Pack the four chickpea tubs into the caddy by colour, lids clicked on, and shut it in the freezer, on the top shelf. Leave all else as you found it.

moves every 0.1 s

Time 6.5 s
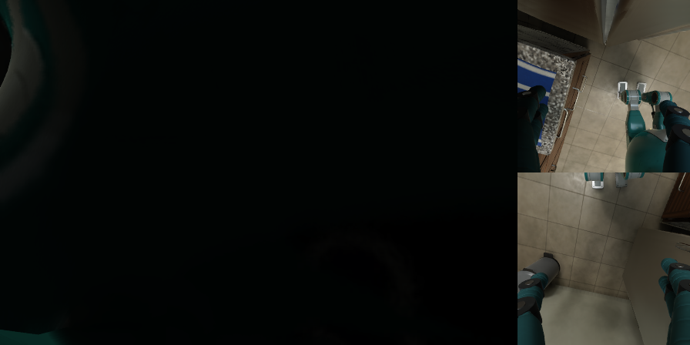C477 R558478295500600500414500551126t500425646i512574647m488574647e609437242 L466477330499600500586501449126t500575645i512426647m488426647e402455322 E531476

hold
E495509
E483532
E466564
E449597
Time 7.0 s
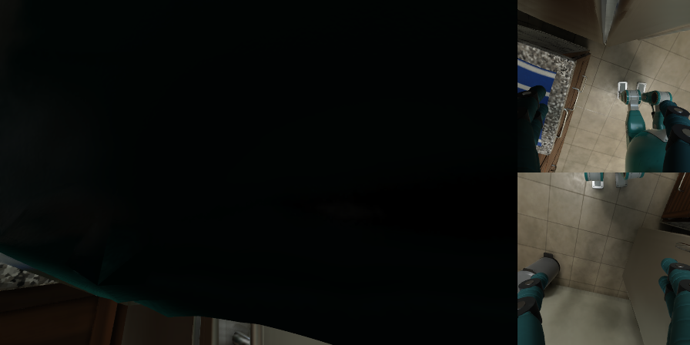C486 R552475298500600500410500543126t500425646i512574647m488574647e607433250 L457474325499600500590501457126t500575645i512426647m488426647e394451311 E526486

E436622
E428636
E428636
E435623
E449597
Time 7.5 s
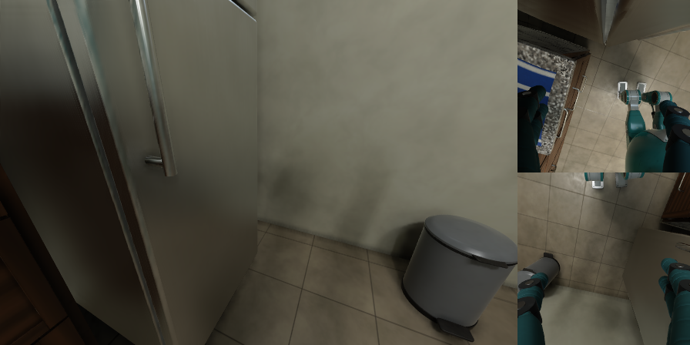C526 R523458312500600500400500508126t500425646i512574647m488574647e592416287 L425457303499600500600501492126t500575645i512426647m488426647e371434267 E505525

E468561
hold
hold
hold
hold
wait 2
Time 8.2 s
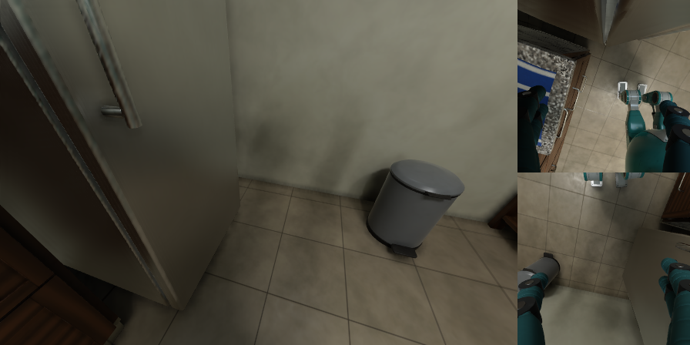C535 R516454315500600500400500499126t500425646i512574647m488574647e586412296 L419453298499600500600501500126t500575645i512426647m488426647e368430258 E500534

hold
B495497498
B486491493
B474484487
B463478482
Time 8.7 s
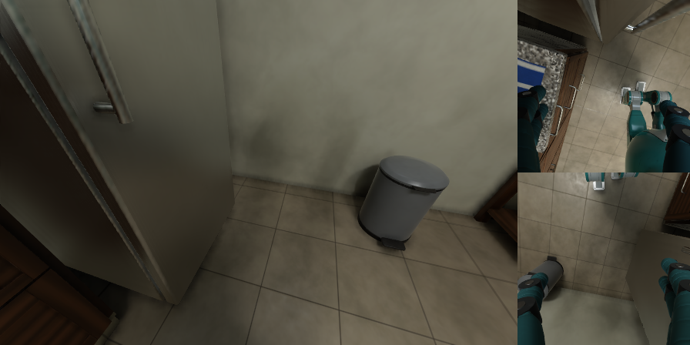C535 R516454315500600500400500500126t500425646i512574647m488574647e585412298 L419453298499600500600501500126t500575645i512426647m488426647e366430259 E500534

B454473478
B449470475
B447469474
B448470474
B452472476
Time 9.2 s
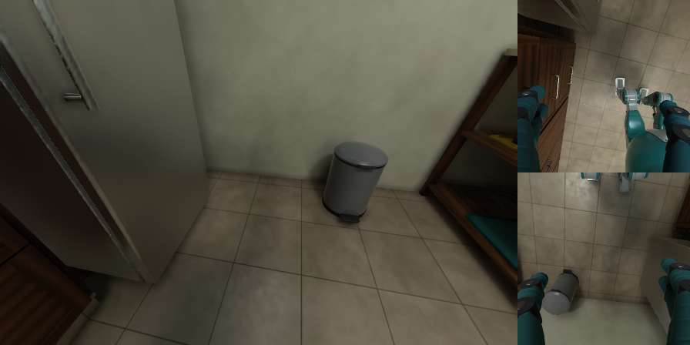C535 R516454315500600500400500499126t500425646i512574647m488574647e584412299 L419453298499600500600501500126t500575645i512426647m488426647e365430260 E500534

B459476479
B468481484
B479487489
B491494495
hold
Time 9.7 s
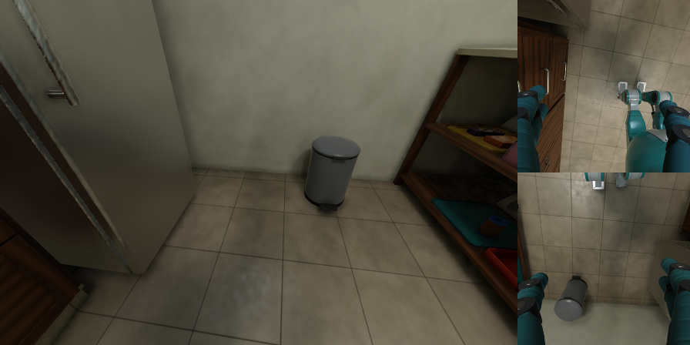C534 R516454315500600500400500499126t500425646i512574647m488574647e586412296 L419453298499600500600501500126t500575645i512426647m488426647e367430258 E500534

hold
hold
hold
hold
hold
hold
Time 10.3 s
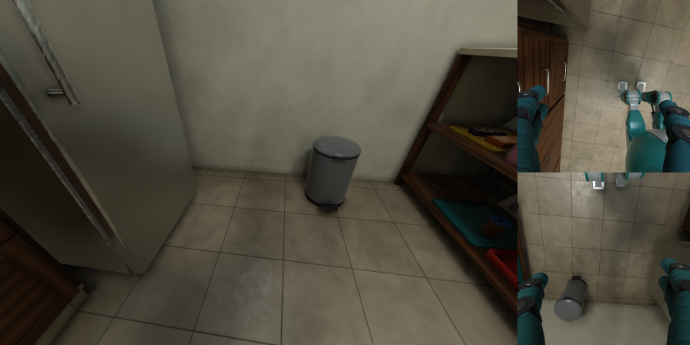C535 R516454315500600500400500499126t500425646i512574647m488574647e586412296 L419453298499600500600501500126t500575645i512426647m488426647e368430258 E500534

B501500498
B502499493
B503498486
B505496479
B506495473
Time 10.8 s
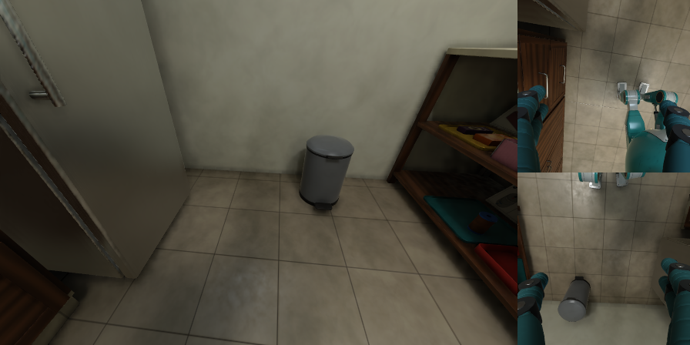C535 R516454315500600500400500499126t500425646i512574647m488574647e586412296 L419453298499600500600501500126t500575645i512426647m488426647e368430258 E500534

B507494467
B509494462
B510493456
B511492450
B512490445
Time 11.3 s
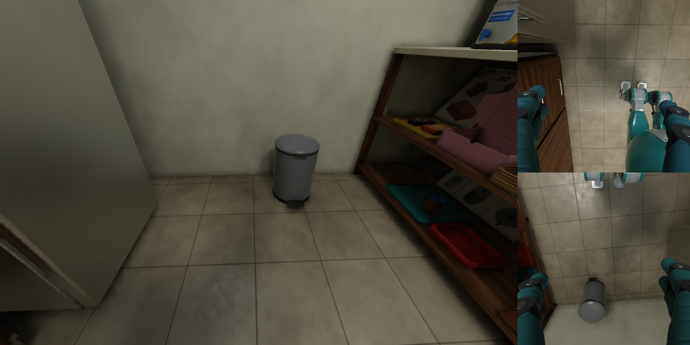C535 R516454315500600500400500499126t500425646i512574647m488574647e587412296 L419453298499600500600501500126t500575645i512426647m488426647e368430258 E500534

B514490441
B515489437
B515488432
B515487428
B516487425
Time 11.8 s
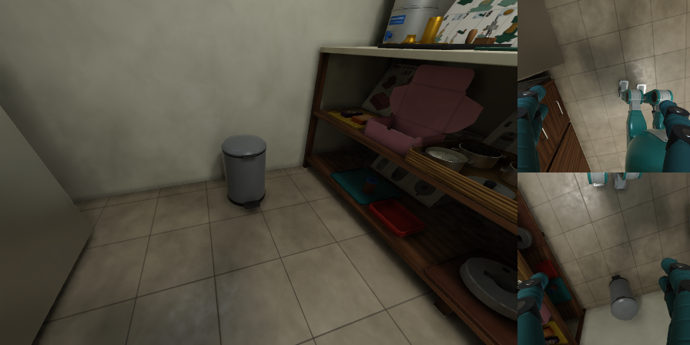C535 R516454315500600500400500499126t500425646i512574647m488574647e587412296 L419453298499600500600501500126t500575645i512426647m488426647e368430258 E500534

B517486423
B518486420
B518486418
B519485417
B519485416
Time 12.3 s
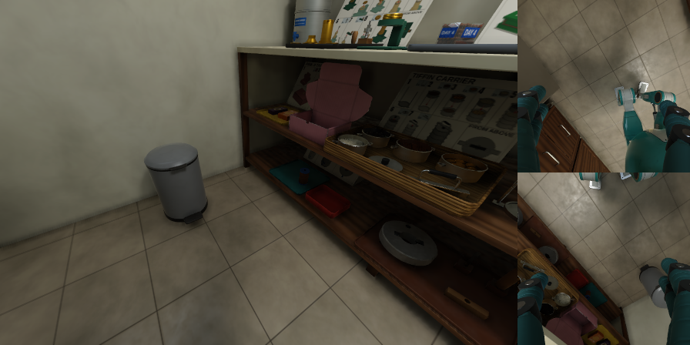C535 R516454315500600500400500500126t500425646i512574647m488574647e590412294 L419453298499600500600501500126t500575645i512426647m488426647e370430263 E500534

B519485415
B518485415
B518485416
B518485417
B518485418
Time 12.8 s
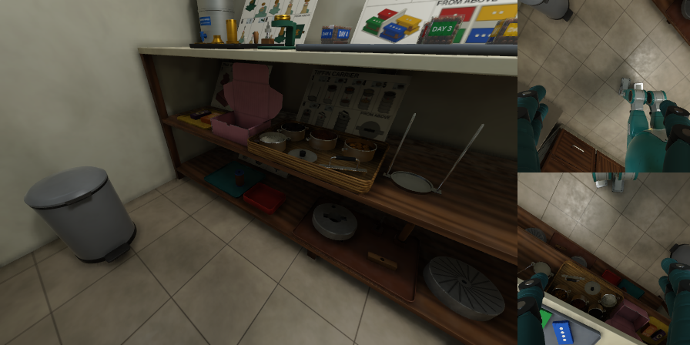C535 R516454315500600500400500499126t500425646i512574647m488574647e586412296 L419453298499600500600501500126t500575645i512426647m488426647e368430258 E500534

B518486420
B517487423
B517487426
B516487428
B515488432
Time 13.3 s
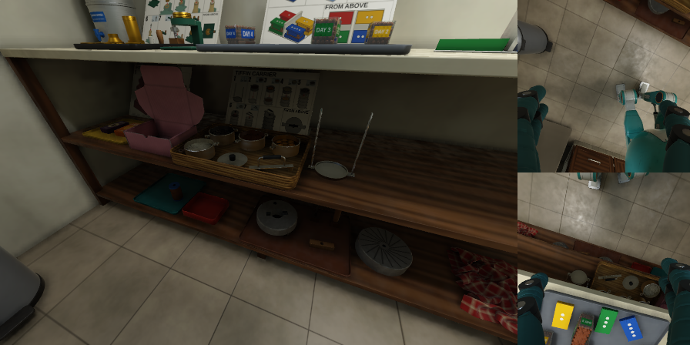C535 R516454315500600500400500499126t500425646i512574647m488574647e587412296 L419453298499600500600501500126t500575645i512426647m488426647e368430258 E500534

B514489436
B513490441
B512491446
B511492451
B510492456
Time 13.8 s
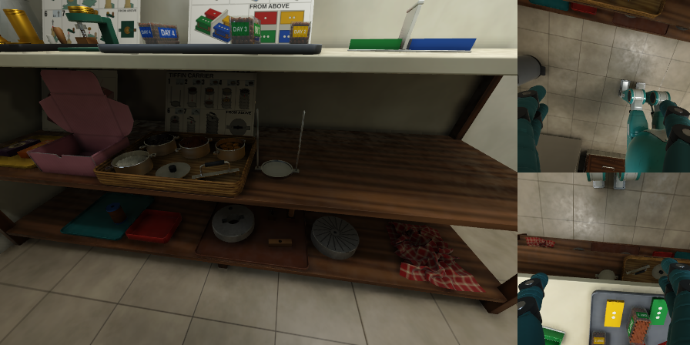C535 R516454315500600500400500499126t500425646i512574647m488574647e586412296 L419453298499600500600501500126t500575645i512426647m488426647e368430258 E500534

B509493461
B508495467
B506496473
B505497480
B503498486
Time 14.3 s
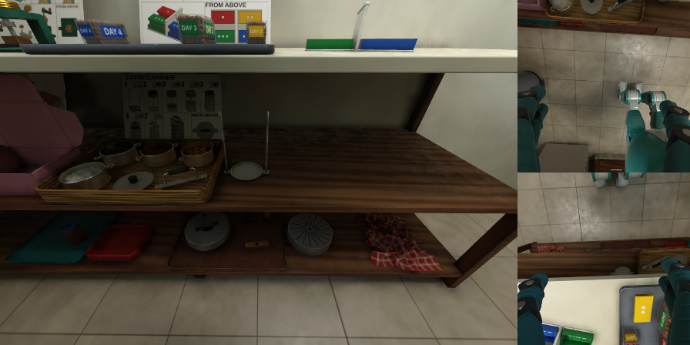C535 R516454315500600500400500499126t500425646i512574647m488574647e586412296 L419453298499600500600501500126t500575645i512426647m488426647e368430258 E500534

B502499492
hold
hold
hold
hold
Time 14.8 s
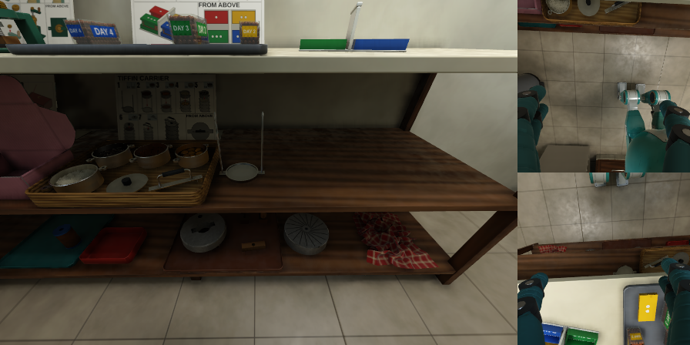C535 R516454315500600500400500499126t500425646i512574647m488574647e586412296 L419453298499600500600501500126t500575645i512426647m488426647e368430258 E500534

hold
R500499500 L500499500
R500495500e499504505 L500495500e500493497
R500489499e498504508 L500489499e500486496
R500484499e498499507 L500484499e500483496
R500480500501500500500e497493505 L500480500e501480498
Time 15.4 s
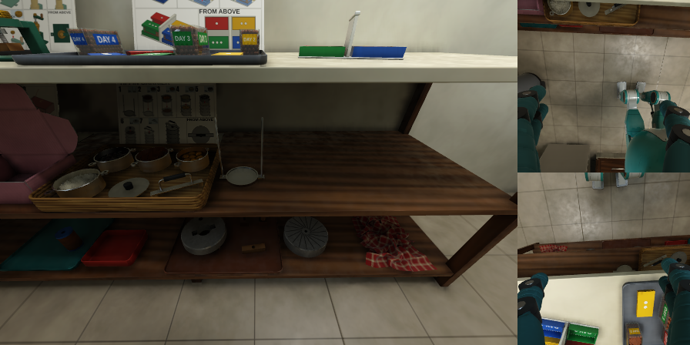C535 R516453314500600500400500499126t500425646i512574647m488574647e586417298 L419452298499600500600501500126t500575645i512426647m488426647e368429257 E500534

R500476500e496490503 L500475500501500500500e502478499
R500474500e495488503 L500474500e502479501
R500475500e496486502 L500476500e502479501
R500476500e497484500 L500477500e501477499
R500477499e497483499 L500477500e501477498
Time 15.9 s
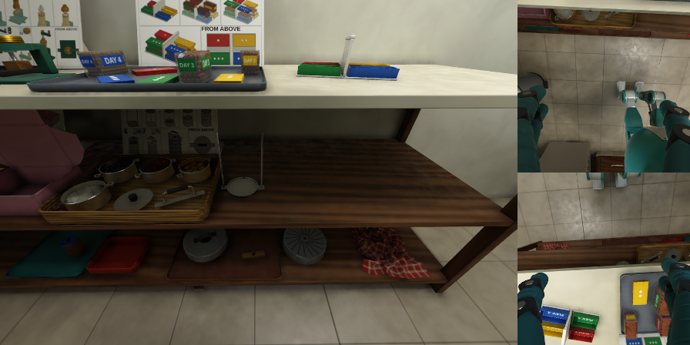C535 R516451313500600501400500499126t500425646i512574647m488574647e584421298 L419450296499600501600501500126t500575645i512426647m488426647e369428256 E500534

R500479499e498483499 L500479499e501479498
R500479500501500500500e498483498 L500479499e501479498
R500480500e498483498 L500480500501500500500e501480498
R500479500e497483498 L501479500e501480499
R500479499e498481497 L500479499e501479498
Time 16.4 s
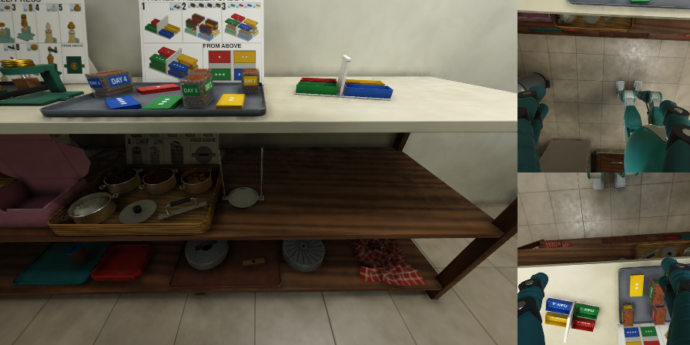C535 R516450311500600502400500499126t500425646i512574647m488574647e582424295 L419450295499600502600501500126t500575645i512426647m488426647e369430253 E500534

R500479499e498480495 L500479499e501477497
R500479499e498480495 L500479500e501477496
R500477500e497480494 L500478500e502478497
R500481500501500500500e498482494 L500482499e501481497
R500481499e498482493 L500481499e501480496
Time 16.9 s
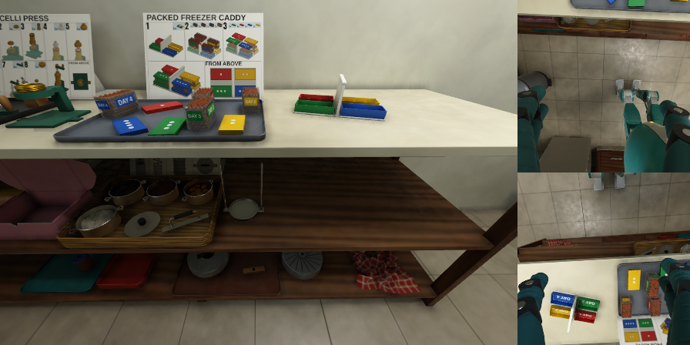C535 R516453309500600502400500499126t500425646i512574647m488574647e581427290 L419452292499600501600501500126t500575645i512426647m488426647e370432250 E500534

R500480499e497481491 L500480500501500500500e502479495
R500481500e496482490 L500481500e503480496
R500483501499500500500e495483488 L500483501500500500500e503480495
R500489502e495485486 L500488502499500500500e504479493
R500496503499500500500e495494491 L500495503499500500500e504486495
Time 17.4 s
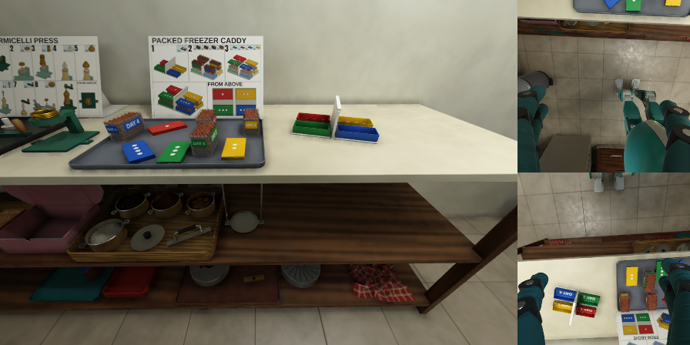C535 R516460308500600502400500500126t500425646i512574647m488574647e579434283 L419459291499600501600501500126t500575645i512426647m488426647e372437246 E500534

R500503503499500500500e496505499 L500501503498500500500e502496500
R500506503 L500504503
R500499502500500500500
hold
L500497497
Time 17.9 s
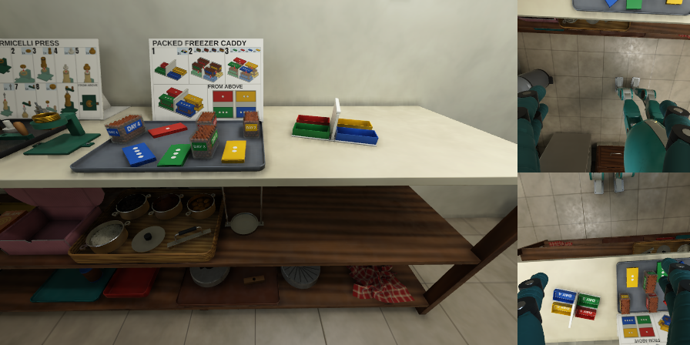C535 R516462309500600500400500499126t500425646i512574647m488574647e578436283 L419461292499600499600501500126t500575645i512426647m488426647e372437246 E500534

R500498498 E499500
E486500
E459500
E425500
E395500
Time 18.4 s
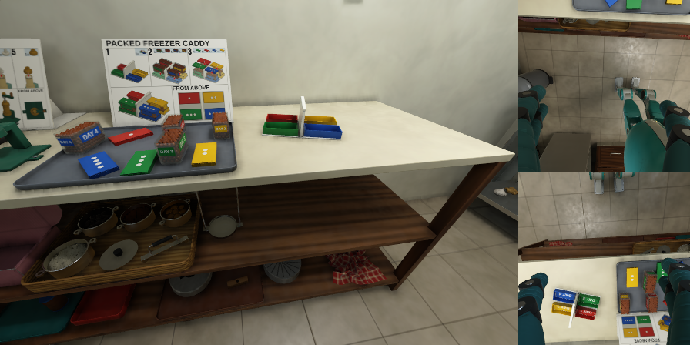C535 R499462311500600500402500480126t500425646i512574647m488574647e566436297 L407461275500600499598501520126t500575645i512426647m488426647e371437220 E489534

E378500
E377500
E394500
E425500
hold
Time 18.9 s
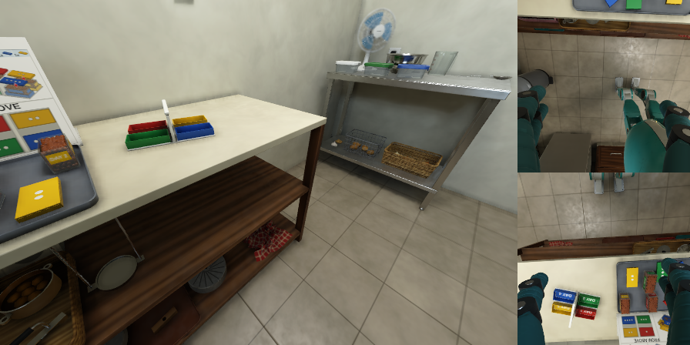C535 R455462298500600500428500430126t500425646i512574647m488574647e518436322 L396461219500600499572501569126t500575645i512426647m488426647e395437153 E456534

hold
hold
hold
hold
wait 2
R506502505500504500500t500508500i500492500m500492500e509497504 Lt500492500i500509500m500509500
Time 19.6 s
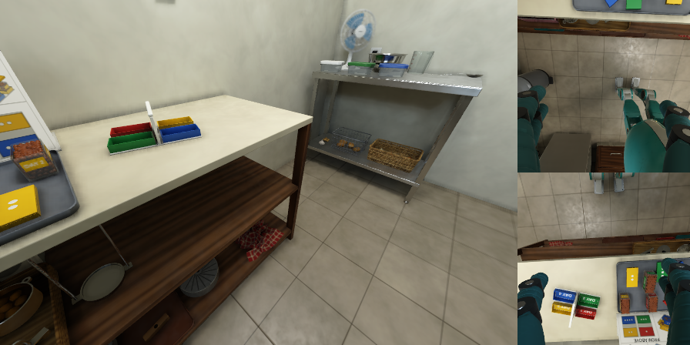C535 R452462297500600500430500428126t500425646i512573647m488573647e514436323 L396461215500600499569501572126t500575645i512426647m488426647e397437149 E454534

R513505510500508500500t500512500i500488500m500488500e520493508 Lt500488500i500512500m500512500
R521507515500511500500t500511500i500489500m500489500e530489511 Lt500489500i500511500m500511500
R526509519500513500500t500509499i500490499m500490499e537487511 Lt500491499i500511499m500511499
R529512522500516500500t500507500i500489500m500489500e544485510 Lt500493500i500511500m500511500
R532512523500518500500t500506500i500489500m500489500e545487508 Lt500494500i500511500m500511500
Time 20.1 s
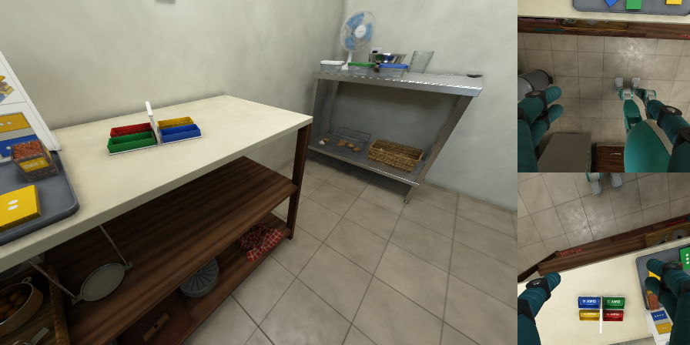C535 R465467306500600500415500448097t500441646i512555647m488555647e531430328 L396461215500600500569500572096t500559646i512445647m488445647e398437149 E454534

R533513524499518500500t500506500i500488500m500488500e542498509 Lt500494500i500512500m500512500
R533513525500518500500t500507500i500491500m500491500e540506509 Lt500493500i500512500m500512500
R533513526500519500500t500507500i500496500m500496500e539507507 Lt500492500i500512500m500512500
R533512525500519500500t500508500i500497500m500497500e539506504 Lt500492500i500512500m500512500
R533513524500518500500t500499500i500497500m500497500e538507502 Lt500491500i500512500m500512500
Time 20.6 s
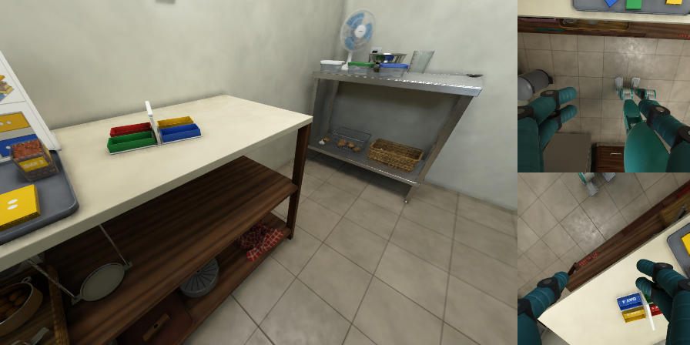C535 R483474320500600500402500481077t500451646i512545647m488545647e554432332 L396461215500600499569500572069t500548646i512463647m488463647e397437149 E454534

R533512524500518500500t500510500i500488499m500488499e538505499 Lt500491500i500512500m500512500
R533514525500518499500t500503500i500499500m500499500e537504497 Lt500491500i500512500m500512500
R532514525500518500500t500505500i500498500m500498500 Lt500490500i500505500m500505500
R532513525500519500500t500500499i500505500m500505500 Lt500488500i500505500m500505500
R533513525500519500500 Lt500488500i500503500m500503500
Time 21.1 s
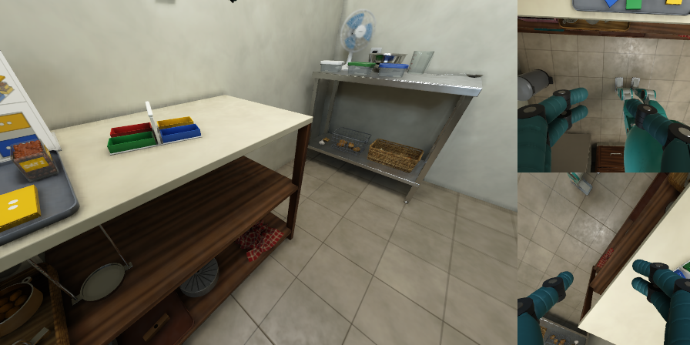C535 R501482334500600500401500516069t500456646i512542647m488542647e574435330 L396461215500600499569500572042t500533646i512474647m488474647e398437149 E454534

R533513524500518500500 Lt500495500i500501500m500501500
R533513524500518499500t500499500 Lt500492498i500508498m500508498
R533513525500518500500 Lt500496500i500501500m500501500
R533513525500518500500 Lt500492498i500505499m500505499
R533513525500518500500 Lt500486496i500509498m500509498
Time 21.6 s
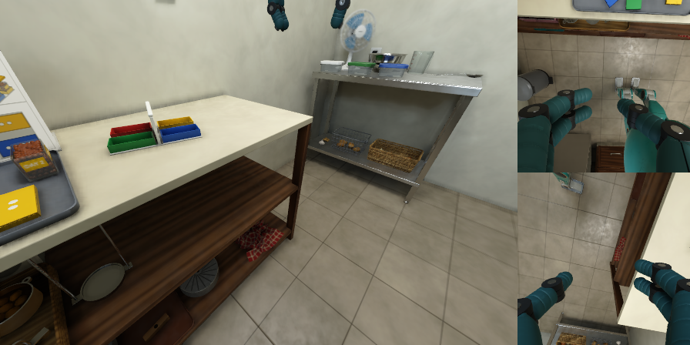C535 R519489347500600500412500548072t500455645i512543646m488543646e590437325 L396461215500600499569500572026t500523645i512480646m488480646e398437149 E454534

R532513525500519500500 Lt500500501i500498500m500498500
R533513525501519500500 Lt500504502i500496501m500496501
R533513524501518500500
R533513524500518500500
R533513525500518500500 Lt500501500
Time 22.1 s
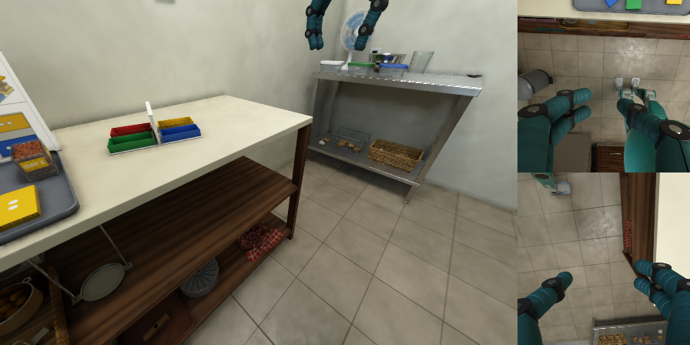C535 R536496360500600500432500573072t500455645i512543646m488543646e599438319 L396461215500600499569500572029t500524646i512478646m488478646e398437149 E454534

R533513525500518499500
R532513525500518499500
R532513525501519500500
R533512525501519500500
R533513524500518500500
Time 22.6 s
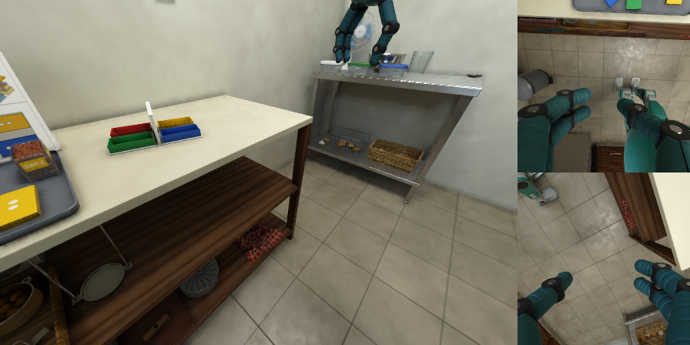C535 R555504375500600500465500593072t500455645i512543646m488543646e603438317 L396461215500600499569500572030t500524646i512478646m488478646e398437149 E454534

R532513524500518500500
R527511522501516500500
R523509517501513500500
R517507513500509500500
R512505509500506500500
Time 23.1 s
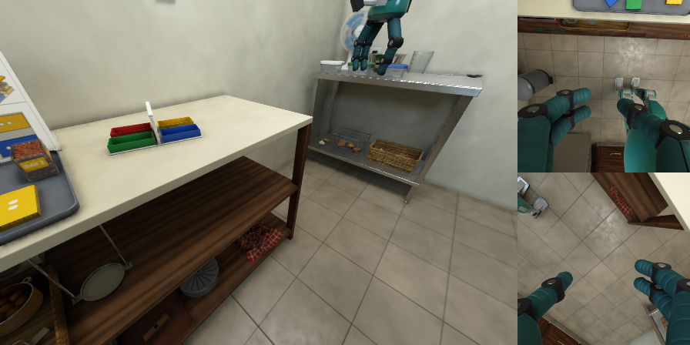C535 R568509384500600500488500599072t500455645i512543646m488543646e602440318 L396461215500600499569501572030t500524646i512478646m488478646e397437149 E454534

R506503505
R502501501501502499500
R500500500
R500499500500500500500
hold
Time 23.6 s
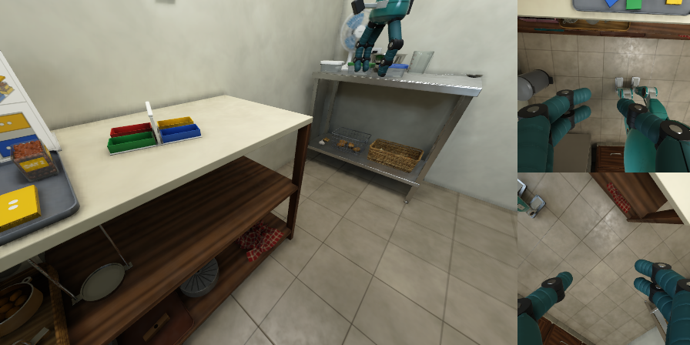C535 R569509385500600500491500600072t500455645i512543646m488543646e602440318 L396461215500600499569501572030t500524646i512478646m488478646e398437149 E454534

R500500500
hold
B505503505
B514508513
B525514523
B535519531
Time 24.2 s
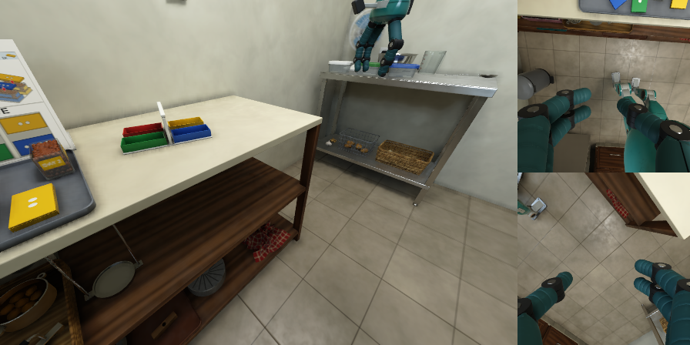C535 R569510385500600500491500600072t500455645i512543646m488543646e598440320 L397461215499600500569501572030t500524646i512478646m488478646e395437149 E454534

B543524538
B548528544
B552531548
B555533551
B556534552
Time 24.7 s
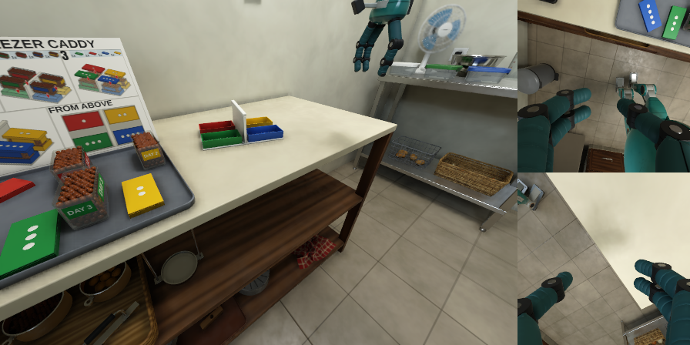C535 R569509385500600500491500600072t500455645i512543646m488543646e596440321 L396461215500600499569501572030t500524646i512478646m488478646e395437148 E454534

B555533551
B552531548
B548527543
B541523537
B533519531
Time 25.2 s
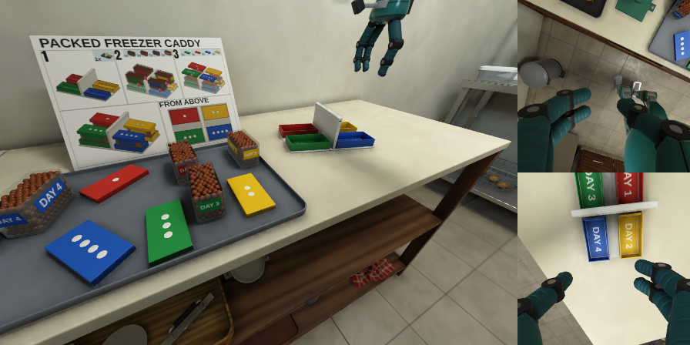C535 R569509385500600500491500600072t500455645i512543646m488543646e602440318 L396461215500600499569500572030t500524646i512478646m488478646e398437149 E454534

B524514523
B514508513
hold
hold
hold
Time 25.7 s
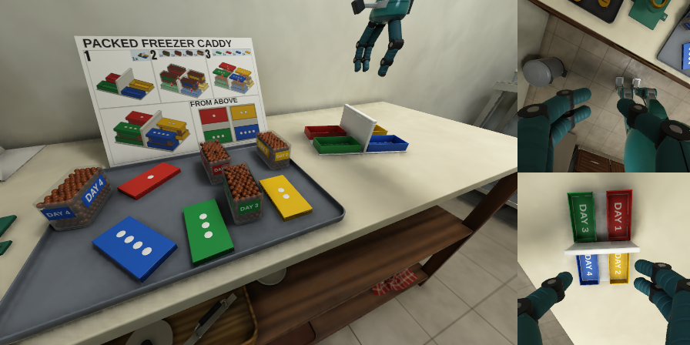C535 R569509385500600500491500600072t500455645i512543646m488543646e602440318 L396461215500600499569500572030t500524646i512478646m488478646e398437149 E454534

hold
hold
hold
hold
hold
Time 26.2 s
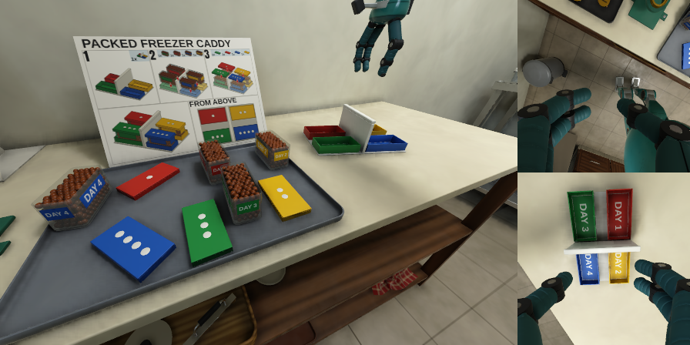C535 R569509385500600500491500600072t500455645i512543646m488543646e602440318 L396461215500600499569501572030t500524646i512478646m488478646e398437149 E454534

hold
hold
R495502498500503500500
R489504495500506500500
R483507493500508500500
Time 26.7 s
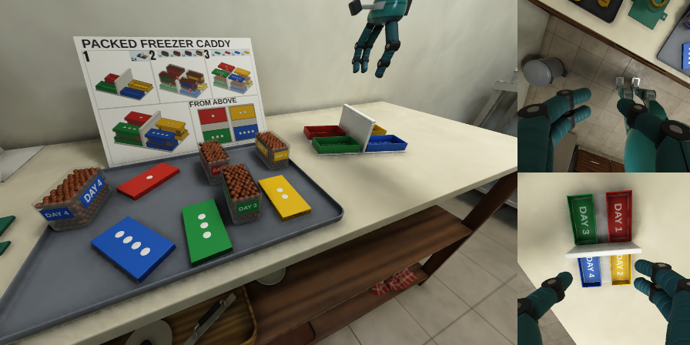C535 R568510384500600500494500600072t500455645i512543646m488543646e602440318 L396461215500600499569501572030t500524646i512478646m488478646e398437149 E454534

R478508491500511500500
R473510489500514500500
R470512488500516500500
R468512487500517500500
R468512487500517500500
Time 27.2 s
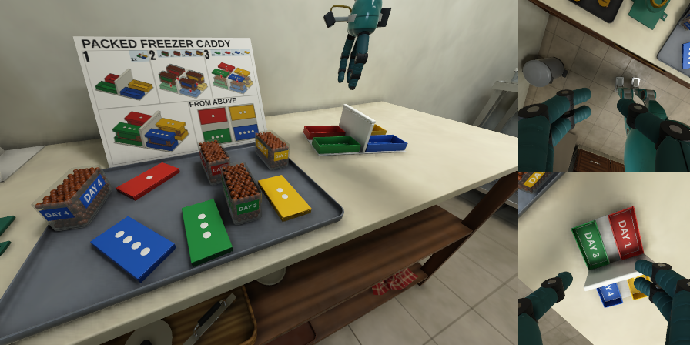C535 R552516378500600500521500598072t500455645i512543646m488543646e599442321 L396461215500600499569501572030t500524646i512478646m488478646e398437149 E454534

R468512487500517500500
R468512487500517501500
R468512487500517501500
R468513487500517500500
R468513487500517500500
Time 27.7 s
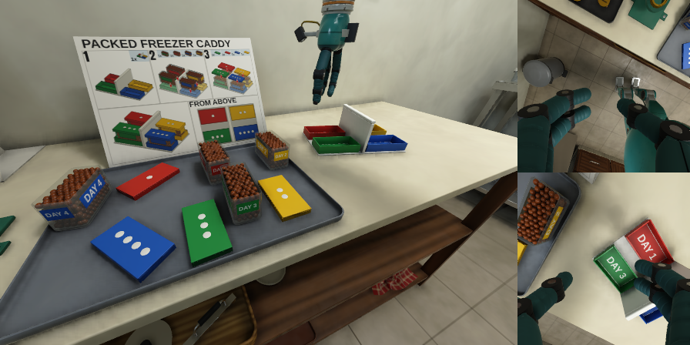C535 R535523371500600500551499586072t500455645i512543646m488543646e592445326 L396461215500600499569501572030t500524646i512478646m488478646e397437149 E454534

R468512487500517500500
R468512487500517500500e481505510
R468512487500517501500
R468512487500517501500
R470513486500517500500
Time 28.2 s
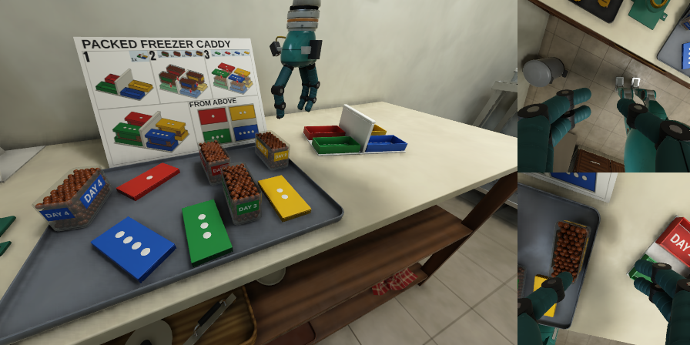C535 R519529364500600500573500568072t500455645i512543646m488543646e582449331 L396461215500600499569501572030t500524646i512478646m488478646e398437149 E454534

R472511488500515500500
R475509490500513500500
R480507492500511500500
R486506494500508500500
R493503497
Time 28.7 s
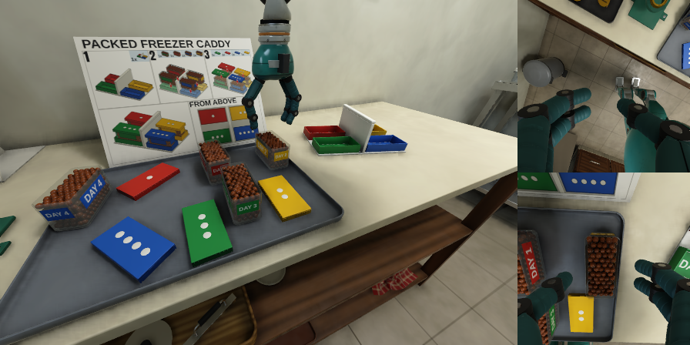C535 R505534358501600500589499546072t500455645i512543646m488543646e573453335 L396461215500600499569501572030t500524646i512478646m488478646e398437149 E454534

R498501499500501500500
hold
hold
R502508496500503501500
R504517492500506501500
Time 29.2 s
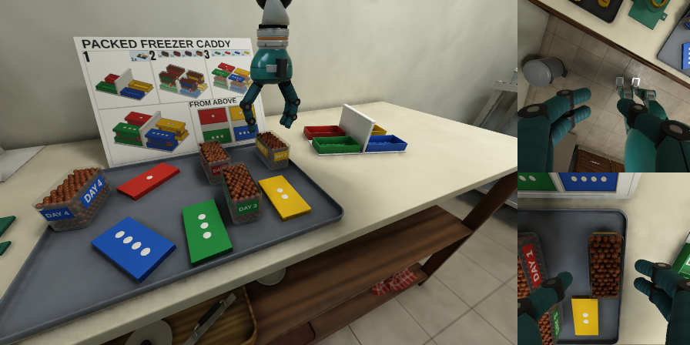C535 R505537357500600500590500543072t500455645i512543646m488543646e573454335 L396461215500600499569501572030t500524646i512478646m488478646e398437149 E454534

R504522494500505500500
R502523498
R501519499
R500513500e496503501
R500507500
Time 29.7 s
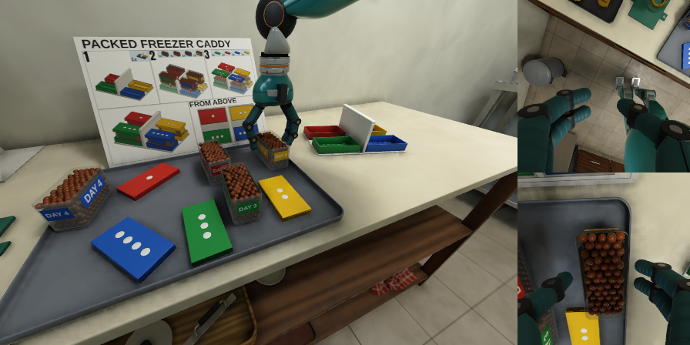C535 R506547356500600500592500540072t500455645i512543646m488543646e572458335 L396461215500600499569501572030t500524646i512478646m488478646e398437149 E454534

R500502500
hold
Rt500504500i500496500m500496500
Rt500512500i500488500m500488500
Rt500512500i500488500m500488500
Rt500512500i500488500m500488500
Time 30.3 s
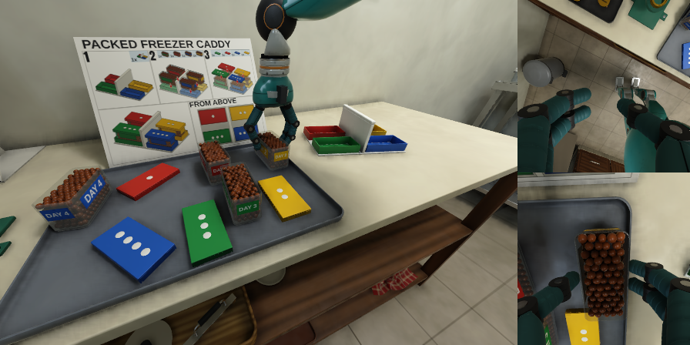C535 R506547356500600500592500540051t500465645i512533646m488533646e572458335 L396461215500600499569501572030t500524646i512478646m488478646e398437149 E454534

Rt500512500i500488500m500488500
Rt500502500i500498500m500498500
Rt500514496i500490497m500490497
Rt500526490i500481494m500481494
Rt500531487i500476492m500477492
Rt500530488i500477493m500477493
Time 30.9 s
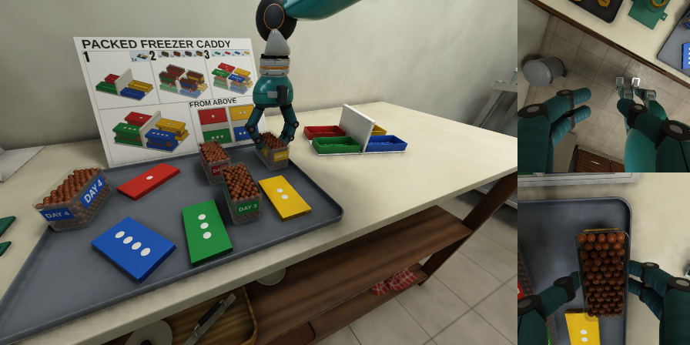C535 R506547355500600500592500540044t500470645i512530646m488530646e572458335 L396461215500600499569501572030t500524646i512478646m488478646e398437149 E454534

Rt500532488i500474492m500474492
Rt500531488
hold
R500499500
R500492500
R500483500
R500473500
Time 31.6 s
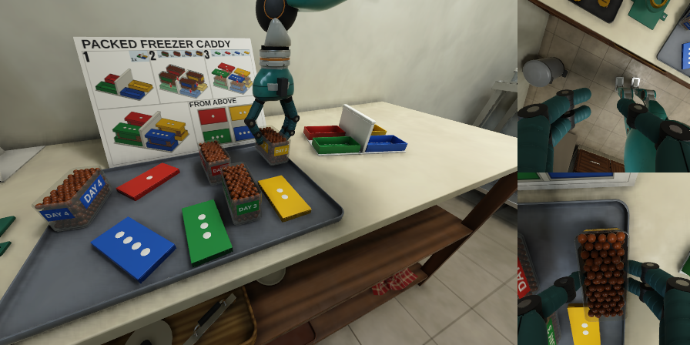C535 R506544355500600500592500540043t500470645i512530646m488530646e572456335 L396461215500600499569501572030t500524646i512478646m488478646e398437149 E454534

R502466501
R511464505499495500500
R522468511499490500500
R533478517500485500500
R539486520500482500500
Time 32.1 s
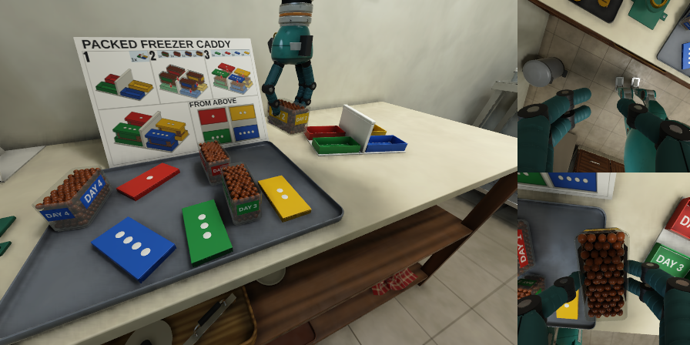C535 R517527361500600500583500555043t500470645i512530646m488530646e581449331 L396461215500600499569501572030t500524646i512478646m488478646e398437149 E454534

R541490521500481500500
R541491521500481500500
R540491522500481500500
R540492521500481499500
R541493521500481499500
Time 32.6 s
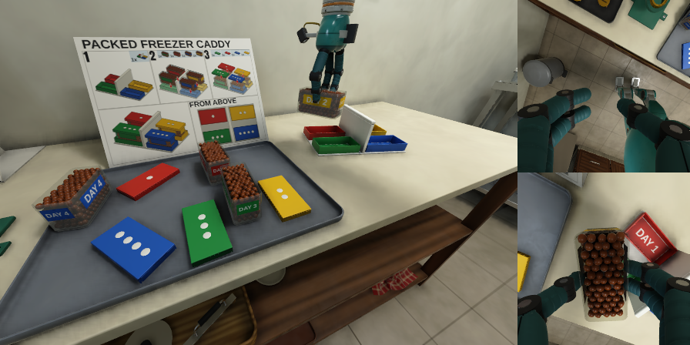C535 R539522373500600500559500581043t500470645i512530646m488530646e593445325 L396461215500600499569500572030t500524646i512478646m488478646e398437149 E454534

R542495521500481500500
R541497521500481500500
R541499521501481500500
R540500521501481500500
R541500521500481500500
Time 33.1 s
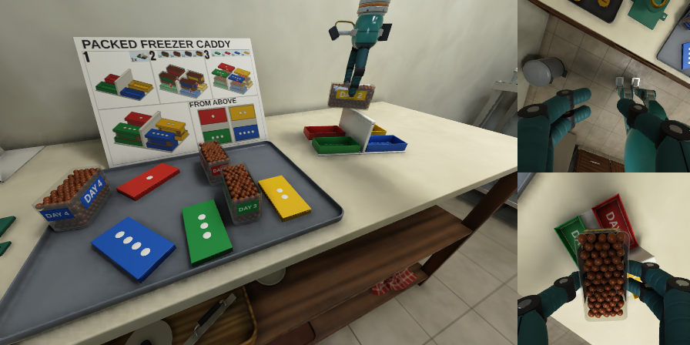C535 R559521384500600500530500595043t500470645i512530646m488530646e598444322 L396461215500600499569501572030t500524646i512478646m488478646e398437149 E454534

R541500521500481499500
R539500521501481499500
R535500519501483500500
R530500516500485500500
R523500512500489500500e495503504
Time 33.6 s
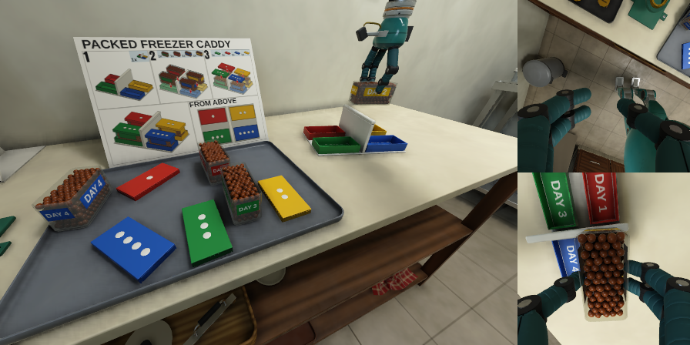C535 R581522395500600499496501600043t500470645i512530646m488530646e597447323 L396461215500600499569501572030t500524646i512478646m488478646e398437149 E454534

R516500508500492500500e495501503
R509498505
hold
R500499500501500499500
hold
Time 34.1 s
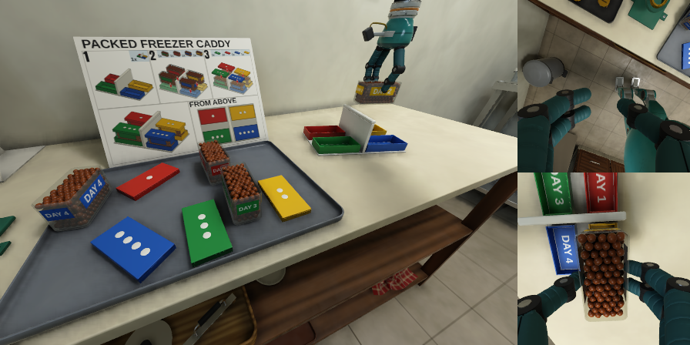C535 R584522397500600500491500600043t500470645i512530646m488530646e596447324 L396461215500600499569501572030t500524646i512478646m488478646e398437149 E454534

hold
R499505500
R499511500500499501500
R499516500
R500518500500500500500
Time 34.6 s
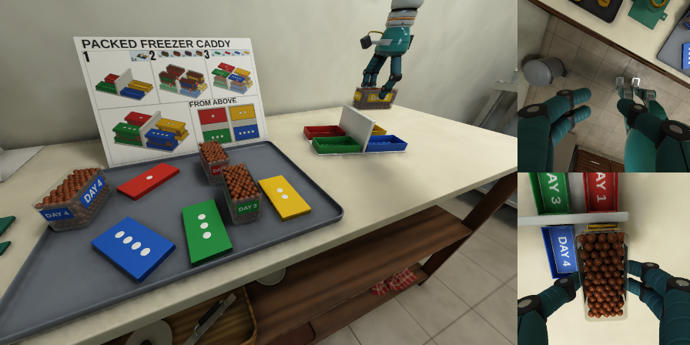C535 R584527397499600500490500600043t500470645i512530646m488530646e596448325 L396461215500600499569501572030t500524646i512478646m488478646e398437149 E454534

R500522500
R500524500
R500525500
R500524500
R500521500
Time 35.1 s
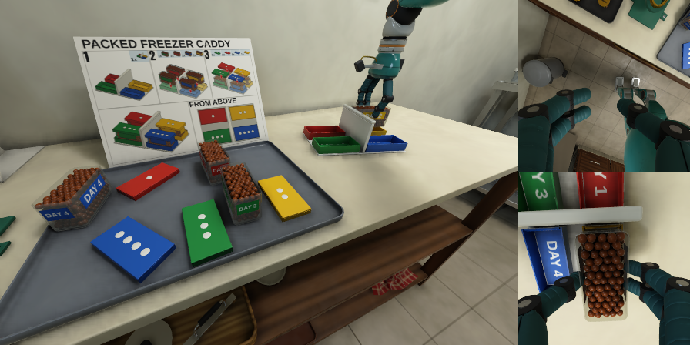C535 R584541396500600500490500600043t500470645i512530646m488530646e593454327 L396461215500600499569501572030t500524646i512478646m488478646e398437149 E454534

R499518500
R500515500
R500513500
R500509500
R499505500
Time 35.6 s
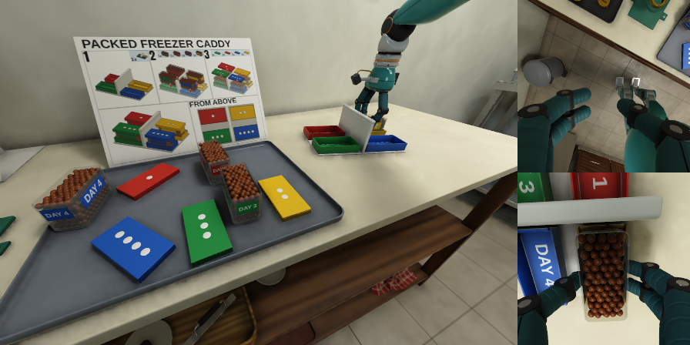C535 R584547397500600500491500600043t500470645i512530646m488530646e592458328 L396461215500600499569501572030t500524646i512478646m488478646e398437149 E454534

R499503500
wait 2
R500501500
Rt500524492i500480494m500480494
R500500500t500508498i500493499m500493499
Rt500499500i500501500m500501500
Rt500498500i500502500m500502500
Rt500497500i500503500m500503500
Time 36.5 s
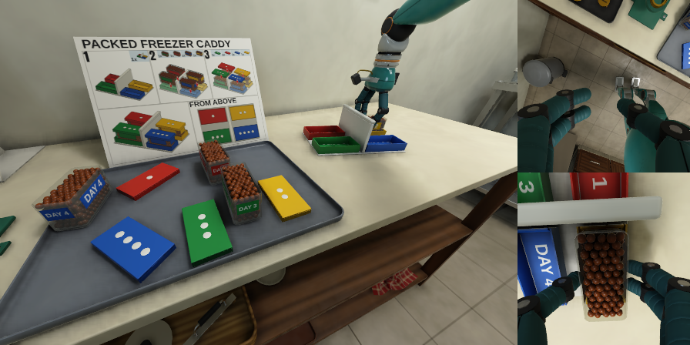C535 R584547397500600500490500600048t500467645i512533646m488532646e592458328 L396461215500600499569501572030t500524646i512478646m488478646e398437149 E454534

Rt500497500i500504500m500504500
Rt500495500i500505500m500505500
Ri500503500m500503500
hold
hold
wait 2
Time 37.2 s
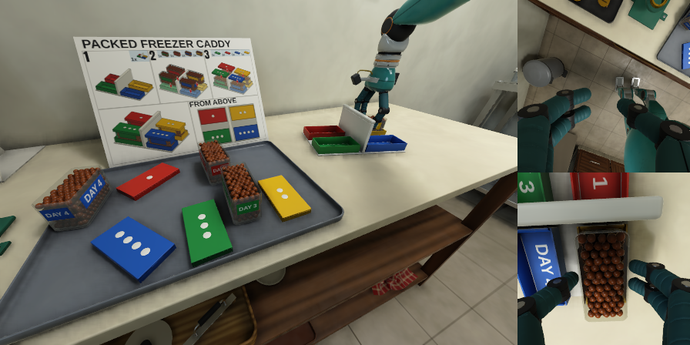C535 R584547396500600500490500600057t500462645i512537646m488536646e592458328 L396461215500600499569501572030t500524646i512478646m488478646e398437149 E454534

R500492500t500496500i500504500m500505500
R500482500
R500471500i500504500m500504500
R498465498499499500500
R489463493499496500500
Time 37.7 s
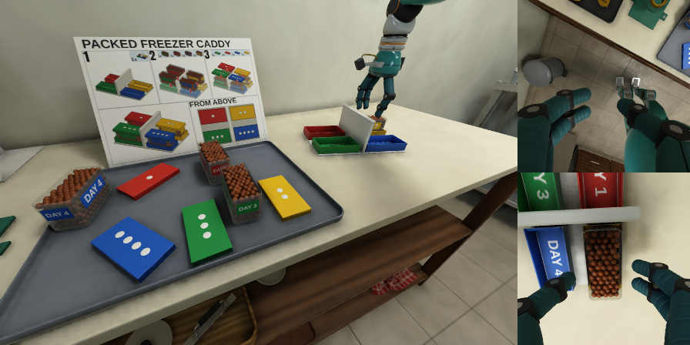C535 R583536396500600500490500599065t500458645i512540646m488541646e594453326 L396461215500600499569501572030t500524646i512478646m488478646e398437149 E454534

R477467487500493500500
R465480481500490500500
R456494477500487500500
R453501475499486500500
R453501475499485500500
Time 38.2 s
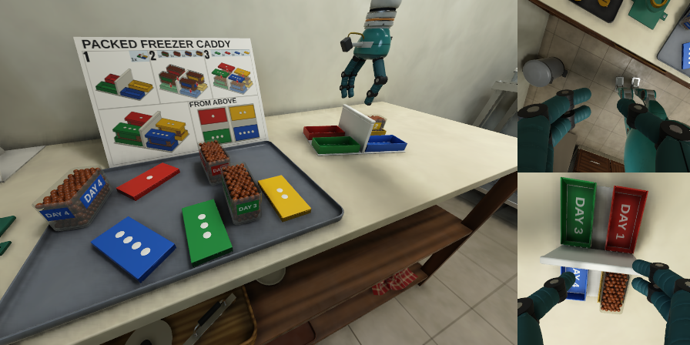C535 R564527386500600500470500595065t500458645i512541646m488541646e598446323 L396461215500600499569501572030t500524646i512478646m488478646e398437149 E454534

R452501474500485500500e494497503 Le500500500
R452501474500486500500e492499505
R452501474500486500500e490502507
R453502474499485500500e486503509
R453501475499485501500
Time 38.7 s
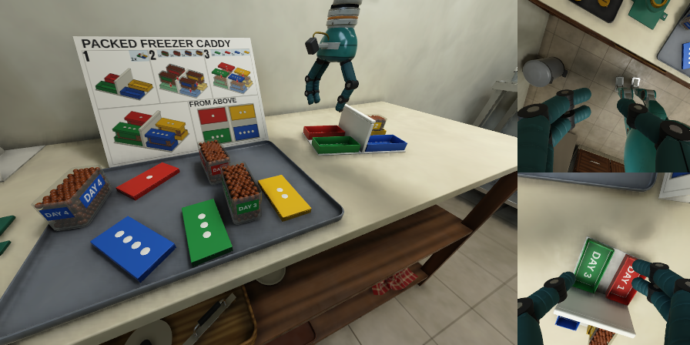C535 R538527372500600500445500583065t500458645i512541646m488541646e593446326 L396461215500600499569501572030t500524646i512478646m488478646e397437149 E454534

R453500475500486501500
R453502474500486500500
R452501474500485500500
R452501474499485500500
R452501475499486500500
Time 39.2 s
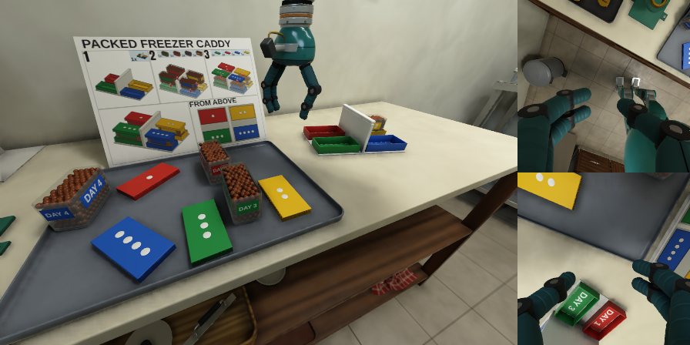C535 R512528357500600500424500565065t500458645i512541646m488541646e580450332 L396461215500600499569501572030t500524646i512478646m488478646e398437149 E454534

R453501475500486500500e465506511
R453501474500485500500e463505509
R453501474500485500500e461507508
R453501475500486500500e459508506
R453502475500486500500e457508503
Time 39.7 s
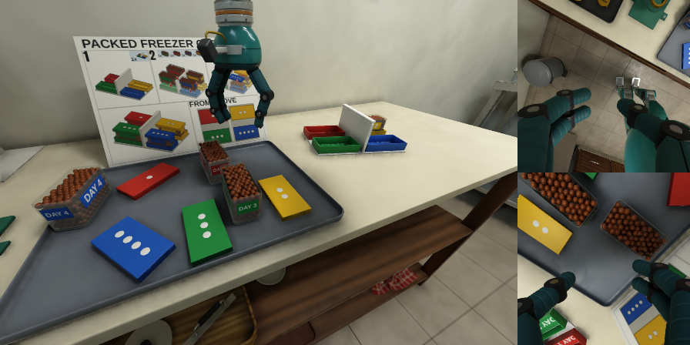C535 R486528343501600500409501542065t500458645i512541646m488541646e559454337 L396461215500600499569501572030t500524646i512478646m488478646e397437150 E454534

R452500475500485501500e456506500
R452500474500485501500
R453502474500486500500
R452500475500486501500
R453501475500486501500
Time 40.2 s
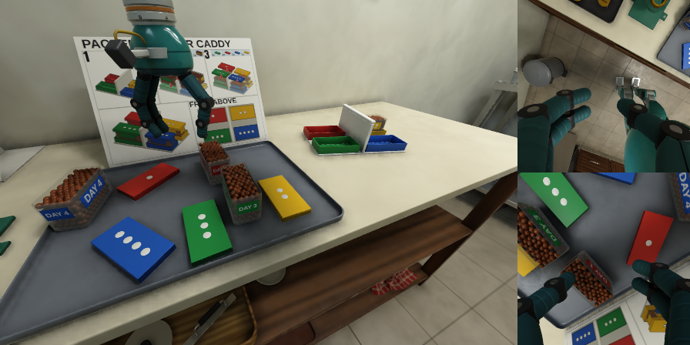C535 R460529329500600499401500516065t500458645i512541646m488541646e534458335 L396461215500600499569501572030t500524646i512478646m488478646e398437149 E454534

R453501474500485500500
R452502474500485500500e452503481
R452504474501486501500
R454506475501486501500
R459507478500487500500
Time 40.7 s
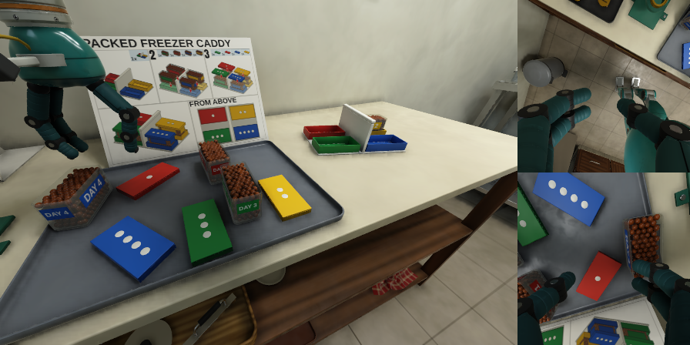C535 R434530315500600500401500488065t500458645i512541646m488541646e508461324 L396461215500600499569501572030t500524646i512478646m488478646e397437149 E454534

R464509481500489500500
R472509485500492501500
R479506489500494501500
R489503494
hold
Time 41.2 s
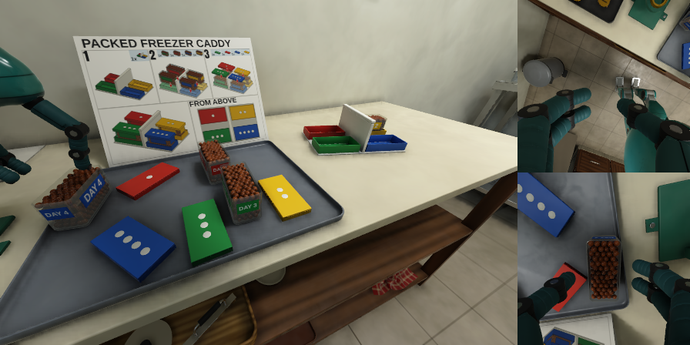C535 R421534308501600499403500474065t500458645i512541646m488541646e495465312 L396461215500600499569501572030t500524646i512478646m488478646e397437149 E454534

hold
hold
hold
R499505505500501500500
R499510510500503500500
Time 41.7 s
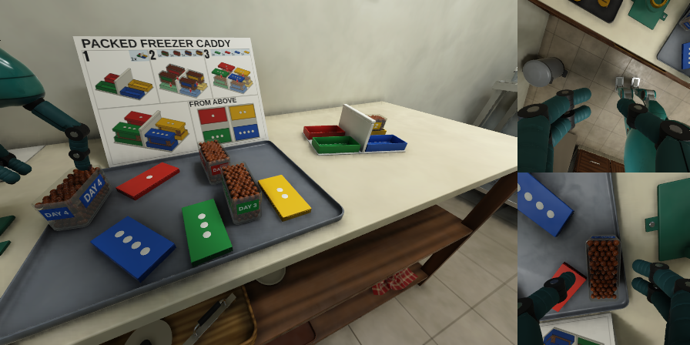C535 R421535308500600500403500475065t500458645i512541646m488541646e495466312 L396461215500600499569501572030t500524646i512478646m488478646e397437149 E454534

R499516510500503500500
R499520507501502500500
R500521504
R500517502500501501500
R500512500
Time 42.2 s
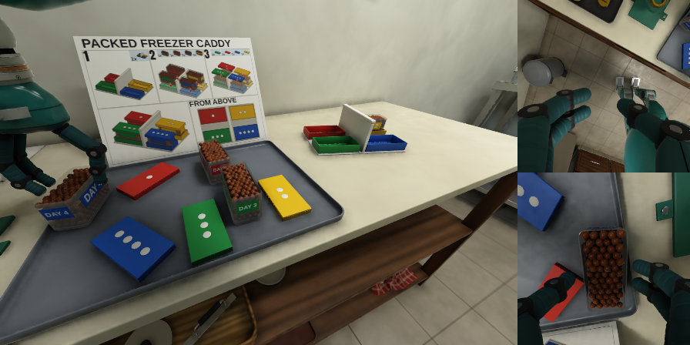C535 R421545312500600500402500479065t500458645i512541646m488541646e494472311 L396461215500600499569501572030t500524646i512478646m488478646e397437149 E454534

R500508500e498501497
R500504500e498498497
Re499499499
hold
Rt500505500i500496500m500496500
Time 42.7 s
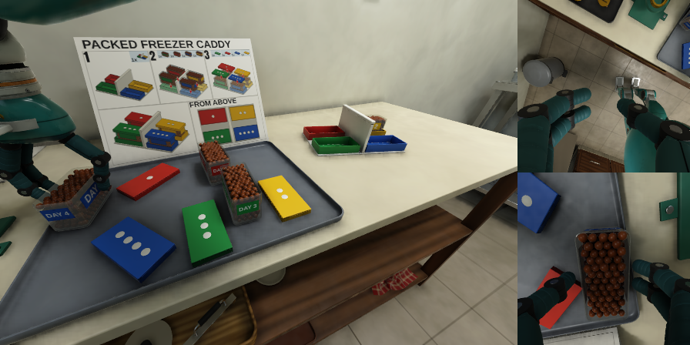C535 R421547312500600500402500479065t500458645i512541646m488541646e494472310 L396461215500600499569501572030t500524646i512478646m488478646e398437149 E454534

Rt500512500i500488500m500488500
Ri500488500m500488500
Rt500512500i500488500m500488500
Rt500501500i500499500m500499500
Rt500513497i500491498m500491498
Rt500525492i500482495m500482495
Rt500531488i500476493m500476493
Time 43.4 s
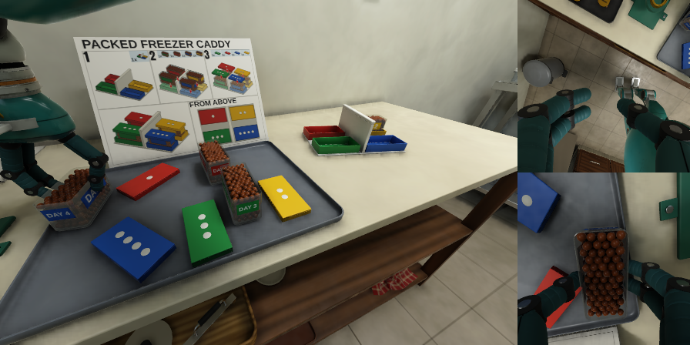C535 R421547312500600500402500479045t500469645i512531647m488531647e494472310 L396461215500600499569501572030t500524646i512478646m488478646e398437149 E454534

hold
Rt500532487i500474492m500474492
hold
Rt500531488i500473492
hold
R500499500
R500493500
R500484500
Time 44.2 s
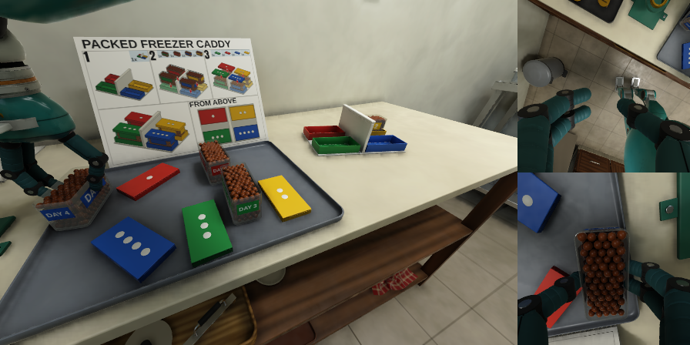C535 R421546312500600500402500479044t500470645i512531646m488531646e494472310 L396461215500600499569501572030t500524646i512478646m488478646e398437149 E454534

R499474500
R502468500
R512466503500503499500
R524469509500507499500
R536480514500511500500e535484531
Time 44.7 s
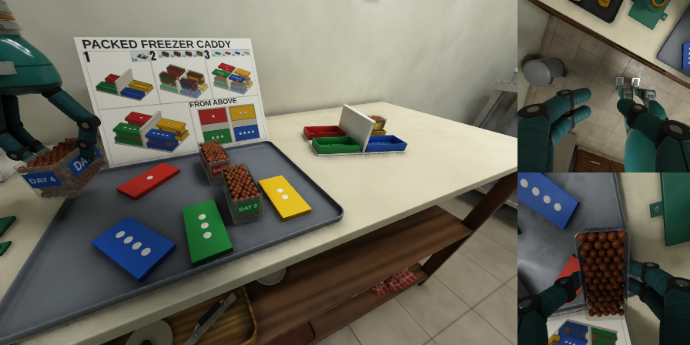C535 R426530314500600500401500484044t500470645i512531646m488531646e500463317 L396461215500600500569500572030t500524646i512478646m488478646e398437149 E454534

R545491517500513500500e543488533
R549497518499514500500e546492530
R549497518499514500500e547493525
R549497518500514499500e546493520
R548497517500514499500e546493516
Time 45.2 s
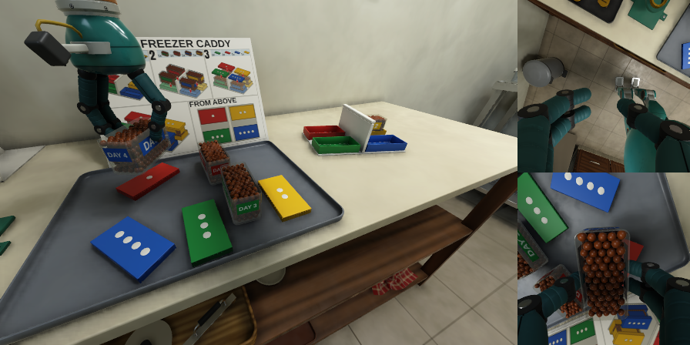C535 R451527323499600501400499510044t500470645i512531646m488531646e525458332 L396461215500600500569500572030t500524646i512478646m488478646e398437149 E454534

R548496517499514500500e547493513
R548496518499514500500e548493510
R548497518499514499500e547492507
R548497518500514499500
R548496518500514499500
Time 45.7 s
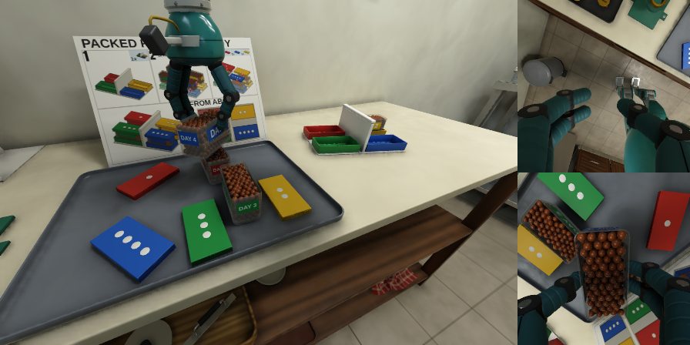C535 R477525333500600500407500536044t500470645i512531646m488531646e552453337 L396461215500600499569500572030t500524646i512478646m488478646e397437149 E454534

R548495518500514500500
R549497517500514500500
R549497517500514499500
R548496518499514499500
R547496518499514500500
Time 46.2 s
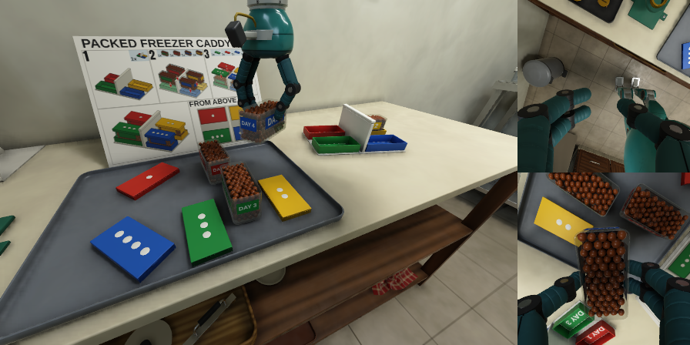C535 R504523343500600500419500559044t500470645i512531646m488531646e577449333 L396461215500600499569500572030t500524646i512478646m488478646e397437149 E454534

R548496518500514500500
R548496517500514500500
R548497518500514500500
R548497518500514499500
R548497518500515499500
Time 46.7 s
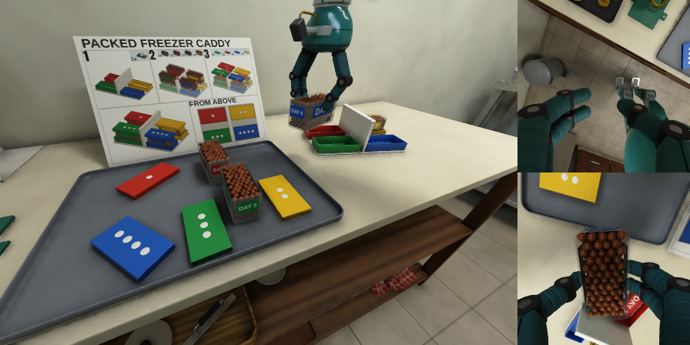C535 R530522353500600500438500579044t500470645i512531646m488531646e596443323 L396461215500600499569500572030t500524646i512478646m488478646e397437149 E454534

R548497518500514500500
R548498518500514500500
R548499518500514500500
R548500518500514500500
R548499518500514499500
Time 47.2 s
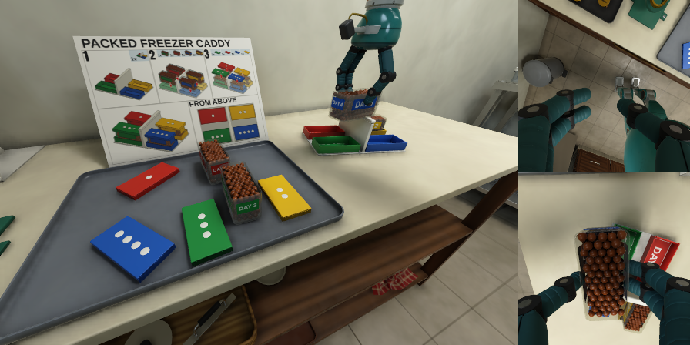C535 R557521363500600500461500592044t500470645i512531646m488531646e607437313 L396461215500600499569500572030t500524646i512478646m488478646e397437149 E454534

R548499518501514499500
R547500517501514500500
R543500515500513500500e507500493
R536500513500511500500
R526499511500508500500
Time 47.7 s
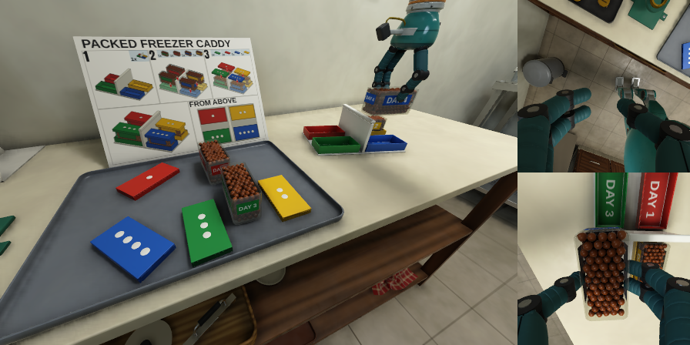C535 R580521372500600500485500599044t500470645i512531646m488531646e610436308 L396461215500600500569501572030t500524646i512478646m488478646e398437149 E454534

R520500507500505499500
R510500504
R504500501501501500500
hold
hold
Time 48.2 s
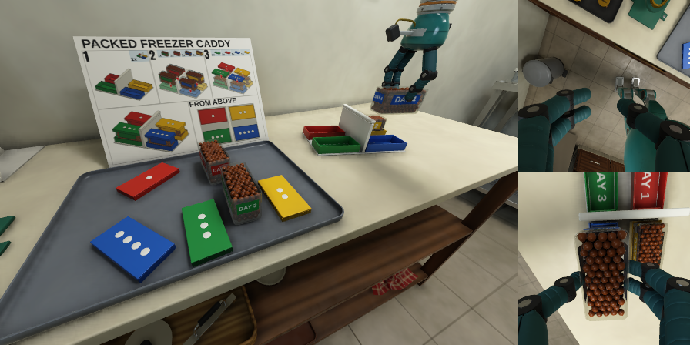C535 R586522374500600501490499600044t500470645i512531646m488531646e611436308 L396461215500600499569501572030t500524646i512478646m488478646e397437149 E454534

R499504501
R499510501499501500500
R499516501
R499518501
R500521500
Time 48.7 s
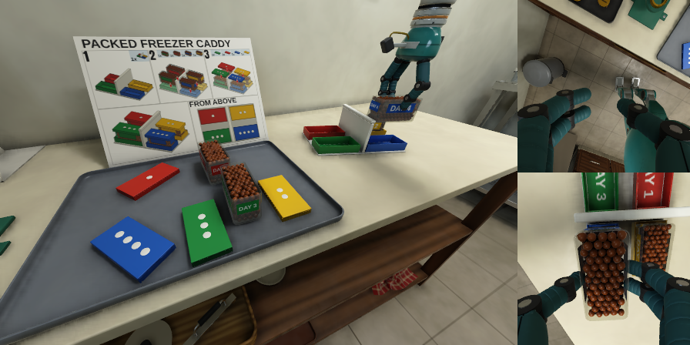C535 R586528374500600500491500600044t500470645i512531646m488531646e609437310 L396461215500600499569501572030t500524646i512478646m488478646e398437149 E454534

R500524500
R500525500
R500524500
R500521500
R500518500
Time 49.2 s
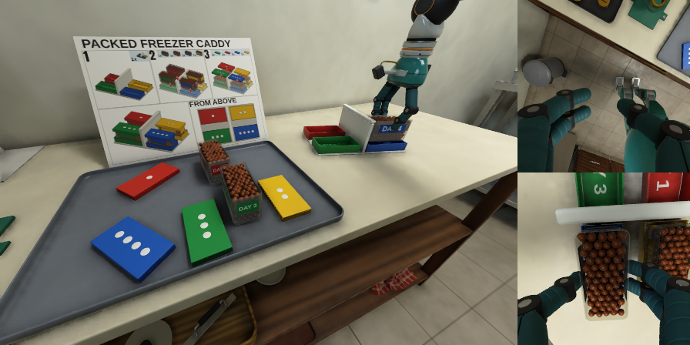C535 R586541374500600499491501600044t500470645i512531646m488531646e606441315 L396461215500600499569501572030t500524646i512478646m488478646e398437149 E454534

R500515500
R500512500
R500508500
R499506500
hold
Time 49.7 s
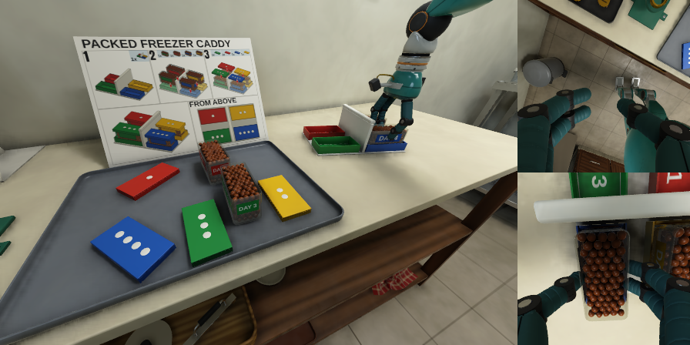C535 R586547374500600500491500600043t500470645i512531646m488531646e605444317 L396461215500600500569501572030t500524646i512478646m488478646e398437149 E454534

hold
hold
R499501500
R499500500t500524492i500480495m500480495
Rt500508498i500493499m500493499
Rt500499500i500501500m500501500
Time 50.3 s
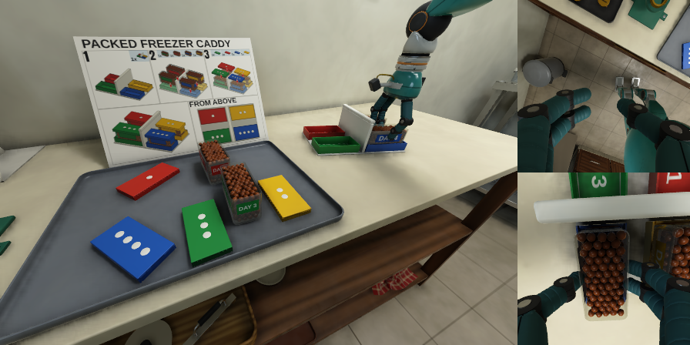C535 R586547374500600500491500600046t500468645i512531647m488531646e605443317 L396461215500600499569501572030t500524646i512478646m488478646e397437149 E454534

Rt500498500i500502500m500502500
R500500499t500498500i500503500m500503500
Rt500497500i500504500m500504500
R500500500t500495500i500505500m500505500
Ri500503500m500503500
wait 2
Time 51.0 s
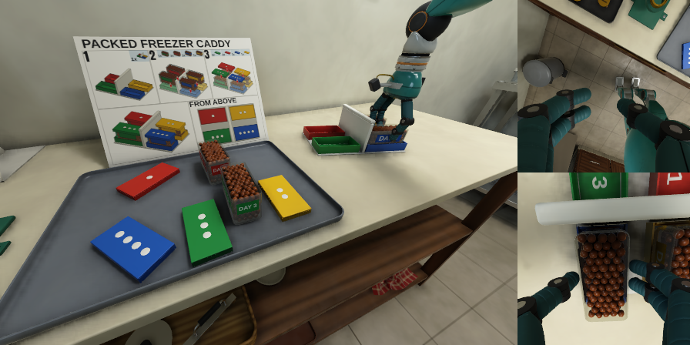C535 R586547374500600500491500600057t500462645i512537647m488537646e605443317 L396461215500600499569501572030t500524646i512478646m488478646e398437149 E454534

hold
hold
R500491500t500495500i500504500m500504500
R500481500
R500472500
R499466499500499500500
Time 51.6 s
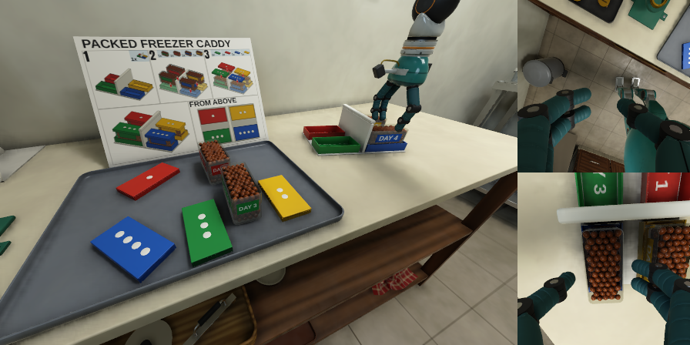C535 R586540374500600500491500600065t500458645i512540647m488540646e606441314 L396461215500600499569501572030t500524646i512478646m488478646e398437149 E454534

R491464496500495500500
R481467494500490500500
R472480491500486500500
R466494490500483500500
R463501489499481500500
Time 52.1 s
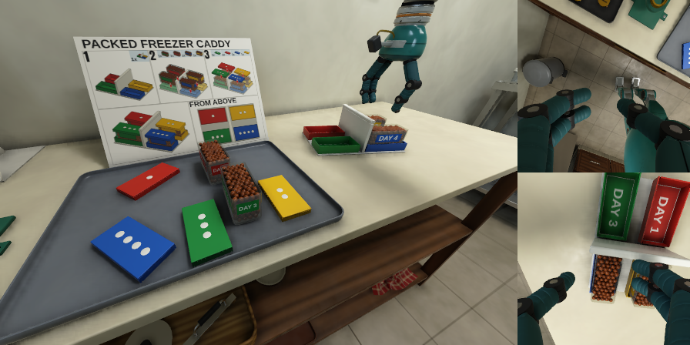C535 R572527370500600500468500595066t500458645i512540647m488540646e609437311 L396461215500600499569501572030t500524646i512478646m488478646e398437149 E454534

R463502489499481500500
R463501488500482500500
R463501488500482500500
R463501489500481500500
R463502489500481500500
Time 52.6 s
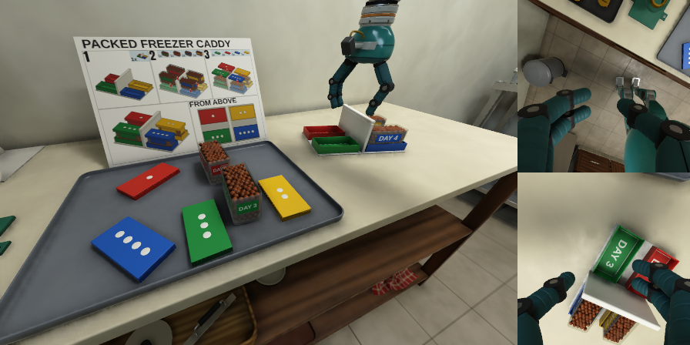C535 R554527364500600500439500580066t500458645i512540647m488540646e604440316 L396461215500600499569501572030t500524646i512478646m488478646e398437149 E454534

R463502488500482500500
R463501488500482500500
R463501489500481500500
R463501489500481500500e481506515
R463501489500482500500e480505514
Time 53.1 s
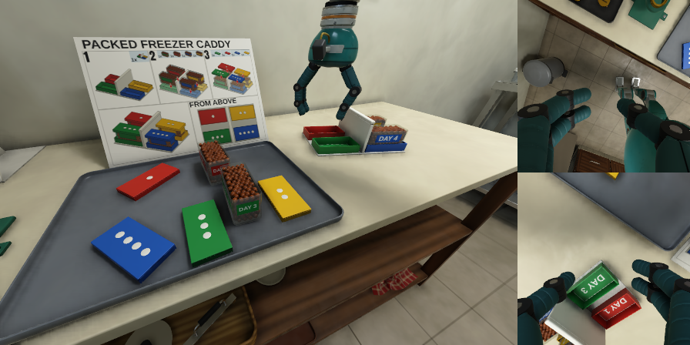C535 R532528357500600500414500550066t500458645i512540647m488540646e596445324 L397461215500600499569501572030t500524646i512478646m488478646e398437149 E454534

R463501489500482500500e478506514
R464504487499481500500e477508514
R462499489500481501500
R463501489500482500500
R463501489500482500500
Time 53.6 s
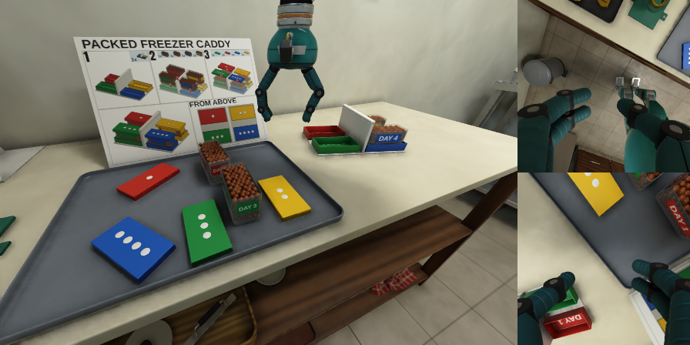C535 R511529351500600500402500518066t500458645i512540647m488540646e582448331 L396461215500600499569501572030t500524646i512478646m488478646e398437149 E454534

R463501489500481500500
R463501489500481500500
R463502488500482500500
R464503488500482500500e468505507
R464506489500482500500
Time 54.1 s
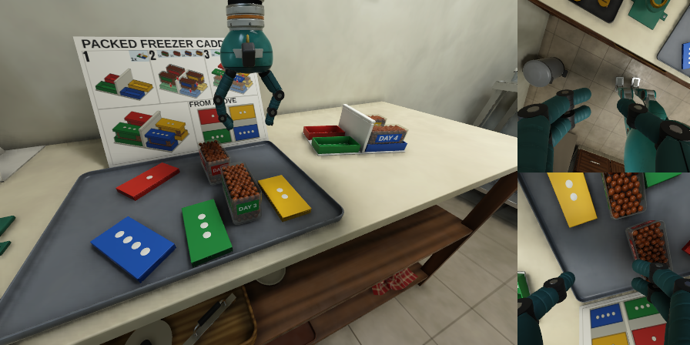C535 R491530344501600500402501482066t500458645i512540647m488540646e565452336 L396461215500600499569501572030t500524646i512478646m488478646e397437149 E454534

R463508489500482500500
R466508490500483501500
R472508491500485501500
R478507493500489500500
R483505495500492500500
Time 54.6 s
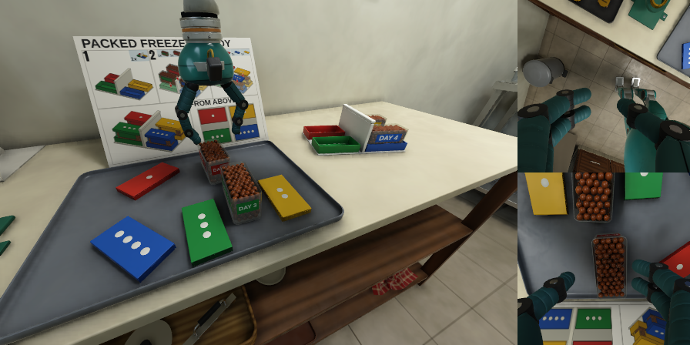C535 R476534340501600500410500457066t500458645i512540647m488540646e549457337 L396461215500600499569501572030t500524646i512478646m488478646e397437149 E454534

R491503497
R498501499
hold
hold
R499509505
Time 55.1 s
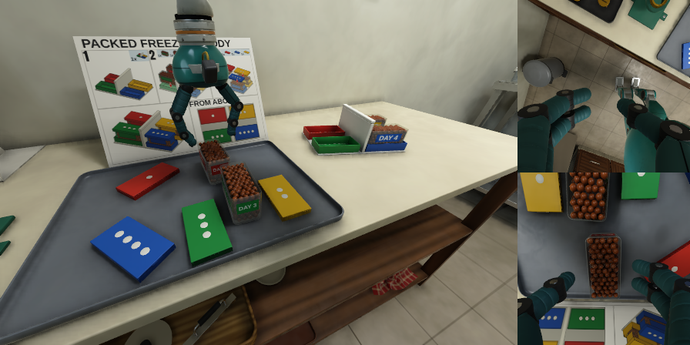C535 R474535339500600500411500455066t500458645i512540647m488540646e547458337 L396461215500600499569501572030t500524646i512478646m488478646e397437149 E454534

R497517509501502500500
R498522507
R499522503
R500518501
R500513500e498503499
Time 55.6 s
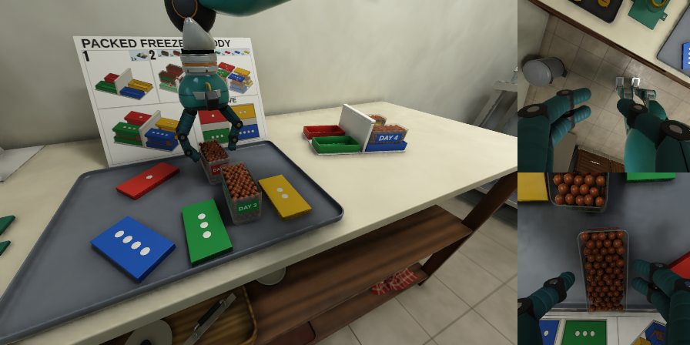C535 R473545342500600500410500456066t500458645i512540647m488540646e545464337 L396461215500600499569501572030t500524646i512478646m488478646e397437149 E454534

hold
R500501500
hold
Rt500509500i500492500m500492500
Rt500512500i500488500m500488500
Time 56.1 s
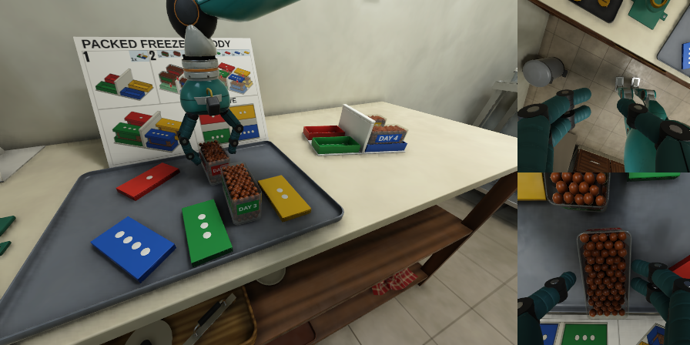C535 R474547342500600500410500456059t500462645i512537647m488537646e545464337 L396461215500600499569501572030t500524646i512478646m488478646e398437149 E454534

Rt500512500i500488500m500488500
Rt500511500m500488500
R500500500t500504499i500497499m500497499
Rt500517495i500488497m500489497
Rt500528489i500479493m500479493
Rt500530488i500477493m500477493
Rt500532488i500474492m500474492
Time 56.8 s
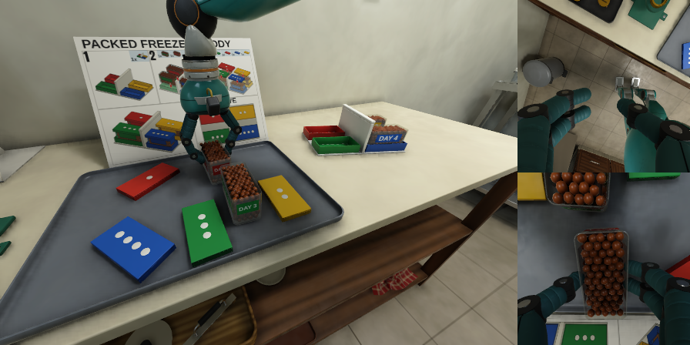C535 R474547342500600500410500456044t500470644i512531646m488531646e545464337 L396461215500600499569501572030t500524646i512478646m488478646e398437149 E454534

Rt500531488
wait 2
R500492500
R500483500
R499473500
R501468500500501500500
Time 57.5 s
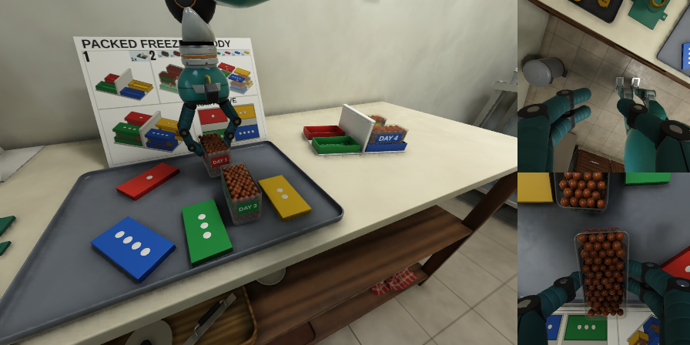C535 R474540342500600500410500456044t500470644i512530646m488530646e546461337 L396461215500600499569501572030t500524646i512478646m488478646e398437149 E454534

R507467504500506500500
R515472510499511500500
R521483514499515500500
R524495516500517500500
R526500517500518500500e521494499
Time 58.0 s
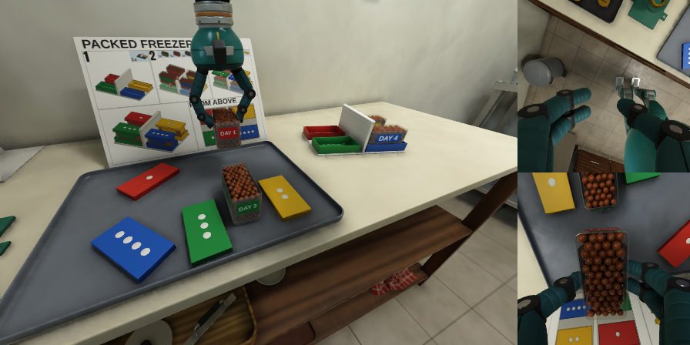C535 R482529347500600500403500477044t500470644i512530646m488530646e555455337 L396461215500600499569501572030t500524646i512478646m488478646e398437149 E454534

R525499517500518500500
R525498517500518500500
R526499517500518500500
R526498518500519500500
R525499517500519500500
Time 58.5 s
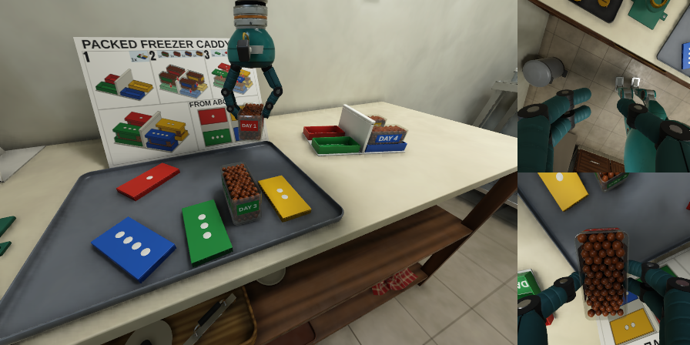C535 R496528357500600500401500511044t500470644i512530646m488530646e566453336 L396461215500600499569501572030t500524646i512478646m488478646e398437149 E454534

R525499517500518500500
R525499517500518500500
R525499517500518500500
R525499517500518500500
R526499517500518500500
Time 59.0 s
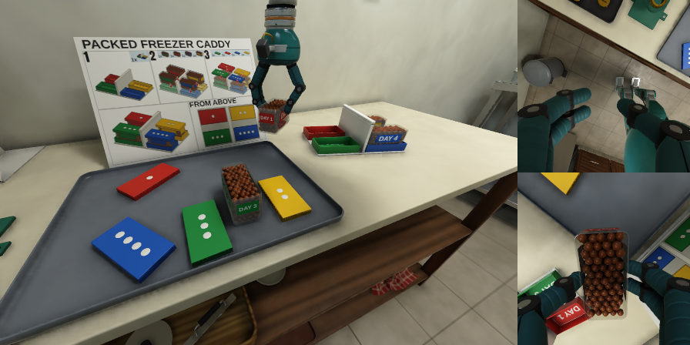C535 R510528366500600500410500545044t500470644i512530646m488530646e575452334 L396461215500600499569501572030t500524646i512478646m488478646e398437149 E454534

R525498517500518500500
R525498517500519500500e511494496
R526499517500519500500
R525499517500518500500
R525498517500518500500
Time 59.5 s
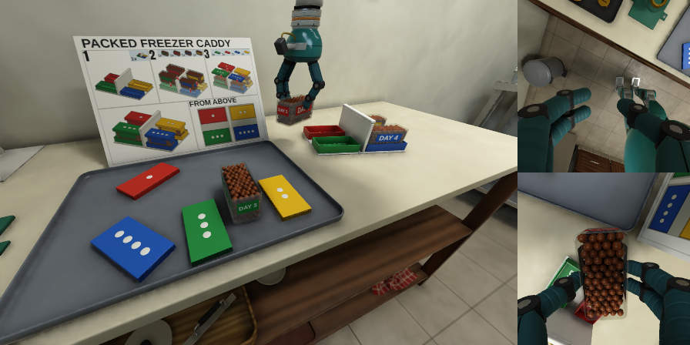C535 R524527376500600500431500573044t500470644i512530646m488530646e582449332 L396461215500600499569501572030t500524646i512478646m488478646e398437149 E454534

R525499517500518500500
R526500517500518500500
R525500517500518500500
R525500517500518500500
R526500517500518499500
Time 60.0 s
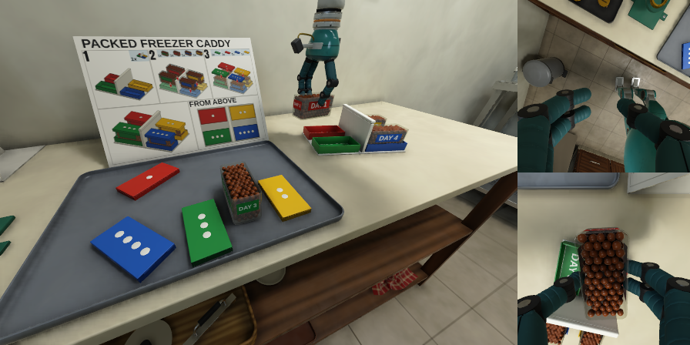C535 R537528385499600500460500592044t500470644i512530646m488530646e585450330 L396461215500600499569501572030t500524646i512478646m488478646e397437149 E454534

R525500517501518499500
R522500515501516500500
R519500512500514500500
R514499510500511500500
R510499507500507500500
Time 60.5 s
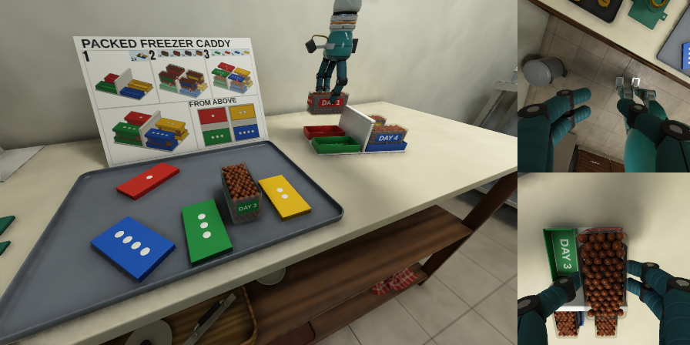C535 R549528393500600500488500599044t500470644i512530646m488530646e586451330 L396461215500600499569501572030t500524646i512478646m488478646e397437149 E454534

R505500503500503500500
R502500501
hold
hold
R500504499
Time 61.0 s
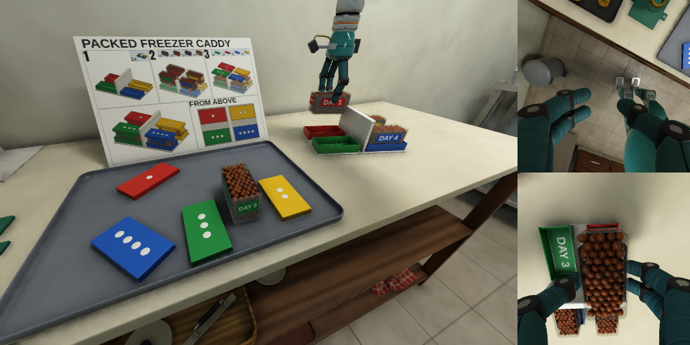C535 R550528394500600500490500600044t500470644i512530646m488530646e586451330 L396461215500600499569501572030t500524646i512478646m488478646e397437149 E454534

R501510499
R501515500
R500517500e496504502
R499521500e495505502
R499521500
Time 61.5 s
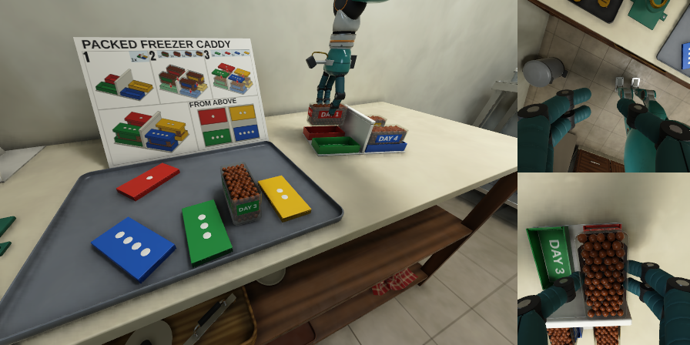C535 R550538394500600500490500600044t500470644i512530646m488530646e584454331 L396461215500600499569501572030t500524646i512478646m488478646e398437149 E454534

R501522500
R500517501
R500514500
R500511500
R500508499
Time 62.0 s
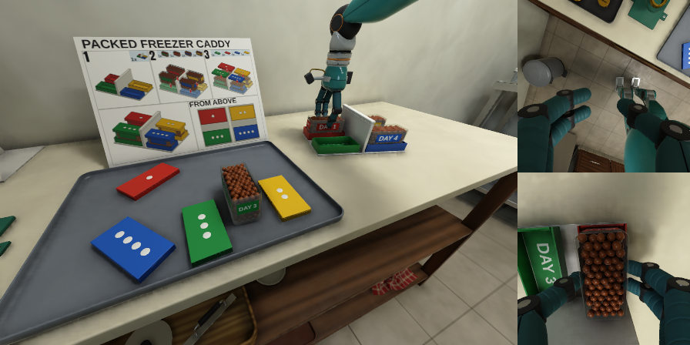C535 R550547394500600500490500600044t500470644i512530646m488530646e582458332 L396461215500600499569501572030t500524646i512478646m488478646e398437149 E454534

R500506500
hold
hold
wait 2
R500501500
Rt500524492i500480495m500480495
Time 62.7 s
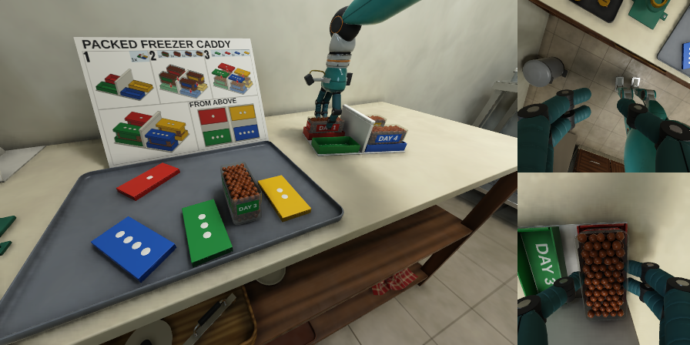C535 R550547394500600500490500600044t500470644i512530646m488530646e582459333 L396461215500600499569501572030t500524646i512478646m488478646e398437149 E454534

R499500500t500508498i500493499m500493499
Rt500499500i500501500m500501500
Rt500498500i500502500m500502500
Rt500497500i500503500m500503500
Rt500497500i500504500m500504500
Rt500495500i500504500m500504500
Rt500496501
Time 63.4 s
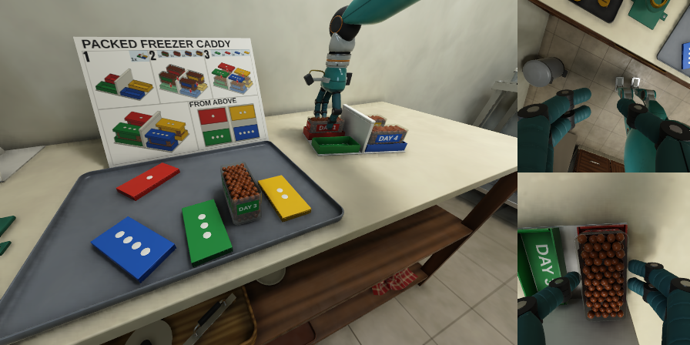C535 R550547394500600500490500600055t500464645i512536646m488536646e582459332 L396461215500600499569501572030t500524646i512478646m488478646e398437149 E454534

R501500500
hold
hold
hold
R500492500t500496500i500504500m500504500
R500483499
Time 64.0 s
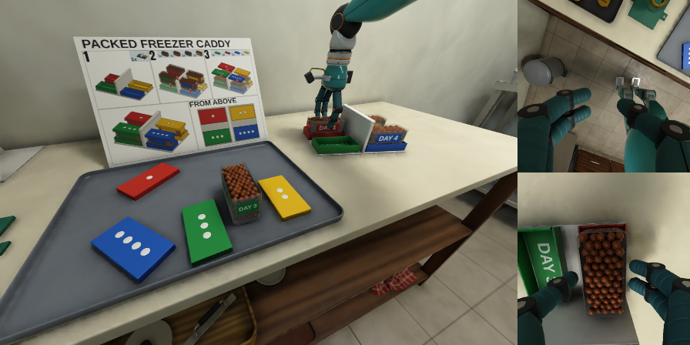C535 R550545394500600500490500600061t500460645i512538646m488538646e583458332 L396461215500600499569501572030t500524646i512478646m488478646e398437149 E454534

R498474497500498500500i500504500m500504500
R495471493500496500500
R489478485500491500500
R483489476500485500500
R480496472500482500500
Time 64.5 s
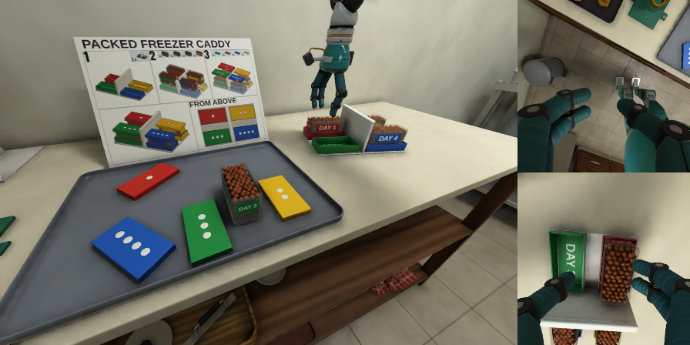C535 R546534387500600500476500597065t500458645i512541646m488541646e588451329 L396461215500600499569501572030t500524646i512478646m488478646e398437149 E454534

R480498473500482500500
R480500473499482500500
R480500472499482500500e500494499
R480500472500483500500
R480499473500483500500
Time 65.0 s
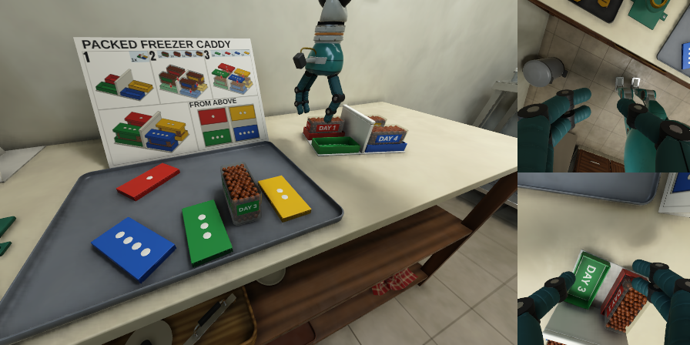C535 R535534372500600501445499584066t500458645i512541646m488541646e590448328 L396461215500600499569501572030t500524646i512478646m488478646e398437149 E454534

R480500473499482499500
R480500473500482500500
R480500472500483500500
R480499472499483500500
R479499473499482500500
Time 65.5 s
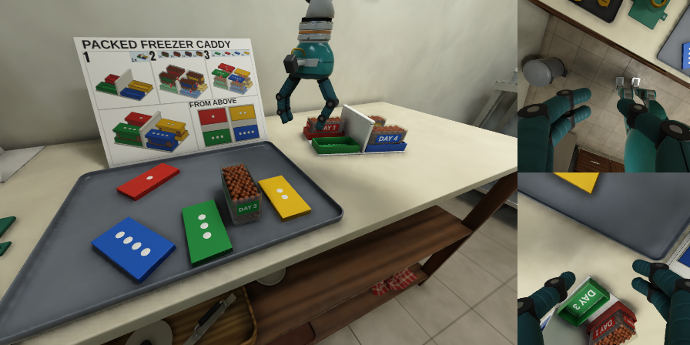C535 R523533355500600500419500559066t500458645i512541646m488541646e588448329 L396461215500600499569501572030t500524646i512478646m488478646e398437149 E454534

R479500473500482500500
R480500473500483500500
R480500472500483500500
R480499472500482500500e488499505
R480499473500482500500
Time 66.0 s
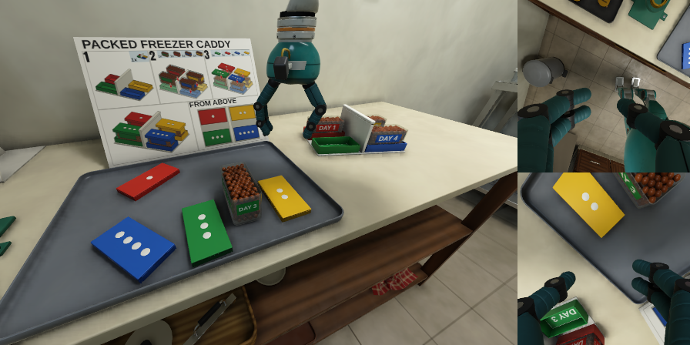C535 R512533340500600501404500528066t500458645i512541646m488541646e583449331 L396461215500600499569501572030t500524646i512478646m488478646e398437149 E454534

R480500473499482500500
R480500473499483500500
R480500473500483500500
R480501472500482500500
R480502472500482500500
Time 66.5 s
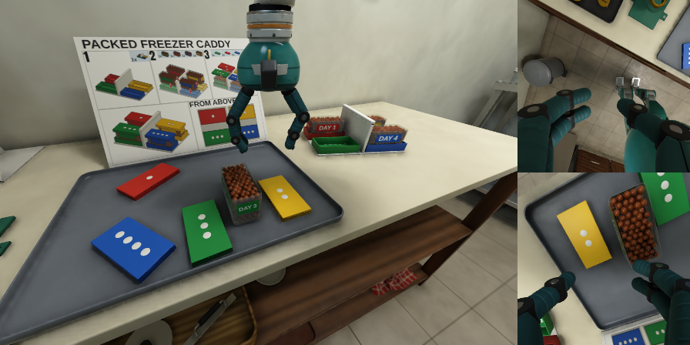C535 R502533327500600500400500498066t500458645i512541646m488541646e573452334 L396461215500600499569501572030t500524646i512478646m488478646e398437149 E454534

R480503473500483500500
R482503476500484500500
R484503479500486500500e478503504
R487502483500489500500
R491502487499493500500
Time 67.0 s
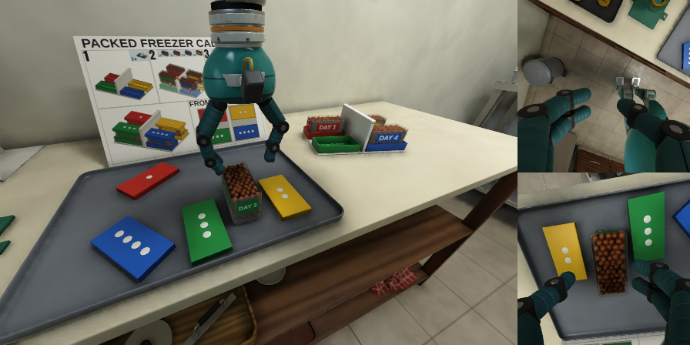C535 R492534314500600501405500469066t500458645i512541646m488541646e561454337 L396461215500600499569501572030t500524646i512478646m488478646e397437149 E454534

R495501494499496500500
hold
R500500500500500500500
hold
R500501500
R498509504
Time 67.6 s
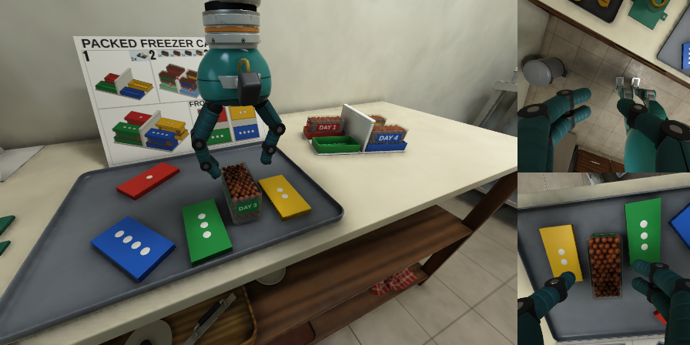C535 R491535313500600500405500467066t500458645i512541646m488541646e559455337 L396461215500600499569501572030t500524646i512478646m488478646e397437149 E454534

R496518508500499500500
R497522507
R499522504
R500518501
R500512500
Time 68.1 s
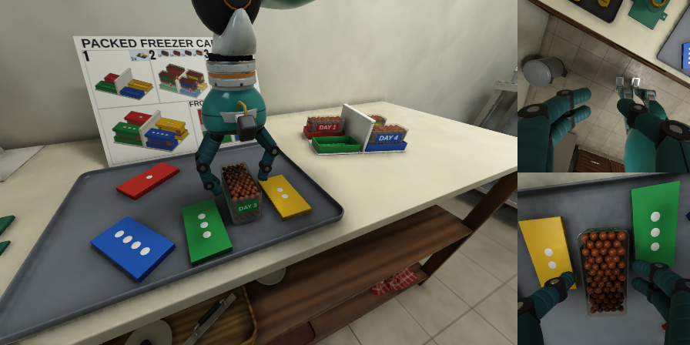C535 R490546315500600500406500467066t500458645i512541646m488541646e557461338 L396461215500600499569501572030t500524646i512478646m488478646e397437149 E454534

R500506500
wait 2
Rt500504500i500496500m500496500
Rt500512500i500488500m500488500
Rt500512500i500488500m500488500
Rt500512500i500488500m500488500
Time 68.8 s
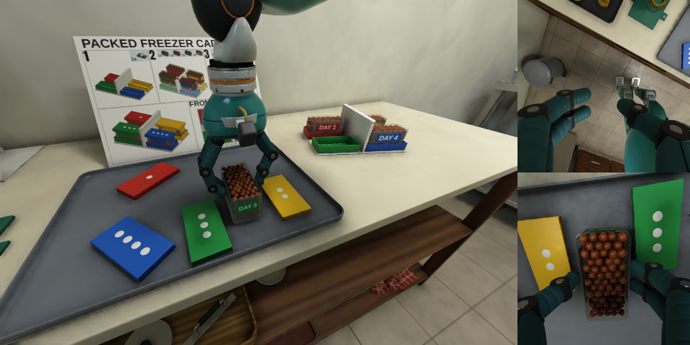C535 R490547315500600500406500467049t500467646i512533647m488533647e557462338 L396461215500600499569501572030t500524646i512478646m488478646e397437149 E454534

Rt500502500i500499500m500499500
Rt500513496i500491498m500491498
Rt500525491i500482495m500482495
Rt500531487i500476492m500476492
Rt500530488
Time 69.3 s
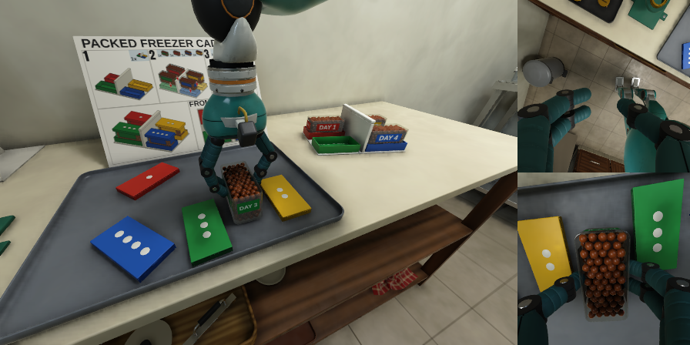C535 R490547315500600500406500467044t500470645i512531646m488531646e557462338 L396461215500600499569501572030t500524646i512478646m488478646e397437149 E454534

Rt500531488i500473492m500473492
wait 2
R500492500
R500483500
R500473500
R501468500500501500500
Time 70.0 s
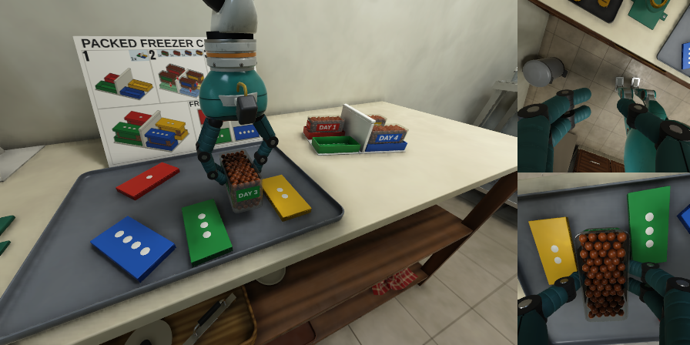C535 R490538315500600500406500467043t500470645i512531646m488531646e558458337 L396461215500600499569501572030t500524646i512478646m488478646e397437149 E454534

R506467505500506500500
R513472511500511500500e519480496
R518483516500515500500
R521494519500517500500
R523499520500518500500
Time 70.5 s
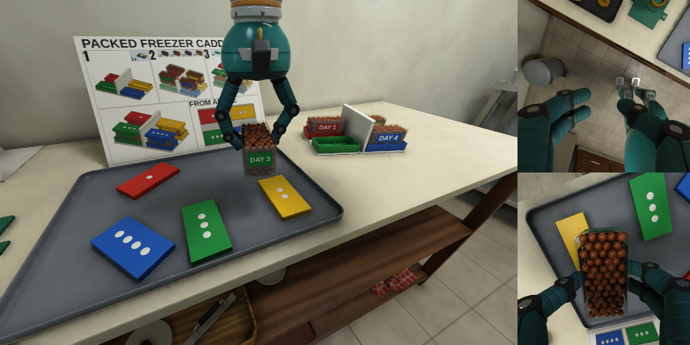C535 R499529323500600500400500491043t500470645i512531646m488531646e569450335 L396461215500600499569500572030t500524646i512478646m488478646e397437149 E454534

R522499520500519500500
R522499519500519500500
R522498519500519500500
R522498520500519500500
R523499520500518500500
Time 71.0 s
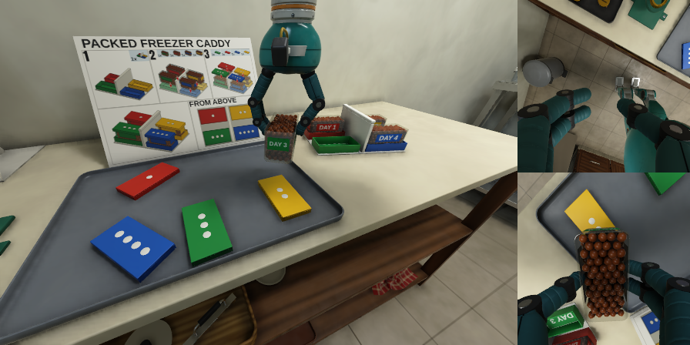C535 R510528332500600500403500523043t500470645i512531646m488531646e582448331 L396461215500600499569500572030t500524646i512478646m488478646e397437149 E454534

R523499519500518500500
R522498519500519500500
R522498519500519500500
R522499520500518500500
R522499520500518500500
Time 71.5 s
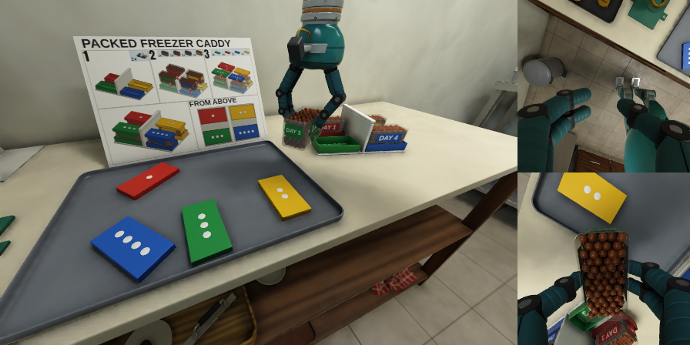C535 R522528343500600500417500555043t500470645i512531646m488531646e591445326 L396461215500600499569500572030t500524646i512478646m488478646e397437149 E454534

R522499519500519500500
R522499519500519500500
R522499520500518500500
R522499520500518500500
R522500519500519500500
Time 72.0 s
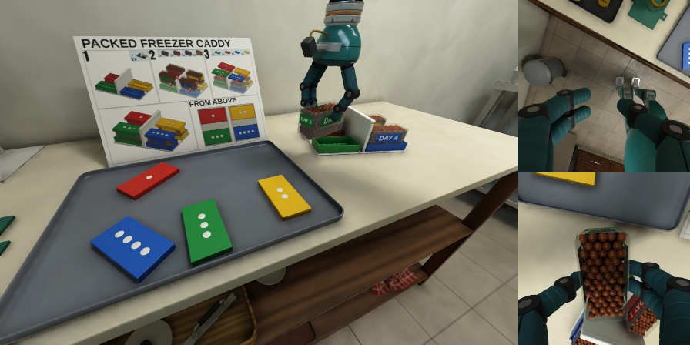C535 R535527355500600500444500583043t500470645i512531646m488531646e597443322 L396461215500600499569501572030t500524646i512478646m488478646e397437149 E454534

R522500519500519500500
R522499520500518500500
R522499520500518500500
R522500519501518499500
R520500517501516499500
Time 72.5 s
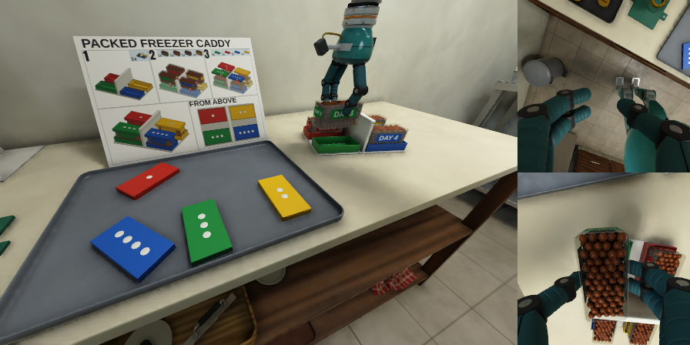C535 R547528366500600500476500597043t500470645i512531646m488531646e600442320 L396461215500600499569501572030t500524646i512478646m488478646e397437149 E454534

R517500514500514500500
R513500511500511500500
R509500508500508500500
R505499504
R501499501
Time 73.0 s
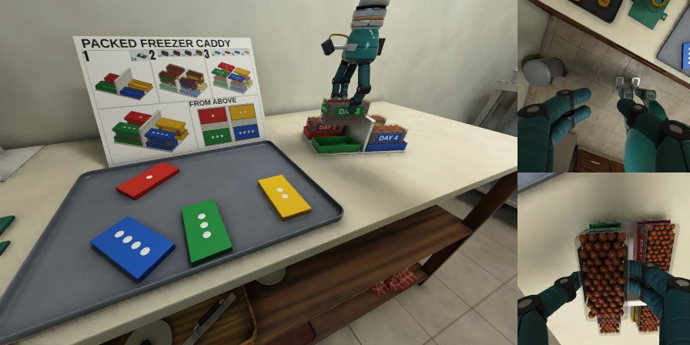C535 R552528370500600500490500600043t500470645i512531646m488531646e601442319 L396461215500600499569501572030t500524646i512478646m488478646e397437149 E454534

hold
hold
R499504501
R499510503
R500515502
R500518501
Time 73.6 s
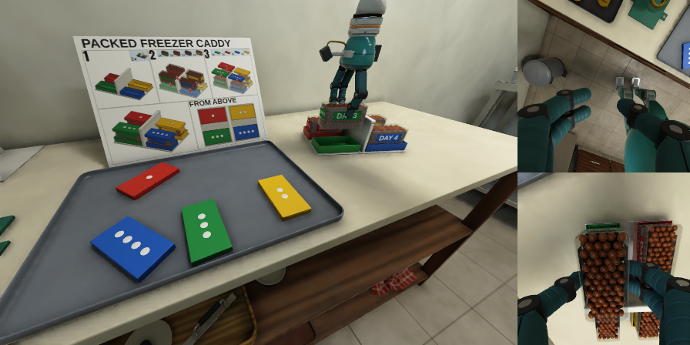C535 R552532371500600500490500600043t500470645i512531646m488531646e600443321 L396461215500600499569501572030t500524646i512478646m488478646e397437149 E454534

R500521500
R500522500
R500521500
R500518500e494503505
R500514500
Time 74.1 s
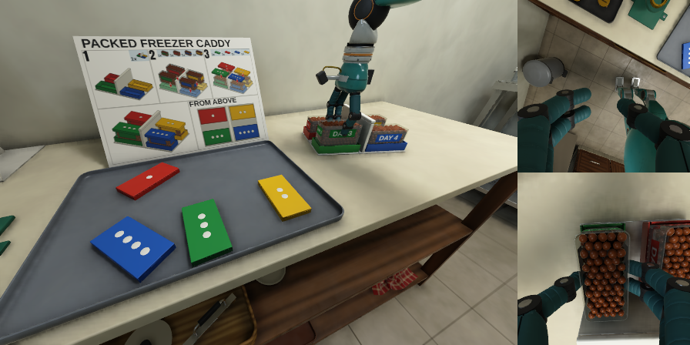C535 R552543371500600500490500600043t500470645i512531646m488531646e597447324 L396461215500600499569501572030t500524646i512478646m488478646e398437149 E454534

R499510500
R500510499
R500506500
hold
hold
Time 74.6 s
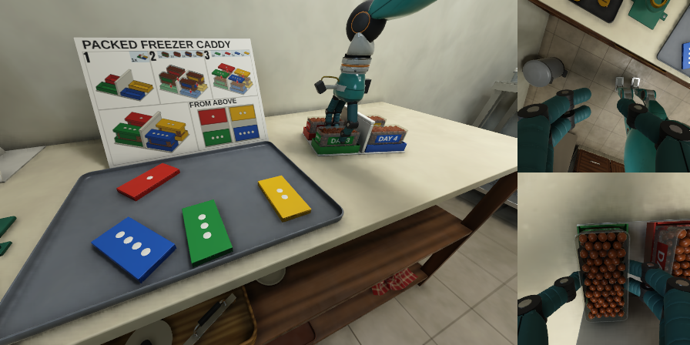C535 R552548371500600500490500600043t500470645i512531646m488531646e596449325 L396462215500600499569501572030t500524646i512478646m488478646e398437149 E454534

hold
R500501500
R500500500t500524492i500480494m500480494
Rt500508498i500493499m500493499
Rt500499500i500501500m500501500
Rt500498500i500502500m500502500
Rt500497500i500503500m500503500
Rt500497500i500504500m500504500
Rt500495500i500504500m500504500
hold
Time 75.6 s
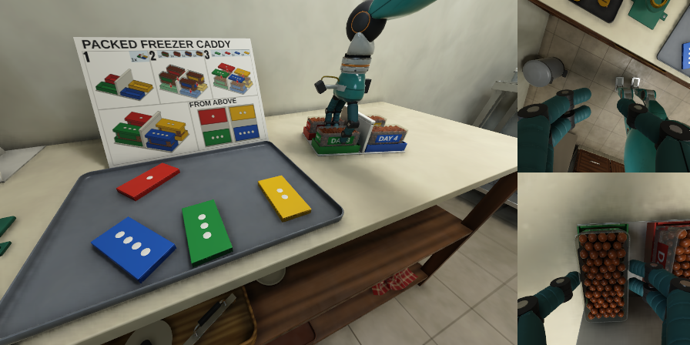C535 R552547371500600500490500600053t500465645i512535647m488535646e596448325 L396461215500600499569501572030t500524646i512478646m488478646e398437149 E454534

hold
hold
hold
hold
R500491500t500496500i500504500m500504500
R500481500
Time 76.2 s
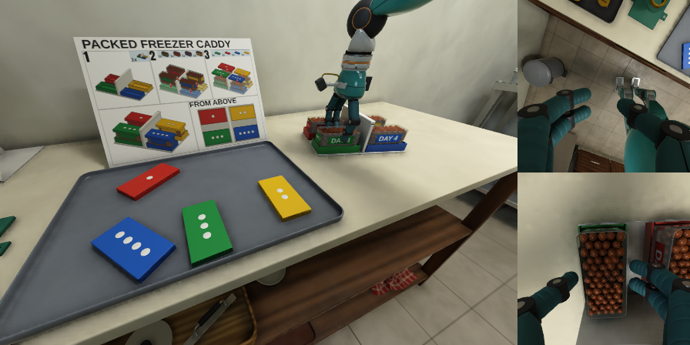C535 R552546371500600500490500600059t500462645i512537646m488537646e596448324 L396461215500600499569501572030t500524646i512478646m488478646e398437149 E454534

R499471499
R498468497500498500500
R493475491500491500500
R489486484499484500500
R487495482499482500500
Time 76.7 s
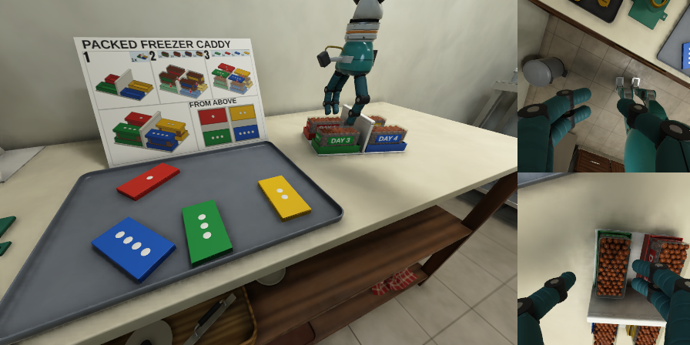C535 R549533366500600500474500597065t500459645i512540646m488540646e600443321 L396461215500600499569501572030t500524646i512478646m488478646e398437149 E454534

R486499482500482500500
R486501481500481500500
R486502481500481500500
R486502482500481500500
R486502482500481500500
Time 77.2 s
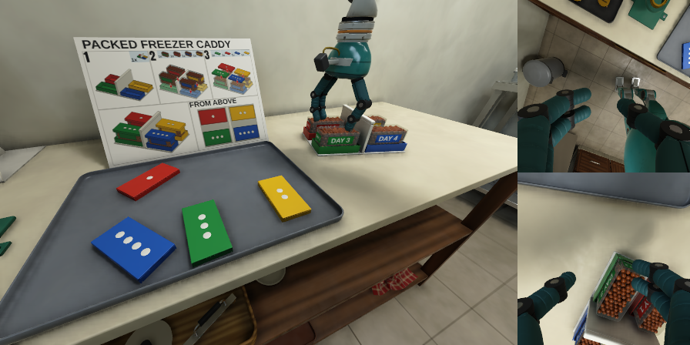C535 R541533356500600500442500581065t500459645i512540646m488540646e600443321 L396461215500600499569501572030t500524646i512478646m488478646e398437149 E454534

R487501481500481500500
R487501481500481500500
R486502481500482500500
R486502481499482500500
R486501482499481500500
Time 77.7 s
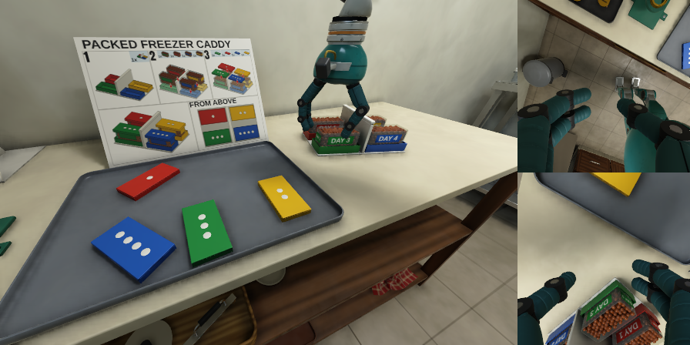C535 R534534346500600500417500556065t500459645i512540646m488540646e598444322 L396461215500600499569501572030t500524646i512478646m488478646e398437149 E454534

R486501482500481500500
R486502482500482500500
R486502481500482500500
R486501481500481500500
R487501481500481500500
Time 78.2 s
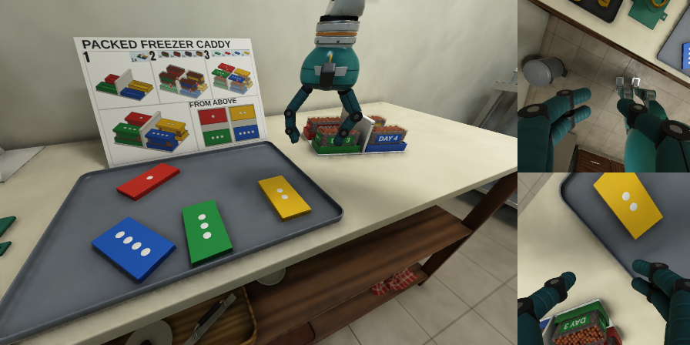C535 R526535336500600500403500524065t500459645i512540646m488540646e595446324 L396461215500600499569501572030t500524646i512478646m488478646e398437149 E454534

R487503482500481500500e488501507
R486505482500482500500e488502507
R486507481500482500500
R487507482500481500500
R488513480499481499500
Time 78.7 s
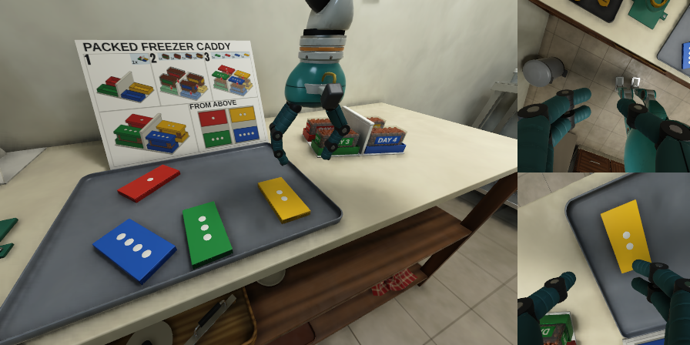C535 R519539325500600500401500488065t500459645i512540646m488540646e588449329 L396463215500600499569501572030t500524646i512478646m488478646e398437149 E454534

R486509482500482500500
R487508484500483500500
R489508486500485500500
R492506489500489500500
R494505492500492500500
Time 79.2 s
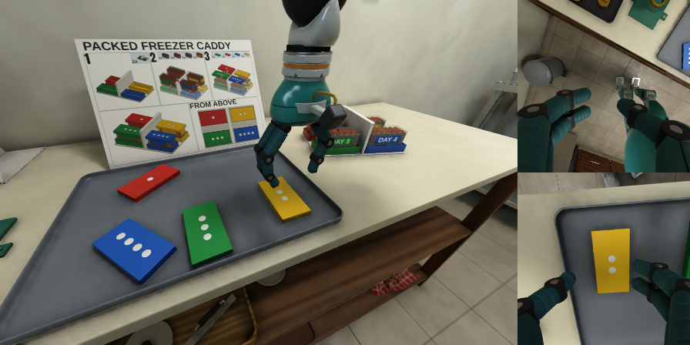C535 R513543318500600500408500462065t500459645i512540646m488540646e581454332 L396462215500600499569501572030t500524646i512478646m488478646e398437149 E454534

R497503495
hold
hold
hold
R495508503
R491516505500501500500
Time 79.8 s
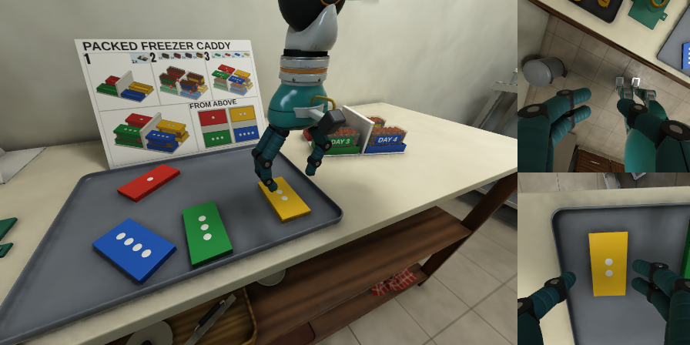C535 R512544317500600500408500460065t500459645i512540646m488540646e578455333 L396462215500600499569501572030t500524646i512478646m488478646e398437149 E454534

R493521504e488510506
R497521502500501500500
R499517501
R499509501
R501506500
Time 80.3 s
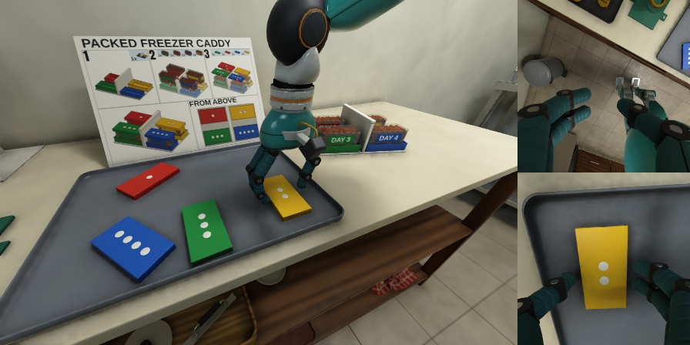C535 R510553318500600500408500461065t500459645i512540646m488540646e574459335 L396461215500600500569501572030t500524646i512478646m488478646e398437149 E454534

hold
hold
hold
hold
R500501500
R500502500
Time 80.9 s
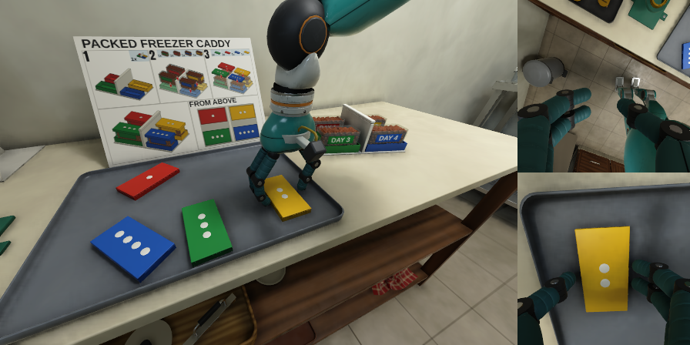C535 R510554318500600500408500461065t500459645i512540646m488540646e574460335 L396461215500600499569501572030t500524646i512478646m488478646e397437149 E454534

R500503500
R500503500
R500503500
R500503500
R500500500
Rt500499501
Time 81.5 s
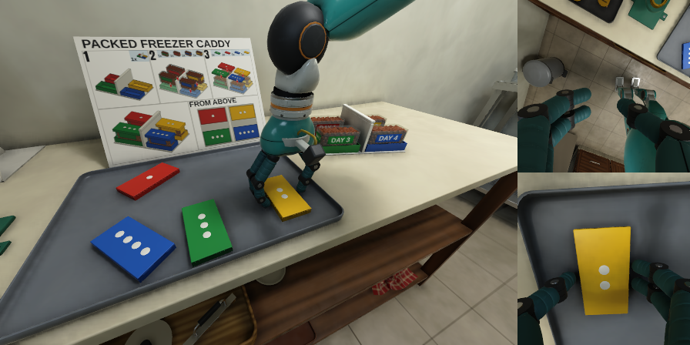C535 R510555319500600500408500461065t500459645i512540646m488540646e574460335 L396461215500600499569501572030t500524646i512478646m488478646e397437149 E454534

hold
hold
Ri500501500
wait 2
Ri500501501
Rt500503499i500497500m500497500
Rt500512499i500488500m500488500
Rt500512500
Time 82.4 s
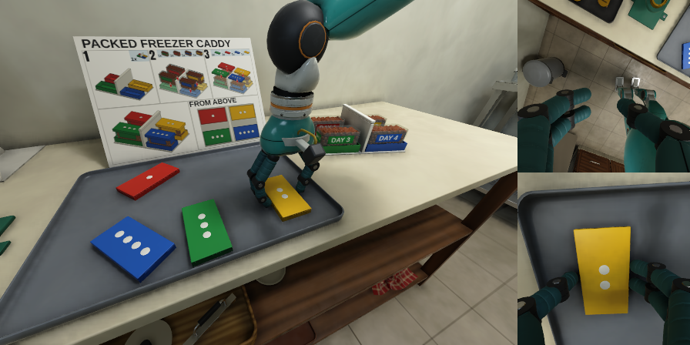C535 R510555318500600500408500461055t500464645i512536647m488535647e574460335 L396461215500600499569501572030t500524646i512478646m488478646e397437149 E454534

Rt500504500i500497500m500497500
Rt500510498i500493499m500493499
Rt500523493i500484496m500484496
R500500500t500533488i500475493m500475493
Rt500531489
Rt500532489i500473493m500473493
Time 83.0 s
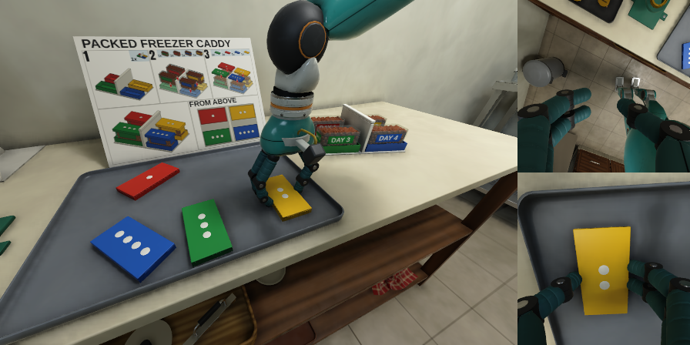C535 R510555318500600500408500461051t500466645i512534646m488534646e574460335 L396461215500600499569501572030t500524646i512478646m488478646e397437149 E454534

hold
hold
R500492500
R501484500
R504477504500503501500
R509474508500507500500
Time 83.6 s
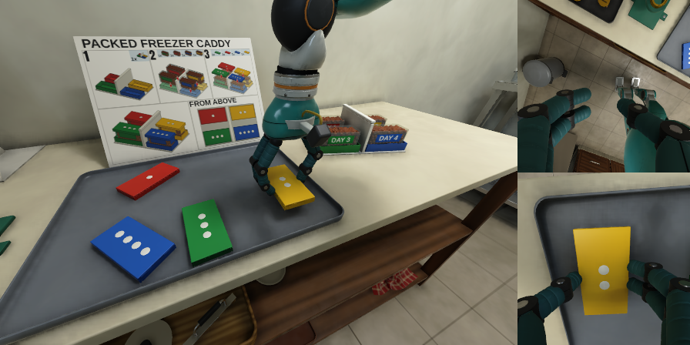C535 R511547320499600500407500464051t500466645i512534646m488534646e577457334 L396461215500600499569501572030t500524646i512478646m488478646e398437149 E454534

R516478516500512500500
R522486523500516500500
R525490526499518500500
R525491527499518500500
R525491527500518500500
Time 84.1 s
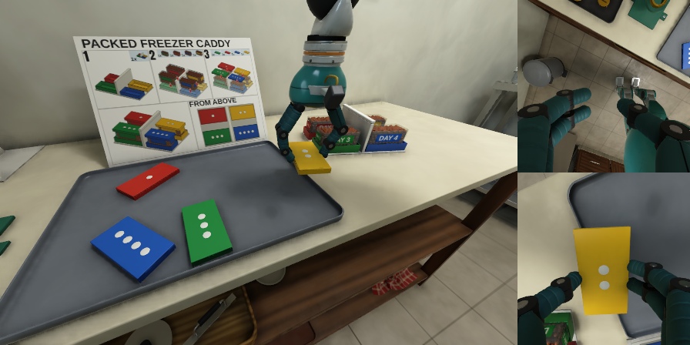C535 R523540333499600500400499494051t500466645i512534646m488534646e590449328 L396461215500600499569500572030t500524646i512478646m488478646e397437149 E454534

R525490526500518500500
R525490526500518500500
R525491526500518500500
R525491527500518500500
R525490527500519499500
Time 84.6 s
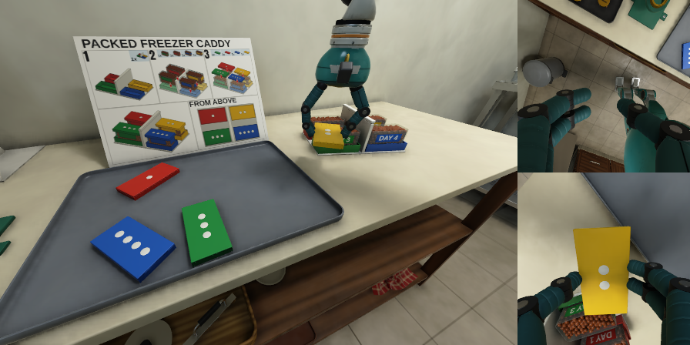C535 R537535347499600500404499528050t500466645i512534646m488534646e599443321 L396461215500600499569501572030t500524646i512478646m488478646e397437149 E454534

R525490526500519499500
R525491526500518500500
R525491527501518500500
R525492527501518500500
R525494526500518500500
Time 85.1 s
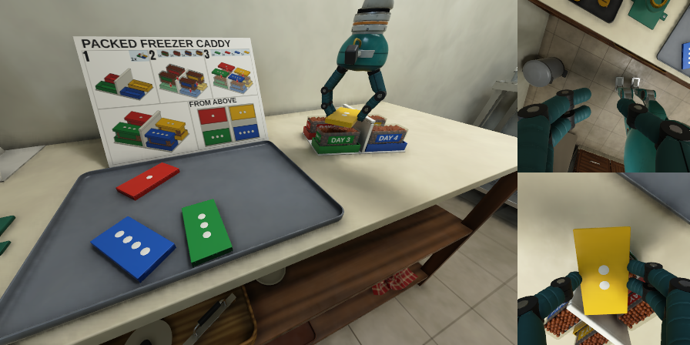C535 R551530362500600500420499560050t500466645i512534646m488534646e603441317 L396461215500600499569501572030t500524646i512478646m488478646e397437149 E454534

R525497526500518500500
R525499526500518500500
R525500527500518500500
R524501527500518500500
R525501526500518500500
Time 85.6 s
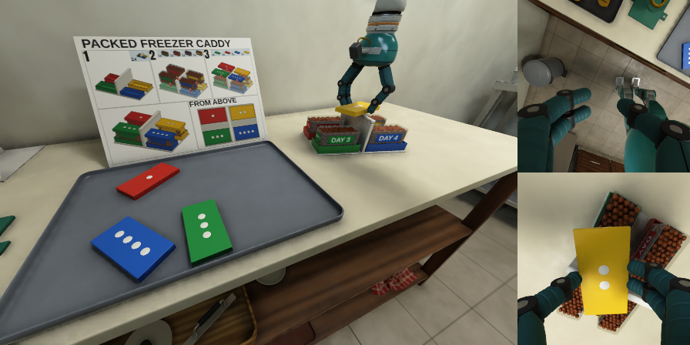C535 R564530376499600500445500583050t500466645i512534646m488534646e603442318 L396461215500600499569501572030t500524646i512478646m488478646e397437149 E454534

R525500526501518500500
R525500526501518500500
R525501526500518500500
R525501526500518500500
R521500524500516499500e488508510
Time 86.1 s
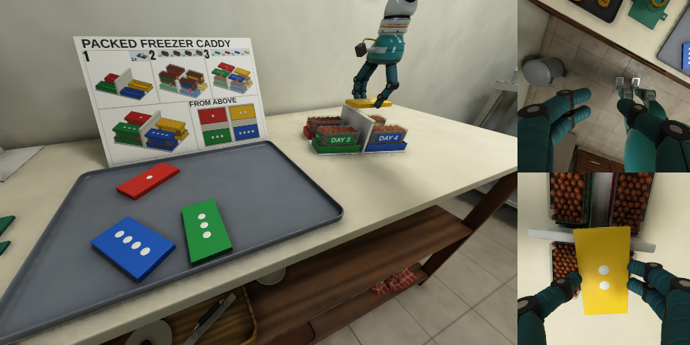C535 R578530391499600500476500597050t500466645i512534646m488534646e599446322 L396461215500600499569501572030t500524646i512478646m488478646e397437149 E454534

R518500520500514499500e487507510
R513499516501510500500
R511501510501507500500
R506500505500504500500
hold
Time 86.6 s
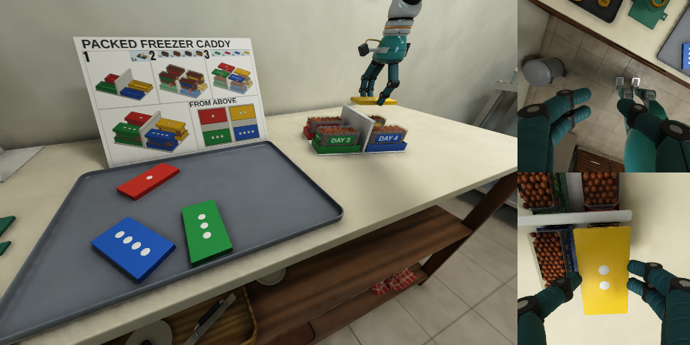C535 R584530397499600500491500600050t500466645i512534646m488534646e594449326 L396461215500600499569501572030t500524646i512478646m488478646e398437149 E454534

hold
R501505499
R502511498
R501515498
R500517500
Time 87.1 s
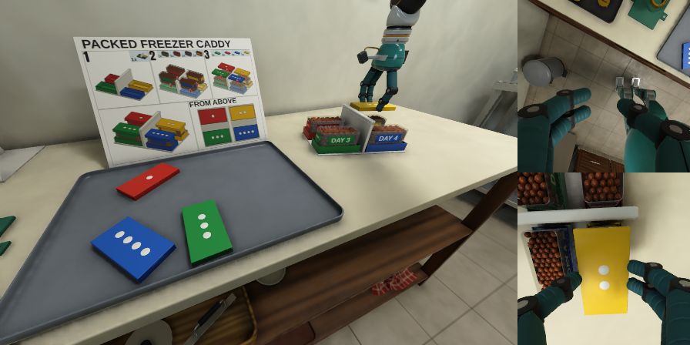C535 R584534396500600500490500600050t500466645i512534646m488534646e594451326 L396461215500600499569501572030t500524646i512478646m488478646e398437149 E454534

R500516501
R500514500
R500512500
R500511500
R500508500
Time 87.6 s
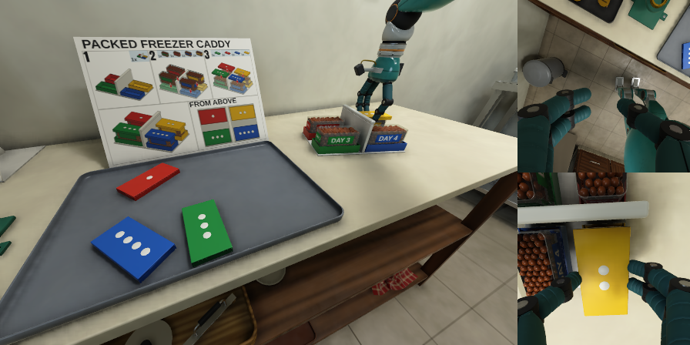C535 R584541396499600500490500600050t500466645i512534646m488534646e593454327 L396461215500600500569500572030t500524646i512478646m488478646e398437149 E454534

R500507500
R500508500
hold
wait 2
R500502500
R500498500
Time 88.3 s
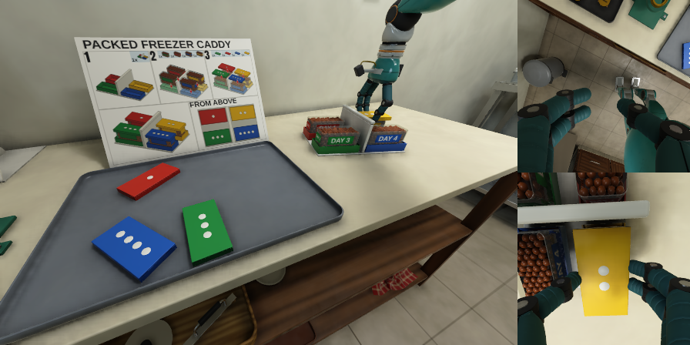C535 R584542396499600500490500600050t500466645i512534646m488534646e593454328 L396462215500600499569500572030t500524646i512478646m488478646e398437150 E454534

R499496501
R499496502
R500498501
R500502500
R500505500
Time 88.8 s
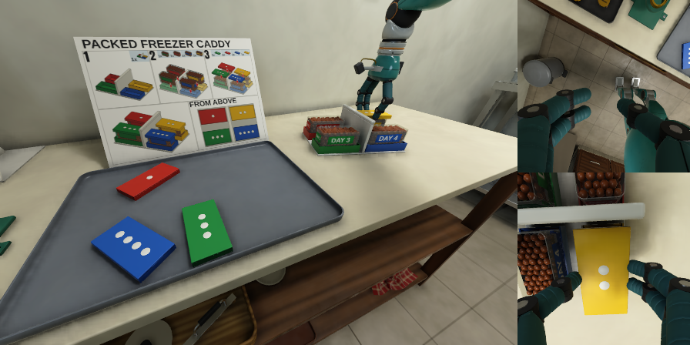C535 R584541397499600500490500600050t500466645i512534646m488534646e593454327 L396461215500600500569501572030t500524646i512478646m488478646e398437149 E454534

R500506500
R500506500
R500505500
hold
hold
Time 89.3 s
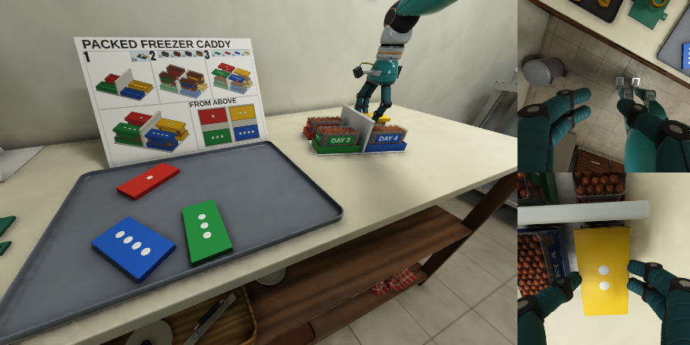C535 R584543397499600500490500600050t500466645i512534646m488534646e592455328 L396461215500600499569501572030t500524646i512478646m488478646e398437149 E454534

R500504500
R500506500
R500507500
R500509500
hold
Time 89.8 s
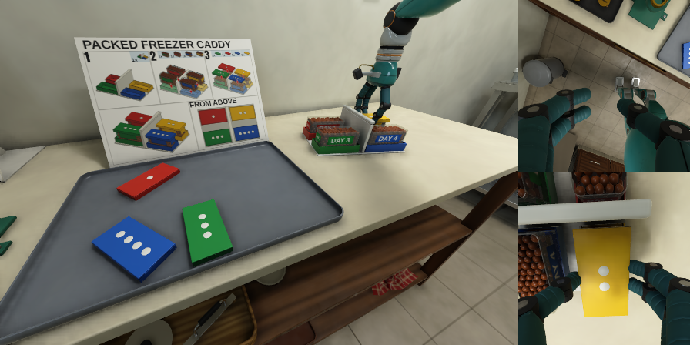C535 R584544397499600500491500600050t500466645i512534646m488534646e592456328 L396461215500600500569500572030t500524646i512478646m488478646e398437150 E454534

hold
R500503500
R500499500t500524493i500480495m500479495
R500499500t500508499i500493499m500493499
Rt500499500i500501500m500501500
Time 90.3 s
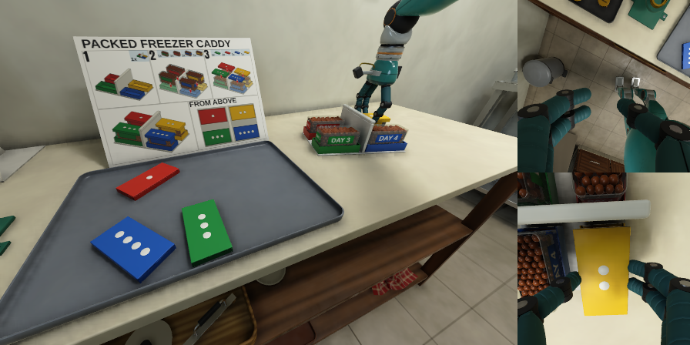C535 R584543397500600500490500600051t500466645i512534646m488534646e592456328 L396461215500600499569501572030t500524646i512478646m488478646e398437149 E454534

R500500500t500498500i500502500m500502500
Rt500497500i500503500m500503500
Rt500497500i500503500m500503500
Rt500497500i500503500m500503500
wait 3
R500491500t500497500i500502500m500502500
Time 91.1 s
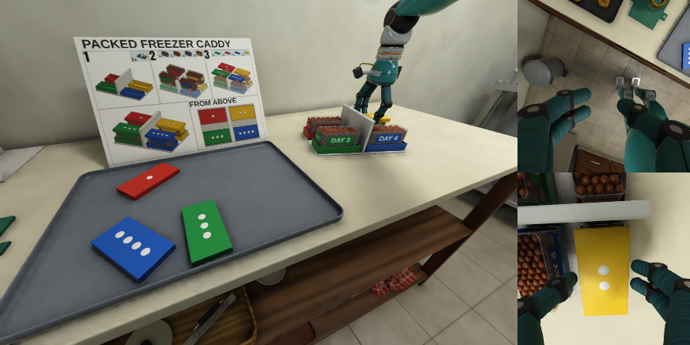C535 R584543397499600500490500600061t500461645i512539646m488539646e592456328 L396461215500600499569501572030t500524646i512478646m488478646e398437149 E454534

R500482500
R500472499t500498501
R498467497500499499500
R487471489500493499500
R476480480500487500500
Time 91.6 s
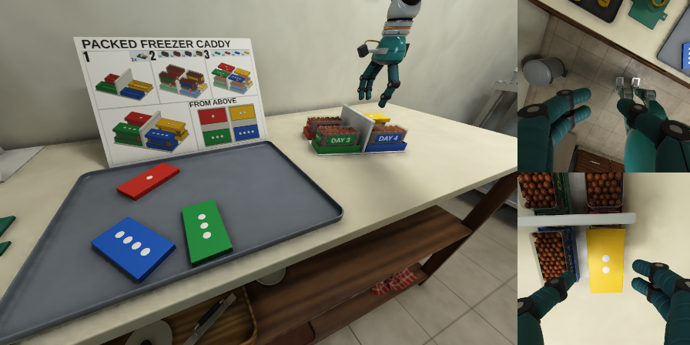C535 R583530396500600501488499599066t500458646i512541646m488540646e596448324 L396461215500600499569501572030t500524646i512478646m488478646e398437149 E454534

R470490475500483500500
R468498473500482500500
R467502473499481500500
R467501473499481500500
R467501473499482500500
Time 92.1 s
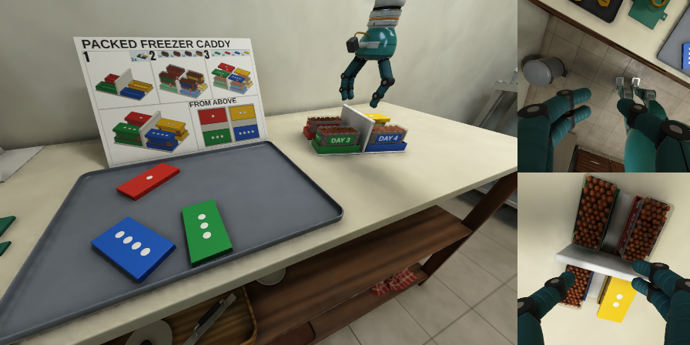C535 R564527380500600500453500589065t500458646i512541646m488541646e601443320 L396461215500600499569501572030t500524646i512478646m488478646e398437149 E454534

R468501473500482500500
R468501473500481500500
R468501473499481500500
R467501473499482500500
R467501473499482500500
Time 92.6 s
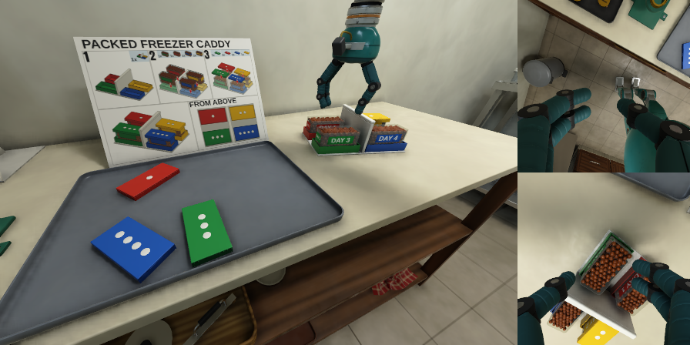C535 R547527365501600500426500567065t500458646i512541646m488541646e600442320 L396461215500600499569501572030t500524646i512478646m488478646e398437149 E454534

R467501473500481501500
R467502473500481501500e489500507 Le500500500
R468501473500482500500
R467500474500482500500
R468501473499482500500
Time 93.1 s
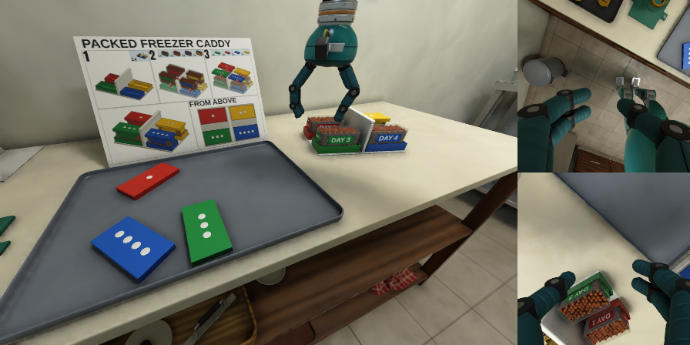C535 R529528350500600501407500537065t500458646i512541646m488541646e595443324 L396461215500600499569501572030t500524646i512478646m488478646e398437149 E454534

R467501473499481500500
R467501473500481500500
R467502474500482500500
R468501473500482500500
R468501473500481500500
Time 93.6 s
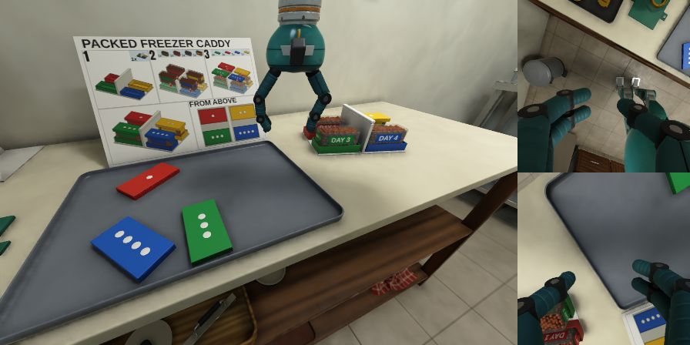C535 R511528336500600500400500503065t500458646i512541646m488541646e583447331 L396461215500600499569501572030t500524646i512478646m488478646e398437149 E454534

R467501473500481500500
R467501473500482500500e466506510
R468501474500482500500e465505509
R468501474500481500500e464506507
R468502473499482500500e462508506
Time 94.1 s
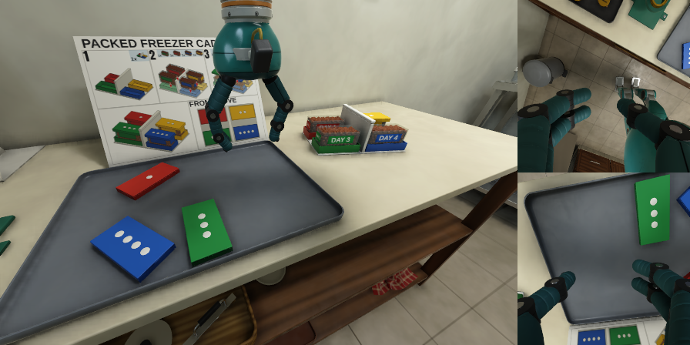C535 R493529321500600500405501468065t500458646i512541646m488541646e564451336 L396461215500600499569501572030t500524646i512478646m488478646e397437150 E454534

R466499473500482500500e461505503
R467502473500481500500
R467500474500481501500
R468503473499482500500
R467504473500482500500
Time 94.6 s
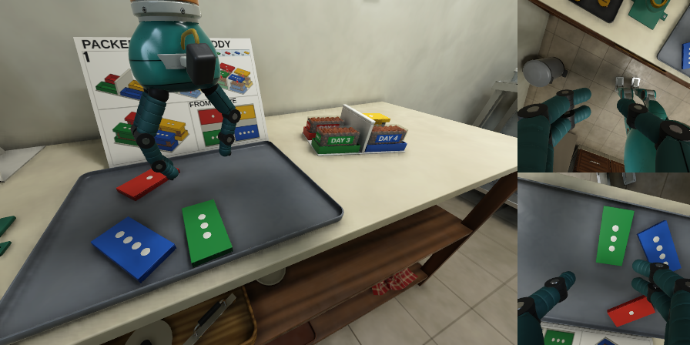C535 R475530306500600500422500437065t500458646i512541646m488541646e542455336 L396461215500600499569501572030t500524646i512478646m488478646e398437149 E454534

R467511473500482500500
R468518474500482500500e459512490
R471522476500483500500
R475522479500486501500
R480519484500489501500
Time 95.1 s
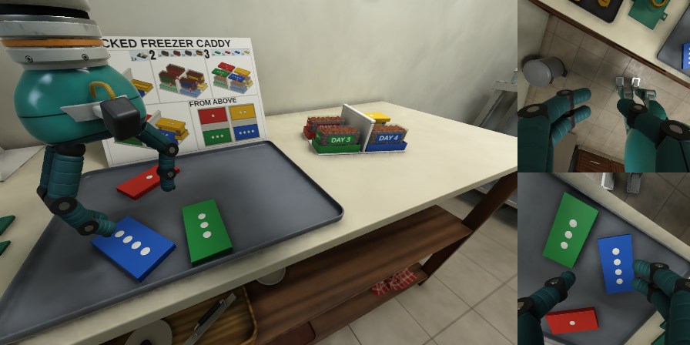C535 R459538292500600500446500416065t500458646i512541646m488541646e521462331 L396461215500600499569501572030t500524646i512478646m488478646e398437149 E454534

R486515488500491500500
R493508494
R498503498
R500500500500500501500
hold
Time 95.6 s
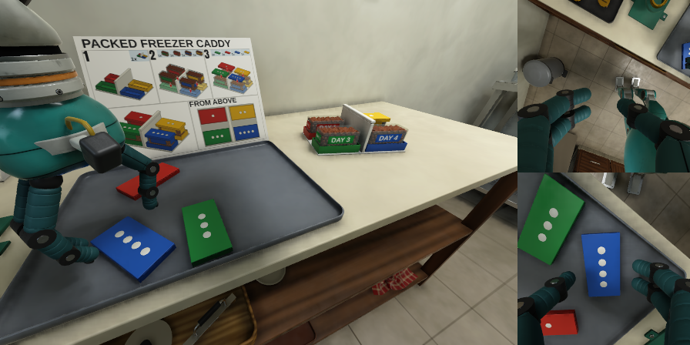C535 R455543289500600500453500412065t500458646i512541646m488541646e516465328 L396461215500600499569501572030t500524646i512478646m488478646e398437149 E454534

R500501501
R497508503
R494516506
R495521505
R497522503
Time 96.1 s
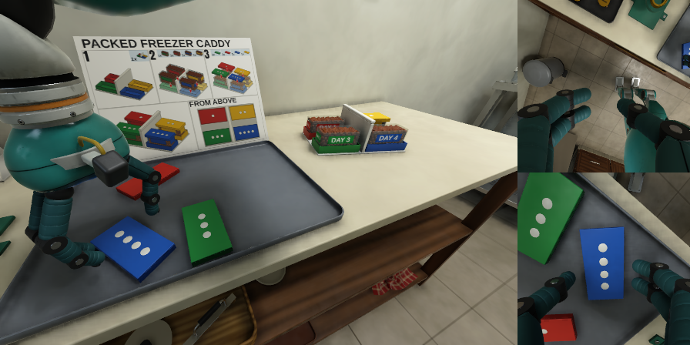C535 R453548291500600500453500412065t500458646i512541646m488541646e515469327 L396461215500600499569501572030t500524646i512478646m488478646e398437149 E454534

R499518501
R500511500
R500505500
hold
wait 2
R500501500
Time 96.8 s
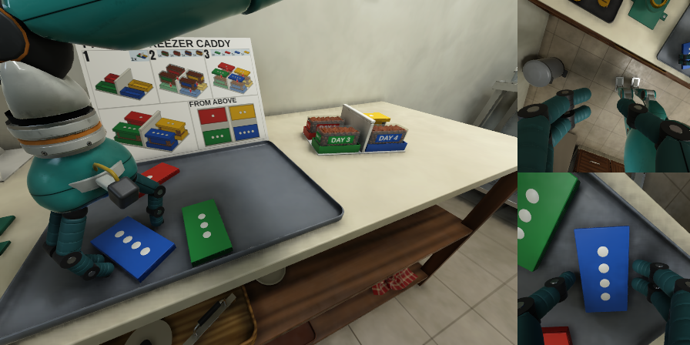C535 R453554291500600500453500412065t500458646i512541646m488541646e515472327 L396461215500600499569501572030t500524646i512478646m488478646e398437149 E454534

R500502500
R500503500
R500503500500499500500
R500503500
R500500500500500500500
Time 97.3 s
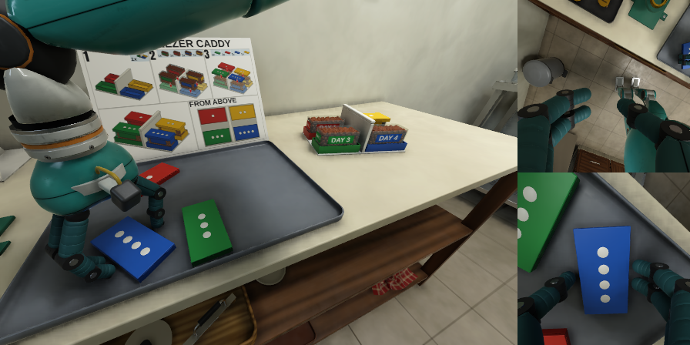C535 R453555291500600500453500411065t500458646i512541646m488540646e515473327 L396461215500600499569501572030t500524646i512478646m488478646e398437149 E454534

hold
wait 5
Rt500504499i500496500m500496500
Rt500512500i500488500m500488500
Rt500512500m500488500
Rt500503500i500497500m500498500
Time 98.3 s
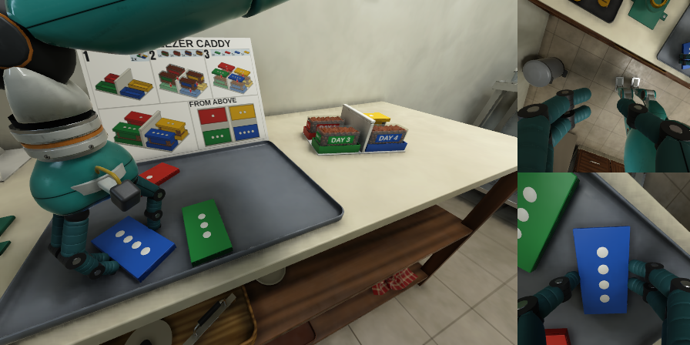C535 R453555291500600500453500412054t500464646i512535646m488535647e515473327 L396461215500600499569501572030t500524646i512478646m488478646e398437149 E454534

Rt500511498i500493499m500493499
Rt500524493i500484496m500483496
Rt500533488i500476493m500475493
Rt500531489
Rt500533488i500473493m500472493
Rt500532488
hold
R500498500
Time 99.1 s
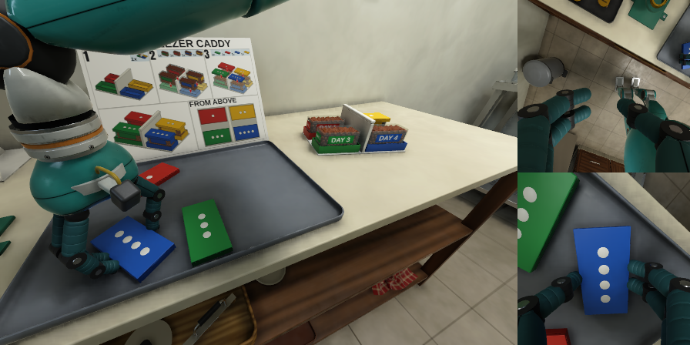C535 R453555291500600500453500412050t500467645i512534646m488534646e515473327 L396461215500600499569501572030t500524646i512478646m488478646e398437149 E454534

R500492500
R501485501
R505478503500503500500
R511475506500507500500
R521481513500511500500
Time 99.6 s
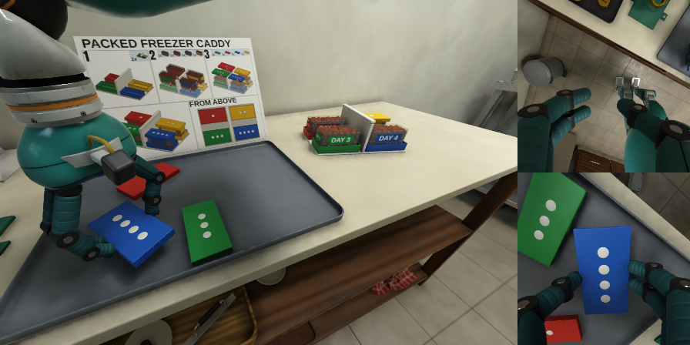C535 R455546293499600500449500414050t500467645i512534646m488534647e518468329 L396461215500600499569500572030t500524646i512478646m488478646e398437149 E454534

R530489518499516499500
R533494520499518499500
R533495521500518500500
R533495521500518500500e537489510
R533494520500518500500
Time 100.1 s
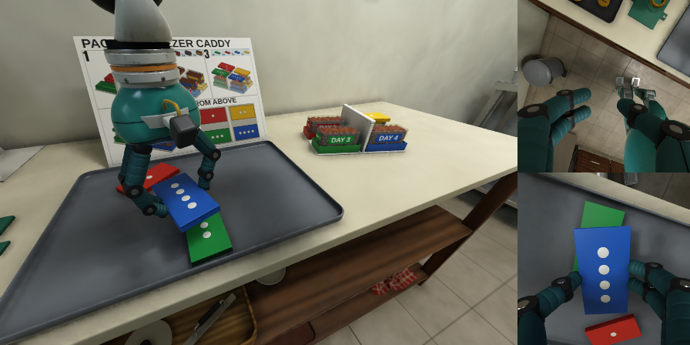C535 R471542302500600500427500432050t500467645i512534646m488534647e537463336 L396461215500600499569500572030t500524646i512478646m488478646e398437149 E454534

R533494520500518500500
R533495520500518499500
R533495520500518499500
R533494521500519500500
R533494520500519500500
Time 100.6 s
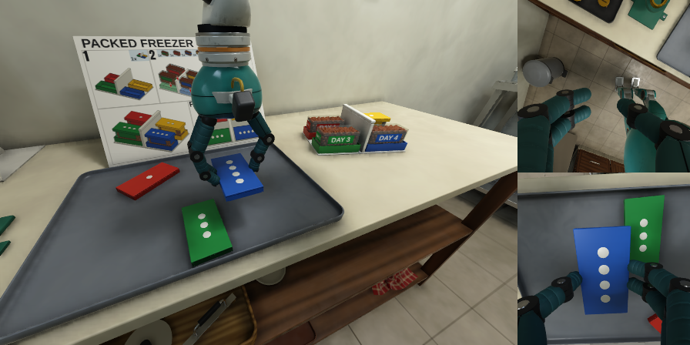C535 R490538315500600500406500465050t500467645i512534646m488534647e559458337 L396461215500600500569500572030t500524646i512478646m488478646e398437149 E454534

R533495520500518499500
R533495520500518499500
R532494521500518500500
R532494521500518500500
R533495520500518500500
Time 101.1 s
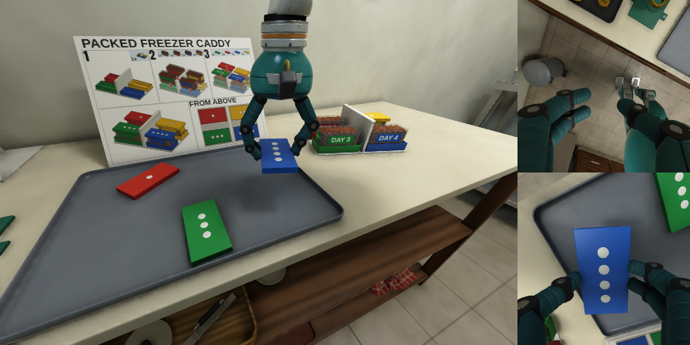C535 R508535326500600500400500499050t500467645i512534646m488534647e579452333 L396461215500600499569500572030t500524646i512478646m488478646e398437149 E454534

R533494520500518500500
R533494520500518499500
R533494521500518499500
R533495520500518500500
R532494520500518500500
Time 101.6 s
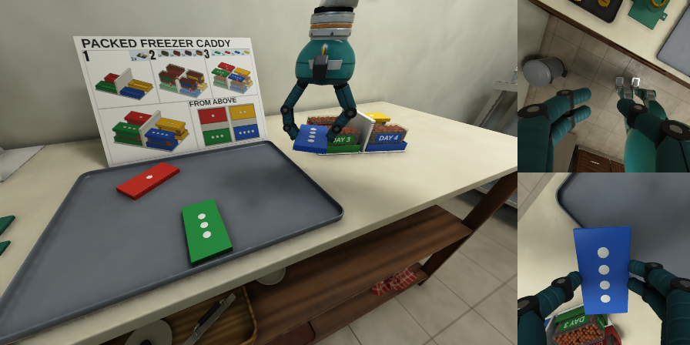C535 R526532337500600500405500532050t500467645i512534646m488534647e595445324 L396461215500600499569500572030t500524646i512478646m488478646e398437149 E454534

R533494520500518500500
R533494521500518500500
R533495521500518500500
R533496520500518500500
R532497520501518500500
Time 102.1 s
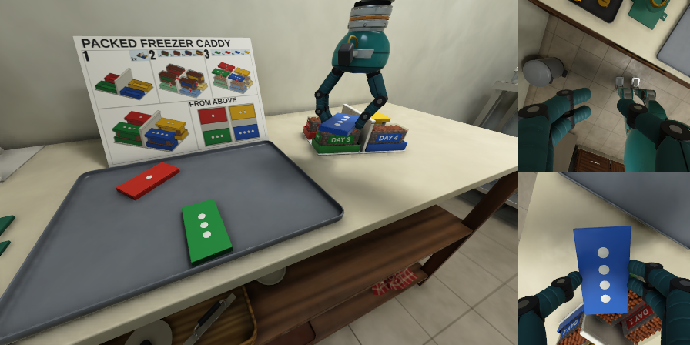C535 R544529348500600500422500562050t500467645i512534646m488534647e604439316 L396461215500600499569500572030t500524646i512478646m488478646e397437149 E454534

R533499520500518499500
R533500521500518500500
R532500521500518500500
R533500520500519500500
R533500520500518500500
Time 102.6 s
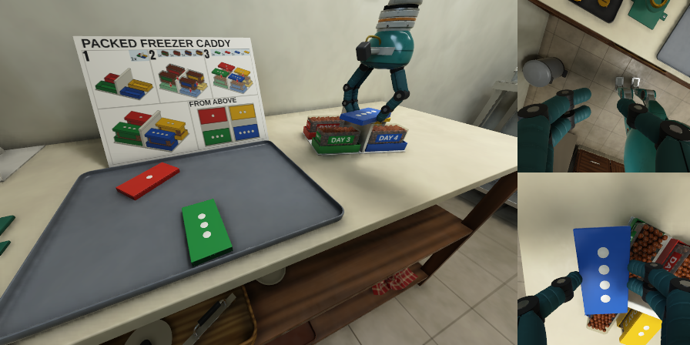C535 R562529360500600499448501586050t500467645i512534646m488534647e608436311 L396461215500600499569501572030t500524646i512478646m488478646e397437149 E454534

R533500521501518500500
R532500521501518500500
R532501520500518499500
R529500518500516499500
R524500515500513500500
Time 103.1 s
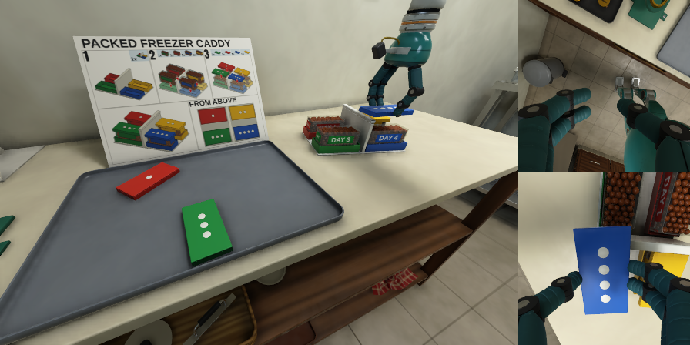C535 R580529371501600500479500598050t500467645i512534646m488534647e609436310 L396461215500600499569501572030t500524646i512478646m488478646e397437149 E454534

R518500511500510500500
R513500508501507500500
R507500505501504500500
hold
hold
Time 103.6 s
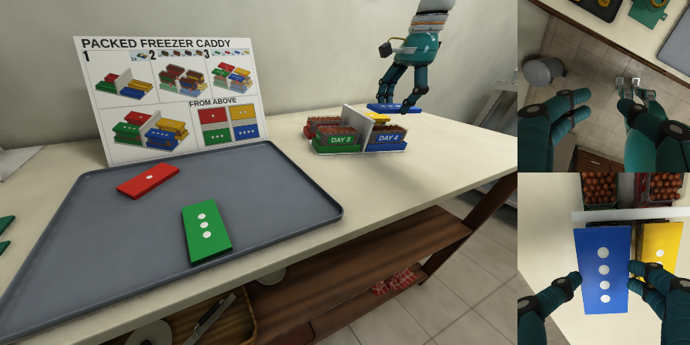C535 R586529374500600500491500600050t500467645i512534646m488534647e608437311 L396461215500600499569501572030t500524646i512478646m488478646e397437149 E454534

hold
R501505500
R501511501
R501516501
R500517500
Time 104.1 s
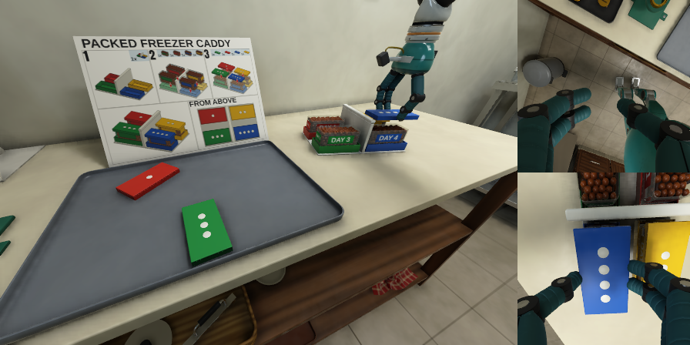C535 R586535375500600500490500600050t500467645i512534646m488534647e607438312 L396461215500600499569501572030t500524646i512478646m488478646e397437149 E454534

R500516500
R500514500
R500512500
R500510500
R500508500
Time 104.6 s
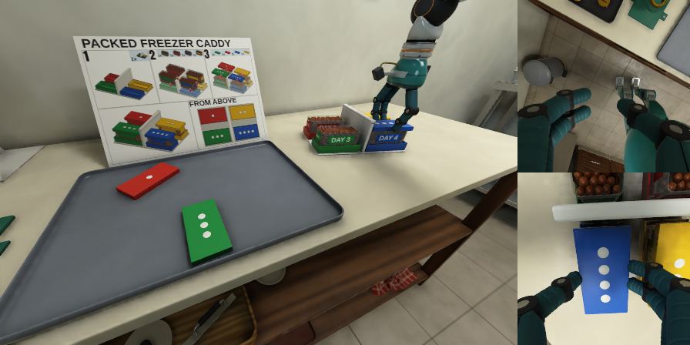C535 R586541375500600500490500600050t500467645i512534646m488534647e606441315 L396461215500600499569501572030t500524646i512478646m488478646e397437149 E454534

R500506500
hold
R500501500
hold
hold
R500504500
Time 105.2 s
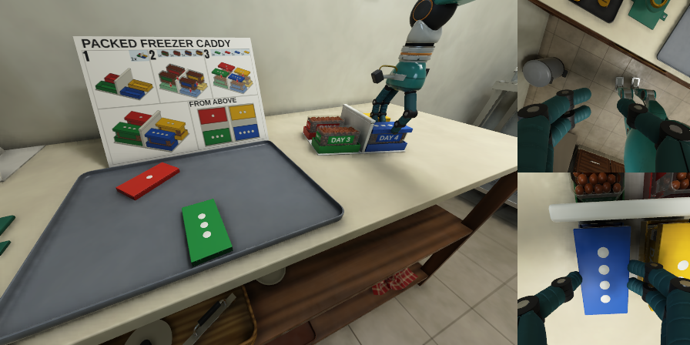C535 R586542375500600500490500600050t500467645i512534646m488534647e606441315 L396461215500600499569501572030t500524646i512478646m488478646e398437149 E454534

R500507500
R500509500
R500511500499500500500
R500511500
hold
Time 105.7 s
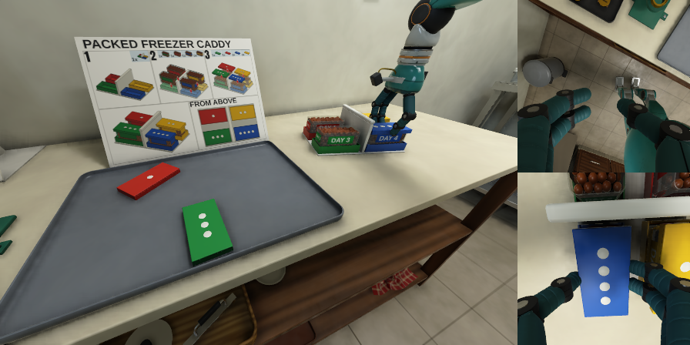C534 R586544375500600500491500600050t500467644i512534646m488534646e605442316 L396461215500600500569500572030t500524646i512478646m488478646e398437150 E454534

R500509500
hold
R500508500
R500503500
R500498500t500525493i500480496m500480496
R500497500t500509498i500493499m500493499
Rt500499500i500501500m500501500
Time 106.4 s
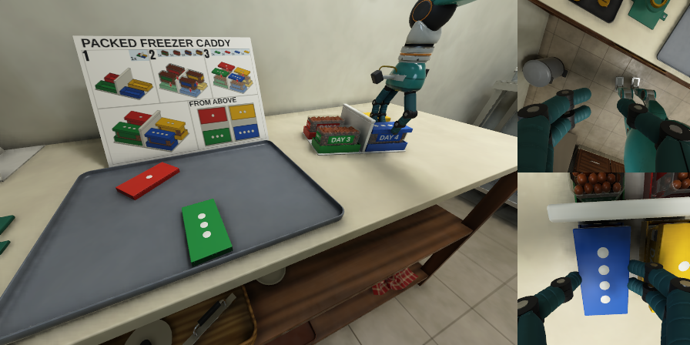C535 R586543374500600500490500600051t500466645i512535646m488534647e606441315 L396461215500600499569501572030t500524646i512478646m488478646e397436149 E454534

Rt500498500i500502500m500502500
Rt500497500i500503500m500503500
Rt500497500i500503500m500503500
hold
Rt500498500m500502500
Rt500498500
hold
Rt500499501
hold
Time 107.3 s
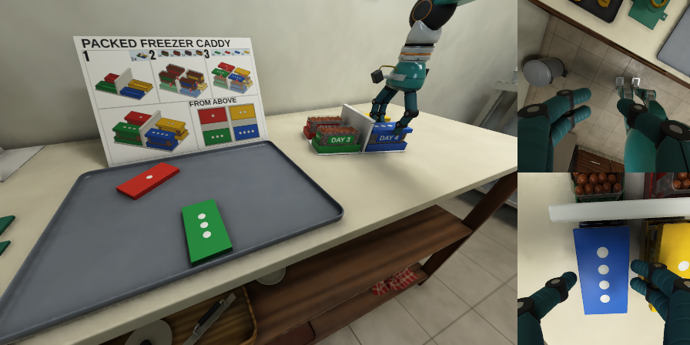C535 R586542375500600500490500600062t500460645i512539646m488539647e606442316 L396461215500600499569501572030t500524646i512478646m488478646e398437149 E454534

hold
R500492500t500498500i500502500m500502500
R500483500
R500474500
R496468498500499500500
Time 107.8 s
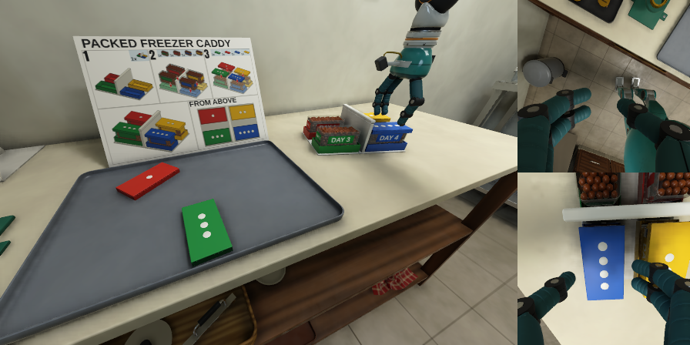C535 R586534375500600500490500600065t500458645i512540646m488540647e607439313 L396461215500600499569501572030t500524646i512478646m488478646e397437149 E454534

R482471494500496500500
R467479490500494500500
R457490487499492500500
R453498485499491500500
R451501485500490500500
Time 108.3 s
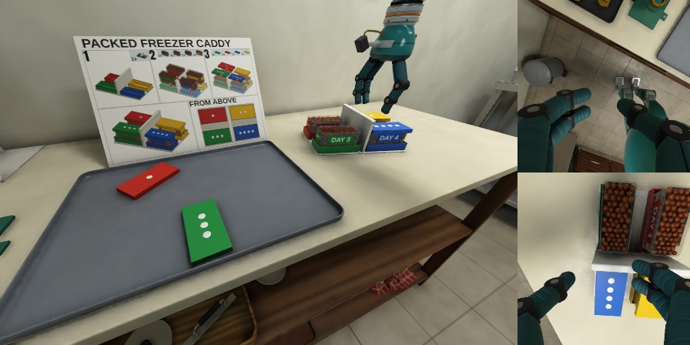C535 R566527368500600500477500597065t500458645i512540646m488541647e607437312 L396461215500600499569501572030t500524646i512478646m488478646e397437149 E454534

R451501485500490500500
R451502485500491500500
R451502485500491500500
R451501485500490500500
R451501485499490500500
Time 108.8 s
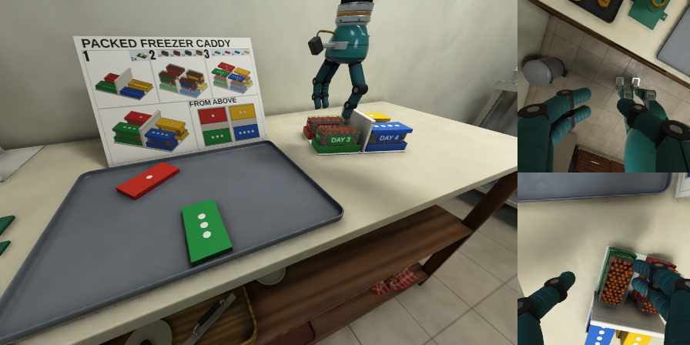C535 R539527360501600500459500591065t500458645i512540646m488541647e600443321 L396461215500600499569501572030t500524646i512478646m488478646e397437149 E454534

R451502485499491500500e476512519
R451502485500491501500
R451501485500490501500
R452502484500490500500
R451501485500491500500
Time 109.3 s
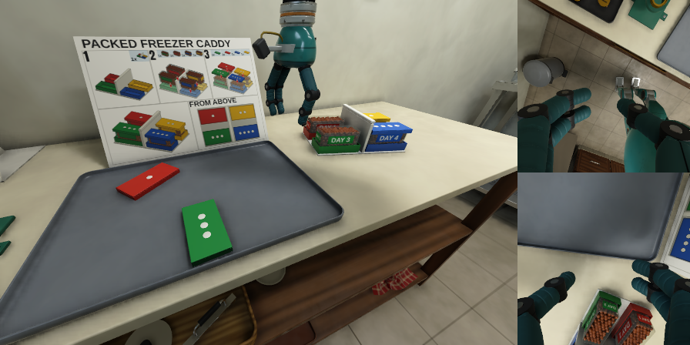C535 R512528351500600500444500583065t500458645i512540646m488541647e584451331 L396461215500600499569501572030t500524646i512478646m488478646e398437149 E454534

R451501485500491500500
R451501485500490500500e459510512
R451501485500490500500e457508510
R451501485500491500500
R452502485500491500500
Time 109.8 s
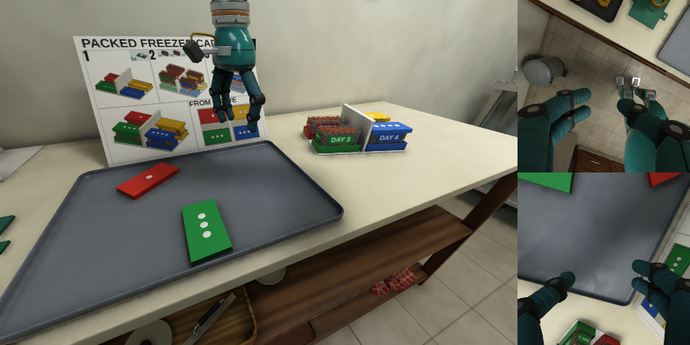C535 R485529343501600499430501571065t500458645i512540646m488541647e561457337 L396461215500600499569501572030t500524646i512478646m488478646e397437149 E454534

R451500485500490501500
R451501485500490501500
R451503485500491500500
R452505485500491500500
R454512485501491501500e455508489
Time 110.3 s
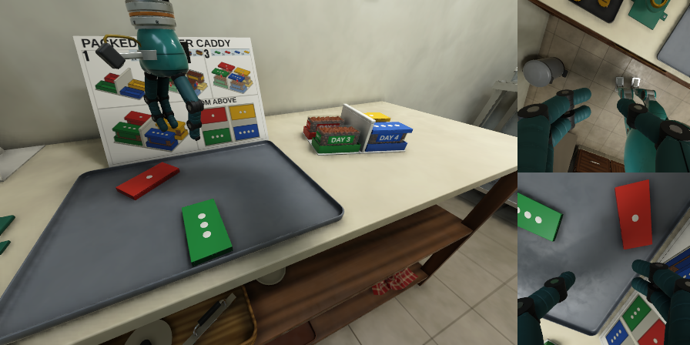C535 R461530335501600499419501559065t500458645i512540646m488541647e535462336 L396461215500600499569501572030t500524646i512478646m488478646e397436149 E454534

R456519486501491501500
R462522488500492501500
R469523490500494500500
R476519494501496500500
R483514495501497501500
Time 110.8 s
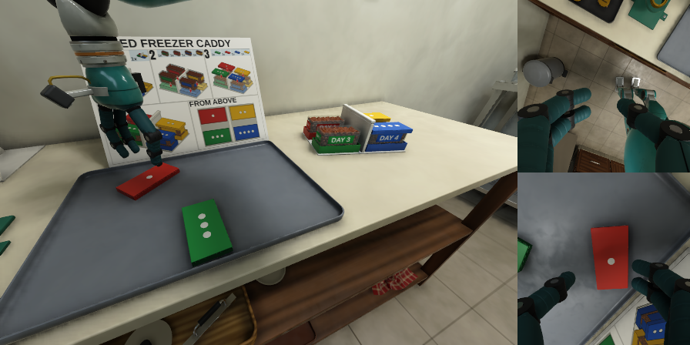C535 R442541329501600500412501548065t500458645i512540646m488541647e515469327 L396461215500600499569501572030t500524646i512478646m488478646e398437149 E454534

R491507497500498501500
hold
R500500500
hold
R500502501
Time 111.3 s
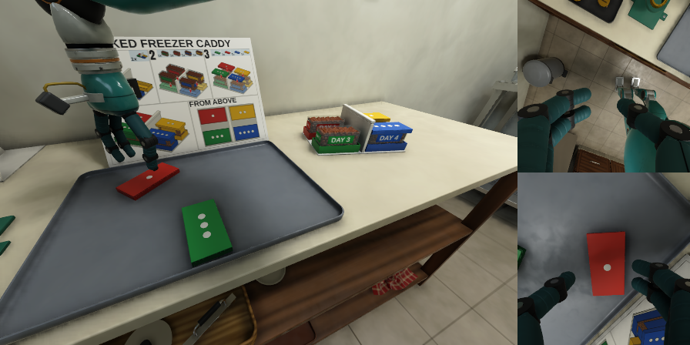C535 R440543328500600500411500546065t500458645i512540646m488541647e513471326 L396461215500600499569501572030t500524646i512478646m488478646e397437149 E454534

R500509505
R501517508
R501522506
R500522503
R500518501
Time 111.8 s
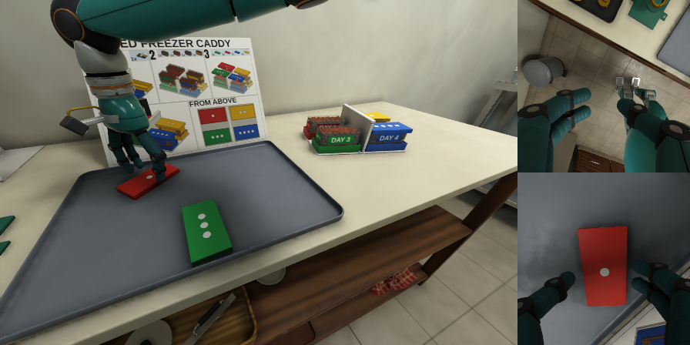C535 R440552331500600500411501547065t500458645i512540646m488541647e513476325 L396461215500600499569501572030t500524646i512478646m488478646e398437149 E454534

R500511500
R500505500
R500502500
hold
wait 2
R500501500
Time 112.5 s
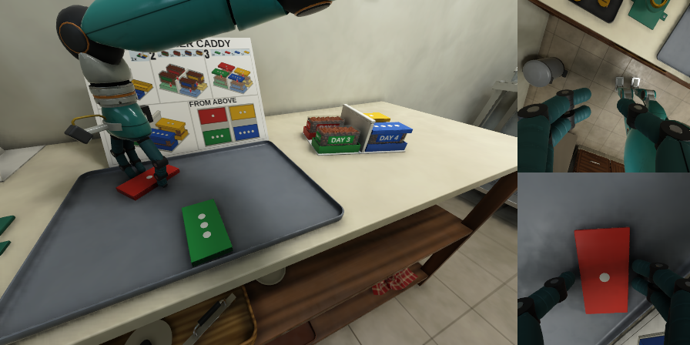C535 R440555331500600500411500546065t500458645i512540646m488541647e512478324 L396461215500600499569501572030t500524646i512478646m488478646e398437149 E454534

R500502500
R500503500
R500503500
R500503500500499500500
R500500500500500500500
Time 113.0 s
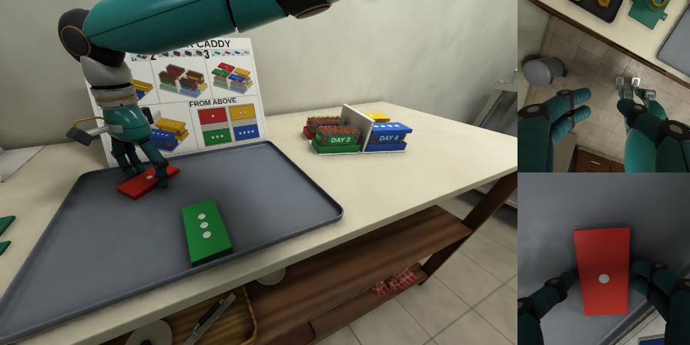C535 R440555331500600500411500546065t500458645i512540646m488540646e512478324 L396461215500600499569501572030t500524646i512478646m488478646e398437149 E454534

hold
Rm500501500
hold
hold
Rm500501500
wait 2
R500500500500499500500t500504500i500496500m500496500
Rt500512500i500488500m500488500
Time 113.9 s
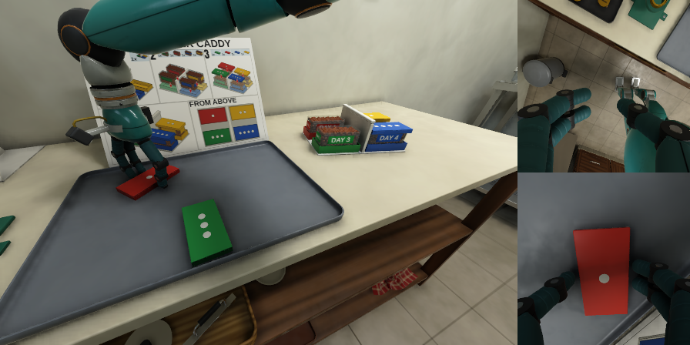C535 R440555331500600500411500546065t500458645i512540646m488541646e512478324 L396461215500600499569501572030t500524646i512478646m488478646e398437149 E454534

Rt500512500
Rt500504500i500498500m500497500
Rt500511498i500492499m500493499
Rt500524493i500483496m500484496
Rt500533488i500475493m500476493
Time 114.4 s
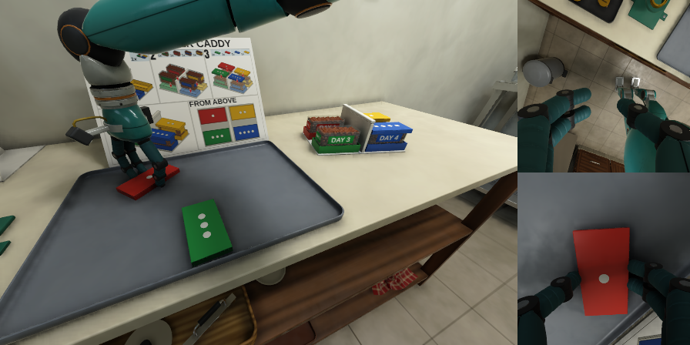C535 R440555331500600500411500546051t500466645i512534646m488534646e512478324 L396461215500600499569501572030t500524646i512478646m488478646e398437149 E454534

Rt500531489i500475493
Rt500533488i500472492m500473493
Rt500532488
hold
R500498500
R500492500
R501485500
R506478503500502500500
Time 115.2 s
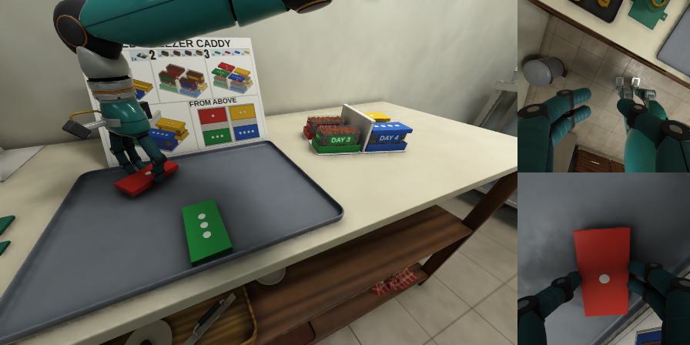C535 R440552331500600500411500546050t500467645i512534646m488534646e513476325 L396461215500600499569501572030t500524646i512478646m488478646e398437149 E454534

R513476507500504500500
R526480515500507500500
R538488521500510500500
R544493524499511499500
R544495525499511499500e541490514
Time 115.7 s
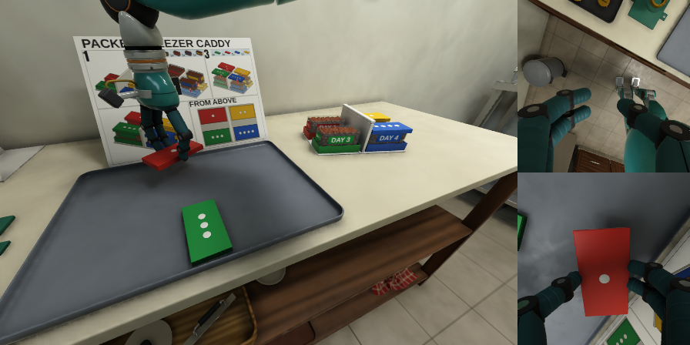C535 R455543340500600500419500558050t500467645i512534646m488534646e529471333 L396461215500600499569500572030t500524646i512478646m488478646e397437149 E454534

R544495525500511500500
R544495525500512500500
R544494525500512500500
R544494524500511500500
R545494524499511500500
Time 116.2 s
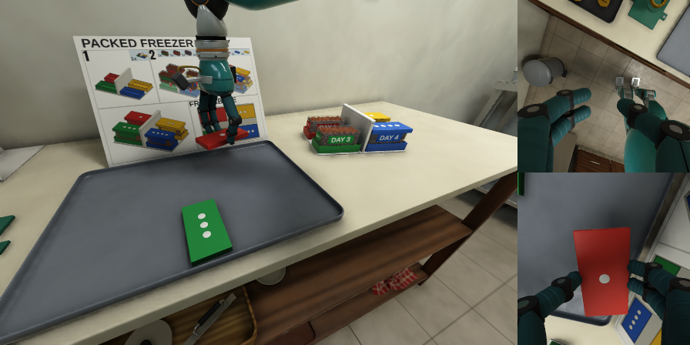C535 R479540353499600501433499574050t500467645i512534646m488534646e552466338 L396461215500600500569500572030t500524646i512478646m488478646e397436149 E454534

R544494525499512499500
R544494525500512499500e532488497
R544495525500511500500e531487496
R544494525500511500500
R545496524500512499500
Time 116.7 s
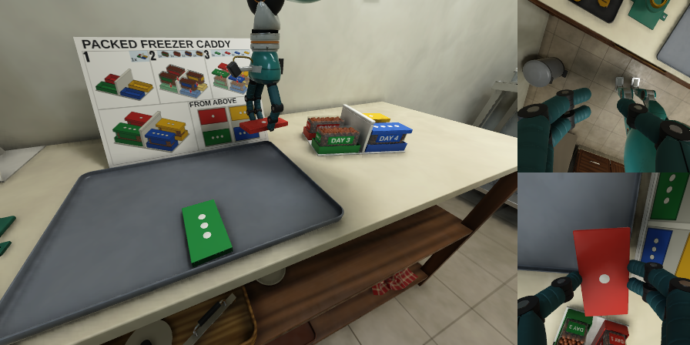C535 R504537367500600500451500587050t500467645i512534646m488534646e570461336 L396461215500600499569501572030t500524646i512478646m488478646e398437149 E454534

R544494525500512500500
R544495525500512500500
R544497525500511500500
R544499525500511500500
R544501525500512500500
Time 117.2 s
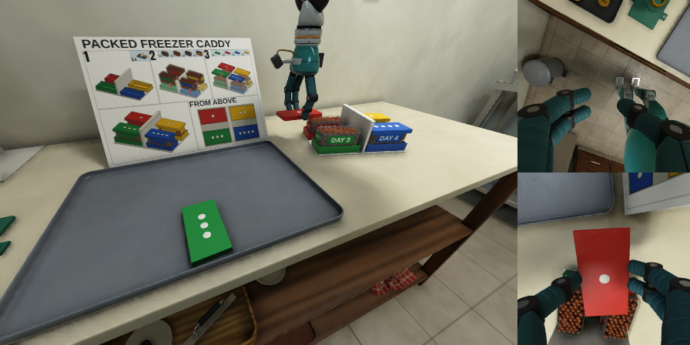C535 R528535381500600500471500596050t500467645i512534646m488534646e582457332 L396461215500600499569500572030t500524646i512478646m488478646e398437149 E454534

R543502525501512500500
R539502522501510500500
R533501518500508500500
R525501514500506499500e501499500
R518501510500505499500e499497500
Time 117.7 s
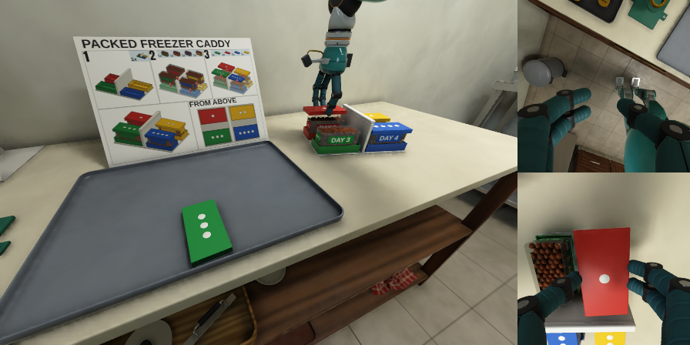C535 R546536391500600500488500599050t500467645i512534646m488534646e586457331 L396461215500600499569501572030t500524646i512478646m488478646e397437149 E454534

R509501506e499499500
Re500501500
hold
R500499500
hold
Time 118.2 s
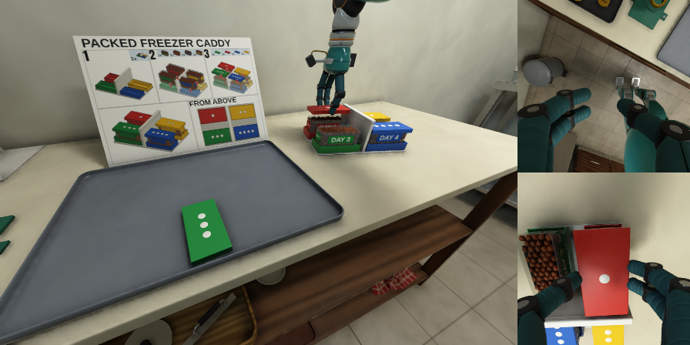C535 R550536393501600500491500600050t500467645i512534646m488534646e586457331 L396461215500600499569501572030t500524646i512478646m488478646e397436149 E454534

hold
R500505500
R501509500
R501511500500500501500
R500510501
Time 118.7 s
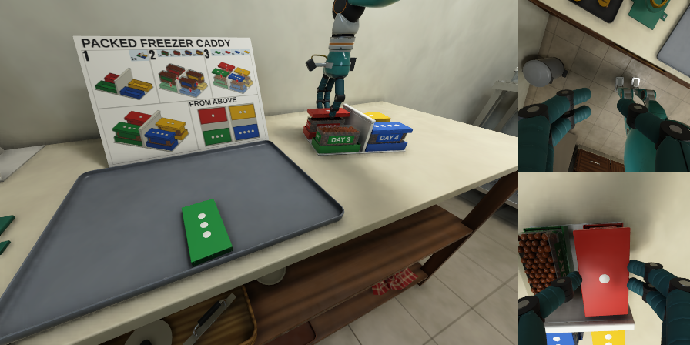C535 R550539393500600500491500600050t500467645i512534646m488534646e586458331 L396461215500600499569501572030t500524646i512478646m488478646e397437149 E454534

R499509501
R500507500
R501506500
R500504500
R500502500
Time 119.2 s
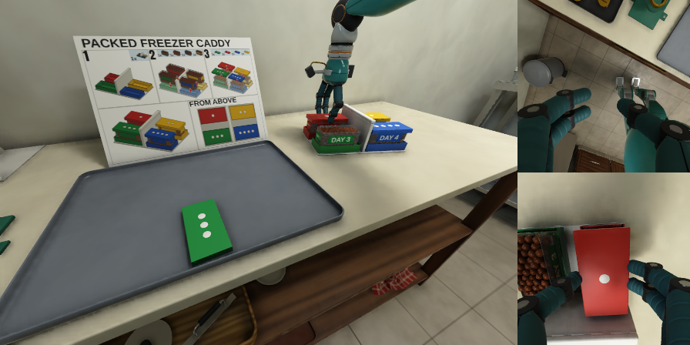C535 R550542394500600500491500600050t500467645i512534646m488534646e585460331 L396461215500600499569501572030t500524646i512478646m488478646e397436149 E454534

hold
hold
R500504500
R500507500
R500509500
R500511500
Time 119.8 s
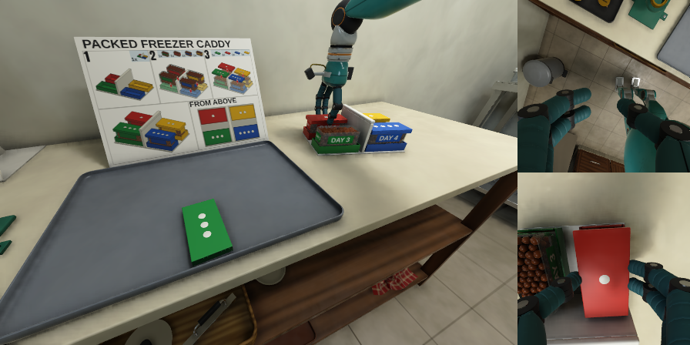C534 R550544394499600501491499600050t500467645i512534646m488534646e585461332 L396461215500600500569500572030t500524646i512478646m488478646e398437150 E454534

R500511500
hold
hold
R500503499
R500498499t500525493i500480496m500480496
R500498500t500509498i500493499m500493499
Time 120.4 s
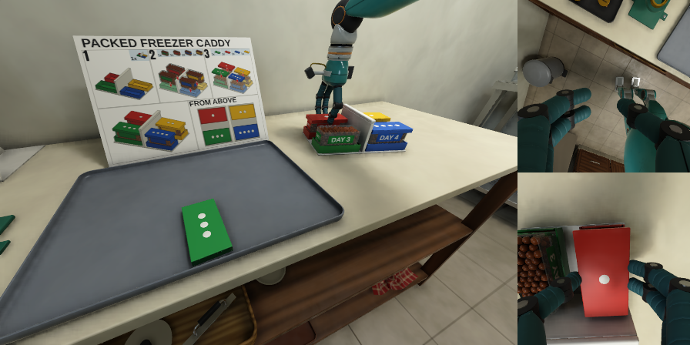C535 R550543394500600500491500600051t500466645i512534646m488534646e585460331 L396461215500600499569501572030t500524646i512478646m488478646e397437149 E454534

R500499500t500499500i500501500m500501500
Rt500498500i500502500m500502500
Rt500497500i500503500m500503500
Rt500497500i500503500m500503500
Rt500497500
hold
hold
Rt500499500i500501500m500501500
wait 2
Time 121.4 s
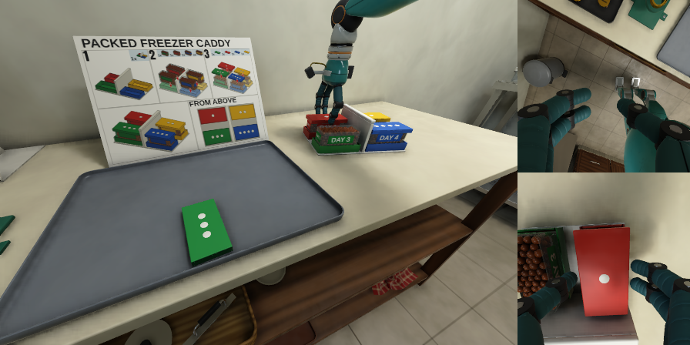C535 R550543394500600500491500600061t500460645i512539646m488539646e585460331 L396461215500600499569501572030t500524646i512478646m488478646e397436149 E454534

R500491499t500498500i500502500m500502500
R500482498
R497475495500497499500
R491475488500493499500
R484484479500488500500
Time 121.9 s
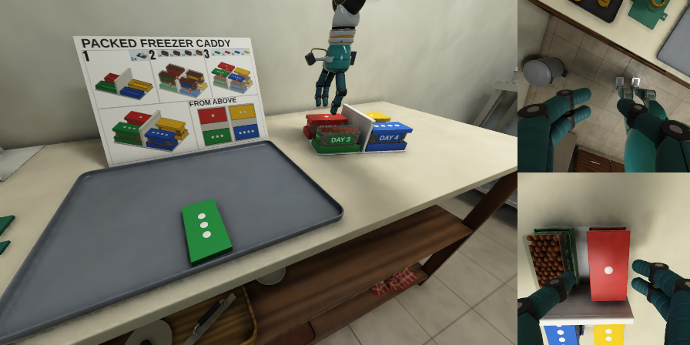C535 R549535392500600500488500599065t500459645i512540646m488540646e588455330 L396461215500600499569501572030t500524646i512478646m488478646e397436149 E454534

R479495471499484500500
R477501468499482500500
R476501468500481500500
R476501468500481500500
R475502467499481500500e498494500
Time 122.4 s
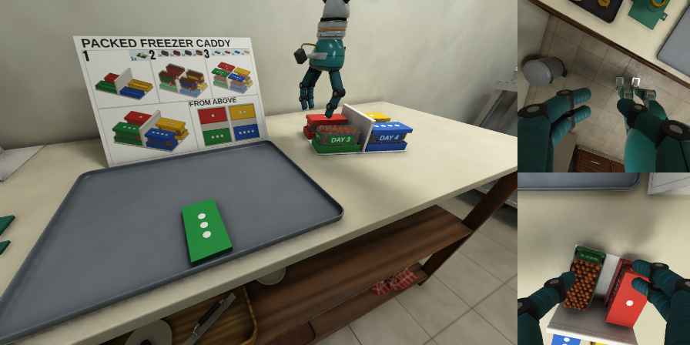C535 R537532376500600501457499590065t500459645i512540646m488541646e591452328 L396461215500600499569501572030t500524646i512478646m488478646e397436149 E454534

R476502468499481500500e497497501
R476501468500482500500e498500501
R476502467500482500500e494501503
R475501468499481500500e493503504
R476501468499481500500e491505505
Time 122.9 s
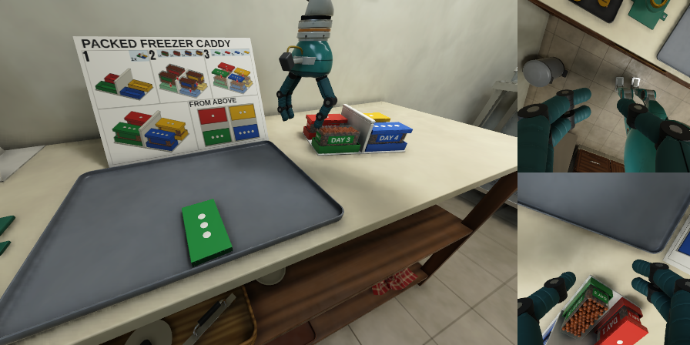C535 R524533358500600501428500570065t500459645i512540646m488541646e589452329 L396461215500600499569501572030t500524646i512478646m488478646e398437149 E454534

R476502468499482500500e491504505
R475501468500482500500
R476502468500482500500
R476502468499481500500
R476501468500481500500
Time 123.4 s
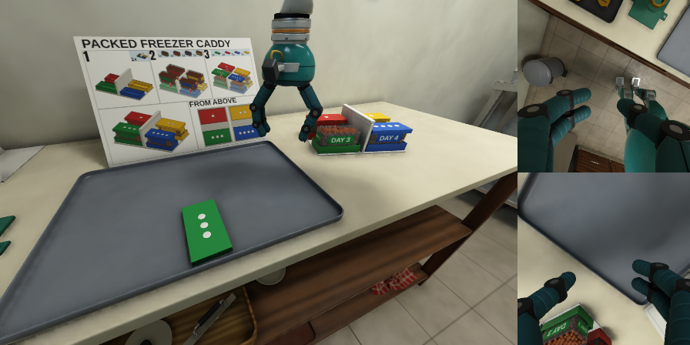C535 R509534339500600500407500537065t500459645i512540646m488541646e581455332 L396461215500600499569501572030t500524646i512478646m488478646e398437149 E454534

R476501468500482500500
R476502468500482500500
R476502468499481500500
R475502468499481500500
R476502468500482500500
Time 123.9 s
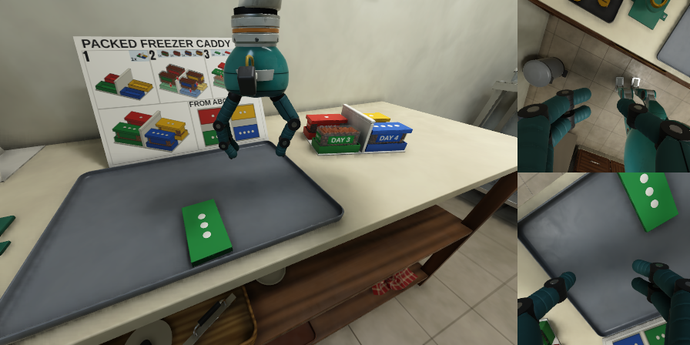C535 R497534323500600500400500506065t500459645i512540646m488541646e568461336 L396461215500600499569501572030t500524646i512478646m488478646e398437149 E454534

R476503468500482500500e467508504
R476507468500481500500
R476511468500481500500
R478514471500484500500
R481513475500486500500
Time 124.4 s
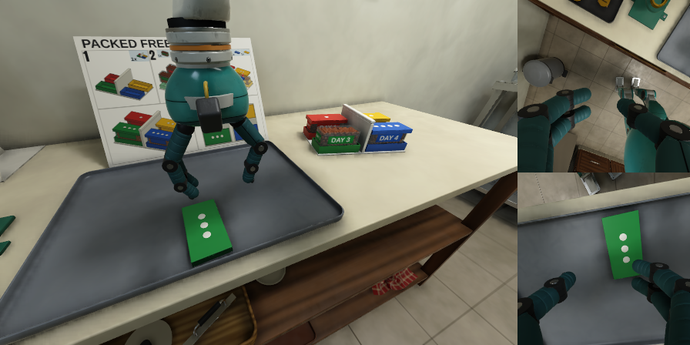C535 R483539304500600500405500469065t500459645i512540646m488541646e549468337 L396461215500600499569501572030t500524646i512478646m488478646e398437149 E454534

R485511481500489500500
R489508486500492500500
R494504492499495500500
hold
hold
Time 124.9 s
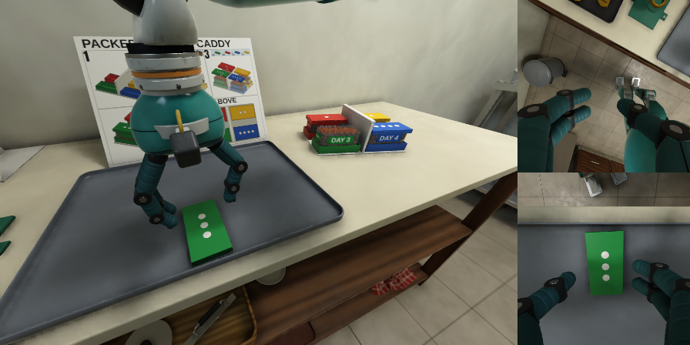C535 R478542297501600500410500457065t500459645i512540646m488541646e541472336 L396461215500600499569501572030t500524646i512478646m488478646e398437149 E454534

hold
R498509502
R496518505
R497523504
R499522502501500501500
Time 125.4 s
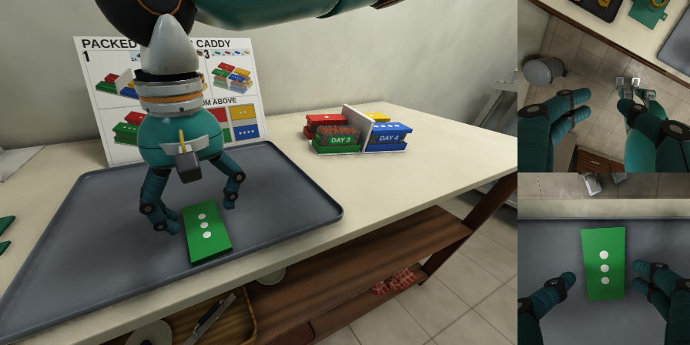C535 R477547299501600500410500457065t500459645i512540646m488541646e541475335 L396461215500600499569501572030t500524646i512478646m488478646e398437149 E454534

R499517500
R500511500
R500506500
hold
hold
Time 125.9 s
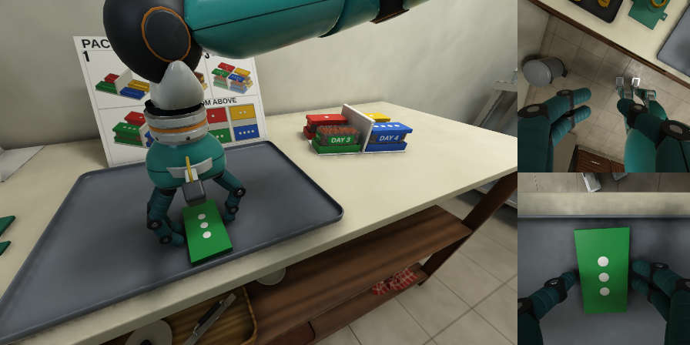C535 R477554299500600500410500457065t500459645i512540646m488541646e541479335 L396461215500600499569501572030t500524646i512478646m488478646e398437149 E454534

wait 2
R500502500
R500503500499501500500
R500503500
R500503500500500500500t500499501
R500500500
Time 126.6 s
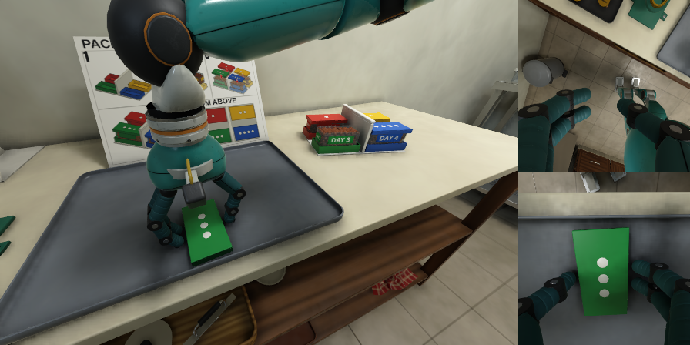C535 R477555298499600500410499457065t500458645i512540646m488540646e541479335 L396461215500600499569501572030t500524646i512478646m488478646e398437149 E454534

Ri500501501m500501501
Ri500501501
hold
hold
Ri500501500
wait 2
Rt500504500i500496500m500496500
Rt500512500i500488500m500488500
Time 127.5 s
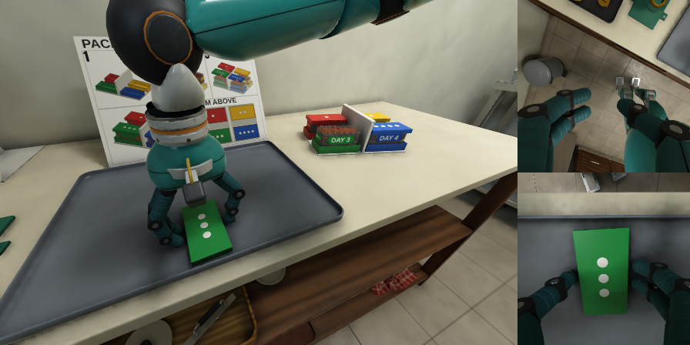C535 R477555298499600500410499457065t500458646i512541647m488541647e541479335 L396461215500600499569501572030t500524646i512478646m488478646e398437149 E454534

Rt500512500
Rt500504500i500497500m500497500
Rt500509498i500494499m500495499
Rt500522493i500485496m500485496
Rt500533488i500475493m500475493
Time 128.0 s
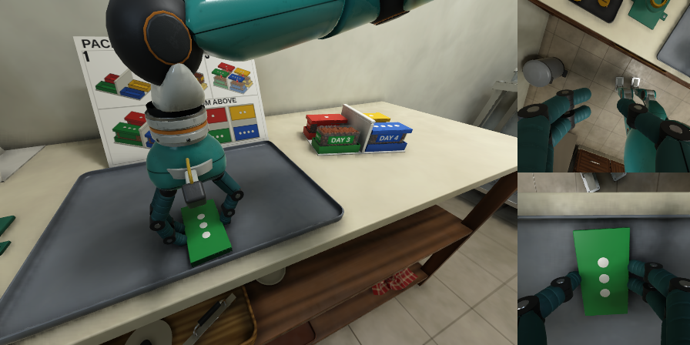C535 R477555298499600500410499457051t500466645i512535647m488535647e541479335 L396461215500600499569501572030t500524646i512478646m488478646e398437149 E454534

Ri500475493
Rt500532488i500472492m500473492
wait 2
R500492500
R501484501
R504476504500503500500
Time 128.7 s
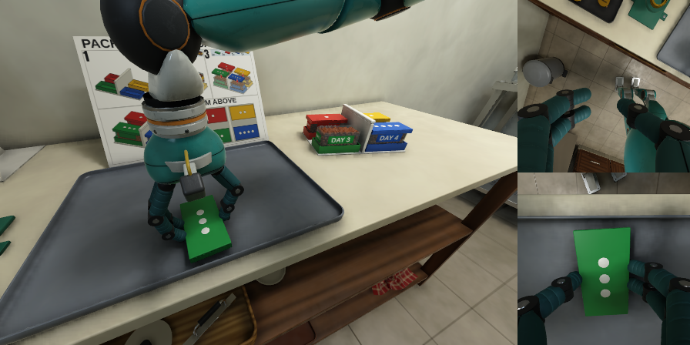C535 R477553298500600500410500457050t500467645i512534646m488534646e541477335 L396461215500600499569501572030t500524646i512478646m488478646e398437149 E454534

R509474508500507500500
R516481516500512500500
R522490522500516500500
R525494524500518499500
R525495524500519499500
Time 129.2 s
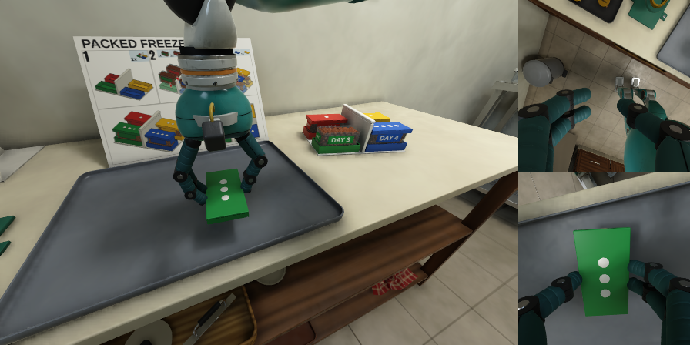C535 R486543308500600500402500480050t500467645i512534646m488534646e554470337 L396461215500600499569500572030t500524646i512478646m488478646e398437149 E454534

R526495524500519500500
R526495524500519500500
R525494525500519500500
R525495525500518500500
R526495524500518500500
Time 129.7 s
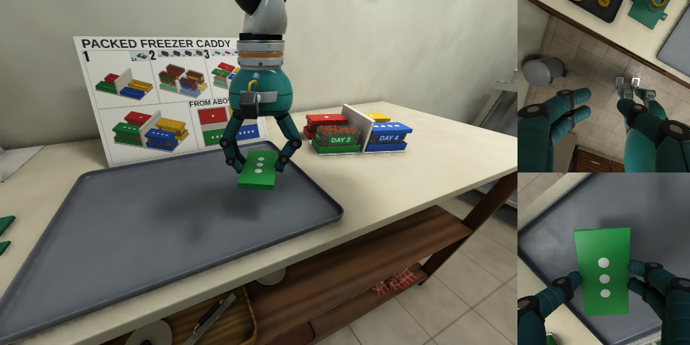C535 R500540321500600500401500515050t500467645i512534646m488534646e572464336 L396461215500600500569500572030t500524646i512478646m488478646e398437149 E454534

R526495524500519500500
R525495525500519500500
R525495524500518500500
R525494524500518500500
R525494524500519500500
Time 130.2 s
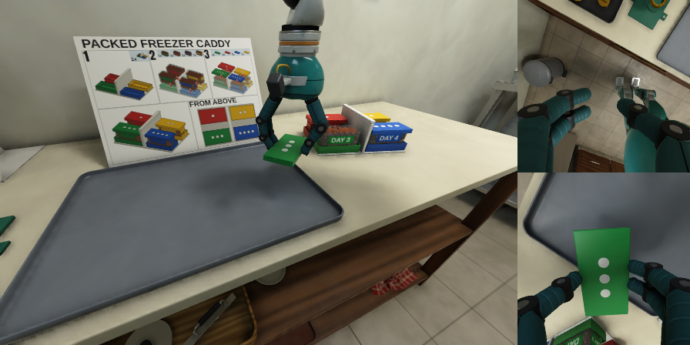C535 R514537335500600500413500549050t500467645i512534646m488534646e586456331 L396461215500600499569500572030t500524646i512478646m488478646e398437149 E454534

R526495524500519500500
R526495524500518500500
R525495525501518500500
R525496525501519499500
R525498524500519500500
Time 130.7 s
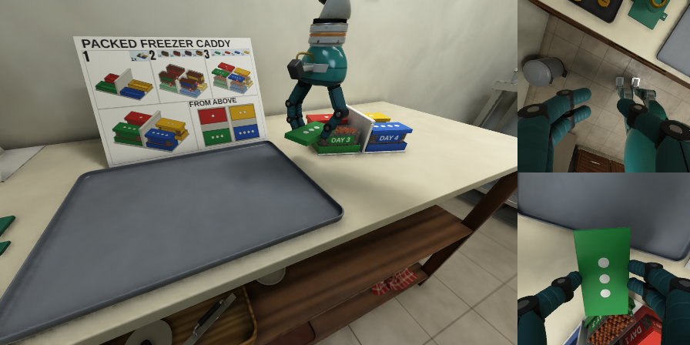C535 R528534348500600501435500576050t500467645i512534646m488534646e595450325 L396461215500600499569500572030t500524646i512478646m488478646e398437149 E454534

R525500524500519500500
R526501524500518500500
R525502524500518500500
R525502525500519500500
R525501524500518500500
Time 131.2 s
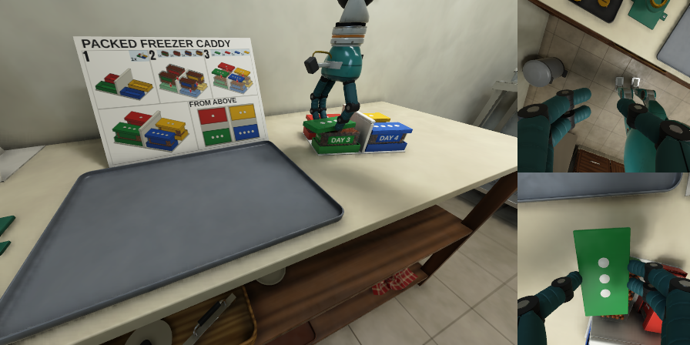C535 R542535362500600500466500594050t500467645i512534646m488534646e599447322 L396461215500600499569501572030t500524646i512478646m488478646e398437149 E454534

R523501521501516500500
R519501518501514500500
R514501514500511500500
R510501510500508500500
R505501505
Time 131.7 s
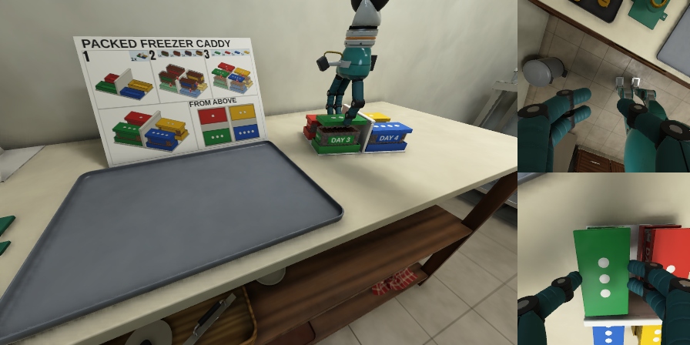C535 R551536371500600500490500599050t500467645i512534646m488534646e600447321 L396461215500600499569501572030t500524646i512478646m488478646e398437149 E454534

hold
hold
R500504501
R500508502500501500500
R500511501
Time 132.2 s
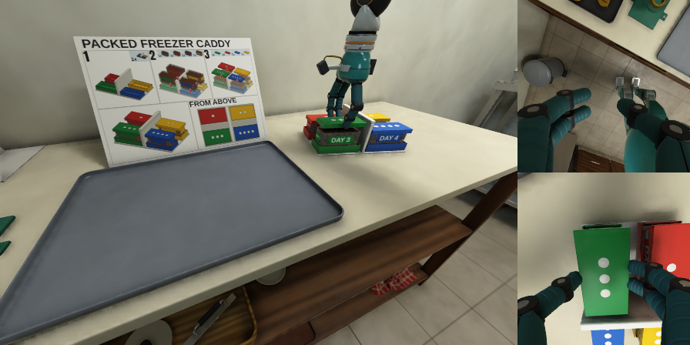C535 R552538371500600500491500600050t500467645i512534646m488534646e599448322 L396461215500600499569501572030t500524646i512478646m488478646e398437149 E454534

R500511500
R500510500
R500508500
R500506500e497499503
R500505500
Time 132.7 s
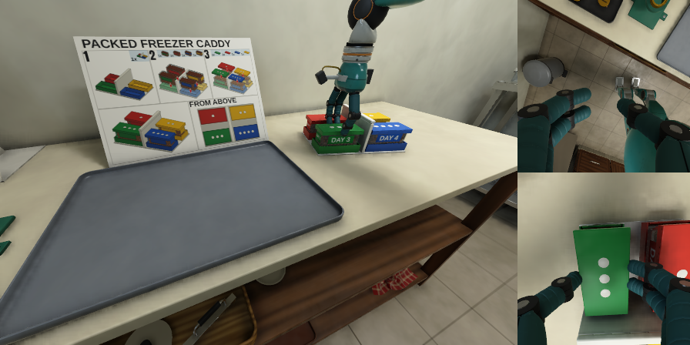C535 R552543371500600500491500600050t500467645i512534646m488534646e598449323 L396461215500600499569501572030t500524646i512478646m488478646e398437149 E454534

hold
hold
R500504500
R500507500
R500510500
R501512499
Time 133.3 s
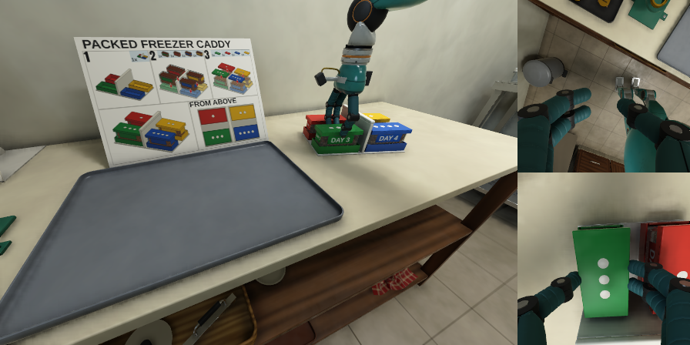C535 R552543372500600501491499600050t500466645i512534646m488534646e598450324 L396461215500600500569500572030t500524646i512478646m488478646e398437150 E454534

hold
Ri500474494m500475494
hold
R500509499
R500508499
R500503499
R500497499t500525493i500480496m500481496
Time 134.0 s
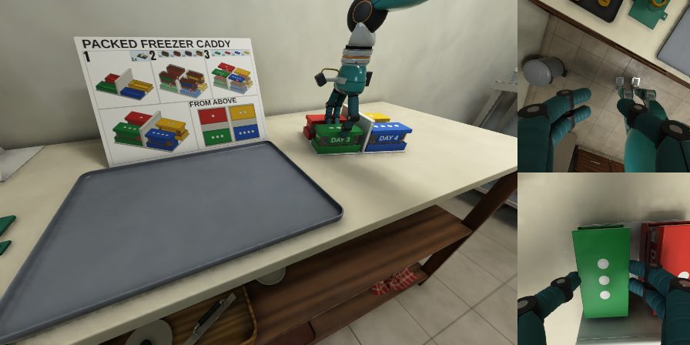C535 R552543372500600501491499600050t500466645i512534646m488534646e598449324 L396461215500600499569500572030t500524646i512478646m488478646e397437150 E454534

R500496500t500509498i500493499m500493499
Rt500499500i500500499m500500499
Rt500498500i500501500m500501500
Rt500497500i500502500m500502500
Rt500497500i500503500m500503500
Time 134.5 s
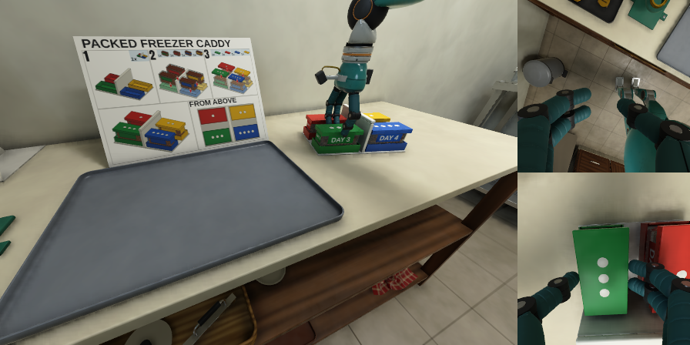C535 R552543372500600500491500600057t500462645i512537646m488537646e598449323 L396461215500600500569501572030t500524646i512478646m488478646e398437149 E454534

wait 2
Rt500499500
Rt500499500i500501500m500501500
hold
Rt500499501
hold
R500499499
R500491499
R500481500
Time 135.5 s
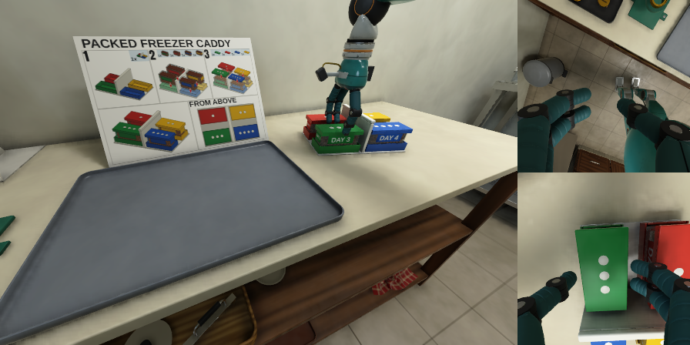C535 R552540371500600500491500600062t500460646i512539646m488539646e598448323 L396461215500600499569501572030t500524646i512478646m488478646e398437149 E454534

R500472500
R500467500
R500469500
R500476500
R500488500
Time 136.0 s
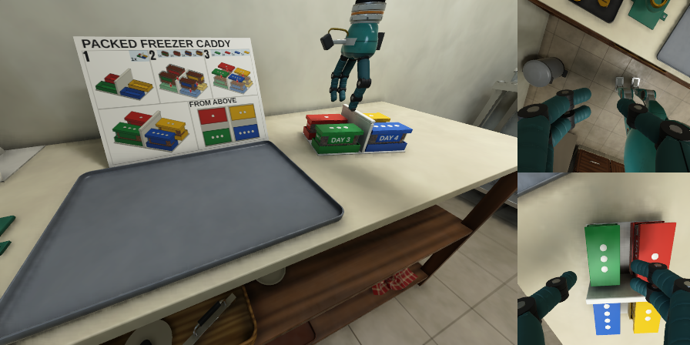C535 R552525371500600501491499600062t500460646i512539646m488539646e601443320 L396461215500600499569501572030t500524646i512478646m488478646e398437149 E454534

R500496500
hold
hold
hold
B499498499
B498495498
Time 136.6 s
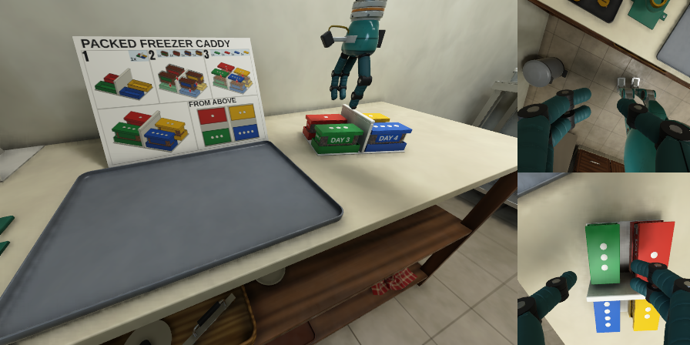C535 R552524371500600500491500600062t500460646i512539646m488539646e601443320 L396461215500600499569500572030t500524646i512478646m488478646e398437149 E454534

B497491496
B496487494
B494483492
B493479491
B492476490
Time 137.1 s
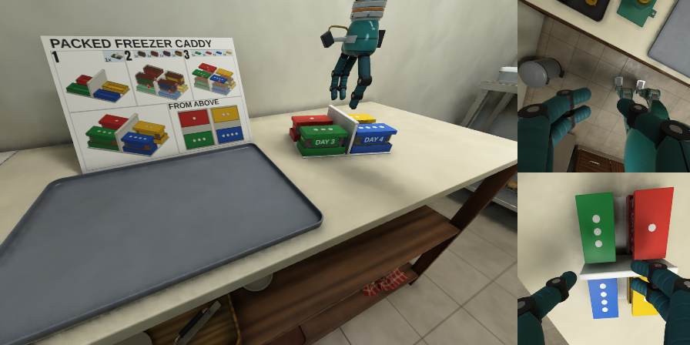C535 R552524371500600500491500600062t500460646i512539646m488539646e600443319 L396461215500600499569500572030t500524646i512478646m488478646e397437148 E454534

B491474488
B490471487
B489469486
B488467485
B487465484
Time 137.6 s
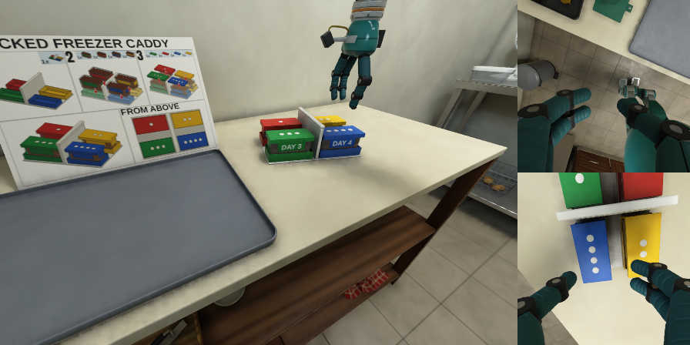C535 R552525371500600500491500600062t500460646i512539646m488539646e599443319 L396461215500600499569500572030t500524646i512478646m488478646e396437148 E454534

B487463483
B487462483
B486462483
B486462483
B486462483
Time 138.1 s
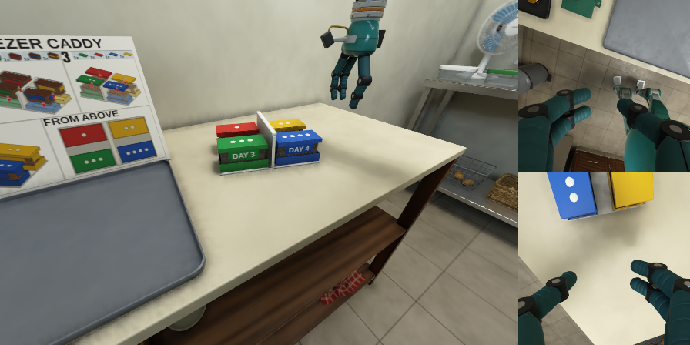C535 R552525371500600500491500600062t500460646i512539646m488539646e598443319 L396461215500600499569501572030t500524646i512478646m488478646e396437148 E454534

B487463483
B487464484
B488465484
B488467485
B489469486
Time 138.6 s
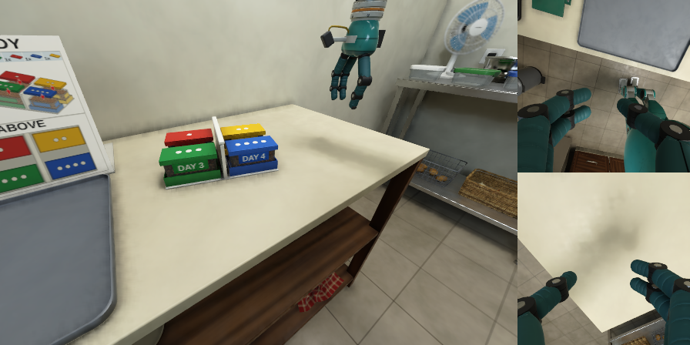C535 R552525371500600500491500600062t500460646i512539646m488539646e599443319 L396461215500600499569501572030t500524646i512478646m488478646e396437148 E454534

B490471487
B491474488
B492477490
B493481491
B494484493
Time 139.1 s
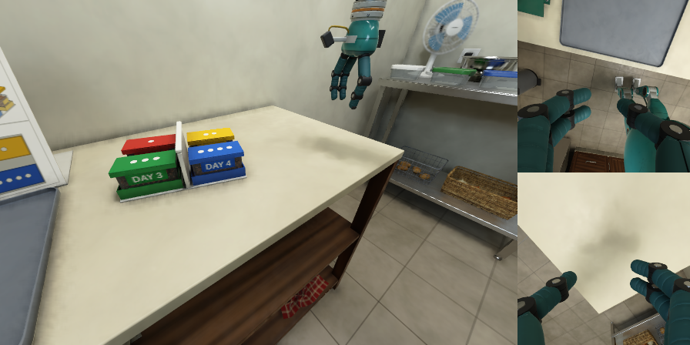C535 R552525371500600500491500600062t500460646i512539646m488539646e600443319 L396461215500600499569501572030t500524646i512478646m488478646e397437148 E454534

B496487494
B497491496
B498495498
hold
hold
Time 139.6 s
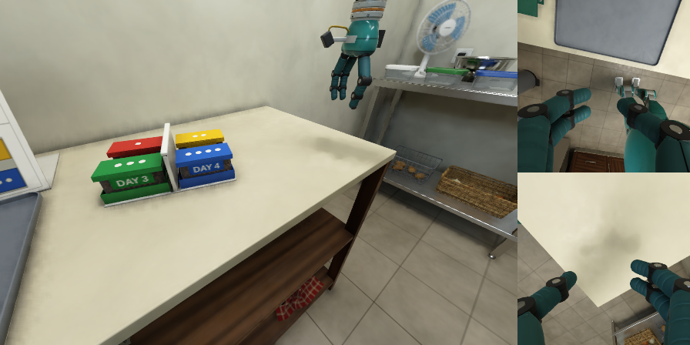C535 R552525371500600500491500600062t500460646i512539646m488539646e601443320 L396461215500600499569501572030t500524646i512478646m488478646e397437149 E454534

hold
hold
hold
hold
hold
hold
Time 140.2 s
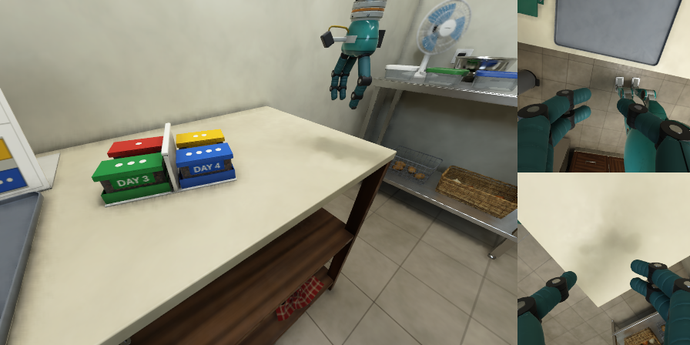C535 R552525371500600500491500600062t500460646i512539646m488539646e601443319 L396461215500600499569501572030t500524646i512478646m488478646e398437149 E454534

Le502495499
Le505490495
Le507486494
Le508484494
Le507486495
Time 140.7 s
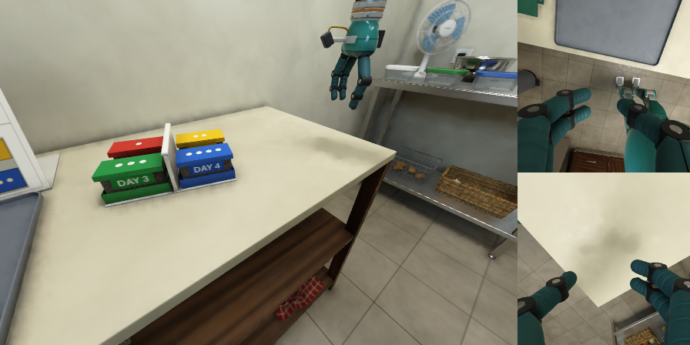C535 R552525371500600500491500600062t500460646i512539646m488539646e601443320 L396461215500600499569501572030t500524646i512478646m488478646e400431147 E454534

Le506489495
Le506488495
Le506488496
Le506489497
Re500501500 Le507489497
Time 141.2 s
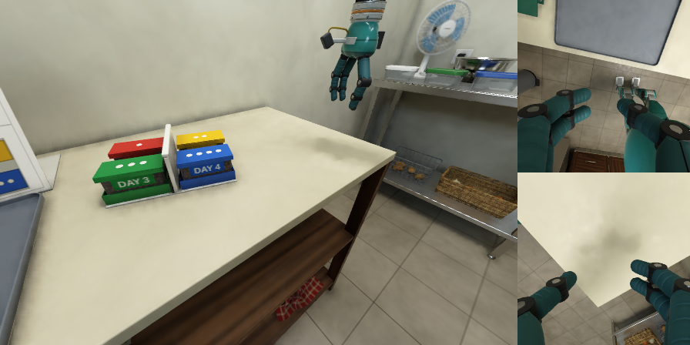C535 R552525371500600500491500600062t500460646i512539646m488539646e601443319 L397462215500600500569500572030t500524646i512478646m488478646e404426145 E454534

Le507489499
R500501499t500504500i500496501m500496501 L500501501500499500500e506491499
R495490497501500504500t500507499i500495500m500495500 L502500505501497499500
R491483492500501508500t500503499i500497500m500497500 L505505510502494497500
R487475488500502511500t500508498i500494499m500494499 L507509516503491495500
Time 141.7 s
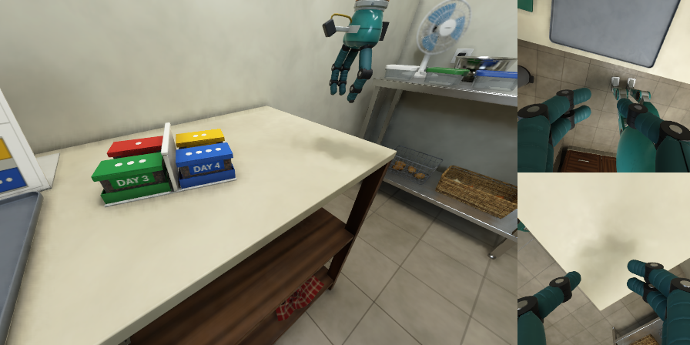C535 R549520369492600501492499600053t500465645i512535646m488535646e603440317 L398462218503600502565497576030t500524646i512478646m488478646e406421145 E454534

R483470485500502514500t500499500i500500501m500500501 L509511521505488493500
R480465483501502516500i500501501m500501501 L511513524505486492500
R479462482501502518500i500502500 L513514526506485492500
R478461481500502519500m500501500 L513515527506484491500
R478460481500502519500e514489477 L513515528506484491500e497500509
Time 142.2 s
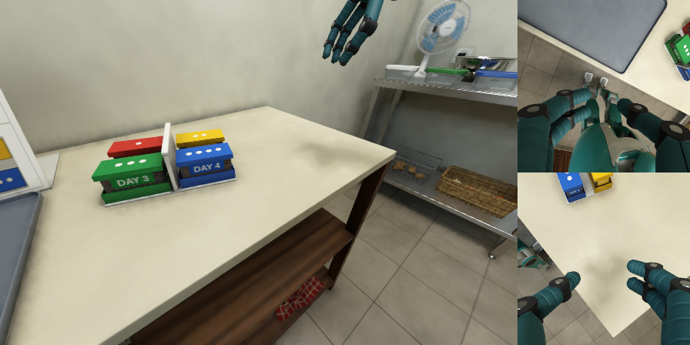C535 R537499360462592503497496600054t500464645i512535646m488535647e610431306 L405470233516598514540481590030t500524646i512477646m488477646e403422151 E454534

R478461481500502519500e514493478 L512515528506484491500
R478461481500502519500 L512514528506484491500
R477461480500502518500 L513515527506484491500
R477461480501502519500 L513516527506485491500
R477461481501502519500 L513515527507485491500
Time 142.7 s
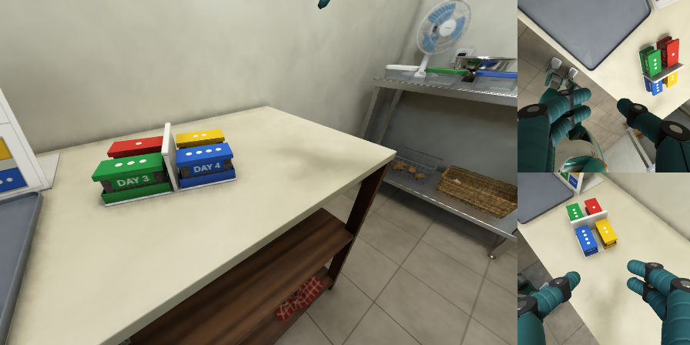C535 R524477349433574507504494600054t500464645i512535646m488535647e617427294 L412478249526592530508467594030t500524646i512477646m488477646e401423156 E454534

R478461481500502519500e512507486 L513515527507484492500
R477462481500502519500e513516490 L513515527506484492500
R477462481501502519500e513522494 L513515527506484491500
R477462481500502519500e511524498 L513515527506484491500
R477460481500502519500e508520500 L513513527506484491500
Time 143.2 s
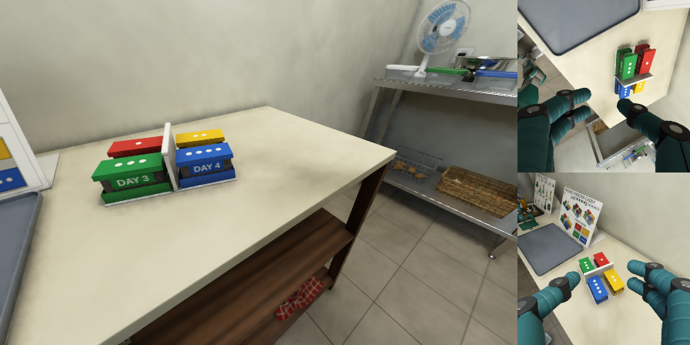C535 R511455339412546511510496599054t500464645i512535646m488535647e623436289 L419486264527583549474458587030t500524646i512477646m488477646e399425162 E454534

R477462481501502518500e505515502 L514515527506485491500
R476462481501502519500e502512503 L513516528506485491500
R476462481501502519500e500507505 L513515528506484492500
R477464482500502518500e497504508 L513516527506484492500
R480466484501502516500e497499507 L514512527507484492500e512479531
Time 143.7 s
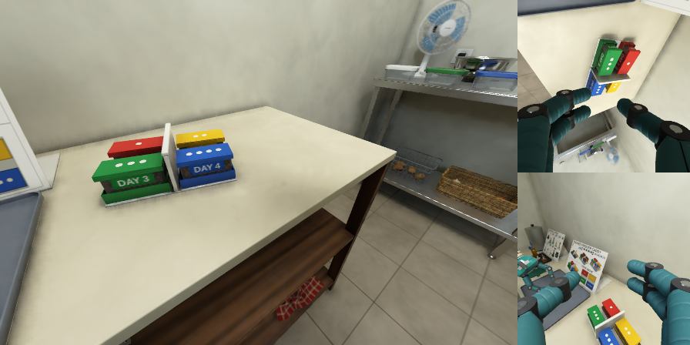C535 R498434329402514515515498599054t500464645i512535646m488535647e624441292 L426495280523572565443456570030t500524646i512477646m488477646e399424173 E454534

R483474486500502513500 L515516526505485491500e525464546
R488481490500501510500 L513513523505487491500e542451556
R493488494501500507500 L509510520505488493500e550456558
R495491496501500505500 L507509520504487494500e545472552
L508511524505485494500e534492548
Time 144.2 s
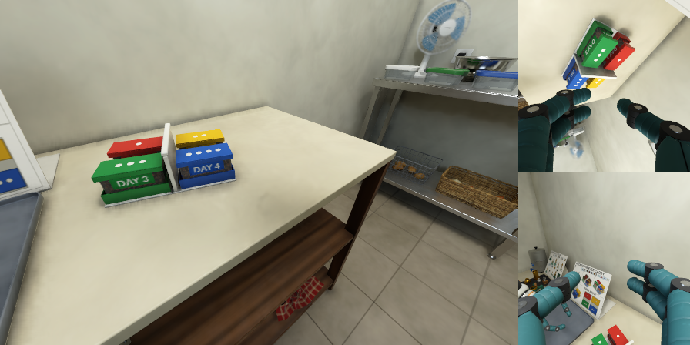C535 R493425324401500517517500599054t500464645i512535646m488535647e621437293 L432501293516563576423461549030t500524646i512477646m488477646e418405200 E454534

L510515527506484492500e525505545
L511515528506484492500e518512539
R500500500 L513516528506484492500e512519535
L514516527506484492500e509521531
L515515527506484492500e506525528
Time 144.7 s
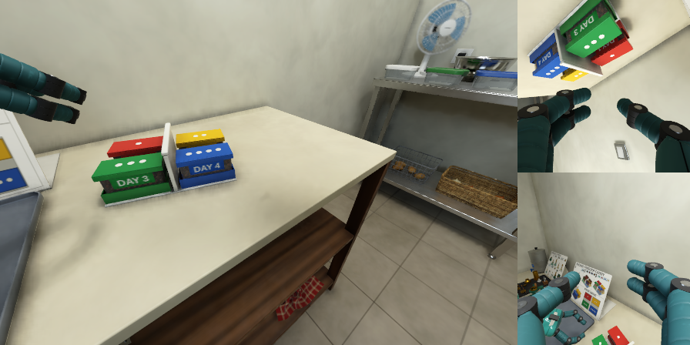C535 R492425324401500517517500599054t500464645i512535646m488535647e621437293 L439509308501553585407470520030t500524646i512477646m488477646e428412221 E454534

L515515528506484491500e503529526
L514516528506484491500e501533524
L514516528506484491500e504534524
L514514528506484491500e513531525
L514515528506484492500
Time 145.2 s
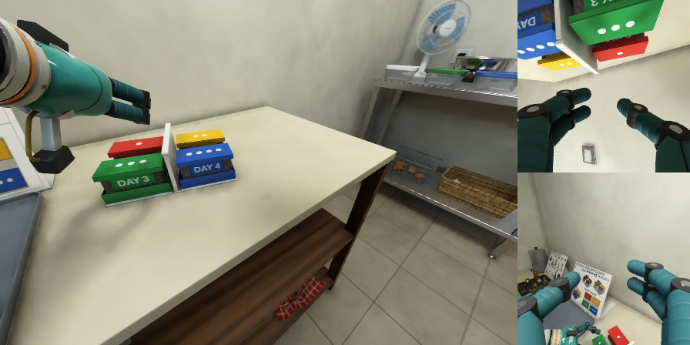C535 R492425324401500517517500599054t500464645i512535646m488535647e621437293 L447517324483545588402486488030t500524646i512477646m488477646e431429235 E454534

L514514528506485492500
L513514524505487492500
L510510519504489494500
L507507514503492496500
L506505510502494497500e512510508
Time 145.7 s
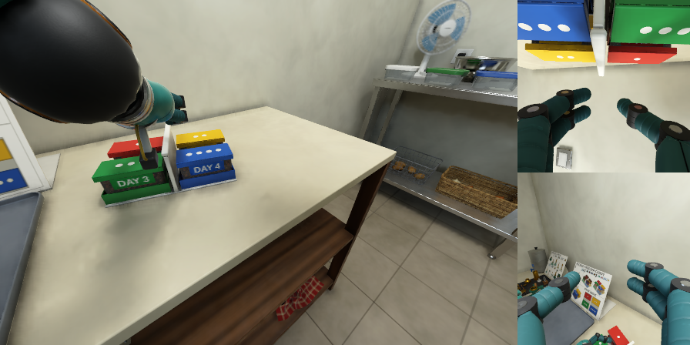C535 R492425324401500517517500599054t500464645i512535646m488535647e621437293 L452523335470541586406499467030t500524646i512477646m488477646e440443244 E454534

L503503505
hold
hold
hold
L498505504t500499500i500501500m500501500
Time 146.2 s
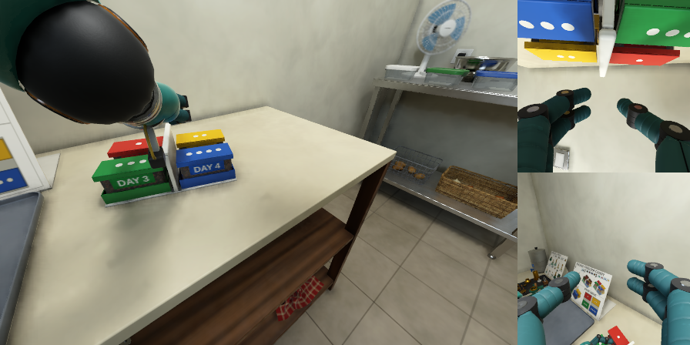C535 R492425324401500517517500599054t500464645i512535646m488535647e621437293 L452523336468541586406500466030t500524646i512477646m488477646e442444245 E454534

L496511509
L496518512500501500500
L496521513
L497522509
L498519505e503518503
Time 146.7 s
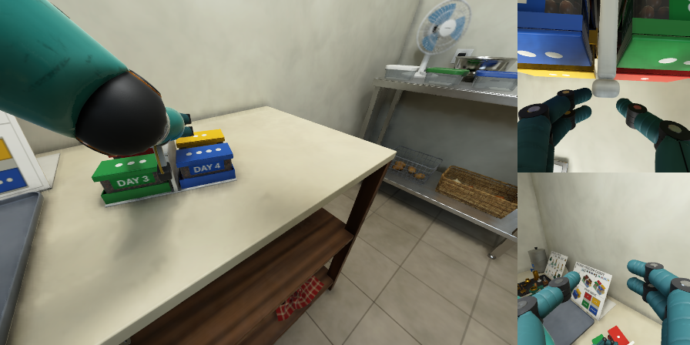C535 R492425324401500517517500599054t500464645i512535646m488535647e621437293 L450534342469541586406500466028t500523646i512478646m488478646e442454247 E454534

L500514501500501500500e503512502
L500510500e501508501
hold
hold
hold
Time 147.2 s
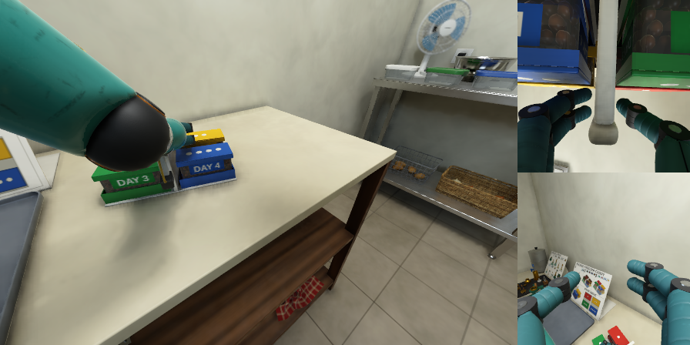C535 R492425324401500517517500599054t500464645i512535646m488535647e621437293 L450537342470541586406500467028t500523646i512478646m488478646e443458248 E454534

hold
hold
L500502500
L500504500
L500505500
L500505500
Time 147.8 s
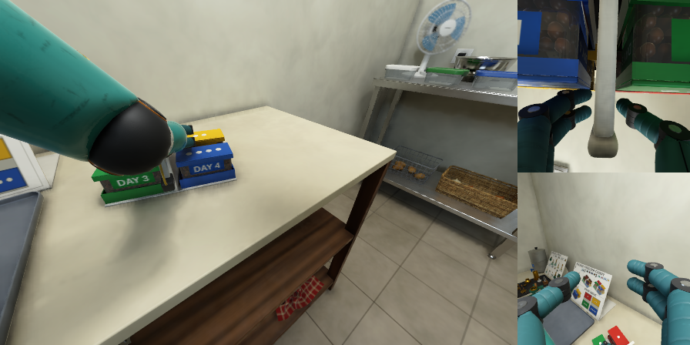C535 R492425324401500517517500599054t500464645i512535646m488535647e621437293 L450538342470541586406500467028t500523646i512478646m488478646e443459248 E454534

L500505500
L500505500
L500505500
L500500500
hold
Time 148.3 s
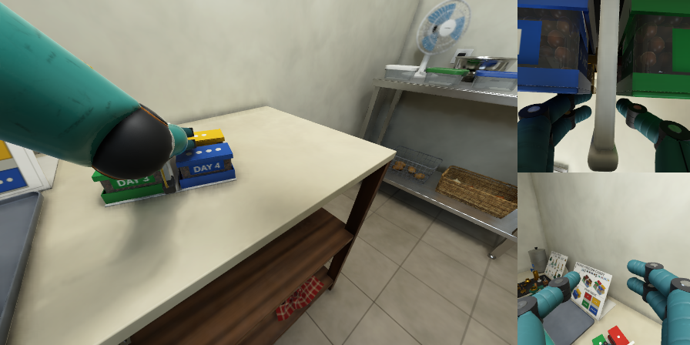C535 R492425324401500517517500599054t500464645i512535646m488535647e621437294 L450540342470541586406500467028t500523646i512478646m488478646e443461248 E454534

L500500500i500499500
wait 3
L500500500500500500500
Lt500496500i500504500m500504500
Lt500495500m500505500
Lt500495500i500505500
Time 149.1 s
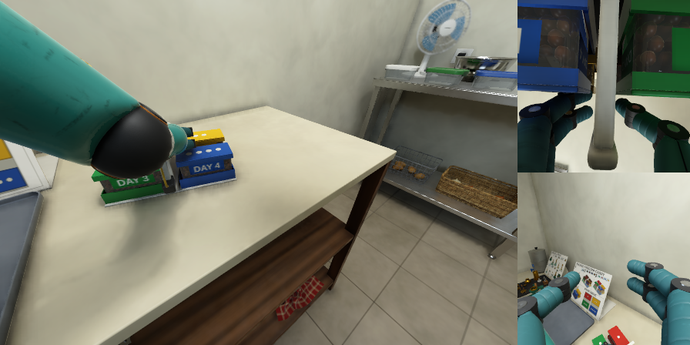C535 R492425324401500517517500599054t500464645i512535646m488535647e621437293 L450539342470541586406500467023t500521646i512479647m488481646e443460248 E454534

Lt500495500i500505500m500505500
Lt500495500i500505500m500505500
Lt500495500i500505500m500505500
Lt500495500i500506500m500505500
Lt500495500i500506500m500501500
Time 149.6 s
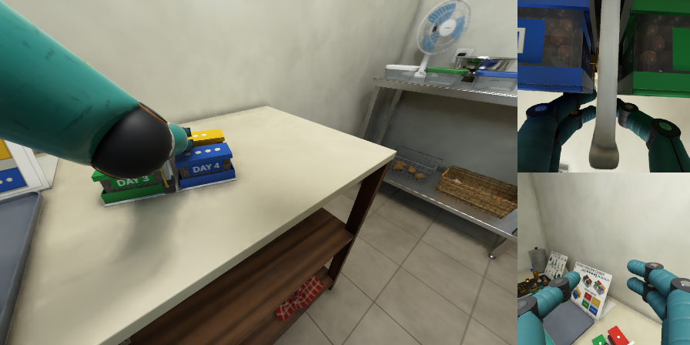C535 R492425324401500517517500599054t500464645i512535646m488535647e621437293 L450539342470541586406500467011t500513646i512484647m488486647e443460248 E454534

Lt500495500i500506500m500499500
Lt500499500i500507500m500499500
Li500507499
Lt500493497i500506497m500506498
Lt500481491i500514493m500515494
Lt500472483i500522488m500522489
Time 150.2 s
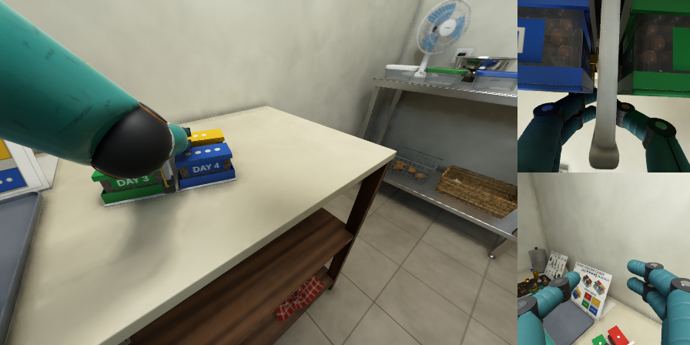C535 R492425324401500517517500599054t500464645i512535646m488535647e621437293 L450539342470541586406500467004t500509645i512489647m488487647e443460248 E454534

Lt500471481i500525487m500524488
hold
Lt500477486i500521489m500520491
Lt500480489i500518491m500517493
hold
Lt500476486i500521490m500520491
Lt500473483i500524487m500523489
Re500505503 Lt500472482i500525487m500524488
hold
Re500508505
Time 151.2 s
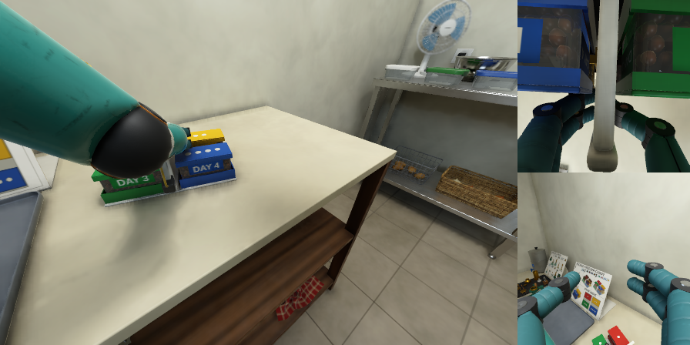C535 R492425324401500517517500599054t500464645i512535646m488535647e621438294 L450539342470541586406500467003t500508645i512490647m488488646e443460248 E454534

Re500510506
Re500510506
Re499509505 Lt500477487i500521490m500520491
R499500499 L500498499t500480490i500518492m500517493
R496500497500499500500e498502505 L500494499t500480489
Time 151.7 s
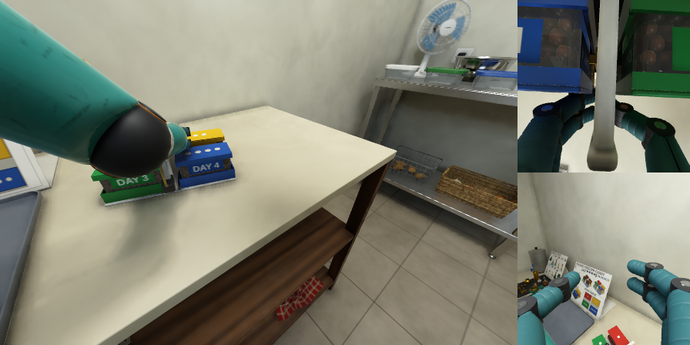C535 R492425324401500516516500599054t500464645i512535646m488535647e621442297 L450539342470541586406500467003t500509645i512489647m488488646e443460248 E454534

R493499494e496498506 L500487499t500477487i500520490m500519491
R490500491500499500500 L499479500t500474484i500523488m500521490
R489500490500498500500 L497472499501499500500t500472482i500525487m500524489
R488500488500498500500 L496467495501498500500
R486501488500498500500 L493466490500497500500e497469494
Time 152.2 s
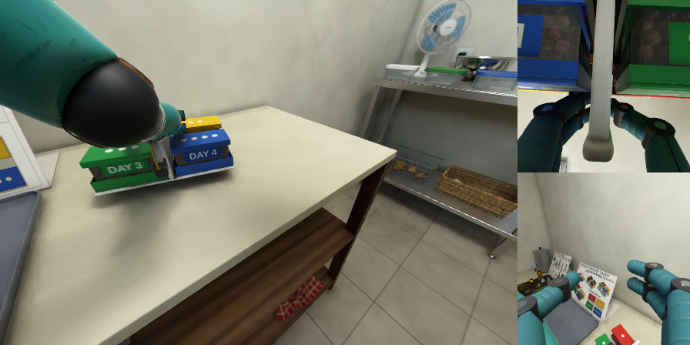C535 R487424320401500514514500599054t500464645i512535646m488535647e618438300 L449529341469541586406500466003t500508645i512490647m488488646e441451246 E454534

R486502488500498500500 L489465486500496500500m500523488e495466491
R486500488500497500500 L483466480500494500500e491467488
R486501488 L478470472500492500500e488468486
R486500488500498500500 L474470467500491500500e487468483
R486500488500498500500 L472470464500490501500e486469481
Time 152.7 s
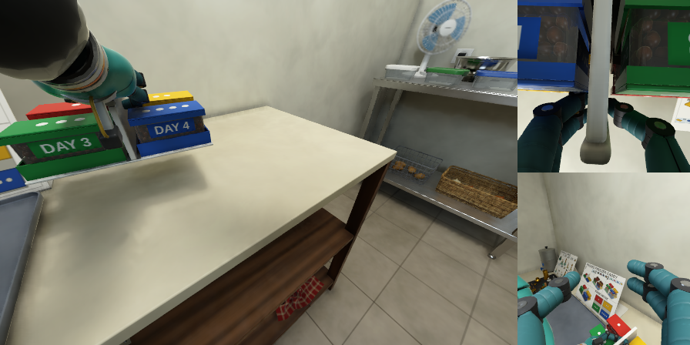C535 R479425313400500509509500600054t500464645i512535646m488535647e612437307 L439513328459541581411500455002t500508645i512490647m488488646e435433239 E454534

R486500488500498500500 L471470463501489501500e487470479
R486501488500497500500 L471473462500489500500e488472478
R487500488 L470471463500489500500e489472475
R486501488499498500500 L470471463500489500500e490474474
R486499487500497500500 L471471463500489500500e491474472
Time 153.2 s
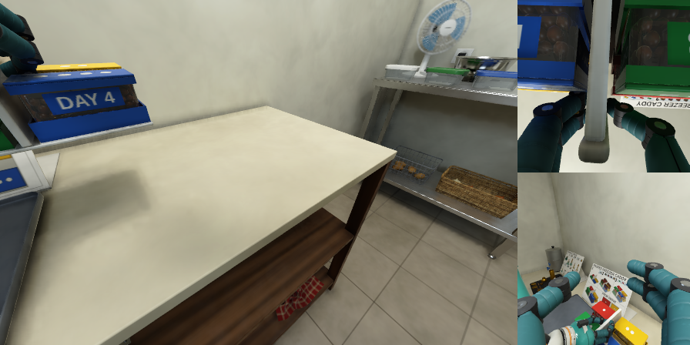C535 R472425307400500505505500600054t500464645i512535646m488535647e604434314 L425500310445541573420500440002t500508645i512490647m488488646e428418226 E454534

R486500488 L471472463500489500500e492476471
R487500488500498500500 L472471463500489500500e493476469
R487500488500497500500e482501513 L473471462500490500500e494477466
R487501489e480504515 L474473461500490500500e493479465
R487501488500498500500e479503514 L475471460500490501500e487486460
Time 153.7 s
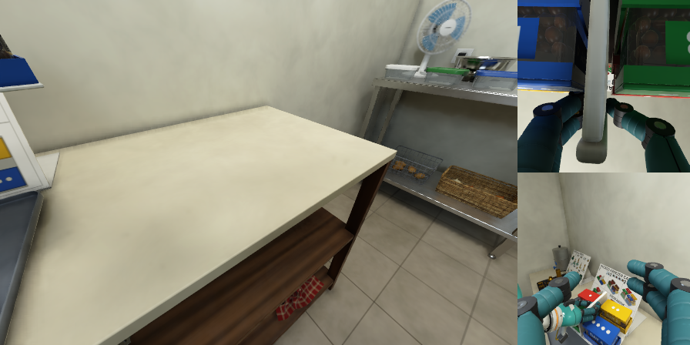C535 R464425300400500500500500600054t500464645i512535646m488535647e594433321 L407484287431541560435501424002t500508645i512490647m488488646e424405208 E454534

R486499487500497500500 L476470460500491501500e483490454
R486500488500498500500 L478471459500492500500e483495452
R486501488500498500500e477505513 L479472459500492500500e483498450
R487500487500497500500e475508514 L480471458500492500500e485502448
R487499488 L481470459500493500500e489504445
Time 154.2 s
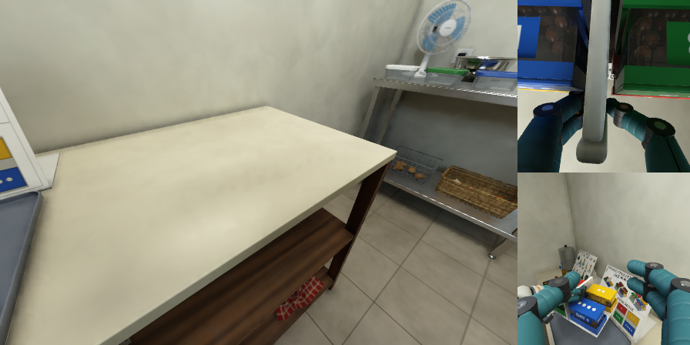C535 R457425294400500496496500600054t500464645i512535646m488535647e582435328 L396471267423541549446500416002t500508645i512490647m488488646e414403181 E454534

R486501489500498500500 L482473457500493500500e489510444
R486499488501497501500 L483471457500494501500e493513444
R487501488 L485471457500494500500e495517444
R487501488500498500500 L486472456500495500500e498522443
R487500488500497500500 L487471455500495500500e501526446
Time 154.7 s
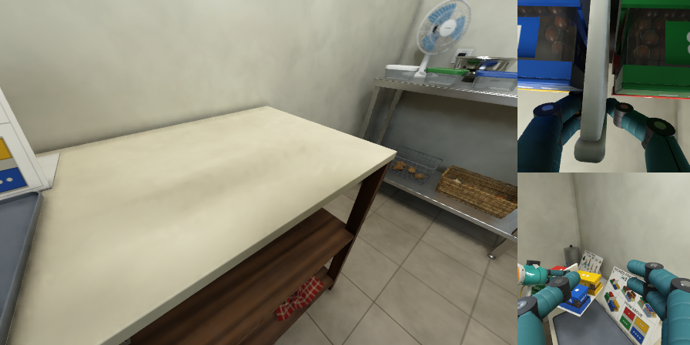C535 R449426287400500492492499600054t500464645i512535646m488535647e569436332 L386456243418541540457500410002t500508645i512490647m488488646e410411149 E454534

R487500488 L488473455500495500500e502530450
R487500488500498500500 L489472455500496500500
R487500488500497500500 L490471455500497500500
R487501489 L491472455500497500500t500473483i500526485
R487499489500498500500 L492472455500497501500
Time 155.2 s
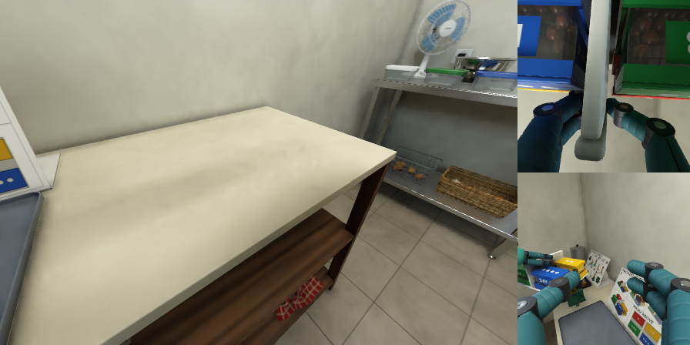C535 R441426281401500487487500599054t500464645i512535646m488535647e557437334 L379443218416542534463500407002t500508645i512490647m488488646e414429124 E454534

R486499488500497500500 L492472454500497501500
R486500488 L492472454500497500500
R487500488500498501500e476509501 L492472454500497500500e514523480
R487500488500497501500e475513502 L492473457500497500500e514517482
R487501489500498500500e474515501 L493475460500497501500e513512486
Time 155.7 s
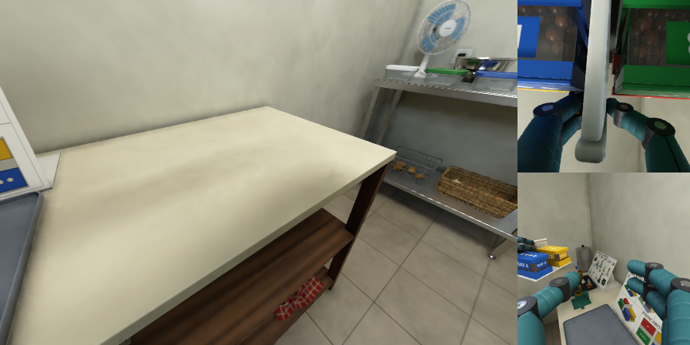C535 R432426274402500482482500598054t500464645i512535646m488535647e544440334 L373427190414542529469500405002t500508645i512490647m488488646e422443111 E454534

R487500489500498500500e474515499 L495476465500497501500e509511490
R487499489500498500500e475514498 L496478469
R488501490500498500500e477514498 L496482473500498500500
R490500491500498500500e482511497 L497484477e506503495
R493500493500498500500e486509497 L498487482e507500495
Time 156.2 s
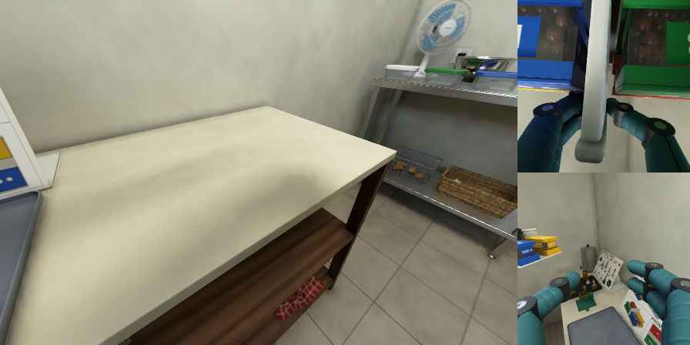C535 R425426268402501478478500598054t500464645i512535646m488535647e531447333 L370418173413541526472500404002t500508645i512490647m488488646e425447107 E454534

R495499495e489508498 L499489486500499500500e504500497
R497501497 L500492491500499500500
hold
hold
hold
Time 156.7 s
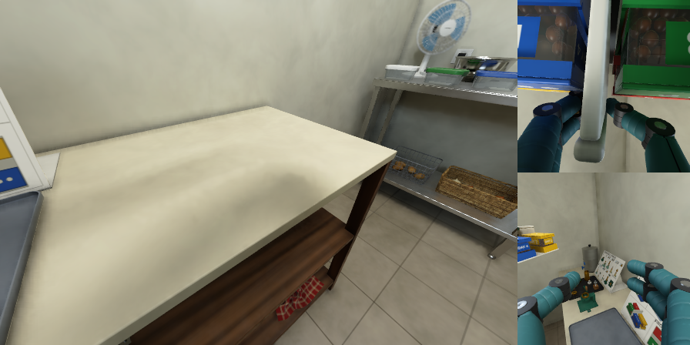C535 R423426266403500477477500597054t500464645i512535646m488535647e528449333 L369415169412541525473500404002t500508645i512490647m488488646e427447106 E454534

hold
hold
hold
R502499501
L502496500
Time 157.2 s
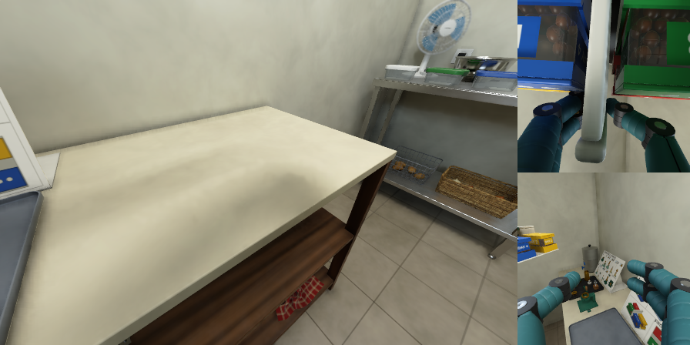C535 R424426266403500478478500597054t500464645i512535646m488535647e528449333 L369415169412541525473500404002t500508645i512490647m488488646e427447106 E454534

hold
hold
hold
E507497
E527487
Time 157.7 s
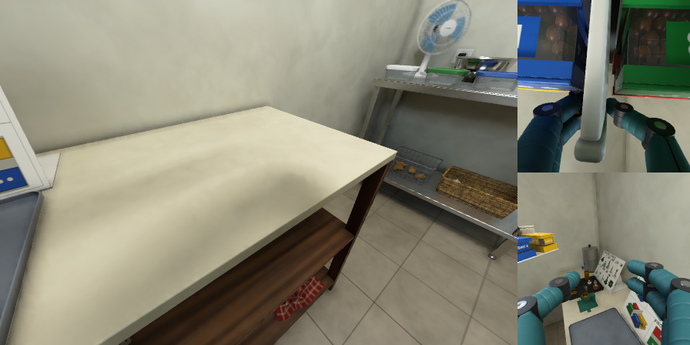C534 R424426267402500478478500598054t500464645i512535646m488535647e529449332 L369415169412541525473500404002t500508645i512490647m488488646e426447107 E454534

E557473
E590457
E619443
E639433
E649428
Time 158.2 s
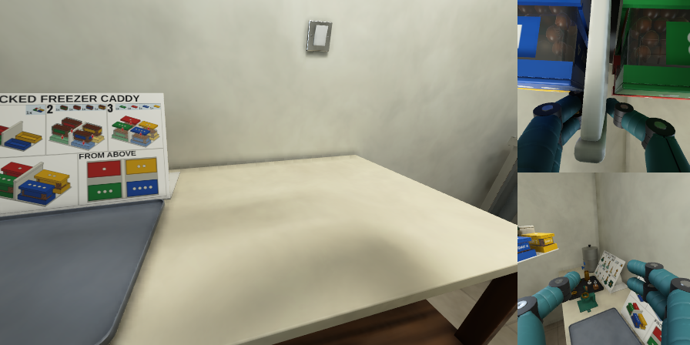C521 R451432295403500526526500597054t500464645i512535646m488535647e574455304 L357421235434541563431500428002t500508645i512490647m488488646e378453153 E482521

E648429
E635435
E612446
E580462
L501498499
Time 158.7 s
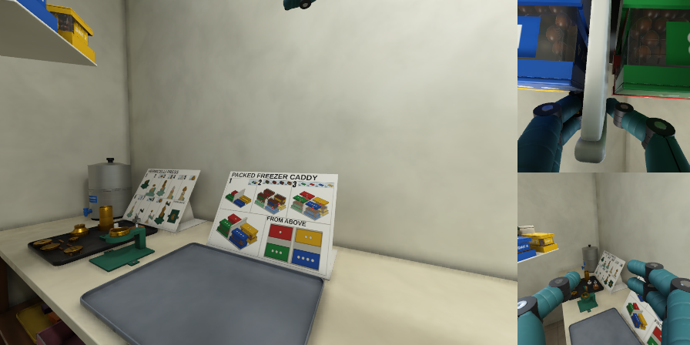C503 R503439309439500579579500561054t500464645i512535646m488535647e607462242 L391428318486541590401500484002t500508645i512490647m488488646e358461240 E519503

hold
hold
hold
hold
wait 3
B500501504
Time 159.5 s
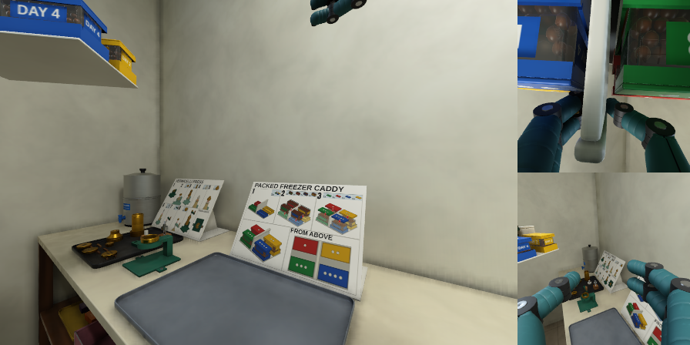C500 R512441308448500585585500552054t500464645i512535646m488535647e608464230 L402430330496541591400500495002t500508645i512490647m488488646e361462255 E526500

B501503509
B502505515
R499500500 B502507521
Lt500474484m500524488 B502508527
B502510532
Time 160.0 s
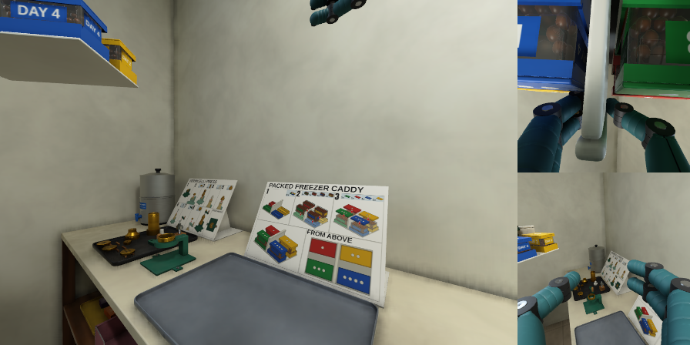C500 R512441309448500585585500552054t500464645i512535646m488535647e608464230 L402430330496541591400500495002t500508645i512490647m488488646e361462255 E526500

B503512537
B504514543
B504515548
B504516552
B504518556
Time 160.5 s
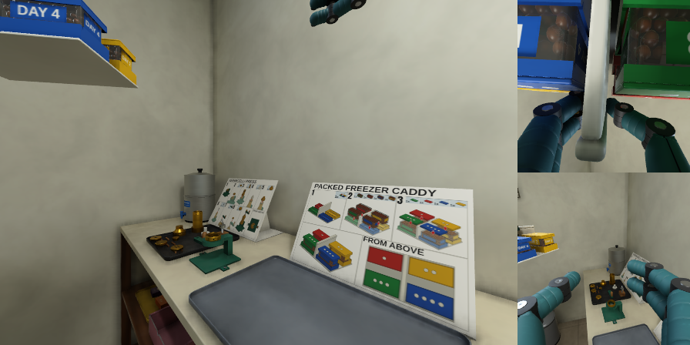C500 R512441309448500585585500552054t500464645i512535646m488535647e606464233 L402430330496541591400500495002t500508645i512490647m488488646e359462253 E526500

B504520561
B505521565
B505522569
B505522572
B505523575
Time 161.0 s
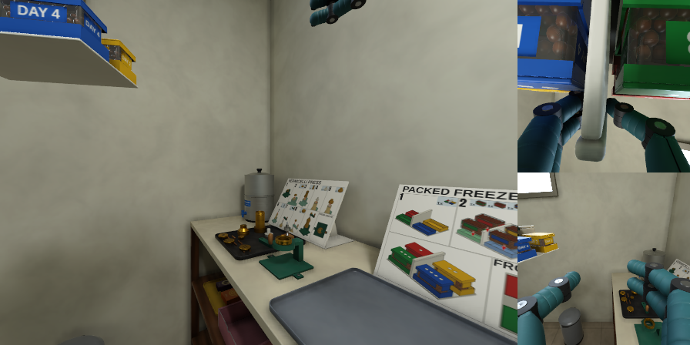C500 R512441309448501585585500552054t500464645i512535646m488535647e608464230 L402430330496541591400500495002t500508645i512490647m488488646e361462255 E526500

B506525577
B506526579
B505526582
B505526583
B506527584
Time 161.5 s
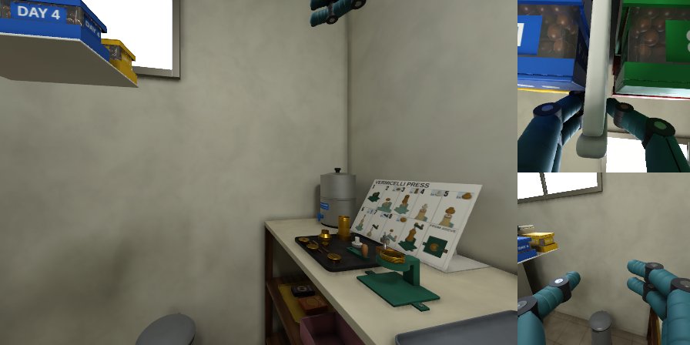C500 R512441309448501585585500552054t500464645i512535646m488535647e608464230 L402430330496541591400500495002t500508645i512490647m488488646e361462255 E526500

B506527585
B506527586
B506527586
B506527585
B505527584
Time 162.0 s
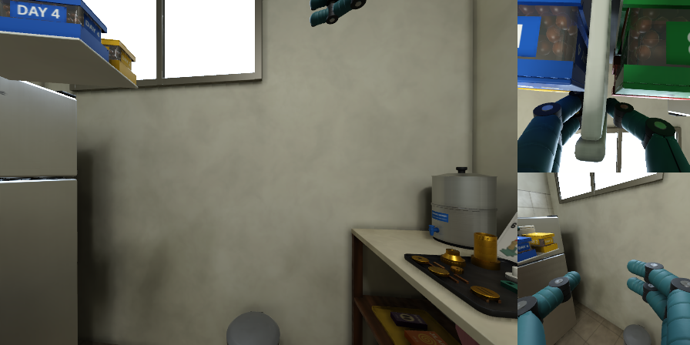C500 R512441309448500585585500552054t500464645i512535646m488535647e608464230 L402430330496541591400500495002t500508645i512490647m488488646e361462255 E526500

B505527582
B506526581
B506525579
B505524577
B505524574
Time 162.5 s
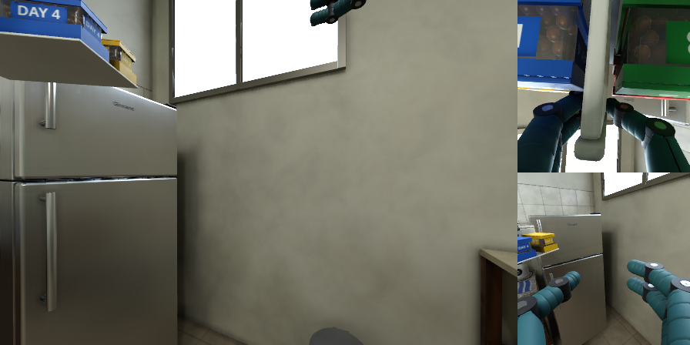C500 R512441309448501585585500552054t500464645i512535646m488535647e608464230 L402430330496541591400500495002t500508645i512490647m488488646e361462255 E526500

B505523571
B505521568
B505520564
B505519559
B504518555
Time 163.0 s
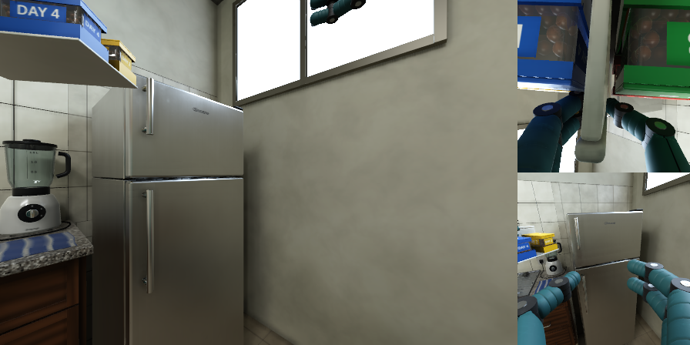C500 R512441309448500585585500552054t500464645i512535646m488535647e608464230 L402430330496541591400500495002t500508645i512490647m488488646e361462255 E526500

B504516551
B504514546
B503513541
B503511536
B503509530
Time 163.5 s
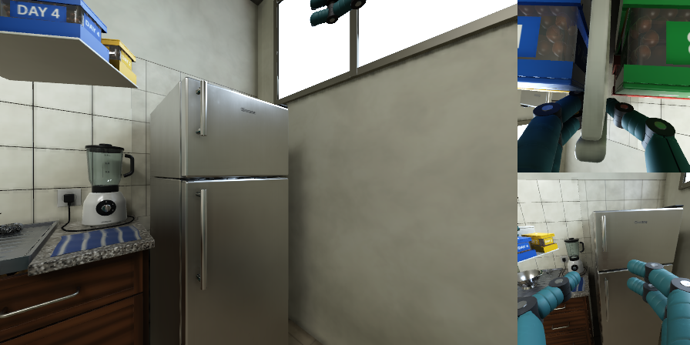C500 R512441309448500585585500552054t500464645i512535646m488535647e608464230 L402430330496541591400500495002t500508645i512490647m488488646e361462255 E526500

L501497498 B502508525
B501506519
B501504513
B501503507
hold
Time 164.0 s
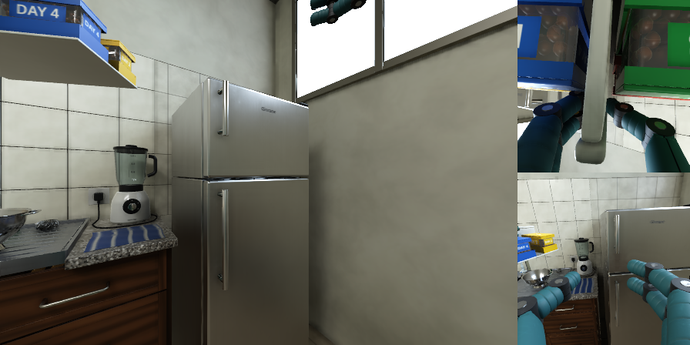C500 R512441308448500585585500552054t500464645i512535646m488535647e608464231 L402430330496541591400500495002t500508645i512490647m488488646e361462255 E526500

hold
hold
hold
hold
hold
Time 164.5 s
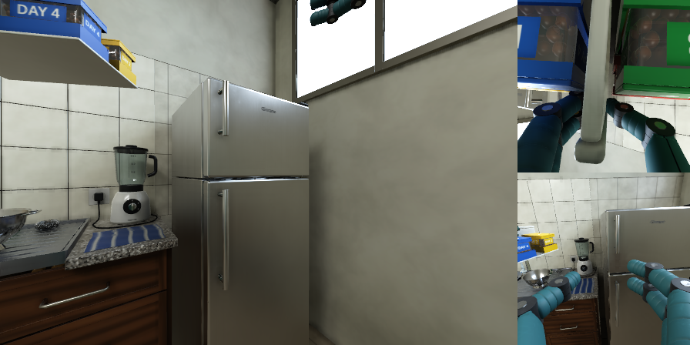C500 R512441308448500585585500552054t500464645i512535646m488535647e608464230 L402430330496541591400500495002t500508645i512490647m488488646e361462255 E526500

hold
hold
hold
B502498502
B507495506
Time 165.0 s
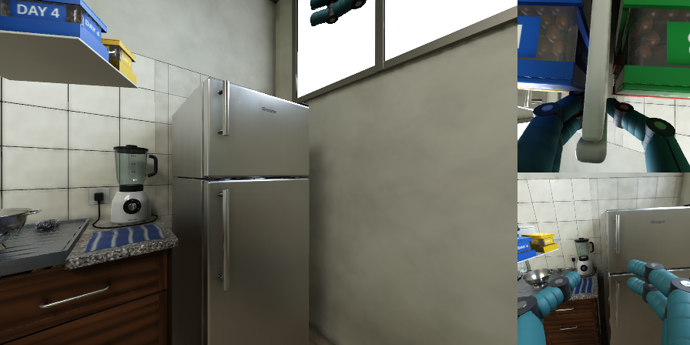C500 R512441308448500585585500552054t500464645i512535646m488535647e608464230 L402430330496541591400500495002t500508645i512490647m488488646e361462255 E526500

B514491510
B520487515
B526482520
B531479524
B536476528
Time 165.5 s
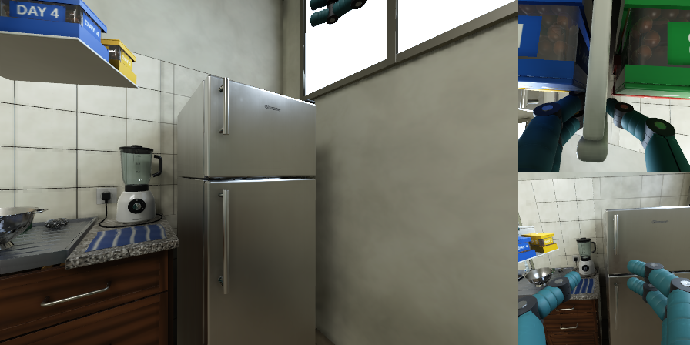C500 R512441308448500585585500552054t500464645i512535646m488535647e608464230 L402430330496541591400500495002t500508645i512490647m488488646e361462255 E526500

B540473531
B544471534
B548469537
B551467540
Lt500474485i500527484m500524487 B553465541
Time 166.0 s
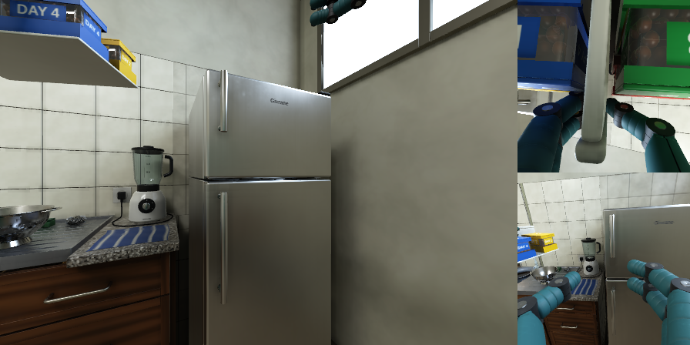C500 R512441308448500585585500552054t500464645i512535646m488535647e610464234 L402430330496541591400500495002t500508645i512490647m488488646e363462255 E526500

B554465542
B555464542
B555464542
B554465542
B552466541
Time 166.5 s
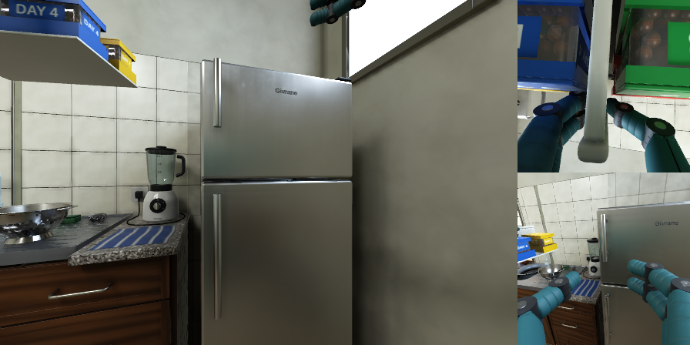C500 R512441309448500585585500552054t500464645i512535646m488535647e607464230 L402430330496541591400500495002t500509645i512490647m488488646e361462255 E526500

B550467539
B548469537
B545471534
B540473531
B535476528
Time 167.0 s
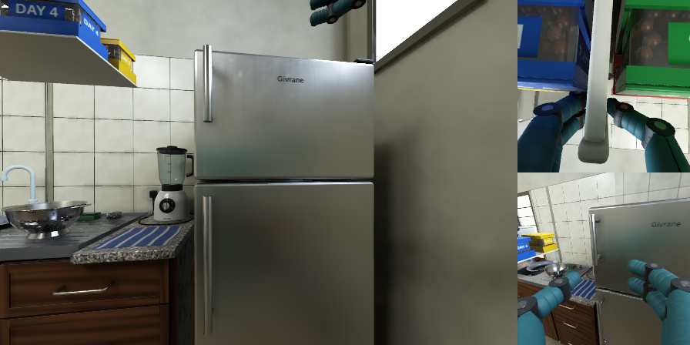C500 R512441309448500585585500552054t500464645i512535646m488535647e607464230 L402430330496541591400500495002t500509645i512490647m488488646e361462255 E526500

B530480524
B525483520
B520487515
B514491510
B507495506
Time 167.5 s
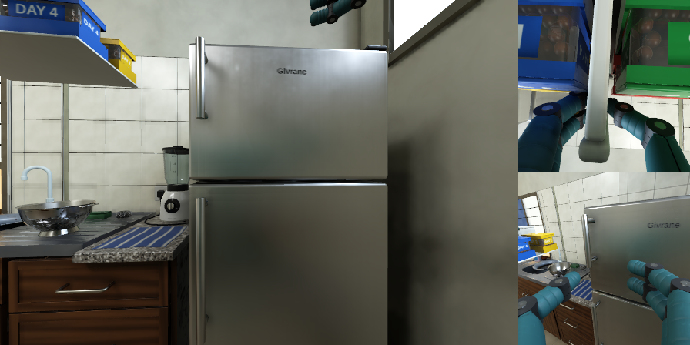C500 R512441309448500585585500552054t500464645i512535646m488535647e607464230 L402430330496541591400500495002t500509645i512490647m488488646e360462255 E526500

hold
hold
hold
hold
hold
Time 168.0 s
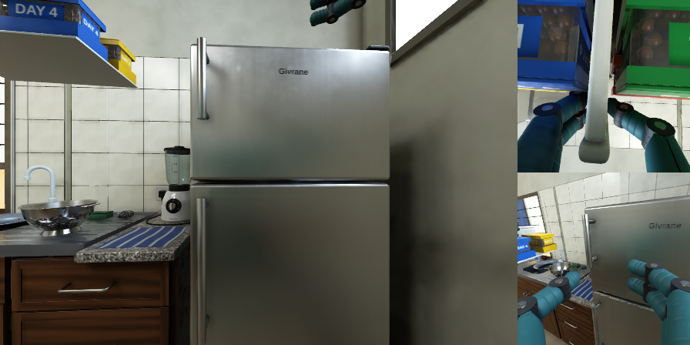C500 R512441308448500585585500552054t500464645i512535646m488535647e608464230 L402430330496541591400500495002t500509645i512490647m488488646e361462255 E526500

R493501506e492507512
R484501514e483513523
R476502522
R471503527500499500500
R467504532
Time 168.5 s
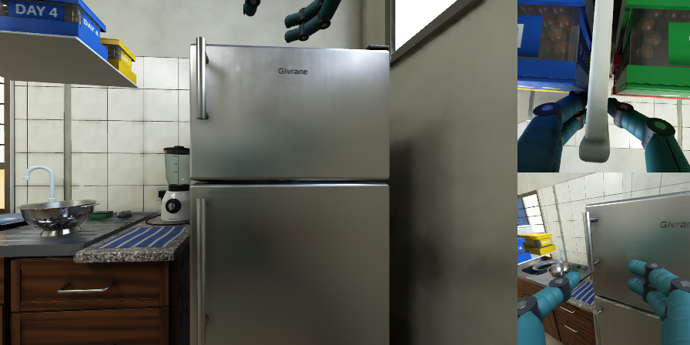C500 R502442318447501585585500553054t500464645i512535646m488535647e598468242 L402430330496541591400500495002t500509645i512490647m488488646e361462255 E526500

R464504534e462503530
R462505535e460501528
R461504536e459500525
R462504537501499501500e457500522
R463503537e456498518
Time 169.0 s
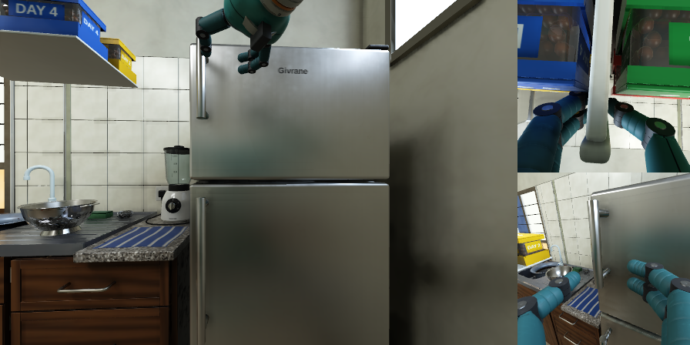C500 R481444338446500584584500554054t500464645i512535646m488535647e576468256 L402430330495541591400500495002t500509645i512490647m488488646e361462255 E526500

R466502538
R469501538
R475500534
R480499529
R487499521e473489502
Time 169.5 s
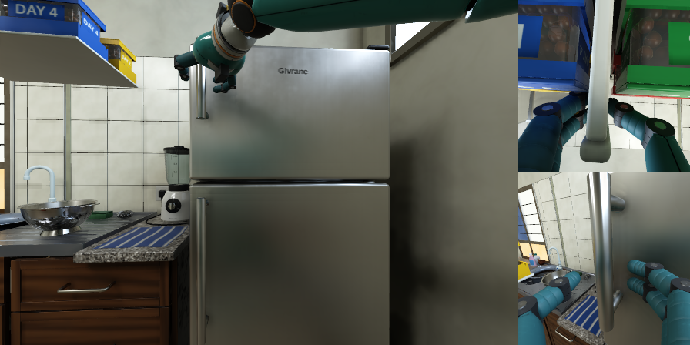C500 R465446357446500584584500554054t500464645i512535646m488535647e553465262 L402430330495541591400500495002t500509645i512490647m488488646e361462255 E526500

R492499514e482490500
R497498507e491495500
Re497500501
hold
Rt500504500i500496500m500495499
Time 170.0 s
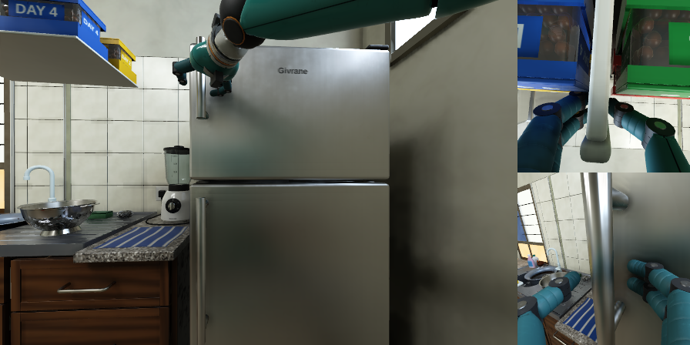C500 R462446361446500584584500554054t500464645i512535646m488535647e548463262 L402430330496541591400500495002t500509645i512490647m488488646e361462255 E526500

Ri500495500
Rt500505500m500495500
Rt500504500i500495500m500496500
Rt500504500i500496500m500496500
Rt500504500i500496500m500495500
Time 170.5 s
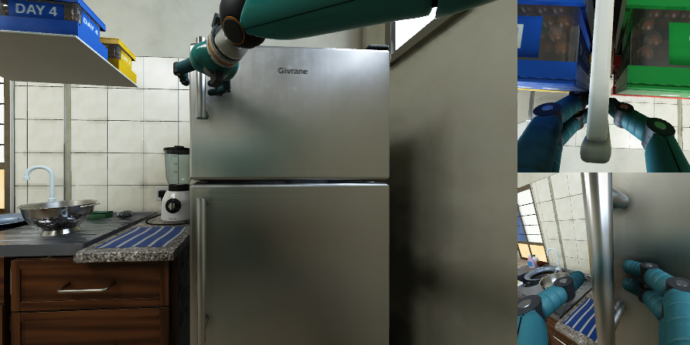C500 R462445361446500584584500554042t500470645i512529646m488529646e548463262 L402430330496541591400500495002t500509645i512490647m488488646e361462255 E526500

Rt500504500i500496500
Rt500504500i500496500m500496500
Rt500504500i500496500m500496500
Rt500504500i500496500m500496500
Rt500504500i500496500m500496500
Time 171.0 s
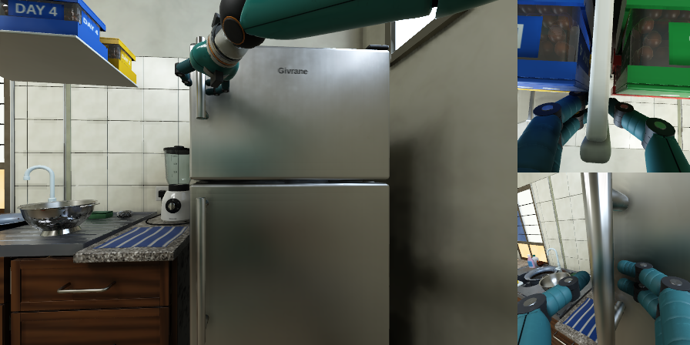C500 R462445361446500584584500554030t500476645i512523646m488523646e548463262 L402430330496541591400500495002t500509645i512490647m488488646e361462255 E526500

Rt500504500i500496500m500496500
Rt500504500i500496500m500496500
Rt500504500i500496500m500496500
Rt500504500i500496500m500496500
Rt500504500i500496500m500496500
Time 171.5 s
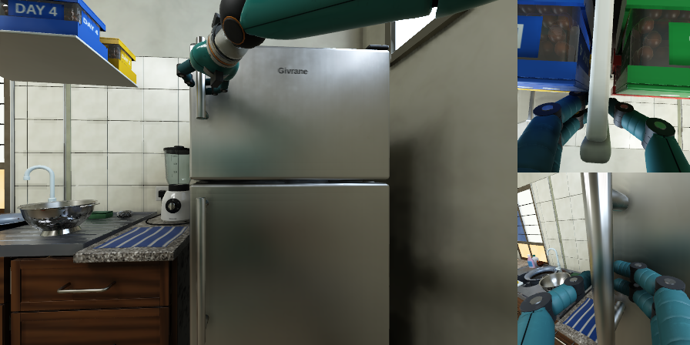C500 R463445361446500584584500554019t500482645i512517646m488517646e548463262 L402430330496541591400500495002t500509645i512490647m488488646e361462255 E526500

Rt500504500i500496500m500496500
Rt500504500i500496500m500496500
Rt500504500i500496500m500496500
Rt500504500i500496500m500496500
Rt500504500i500496500m500496500
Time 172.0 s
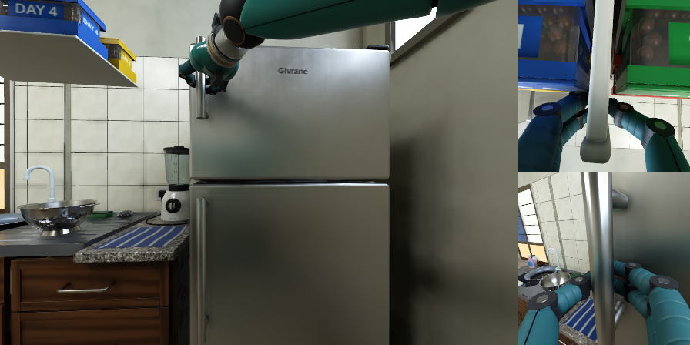C500 R463445361446500584584500554008t500487645i512512646m488512646e548463262 L402430330496541591400500495002t500509645i512490647m488488646e361462255 E526500

Rt500502500i500496500m500496500
Rt500499500i500496500m500496500
Rt500498500i500496500m500495500
Ri500496500
Rt500508497i500496498m500496498
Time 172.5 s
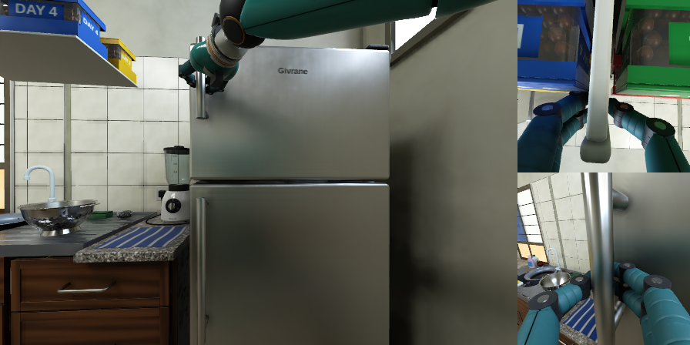C500 R462445361446500584584500554002t500487645i512506646m488506647e548463262 L402430330496541591400500495002t500509645i512490647m488488646e361462255 E526500

Rt500519491i500489494m500489494
Rt500528484i500482489m500482489
Rt500527484i500481489m500481489
R504499498t500523486
R505499494500500500500
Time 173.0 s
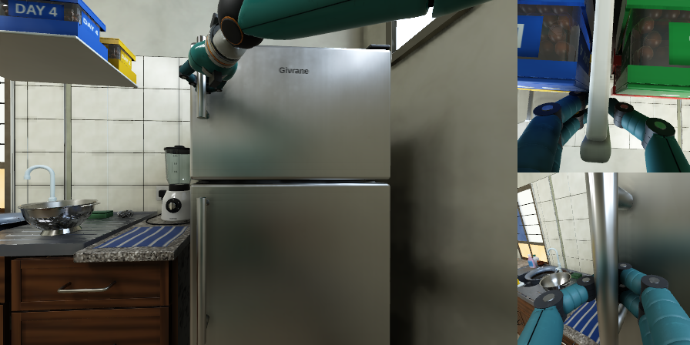C500 R462446361446500584584500554000t500496642i512501643m488501644e548463262 L402430330496541591400500495002t500509645i512490647m488488646e361462255 E526500

R505499491500499500500
R506499488500498500500
R507499483500498500500
R508499478500497500500t500522485
R510499473500496500500t500517490i500487493m500486493
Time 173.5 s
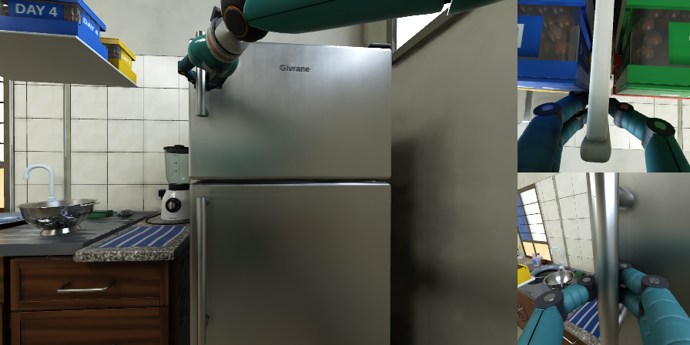C501 R462445357443501582582500557000t500497642i512502644m488502644e552463261 L402430330496541591400500495002t500509645i512490647m488488646e361462255 E526500

R512500470500496500500t500506497i500495498m500495498
R513500469500495501500t500499500i500501500m500501500
R515500467500494500500t500498500i500503500m500503500e534503492
R517500462500493500500t500497500i500504500m500504500e538501489
R520500455500491500500i500504500m500504500e542500486
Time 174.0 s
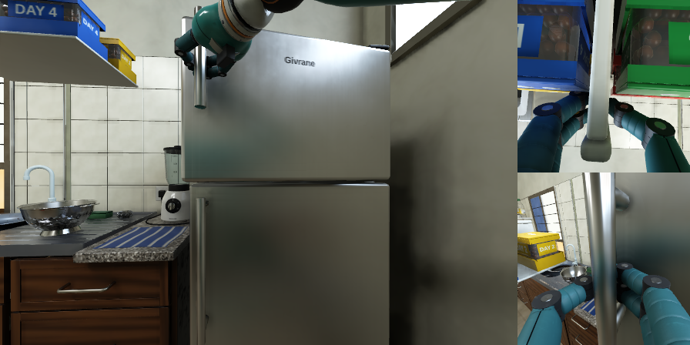C500 R468446339435500576576500565000t500493643i512504644m488503644e568466258 L402430330496541591400500495002t500509645i512490647m488488646e361462255 E526500

R523500451500490500500t500499499e545500482
R526500450500490500500t500500499e546497477
R528500451500491500500e545494473
R530501453500491500500t500501499
R532501454500491500500
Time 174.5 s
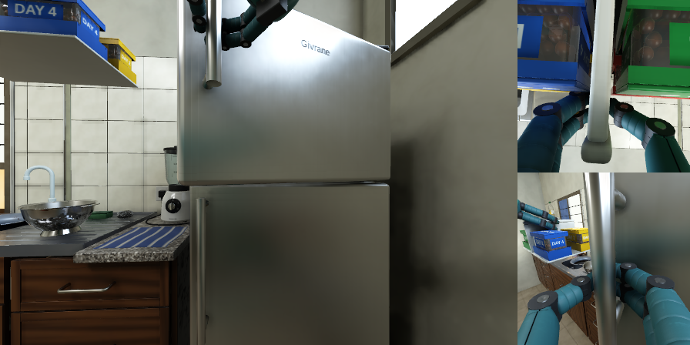C500 R481445314424500565565500576000t500490643i512507644m488507644e592466246 L402430330496541591400500495002t500509645i512490647m488488646e361462255 E526500

R534500455500491500500t500502499
R536500457500491500500e541475450
R538501459500492499500
R539500460500493499500t500503499i500499500
R540500464500493500500m500499500e516442428
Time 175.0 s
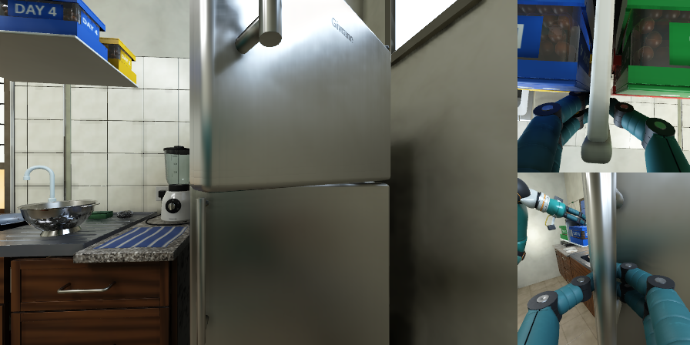C500 R500446292415500553553499585000t500491643i512507644m488507644e612452219 L402430330496541591400500495002t500509645i512490647m488488646e361462255 E526500

R541498467500494501500e506447430
R543498469500495501500e504467436
R546499469500495500500
R548500471499495500500
R549500473499495500500t500503498
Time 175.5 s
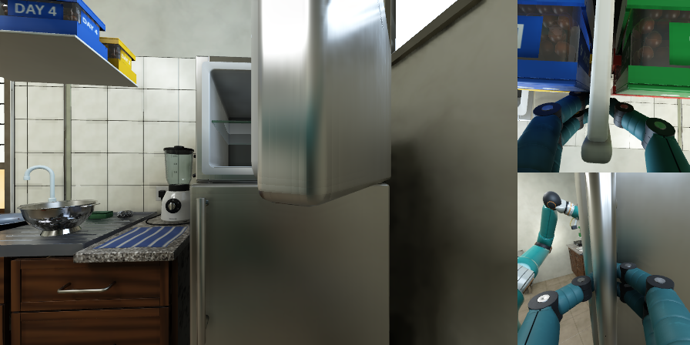C500 R521445276411499546546500589000t500491643i512507644m488507645e615437185 L402430330496541591400500495002t500509645i512490647m488488646e361462255 E526500

R550500476500496499500i500498499
R551501478500496499500
R549501481e497505470
R545501485499498500500e494497477
R538499489t500502500i500499500e495496485
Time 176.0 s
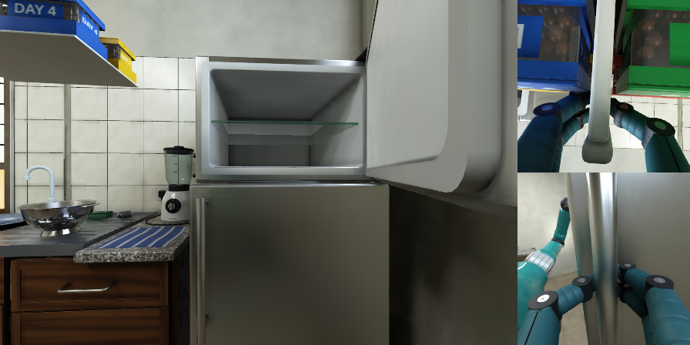C500 R549445264408500540540500592000t500492642i512506644m488506645e615441167 L402430330496541591400500495002t500509645i512490647m488488646e361462255 E526500

R532500492500499500500e496497491
R526500494e497497494
R520501495t500501500e498498497
R511500497i500500499
R504500498
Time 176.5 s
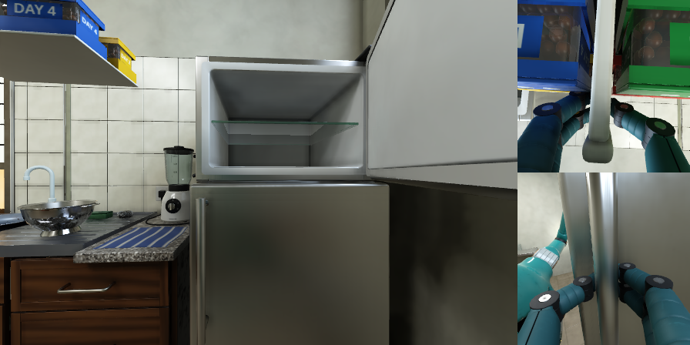C500 R561445261408500539539500592000t500493642i512506644m488506645e614440163 L402430330496541591400500495002t500509645i512490647m488488646e361462255 E526500

Rt500499500
Ri500501500
hold
L506497498
Rt500501500 L512497499
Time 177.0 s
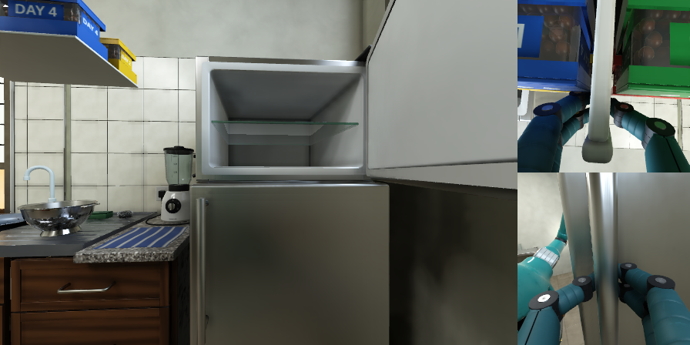C500 R561446261408500539539500592000t500492642i512507644m488506645e614440163 L403430330496541591400500495002t500509645i512490647m488488646e361462255 E526500

L520498501
L526498501
L533498502
L539497502
L545497503
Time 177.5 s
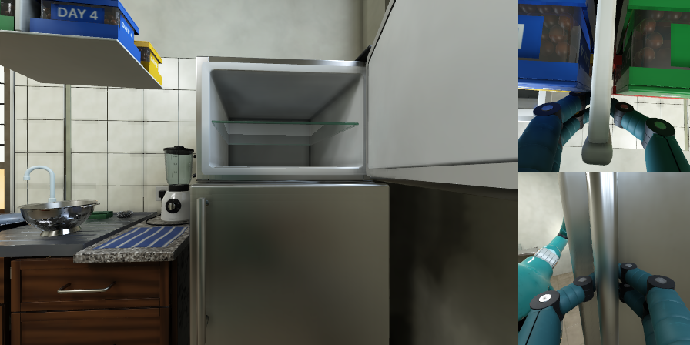C500 R561446261408500539539500592000t500493642i512507644m488506645e614440163 L418430331496541591400500495002t500509645i512490647m488488646e365453262 E526500

L549497503
L551497504
L552497504501500500500
L552498503
L552498503e539471524
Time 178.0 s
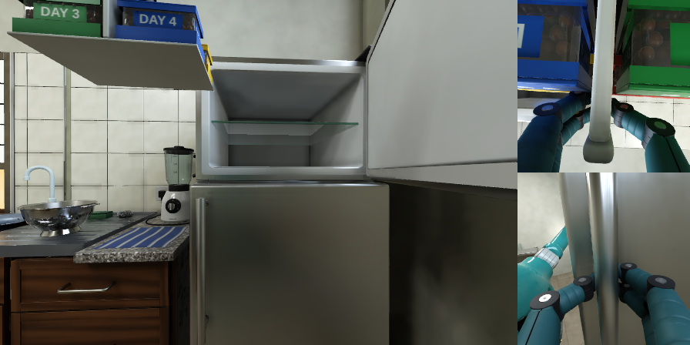C500 R561446261408500539539500592000t500493642i512507644m488506645e614440163 L446430334496541591400500495002t500509645i512490647m488488646e381437278 E526500

L551498504e540473521
L551496503501500500500e543475519
L552498503e546479519
L552498503e548482517
L551497505e548484513
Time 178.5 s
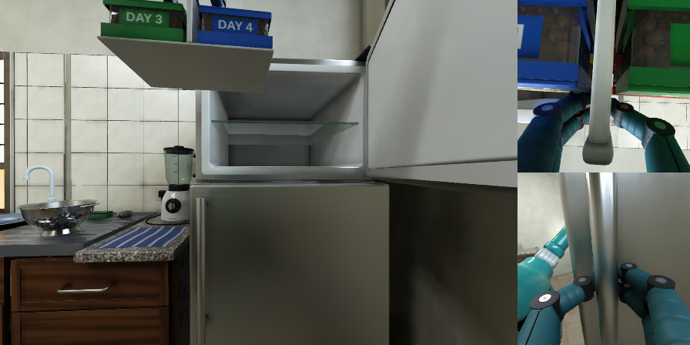C500 R561445261408500539539500592000t500493642i512507644m488506645e614440163 L474430337495541591400500495002t500509645i512490647m488488646e405425289 E526500

L550497506e549487511
L548499513e546492510
L544498522e542496508
Ri500499500 L534498533e533502508
L522497542e523507509
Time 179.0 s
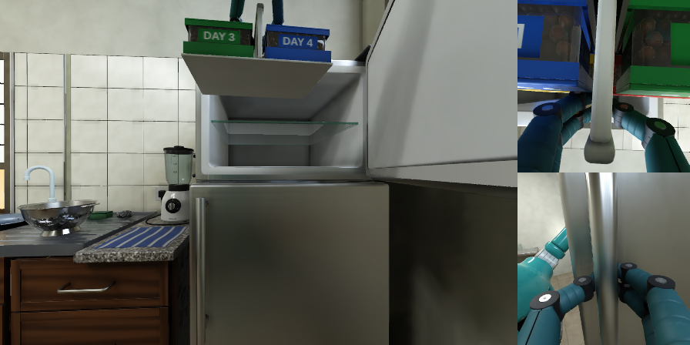C500 R561445261408500539539500592000t500493642i512507644m488506645e614440163 L499431348495542591400500495002t500509645i512490647m488488646e429422294 E526500

L510496548m500523488e515508508
Ri500499500 L502499551e511510509
L498497551e509510508
L497496550e511509507
L497499545e512509507
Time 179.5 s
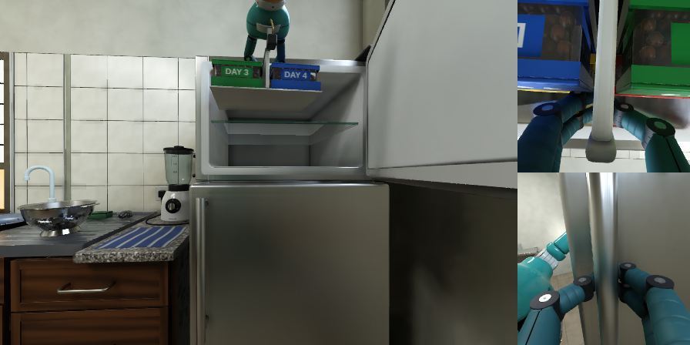C500 R561445261408500539539500592000t500493642i512506644m488506645e614440163 L501431375495541591400500495002t500509645i512490646m488488646e437427299 E526500

L497504540e512511508
L497505533e510509506
R500499499 L497502526
L497500519
L498501513
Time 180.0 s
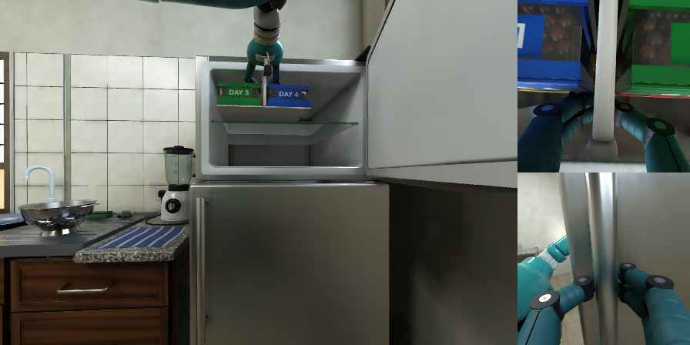C500 R561445261408500539539500592000t500493642i512506644m488506645e614440163 L500434393495541591400500495002t500509645i512490646m488488646e443432302 E526500

L499498507
hold
hold
hold
hold
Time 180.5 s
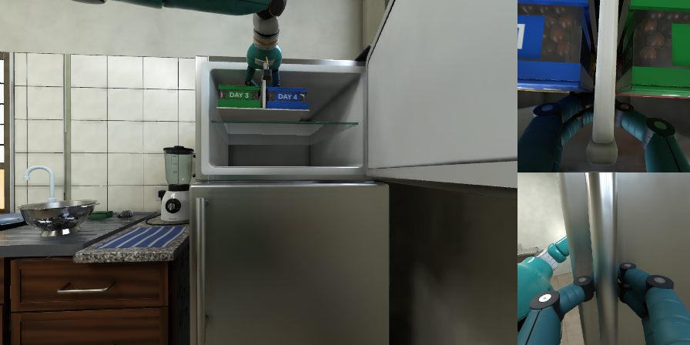C500 R561445261408500539539500592000t500493642i512506644m488506645e614440163 L500434395495541591400500495002t500509645i512490646m488488646e444433302 E526500

hold
L499497498
hold
L499497497
hold
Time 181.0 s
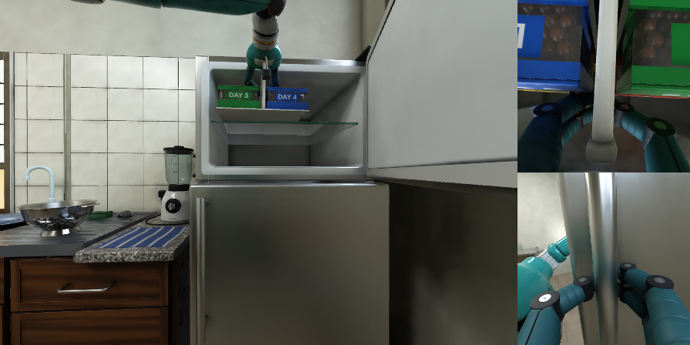C500 R561445261408500539539500592000t500493642i512506644m488506645e614440163 L500435395495541591400500495002t500509645i512490646m488488646e443433302 E526500

hold
hold
L500499499
L500501500
L500502500
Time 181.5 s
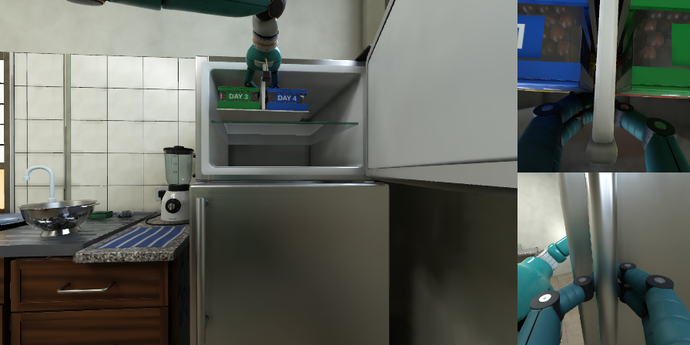C500 R561445261408500539539500592000t500493642i512506644m488506645e614440163 L500436395495541591400500495002t500509645i512490646m488488646e443433303 E526500

L500502500
L499502500
L499502500
L500502500
L500504500
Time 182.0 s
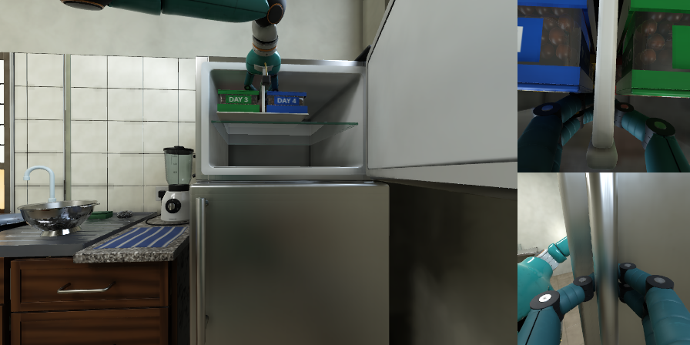C500 R561446261408500539539500592000t500493642i512506644m488506645e614440163 L500437396495540592400500495002t500509645i512490646m488488646e443434303 E526500

L500497498
hold
hold
hold
hold
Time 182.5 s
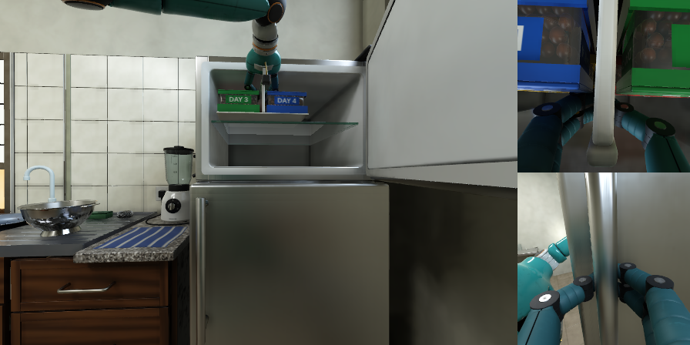C500 R561446261408500539539500592000t500493642i512506644m488506645e614440163 L500437396495541591400500495002t500509645i512490646m488488646e443434303 E526500

hold
L500498500
L500498504
L500498509
L500499513
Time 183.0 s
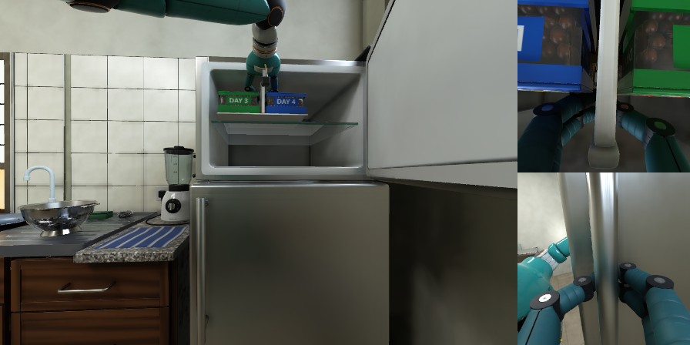C500 R561445261408500539539500592000t500493642i512506644m488506645e614440163 L500437399495541591400500495002t500509645i512490646m488488646e444435304 E526500

L500499511
L500500508
L500500504
L500501501
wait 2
L500499500
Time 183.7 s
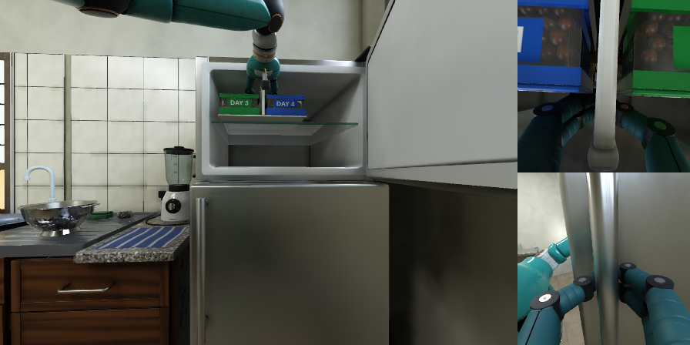C500 R561446261408500539539500592000t500493642i512506644m488506645e614440163 L500437402495540591400500495002t500509645i512490646m488488646e447436304 E526500

hold
Ri500501500
hold
L500500500t500483491i500516492m500514494
Ri500499500 Lt500497499i500503499m500503499
Ri500499500 Lt500501500i500499500m500499500
Lt500502500i500498500m500498500
Lt500503500i500497500m500497500
Lt500507500i500494500m500494500
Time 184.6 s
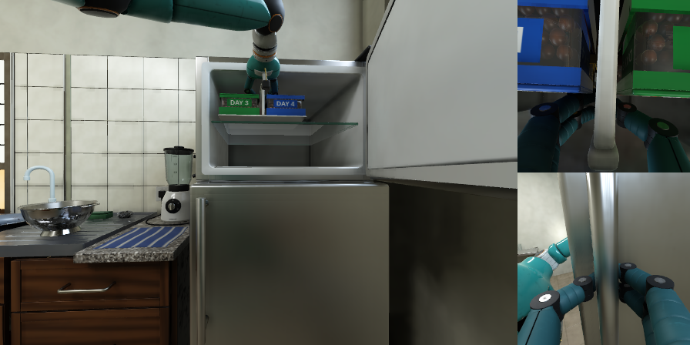C500 R561446261408500539539500592000t500493642i512507644m488506645e614440163 L500437402495541591400500495009t500513646i512488647m488485646e447436304 E526500

Lt500508500i500493500m500493500
Lt500506500i500493500m500497500
Li500494500m500501500
Li500495500m500502500
L501498498t500505500i500491500m500496500
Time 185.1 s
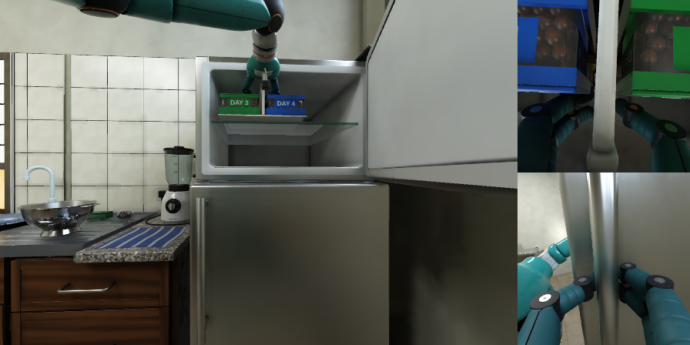C500 R561446261408500539539500592000t500493642i512507644m488506645e614440163 L500437402495541591400500495021t500520646i512480646m488482646e447436304 E526500

L501496495i500491500
L500493489t500506500i500490500m500493500
L500490482t500512500i500487500m500487500
L501490473t500515500i500488500m500485500
L501492464499499500500i500492500
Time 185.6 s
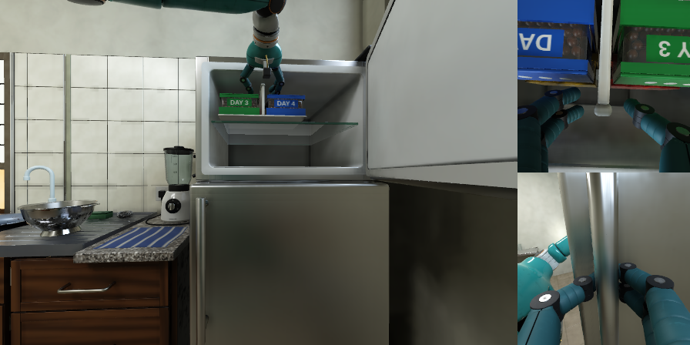C500 R561445261408500539539500592000t500493642i512507644m488506645e614440163 L500433392495540591400500495052t500535646i512464646m488467647e443433303 E526500

L502496459m500493500
L502503462
L501509470500500500500e486494496
L500512479
L500511487
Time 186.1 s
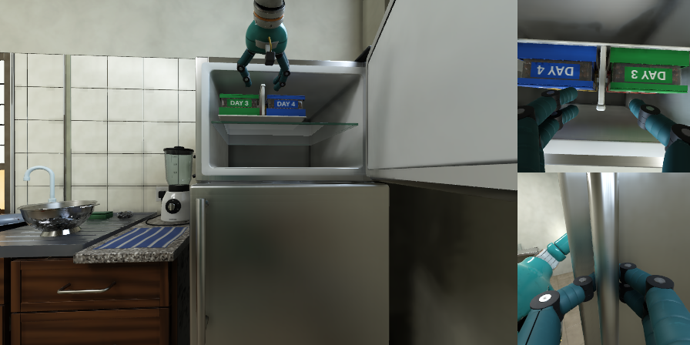C500 R561446261408500539539500592000t500493642i512507644m488506645e614440163 L501437376495540591400500495059t500539646i512462646m488462647e435430301 E526500

hold
hold
L500500500
hold
L500503500
L500510500500501500500
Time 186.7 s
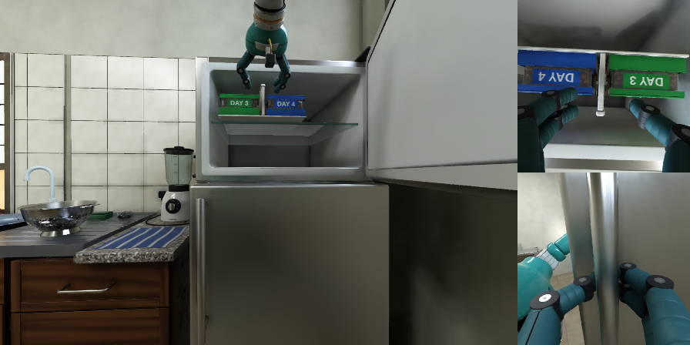C500 R561446261408500539539500592000t500493642i512507644m488506645e614440163 L501438375495541591400500495059t500539646i512462646m488462647e434430301 E526500

L500517500500503500500
L500524501500504500500
L500524505500503500500
L499518515500502500500
L499509523500502500500
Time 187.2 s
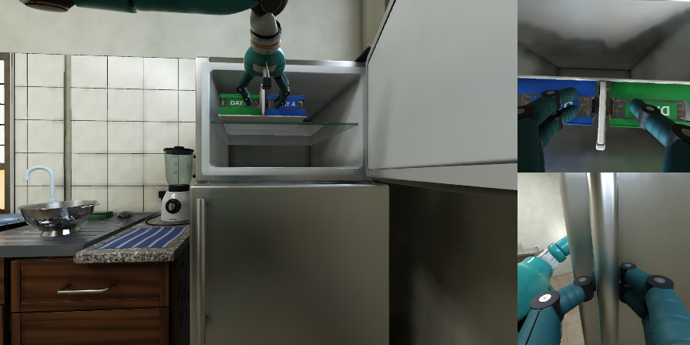C500 R561446261408500539539500592000t500493642i512507644m488506645e614440163 L501449378500541591400500500059t500539646i512462646m488462647e431435304 E526500

L499504527
L499502529
L499501530
L498500528
L499500521e509501501
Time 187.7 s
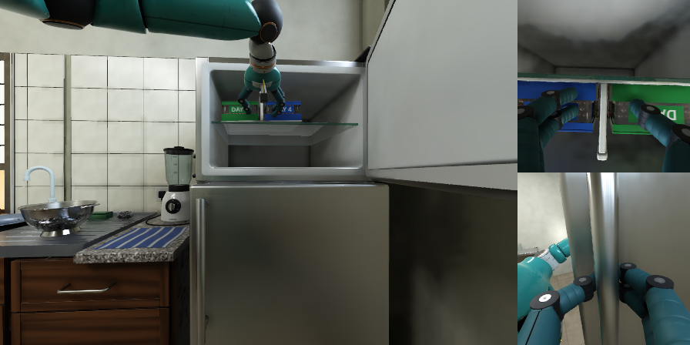C500 R561446261408500539539500592000t500493642i512507644m488506645e614440163 L500450391500541591400500501060t500539646i512462646m488462646e435439306 E526500

L499501513
L500500506
hold
hold
Rt500499500i500501499m500501499 L500500489
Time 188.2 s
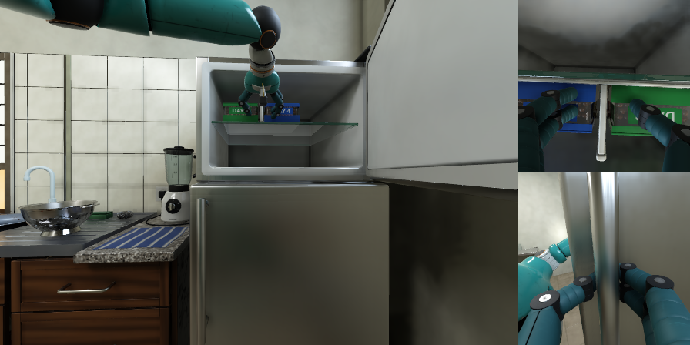C500 R561446261408500539539500592000t500493642i512507644m488506645e614440163 L500450396500541591400500501060t500539646i512462646m488462646e437439306 E526500

Rt500494502i500507501m500507501 L500500476
Rt500492503i500508502m500508502 L500499464500500500500
R499500499t500492502i500507502m500508502 L498499457
R493500501t500495501 L491499453
R487500503t500497501i500502501 L483499453e473489490
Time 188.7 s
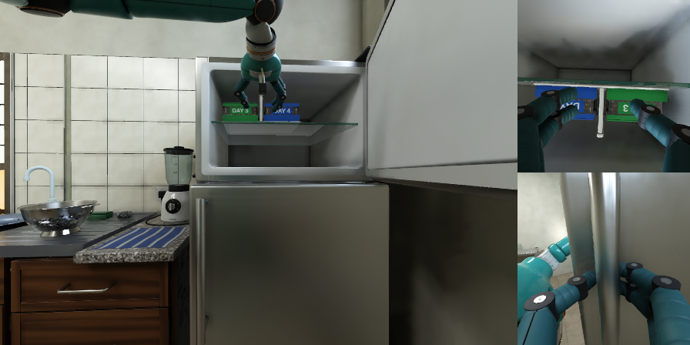C500 R560446261408500539539500592013t500484645i512514646m488515646e614440163 L499450377501540591400500501060t500539646i512462646m488462647e427436304 E526500

R480500505i500502501e501499505 L471498458
R475499506e502500507 L462498465
R470500508500501500500e501497510 L455497472
R466500510e500493512 L451497478
R461500512500501500500t500499500 L449497481
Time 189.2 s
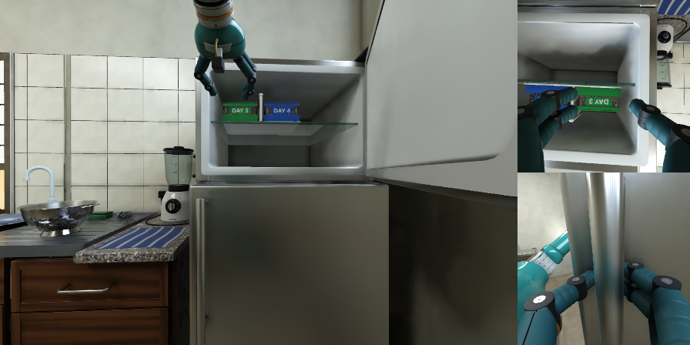C500 R546445265408500540540500592015t500484645i512516647m488516646e614438168 L478448359501540591400500501060t500539646i512462646m488462647e405434295 E526500

R458500516500502500500t500498500 L449498482
R454500520500503500500t500499500 L449498482
R452499522500504500500 L450497482
R453500525500504500500e489483541 L450497482
R454500527500504500500 L450497482
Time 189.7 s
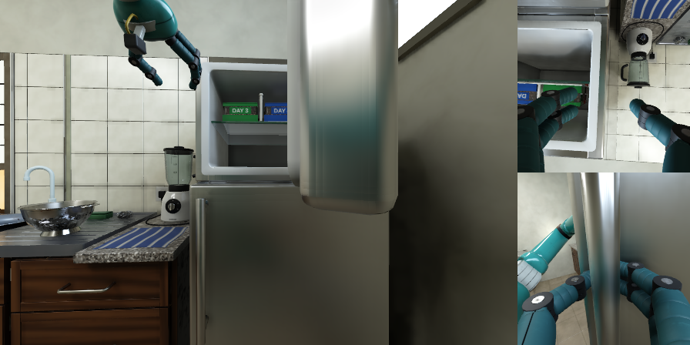C500 R521445276410499544544500590016t500483645i512516646m488515646e610429187 L451446348501540591400500501060t500539646i512462646m488462647e380442280 E526500

R455500530500505500500 L450498482499500500500
R457500531500506500500 L451497482
R460500532500506500500e483499548 L453497483
R463500532500506500500t500497500i500504500m500503500e473488542 L455497483e477527464
R464499535500507500500t500489500i500514500m500512500e461477537 L459498485e482526469
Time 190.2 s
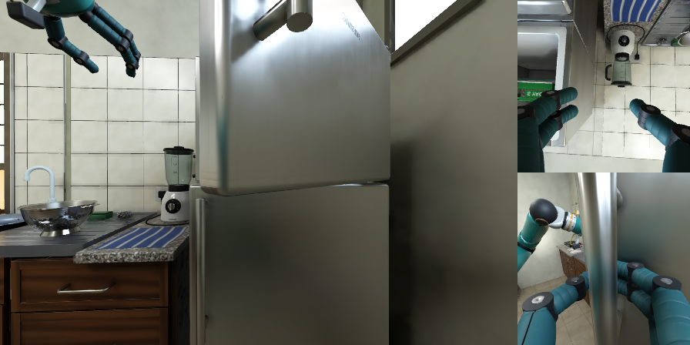C500 R500445291414500552552500586016t500483645i512515646m488516646e601426212 L427445339501541591400500501060t500539646i512462646m488462647e363455259 E526500

R465500539500508500500t500487500i500519500m500514500e451474535 L464500487
R466497542501509500500i500520500m500515501 L472498490
R468500544500509500500i500516500m500508501 L480500494
R470498545500509501500m500503500 L489498497
R472499546500509501500 L496500499
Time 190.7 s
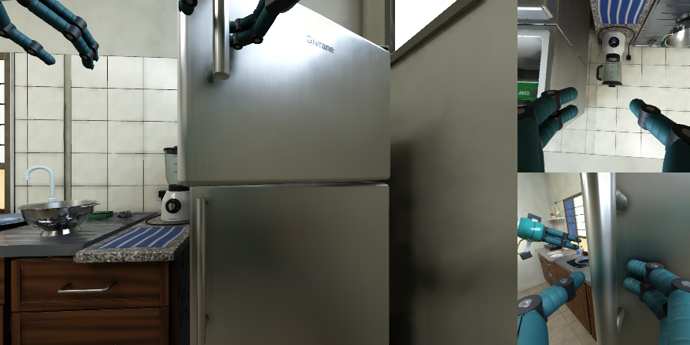C500 R481445313422500563563500578046t500469645i512535646m488531647e574416230 L411444333500541591400500501060t500539646i512462646m488462647e359464249 E526500

R474500547500510500500i500503501m500499500e447495521
R475500547500510500500i500501501e447499519
R478499546500510500500i500499501e452505518
R482501546500509500500i500497501e457511518
R485500542500508500500i500497501e460513516
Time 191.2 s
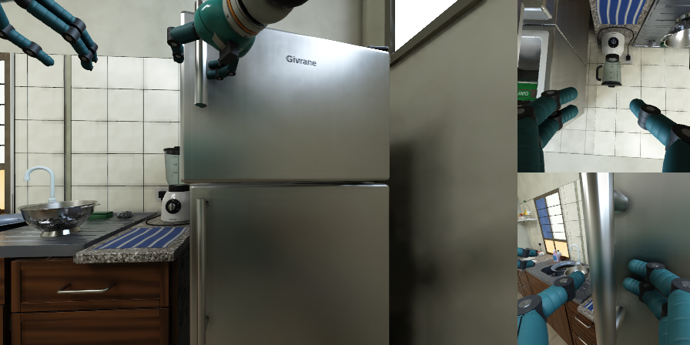C500 R467445341435500576576500565047t500469645i512536646m488530647e549418242 L411445333500541591400500500060t500539646i512462646m488462647e359464249 E526500

R488500538500508500500i500496500
R491498533500506500500i500497500
R493500529500505501500i500497500
R495500524500504501500
R496500520500503500500
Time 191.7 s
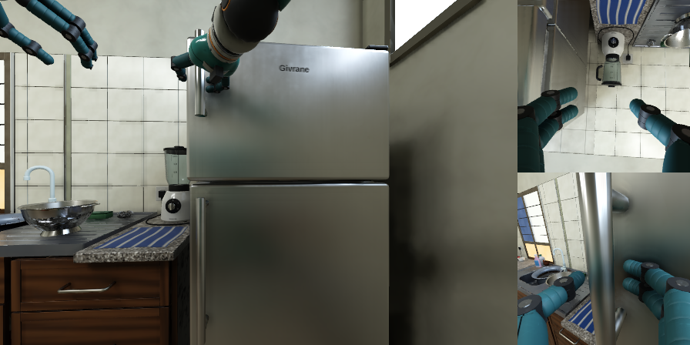C500 R462445359444500583583500556044t500469645i512530647m488530647e535427249 L411444333500541591400500500060t500539646i512462646m488462647e359464249 E526500

R497500515500503500500
R498500510
hold
R500501501
hold
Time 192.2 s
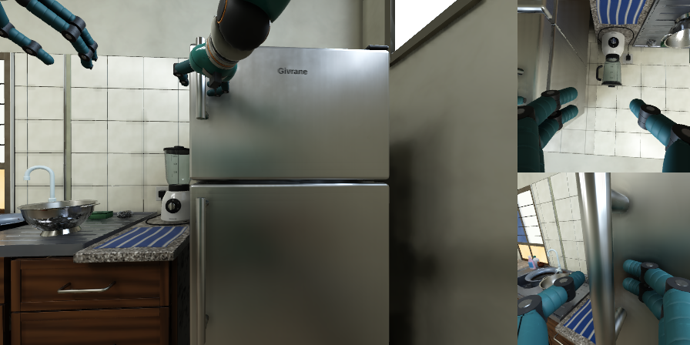C500 R461445364446500584584500554044t500469645i512530647m488530647e531432251 L411444333500541591400500500060t500539646i512462646m488462647e359464249 E526500

hold
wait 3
R499500501 L500500501
hold
hold
hold
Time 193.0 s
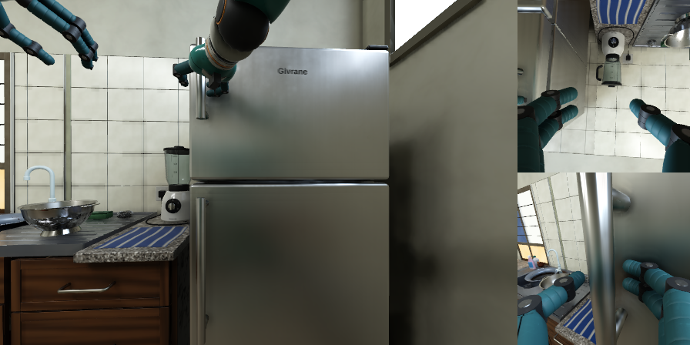C500 R461445364446500584584500554044t500469645i512530647m488530647e531432251 L411444334500541591400500500060t500539646i512462646m488462647e359464249 E526500

R506500491
R513500481
R519499471 L501500499
R522500466e519467476
R522500466e517470476
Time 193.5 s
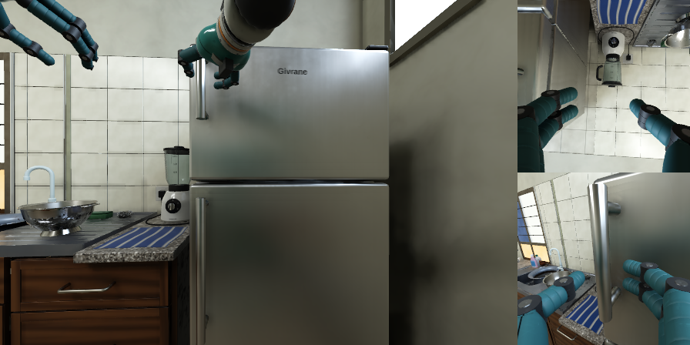C500 R470445350446499584584500554044t500469645i512530647m488530647e538420243 L411444333500541591400500500060t500539646i512462646m488462647e359464249 E526500

R519501469
R515502476 L500501501
R511499483
R506500491
hold
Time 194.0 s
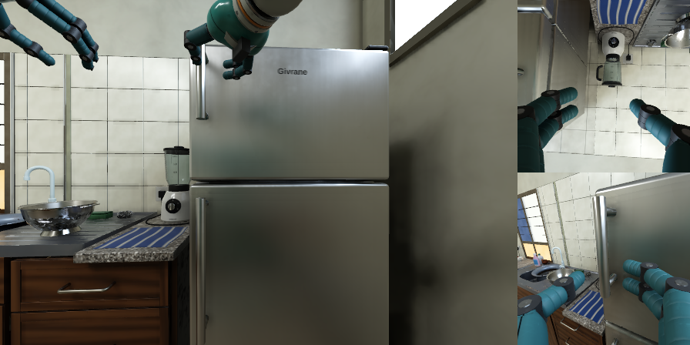C500 R476445341446500584584500554044t500469645i512530647m488530647e545411235 L411444334500541591400500500060t500539646i512462646m488462647e359464249 E526500

hold
hold
hold
hold
hold
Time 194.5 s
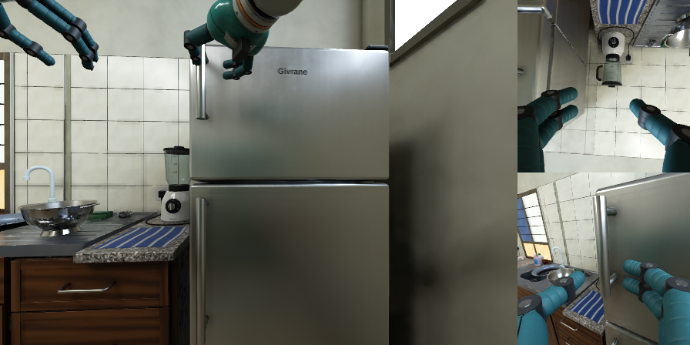C500 R476445341446500584584500554044t500469645i512530647m488530647e545411235 L411444334500541591400500500060t500539646i512462646m488462647e359464249 E526500

hold
hold
hold
hold
hold
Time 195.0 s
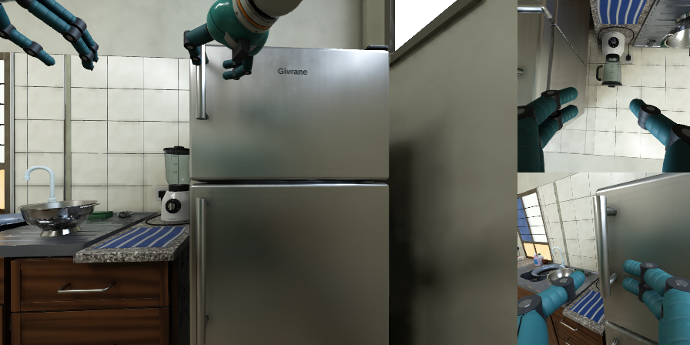C500 R476445341446500584584500554044t500469645i512530647m488530647e545411235 L411444334500541591400500500060t500539646i512462646m488462647e359464249 E526500

done
